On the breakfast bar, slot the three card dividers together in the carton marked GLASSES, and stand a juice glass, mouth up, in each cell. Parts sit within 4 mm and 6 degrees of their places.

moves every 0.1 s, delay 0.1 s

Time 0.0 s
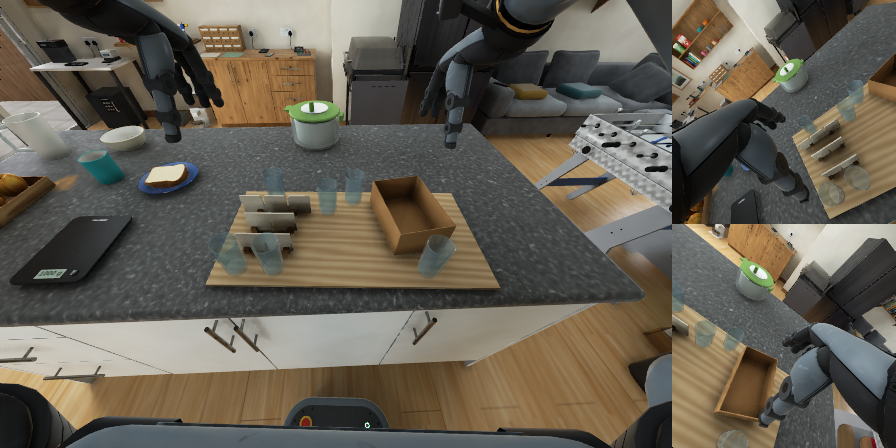C547 R544540345500600499501501600096t517487622i529606624m506607625r482607621e612537284 L449530333500600499498499400096t517513622i529394623m506393625r482393621e383528270

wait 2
L502501501500500499500
L506502502500501497500
L509503503500501494500
L513504505500501492500e499501499
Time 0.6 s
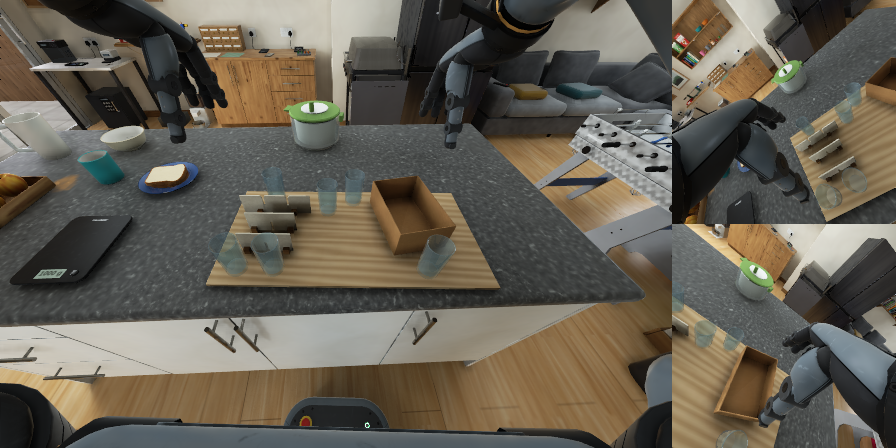C547 R544540346500600499501501600096t517487622i529606624m506607625r482607621e612537284 L451530334503600499497499400096t517513622i529394623m506393625r482393621e383529270

L517505506500501490500e499501499
L520506506500501488500e499503500
L523506507499501485500e499505501
L526506508498501482500e499504500
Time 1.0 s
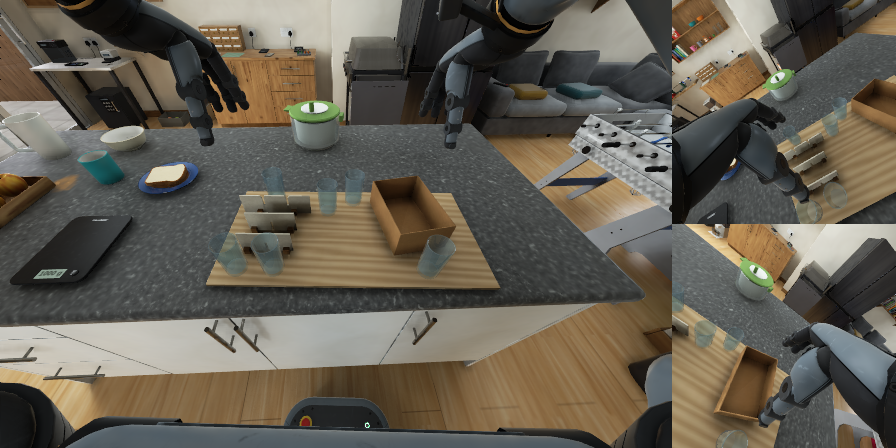C547 R544540346500600499501501600096t517487622i529606624m506607625r482607621e612537285 L459533336518598499496500400096t517513622i529394623m506393625r482393621e383530270

L528505508497501479500e499505500
L530503508497500476500e498508500
L531501509496498474500e498509501
L531498509494497471500e499508501
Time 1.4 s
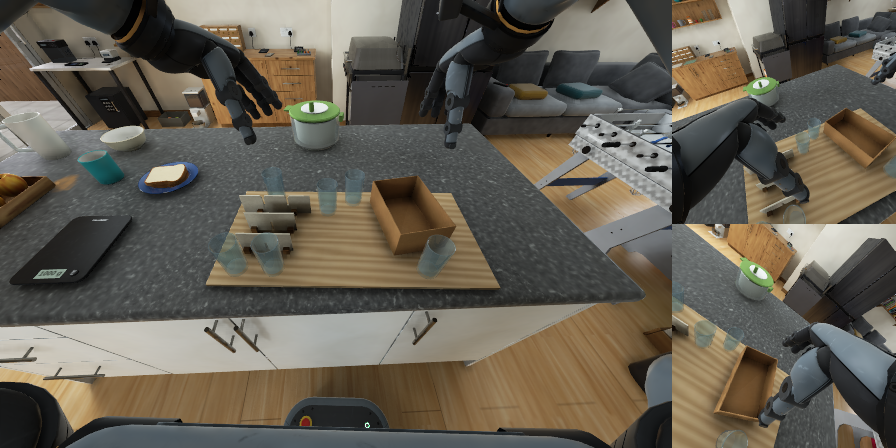C547 R544540346500600499501501600096t517487622i529606624m506607625r482607621e612537284 L472534340548587495495497400096t517513622i529394623m506393625r482393621e383532271

L529495510492496469500e498507499
L526492513490494467500e497509499
L522489516489492465500e498509500
L516487519488490463500e498509499
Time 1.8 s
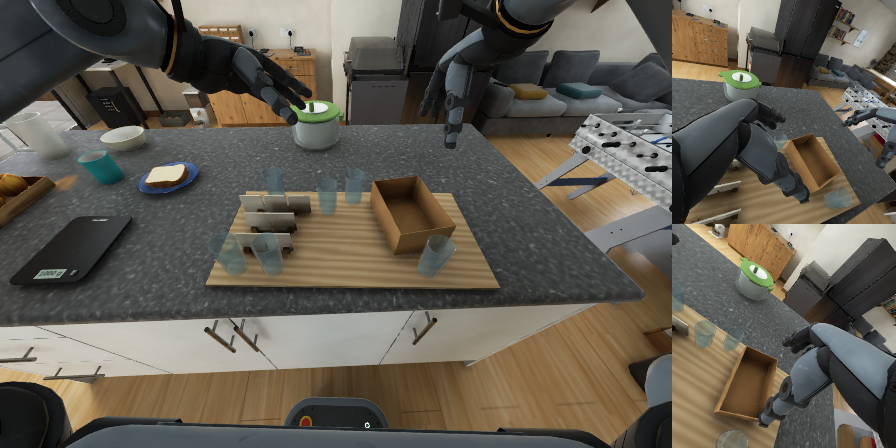C547 R544540346500600499501501600096t517487622i529606624m506607625r482607621e612537284 L485530345582556491499486401096t517513622i529394623m506393625r482393621e382535272

L509486524486488461500e498510499
L499487529485486460500e497511498
L489490534483483459500e497512498
L479494538482481458500e498510498
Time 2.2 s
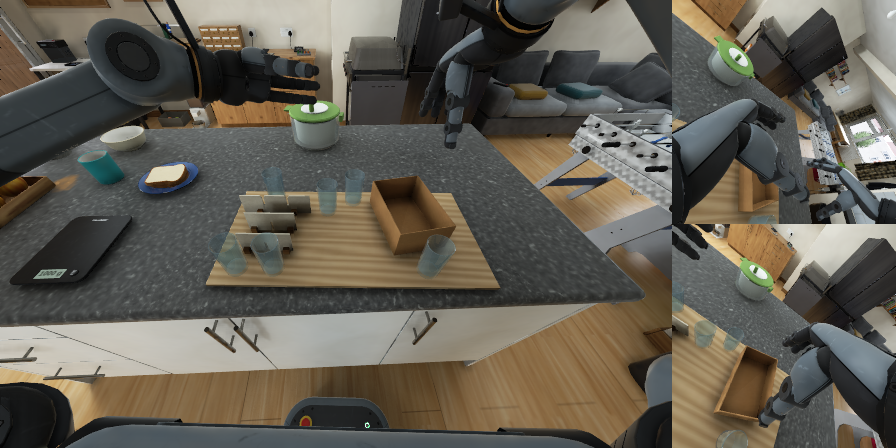C547 R544540346500600499501501600096t517487622i529606624m506607625r482607621e612537284 L488523357600502503503466406096t517513622i529394623m506393625r482393621e381540272

L468501541482479458500
L456509543482477459500
L445515543481475456500
L435512540477474450500
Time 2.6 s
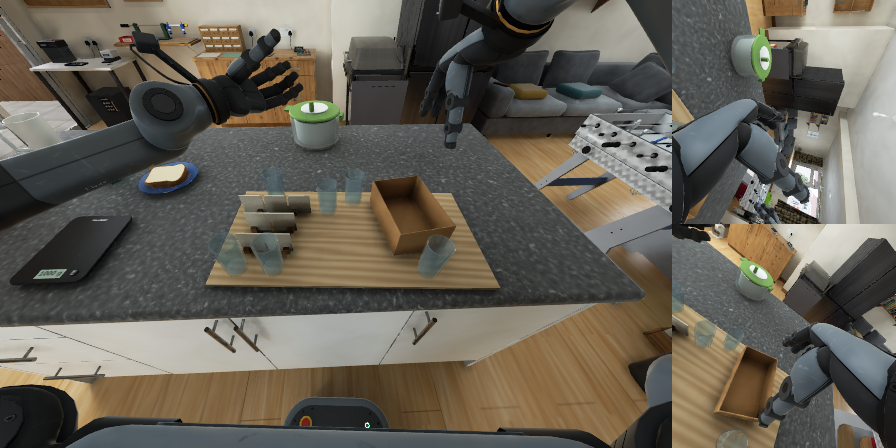C547 R544540346500600499501501600096t517487622i529606624m506607625r482607621e612537284 L472523376578450539501440420096t517513622i529394623m506393625r482393621e381545271

L432501534475478445500
L436493527476483444500
L440496521477485444500
L445504516478485445500
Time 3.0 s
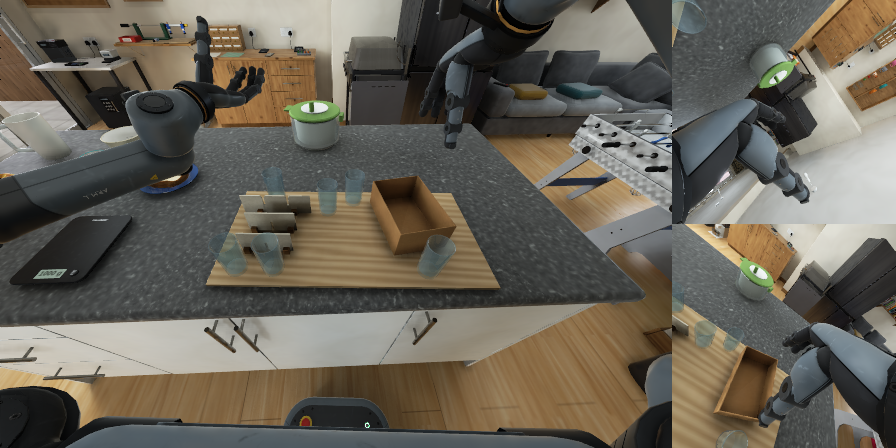C547 R544540346500600499501501600096t517487622i529606624m506607625r482607621e612537284 L442522391510434575466427440096t517513622i529394623m506393625r482393621e380546270

L450514512479484446500
L456522507480484448500
L464528502480484451500
L472531496480484453500
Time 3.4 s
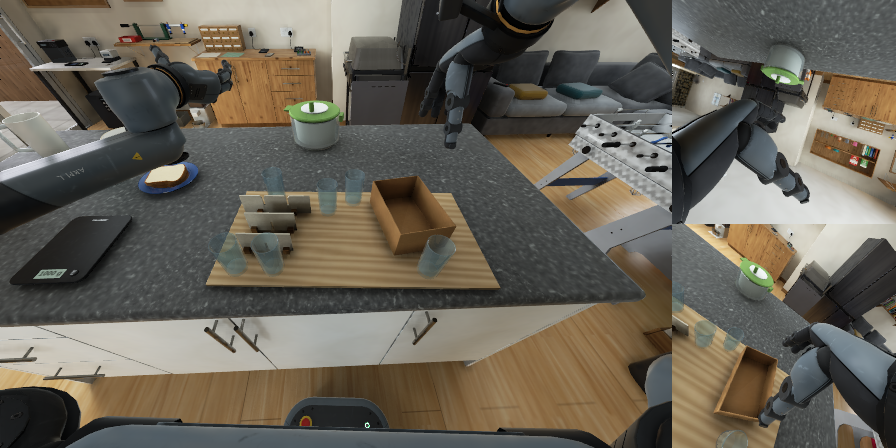C547 R544540346500600499501501600096t517487622i529606624m506607625r482607621e612537284 L419531396453475585429453447096t517513622i529394623m506393625r482393621e380545269

L480533492480484455500
L487535489481484458500
L493534486481484461500
L497532483481484464500
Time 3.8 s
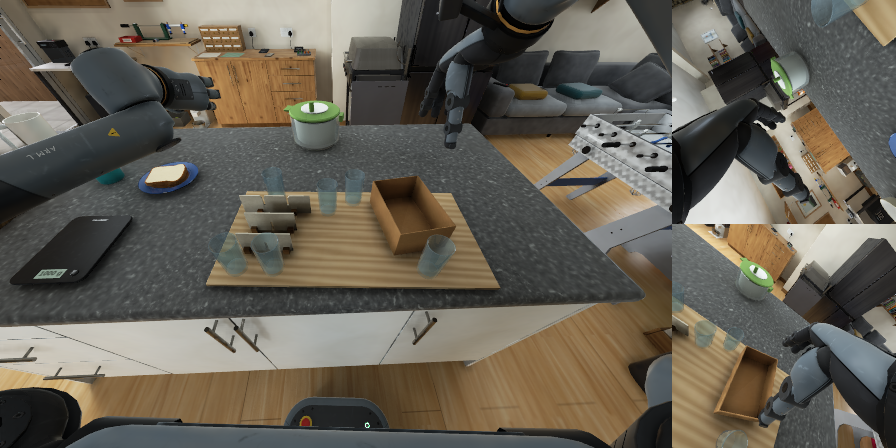C547 R544540346500600499501501600096t517487622i529606624m506607625r482607621e612537285 L411548392438536570422487438096t517513622i529394623m506393625r482393621e379545268

L496527482482483466500
L492523482483481468500
L488518483483479469500
L487514485485478471500
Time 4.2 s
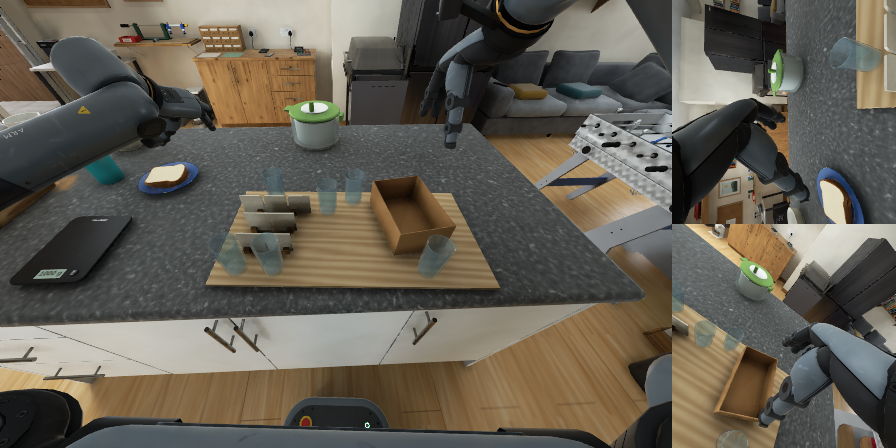C547 R544540346500600499501501600096t517487622i529606624m506607625r482607621e612537284 L409561383454579540439505421096t517513622i529394623m506393625r482393621e379545267

L490509486487479474500
L492507487488482478500
L495505488489485481500
L497503489491487484500
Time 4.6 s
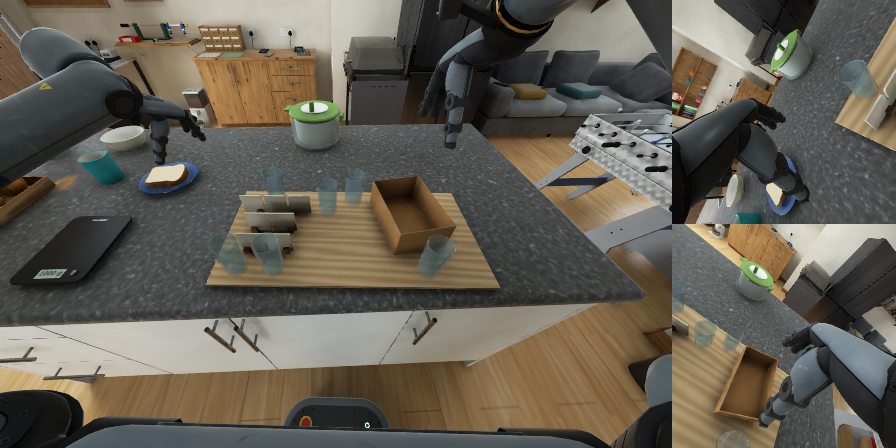C547 R544540346500600499501501600096t517487622i529606624m506607625r482607621e612537284 L406566376480597513467506406096t517513622i529394623m506393625r482393621e378544265

L498501491493489487500
L499500494494492490500
L499500496496494493500
L500500497498497496500
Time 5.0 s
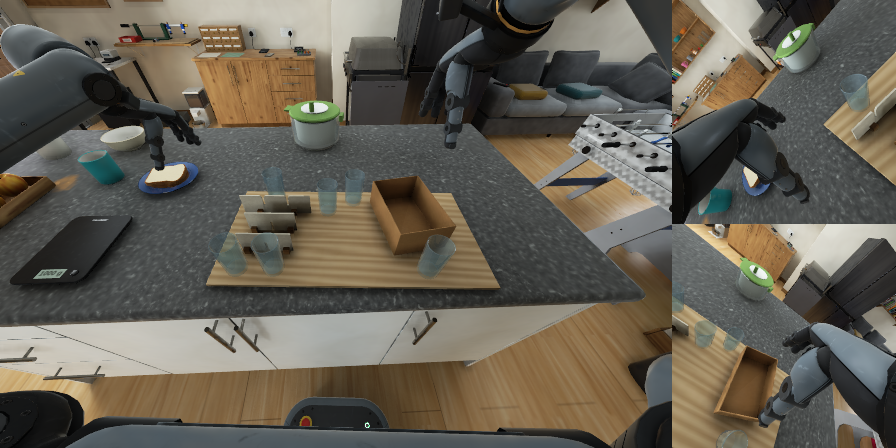C547 R544540346500600499501501600096t517487622i529606624m506607625r482607621e612537285 L405566373497600501482501402096t517513622i529394623m506393625r482393621e378543264

L500500499499499498500
hold
L500500500
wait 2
Lr500501500
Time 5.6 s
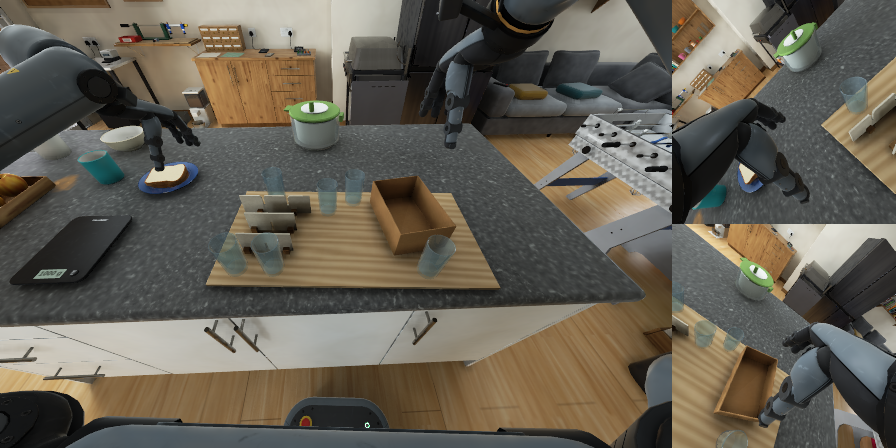C547 R544540346500600499501501600096t517487622i529606624m506607625r482607621e612537284 L405567372500600500483500401096t517513622i529394623m506393625r482393621e378543264

Lr502518501
Lr504547491
Lr505563462
Lr503547446
Lr501521456
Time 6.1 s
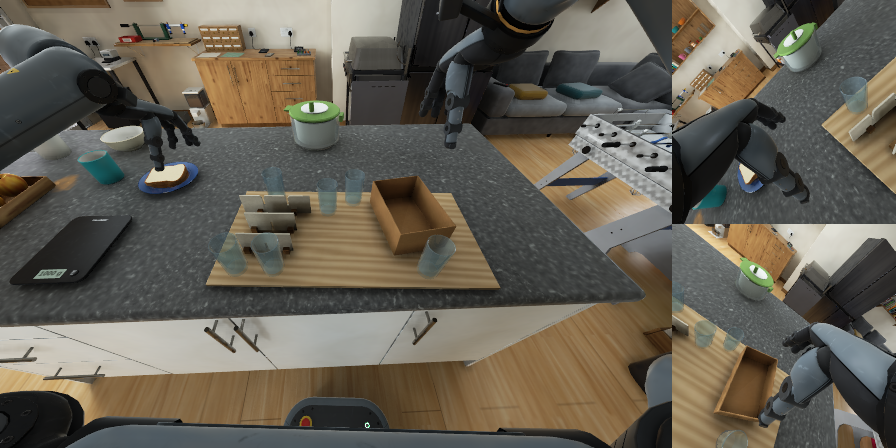C547 R544540346500600499501501600096t517487622i529606624m506607625r482607621e612537284 L405567372500600500483500401096t517513622i529394623m506393625r486439612e378543264

hold
Lr500500494
hold
Rr500499500
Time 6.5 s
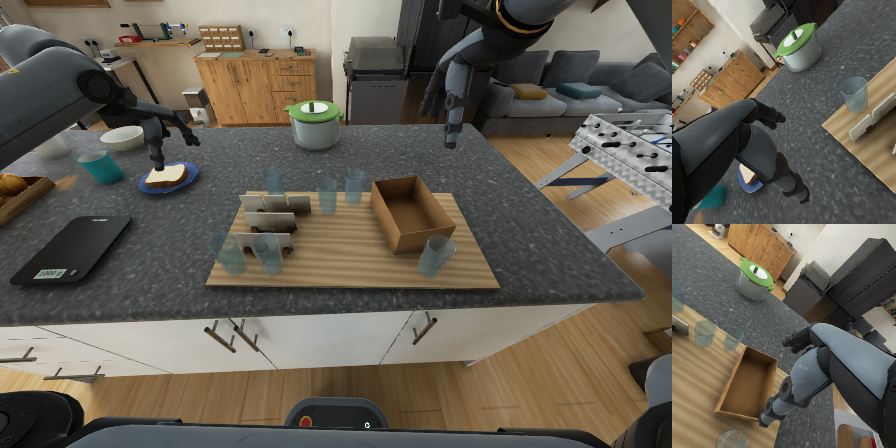C547 R544540346500600499501501600096t517487622i529606624m506607625r482607621e612537284 L405567372500600500483500401096t517513622i529394623m506393625r487460567e378543264

Rr502482501
Rr504452490
Rr505437462
Rr503454450
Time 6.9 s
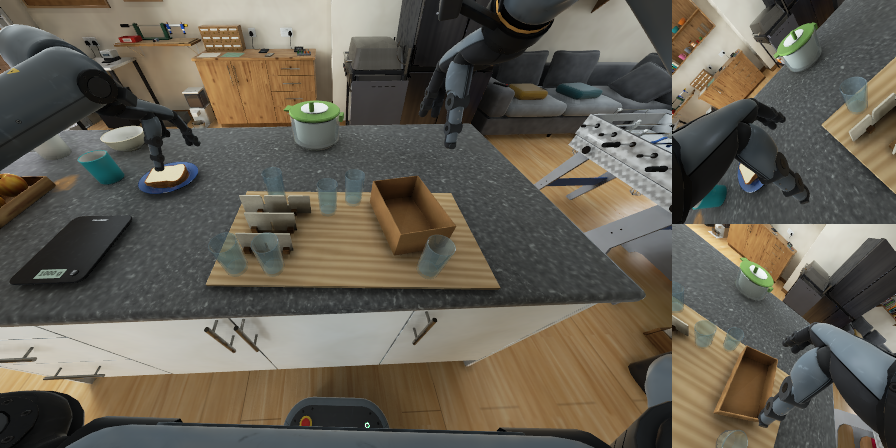C547 R544540346500600499501501600096t517487622i529606624m506607625r485574618e612537284 L405567372500600500483500401096t517513622i529394623m506393625r487460567e378543264

Rr501480460
Rr500497479
Rr500499491
Rt500502501i500498501m500498500 L501500499t500498501i500502501m500502500
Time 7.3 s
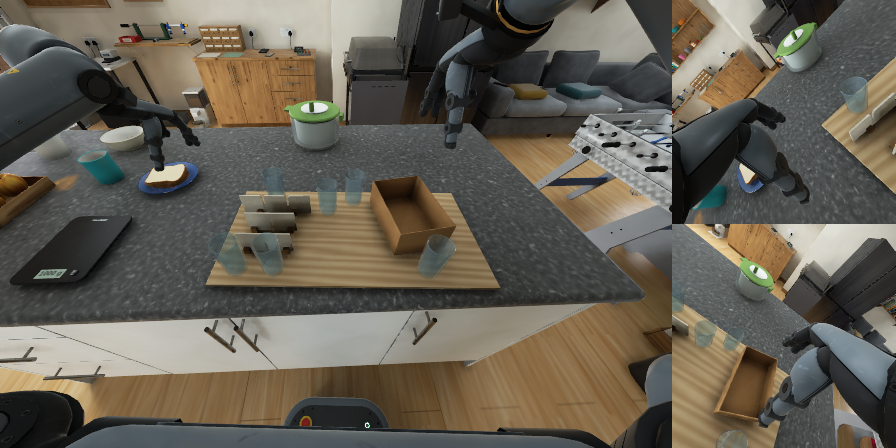C547 R544540346500600499501501600096t517487622i529606624m506607625r487540570e612537284 L405567372500600500483500401096t517513622i529394623m506393625r487460567e378543264

Rt500507502i499493501m500492500 L507502494500503500500t500493502i499507501m500508500
Rt500511502i499489501m500488500 L515504487500507500500t500489502i499511501m500512500
Rt500510501i499488500m500488500 L524508478500511500500t500490501i499512500m500512500e496488483
Rt500512500i499489500m500488500 L532510470500515500500t500494500i500505500m500505500
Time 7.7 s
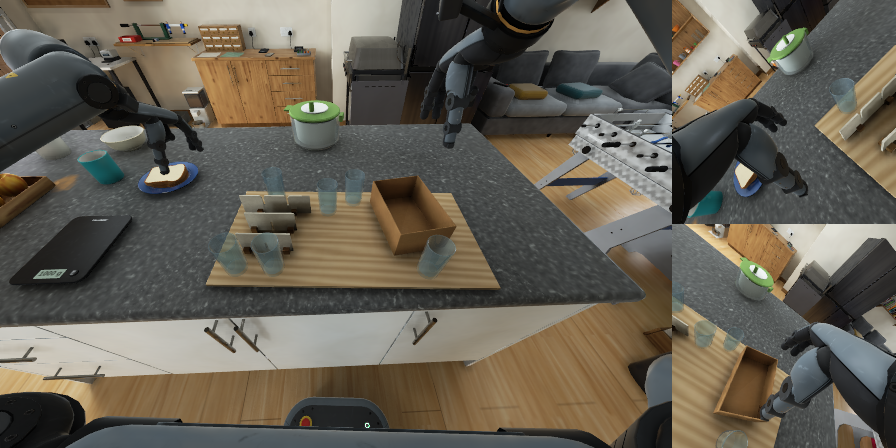C547 R544540346500600499501501600086t517495624i528597625m506598625r487540567e612537284 L410568368500600500477500403086t517505624i528403625m506402625r487460567e378542262

Rt500510500i499488500m500488500 L537512465499517500500t500497500i500505500m500505500
Rt500510500i499488500m500488500 L540513464499518500500t500496500m500504500
Rt500512500i499488500m500488500 L540513465499518499500t500497500m500502500
Rt500511500i499488500m500488500 L539513465499518499500t500486501i500507501m500506500r500500498
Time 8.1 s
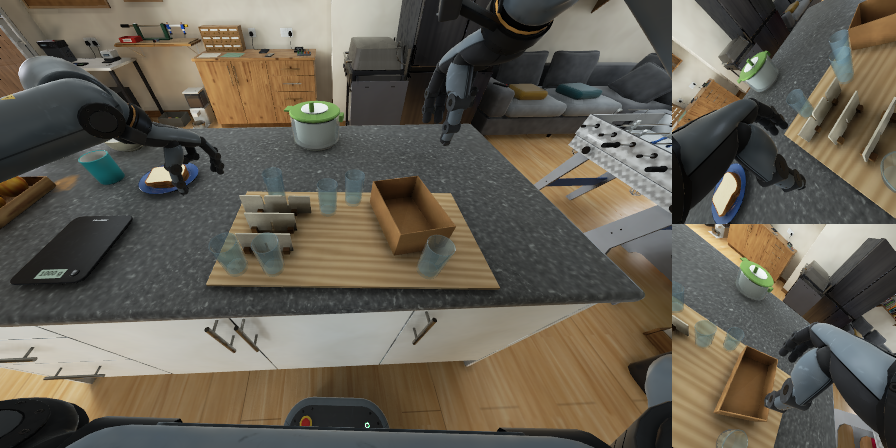C547 R544540346500600499501501600059t517507624i527582625m506583625r487540567e612537285 L426573354499600501453500412074t517499624i528409625m506409625r487460567e376536253

Rt500510500i499488500m500488500 L539512464499518499500t500498500i500501500m500501500r500501500
Rt500509500i499490500m500489500 L539512464499518499500i500499500r500500501
Rt500509500i499495500m500495500 L540512465499519499500m500498500r500500501
Rt500503500i500499500m500499500 L539512465499518499500
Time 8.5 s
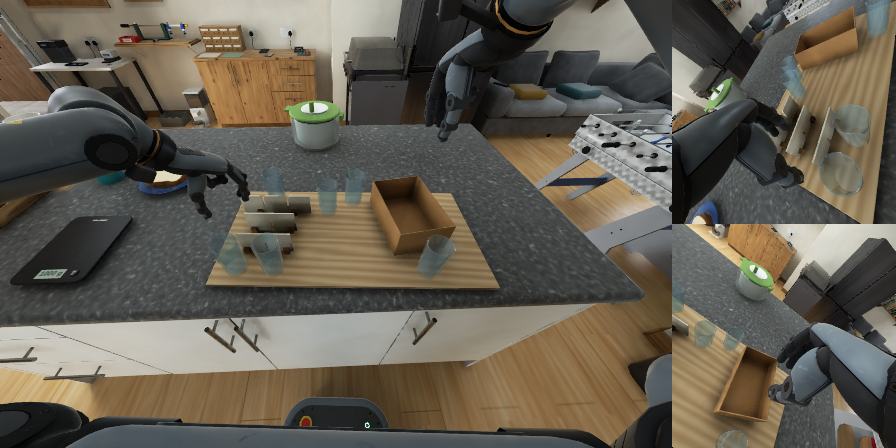C547 R544540346500600499501501600033t517519624i525569625m506569625r487540567e612537285 L443578340500600500432500427068t517495624i527411625m506410625r487460567e377529247

Rt500507499i500494499m500495499r500500499 L537512467500517499500
Rt500501500i500498500m500498500r500501500 L534511469500516500500
Rt500504499m500498499 L527508476499513500500
Rt501514497i500495499m500494498r500500498 L518505484499509500500e496518508
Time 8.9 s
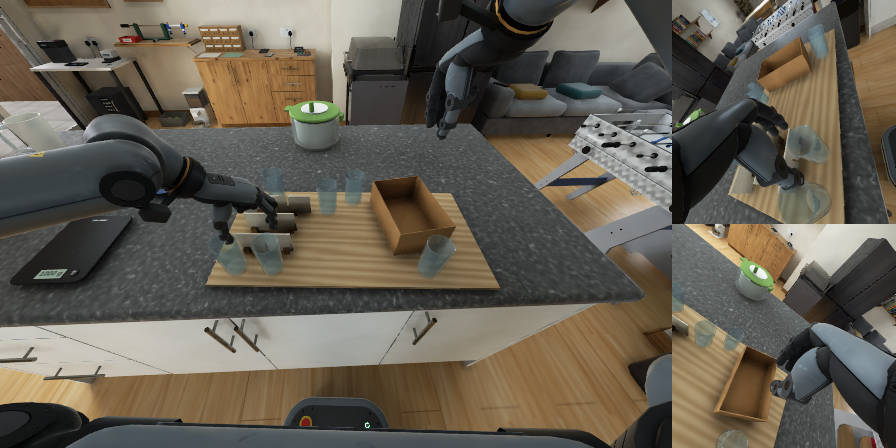C547 R544540346500600499501501600024t517525624i525565624m506566624r487540566e612537285 L459583326499600501416500446070t517496624i527410625m506410625r487460567e377530248

Rt500502500i500501500m500499500r500499500 L509502493500504499500e498514505
Rt500508498i500496499m500496499r500500499
Rt499494502i500504501m500504502r500500501
Rm500503501 L500500499500500500500
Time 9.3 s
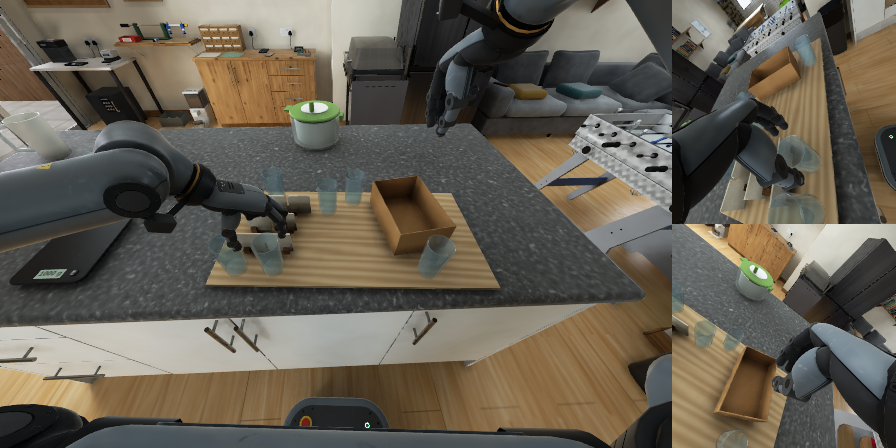C547 R544540346500600499501501600015t517532622i525563624m506563623r487540566e612537284 L462584323500600500413500451070t517496624i527410625m506410625r487460567e376535250

hold
Rt500498500 L500500500
hold
L501502500500501500500e498511503
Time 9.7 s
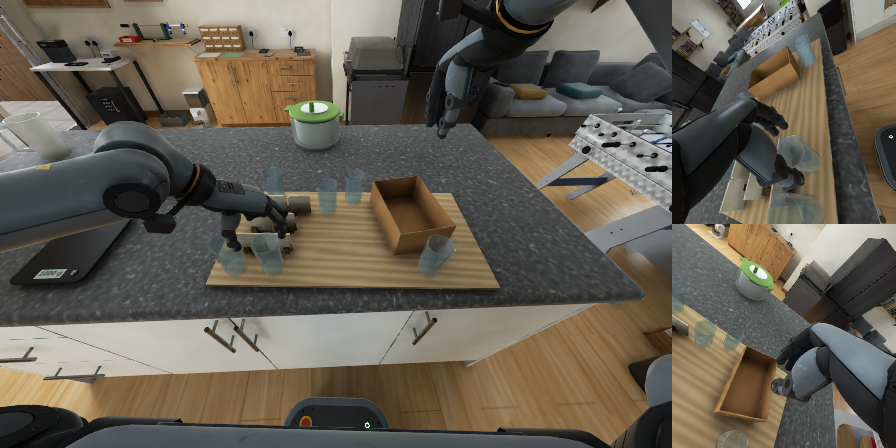C547 R544540346500600499501501600023t517527624i525566625m506566625r487540566e612537284 L462584323500600500413500451070t517496624i528410625m506410625r487460567e376535250

L501504499e497524505
L501505500e497540508
L502505500500502500500e501569514
L501504501501501500500e512595517
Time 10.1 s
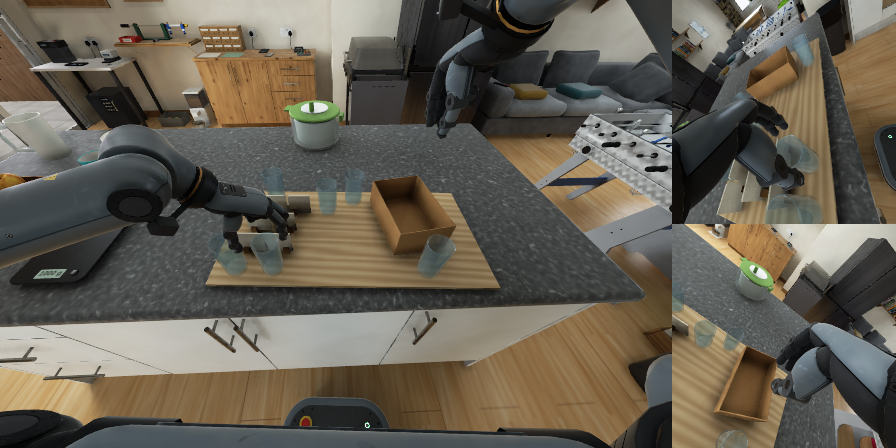C547 R544540346500600499501501600023t517527623i525567625m506566625r487540566e612537285 L463585323500600500412500452070t517496624i528410625m506410625r487460567e375545252

L498504502501499500500e529604517
L497505502501498500500e546601515
L499506501e554583513
L501507499e549558508
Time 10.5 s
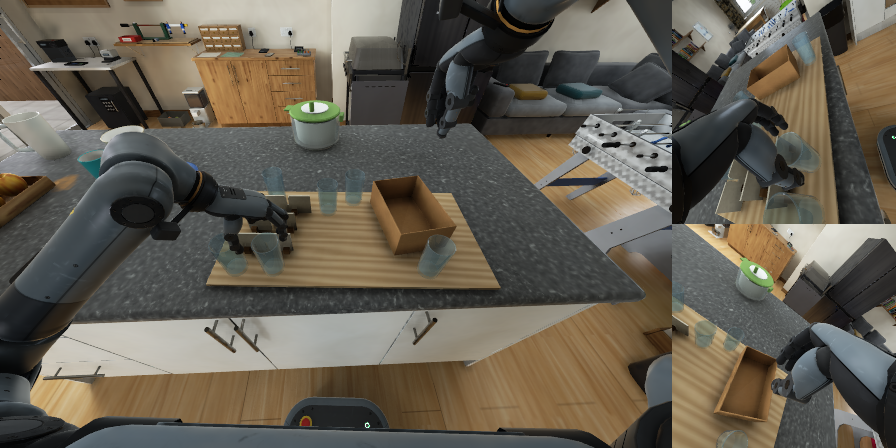C547 R544540346500600499501501600023t517527623i525567625m506566625r487540566e612537284 L462588323501600500413501451070t517496624i528410625m506410625r487460567e386586259

L501505499500500501500e533532505
Le514512502
hold
hold
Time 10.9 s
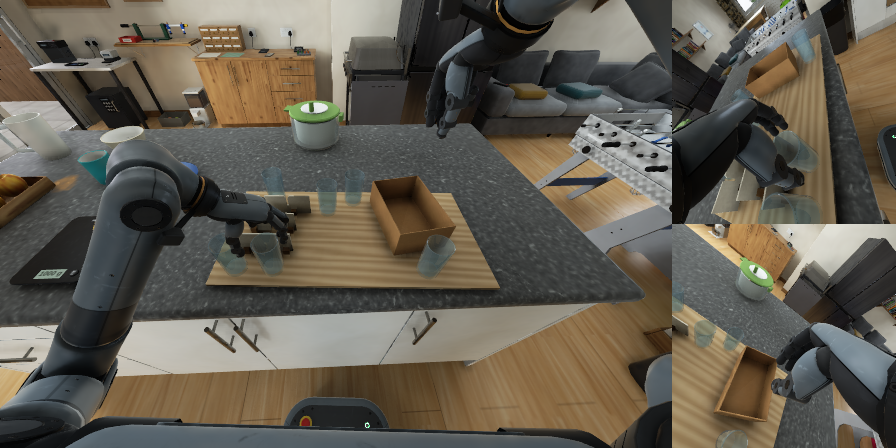C547 R544540346500600499501501600023t517527623i525567625m506566625r487540566e612537284 L462591323501600500413501451070t517496624i528410625m506410625r487460567e400603261

L500500500m500501500
Lt500496500i500504500m500505500e504504501
L500501500e508507501
Li500504500m500505500e506505501
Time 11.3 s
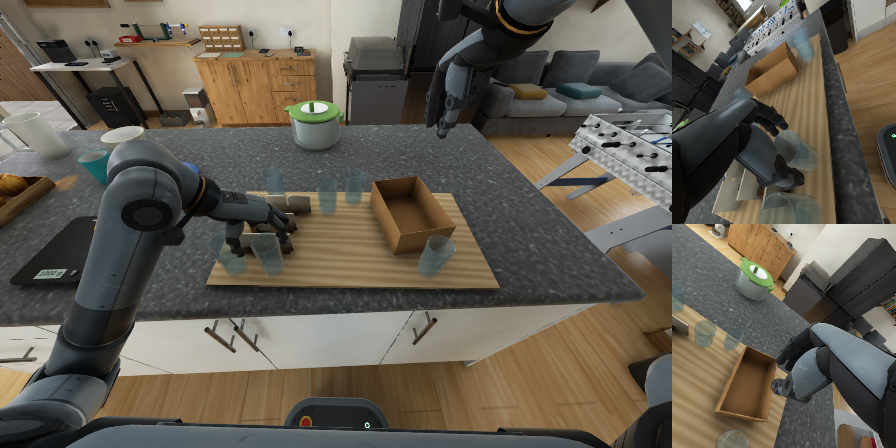C547 R544540346500600499501501600023t517527623i525567625m506566625r487540566e612537284 L462591323500600500413500451067t517495624i527412625m506412625r487460567e401603261

Lt500496500i500504500m500499500
Li500504500
Lt500496500i500504500
Lt500496500i500505500
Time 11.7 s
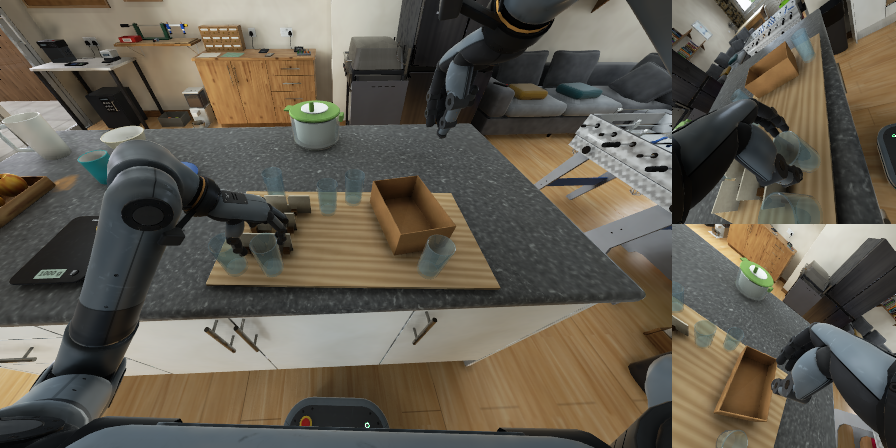C547 R544540346500600499501501600023t517527623i525567625m506566625r487540566e612537284 L462591323500600500413500451060t517491624i527416625m506412625r487460567e402605261

hold
Lt500496500i500499500
hold
Lt500496500
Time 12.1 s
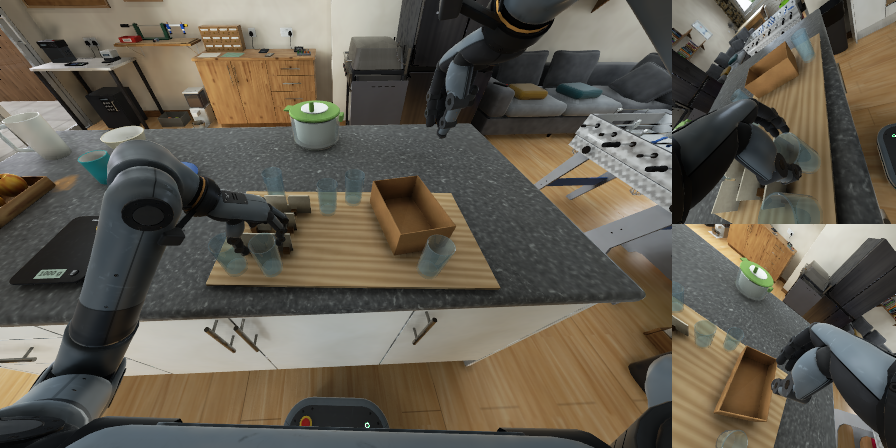C547 R544540346500600499501501600023t517527623i525567625m506566625r487540566e612537284 L462591323500600500413500451055t517487624i527418625m506412625r487460567e402605261

hold
Lt499497500
Lt499501500m500501500
Lt500495499i500504500m500504500r500500499
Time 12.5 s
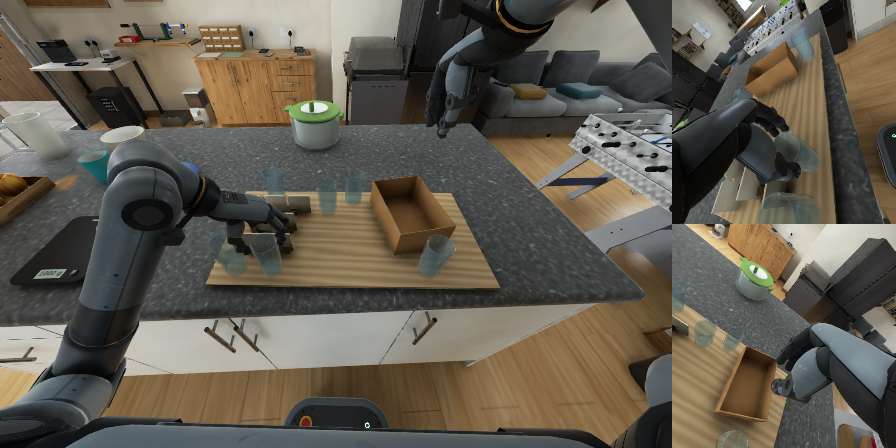C547 R544540346500600499501501600023t517527623i525567625m506566625r487540566e612537285 L462591323500600500413500451054t517484624i527416625m506412625r487460567e402605261

L500498500t501489498i499507499m500506499r500500497
L501491500t501485497i499508499m500507499e495493506
L505483501r500500497e488483513
L520484504t501485497i499509499m500508499r500500497e485474521
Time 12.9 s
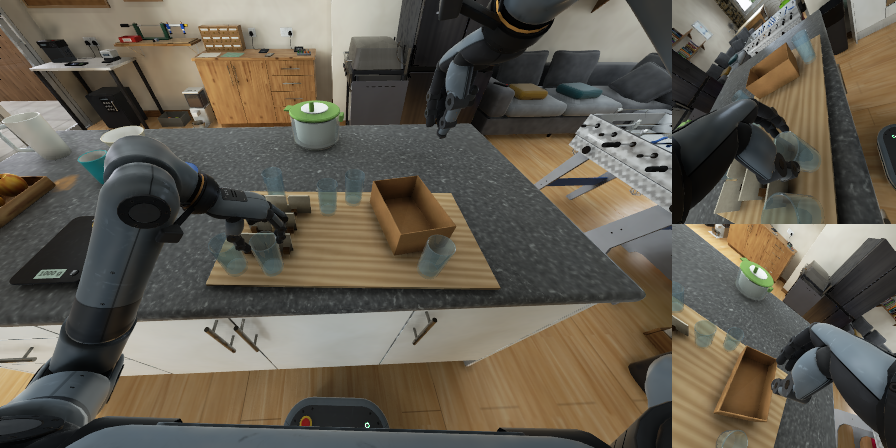C547 R544540346500600499501501600023t517527623i525567625m506566625r487540566e612537284 L462588323500600500413500451050t517482623i527418624m506415624r487460564e402604262

L537489508t501485498r500500497e495477530
L546495510r500500497e510485534
L546498511r500500497e518492532
L536500508501499499500
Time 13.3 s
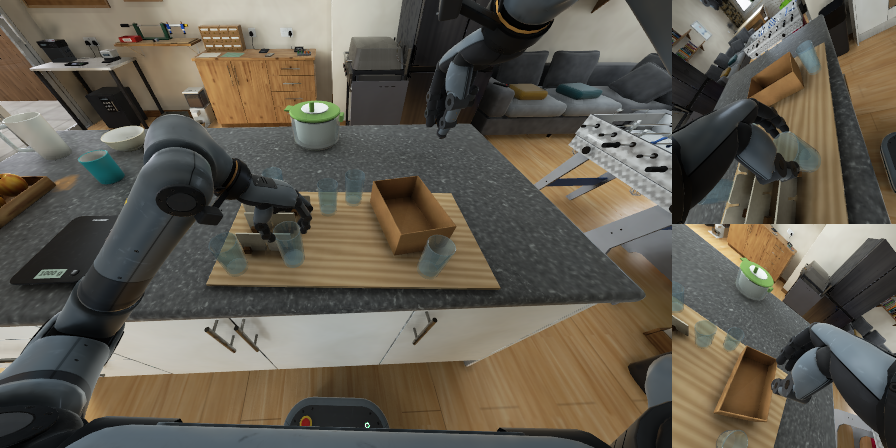C547 R544540346500600499501501600023t517527623i525567625m506566625r487540566e612537284 L478585326500600500413500451049t516483623i527418624m506415624r487460561e400595274

L524500505r500499497
L512499502
hold
hold
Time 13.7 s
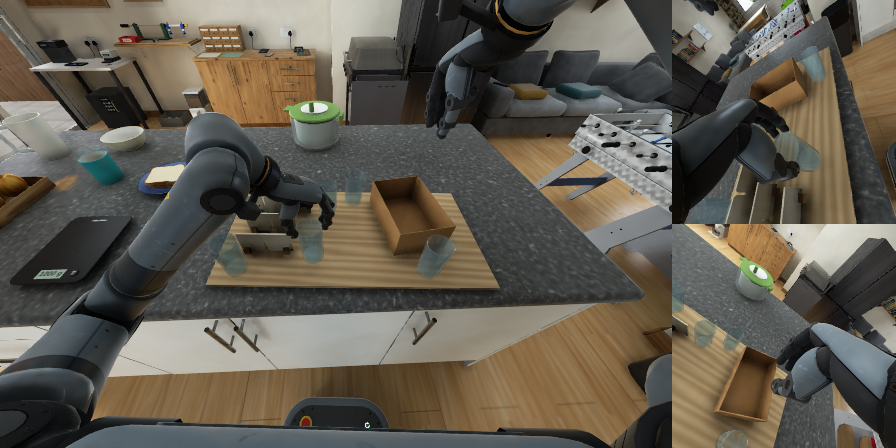C547 R544540346500600499501501600023t517527623i525567625m506566625r487540566e612537284 L487584329500600500413500451049t516483624i527418624m506415624r487459558e405593282

Lr500499499
L500501499
L501506499501500501500
L501511499502501502500
L501511499502501501500
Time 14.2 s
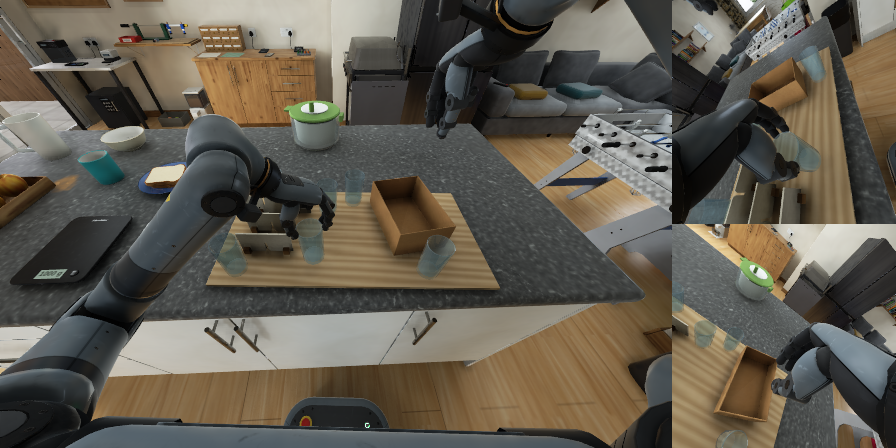C547 R544540346500600499501501600023t517527623i525567625m506566625r487540566e612537284 L487586328500600501413500451049t516483624i527418624m506415624r487458557e405593281

L501509499
L501508499
L500507499
hold
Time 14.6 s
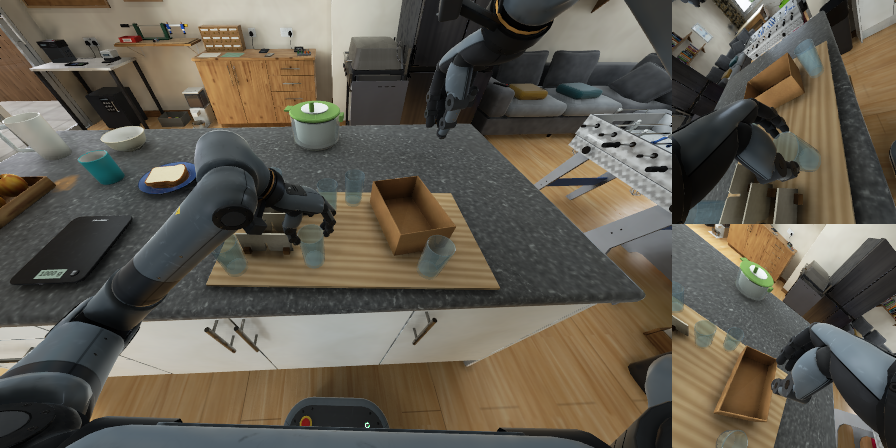C547 R544540346500600499501501600023t517527623i525567625m506566625r487540566e612537284 L487590328499600503413500451049t516483624i527418624m506415624r487458557e404595278

L500501500
hold
hold
Lt501488498i500506500m500505499
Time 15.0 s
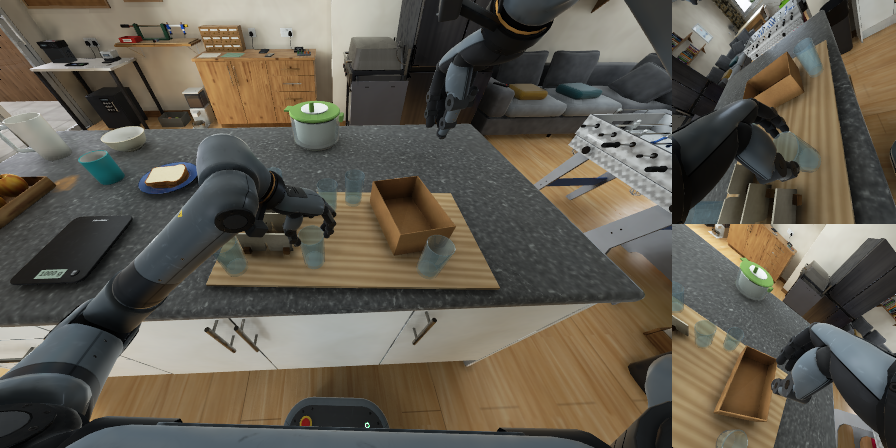C547 R544540346500600499501501600023t517527623i525567625m506566625r487540566e612537284 L487591328499600503413500451049t516483623i527418624m506415624r487458557e404595278

Lt500496500i500502500m500502500
L500500500t500501500i500499500m500499500
L500498500t500502500i500499500m500499500
L499491500t500502500i500498500m500498500
R499500500 L498481501t500502500i500498500m500498500
R492505500 L492473504501497500500t500507500i500495500m500494500r500501502
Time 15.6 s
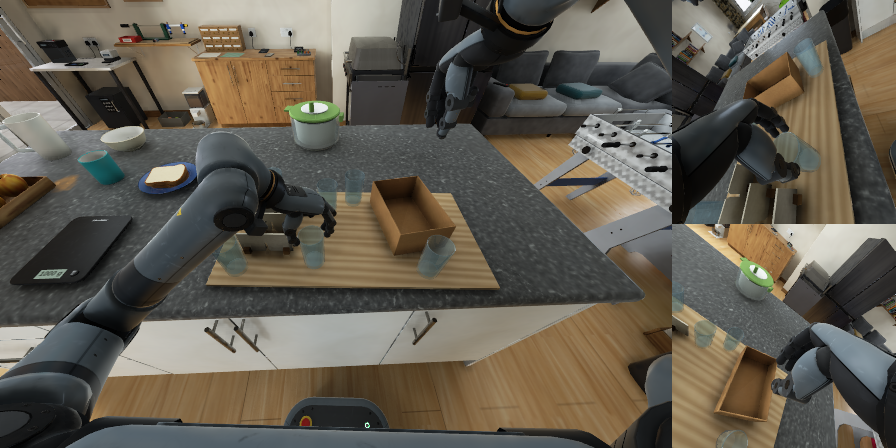C547 R544540346500600499501501600023t517527623i525567625m506566625r487540566e612537284 L487590328499600502413500451053t516485624i527416624m506414624r487458557e404595279

R483511501 L483473509500493500500t500511500i501493500m500493500r500501505
R471518503 L470482517500488500500i500495500m500495500r500502506
R461523505 L459493524500484500500m500499500r500501506
R456527505 L454499526499482500500m500503500r500501505
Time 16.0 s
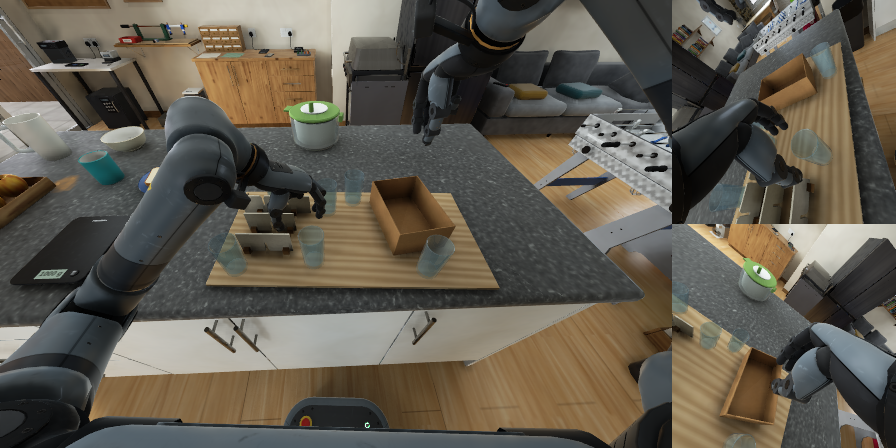C547 R537544346500600499501501600023t517527623i525567625m506566625r487540566e608538288 L480579332499600503418501443069t516494624i528410624m506407624r487459561e402590282

R455528505 L453500526499482500500r500500504e488501486
R456529505 L454500526500482500500t501501500m500502500
R457528505 L455500527500482500500
R456528504 L455500527500481500500
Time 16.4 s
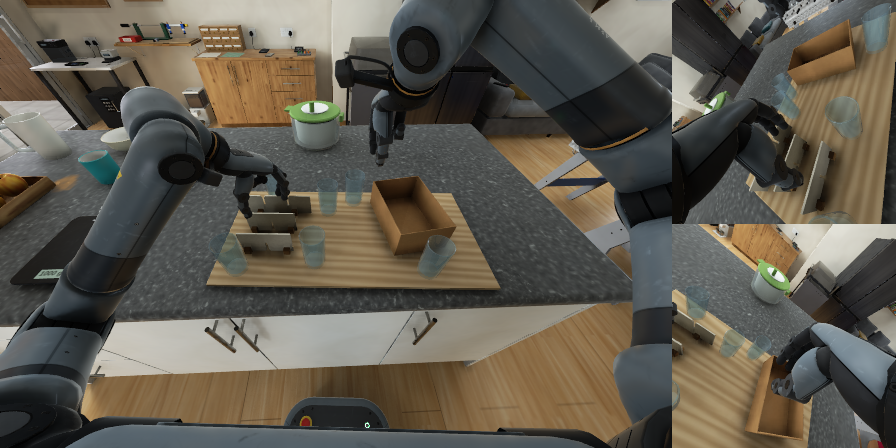C547 R518556348500600499501501600023t517527623i525567625m506566625r487540566e598541298 L460579343499600501436500423070t516496624i528410624m506410624r487460566e397590276

R455529504e467512519 L454500527500481500500
R455528505e466512517 L453500526501482500500
R456529505e464511516 L453500526501482500500
R456528504 L454500526500482500500
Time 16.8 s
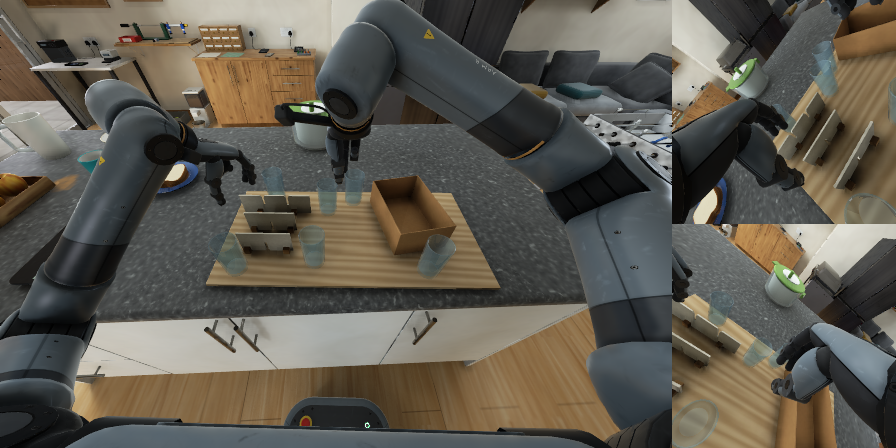C547 R499569350501600499501501600023t517527623i525567625m506566625r487540566e583545306 L440579355500600500459500409070t517497624i528410624m506410624r487460566e394588273

R456529504 L455500527500482500500
R456528505 L457499526501482500500
R456528505 L461500523501484500500
R458527504 L472504516500487500500
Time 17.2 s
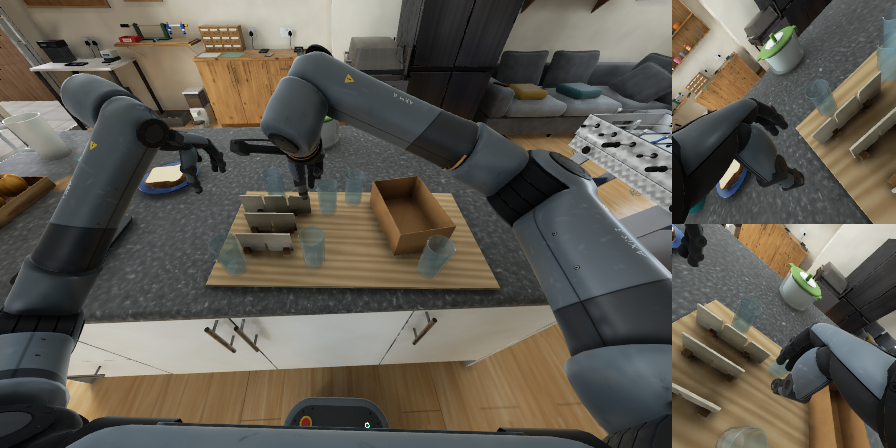C547 R480581352501600499501501600023t517527623i525567625m506566625r487540566e567548311 L420580366500600500485500401070t517497624i528410624m506410624r487460566e392585273

R462524504e466512501 L484508509500490500500
R472518503 L494506504
R482512502 L499502501
R492505501
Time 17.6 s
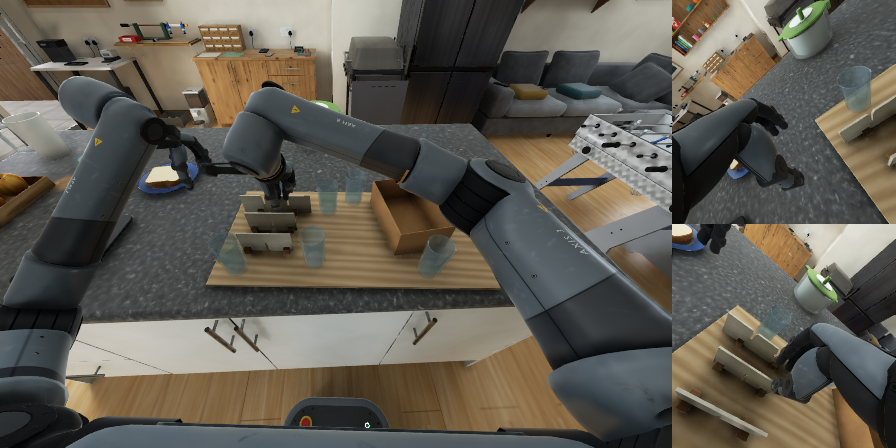C547 R464591353501600499501501600023t517527623i525567625m506566625r487540566e552552312 L411582370501600499499499400070t517497624i528410624m506410624r487460566e392584274

hold
hold
hold
R501505500
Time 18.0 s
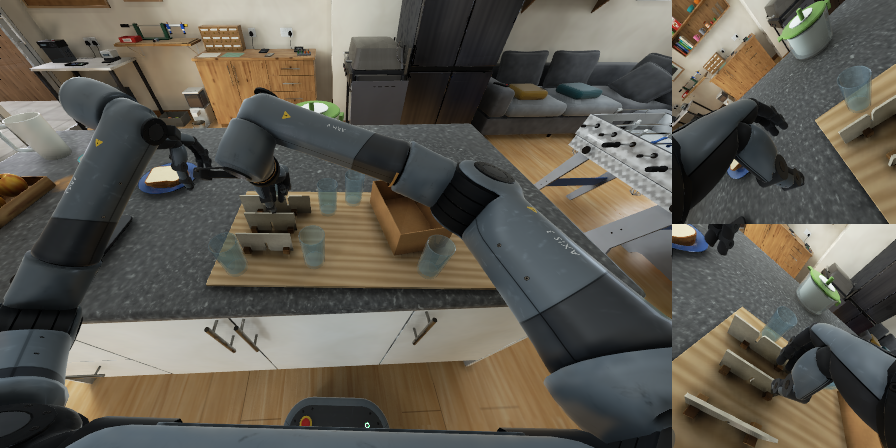C547 R462593353501600499501501600023t517527623i525567625m506566625r487540566e550552312 L411582370501600500499500400070t517497624i528410624m506410624r487460566e392584274

R501511500
R501516501
R500518500
R500517500
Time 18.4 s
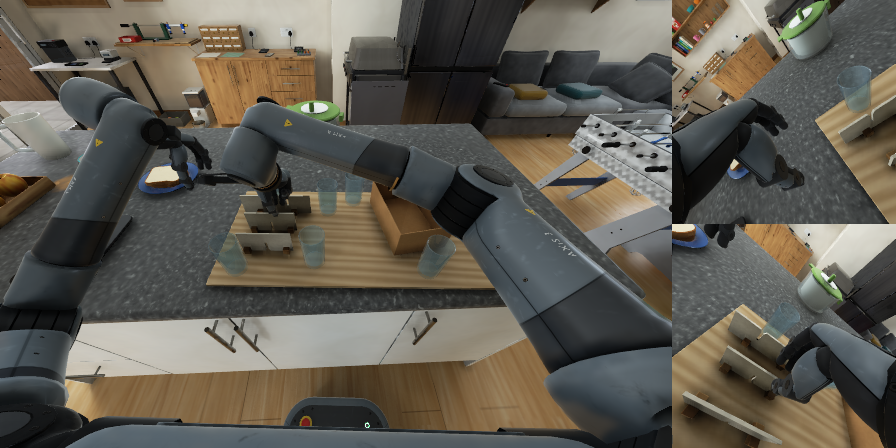C547 R462597354500600500501500600023t517527623i525567625m506566625r487540566e551554311 L412582370501600500499500400070t517497624i528410624m506410624r487460566e392584274

R500513500500500501500
R501507500
hold
hold
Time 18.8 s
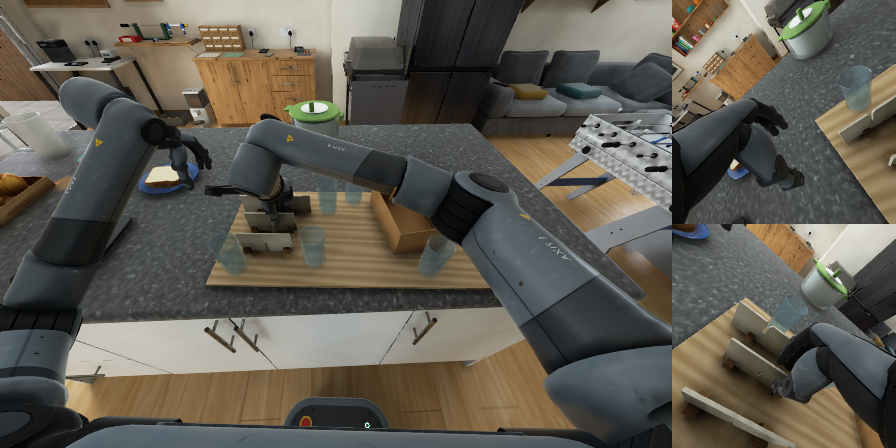C547 R462602354500600499501501600023t517527623i525567625m506566625r487540566e551556311 L412582370501600500499500400070t517497624i528410624m506410624r487460566e392584274

hold
Rt500503500i500496500m500497500 Lt500497500i500504500m500503500
R500501500t500505500i499494500m500495500 Lt500492500i499509500m500508500
Ri499494500m500495500 Lt500488500i499513500m500512500
Rt500504500i499493499m500495500 Lt500489500i499513500m500512500
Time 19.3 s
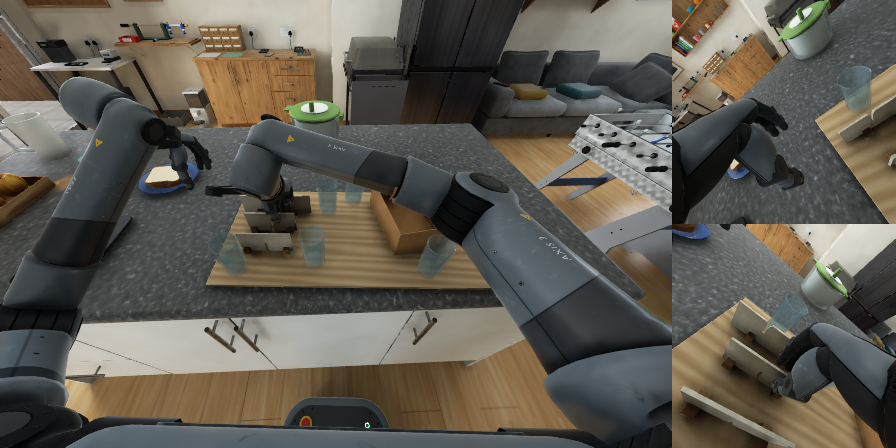C547 R462602354500600500501501600018t517529623i525564625m506564625r487540566e551557311 L412582370501600500499500400065t517494624i527413624m506412624r487460566e392584274

Rt500504500i499493499m500495500 Lt500490500i499512500m500512500
Rt500504500i499494500m500495500 Lt500491500i499512500m500512500
Rt500504500i500496500m500495500 Lt500491500i500504500m500507500
Rt500504500i500495500m500495500 Lt500492500i500505500m500505500
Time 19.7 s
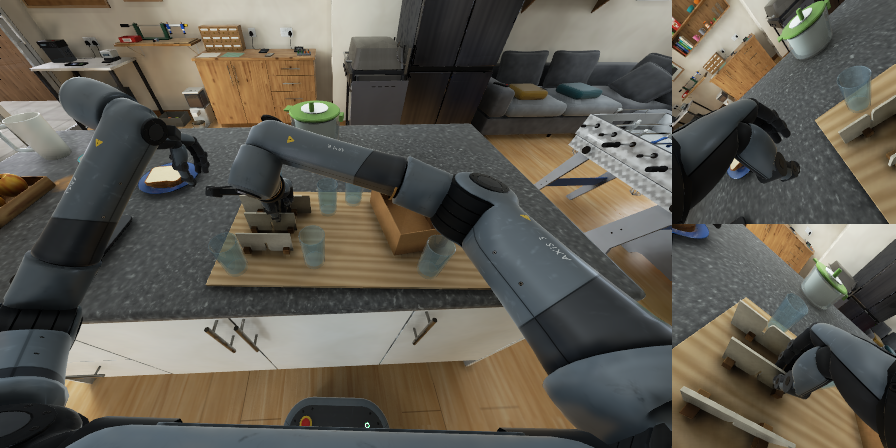C547 R462603354500600499501501600006t517534623i524556625m506558625r487540566e551557311 L412582370501600500499500400037t517481624i526429625m506427625r487460566e392584274

Rt500504500m500495500 Lt500497500i500502500m500503500
Rt501504499i500497499m500498499 Li500501500m500501500
Rt502514495i499493497m500495497r500500498 Lt500494498i500503499m500504499
R500500500t503523490i499489495m500491494r500500497 Lt500498500i500501500m500501500
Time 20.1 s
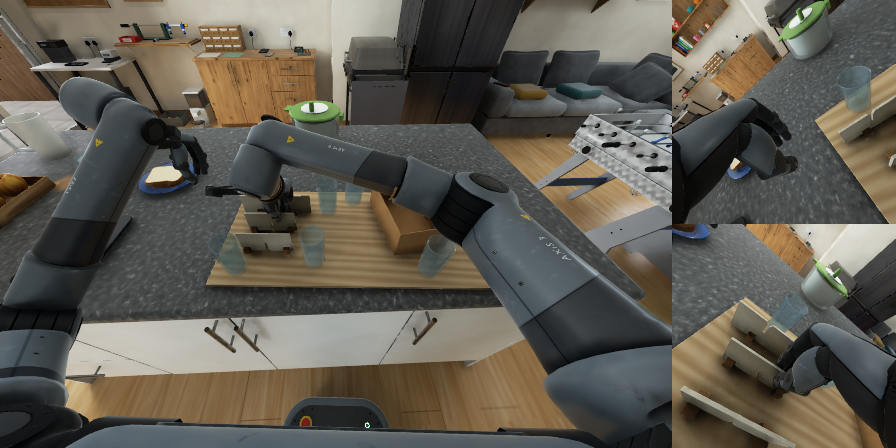C547 R462603354500600499501501600001t517536624i524553625m506554625r487540566e551557311 L412582370501600500499500400026t517475624i525433625m506433625r487460566e392584274

Rt503524489i499488494m500490494 Lt500495499i500503500m500503499
R500498500t503524490i499486494m500488494r500500497 Lt501490498i500505499m500504499r500500497
R500490499r500500497 Lt500501500i500499500m500499500r500500501
R501481499m500489494 Lm500498501r500500501
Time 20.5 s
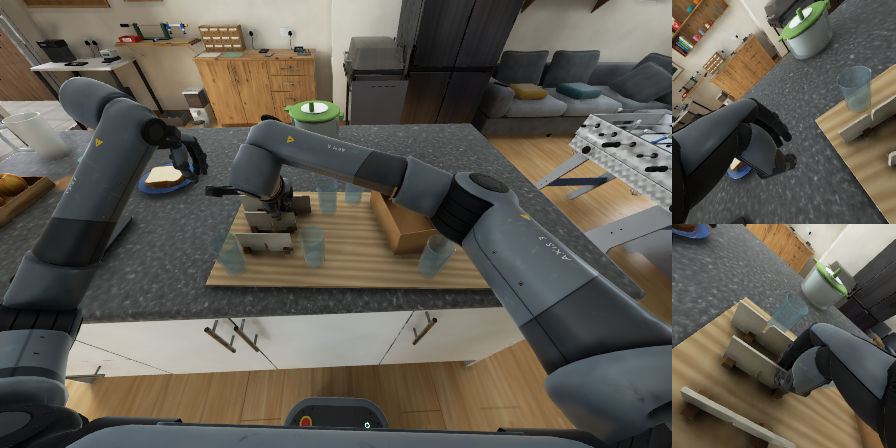C547 R462602354500600499501501600000t517539623i524553624m506553624r487540563e551556311 L412582370501600500499500400017t517470623i525436624m506436624r487460566e392584274

R504472500r500500497
R510468499e508489501 L502500500
R525472499e523491501 L510503500
R540480499r500501498e537497499 L521507501
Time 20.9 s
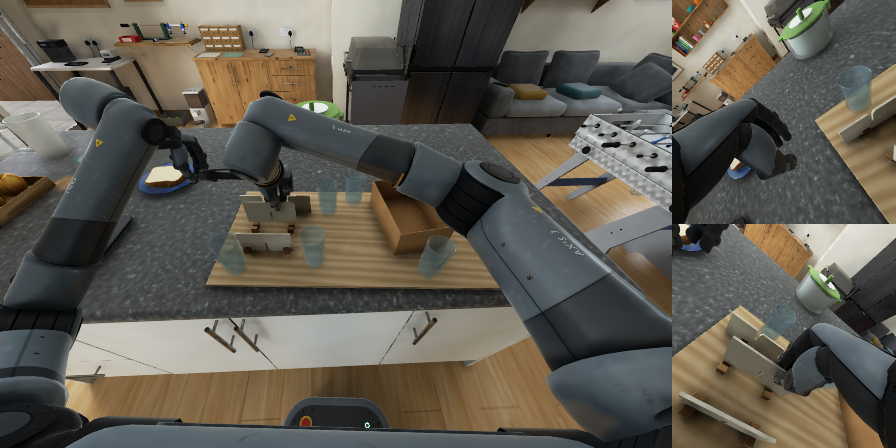C547 R464592354499600500501500600000t517538623i524553625m506553624r487540560e553552312 L412582371501600500499500400022t517473623i525434624m506434625r487460567e392584274

R549486500 L536513503
R552488500500501500500 L546515504
R552491499i499485494r500501498 L548518503
R551490499 L545516503501500500500
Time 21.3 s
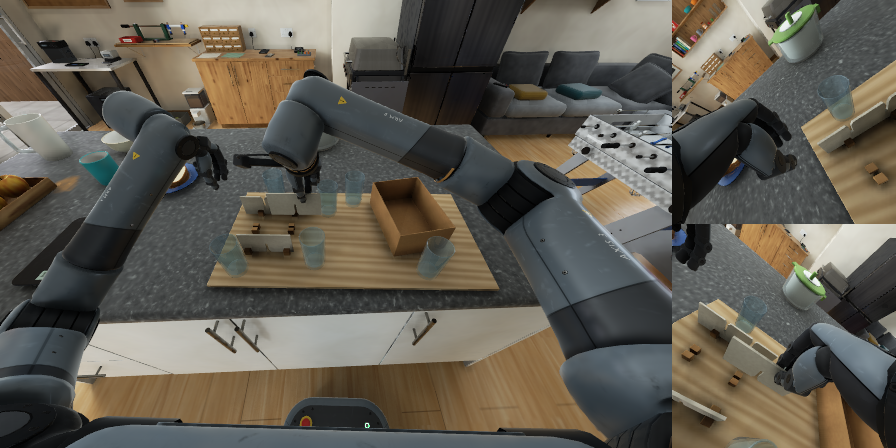C547 R483586353499600500501500600000t517538623i524553625m506553624r487541558e570552310 L425588372500600499499499400023t517473623i525434624m506434625r487460567e395587276

R551491499499501499500e544500484 L535512502
R551490499e542499481 L523508501
R551490499e541498478 L512504501
R551490498e538498475
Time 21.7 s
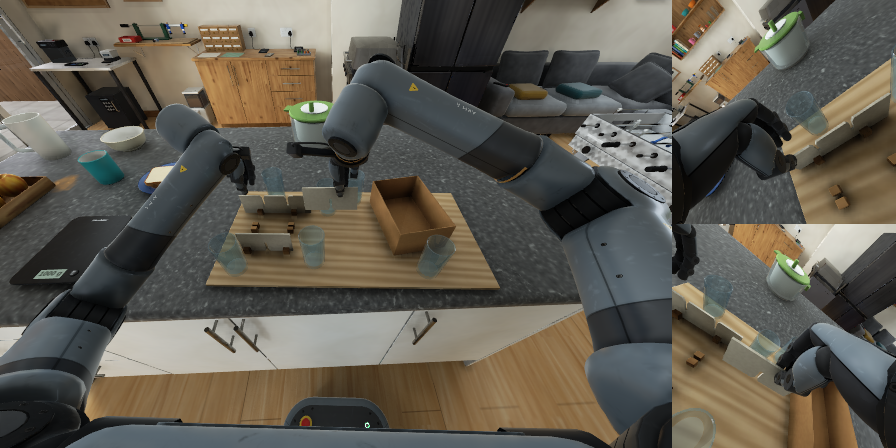C547 R505581353499600500502500600000t517538623i524553625m506553624r487542556e590550303 L440593373500600500499500400023t517473623i525434624m506434625r487460567e401590280

R551491498500501500500e539496472
R551490499500501500500e536493470
R551490499e532494469
R552490499
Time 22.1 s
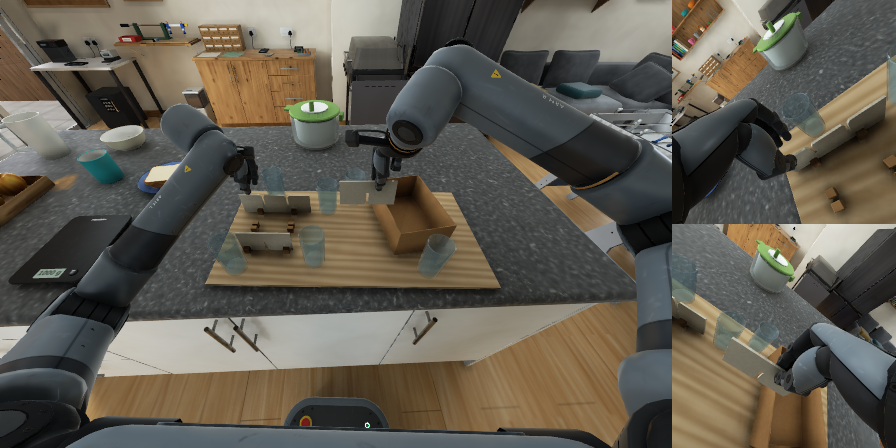C547 R527576353499600500503500600000t517538623i524553625m506553624r487542556e606548291 L442592373500600500499500400023t517473623i525434624m506434625r487460567e401590281

R551490499500501499500
R551490499
R551490499499501500500
R551490499
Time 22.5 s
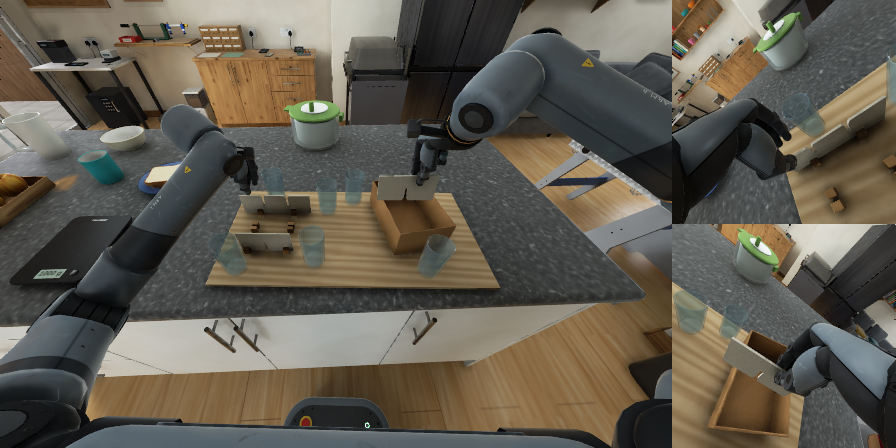C547 R549572353500600500504500600000t517538623i524553625m506553624r487542556e618545276 L442593373500600500499500400023t517473623i525434624m506434625r487460567e401590280

R551490499
R550490499500501500500m500490495r500501500
R548491499
R544491500
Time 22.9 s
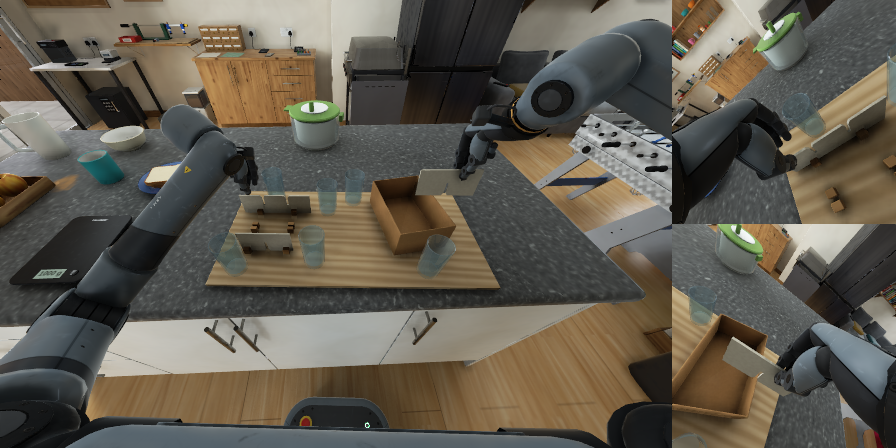C547 R571568353499600499505501600000t516538623i524553625m506553624r486542556e625539260 L442593373500600500499500400023t517473623i525434624m506434625r487460567e401590280

R533493500
R521496500
R510498500
hold
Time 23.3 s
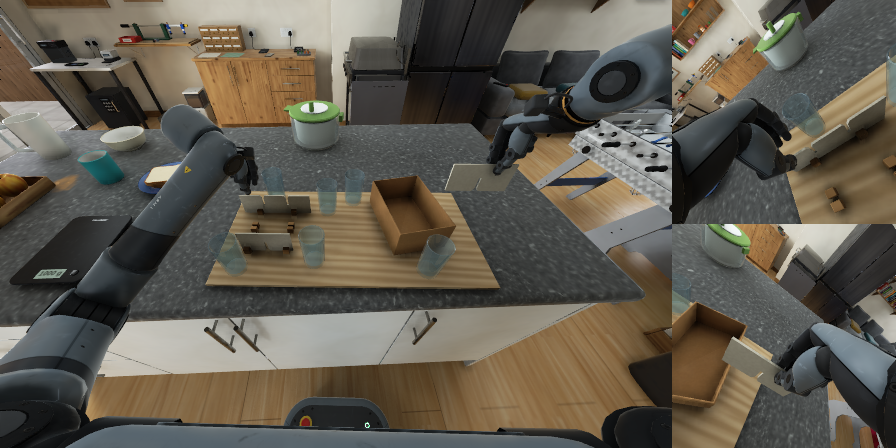C547 R586565353499600499506501600000t516538623i524553625m506553624r486543556e626534252 L441593373500600500499500400023t517473623i525434624m506434625r487460567e401590281

R500500500
hold
L500501500
L500505500
L500511500
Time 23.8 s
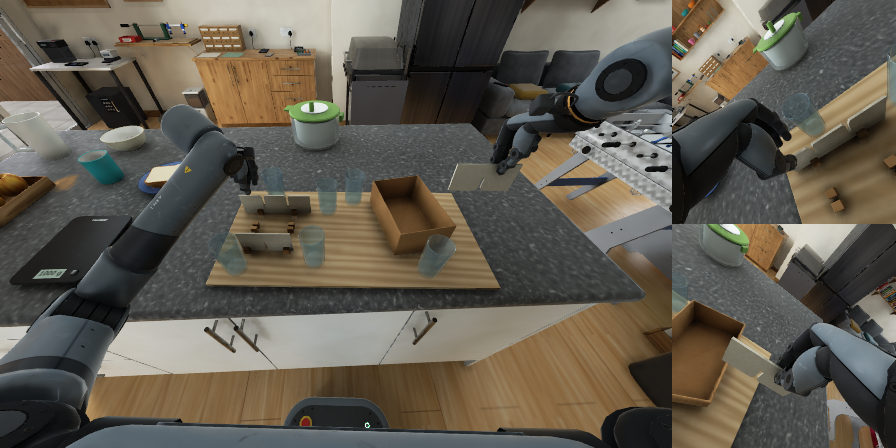C547 R587565353499600499506501600000t516538623i524553625m506553624r486543556e626533251 L442593373500600500499500400023t517473623i525434624m506434625r487460567e401590280

L500517501
L500519501
L500517500
L501513499
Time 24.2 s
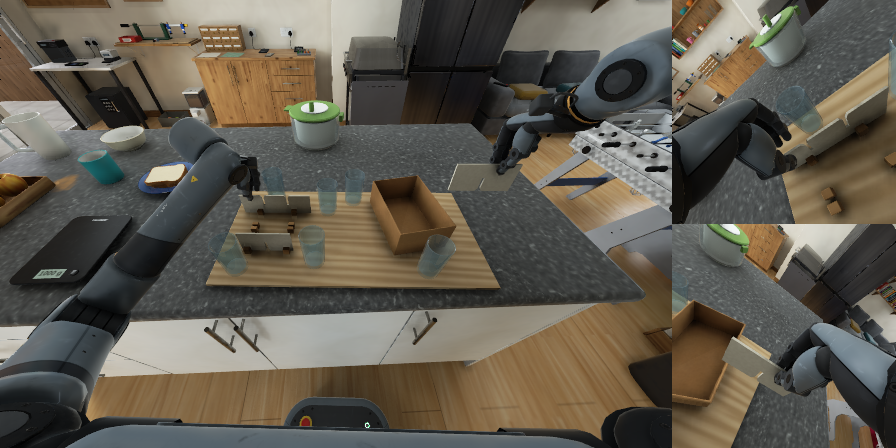C547 R587565353499600499506501600000t516538623i524553625m506553624r486543556e626533251 L441599373500600500499500400023t517473623i525434624m506434625r487460567e401592278

L500507500
L500503500
hold
hold
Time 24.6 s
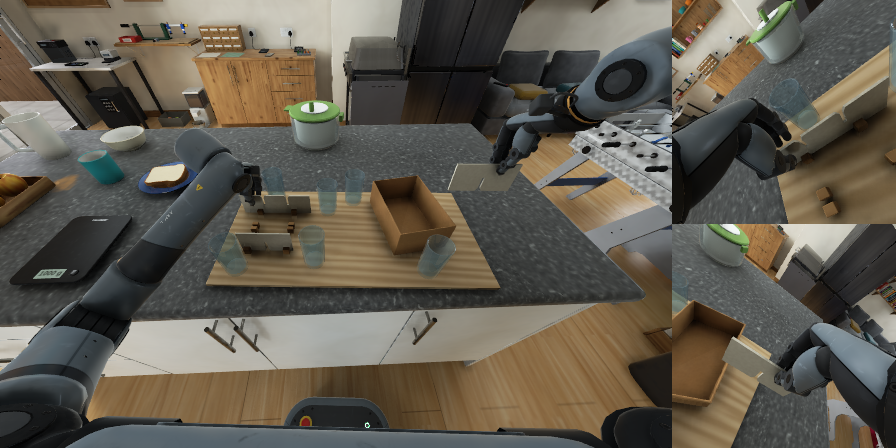C547 R587565353499600499506501600000t516538623i524553625m506553624r486543556e626533251 L442603373500600500499500400023t517473623i525434624m506434625r487460567e401594277

Lt500498500i500502500m500503500
L500500500t500496500i500504500m500505500
Lm500505500
Lt500496500i500504500m500505500
Lt500497500i500504500m500505500
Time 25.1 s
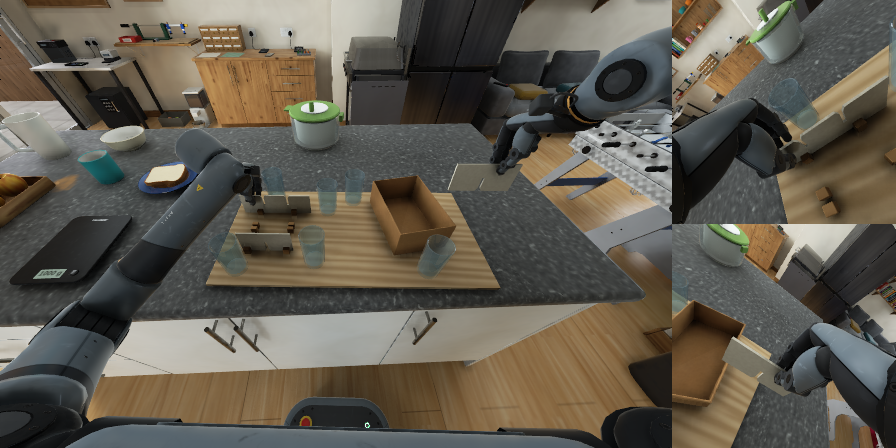C547 R587565353499600499506501600000t516538623i524553625m506553624r486543556e626534251 L442603373500600500499500400016t517470623i525437624m506438625r487460567e401594277

Lt500497500i500504500m500505500
Lt500497500i500504500m500505500
Rt504524490i499485493m500491496 Lt500497500i500504500m500505500
Lt500497500i500504500m500505500
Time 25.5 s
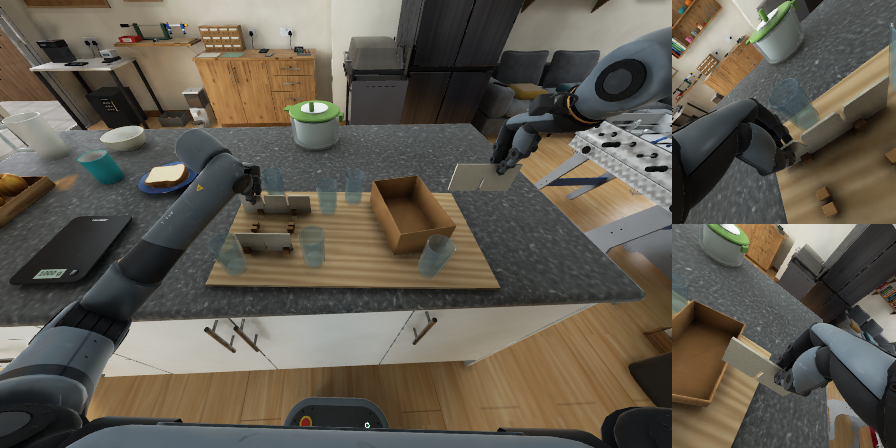C547 R587565353499600499506501600000t516538623i524553625m506553624r486543556e626534251 L442603373500600500499500400008t517466623i525441624m506444625r487460567e401594277

Lt500497500i500505500
Lt500501500i500505500m500501499
Lt500497499i500501499m500503498
Lt501487496i500505498m500508496r500500498
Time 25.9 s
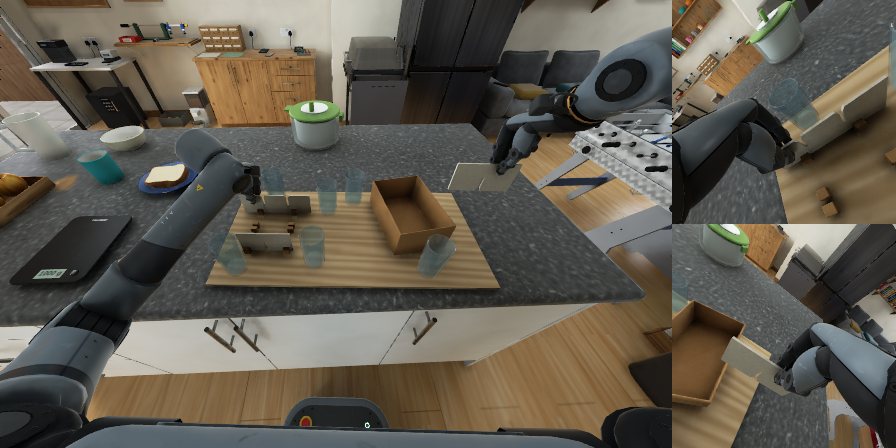C547 R587565353499600499506501600000t517538623i524552625m506553625r486543556e626533251 L442603373500600500499500400002t517465624i524446625m506447625r487460567e401594277

L500499500t502477491i499508495m500511494r500500497
L500490500t503475490i499510496m500512494
L499479500i499510495m500513493r500500497
L499467499i499510496r500500497
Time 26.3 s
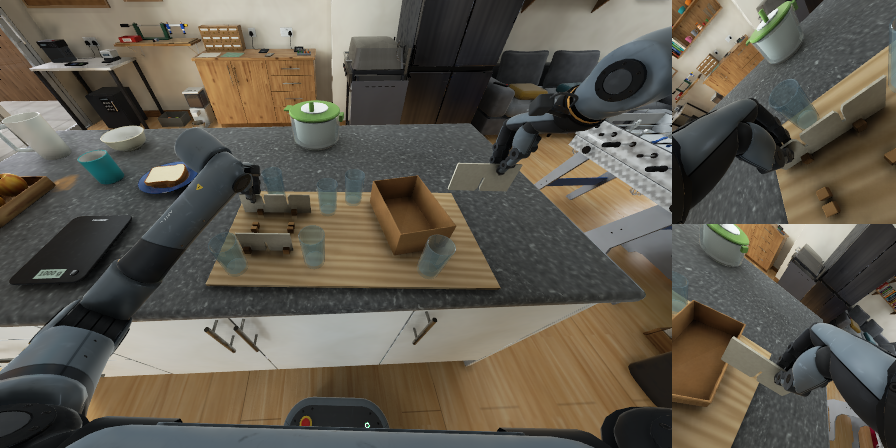C547 R587565353499600499506501600000t517538623i524552625m506553625r486543556e626533251 L442602373500600500499500400000t517463623i524447623m506448624r487460564e401593277

L500459499
L502454500r500500497
L506455500500501500500
L518461500500505500500
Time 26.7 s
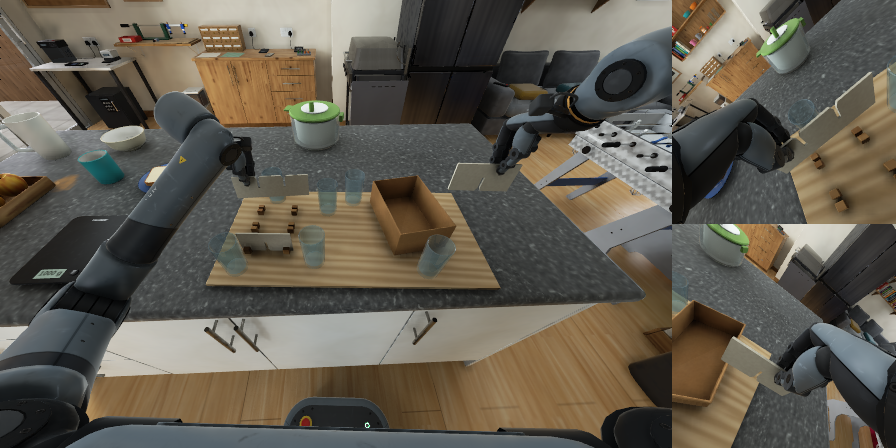C547 R587565353499600499506501600000t517538623i524552625m506553625r486543556e626533251 L442585373500600500499500400000t517462623i524446624m506449624r487460561e402587284

L532469501500510500500i499512495m500512494r500499497
L544482501500514500500
L551493501500515500500
L554499502500516500500
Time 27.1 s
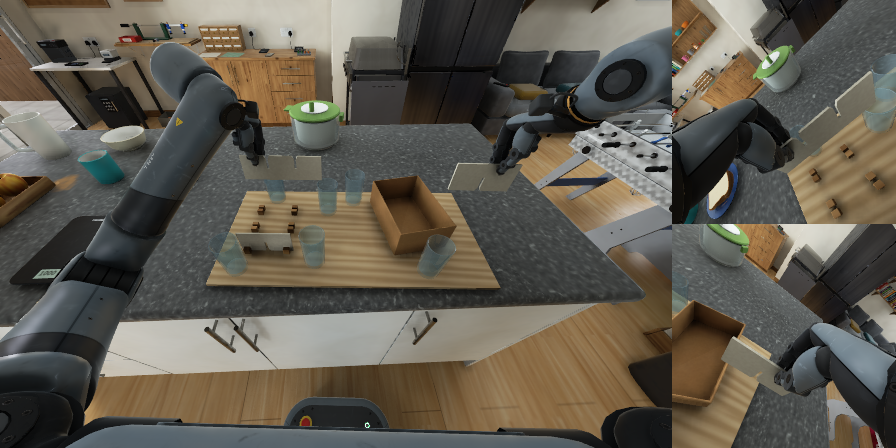C547 R587565353499600499506501600000t517538623i524552625m506553625r486543556e626534251 L454572374500600500486500401000t517462623i524447624m506449624r487459558e408581293

L555500502500516499500r500499499
L554500501500516499500
L555499501500516499500
L555499501500516500500
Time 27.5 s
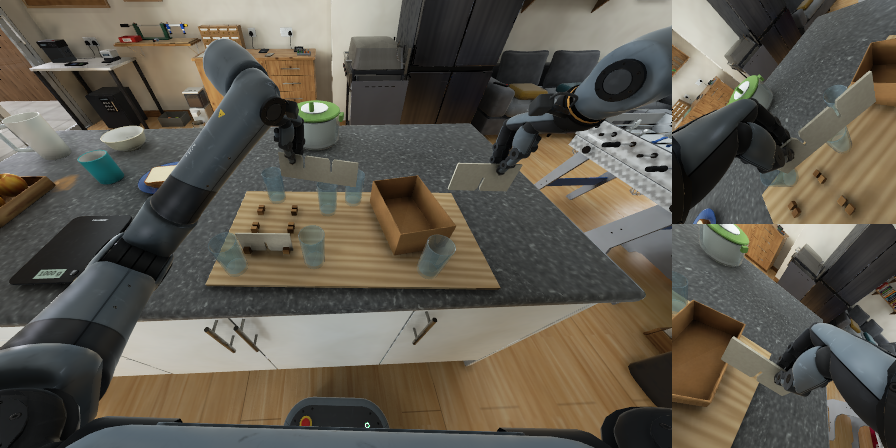C547 R587565353499600499506501600000t517538623i524552625m506553625r486543556e626534251 L478571374500600500463500407000t517462623i524447624m506449625r487458557e418578300

L555500501500516500500
L554500502500516499500
L554500502500515499500
L554499501501515499500
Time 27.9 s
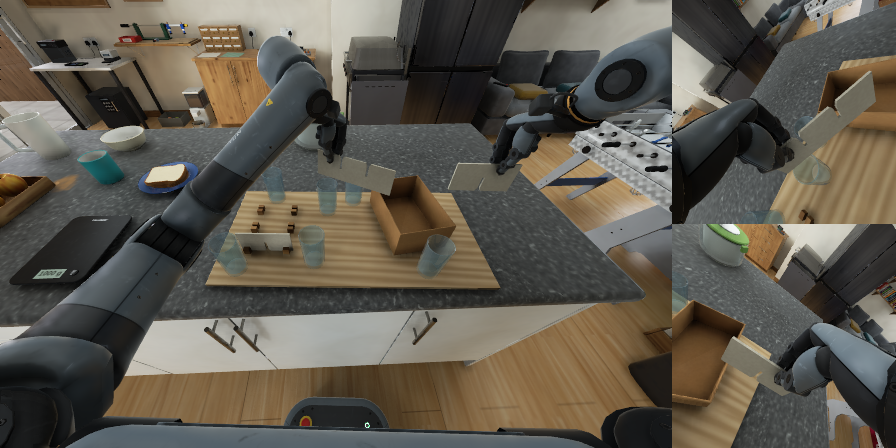C547 R587565353499600499506501600000t517538623i524552625m506553625r486543556e626534251 L502571375500600500442500419000t517462623i524447624m506449625r486458556e431574307

L555499501501516499500
L554499502500516499500
L554500502500516499500
L550505501501516499500e535481504
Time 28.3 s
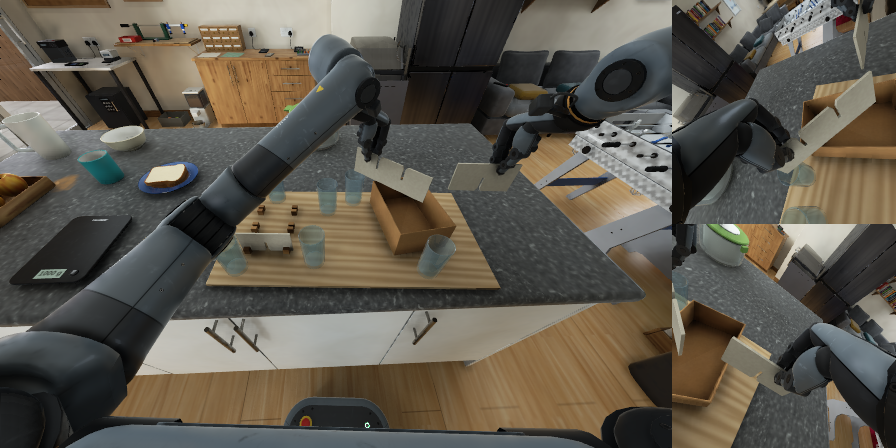C547 R587565353499600499506501600000t517538623i524552625m506553625r486543556e626534251 L525571376500600500425500434000t517462623i524447624m506449625r486458556e446568311

L543511501501516500500e525479502
L525516501500512499500e508484502
L508518501500508499500e497493502
L498513501e493500501
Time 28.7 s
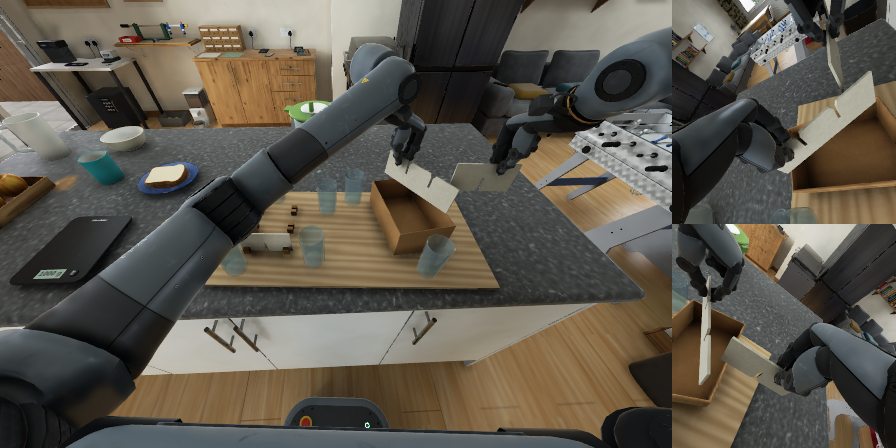C547 R587565353499600499506501600000t517538623i524552625m506553625r486543556e626534251 L543575376500600500412500452000t517462623i524447624m506449625r486458556e456559312

hold
L499500500500500499500
hold
L500500499
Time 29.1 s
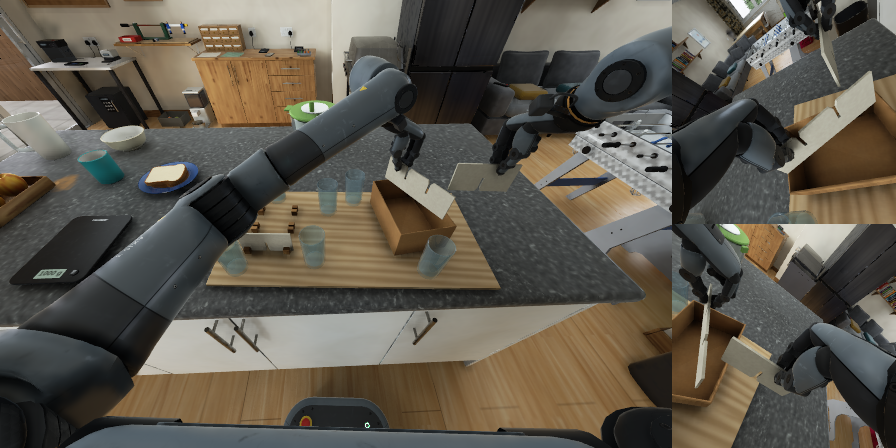C547 R587565353499600499506501600000t517538623i524552625m506553625r486543556e626534251 L543579376501600500411501455000t517462623i524447624m506449625r486458556e455559312

L499505497503503498500
L498511496506505496500
L498519497504504497500
L499523498
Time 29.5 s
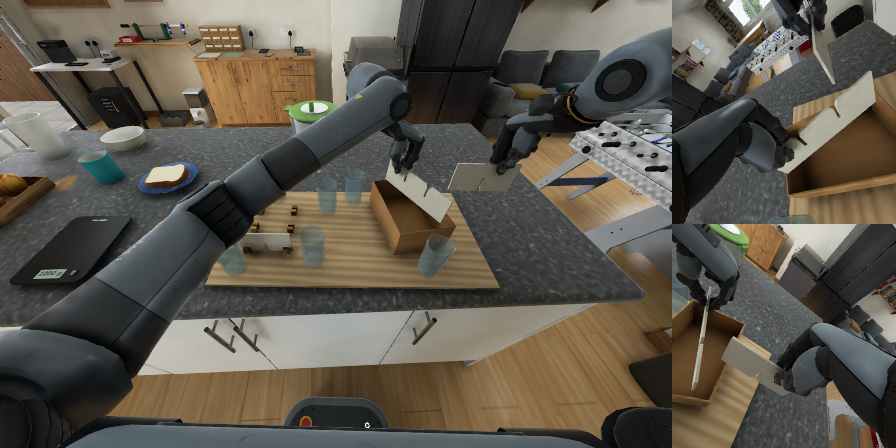C547 R587565353499600499506501600000t517538623i524552625m506553625r486543556e626533251 L543581375504600505409505459000t517462623i524447624m506449625r486458556e452563312

L501524499500501500500
R500501500 L503522500500502500500
R493503500501500500500 L504518501500507500500
R485506500 L505514502500511500500
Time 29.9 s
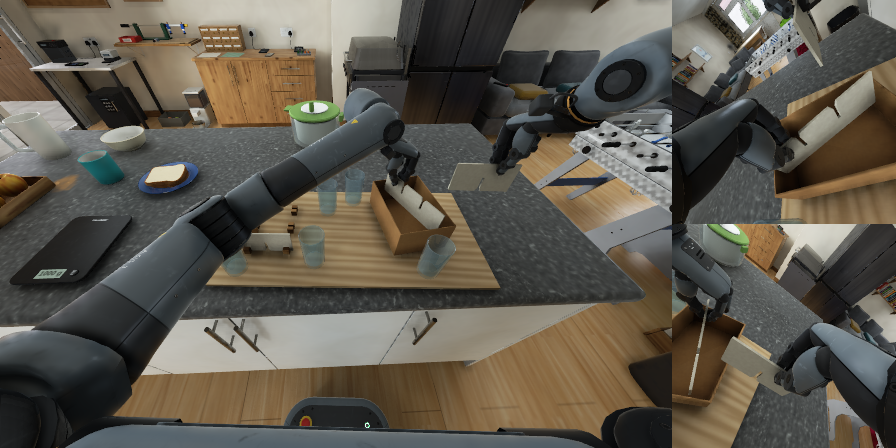C547 R587565353499600499506501600000t517538623i524552625m506553625r486543556e626534251 L543591375505600506408507461000t517462623i524447624m506449625r486458556e451568310

R475511500502500500500 L505512503500512499500
R468515500503500501500 L506512502500512499500
R463518500503499501500 L505511502500511500500
R461519500503499501500 L504509501500509500500
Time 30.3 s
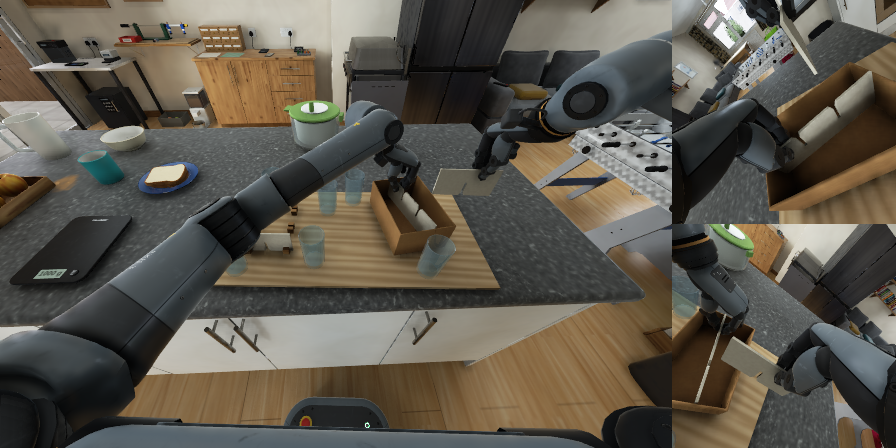C547 R577570353498600502506498600000t517538623i524552625m506553625r486543556e626536254 L546597376506600505403507477000t517462623i524447624m506449625r486458556e455568310

R462518500504500502500 L502508501
R467515500503500502500 L500506500
R475511499502499501500 L499504500
R484506499
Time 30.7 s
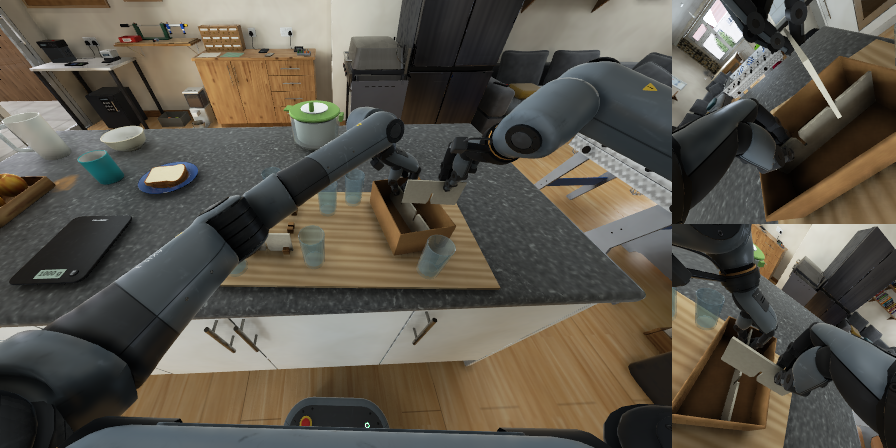C547 R561577353496600507505494600000t517538623i524552625m506553625r486543556e625542262 L547600376506600504401507485000t517462623i524447624m506449625r486458556e458567310

R493503500501500500500
R498501500
hold
hold
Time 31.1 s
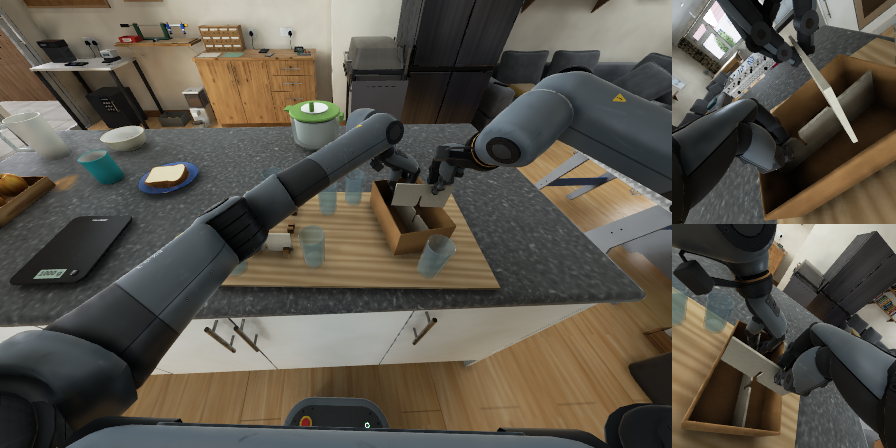C547 R557579353496600508505492600000t517538623i524552625m506553625r486543556e624544265 L547601377506600505401507485000t517462623i524447624m506449625r486458556e458568310

hold
R499502500 L500499500500501500500
R499505500499501499500 L500500500500502499500
R500506500499502498500 L500500500500502499500
R500506500 L500500500500502499500
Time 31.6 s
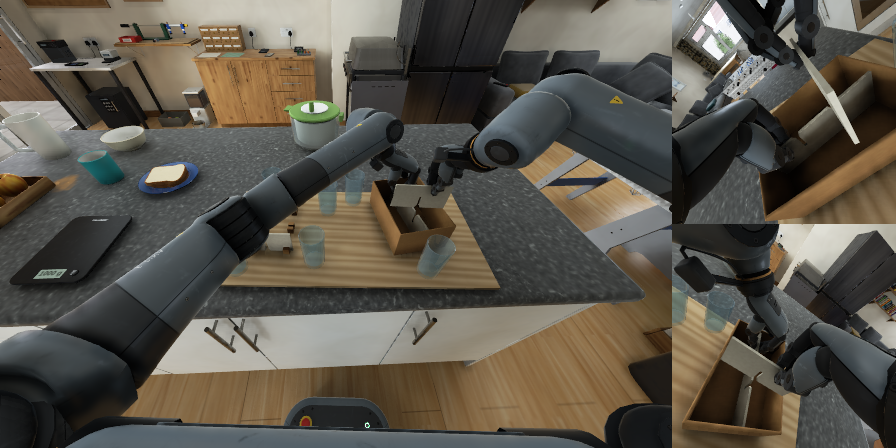C547 R557580353497600508505493600000t517538623i524552625m506553625r486543556e624545265 L547601377507600505401507486000t517462623i524447624m506449625r486458556e459567310

R499506500500500498500 L500500500500502499500
R499505500500499499500 L500500500500502499500
R500505501500497500500t505524490i499484493 L501500500500502499500
R500506501500495500500 L501500500500502499500
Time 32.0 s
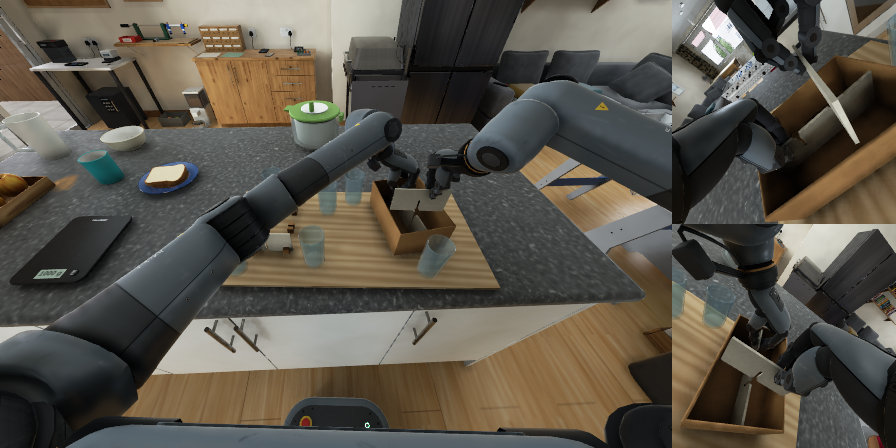C547 R557583353499600507506493600000t517538623i524552625m506553625r486543556e623545266 L547601377508600504401509489000t517462623i524447624m506449625r486458556e459567310

R500506501500495500500 L500500500
R500505501500494500500 L500500500500501499500
R500505501500491500500
R500505502500490500500
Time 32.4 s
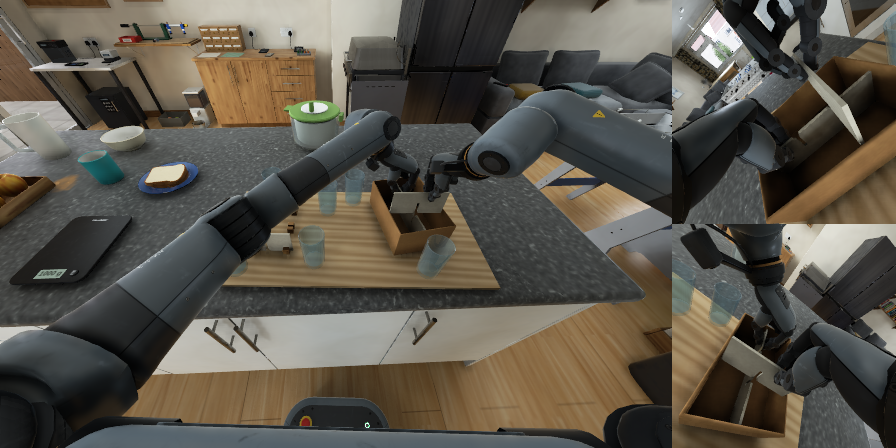C547 R557585354498600507498493600000t517538623i524552625m506553625r486543556e624546265 L547601377510599504401510491000t517462623i524447624m506449625r486458556e459567310

R500505502500492500500
R500505501500494500500 L500501500
R499506500500496499500
R499506500500497499500
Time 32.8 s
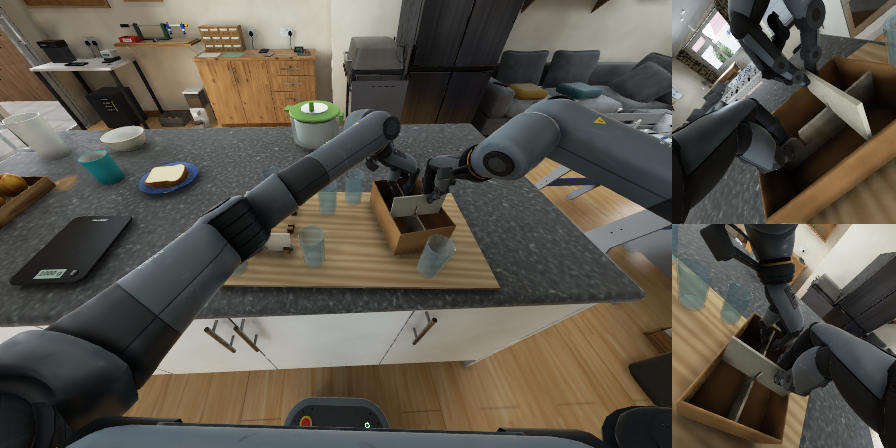C547 R557587354498600507486493599000t517538623i524552625m506553625r486543556e624547264 L547601377510599504401510491000t517462623i524447624m506449625r486458556e459567310

R499505500500497499500
R500506500
R500507500
R499507500
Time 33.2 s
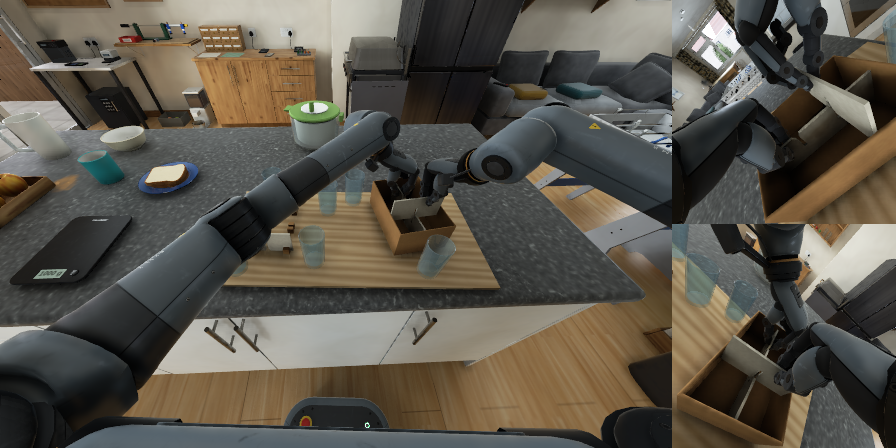C547 R556590355499600507482493598000t517538623i524552625m506553625r486543556e625548264 L547601377510599504401510491000t517462623i524447624m506449625r486458556e460567310

R499508500
R499508499
R499508499
R500507499
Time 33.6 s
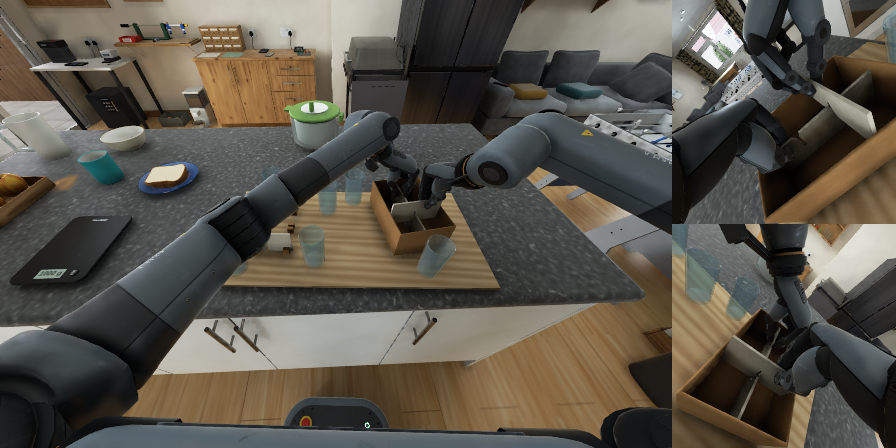C547 R556592355499600507482493598000t517538623i524552625m506553625r486543556e624548264 L547601377510599504401510491000t517462623i524447624m506449625r486458556e460567310

R500508500
R500508500500500499500
R499508499
R499507499
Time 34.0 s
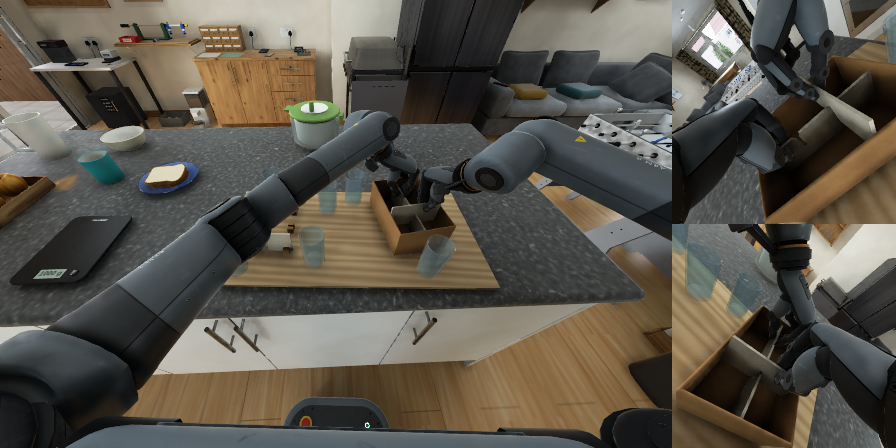C547 R556595355499600507482493598000t517538623i524552625m506553625r486543556e624549264 L547601377510599504401510491000t517462623i524447624m506449625r486458556e459567310

R500508499
R500508500
R499507500
R499507500
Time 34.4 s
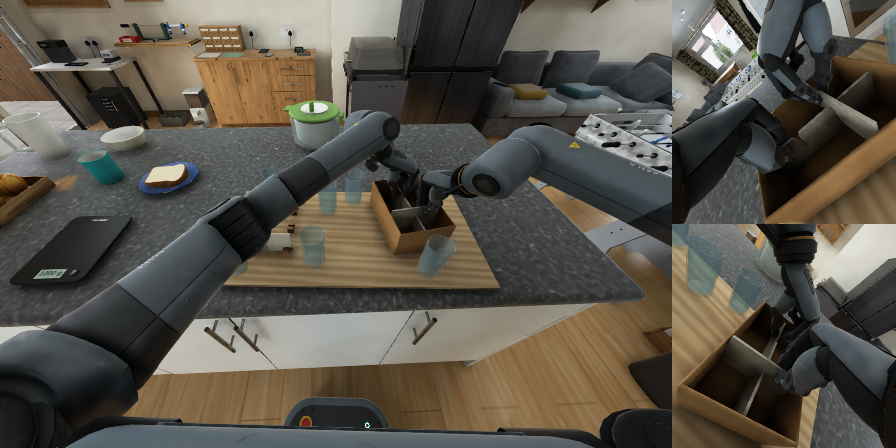C547 R556597355499600507482493598000t517538623i524552625m506553625r486543556e624550264 L547601377510599504401510491000t517462623i524447624m506449625r486458556e460567310

R500508499
R500508499
R500508499
R499508500
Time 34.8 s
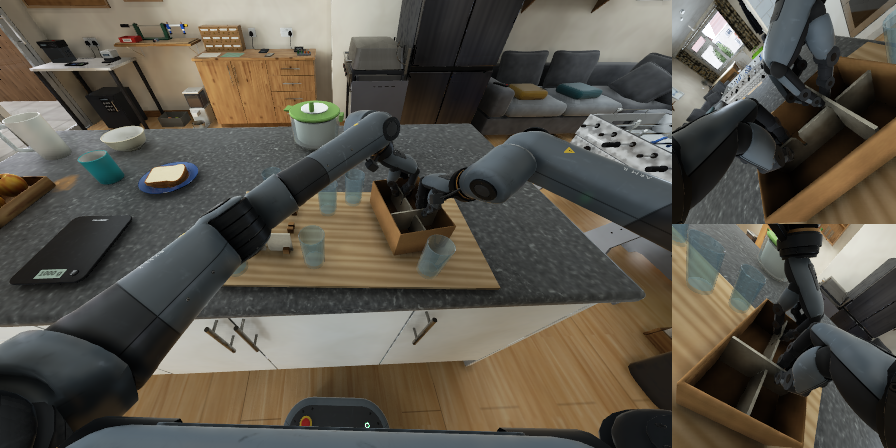C547 R556599355499600507482493598000t517538623i524552625m506553625r486543556e625551264 L547601377510599504401510491000t517462623i524447624m506449625r486458556e460567310

R499508500
R499507499
R499506499
hold
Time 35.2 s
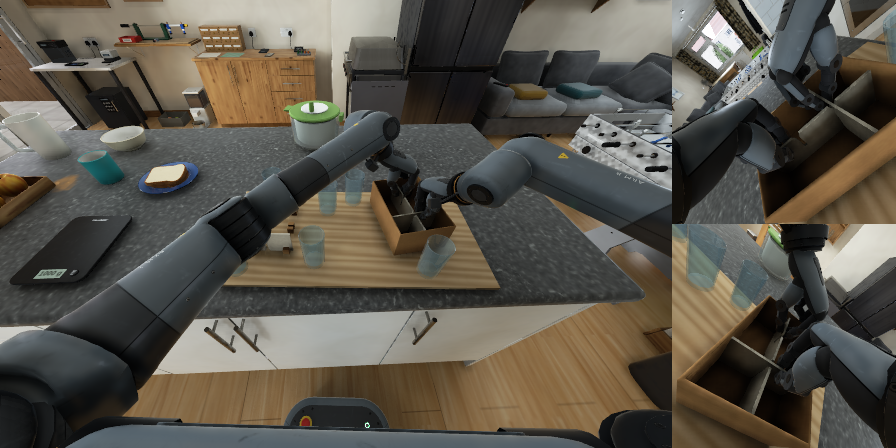C547 R556602355499600507482493598000t517538623i524552625m506553625r486543556e624552264 L547601377510599504401510491000t517462623i524447624m506449625r486458556e460567310

L500500500
hold
Rt504523491i499485493 Lt502478490i499510495m500510494r500499500
R500504500t502511496i499493497m500496498 L500500500t501489496i500505498m500505497
Rt500499500i500501500m500500501 Lt500501500i500499500m500501500r500501500
R500503500m500501500 L500499500m500499500r500501500
Rt500499500i500502500m500502500 Lt500502500i500499500m500498500
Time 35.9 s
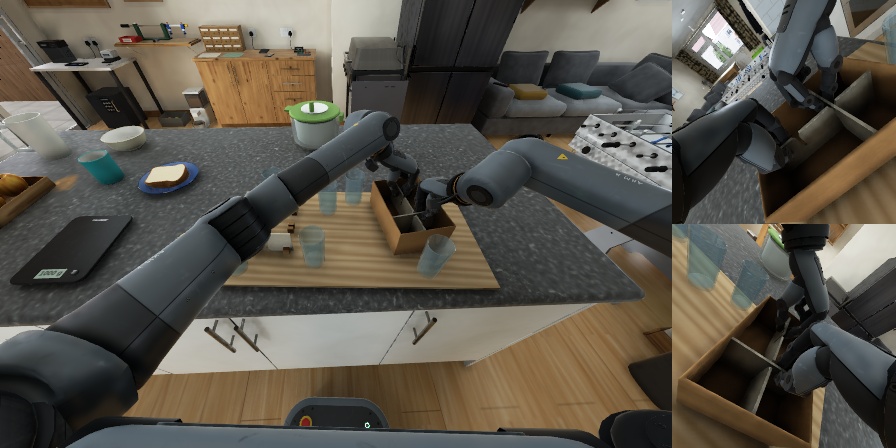C547 R556602355499600507482493598001t516536623i524553625m506554625r486543556e625552264 L547601377510599504401510491001t517464623i524445624m506448625r486458557e460568310

Rt500499500i500502500m500502499 Lt500501500i500498500m500498500
Rt500497500i500503500m500504500 Lt500503500i500497500m500497500
R500494500t501491500i501511500m500510500r500498504 L499494500t500509500i501490500m500488500r500501504
R500483500t501490500i501512500m500510500r500499505 L499484500t500514500i501486500m500483499r500502506
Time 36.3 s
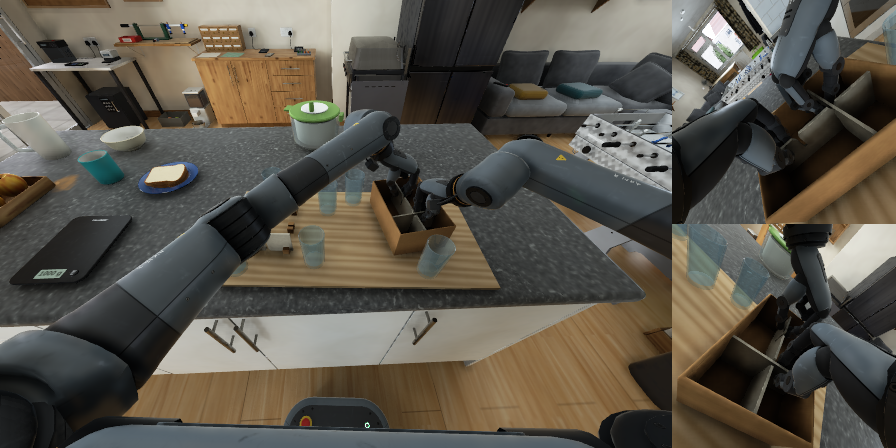C547 R556603354500600507482493598006t516534623i524556625m506557625r486543556e624552264 L547601377510599504401510491006t517466623i524443624m506445625r487458557e459567310

R497471499t500494500r500499505 L498474500t500517500i502482500m500482499r500502506
R493463498t500498500r500499506 L496467499t500519500i502481500m500480500r500501506
R480469496500501500500i500501500r500499505 L484469498499497501500t500519500i502481500m500481500
R461484493499502500500r500499504 L468477497499492501500t500515500i501485500m500484500r500500503
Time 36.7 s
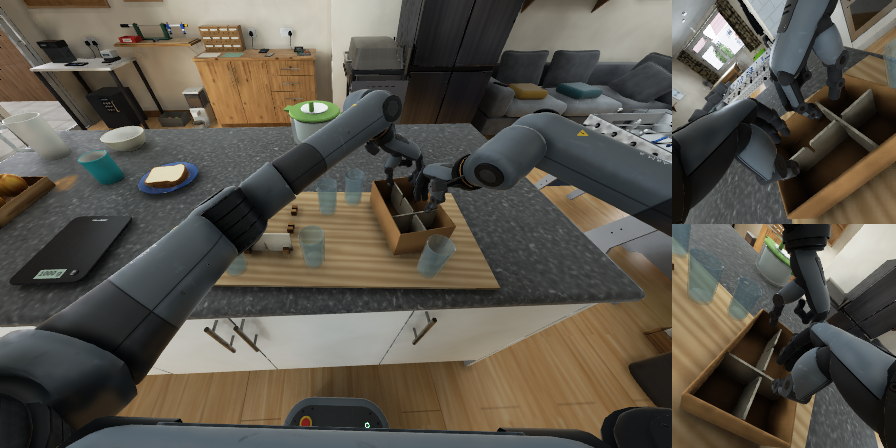C547 R554590354499600507482493598023t517527623i525567625m506566625r487541563e624549265 L546589377510599504401510491047t517486623i526422624m506423624r487460564e458564311

R448496491498503500500 L453489498499489501500t500508500m500490500e453512500
R443499491498503500500r500500501 L446496498499488501500
R444500491499503500500r500500501 L444499497498488501500
R446500490499503500500 L446499495498488501500r500500501
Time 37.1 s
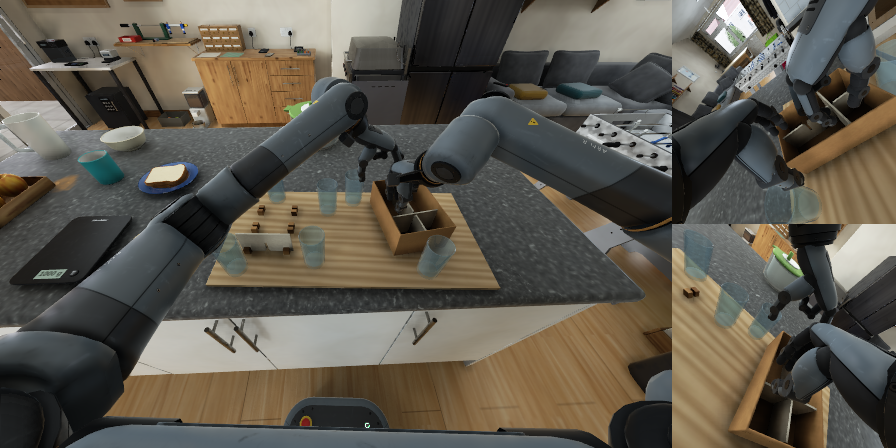C547 R533588350500600505486495599023t517527623i525567625m506566625r487540566e617553278 L526585375508600504404509475070t517497623i527410624m506410624r487460566e442567310

R447499490499503500500 L447499495499488502500
R447499490499503501500 L446499496499488502500
R446500490499503501500 L445500496498488501500
R445500490499503500500 L446500496498488501500
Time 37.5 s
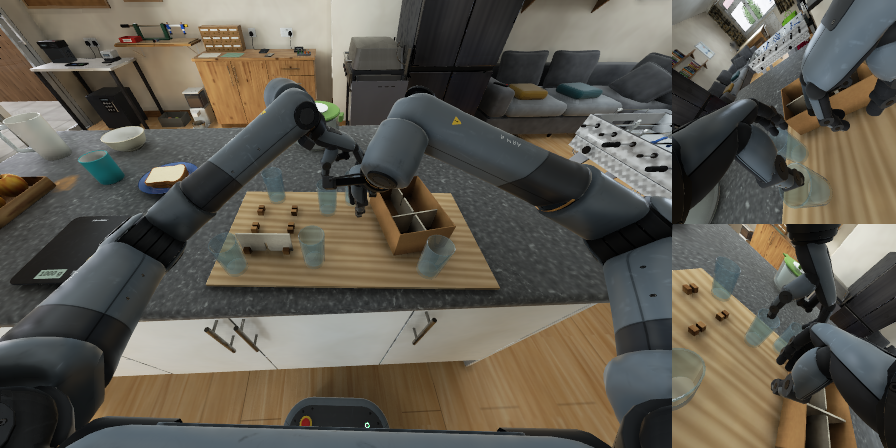C547 R510588346499600503490497599023t517527623i525567625m506566625r487540567e601555296 L502584374506600504410507458070t517497623i527410624m506410624r487460567e422573305

R445499490499503500500e449502528 L446499496498488502500
R446499490499503500500e448502523 L446498496499488502500
R447500490499503500500e447500518 L446499497499488501500
R447500490499503500500 L446499497498488501500
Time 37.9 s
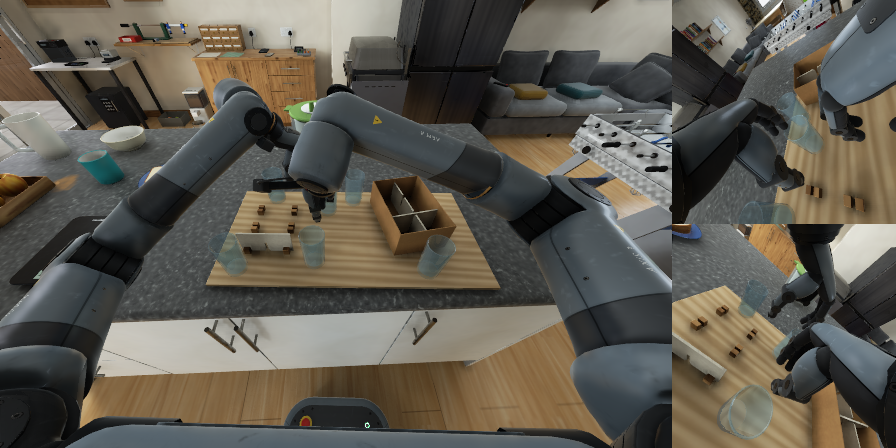C547 R487588341500600501495499600023t517527623i525567625m506566625r487540567e579556307 L479584372504600503419505442070t517497623i527410624m506410624r487460567e407575296

R447500490499502501500e450486510 L446499496498488502500
R450501491499502501500e452484506 L447499496499488502500e473495477
R463506493499502501500 L448498497499488501500
R482514496500502501500 L451497497499489501500
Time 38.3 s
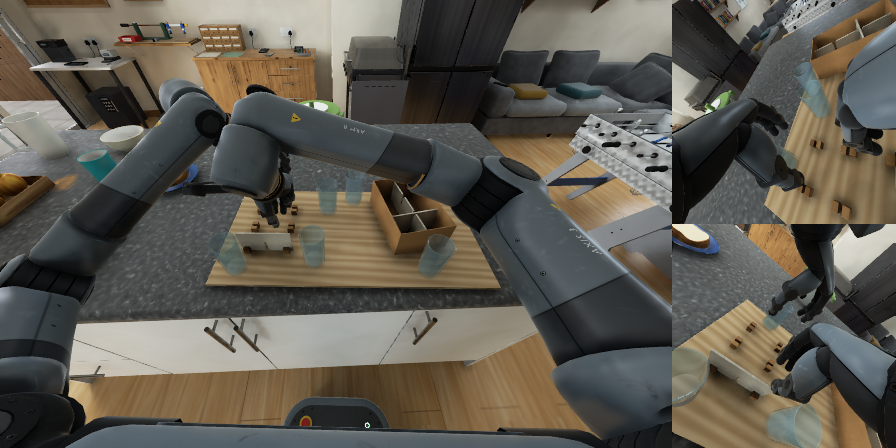C547 R465588337500600500499500600023t517527623i525567625m506566625r487540567e557551312 L456583370502600502431503428070t517497623i527410624m506410624r487460567e395574285

R495514499 L460499497499491502500
L473499499499493502500
R502501501500500500500 L485499500
R501500500 L494500500
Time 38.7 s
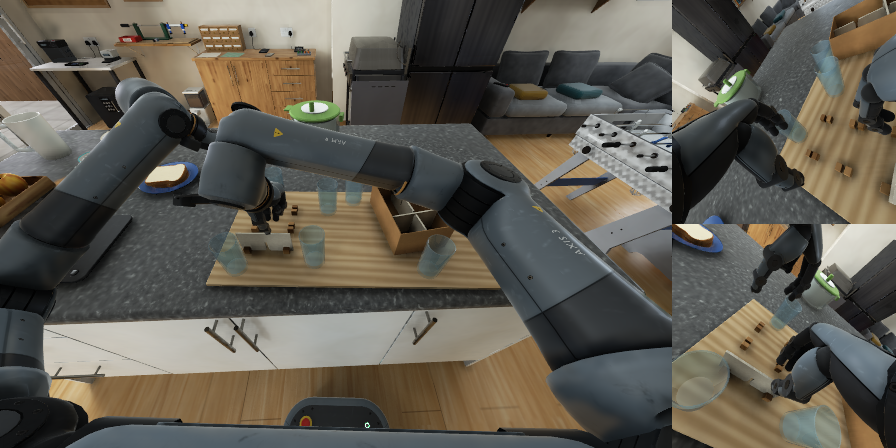C547 R462592336499600500500500600023t517527623i525567625m506566625r487540567e552552312 L440583369501600500440501420070t517497623i527410624m506410624r487460567e388572278

L499500500500500500500
hold
hold
hold
R500505500 L500500499
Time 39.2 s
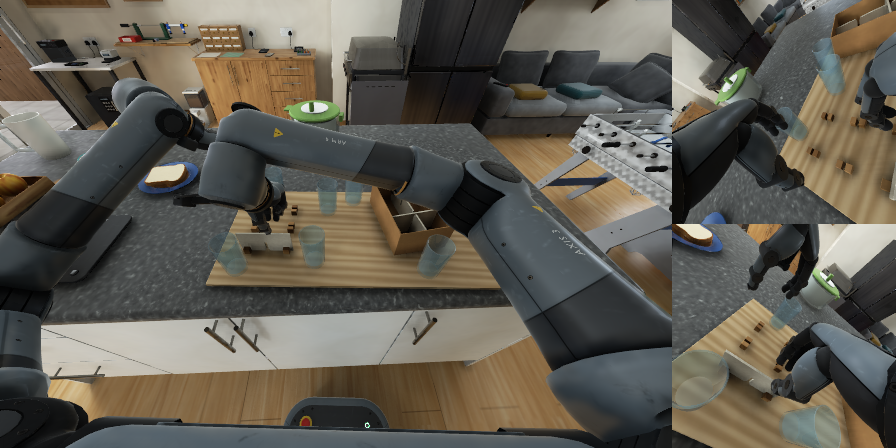C547 R462592336500600500501500600023t517527623i525567625m506566625r487540567e552552312 L439583369501600500440501420070t517497623i527410624m506410624r487460567e388572277

R500512500
R500517500
R501518500
R501517500
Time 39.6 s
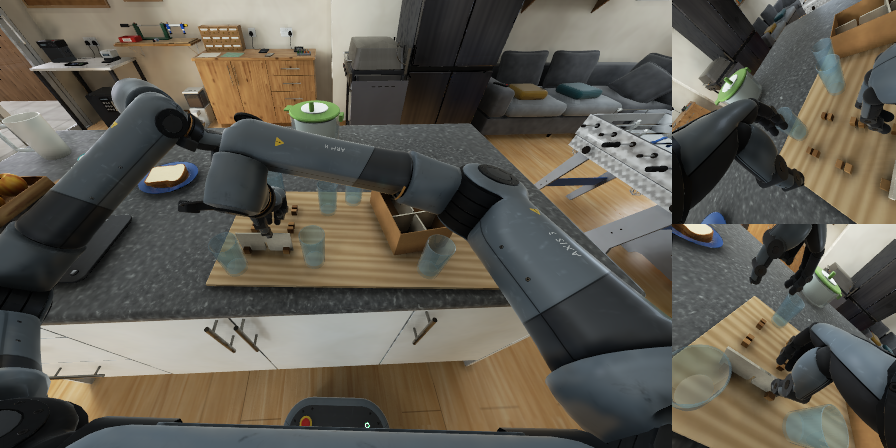C547 R462597336500600500500500600023t517527623i525567625m506566625r487540567e553554312 L439583369501600500440501420070t517497623i527410624m506410624r487460567e388572277

R500513500
R500508499
hold
hold
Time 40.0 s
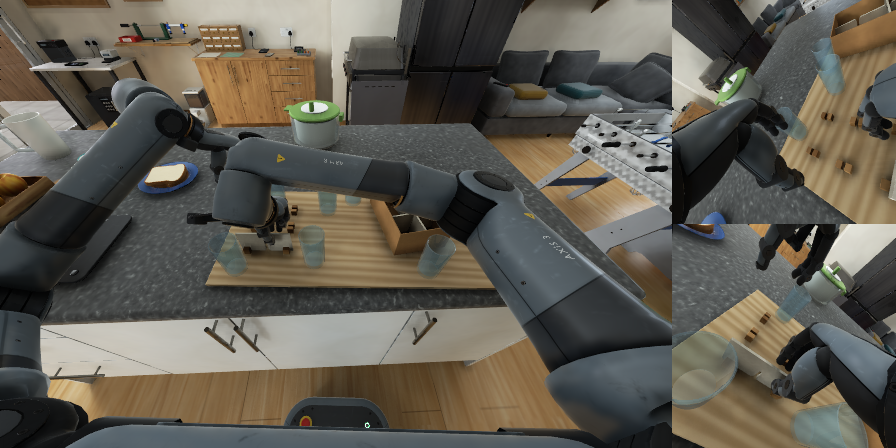C547 R462602336500600500500500600023t517527623i525567625m506566625r487540567e553556311 L439583369501600500440501420070t517497623i527410624m506410624r487460567e388572277

R500499500
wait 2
R500500500t500505500i499494500m500494500
R500501500
Ri499494500m500494500
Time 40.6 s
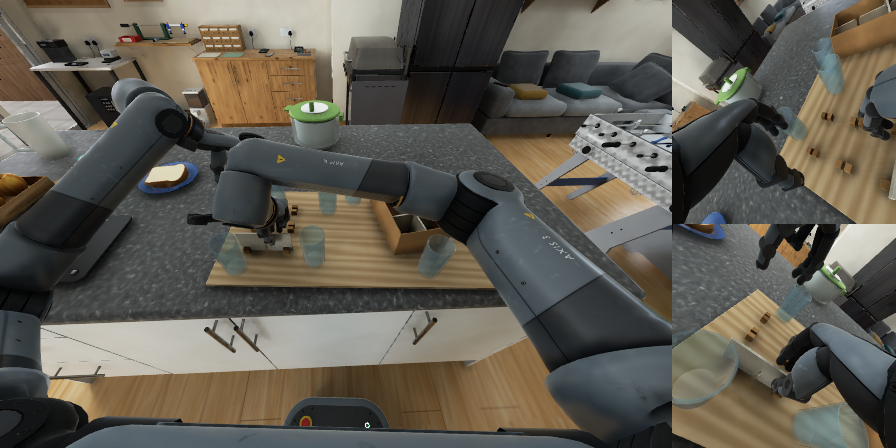C547 R462602336500600500500500600019t517529624i525564625m506564625r487540567e553556311 L439583369501600500440501420070t517497623i527410624m506410624r487460567e388572277

Rt500504500i499494500m500494500
Rt500504500i499494500m500494500
Rt500504500i499494500m500494500
Rt500504500i499493499m500494499
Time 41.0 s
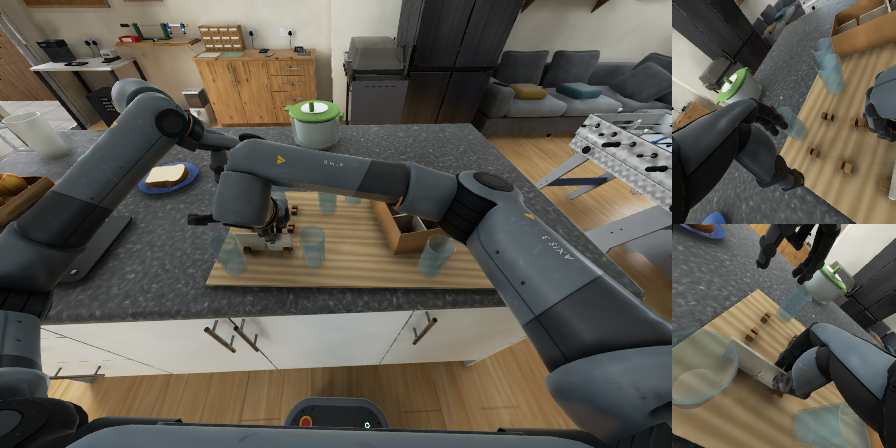C547 R462603336500600500500500600006t517534624i524557625m506556625r487540567e553556311 L439583369501600500440501420070t517497623i527410624m506410624r487460567e388572277

Rt500504500
Rt500501500i500498500m500499500
Rt501510497i500495498m500496498r500500499
R501500500500500499500t502519492i499491496m500491495r500500497
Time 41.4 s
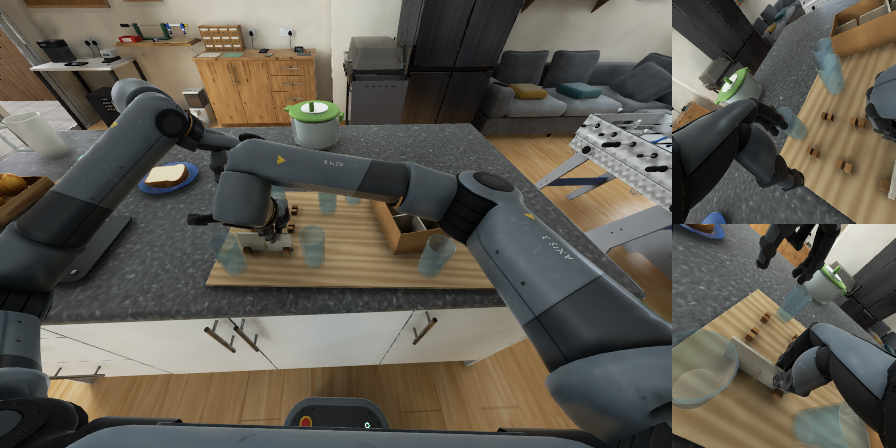C547 R462603336500600500500500600002t517535624i524553625m506553625r487540567e553556311 L439583369501600500440501420070t517497623i527410624m506410624r487460567e388572277

Rt503526489i499487494m500488493
Rt503524489r500500497
R500498500t503524490i499486494m500488493r500500497
R500490500r500500497
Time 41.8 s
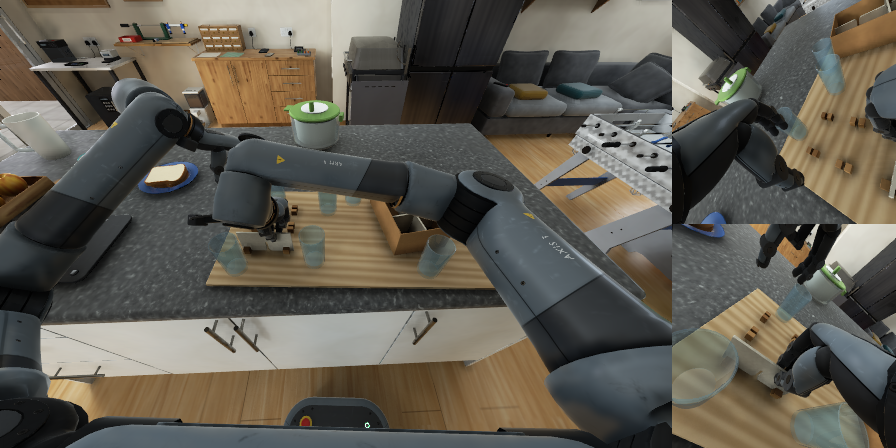C547 R462603336500600500500500600000t517538623i524552625m506553624r487540563e553556311 L439583369501600500440501420070t517497623i527410624m506410624r487460567e388572277

R500481500r500500497
R501469500e500489501
R505461501m500488494r500500497e502485501
R513458504e509484501
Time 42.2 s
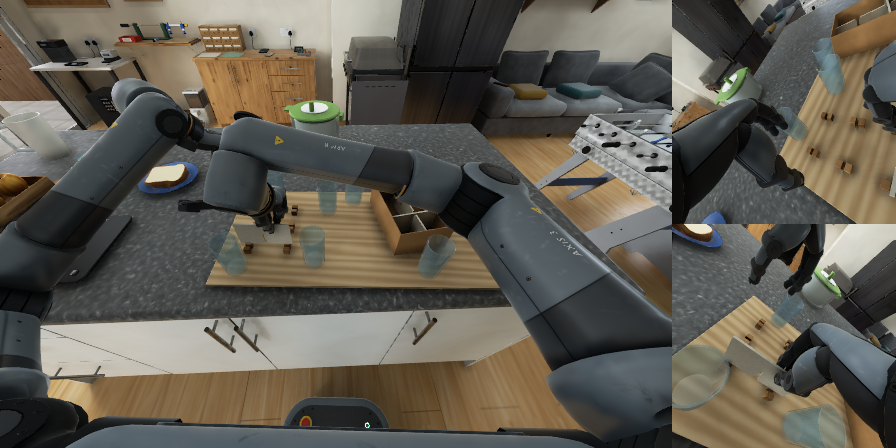C547 R463593336500600500500500600000t516538623i524552625m506552624r487540560e553553312 L439583369501600500440501420070t517497623i527410624m506410624r487460567e388572277

R522462507
R532470512t504524490r500501498
R541480515500501500500 L502499501
R547490516 L510500502500499500500
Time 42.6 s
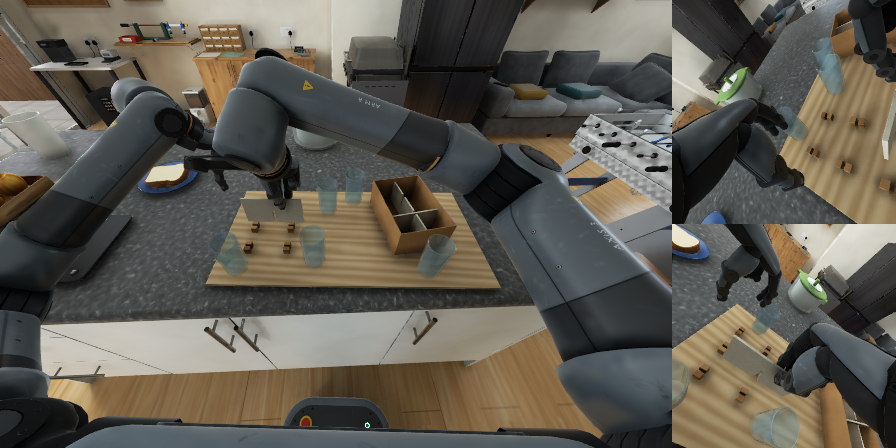C547 R473578341500600500501500600000t517538623i524552625m506552624r487541557e560546312 L439582369501600500440501420070t517497623i527410624m506410624r487460567e388572277

R550497517500501500500r500502499 L521500504
R551500518e544506489 L534500507500499500500
R550500518500501500500e542507486 L545500510500498500500
R550500517e539504483 L550500511
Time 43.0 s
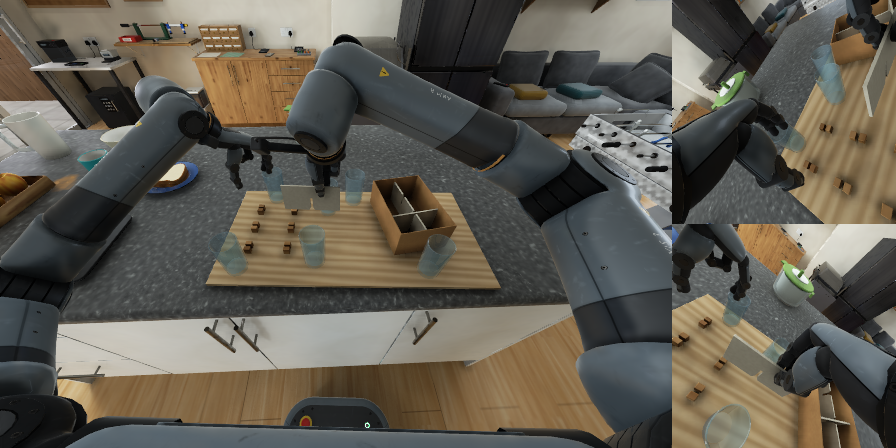C547 R494576348500600500502500600000t517538623i524552625m506552624r486543556e579547308 L450583372501600500441500419070t517497623i527410624m506410624r487460567e391572282

R550500517499501499500e537502482 L552500511501498500500
R549500518e535502481 L552501511501498500500
R549499518500501500500e534500479 L552500511501498499500
R550500518e532501477 L553500511501498499500
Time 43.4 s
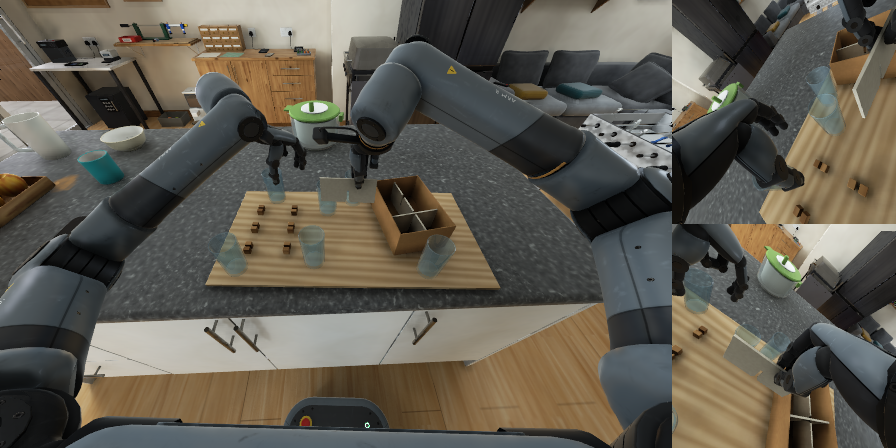C547 R515577356500600499503501600000t517538623i524552625m506552624r486543556e595548301 L472583377500600500444500417070t517497623i527410624m506410624r487460567e402572293

R550500517500502500500e528501478 L553500511501497500500
R550499517e524500478 L552500511
R549500517 L552500511501498499500
R547499517 L550499511501498499500
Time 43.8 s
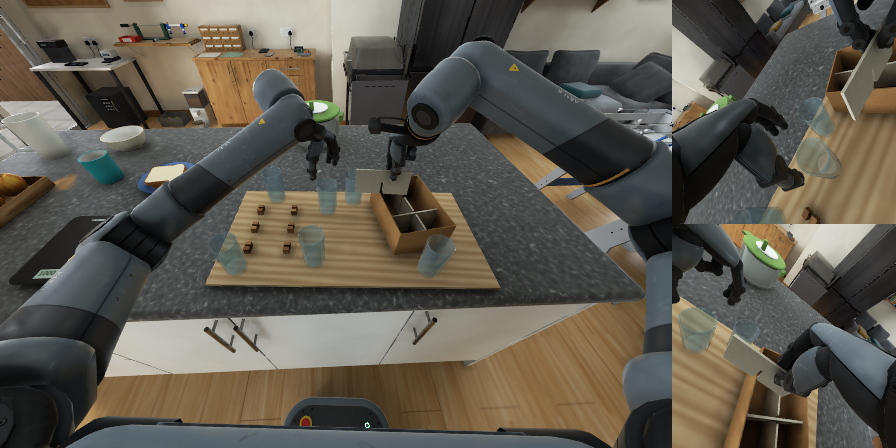C547 R537576364500600499505501600000t517538623i524552625m506552624r486543556e607548291 L495583382500600500446500416070t517497623i527410624m506410624r487460567e418571303

R542500515500501499500 L545500510
R530504511 L534500508500499500500
R516509506 L522500505
R506507502 L510500502501499499500
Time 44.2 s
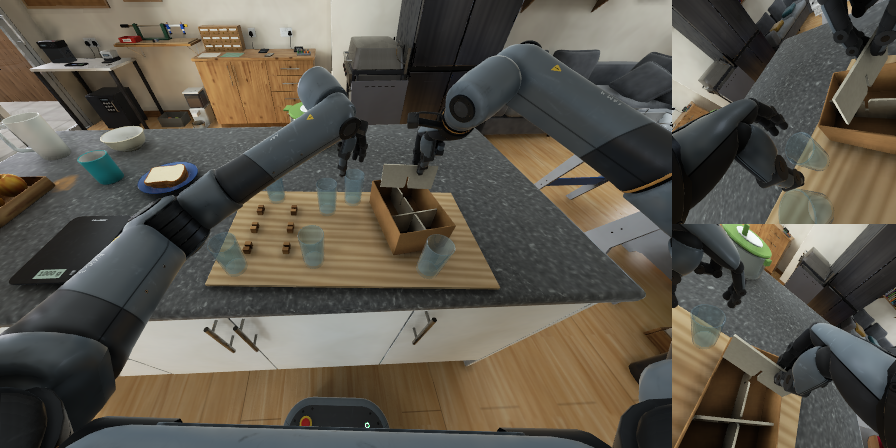C547 R552578370500600499506501600000t517538623i524552625m506552624r486543556e613548284 L512583385500600500448500415070t517497623i527410624m506410624r487460567e433568309

hold
hold
hold
R500501500501500500500
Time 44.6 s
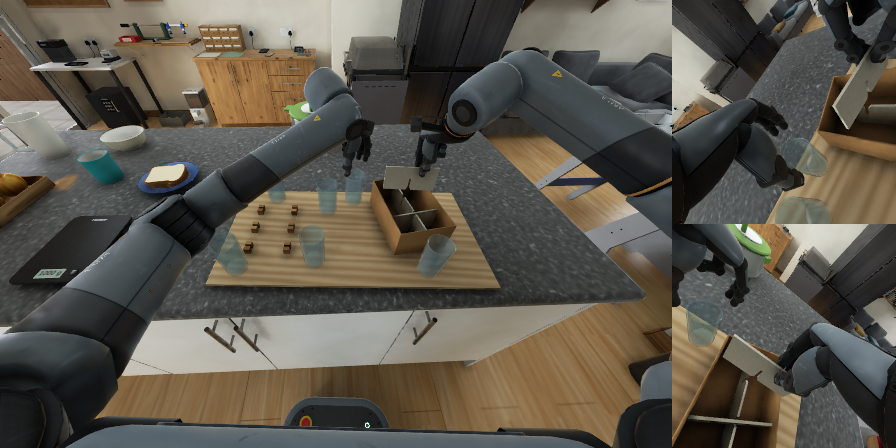C547 R554579370501600499506501600000t517538623i524552625m506552624r486543556e614548283 L514583386501600501448501414070t517497623i527410624m506410624r487460567e436567310

R500502500502499501500 L500502500
R499504499503498501500 L500503500
R498505498504498500500 L500504499
R499505498504498500500 L500504499
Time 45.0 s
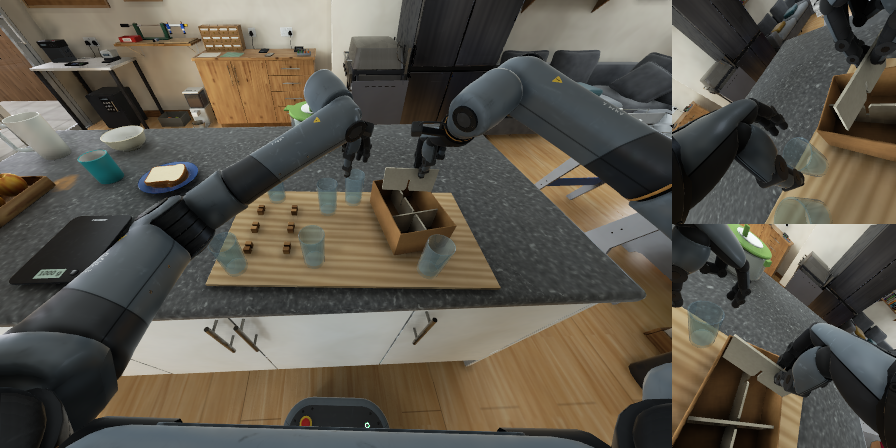C547 R553580370500600503504498600000t517538623i524552625m506552624r486543556e615549282 L514584386501600501448501414070t517497623i527410624m506410624r487460567e435568310

R499506499503497501500 L500504499
R499506501502496501500 L500504500
R500505501501496500500 L501504500
R500505501500496500500 L500504500
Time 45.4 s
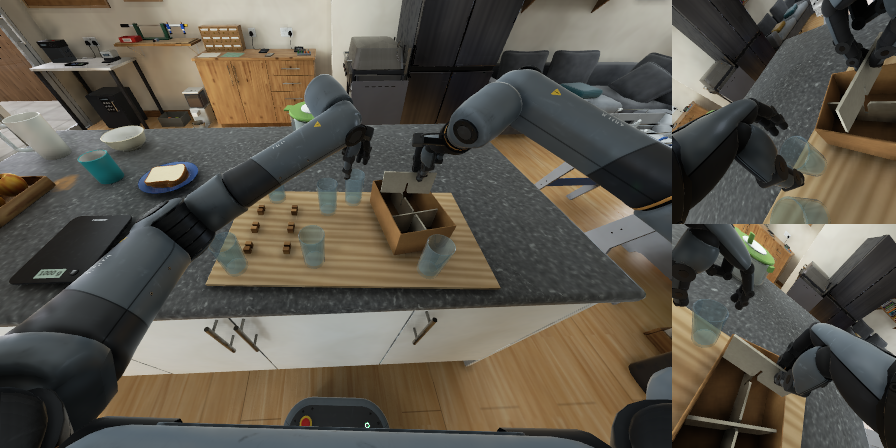C547 R553583370499600507499493600000t517538623i524552625m506552624r486543556e616550280 L514586386501600501448501414070t517497623i527410624m506410624r487460567e435569309

R500506501500496500500 L500504499499500500500
R500505501500494500500 L500505499
R500505501500492500500 L500506500
R500505502500491500500 L500506500
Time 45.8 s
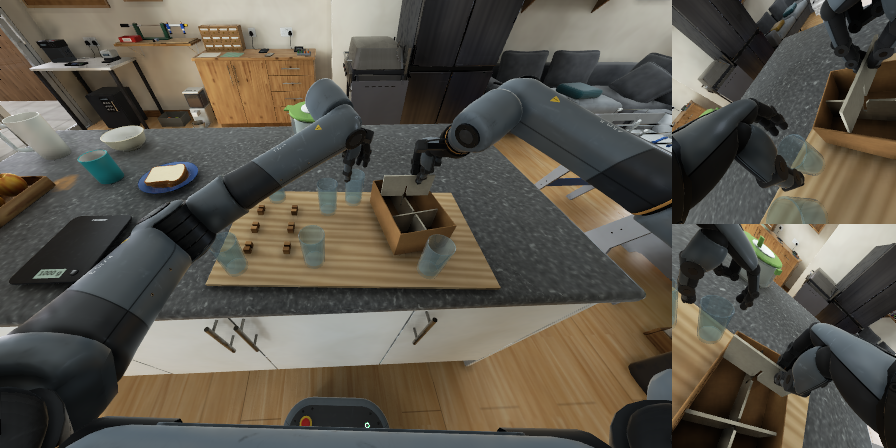C547 R553585370498600506491493599000t517538623i524552625m506552624r486543556e617551279 L514588385501600500448500414070t517497623i527410624m506410624r487460567e435569309

R500505502500492500500 L500505500
R499505501500494500500 L501505500
R499505501500495500500 L500504499
R500506500500496499500 L500504499
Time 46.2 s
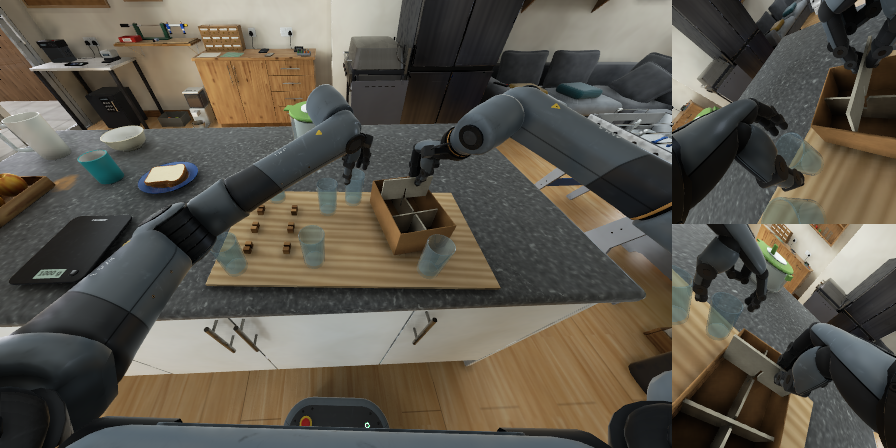C547 R552587371498600506481493598000t517538623i524552625m506552624r486543556e617553278 L514590385501600500448500414070t517497623i527410624m506410624r487460567e435571309

R500506500500496499500 L500504500
R499505500 L500503500
R499506500
R499507500
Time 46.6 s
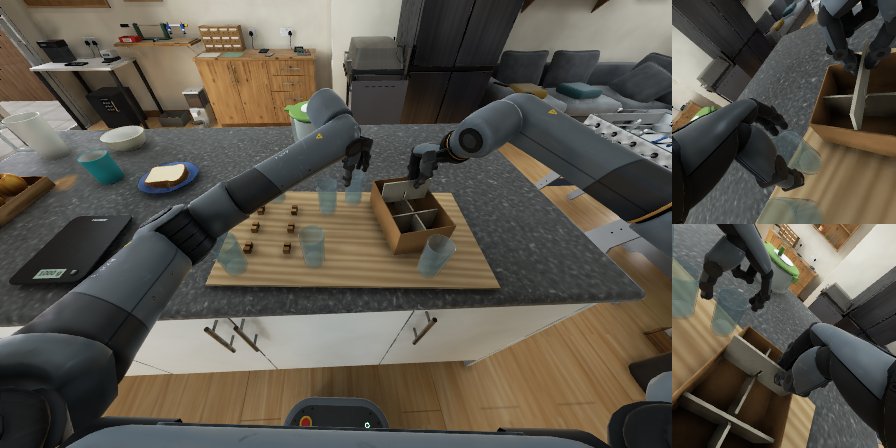C547 R552589371498600506476494597000t517538623i524552625m506552624r486543556e617554278 L514592385501600500448500414070t517497623i527410624m506410624r487460567e435571309

R499507500500500499500
R499507500
R499507500
R500507499
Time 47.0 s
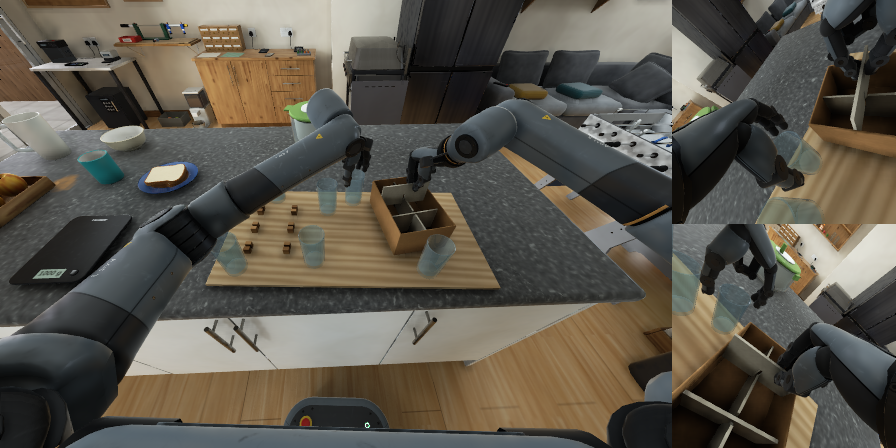C547 R552592371499600506476494597000t517538623i524552625m506552624r486543556e617554278 L514592385501600500448500414070t517497623i527410624m506410624r487460567e435571309

R500506499
R500506500
R500506500
R500506500
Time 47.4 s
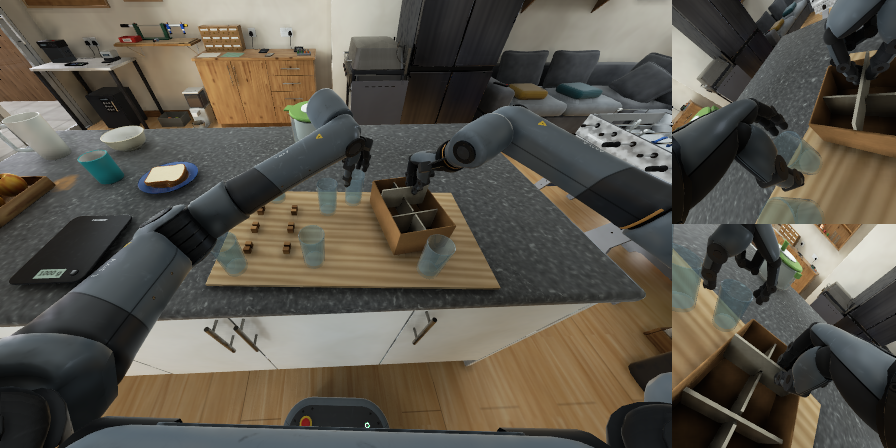C547 R552595371499600506476494597000t517538623i524552625m506552624r486543556e617555278 L514592385501600500448500414070t517497623i527410624m506410624r487460567e435571309

R500506500
R500506500
R500506500
R499507500
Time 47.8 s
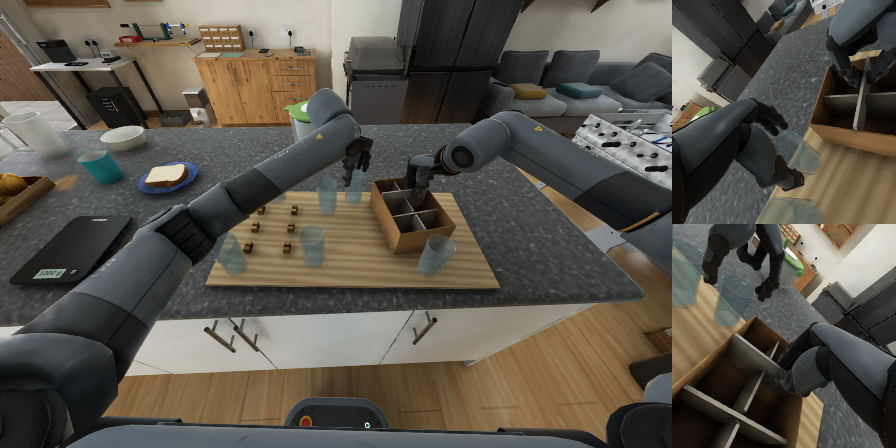C547 R552597371499600506476494597000t517538623i524552625m506552624r486543556e617556278 L514592385501600500448501414070t517497623i527410624m506410624r487460567e435571309

R500507500
R500507500
R500506500
R499506500
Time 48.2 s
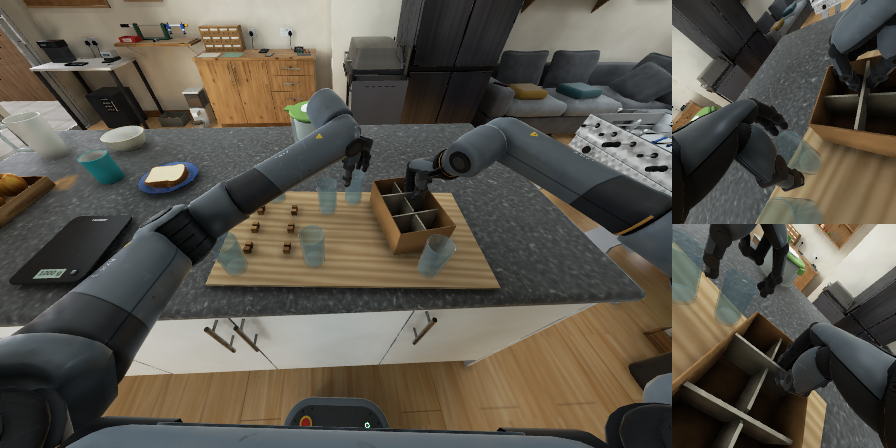C547 R552600371499600506476494597000t517538623i524552625m506552624r486543556e617557277 L514592385501600500448500414070t517497623i527410624m506410624r487460567e435571309

R500506500
R500507500
R500506500
hold
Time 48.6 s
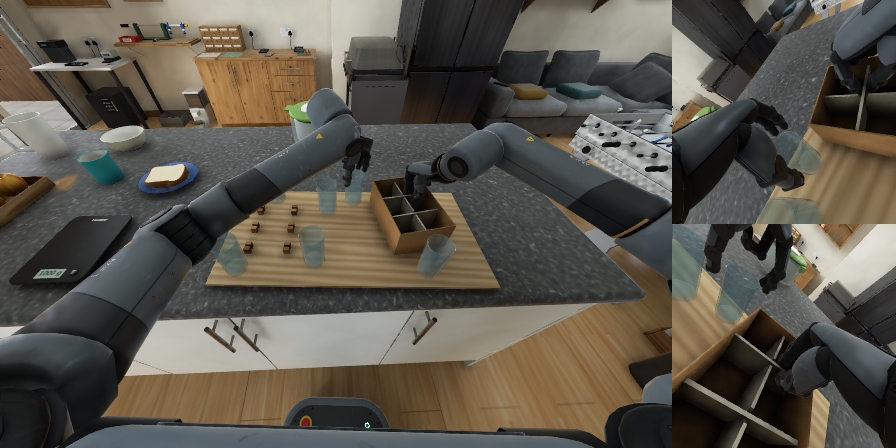C547 R552602371499600506476494597000t517538623i524552625m506552624r486543556e617558277 L514592385501600500448501414070t517497623i527410624m506410624r487460567e435571309

R500503500
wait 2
Rt502516494i499491496m500493496 L500501501t500495500i499505500m500504500
R500502500t501504499i500498499m500498499 Lt500494500i499506500m500505500
Rt500499500i500501500m500501500 L500501500i499506500m500505500
Rt500498500i500501500m500501500 L500501500t500495500i499506500m500505500
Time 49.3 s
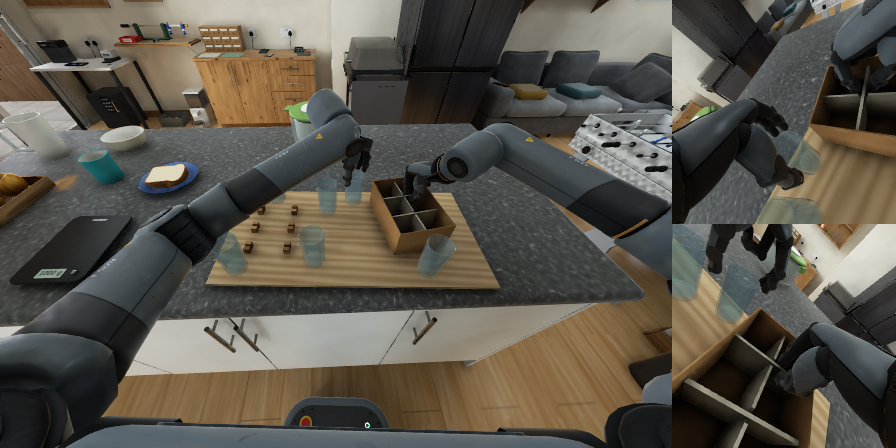C547 R552602371499600506476494597000t517537623i524553625m506552625r486543556e617558277 L514592386501600500448501414064t517494623i527414624m506412624r487460567e435572309

Rt500498500i500502500m500502500 Lt500495500i499506500m500505500
R500500500t500498500i500502500m500503500 Lm500505500
R500491500t500494500i501511501m500509500r500499503 Lt500496500i500501500m500505500
R500482500t500488500i501514500m500514500r500499505 Lt500501500m500505500
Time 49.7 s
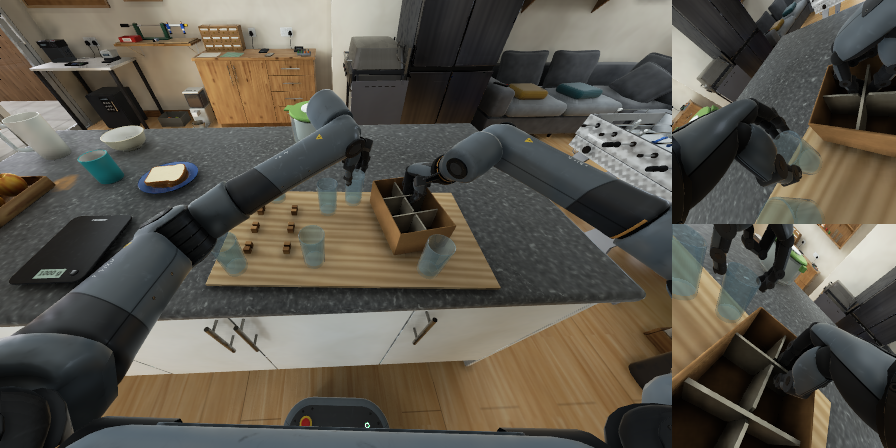C547 R552603371499600506476494597004t517534623i524555625m506555625r486543556e617558277 L514592385501600500448500414054t517489623i527420624m506418625r487460567e435572308

R500473500t500484500i501515500m500517500r500499506 Lt499500500m500501500
R501469497t500482500i502517499m500518500r500499505 Lt500494500i500503500m500502499r500499499
R507470488500503500500t500481500i502518500m500518500r500499505 Lt501486499i500506500m500504499r500500497
R513474477499506500500t500482500i502519500m500518500r500499504 Lt501482498i499508499m500507498
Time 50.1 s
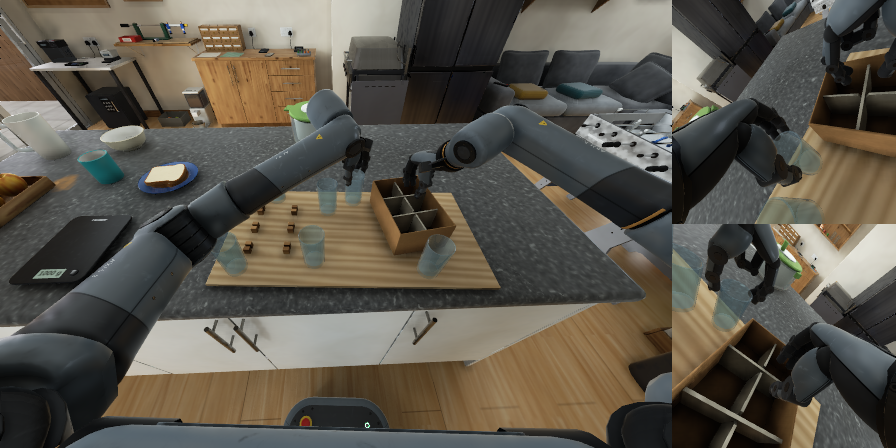C547 R553592371499600506476494597036t517519623i526572625m506572625r487542562e618554277 L514592385501600500448500414053t517490623i527420624m506420625r487460567e435572308

R519483467498509500500t500488500r500499503 Lr500500497
R522491460498511500500t500495500 Lt501483498i499509499m500509498r500500497
R524495457498512500500 Lt501484498r500500497
R524496456498512500500 L500498500r500500497
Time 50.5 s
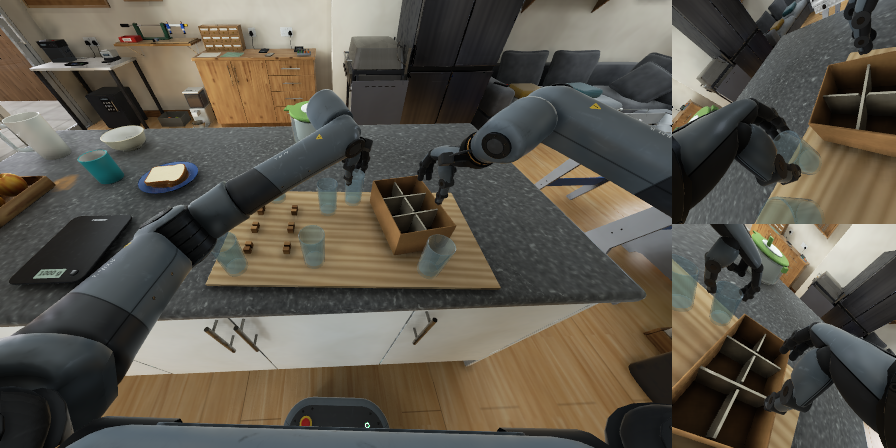C547 R560585358500600505489495599071t517503624i527590625m506590625r487540566e624546266 L514592385501600500448500414050t517487623i527421624m506420624r487460563e435572308

R524496457497512501500 L500491500r500500497
R523495458497512501500 L500481499
R522495460498511500500 L501469497m500508499r500499497
R520496463498510500500 L503459494
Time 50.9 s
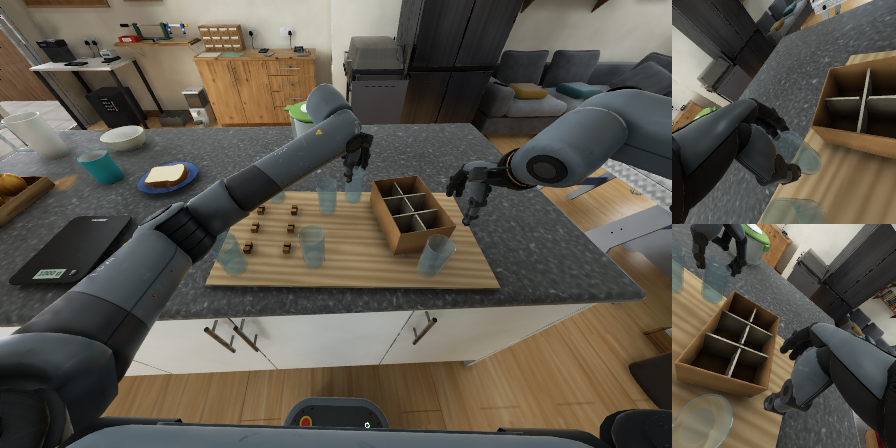C547 R571583340500600502507498600071t517503624i528590625m506590625r487540566e626529245 L514589385501600500448500414050t517487623i526421624m506421624r487460559e435570309

R516497472498508500500 L507457487501501500500
R511498482498505500500 L513461480500504500500e504480505
R505500492 L520470473500508500500t502483498r500499499e505485504
R502500498 L525479467500512501500
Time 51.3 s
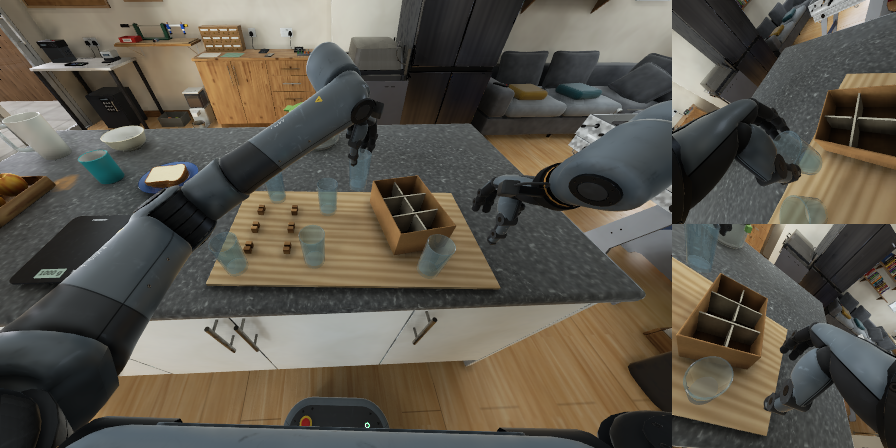C547 R578581328500600500518500598071t517503624i528590625m506590625r487540566e618512229 L518572380501600500446501416050t517487623i526421624m506420625r487459557e437563312

L528489461500514500500
L529494459500513500500
L529498457499513500500
L529499458500512500500
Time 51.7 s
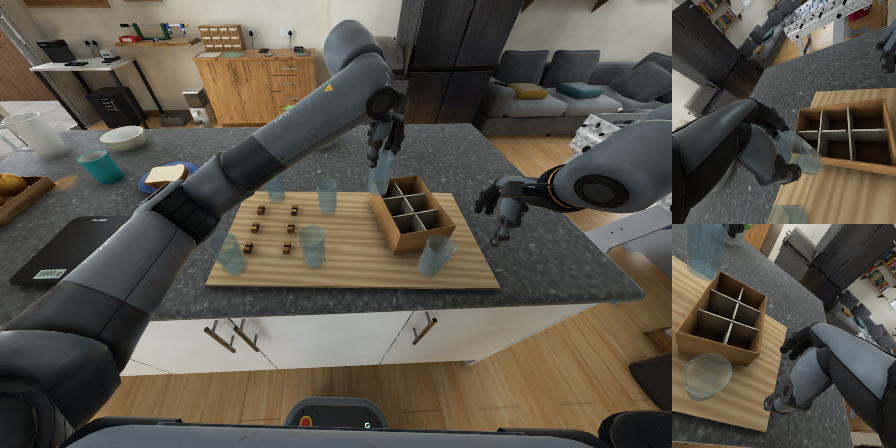C547 R578582327500600499519501598071t517503624i528590625m506590625r487540566e617512228 L529566364501600501432501427050t517487623i526421624m506421625r487458556e440562312

L528500460500512500500
L526501464499511500500
L519504474499509500500
L510508486500506500500
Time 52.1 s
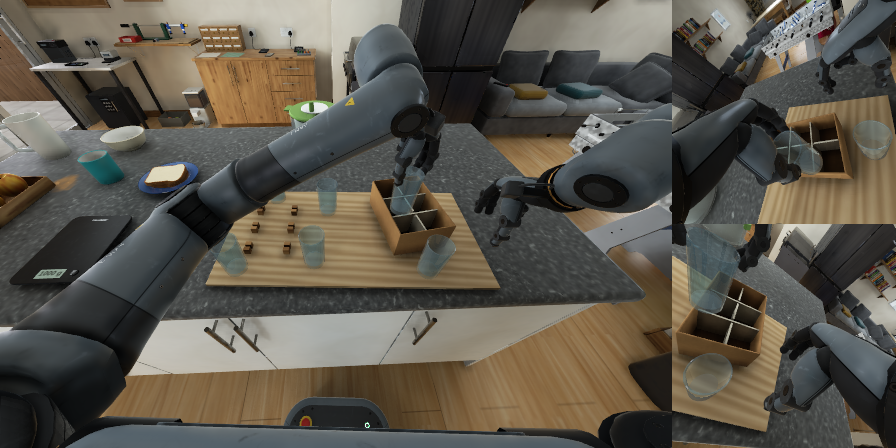C547 R578582327500600499519501598071t517503624i528590625m506590625r487540566e618512228 L542566347501600500420501440050t517487623i526421624m506421625r487458556e445563312

L503506495
L500502499
hold
hold
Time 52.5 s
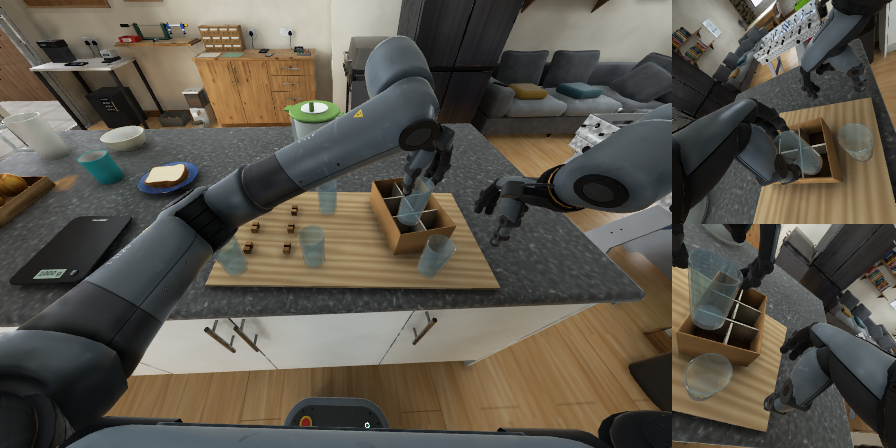C547 R578582327500600499519501598071t517503624i528590625m506590625r487540566e618512228 L545568343501600500417501445050t517487623i526421624m506421625r487458556e446564311

L502507499
L504517499
L503526499
L501531500500500499500
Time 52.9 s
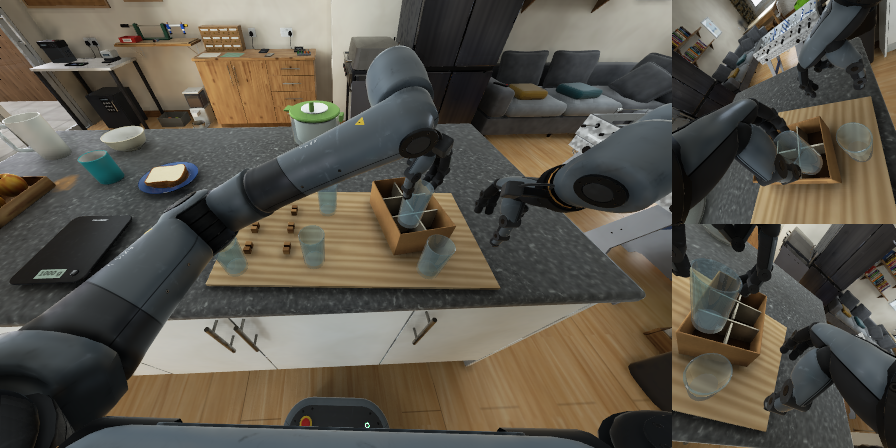C547 R578582327500600499519501598071t517503624i528590625m506590625r487540566e618512228 L545572343500600500417501444050t517487623i526421624m506421625r487458556e446566311

L500533500
L500530500
L500523499
L500515499
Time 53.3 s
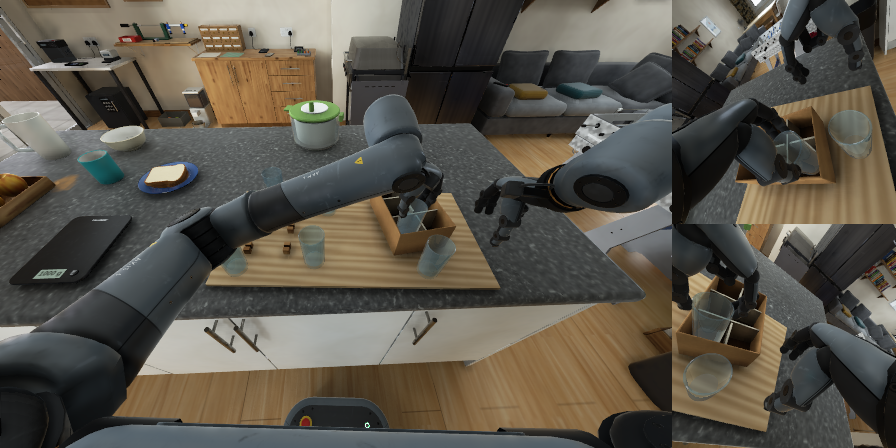C547 R578582327500600499519501598071t517503624i528590625m506590625r487540566e618512228 L546585344501600501417501444050t517487623i526421624m506421625r487458556e444574309

L500510500
L500508500
hold
L500501500
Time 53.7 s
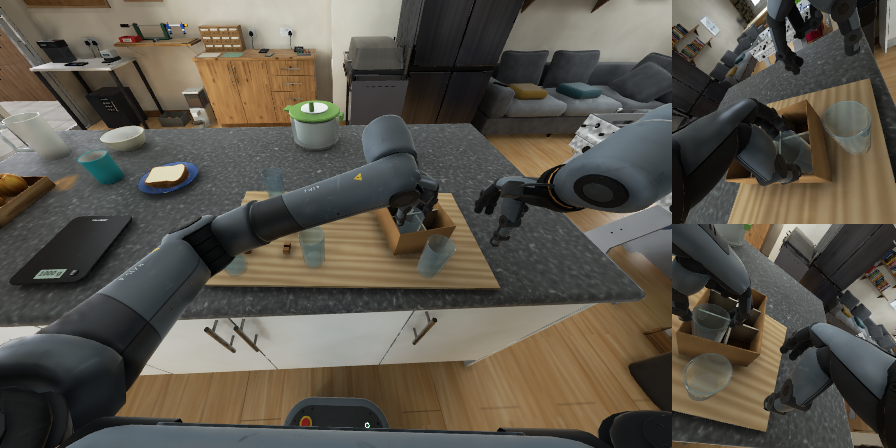C547 R578582327500600499519501598071t517503624i528590625m506590625r487540566e618512228 L546591343501600501417501444050t517487623i526421624m506421625r487458556e443576307

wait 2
Lt501487499i499507500m500506499r500499500
L500499500t500496500i500502500m500502500r500499500
Lt500501500i500499500m500499500r500501500
L499498500t500501500i500499500m500499500r500501500
L499489499t500502500i500498500m500498500
R499500500500502500500 L497480501t500502500i500498500m500498500
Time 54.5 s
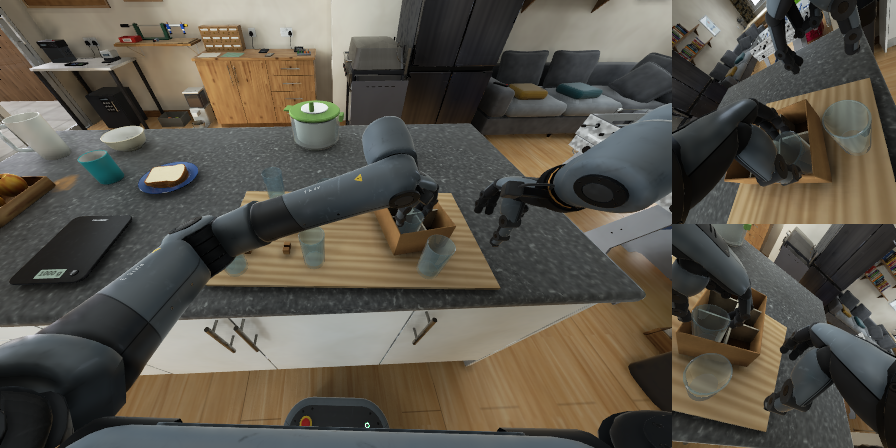C547 R578582327500600499519501598071t517503624i528590625m506590625r487540566e618512228 L546591344501600501417501444053t517489624i527419625m506419625r487458556e443576307

R495501498500507500500 L486479508500498500500t500505500i501494500m500494500r500500502
R490502497500513500500 L472484517500496500500t500507500i501491500m500491500r500501505
R486501498500517500500 L461493524500494500500r500500506
R485501498500518500500 L455499529500493500500r500501506
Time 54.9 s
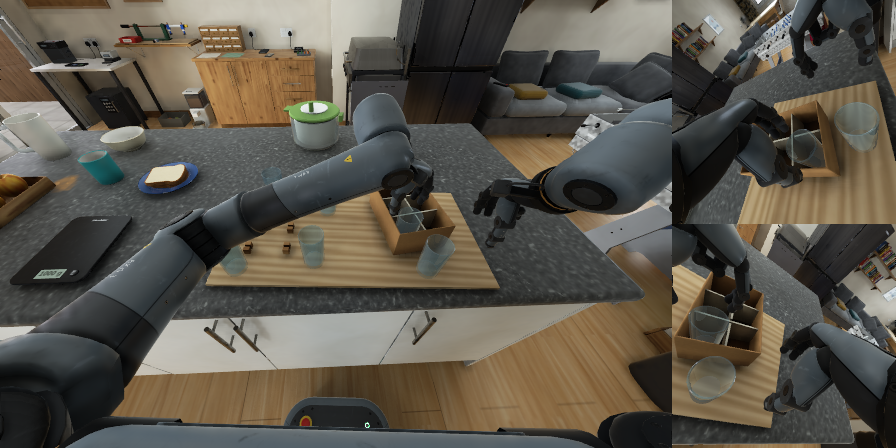C547 R576582327500600499528501596071t517503624i528590625m506590625r487540566e619514232 L540583347501600501418501442063t517493624i527414625m506414625r487459558e440574309

R486501498500518500500 L453503530500493501500r500501505e469500494
R488501497500519500500 L453503529499493501500r500501504e470499493
R488501497500519500500 L454502528499493500500e474499493
R487502497500518500500 L454502529500493500500
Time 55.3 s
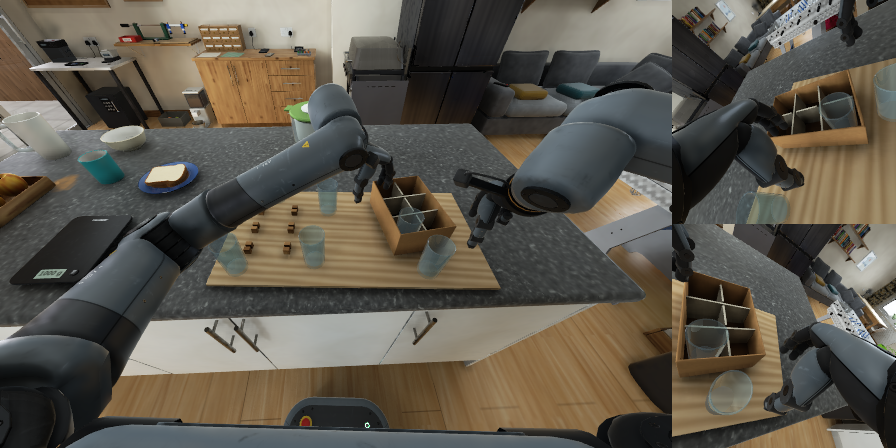C547 R570582325499600500553501585071t517503624i528590625m506590625r487540566e626530246 L520583359501600501425501434071t517497624i528410625m506409625r487460565e428574306

R485502497500518499500 L455502528500494501500
R485501497500518499500 L458503525500494501500
R485501497500518500500e487509537 L468502520500495500500
R486502496499518500500e485485531 L479501513500497500500
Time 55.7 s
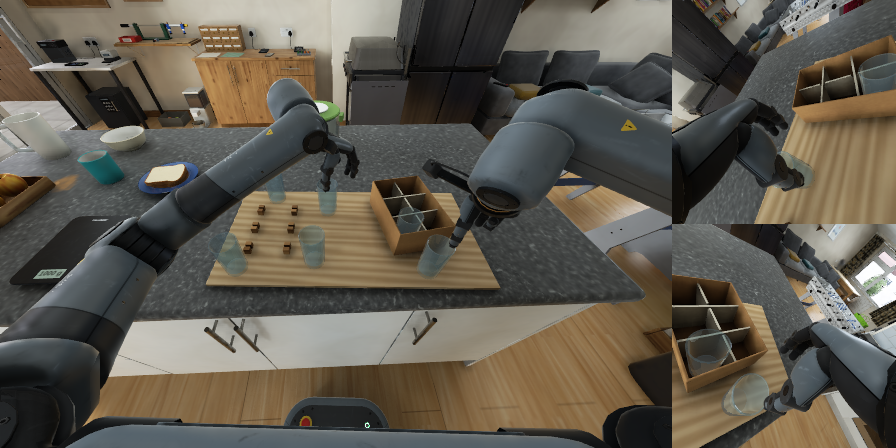C547 R564583324499600500574500567071t517503624i528590625m506590625r487540566e624545264 L501584371501600500432501427071t517497624i528410625m506409625r487460566e418574303

R486502496499518500500e484470526 L490500506500498500500
R487501496500518500500e483466522
R488501497500517500500e483470519
R490500498500514500500e485479516
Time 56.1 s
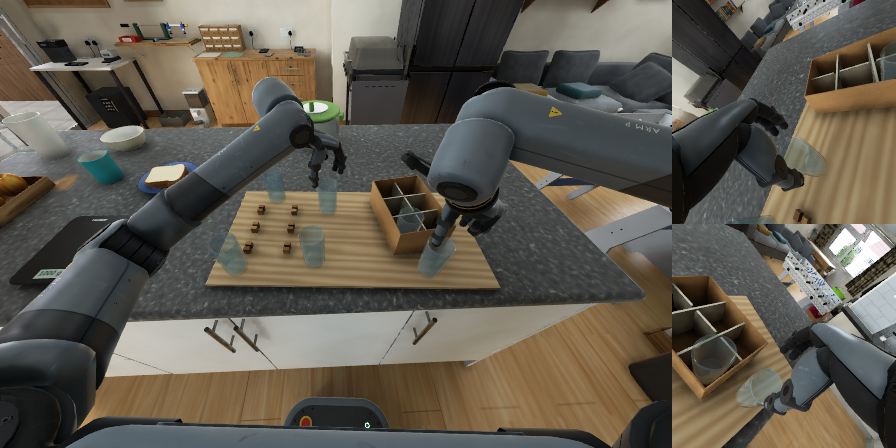C547 R558584322500600500589500545071t517503624i528590625m506590625r487540566e617535276 L495585375501600500434501425071t517497624i528410625m506409625r487460566e416573302

R495500499500508501500e491490508
Re498497501
hold
R500500499500500500500
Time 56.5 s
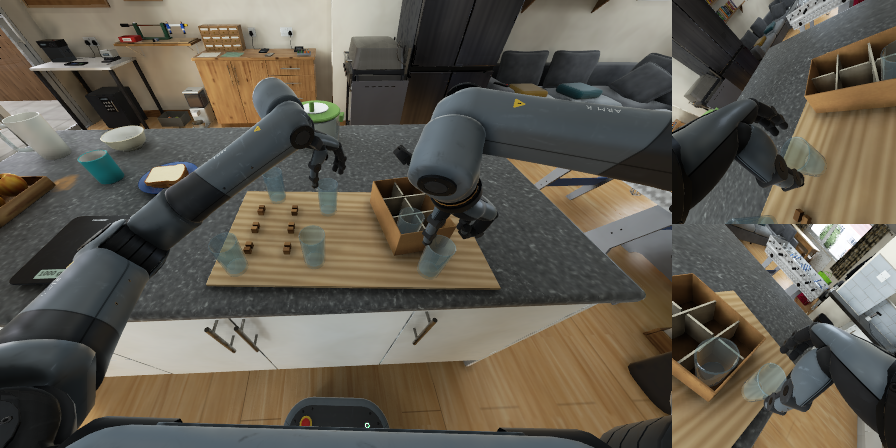C547 R556584322499600500595501533071t517503624i528590625m506590625r487540566e613529280 L495585375501600500434501425071t517497624i528410625m506409625r487460566e416573301

hold
hold
R500508500e499497500
R500515499e497495501
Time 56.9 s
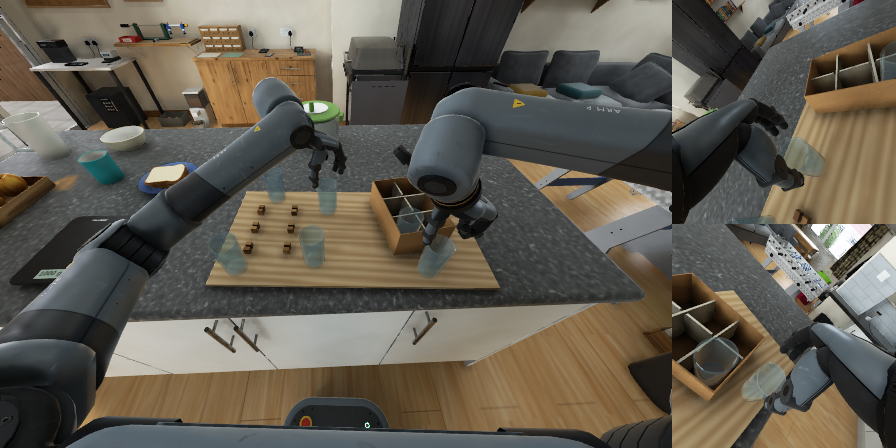C547 R556584322499600500595500533071t517503624i528590625m506590625r487540566e613529280 L495585375501600500434501425071t517497624i528410625m506409625r487460566e416573302

R500518499e496495502
R500516499e496496502
R500510499499500500500e498497501
hold
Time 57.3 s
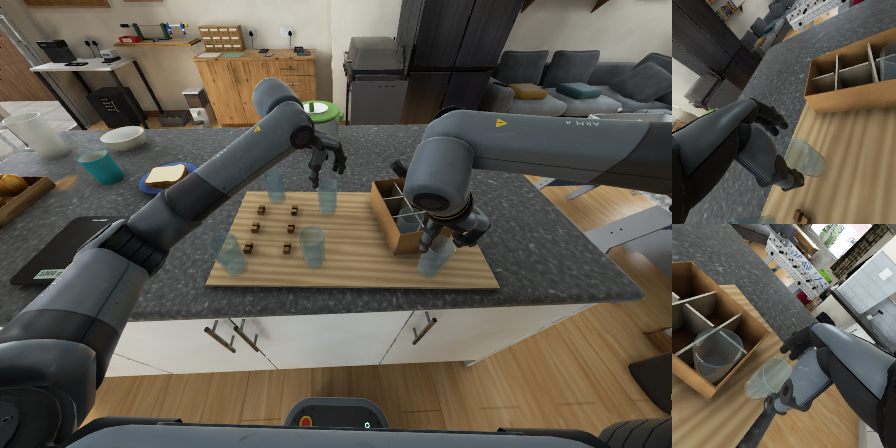C547 R556591322500600500595500533071t517503624i528590625m506590625r487540566e612528281 L495585375501600500434501425071t517497624i528410625m506409625r487460566e416573302

R500500500
hold
Rt500503500i500498500m500497500
Rt500505500i500496500m500495500
R499501500t500505500e499496500
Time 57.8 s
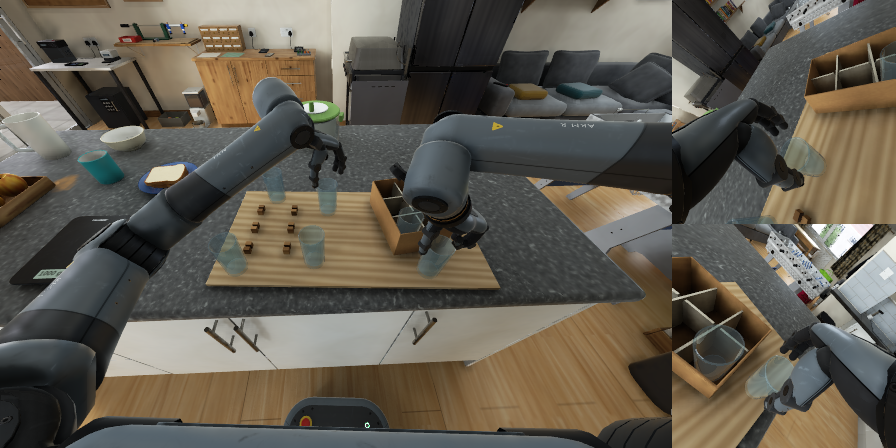C547 R556592322500600499595501532069t517504624i527590625m506589625r487540566e612527281 L495585375501600500434501425071t517497624i528410625m506409625r487460566e416573302

Rt500505500i500496500m500495500
R500500500t500505500i500496500m500495500
Ri500496500m500495500
Rt500504500i500496500m500495500
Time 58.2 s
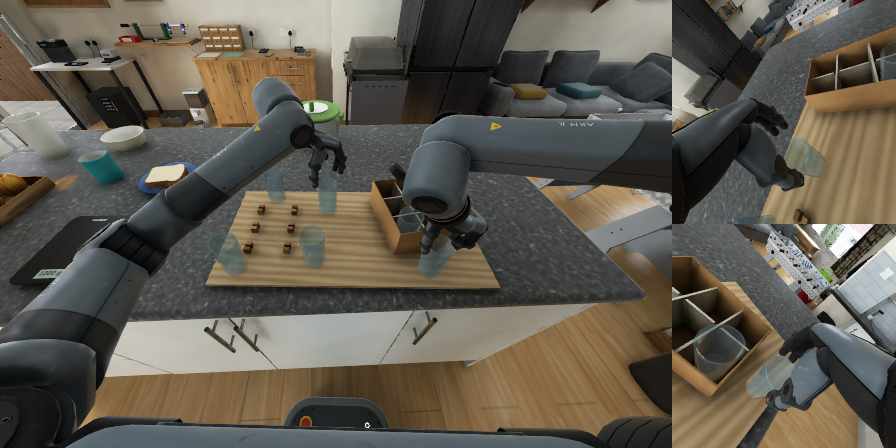C547 R556592322500600499595501532057t517510624i527584625m506583625r487540566e612526281 L495585375501600500434501425071t517497624i528410625m506409625r487460566e416573302

Rt500504500i500495500m500495500
Rt500499500i500495500m500500499
Ri500495500m500501500
Rt500503500i500499500m500498500
Rt501511499i500497499m500494499r500500498
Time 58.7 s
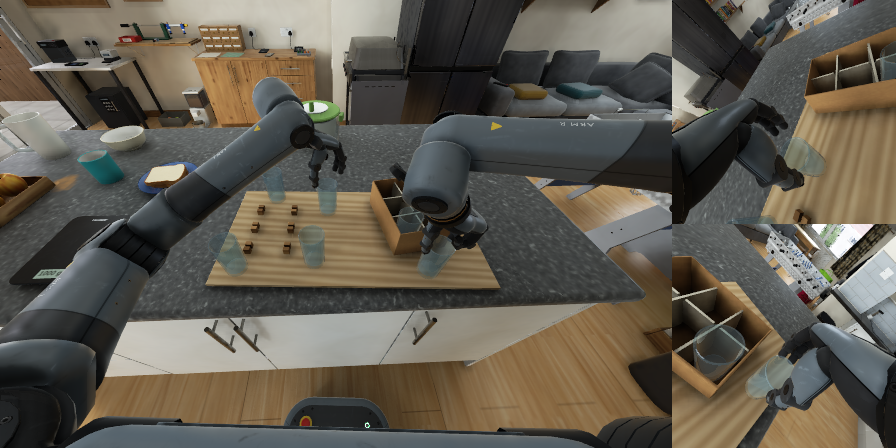C547 R556592322500600499595501532054t517510624i527580625m506581624r487540566e612526281 L495585375501600500434501425071t517497624i528410625m506409625r487460566e416573302

Rt501518498i500495499m500491498r500500497
Rt501517498i500493499
Rt501517498i499492499m500491498r500500497
Rr500500497
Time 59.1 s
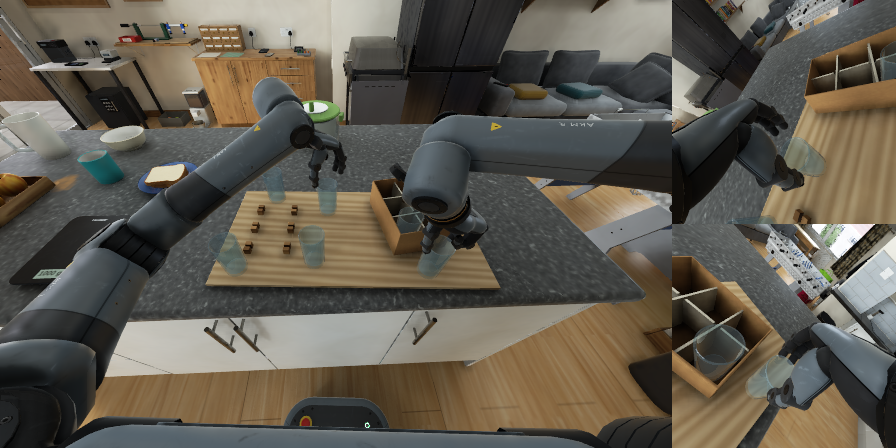C547 R556592322500600499595501532050t517513623i527579624m506580624r487540564e612526281 L495585375501600500434501425071t517497624i528410625m506409625r487460566e416573302

R500498500
R500490499r500500497e499491497
R500479499e498483493
R499467499e498478490
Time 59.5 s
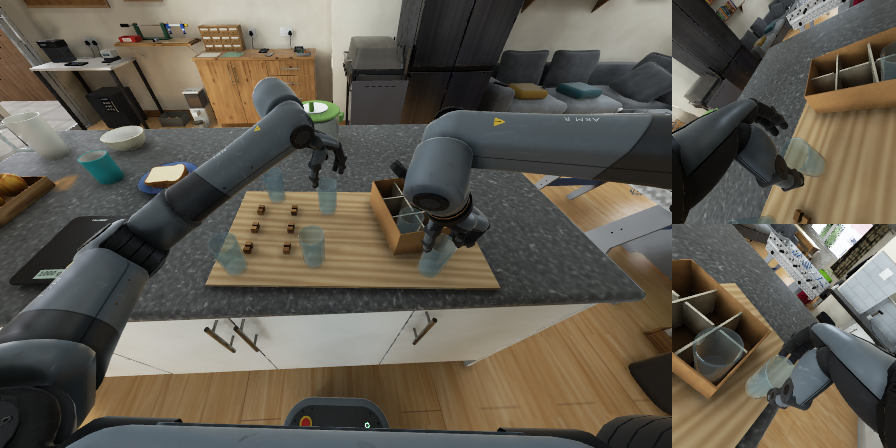C547 R556589321500600499595501533050t517513623i526579624m506580624r487540560e611525280 L495585374501600500434501425071t517497624i528410625m506409625r487460566e416573301

R500458500r500501498e497475487
R501455503e497476487
R501459507500499500500e496479488
R502469511500495500500r500501499e498487491
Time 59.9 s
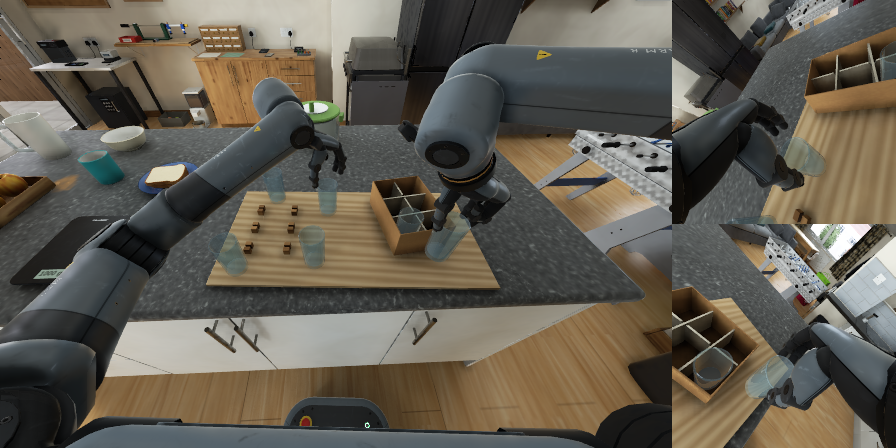C547 R556572323500600500595501533050t517513623i526579624m506580624r487541558e611515275 L495585375501600500434501425071t517497624i528410625m506409625r487460566e416573302

R503481513500490500500e502495492
R504489514500485499500
R504492514500482500500
R504494516501481500500
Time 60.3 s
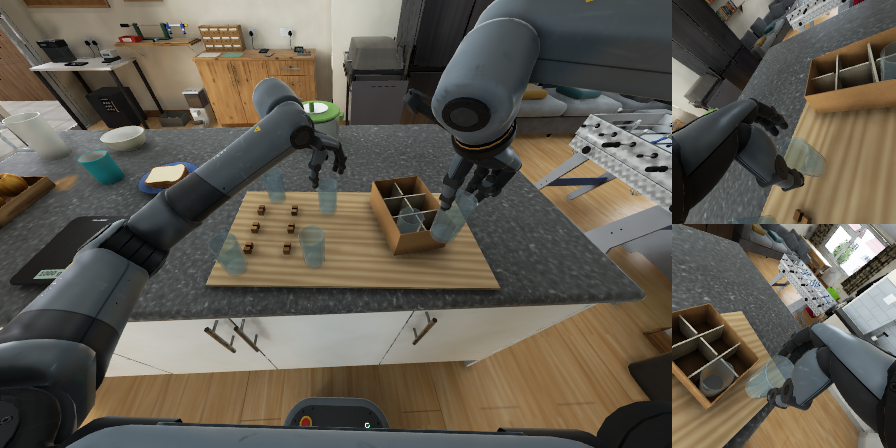C547 R557565328500600499588500548050t517513623i526579624m506580624r487542557e611512271 L495585374501600500434501425071t517497624i528410625m506409625r487460566e416573302

R504497518501481500500
R504498520500481500500
R505499521500481500500
R505500520500481500500
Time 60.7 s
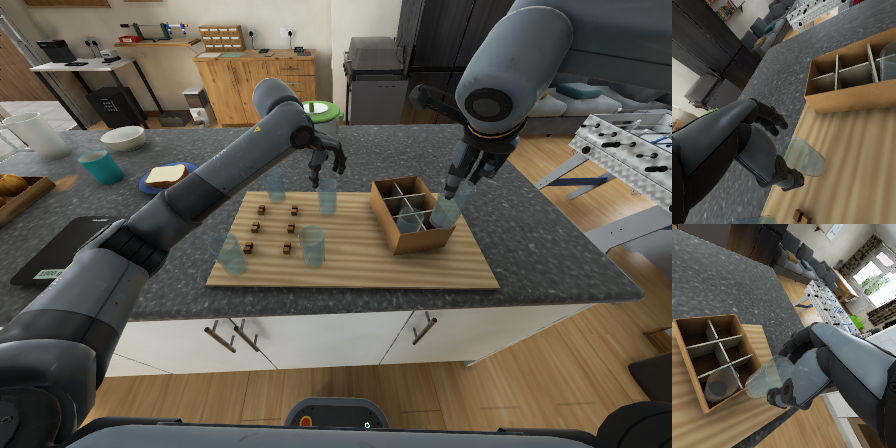C547 R559563336500600499570501571050t517513623i526579624m506580624r487542557e614514267 L495585375501600500434501425071t517497624i528410625m506409625r487460566e416573302

R505501520501481500500
R504503517501481500500
R503506513500482500500
R502510508500483500500
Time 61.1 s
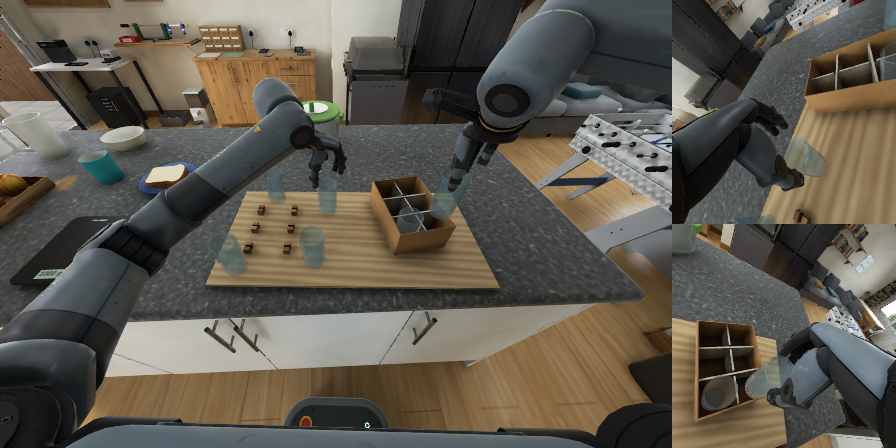C547 R561565344500600499548501588050t517513623i526579624m506580624r487542557e617516264 L495585375501600500434501425071t517497624i528410625m506409625r487460566e416573302

R501512504501485501500
R500508501501491501500
R500502500500497500500
hold
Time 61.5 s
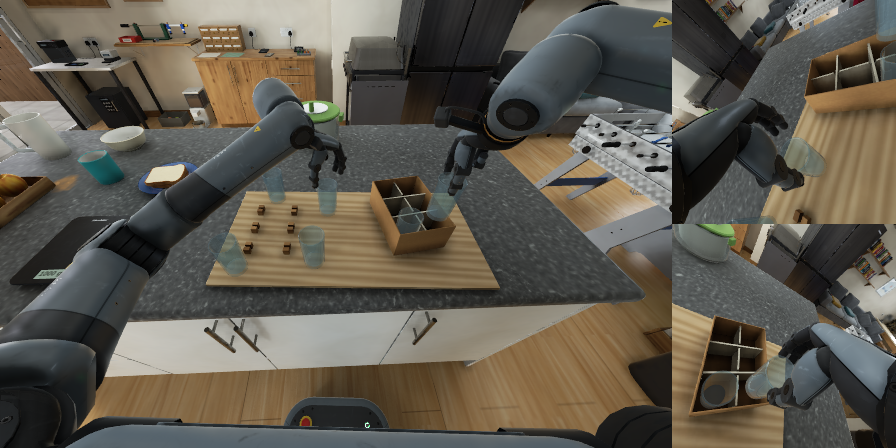C547 R561569346500600499531500595050t517513623i526579624m506580624r487542557e619519261 L495585375501600500434501425071t517497624i528410625m506409625r487460566e416573302

R499499500500500500500
R499501500
R500508500 L500506499
R500517500 L499513499
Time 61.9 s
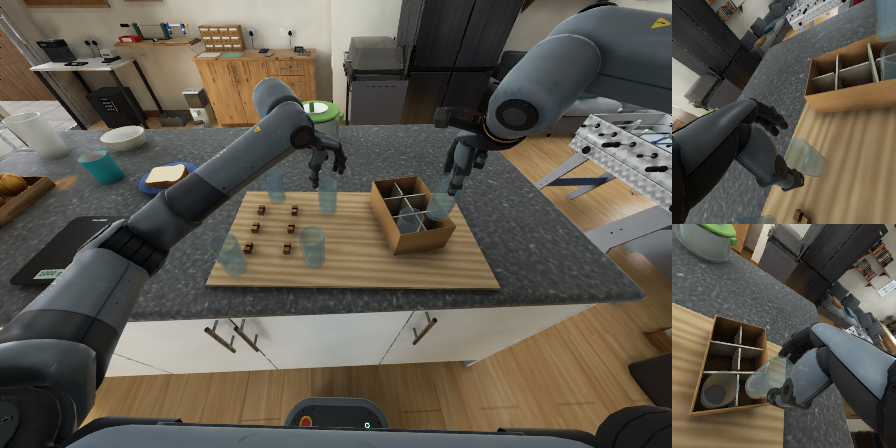C547 R561569346500600499531501595050t517513623i526579624m506580624r487542557e619519261 L495585375501600500434501425071t517497624i528410625m506409625r487460566e416573302

R499526500499500500500 L499517500
R499531500 L499515500
R499532499 L500509500
R500529499 L500503500
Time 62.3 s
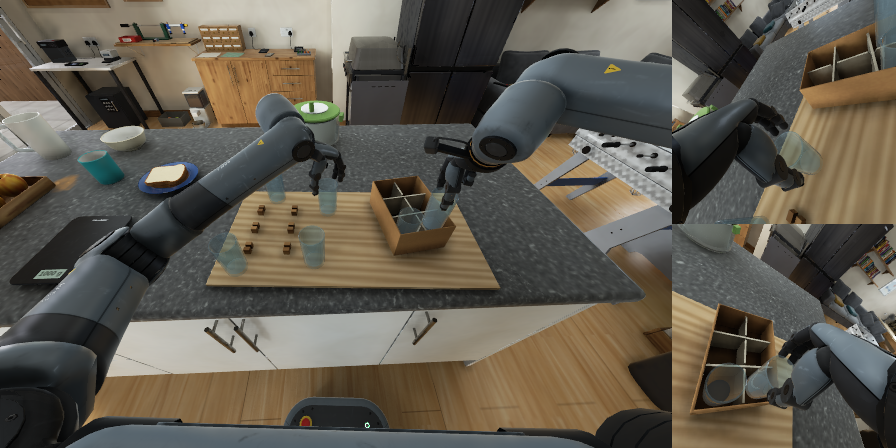C547 R561581346500600498531502595050t517513623i526579624m506580624r487542557e619521263 L495592374501600500434501425071t517497624i528410625m506409625r487460566e415576300

R500522499
R500515500
R500510500
R500507500
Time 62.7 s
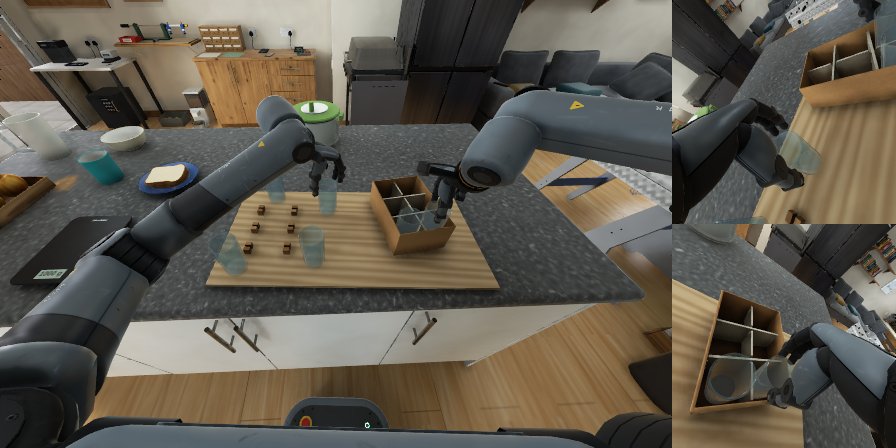C547 R561590346500600498531501595050t517513623i526579624m506580624r487542557e619523265 L495592375501600500434501425071t517497624i528410625m506409625r487460566e415577300

R500503499
hold
hold
R500500500
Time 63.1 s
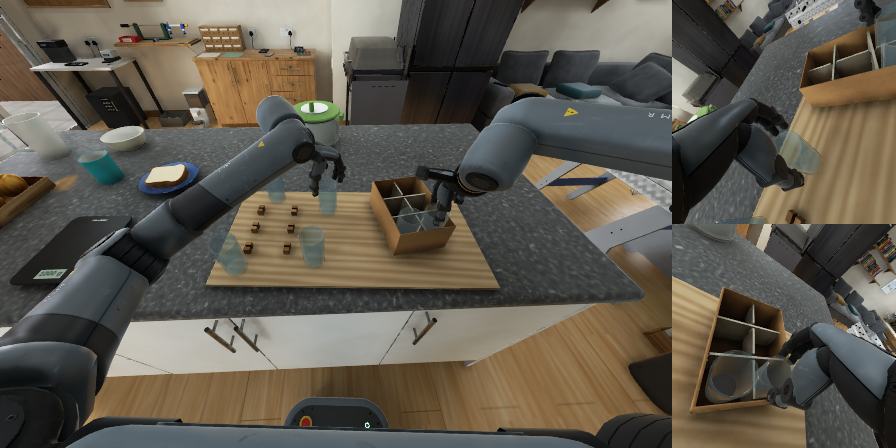C547 R561591346500600498531501595050t517513623i526579624m506580624r487542557e619523265 L495592375501600500434501425071t517497624i528410625m506409625r487460566e415577300

Rt501513499i500494500m500493499r500501499 Lt500497500i500503500m500503500
R500499500t500504500i500498500m500498500r500500499 Lt500495500i500505500m500505500
Rt500499500i500501500m500501500r500499500 L500501500
R500499500t500499500i500501500m500501500r500499501 Lt500495500i500505500m500505500
R500498500t500498500i500502500m500502500r500500501 Lt500496500i500505500m500505500
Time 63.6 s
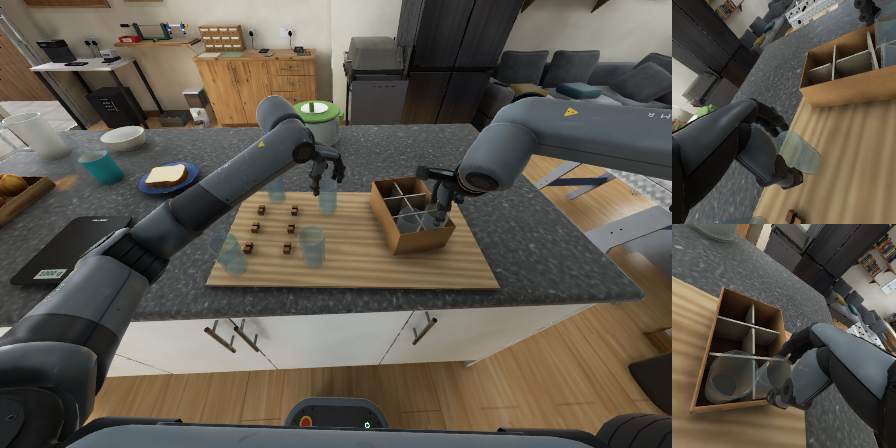C547 R561591346500600498531501595052t517511624i527580625m506580625r487542556e619523265 L495592375501600500434501425063t517493624i527414625m506413625r487460566e415577300

R500491500t500498500i500503500m500502500 Lt500496500i500505500m500505500
R500483500t500495500i501506500m500506500r500500501 Lt500496500i500505500m500505500
R503476498t500493500i501509500m500508500r500499505 Lt500496500i500505500m500505500
R508471497m500507500 Lt500501500i500500499m500506500
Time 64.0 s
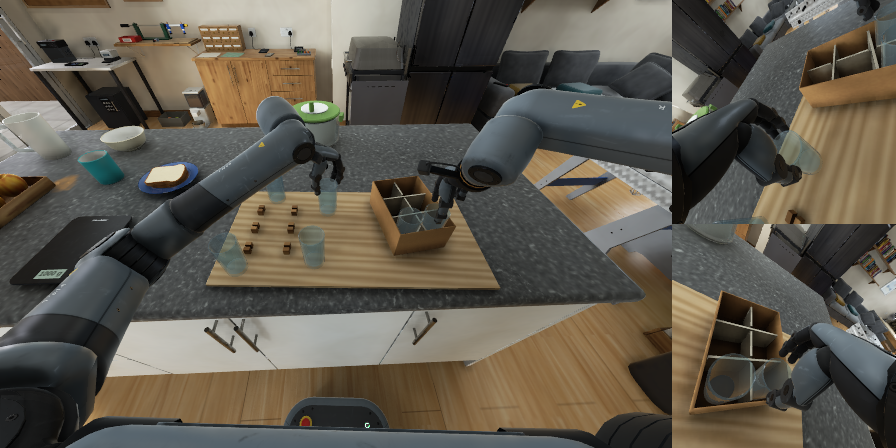C547 R561588346500600498531501595058t516509624i527583625m506583625r487542558e619523264 L495592375501600500434501425054t517489624i527419625m506419625r487460566e415577300

R520473492500498500500r500499506 Lt500498500i500501500m500501499
R531479488500495500500i500501500r500499505 Lt501491500i500503500m500503499r500500499
R540485485500494500500 Lt501484499i499507500m500505499r500500497
R543488484501495500500 Lt501483498i499508499m500507498
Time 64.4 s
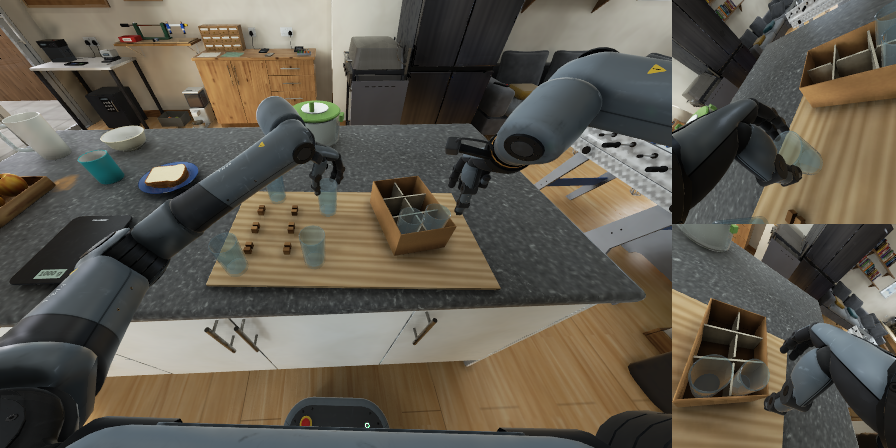C547 R569577343500600499528501596071t516503624i528590625m506590625r487540564e623522254 L495592375501600500434501425052t517489624i527420625m506421625r487460566e416577300

R540490485501495500500r500500501 Lt501484498i499509499m500509498r500500497
R535492487500496500500 Lt501484498i499510499r500500497
R527494491499497500500
R518496494500498500500 L499498500r500500497
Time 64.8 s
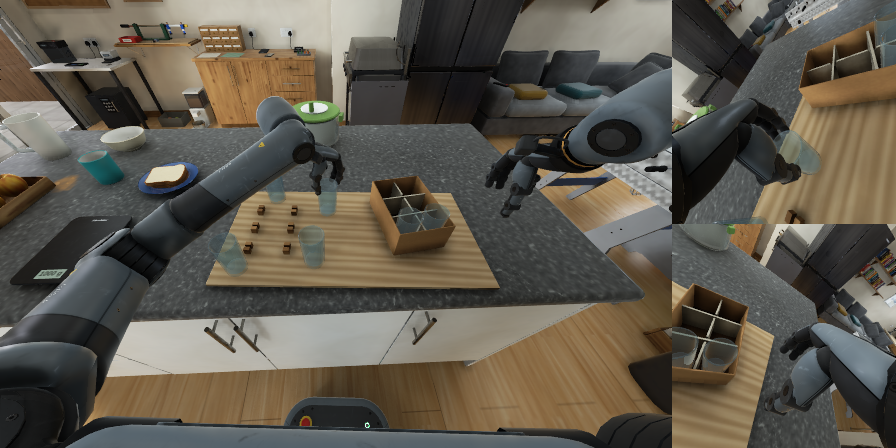C547 R586572338500600500521500598071t516503624i528590625m506590625r487540566e625524235 L495592375501600500434501425050t517487624i527420625m506421625r487460562e415577300

R509498497500499500500 L500492500
L500482500r500499497
L502470499
L505462498
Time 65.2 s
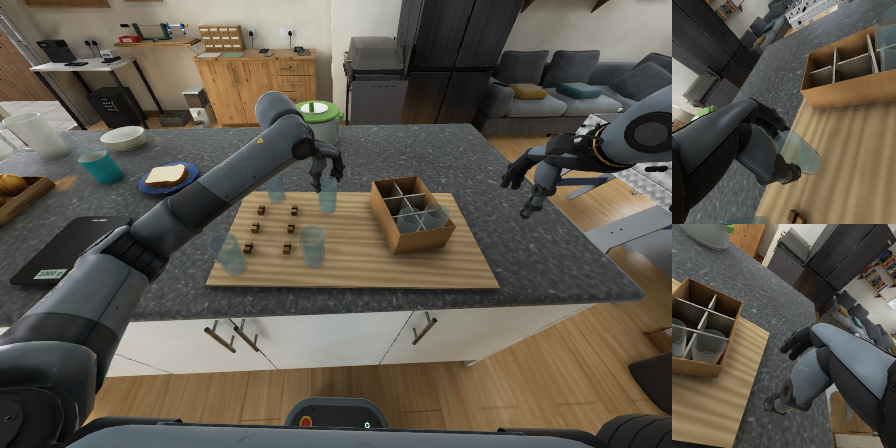C547 R591571336500600500519500598071t516503623i528590625m506590625r487540566e624525231 L495589374501600500434501425050t517487624i527421625m506422625r487460559e416575301

L512460496r500499498
L520462493
L530468491500502500500
L538476489500504500500
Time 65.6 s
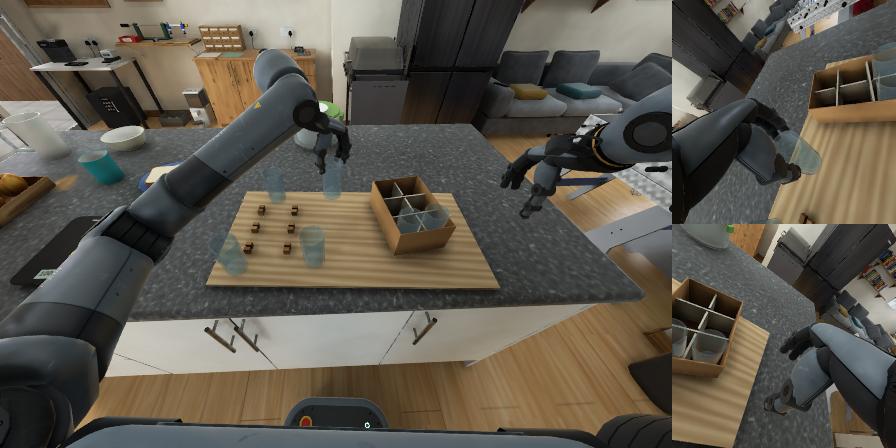C547 R591571336500600500519500598071t516503623i528590625m506590625r487540566e625525231 L500573373501600500434501425050t517487624i527421625m506422625r487458557e420568305

L544486487500505500500
L546494486501504500500
L547498485501504500500
L547498486500504500500
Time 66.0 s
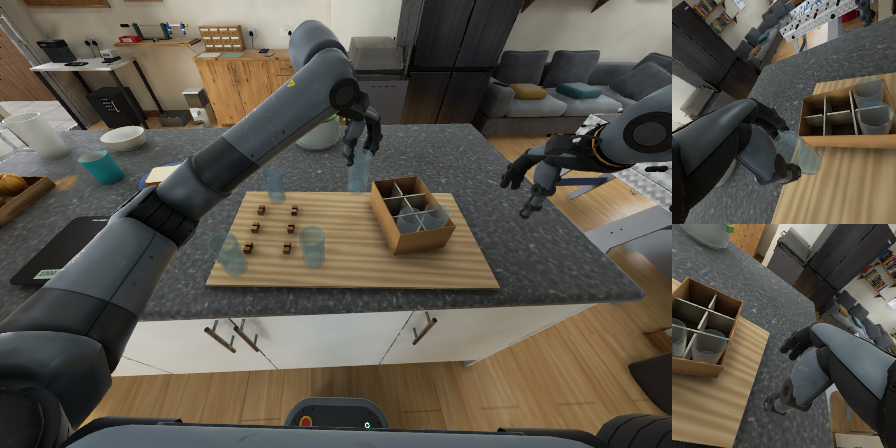C547 R591571336500600500519500598071t516503623i528590625m506590625r487540566e624525231 L518566368501600500430501429050t517487624i527421625m506422625r487458556e432563310

L545498486500503499500
L541500487500503499500
L528505491
L515508496501502500500
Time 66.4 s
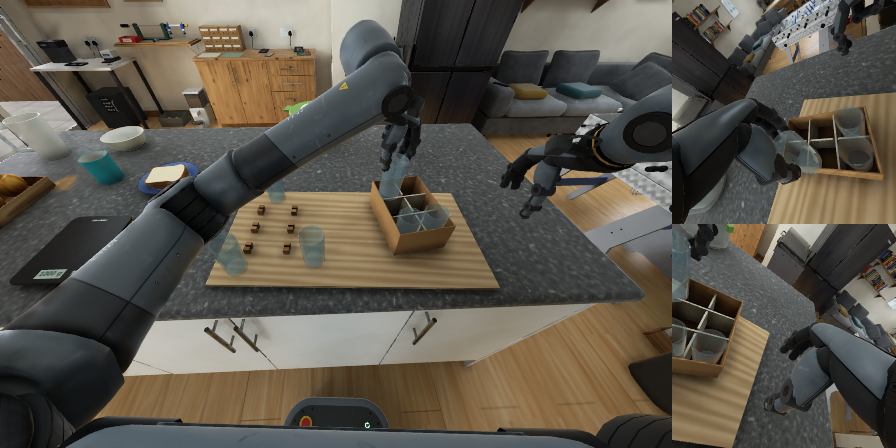C547 R591571336500600500519500598071t516503623i528590625m506590625r487540566e624525231 L537566362501600500426500433050t517487624i527421625m506422625r487458556e445560312

L505506498
hold
hold
hold
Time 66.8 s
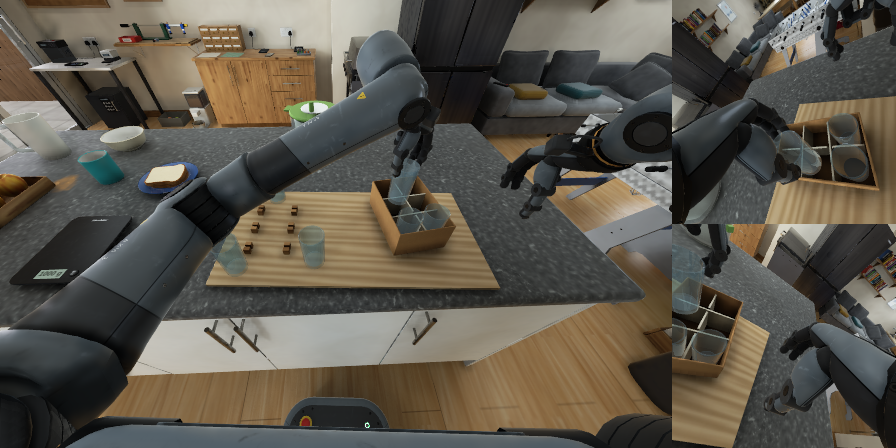C547 R591571336500600500519500598071t516503623i528590625m506590625r487540566e625525231 L541568361501600501425501434050t517487624i527421625m506422625r487458556e448561312

L501508500499500499500
L501517500498500499500
L501526499e496511498
L501530499
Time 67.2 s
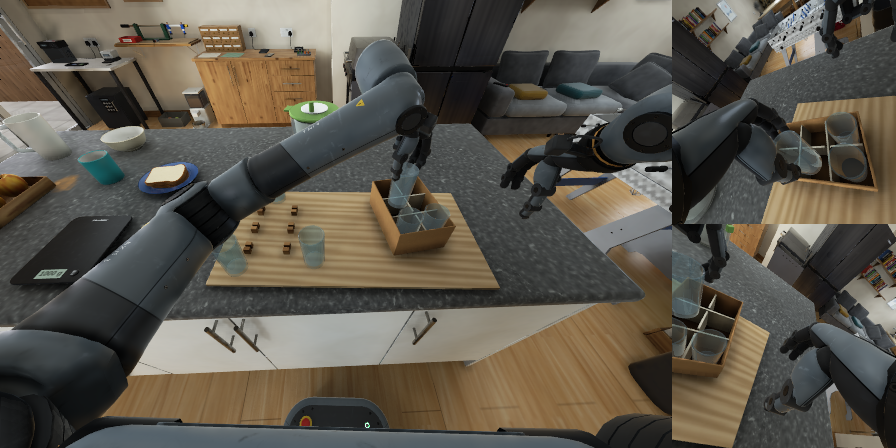C547 R591571336500600500519500598071t516503623i528590625m506590625r487540566e624525231 L542572361501600499425500434050t517487624i527421625m506422625r487458556e447563312

L500533499
L500531500
L500523500
L500515500
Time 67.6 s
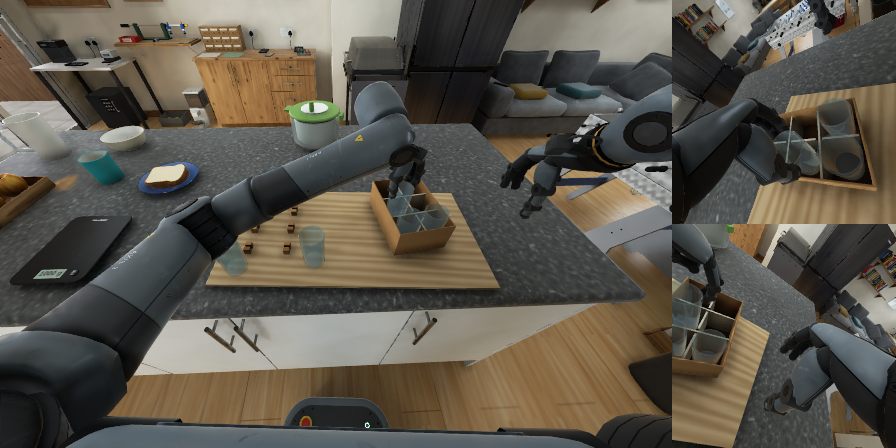C547 R591571336500600500519500598071t516503623i528590625m506590625r487540566e624525231 L542585361501600499425500434050t517487624i527421625m506422625r487458556e445569310

L500510499
L500508499
hold
L499501500
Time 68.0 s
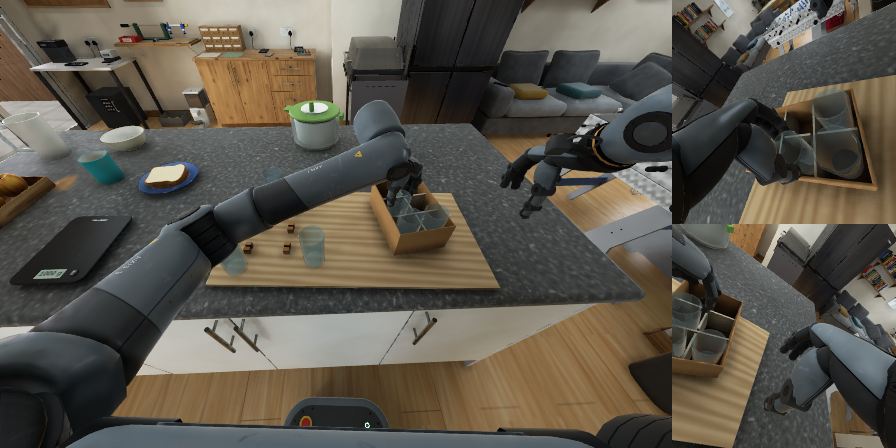C547 R591571336500600500519500598071t516503623i528590625m506590625r487540566e624525231 L542591360501600499425500434050t517487624i527421625m506422625r487458556e444572309

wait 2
Lt501487498i500507499m500506499r500499500
L500499500t500496500i500502500m500502500
Lt500501500i500499500m500499500r500501500
L500497500t500501500m500499500r500501500
L500490500t500501500i500498500m500498500
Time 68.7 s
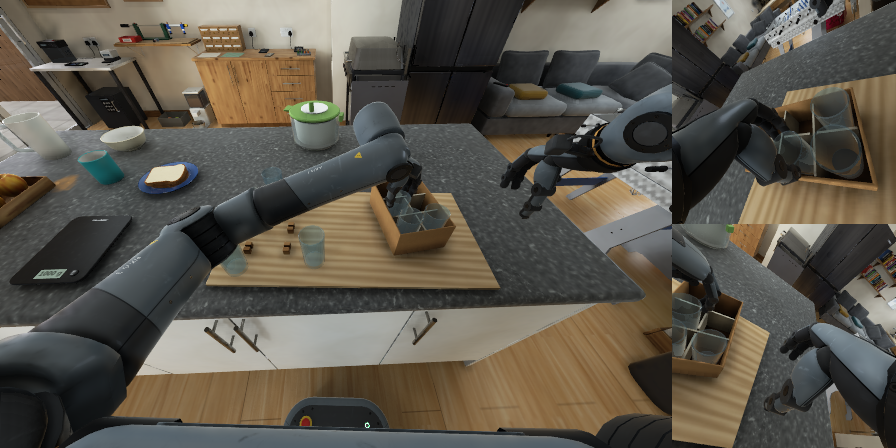C547 R591571336500600500519500598071t516503623i528590625m506590625r487540566e624525231 L542591360501600499425500434052t516489624i527420625m506421625r486457556e444572309

L498481499500501500500t500502500i500497500m500498500
L490474494500503500500t500505500i501494500m500493500r500500502
L479473488500506500500t500508500i501491500m500490500r500501505
L466482481500509500500t500506500i501493500r500500506
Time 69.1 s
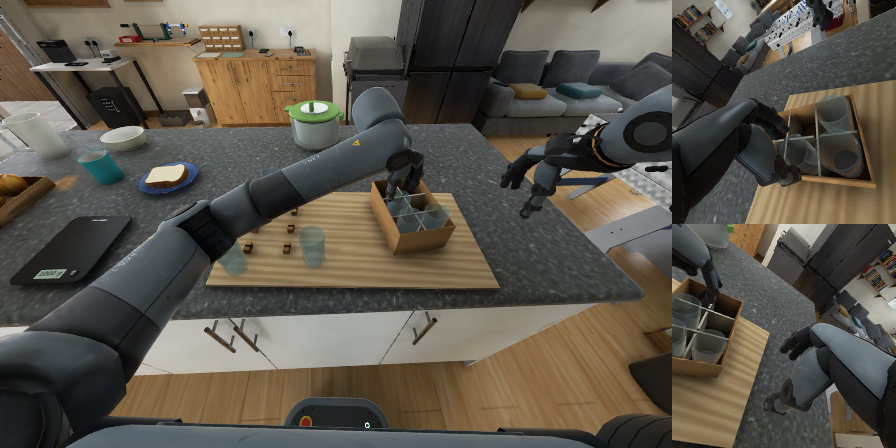C547 R591571336500600500519500598071t516503623i528590625m506590625r487540566e624525231 L540584360501600499424501435057t516491624i527416625m506418625r487458557e443570310

L457494475500511500500r500501506
L453500473500513500500i500499500r500501505
L453501473499513501500r500501504
L454502473499513501500t501500500
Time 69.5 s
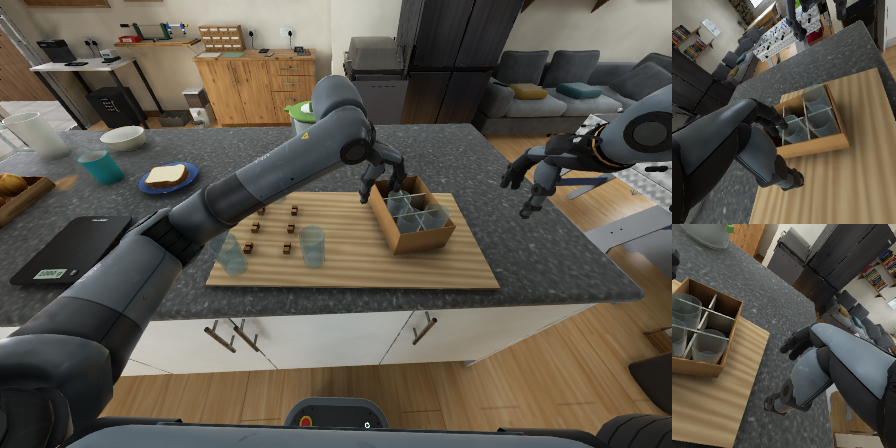C547 R591571336500600500519500598071t516503623i528590625m506590625r487540566e625525231 L524579350502600500415502448071t516497624i528410625m506410625r487460564e428573306

L454502472499514501500
L454501472499514501500r500500501
L453501473500513501500
L455503474500513501500
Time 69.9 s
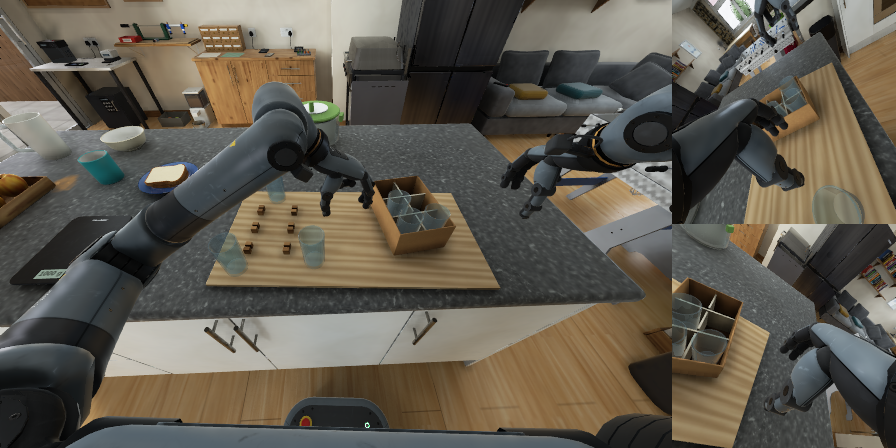C547 R591571336500600500519500598071t516503623i528590625m506590625r487540566e624525231 L504580339502600500406502465071t517497624i528410625m506409625r487460566e411577297

L461506477499513501500
L475511485499510501500
L488515493499507501500
L496511498
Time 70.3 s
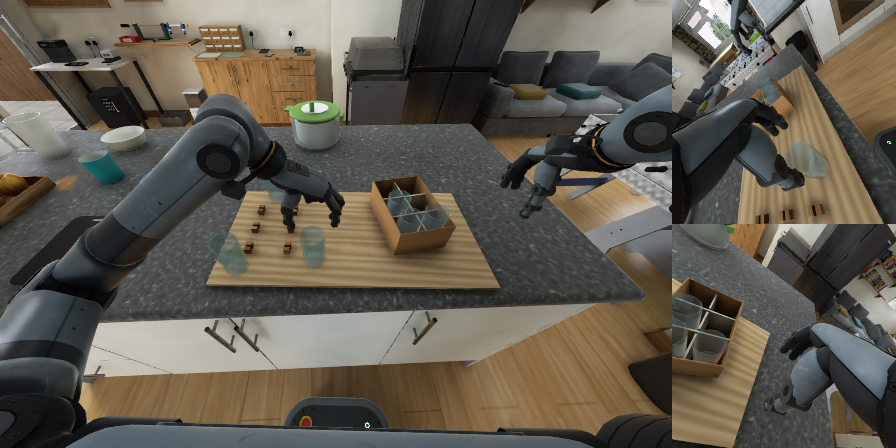C547 R591571336500600500519500598071t516503623i528590625m506590625r487540566e625525231 L489582330501600501402502482071t517497624i528410625m506409625r487460567e399580286

hold
hold
hold
L501507500
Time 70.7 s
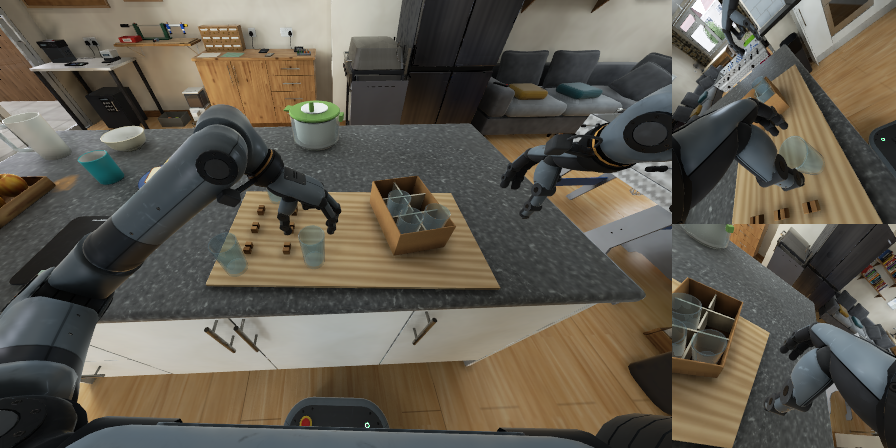C547 R591571336500600500519500598071t516503623i528590625m506590625r487540566e624525231 L487585329501600500401501484071t517497624i528410625m506409625r487460567e398581284

L501514501
L501516502
L500514501500500499500
L500509500
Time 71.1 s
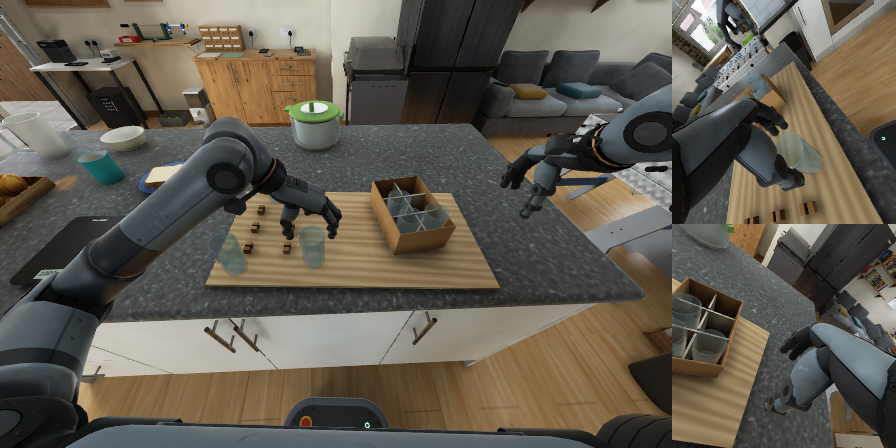C547 R591571336500600500519500598071t516503623i528590625m506590625r487540566e624525231 L488590330501600500401501484071t517497624i528410625m506409625r487460567e398583283

L500503500500500500500
L500500500
hold
Lt500498500i500502500m500503500
Lt500496500i500505500m500505500
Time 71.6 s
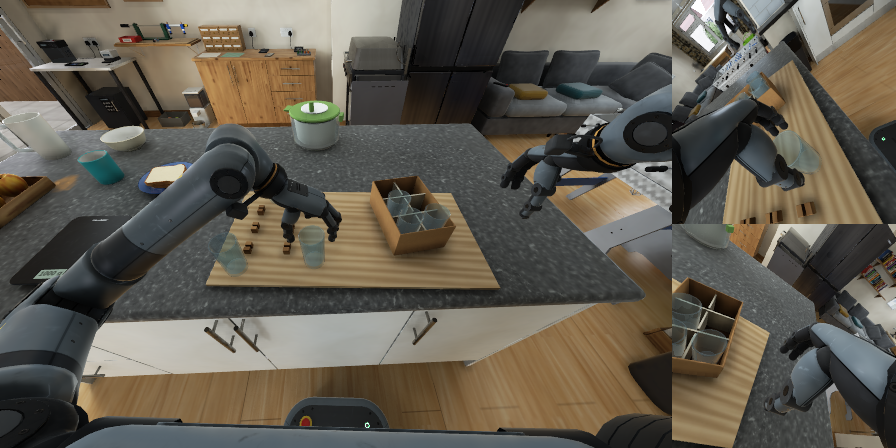C547 R591571336500600500519500598071t516503623i528590625m506590625r487540566e624525231 L488592330501600500401501484071t517497624i528410625m506410625r487460567e398584282

Lt500495500
L500501500t500496500i500505500m500505500
Lt500496500i500505500m500505500
Lt500496500i500505500m500505500
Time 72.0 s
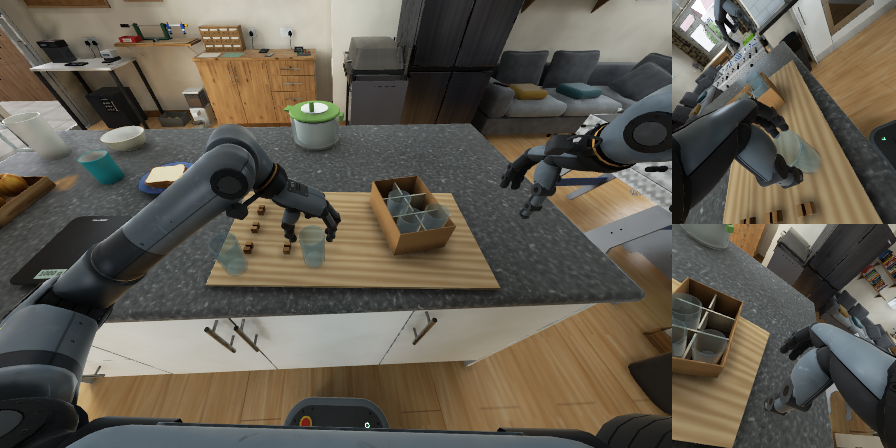C547 R591571336500600500519500598071t516503623i528590625m506590625r487540566e624525231 L488592330501600500401501484061t517492624i527415625m506415625r487460567e398584282

Lt500496500i500505500m500505500
Lt500496500i500505500m500505500
Lt500496500i500505500m500505500
Lt500497500i500501500m500501500
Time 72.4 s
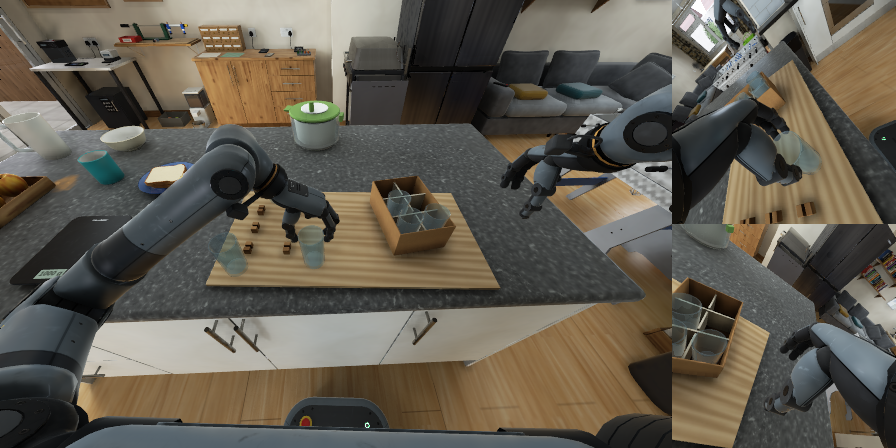C547 R591571336500600500519500598071t516503623i528590625m506590625r487540566e624525231 L488592330501600500401501484053t517489624i527420625m506420625r487460567e398584282

Lt500491500i500503500m500503499r500500498
Lt501484498i500506499m500506498r500500497
Lt501484498i499507499m500507498
Lt501484498i499509499m500509498r500500497
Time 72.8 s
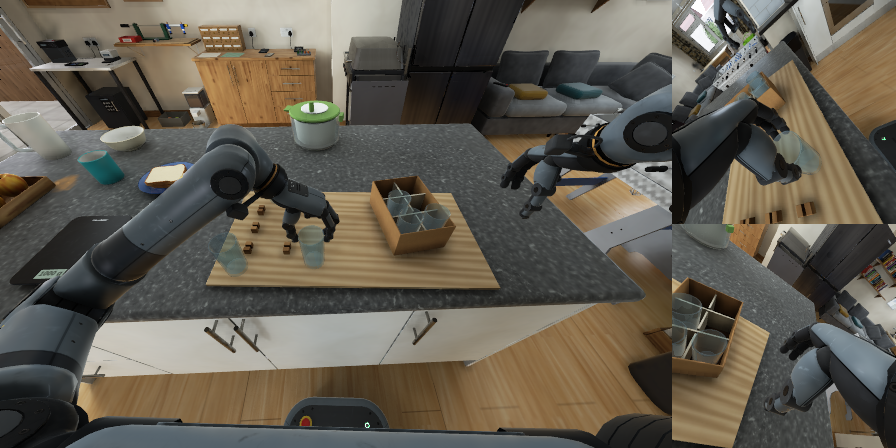C547 R591571336500600500519500598071t516503623i528590625m506590625r487540566e624525231 L488592330501600500401501484050t517487624i527420625m506421625r487460565e398584282

Lt501484498m500510498r500500497
hold
L500498499i499509499r500500497
L500490499
L499480500
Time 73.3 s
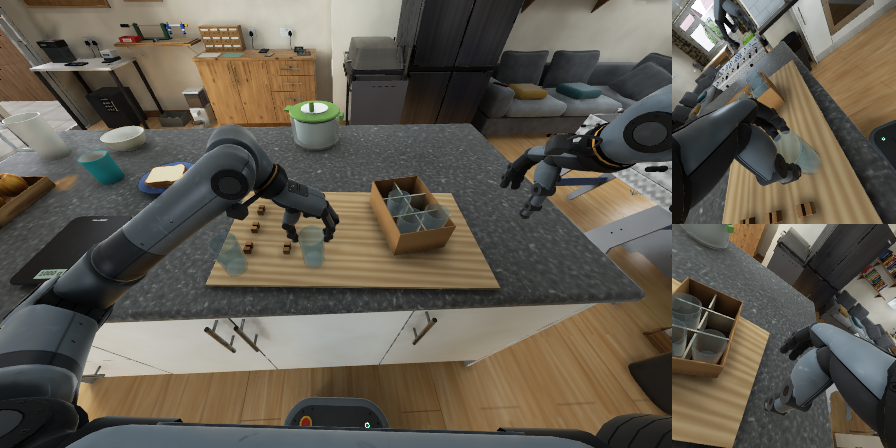C547 R591571336500600500519500598071t516503623i528590625m506590625r487540566e624525231 L488592330501600500401501484050t517487624i526421625m506421625r487460561e398584282

L499469501m500509498r500499497
L499461500
L500457500
L501457501500499500500
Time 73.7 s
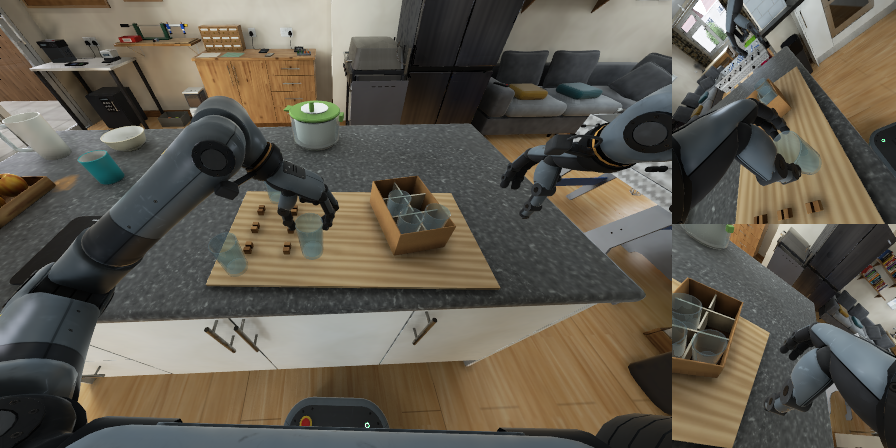C547 R591571336500600500519500598071t516503623i528590625m506590625r487540566e624525231 L488580330501600500401501484050t517487624i526421625m506421625r487459558e399579287

L508460505500497500500r500499499
L518465509500494500500
L531478515500490500500
L541491521500487500500
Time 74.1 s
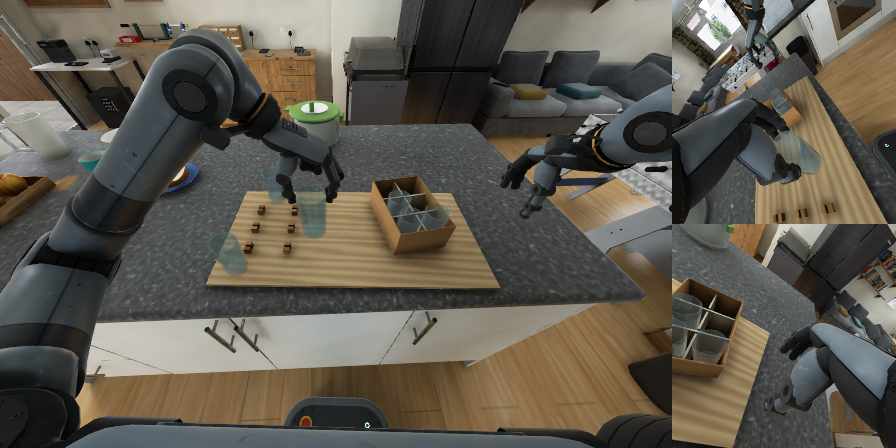C547 R591571336500600500519500598071t516503623i528590625m506590625r487540566e625525231 L491563332501600500402501480050t517487624i526421625m506421625r487458557e404569296

L546498523501486500500
L548500524501485499500
L547500523501485499500
L547499523501485499500
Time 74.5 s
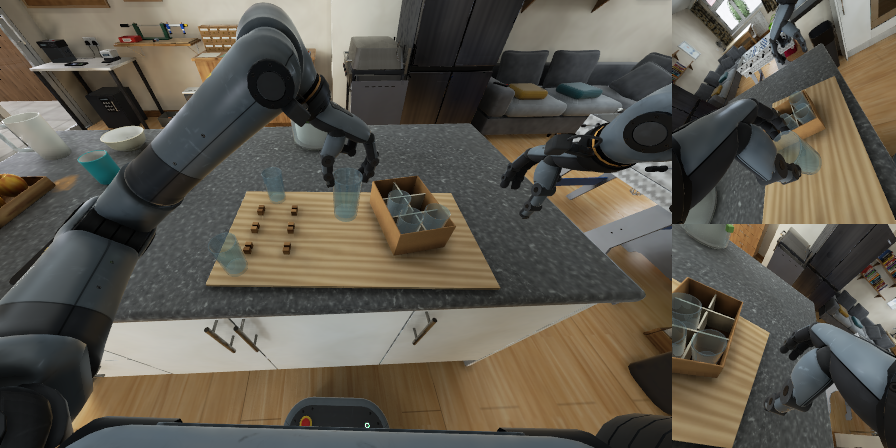C547 R591571336500600500519500598071t516503623i528590625m506590625r487540566e624525231 L510560341501600499408500461050t517487624i526421625m506421625r487458556e417563305

L547499523501485499500
L548499524501485499500
L547499524501486499500
L547499524501486499500
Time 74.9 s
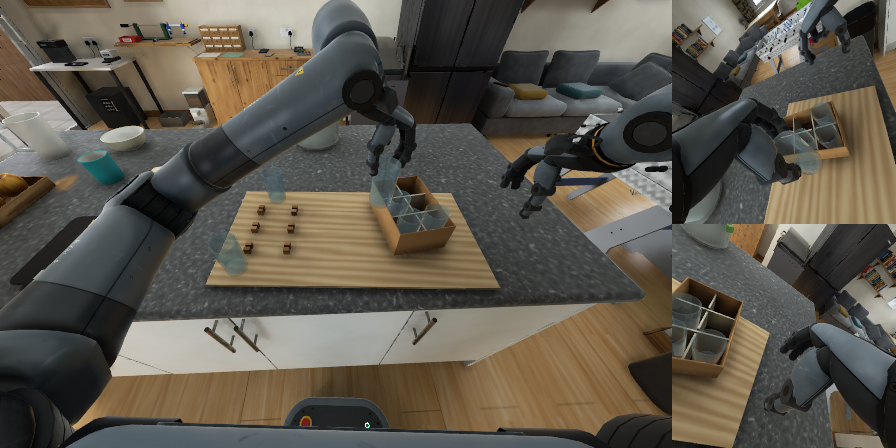C547 R591571336500600500519500598071t516503623i528590625m506590625r487540566e624525231 L530560351501600499418500442050t517487624i526421625m506421625r487458556e434557312

L547499523501485499500
L546500522501485499500
L540506519501486499500
L531513515501487500500
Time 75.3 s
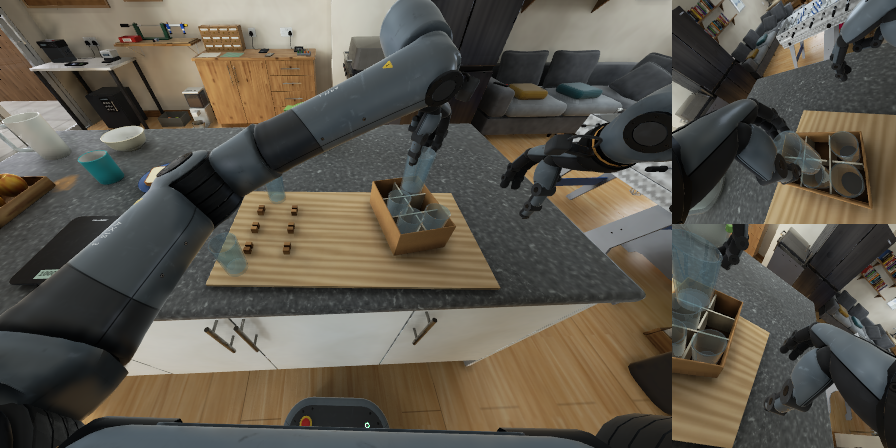C547 R591571336500600500519500598071t516503623i528590625m506590625r487540566e624525231 L550560360501600499432500426050t517487624i526421625m506421625r487458556e455549313

L517517509501490500500
L505517504501493499500
L498511501
hold
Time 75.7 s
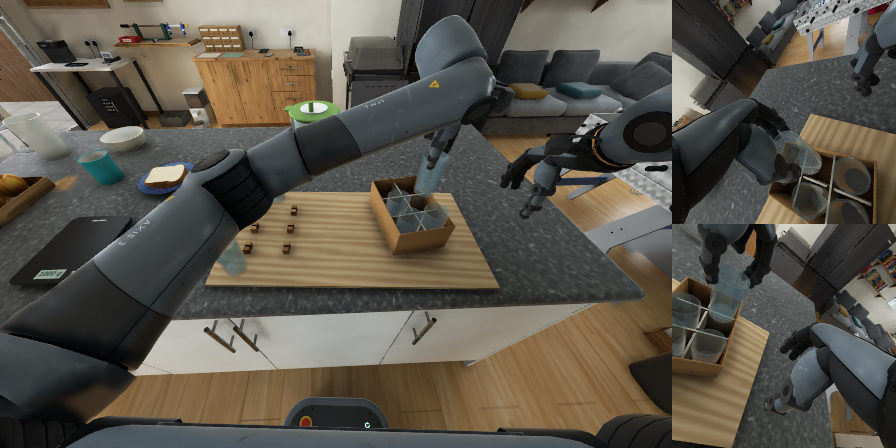C547 R591571336500600500519500598071t516503623i528590625m506590625r487540566e624525231 L558566365501600499444500417050t517487624i526421625m506421625r487458556e464549311

L499500500501500500500
hold
hold
L502507498499500500500
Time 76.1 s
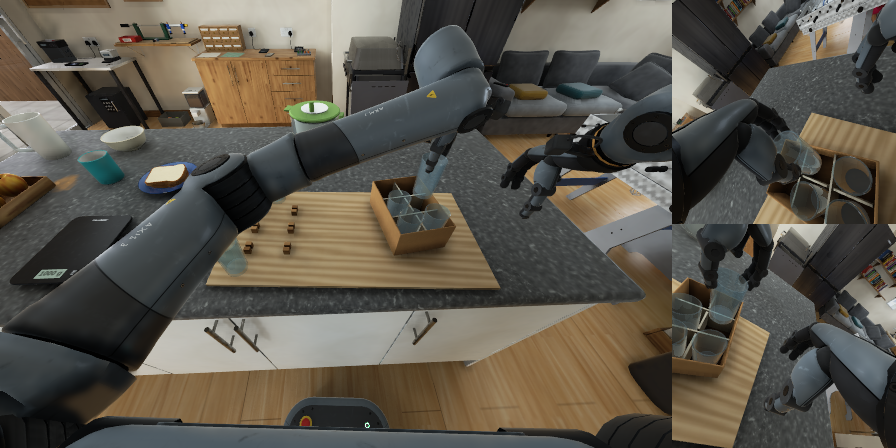C547 R591571336500600500519500598071t516503623i528590625m506590625r487540566e624525231 L558567365501600500445501417050t517487624i526421625m506421625r487458556e464550312

L502515496
L502524496499501500500
L501531498
L501535499e495517499
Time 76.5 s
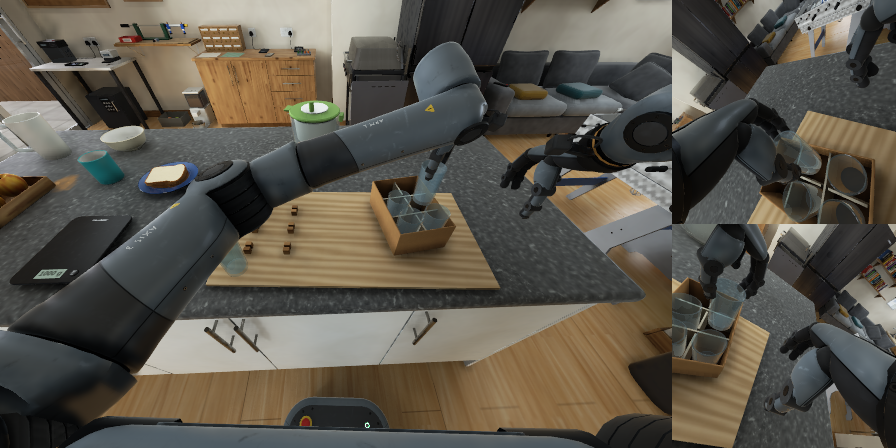C547 R591571336500600500519500598071t516503623i528590625m506590625r487540566e624525231 L559573364501600499445500417050t517487624i526421625m506421625r487458556e463553311

L500534499e495513500
L499527499e496510500
L500518499e498509499
L500512500
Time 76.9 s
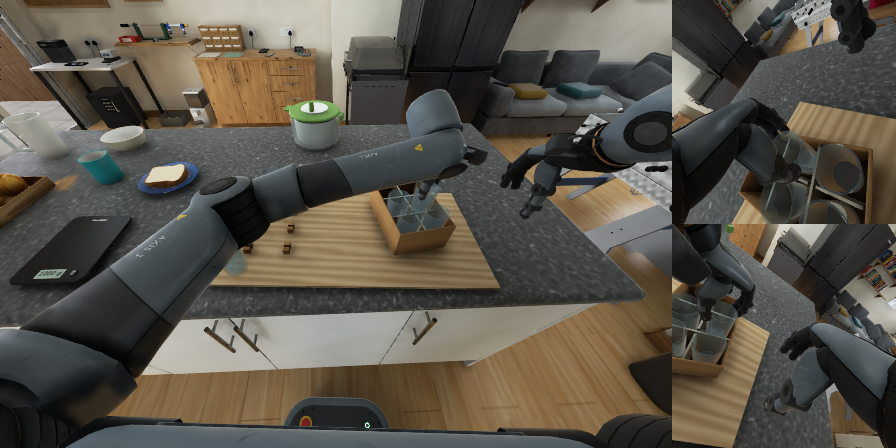C547 R591571336500600500519500598071t516503623i528590625m506590625r487540566e624525231 L559587363501600499444499417050t517487624i526421625m506421625r487458556e461559311

L500509500
hold
hold
hold
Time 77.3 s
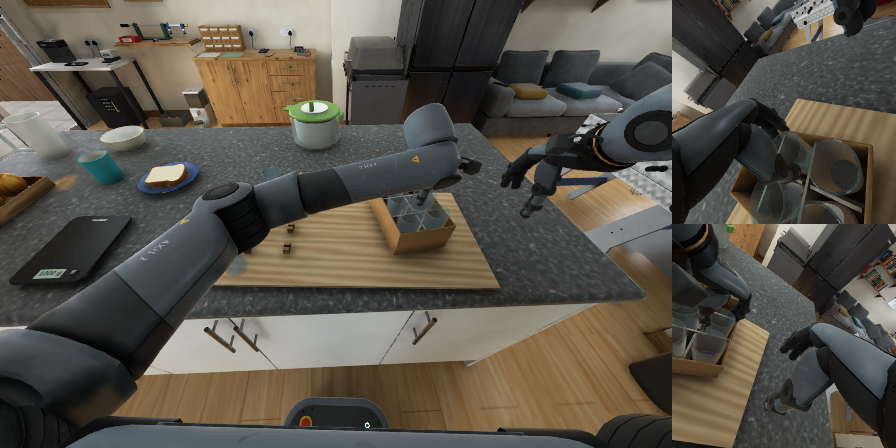C547 R591571336500600500519500598071t516503623i528590625m506590625r487540566e624525231 L559591364501600499444500417050t517487624i526421625m506421625r487458556e461561311

Lt501488499i500507500m500507499r500499500
Lt500496500i500502500m500502500r500499500
Lt500501500i500499500m500499500r500501500
L500498499t500501500i500499500m500499500r500501500
L500491499t500502500i500498500m500498500
L498481500t500502500i500498500m500498500
L489473503t500505500i501494500m500494500r500500502
L477471505t500508500i501491500m500491500r500501505
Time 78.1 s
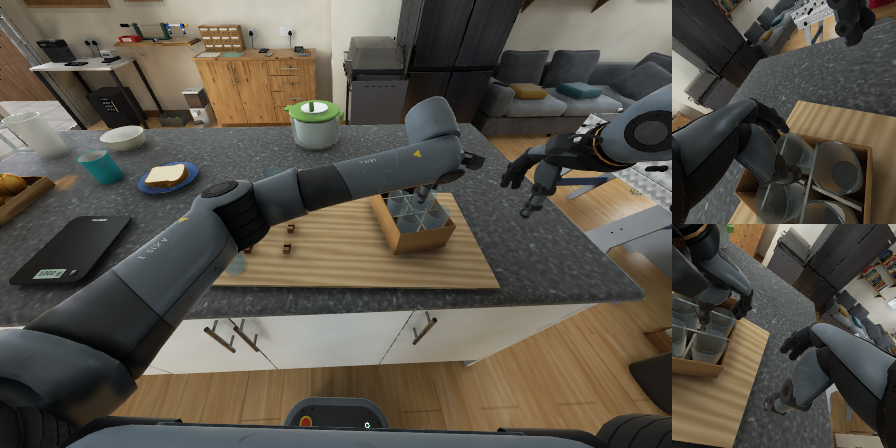C547 R591571336500600500519500598071t516503623i528590625m506590625r487540566e624525231 L559587363501600499444500417055t517490624i527418625m506419625r487458556e461560311

L463481509500499501500t500506500r500500506
L453493511r500501506
R499500500 L448500512r500501505
L448501512r500501504e457506498
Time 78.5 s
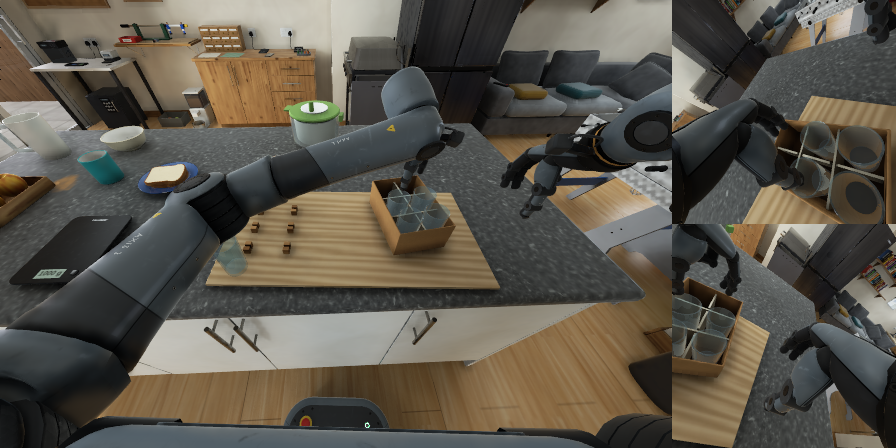C547 R591571336500600500519500598071t516503623i528590625m506590625r487540566e624525231 L545579367500600499445500417070t517497624i528410625m506410625r487459562e450559313

L448501512500499500500
L449501512
L449501512
L449500512
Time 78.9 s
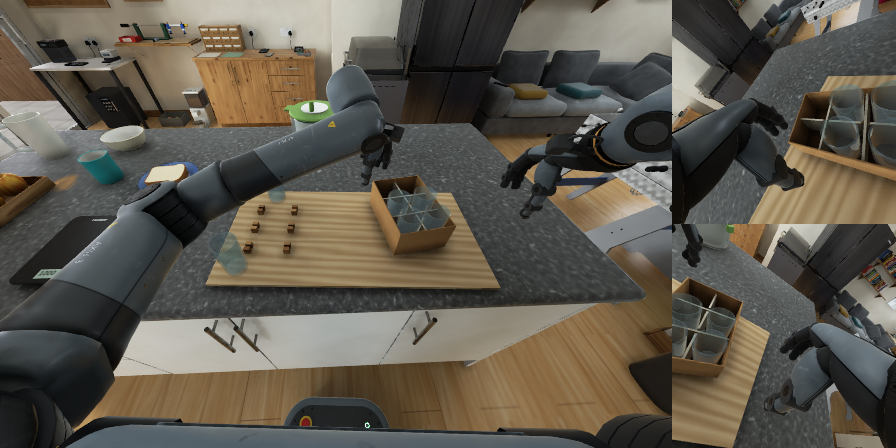C547 R591571336500600500519500598071t516503623i528590625m506590625r487540566e624525231 L523579372501600500446500416071t517497624i528410625m506410625r487460566e432562311

L449500512
L449500512499499501500
L450500512e470497487
L450500512
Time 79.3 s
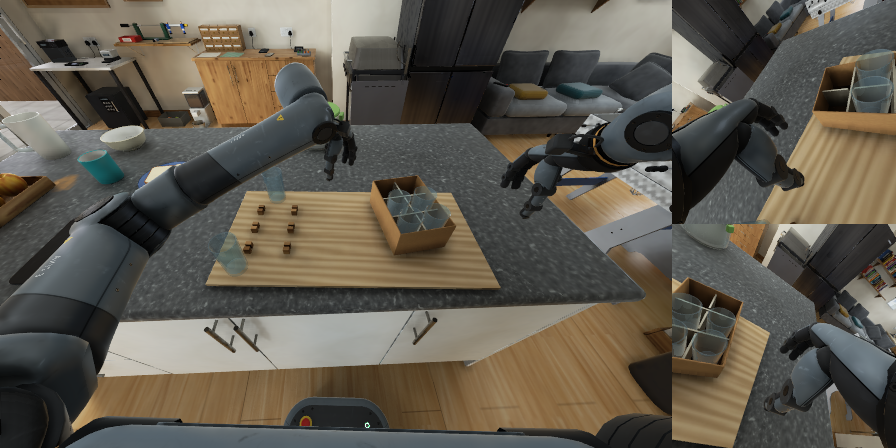C547 R591571336500600500519500598071t516503623i528590625m506590625r487540566e624525231 L501580377501600500446500416071t517497624i528410625m506410625r487460566e418564306

L449500512
L449501512500499500500
L449500512
L450500512
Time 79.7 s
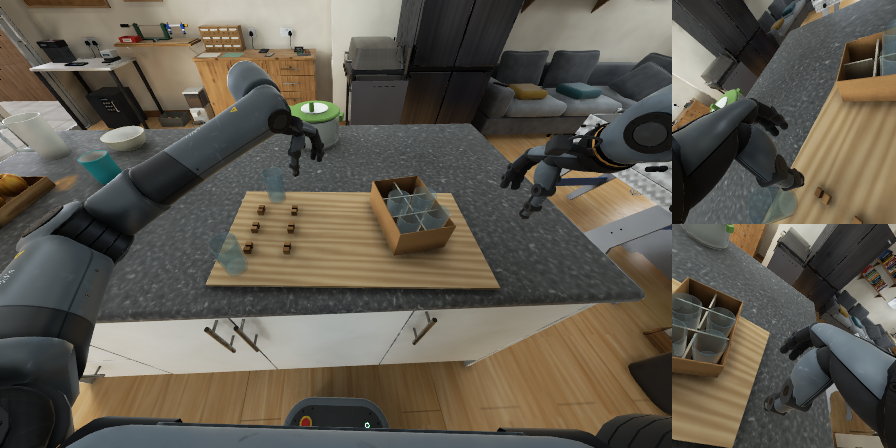C547 R591571336500600500519500598071t516503623i528590625m506590625r487540566e624525231 L478580383501600500447500415071t517497624i528410625m506410625r487460566e407563300

L453502512
L458506510
L472511506
L487514503
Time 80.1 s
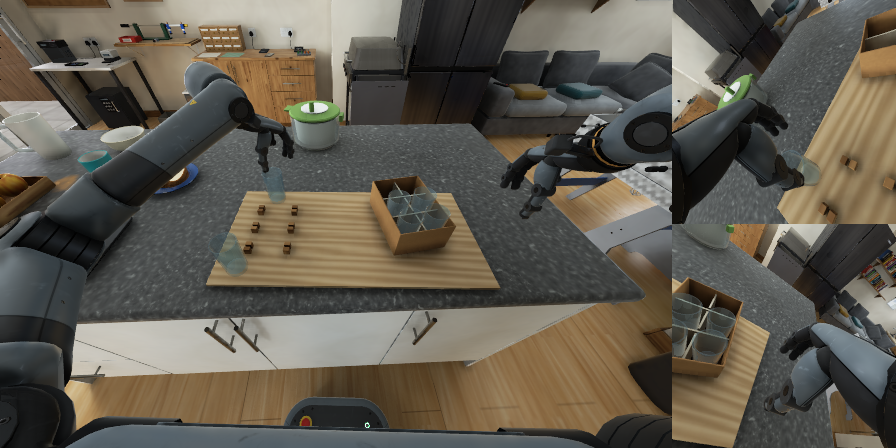C547 R591571336500600500519500598071t516503623i528590625m506590625r487540566e624525231 L458581387501600500447500415071t517497624i528410625m506410625r487460566e400563294

L497510501500499500500
hold
hold
hold
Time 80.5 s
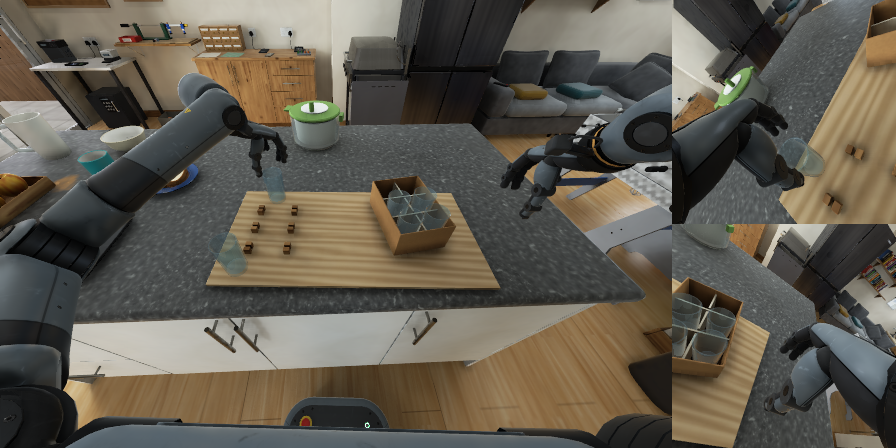C547 R591571336500600500519500598071t516503623i528590625m506590625r487540566e624525231 L454585388501600500448500415071t517497624i528410625m506410625r487460566e398564293

L499506500
L498513500
L499516500
L500514500
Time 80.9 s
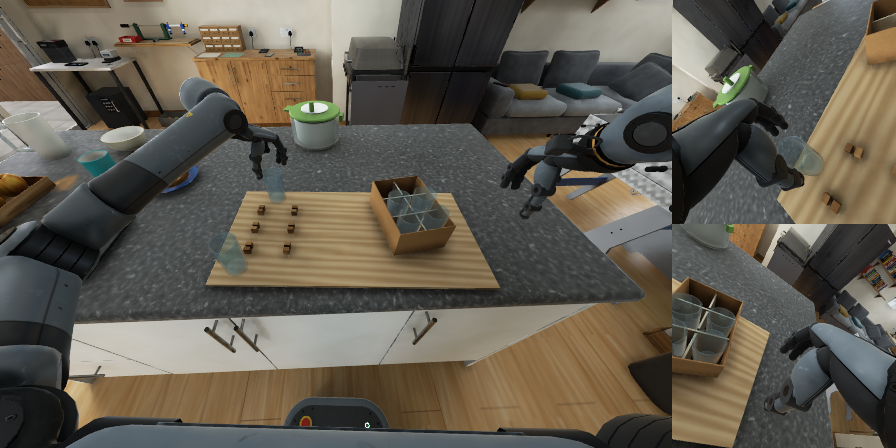C547 R591571336500600500519500598071t516503623i528590625m506590625r487540566e624525231 L454588388501600500448500414071t517497624i528410625m506410625r487460566e398565292

L500509499
hold
hold
hold
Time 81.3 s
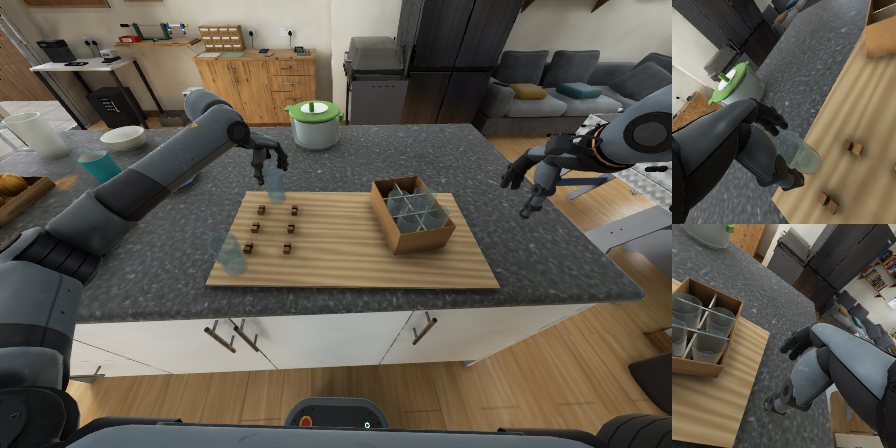C547 R591571336500600500519500598071t516503623i528590625m506590625r487540566e624525231 L454592388501600500448500414071t517497624i528410625m506410625r487460566e398567291

L500501500t500496500i500504500m500505500
hold
Lt500496500
Lt500496500i500504500m500505500
Lt500496500i500504500m500505500
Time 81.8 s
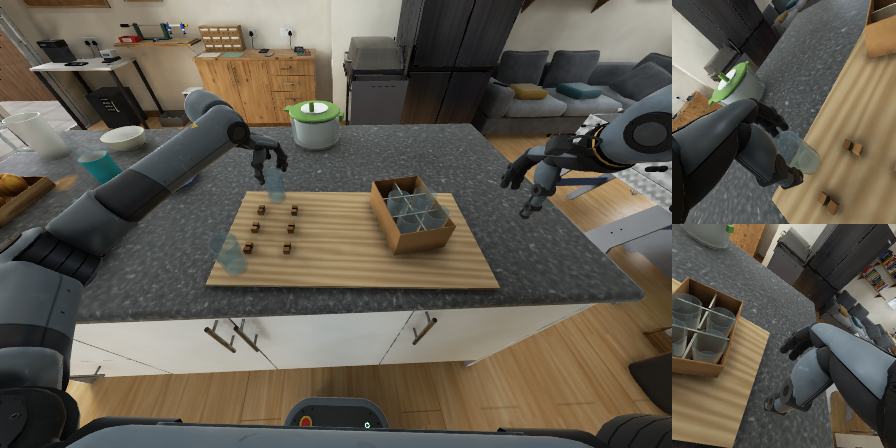C547 R591571336500600500519500598071t516503623i528590625m506590625r487540566e624525231 L454592388501600500448500414063t517494624i527413625m506414625r487460566e398567291

Lt500496500i500504500m500505500
Lt500496500i500504500m500506500
Lt500496500i500504500m500506500
Lt500501500i500505500m500500499
Li500505500
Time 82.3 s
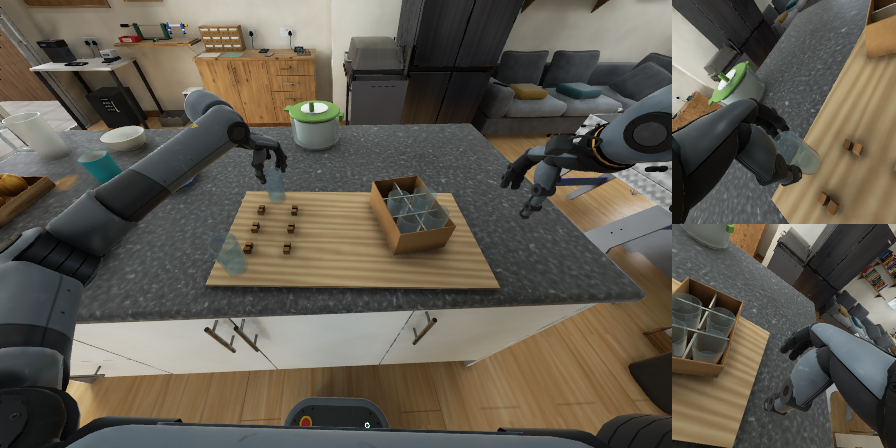C547 R591571336500600500519500598071t516503623i528590625m506590625r487540566e624525231 L454592388501600500448500414053t517489624i527419625m506420625r487460566e398567291

Li500505500
L500500500t500494500i500502500m500504500
Lt501486499i500503499m500507499r500500497
Lt501481498i500506499m500509499
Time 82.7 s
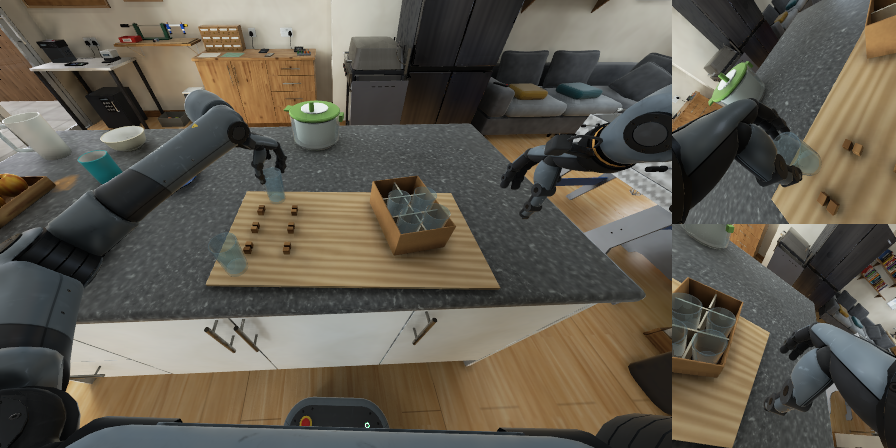C547 R591571336500600500519500598071t516503623i528590625m506590625r487540566e624525231 L454592388501600500448500414052t517490624i526422625m506421624r487460566e398567291

Lt501483498r500500497
L500498500t501483498i499508499m500510498r500500497
L500491500r500500497
L500481500
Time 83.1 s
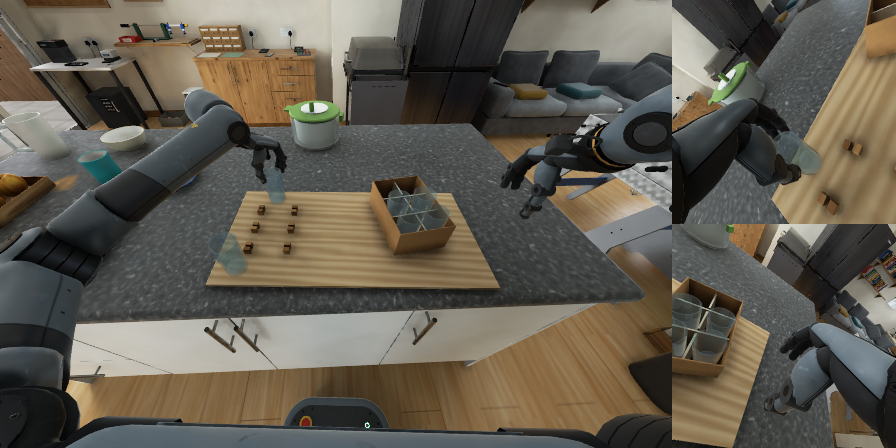C547 R591571336500600500519500598071t516503623i528590625m506590625r487540566e624525231 L454592388501600500448500414050t517488624i526422625m506421625r487460562e398567291

L503469499r500500497
L507460499e503482507
L514459498
L523462497500501501500r500499498
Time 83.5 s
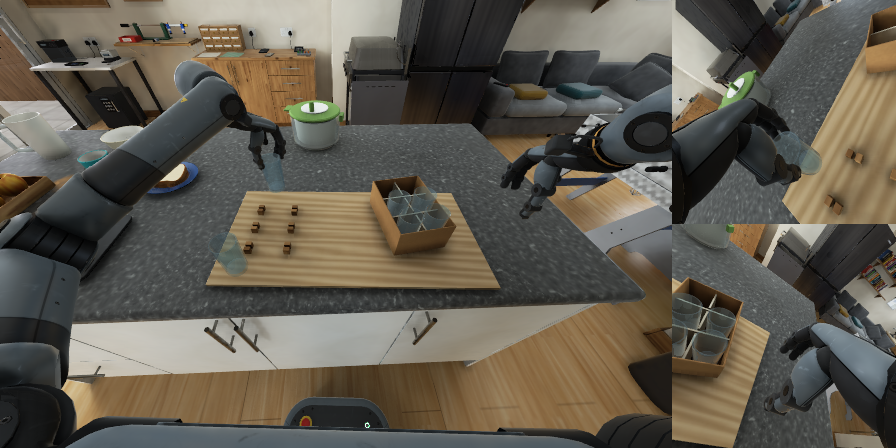C547 R591571336500600500519500598071t516503623i528590625m506590625r487540566e625525231 L456578388501600500448501414050t517488624i526422625m506421625r487460559e399562294

L534469495500503500500
L541478494500505500500
L547488494500506500500r500499499
L550494494500506500500
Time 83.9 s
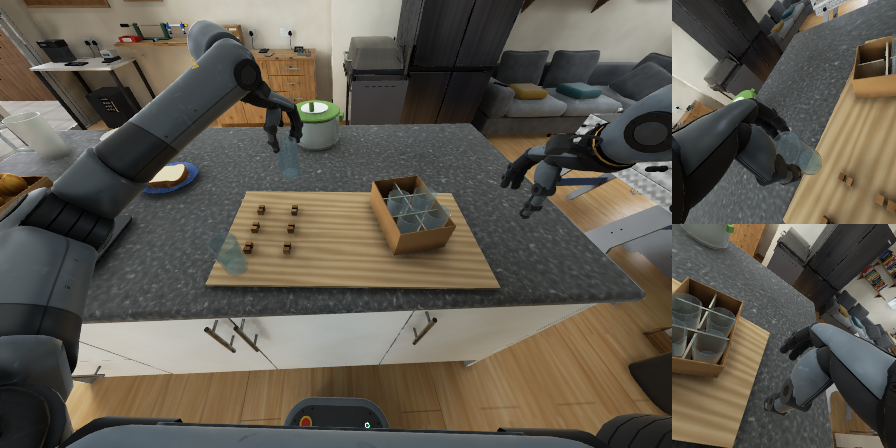C547 R591571336500600500519500598071t516503623i528590625m506590625r487540566e624525231 L471567386500600500444500417050t517488624i526422625m506421625r487459557e406556300

L551498493500506500500
L551499493500505499500
L551499493500505499500
L551499493501505500500e528495511
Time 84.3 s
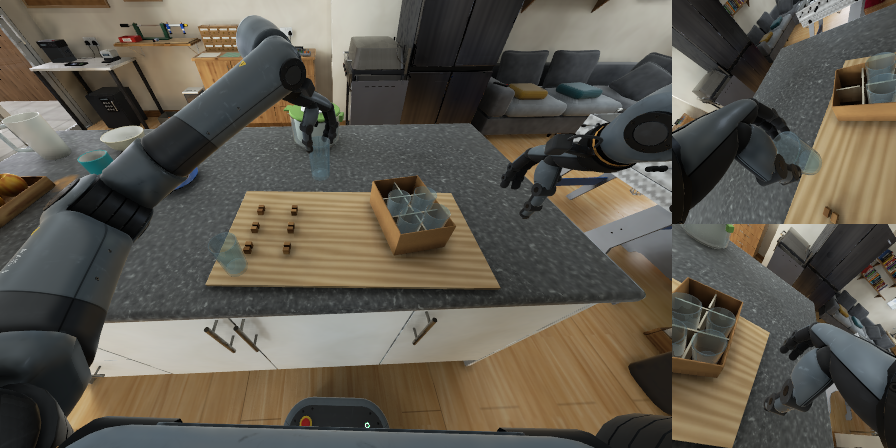C547 R591571336500600500519500598071t516503623i528590625m506590625r487540566e624525231 L493566383501600499437500422050t517488624i526422625m506421625r487458557e417556306

L551499493501505500500e529493510
L551499493500505500500
L551499493500505499500
L550499493501505499500
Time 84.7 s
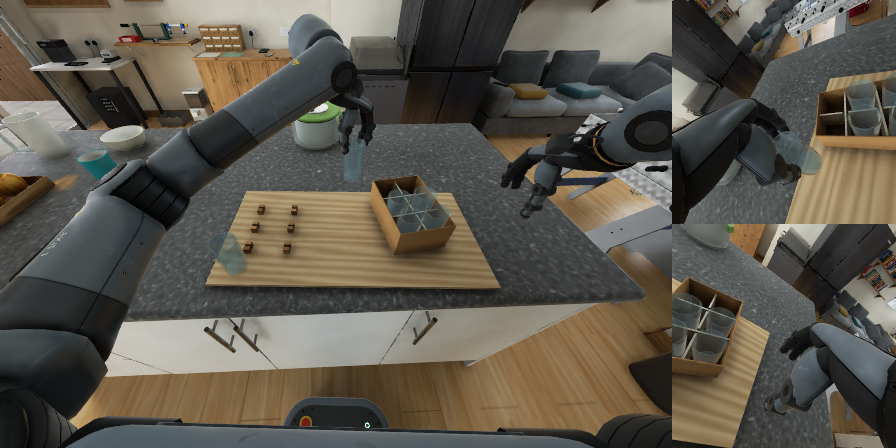C547 R591571336500600500519500598071t516503623i528590625m506590625r487540566e624525231 L516565380500600499431499427050t517488624i526422625m506421625r487458557e430553311

L548499494501505500500
L543499495500505500500
L531503496500504499500
L517507497500503499500
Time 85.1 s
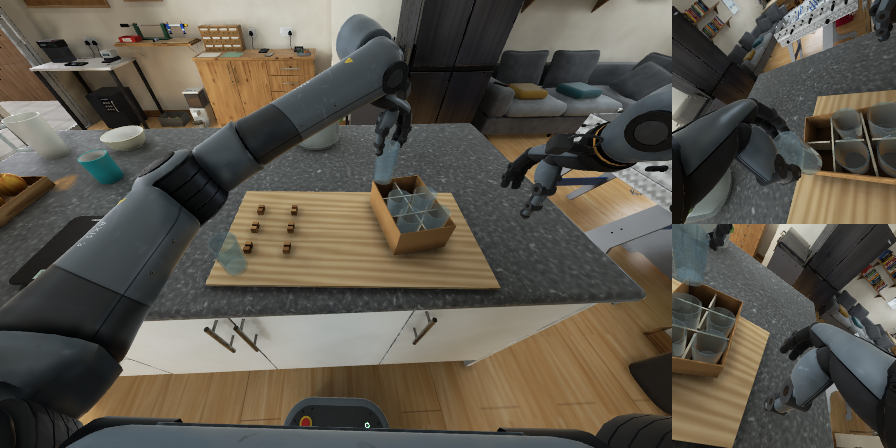C547 R591571336500600500519500598071t516503623i528590625m506590625r487540566e624525231 L535566378500600499426499433050t517488624i526422625m506421625r487458557e446550313

L505506499
hold
hold
L500499499
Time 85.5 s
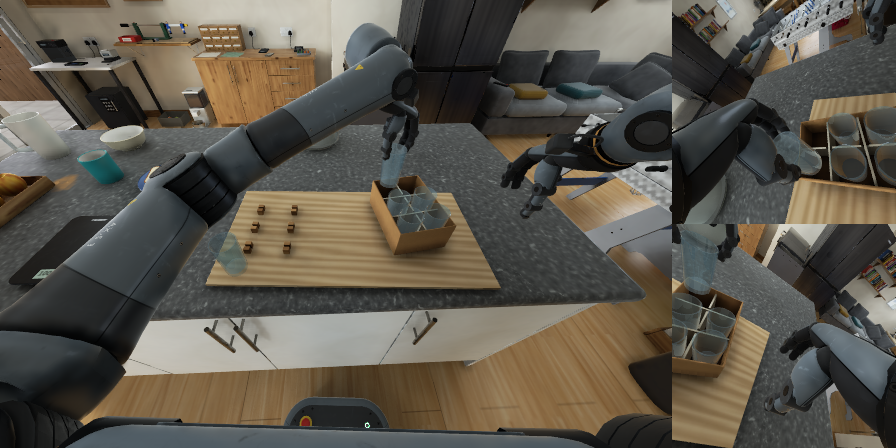C547 R591571336500600500519500598071t516503623i528590625m506590625r487540566e625525231 L538568377501600499425500434050t517488624i526422625m506421625r487458557e449551313

hold
hold
L501507499501500501500
L503516498
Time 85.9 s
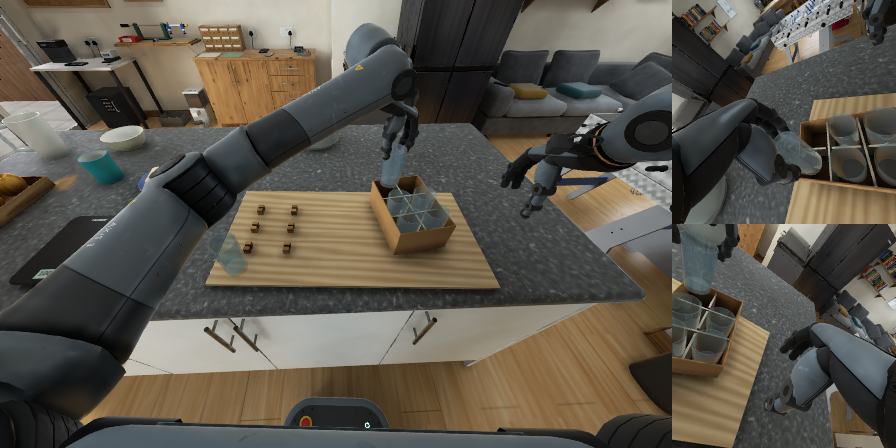C547 R591571336500600500519500598071t516503623i528590625m506590625r487540566e624525231 L538568377501600500425500434050t517488624i526422625m506421625r487458557e449551313

L503525498
L501531499501500500500
L500534500e495515499
L500532500e495513498
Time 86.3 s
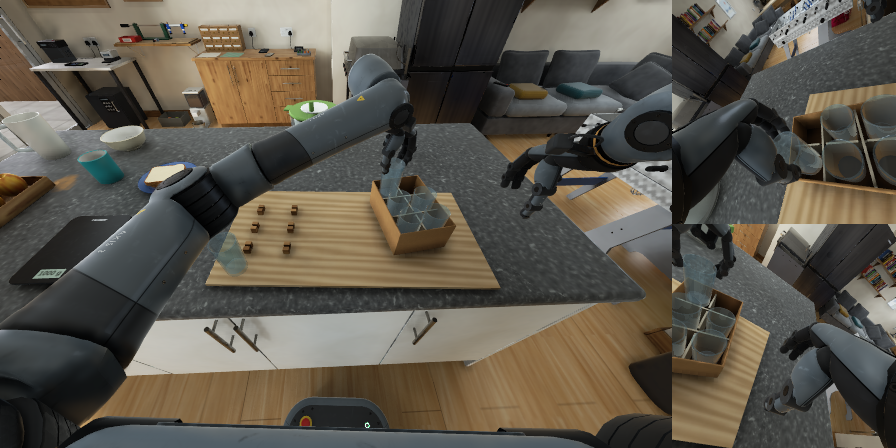C547 R591571336500600500519500598071t516503623i528590625m506590625r487540566e624525231 L539580377500600501425500434050t517488624i526422625m506421625r487458557e448556313

L500524500
L500516499
L500510499
L500508500
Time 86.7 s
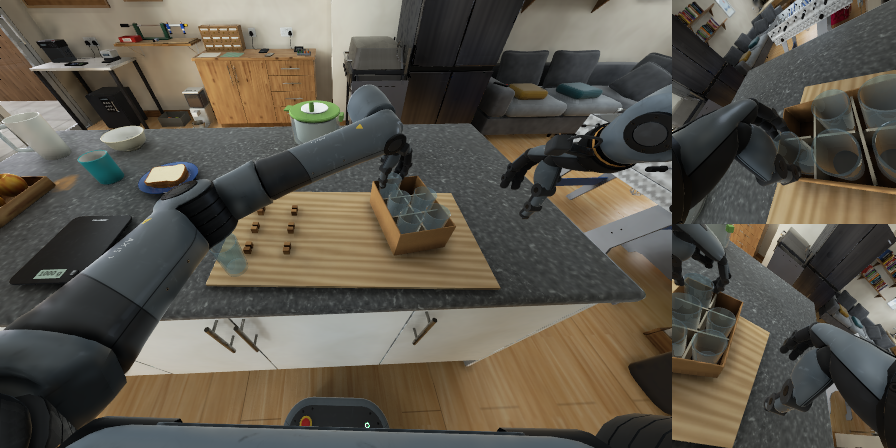C547 R591571336500600500519500598071t516503623i528590625m506590625r487540566e624525231 L539590377500600501425500434050t517488624i526422625m506421625r487458557e447561312

L500505500
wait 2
L499500500t501492500i500504500m500505499
Lt500501500i500501500m500501500
Li500499500m500499500
L500498500t500501500i500498500m500498500
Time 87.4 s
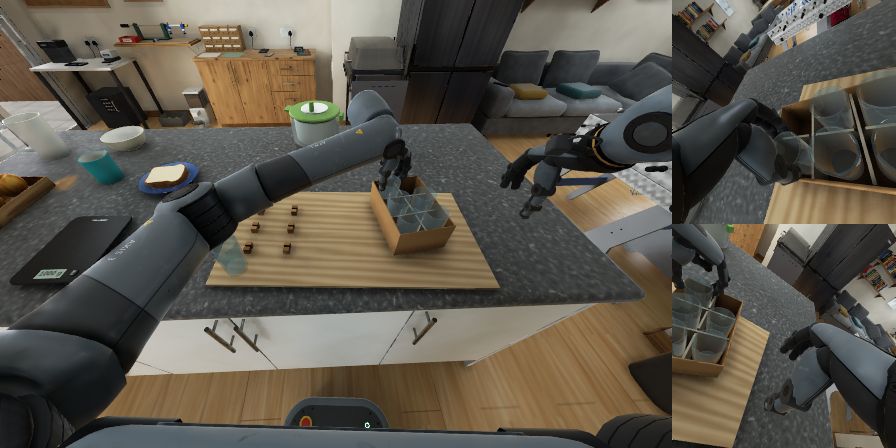C547 R591571336500600500519500598071t516503623i528590625m506590625r487540566e624525231 L539591377500600501425501434052t517490624i526422625m506421625r487458557e446562312

L500490500t500501500i500497500m500497500
L498480499t500502500i500497500m500497500
L489473494500502500500t500508500i501491500m500491500r500501504
L477472487500504500500t500507500i501491500m500491500r500502506
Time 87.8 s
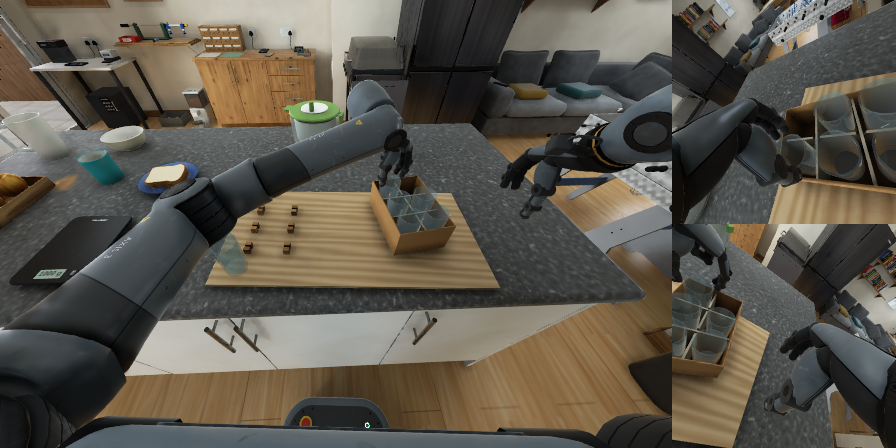C547 R591571336500600500519500598071t516503623i528590625m506590625r487540566e624525231 L538586377500600501425500434057t517491624i527418625m506418625r487458557e446561312

L464481481500506500500t500505500r500501508
L455493476499507500500t500501500
L451501474499507501500r500500504
L451502473499508501500e450509483
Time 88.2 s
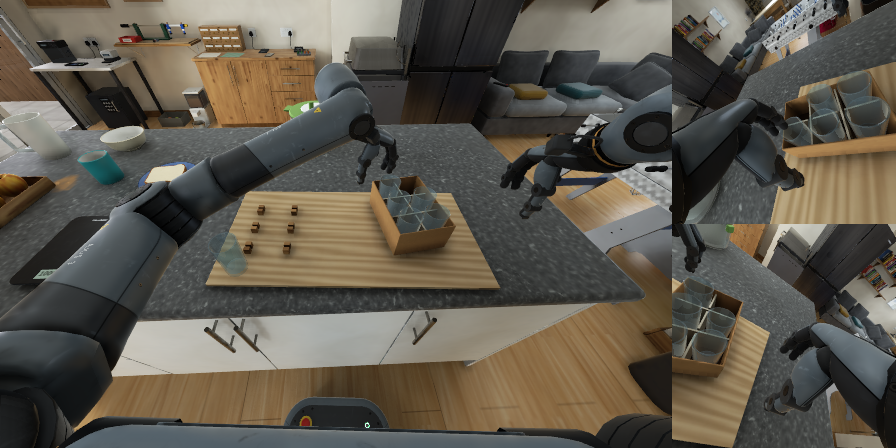C547 R591571336500600500519500598071t516503623i528590625m506590625r487540566e624525231 L523579368500600501419501441071t517497624i528410625m506410625r487459565e432561311

L452501473499508500500e453506481
L452501473499508500500r500500501e454505477
L451501473498508501500
L451501473498508501500
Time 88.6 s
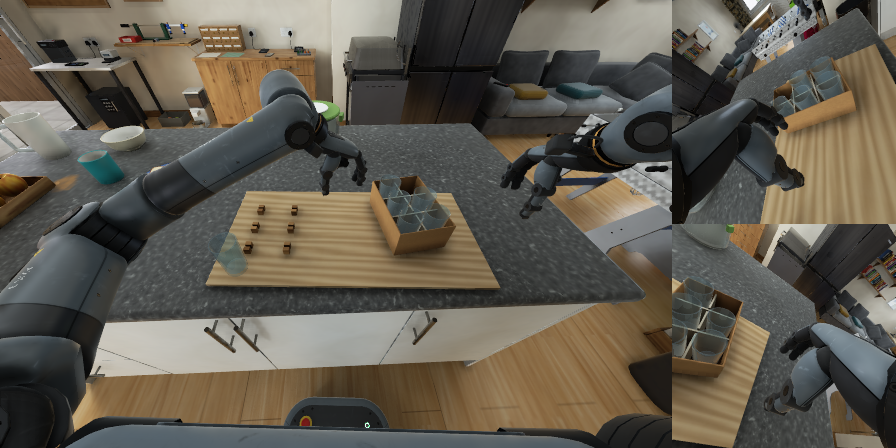C547 R591571336500600500519500598071t516503623i528590625m506590625r487540566e624525231 L502579357500600502413501450071t517497624i528410625m506409625r487460566e412565302

L451501473498508501500
L452501473499508500500
L452501474499508500500
L452501474498508501500
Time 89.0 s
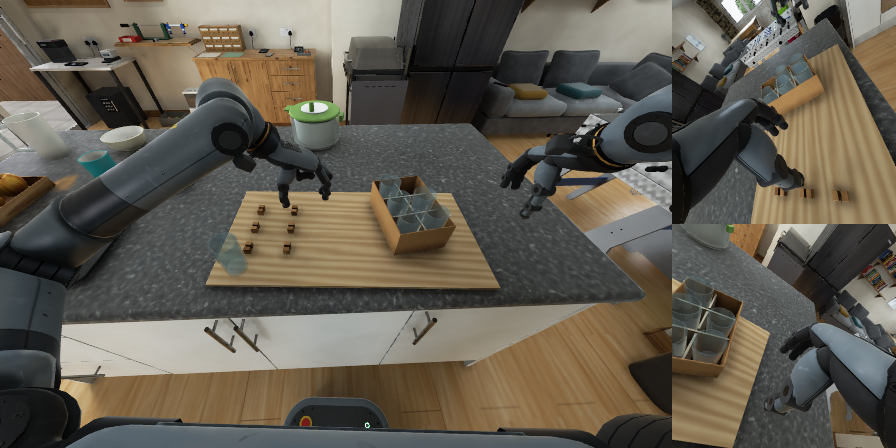C547 R591571336500600500519500598071t516503623i528590625m506590625r487540566e624525231 L482579346501600502408501461071t517497624i528410625m506409625r487460567e394565288

L452501473498508501500
L452501473498508500500
L452501474499508500500
L453501474499508500500
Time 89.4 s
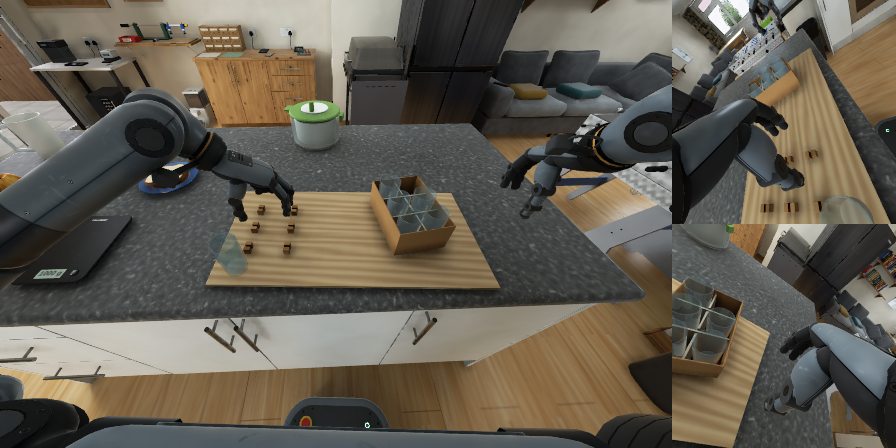C547 R591571336500600500519500598071t516503623i528590625m506590625r487540566e624525231 L461580335501600501404501471071t517497624i528410625m506409625r487460567e381563270

L455502475498508501500
L459504478498508501500
L472510486499506500500
L486515493499504500500
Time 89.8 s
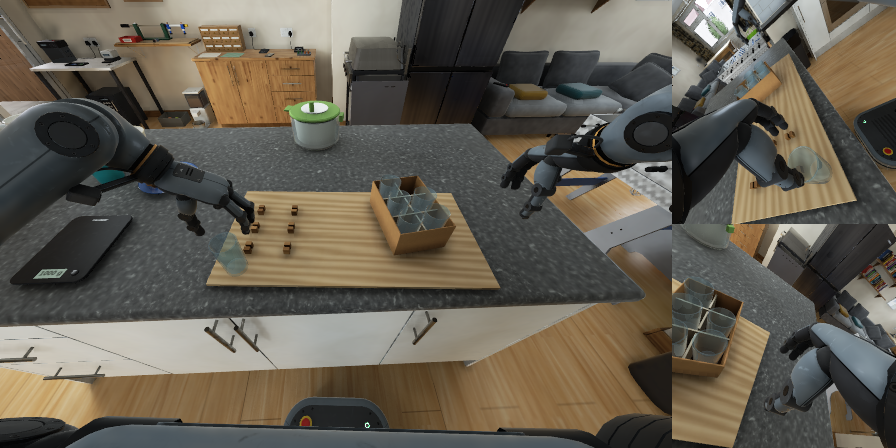C547 R591571336500600500519500598071t516503623i528590625m506590625r487540566e624525231 L443581325500600501402501482071t517497624i528410625m506409625r487460567e375560253

L495511498
L499504500499501500500
hold
hold
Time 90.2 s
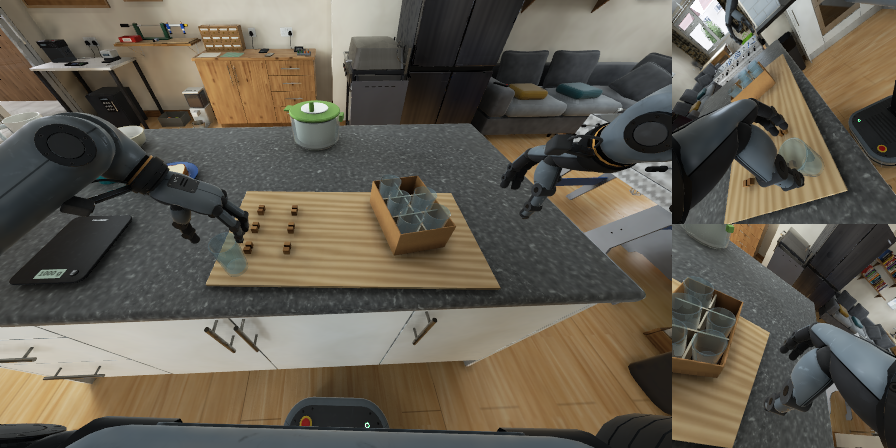C547 R591571336500600500519500598071t516503623i528590625m506590625r487540566e624525231 L441585324501600500401501484071t517497624i528410625m506409625r487460567e375563249

L499506500
L498512502501499500500
L499515502
L500514500
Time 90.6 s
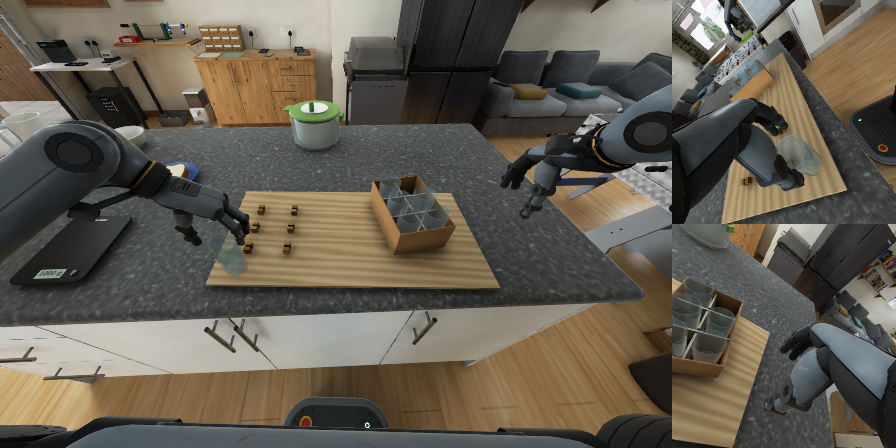C547 R591571336500600500519500598071t516503623i528590625m506590625r487540566e624525231 L440588324501600501401501484071t517497624i528410625m506409625r487460567e375564248

R500500500 L500508499500500499500
L500502500
hold
hold
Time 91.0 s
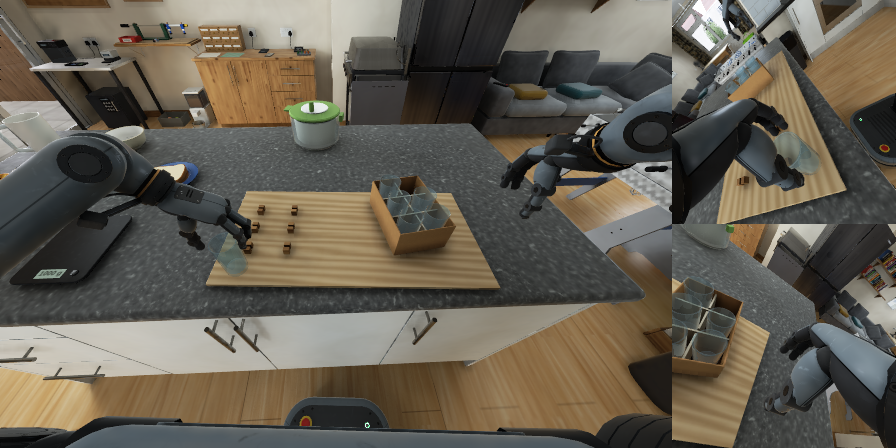C547 R591571336500600500519500598071t516503623i528590625m506590625r487540566e624525231 L440591324501600501401502484071t517497624i528410625m506409625r487460567e375565247

L500501500t500496500i500505500m500505500
hold
Lt500496500m500505500
Lt500496500i500505500m500505500
Lt500496500i500505500m500505500
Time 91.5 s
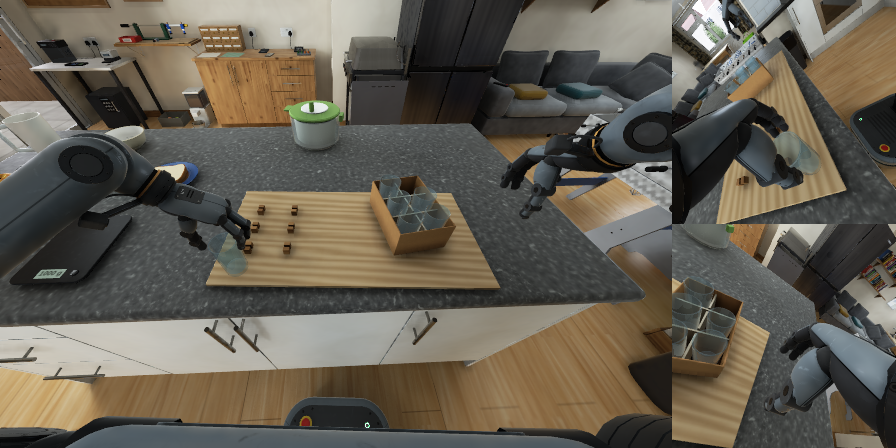C547 R591571336500600500519500598071t516503623i528590625m506590625r487540566e624525231 L440591324501600501401502484063t517494624i527414625m506414625r487460567e375566247

Lt500496500m500505500
Lt500496500i500505500m500505500
Lt500496500i500505500m500505500
Lt500501500i500505500m500500499
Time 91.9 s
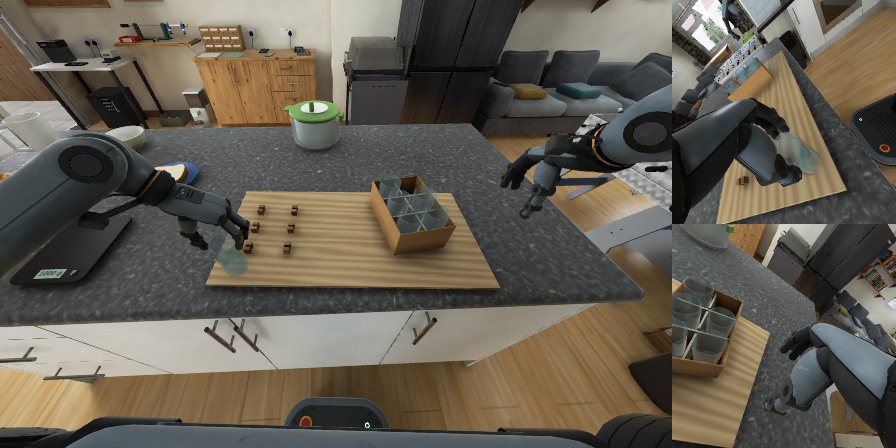C547 R591571336500600500519500598071t516503623i528590625m506590625r487540566e624525231 L440591324501600501401502484054t517490624i527419625m506419625r487460567e375566247

Lt500497500i500501500m500501500
Lt501490499i500503499m500504499r500500498
Lt501483498i500505499m500507499r500500497
Lt501484498i500507499m500508498
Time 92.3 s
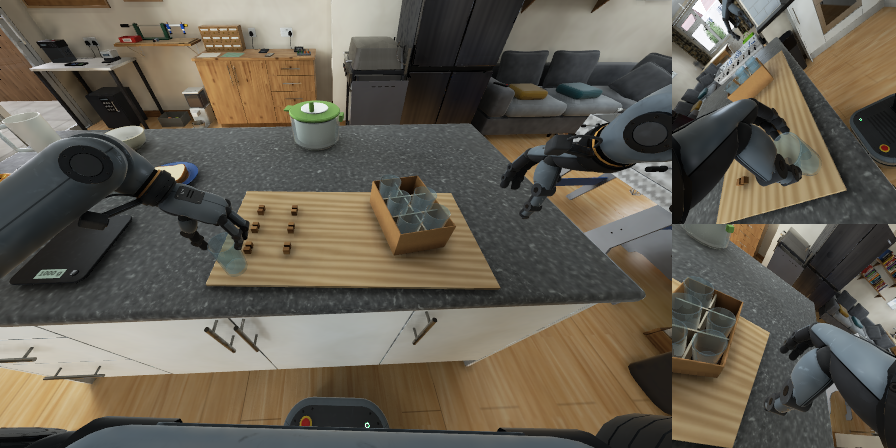C547 R591571336500600500519500598071t516503623i528590625m506590625r487540566e624525231 L440591324501600501401501484052t517489624i526421625m506420625r487460566e375566247

L500500500t501483498i499509499m500510498r500500497
Lr500500497
L500498500
L500490500r500500497
L499480500
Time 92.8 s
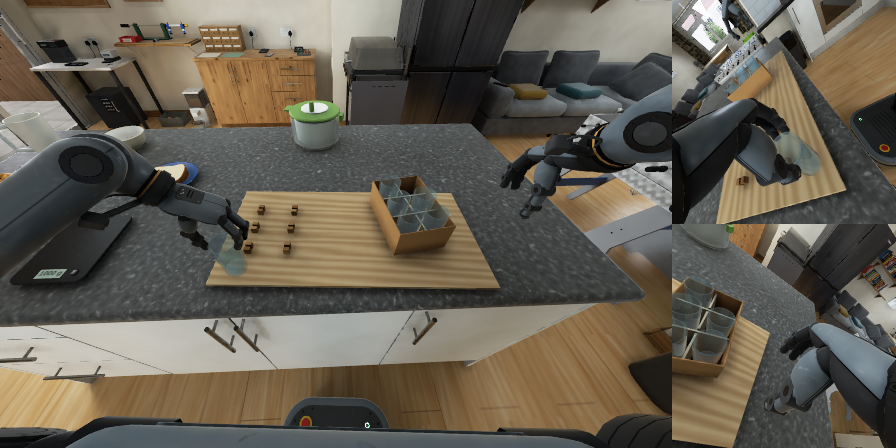C547 R591571336500600500519500598071t516503623i528590625m506590625r487540566e624525231 L440591324501600501401502484050t517488623i526421624m506421624r487460562e375566247

L499468500
L500460500500500501500r500499497
L500456500
L501456501500499500500
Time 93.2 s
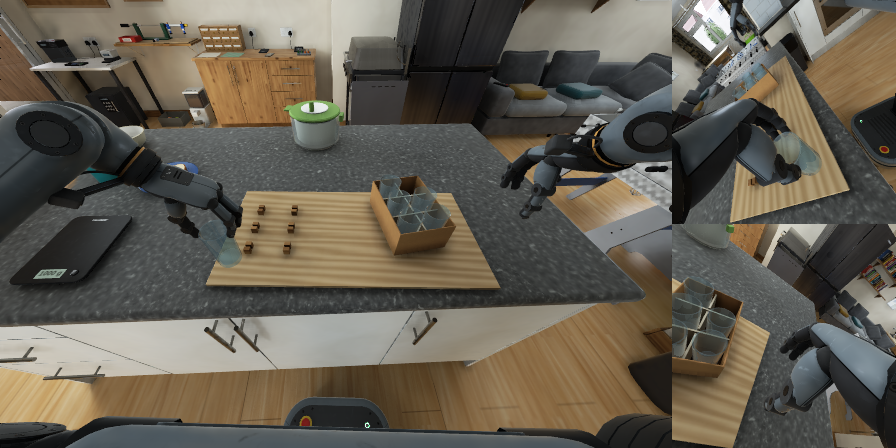C547 R591571336500600500519500598071t516503623i528590625m506590625r487540566e625525231 L440579324501600501401501484050t517488624i526421624m506421624r487459559e375562250

L509460505500497500500
L519467510500495500500r500499499
L533480517500493500500
L542492522500491500500
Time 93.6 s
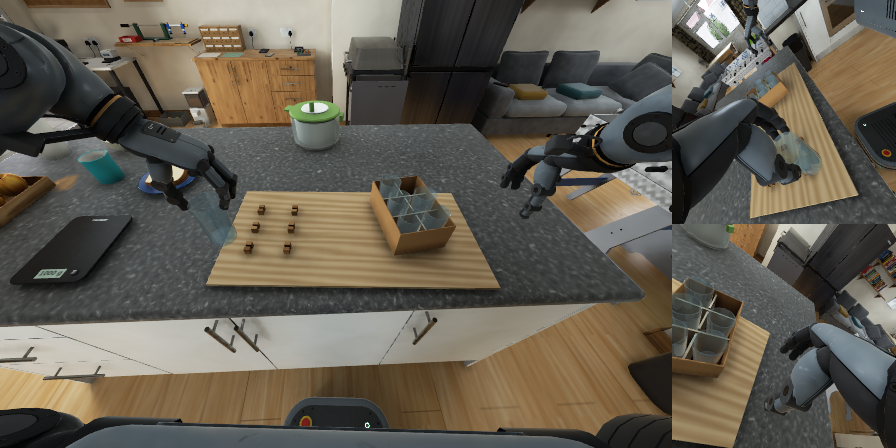C547 R591571336500600500519500598071t516503623i528590625m506590625r487540566e625525231 L444562326501600501402501480050t517488624i526421624m506421624r487458557e376553258

L547498524501491499500
L548499525501491499500
L548499525501490499500
L548499524502490499500
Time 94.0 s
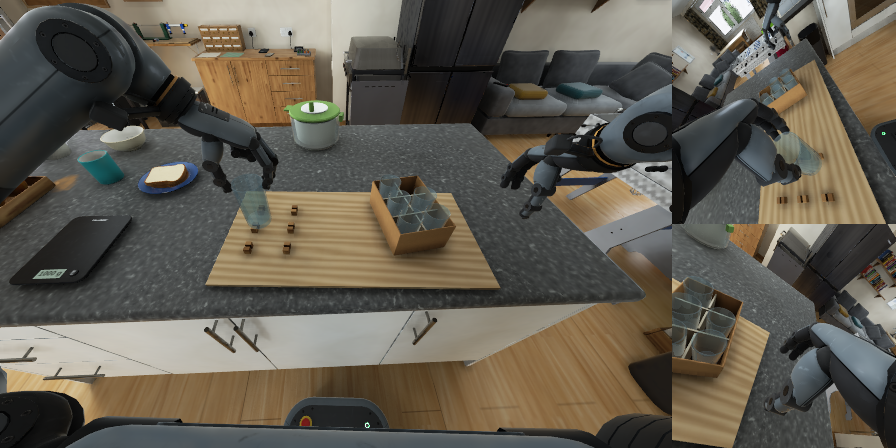C547 R591571336500600500519500598071t516503623i528590625m506590625r487540566e624525231 L463560336501600500405500468050t517488624i526421624m506421624r486458556e382551274

L549499524502490499500
L549499524501490499500
L549499525501490499500
L548499525502491499500
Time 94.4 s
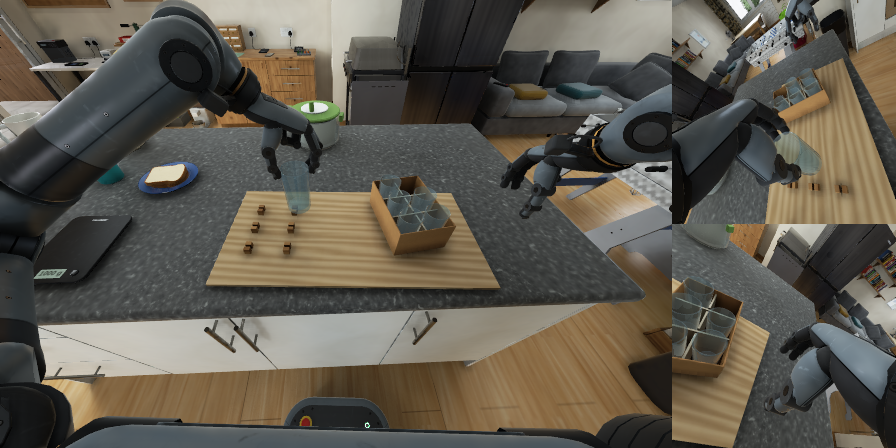C547 R591571336500600500519500598071t516503623i528590625m506590625r487540566e624525231 L484559346501600500411500455050t517488624i526421624m506421624r486458556e395552291

L548499525502491499500
L548499524501490499500
L549499524501490499500
L549499524501491499500
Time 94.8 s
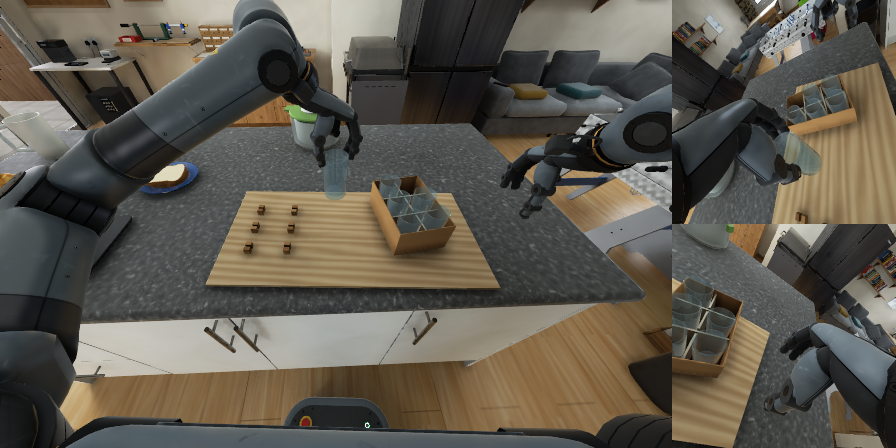C547 R591571336500600500519500598071t516503623i528590625m506590625r487540566e624525231 L504559357501600500418500443050t517488624i526421624m506421624r486458556e412549304

L549499525501491499500
L549499525501490499500e547489513
Re501503501 L549499524501490499500e549487509
L549499524501491499500e553486506
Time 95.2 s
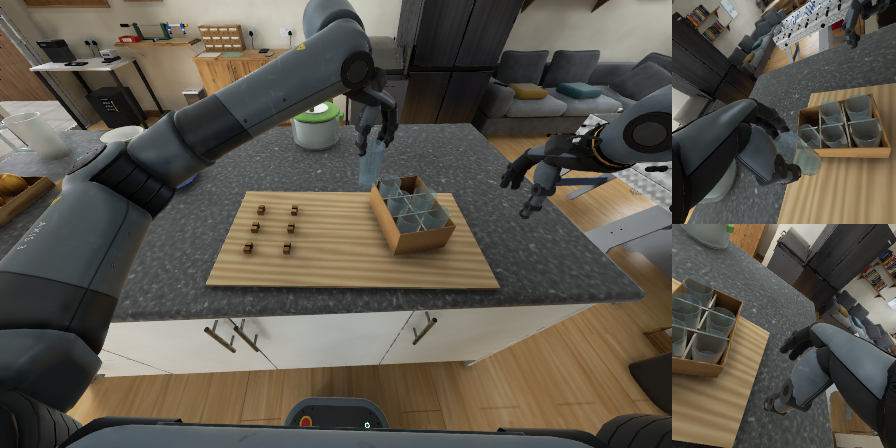C547 R591571336500600500519500598071t516503623i528590625m506590625r487540566e624525231 L524559368501600500427500432050t517488624i526421624m506421624r486458556e431545312

L549499524501491499500
L548500524501491499500
L542506521501491499500
L533512516501491499500
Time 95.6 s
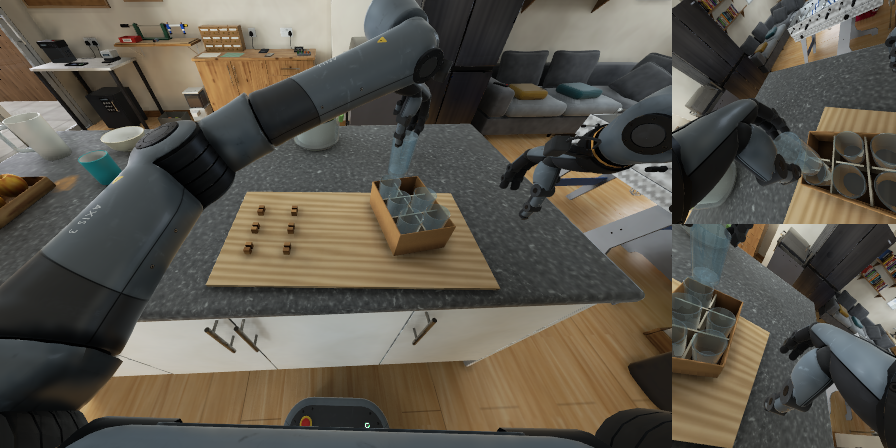C547 R591572336500600500519500598071t516503623i528590625m506590625r487540566e625526231 L545559378501600500437500423050t517488624i526421624m506421624r486458556e456539313

L519518509501493499500
L506519503501496500500
L499513501
hold
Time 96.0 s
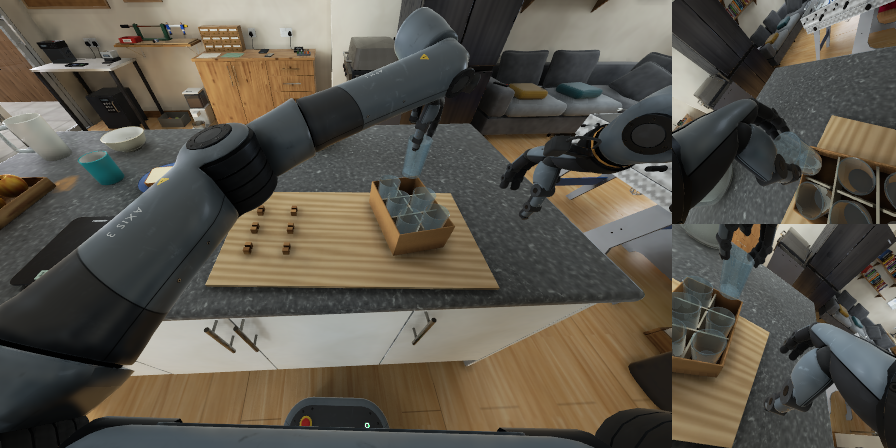C547 R590572336500600500519500598071t516503623i528590625m506590625r487540566e624526231 L553565383501600501445501417050t517488624i526421624m506421624r486458556e467540310

hold
L501500499
Lt500484498
hold
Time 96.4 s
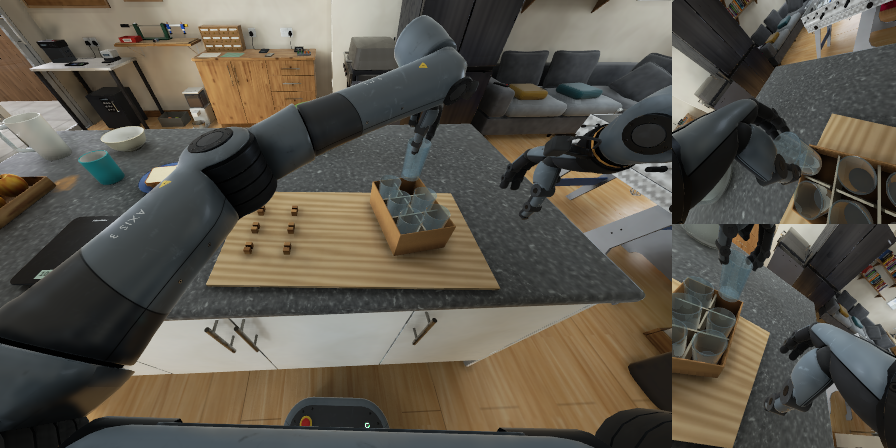C547 R591572336500600500519500598071t516503623i528590625m506590625r487540566e625526231 L554566383501600501445501416050t517488624i526421624m506421624r486458556e467540310

L500502498
L503507496
L504514495499500500500
L505519495499501501500
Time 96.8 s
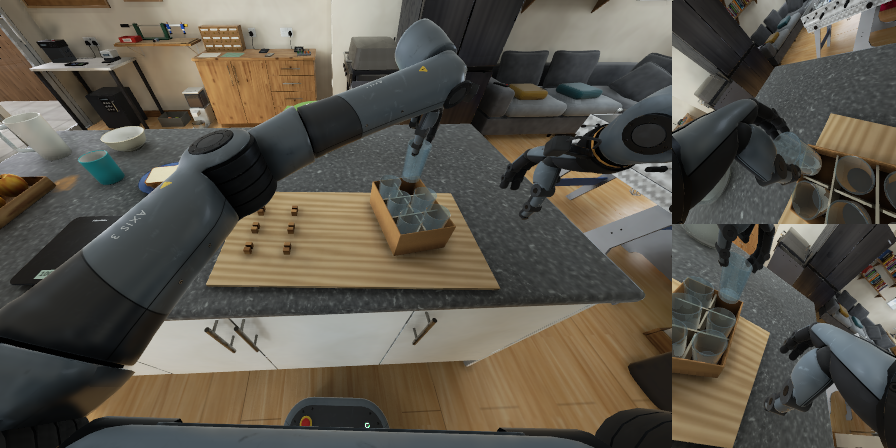C547 R591572336500600500519500598071t516503623i528590625m506590625r487540566e625526231 L554568382501600501445501416050t516488623i526422624m506421624r486458556e467541310

L504524496
L501529498
L499531499e494514502
L499530500e495512501
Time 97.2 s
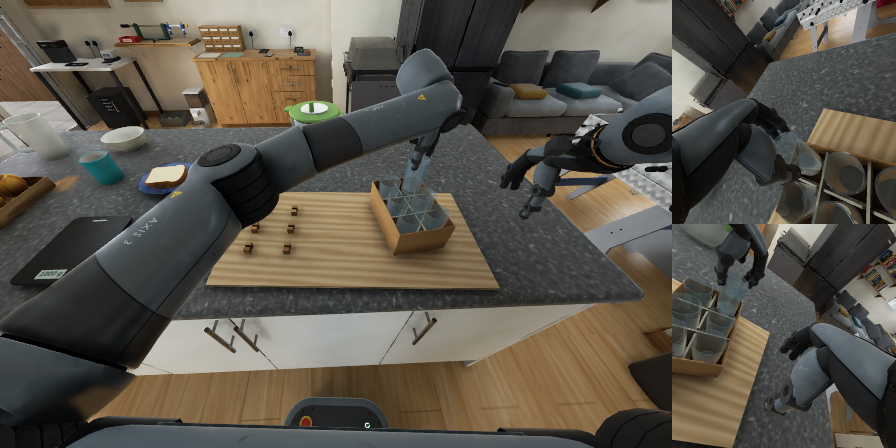C547 R591572336500600500519500598071t516503623i528590625m506590625r487540566e625526231 L556578380500600500444500417050t516488623i526422624m506421624r486458556e467547311

L500525500
L500517500
L500511499
L500508499
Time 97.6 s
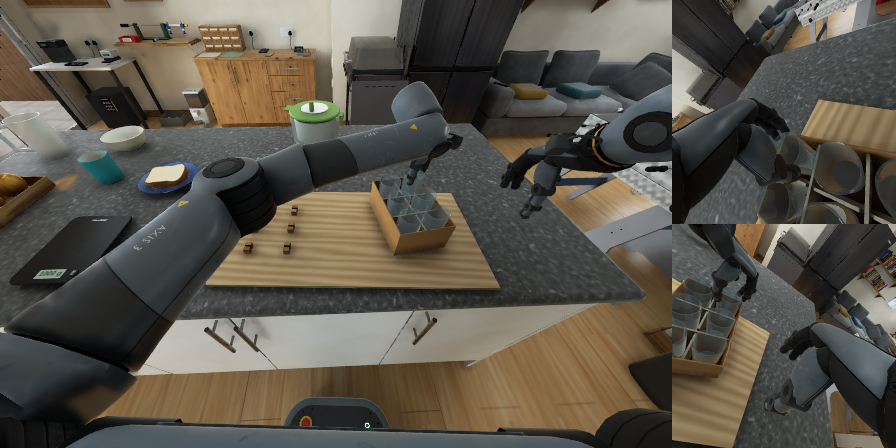C547 R591571336500600500519500598071t516503623i528590625m506590625r487540566e625526231 L556588380500600500444500417050t516488623i526422624m506421624r486458556e466551311

L500505500
L500502500
hold
hold
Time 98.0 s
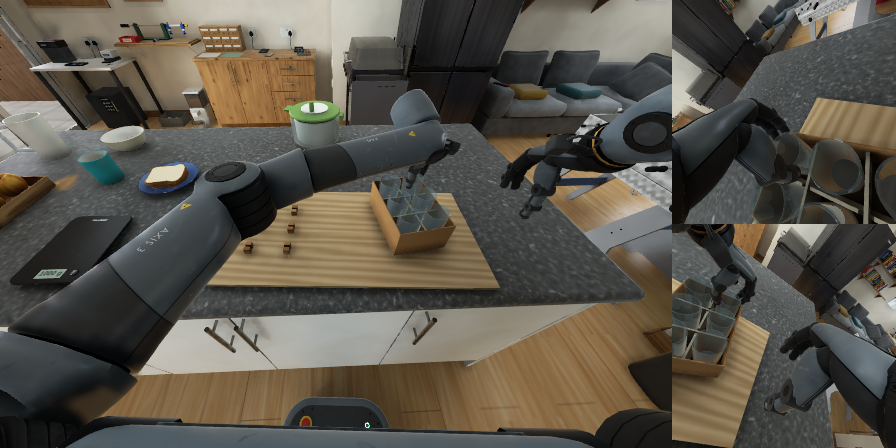C547 R591571336500600500519500598071t516503623i528590625m506590625r487540566e625526231 L556591381500600500444500417050t516488623i526422624m506421624r486458556e466552311

hold
Lt501492500i500504500m500505499
L499500500t500499500i500500501m500501500
Lt500501500i500499500m500499500
L500499500t500501500i500498500m500498500
L500492500t500502500i500498500m500498500
L499483500t500502500i500497500m500497500
L496474499t500508500i501491500m500491500r500501504
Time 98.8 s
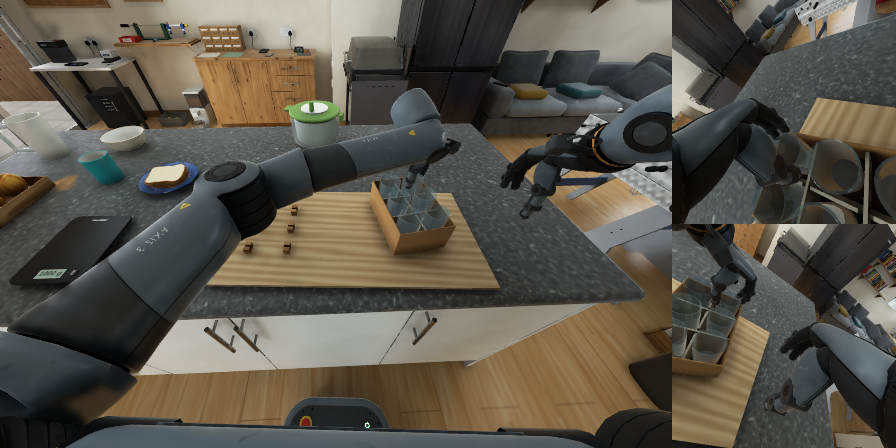C547 R591571336500600500519500598071t516503623i528590625m506590625r487540566e625526231 L556590380500600500444500417055t516490624i527419625m506419625r486458556e466552311

L491469497t501507500i501491500r500502506
L480469493500501500500t501505500r500502507
L469473488500502500500r500501506
L461478486500502500500r500500504e454496504
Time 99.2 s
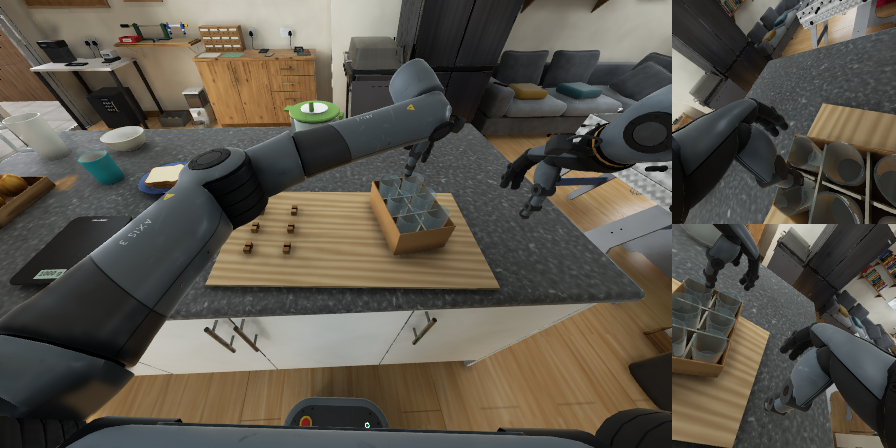C547 R591571336500600500519500598071t516503623i528590625m506590625r487540566e624526231 L552578379500600500444500417070t517497624i527410625m506411625r487460562e460547312

L457481484499502500500r500500503
L456482484499502500500
L458482484499502500500
L461483485499502501500
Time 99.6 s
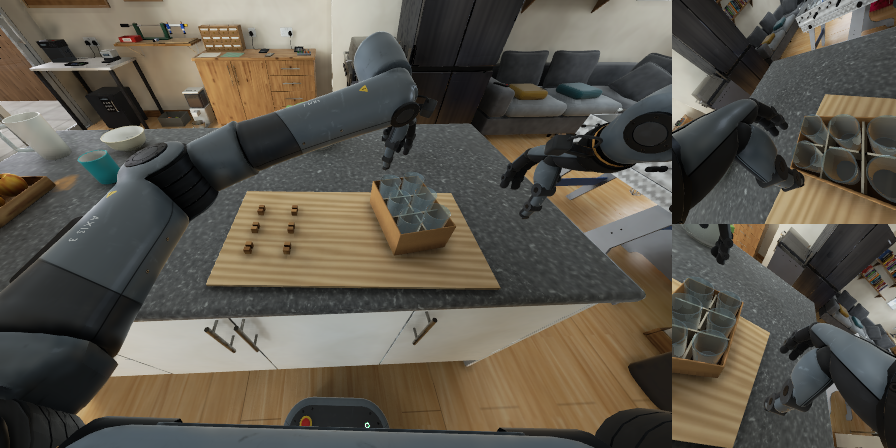C547 R591571336500600500519500598071t516503623i528590625m506590625r487540566e625526231 L535569373501600501442501419071t517497624i528410625m506410625r487460566e441547313

L464486486499502501500
L473489489
L482493493499501500500
L491496497
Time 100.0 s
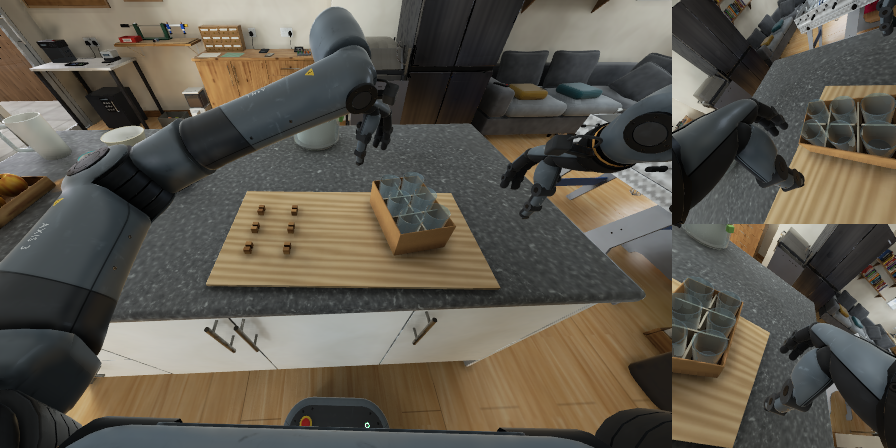C547 R591571336500600500519500598071t516503623i528590625m506590625r487540566e625526231 L520562367501600500440501420071t517497624i528410625m506410625r487460567e427547311

hold
hold
hold
hold
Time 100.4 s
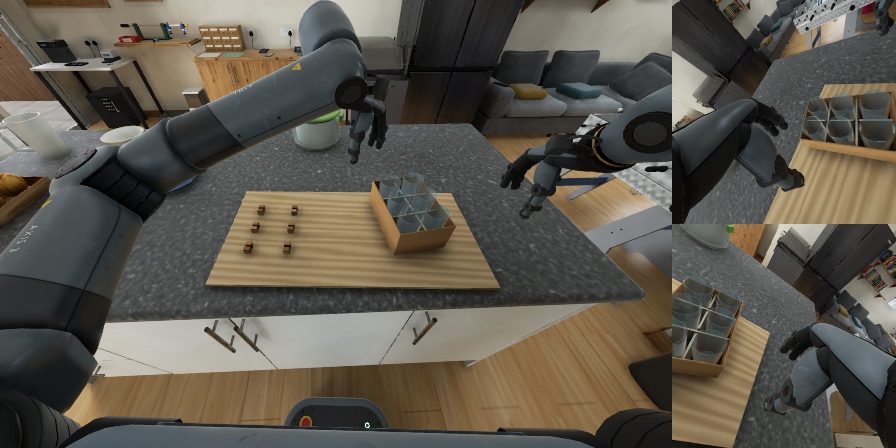C547 R591571336500600500519500598071t516503623i528590625m506590625r487540566e625526231 L518561366501600500439500421071t517497624i528410625m506410625r487460567e425547310

hold
hold
hold
hold
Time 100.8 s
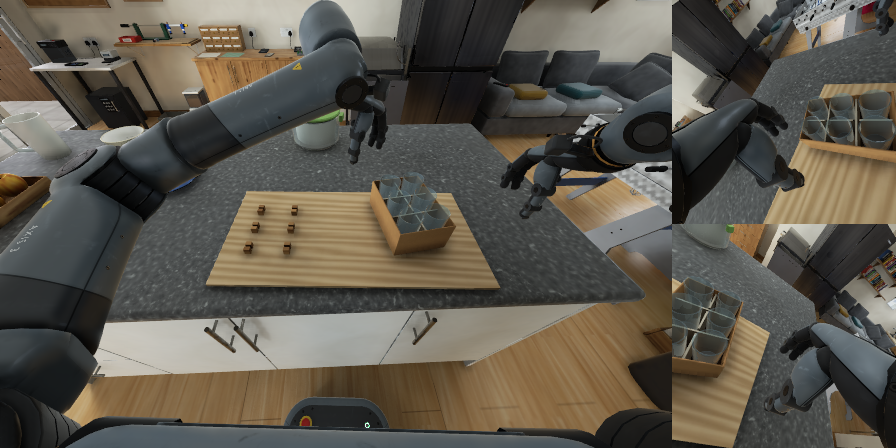C547 R591571336500600500519500598071t516503623i528590625m506590625r487540566e625526231 L518561366501600500439500421071t517497624i528410625m506410625r487460567e425547310

hold
hold
hold
hold
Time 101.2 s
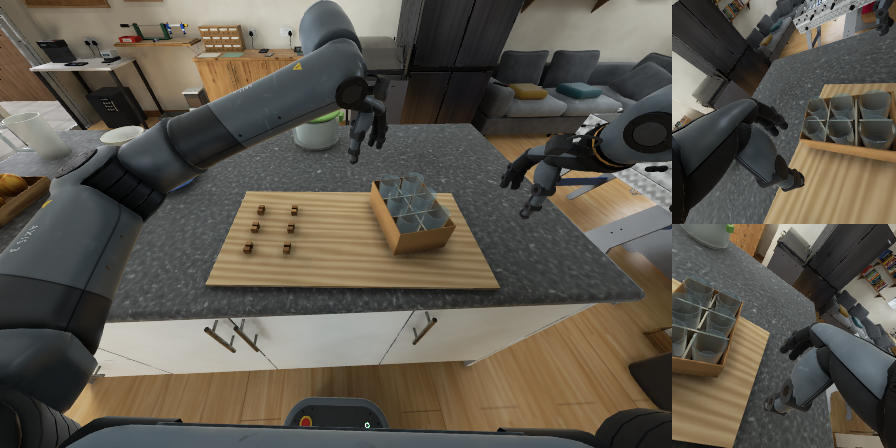C547 R591571336500600500519500598071t516503623i528590625m506590625r487540566e625526231 L518561366501600500439500421071t517497624i528410625m506410625r487460567e425547310

done
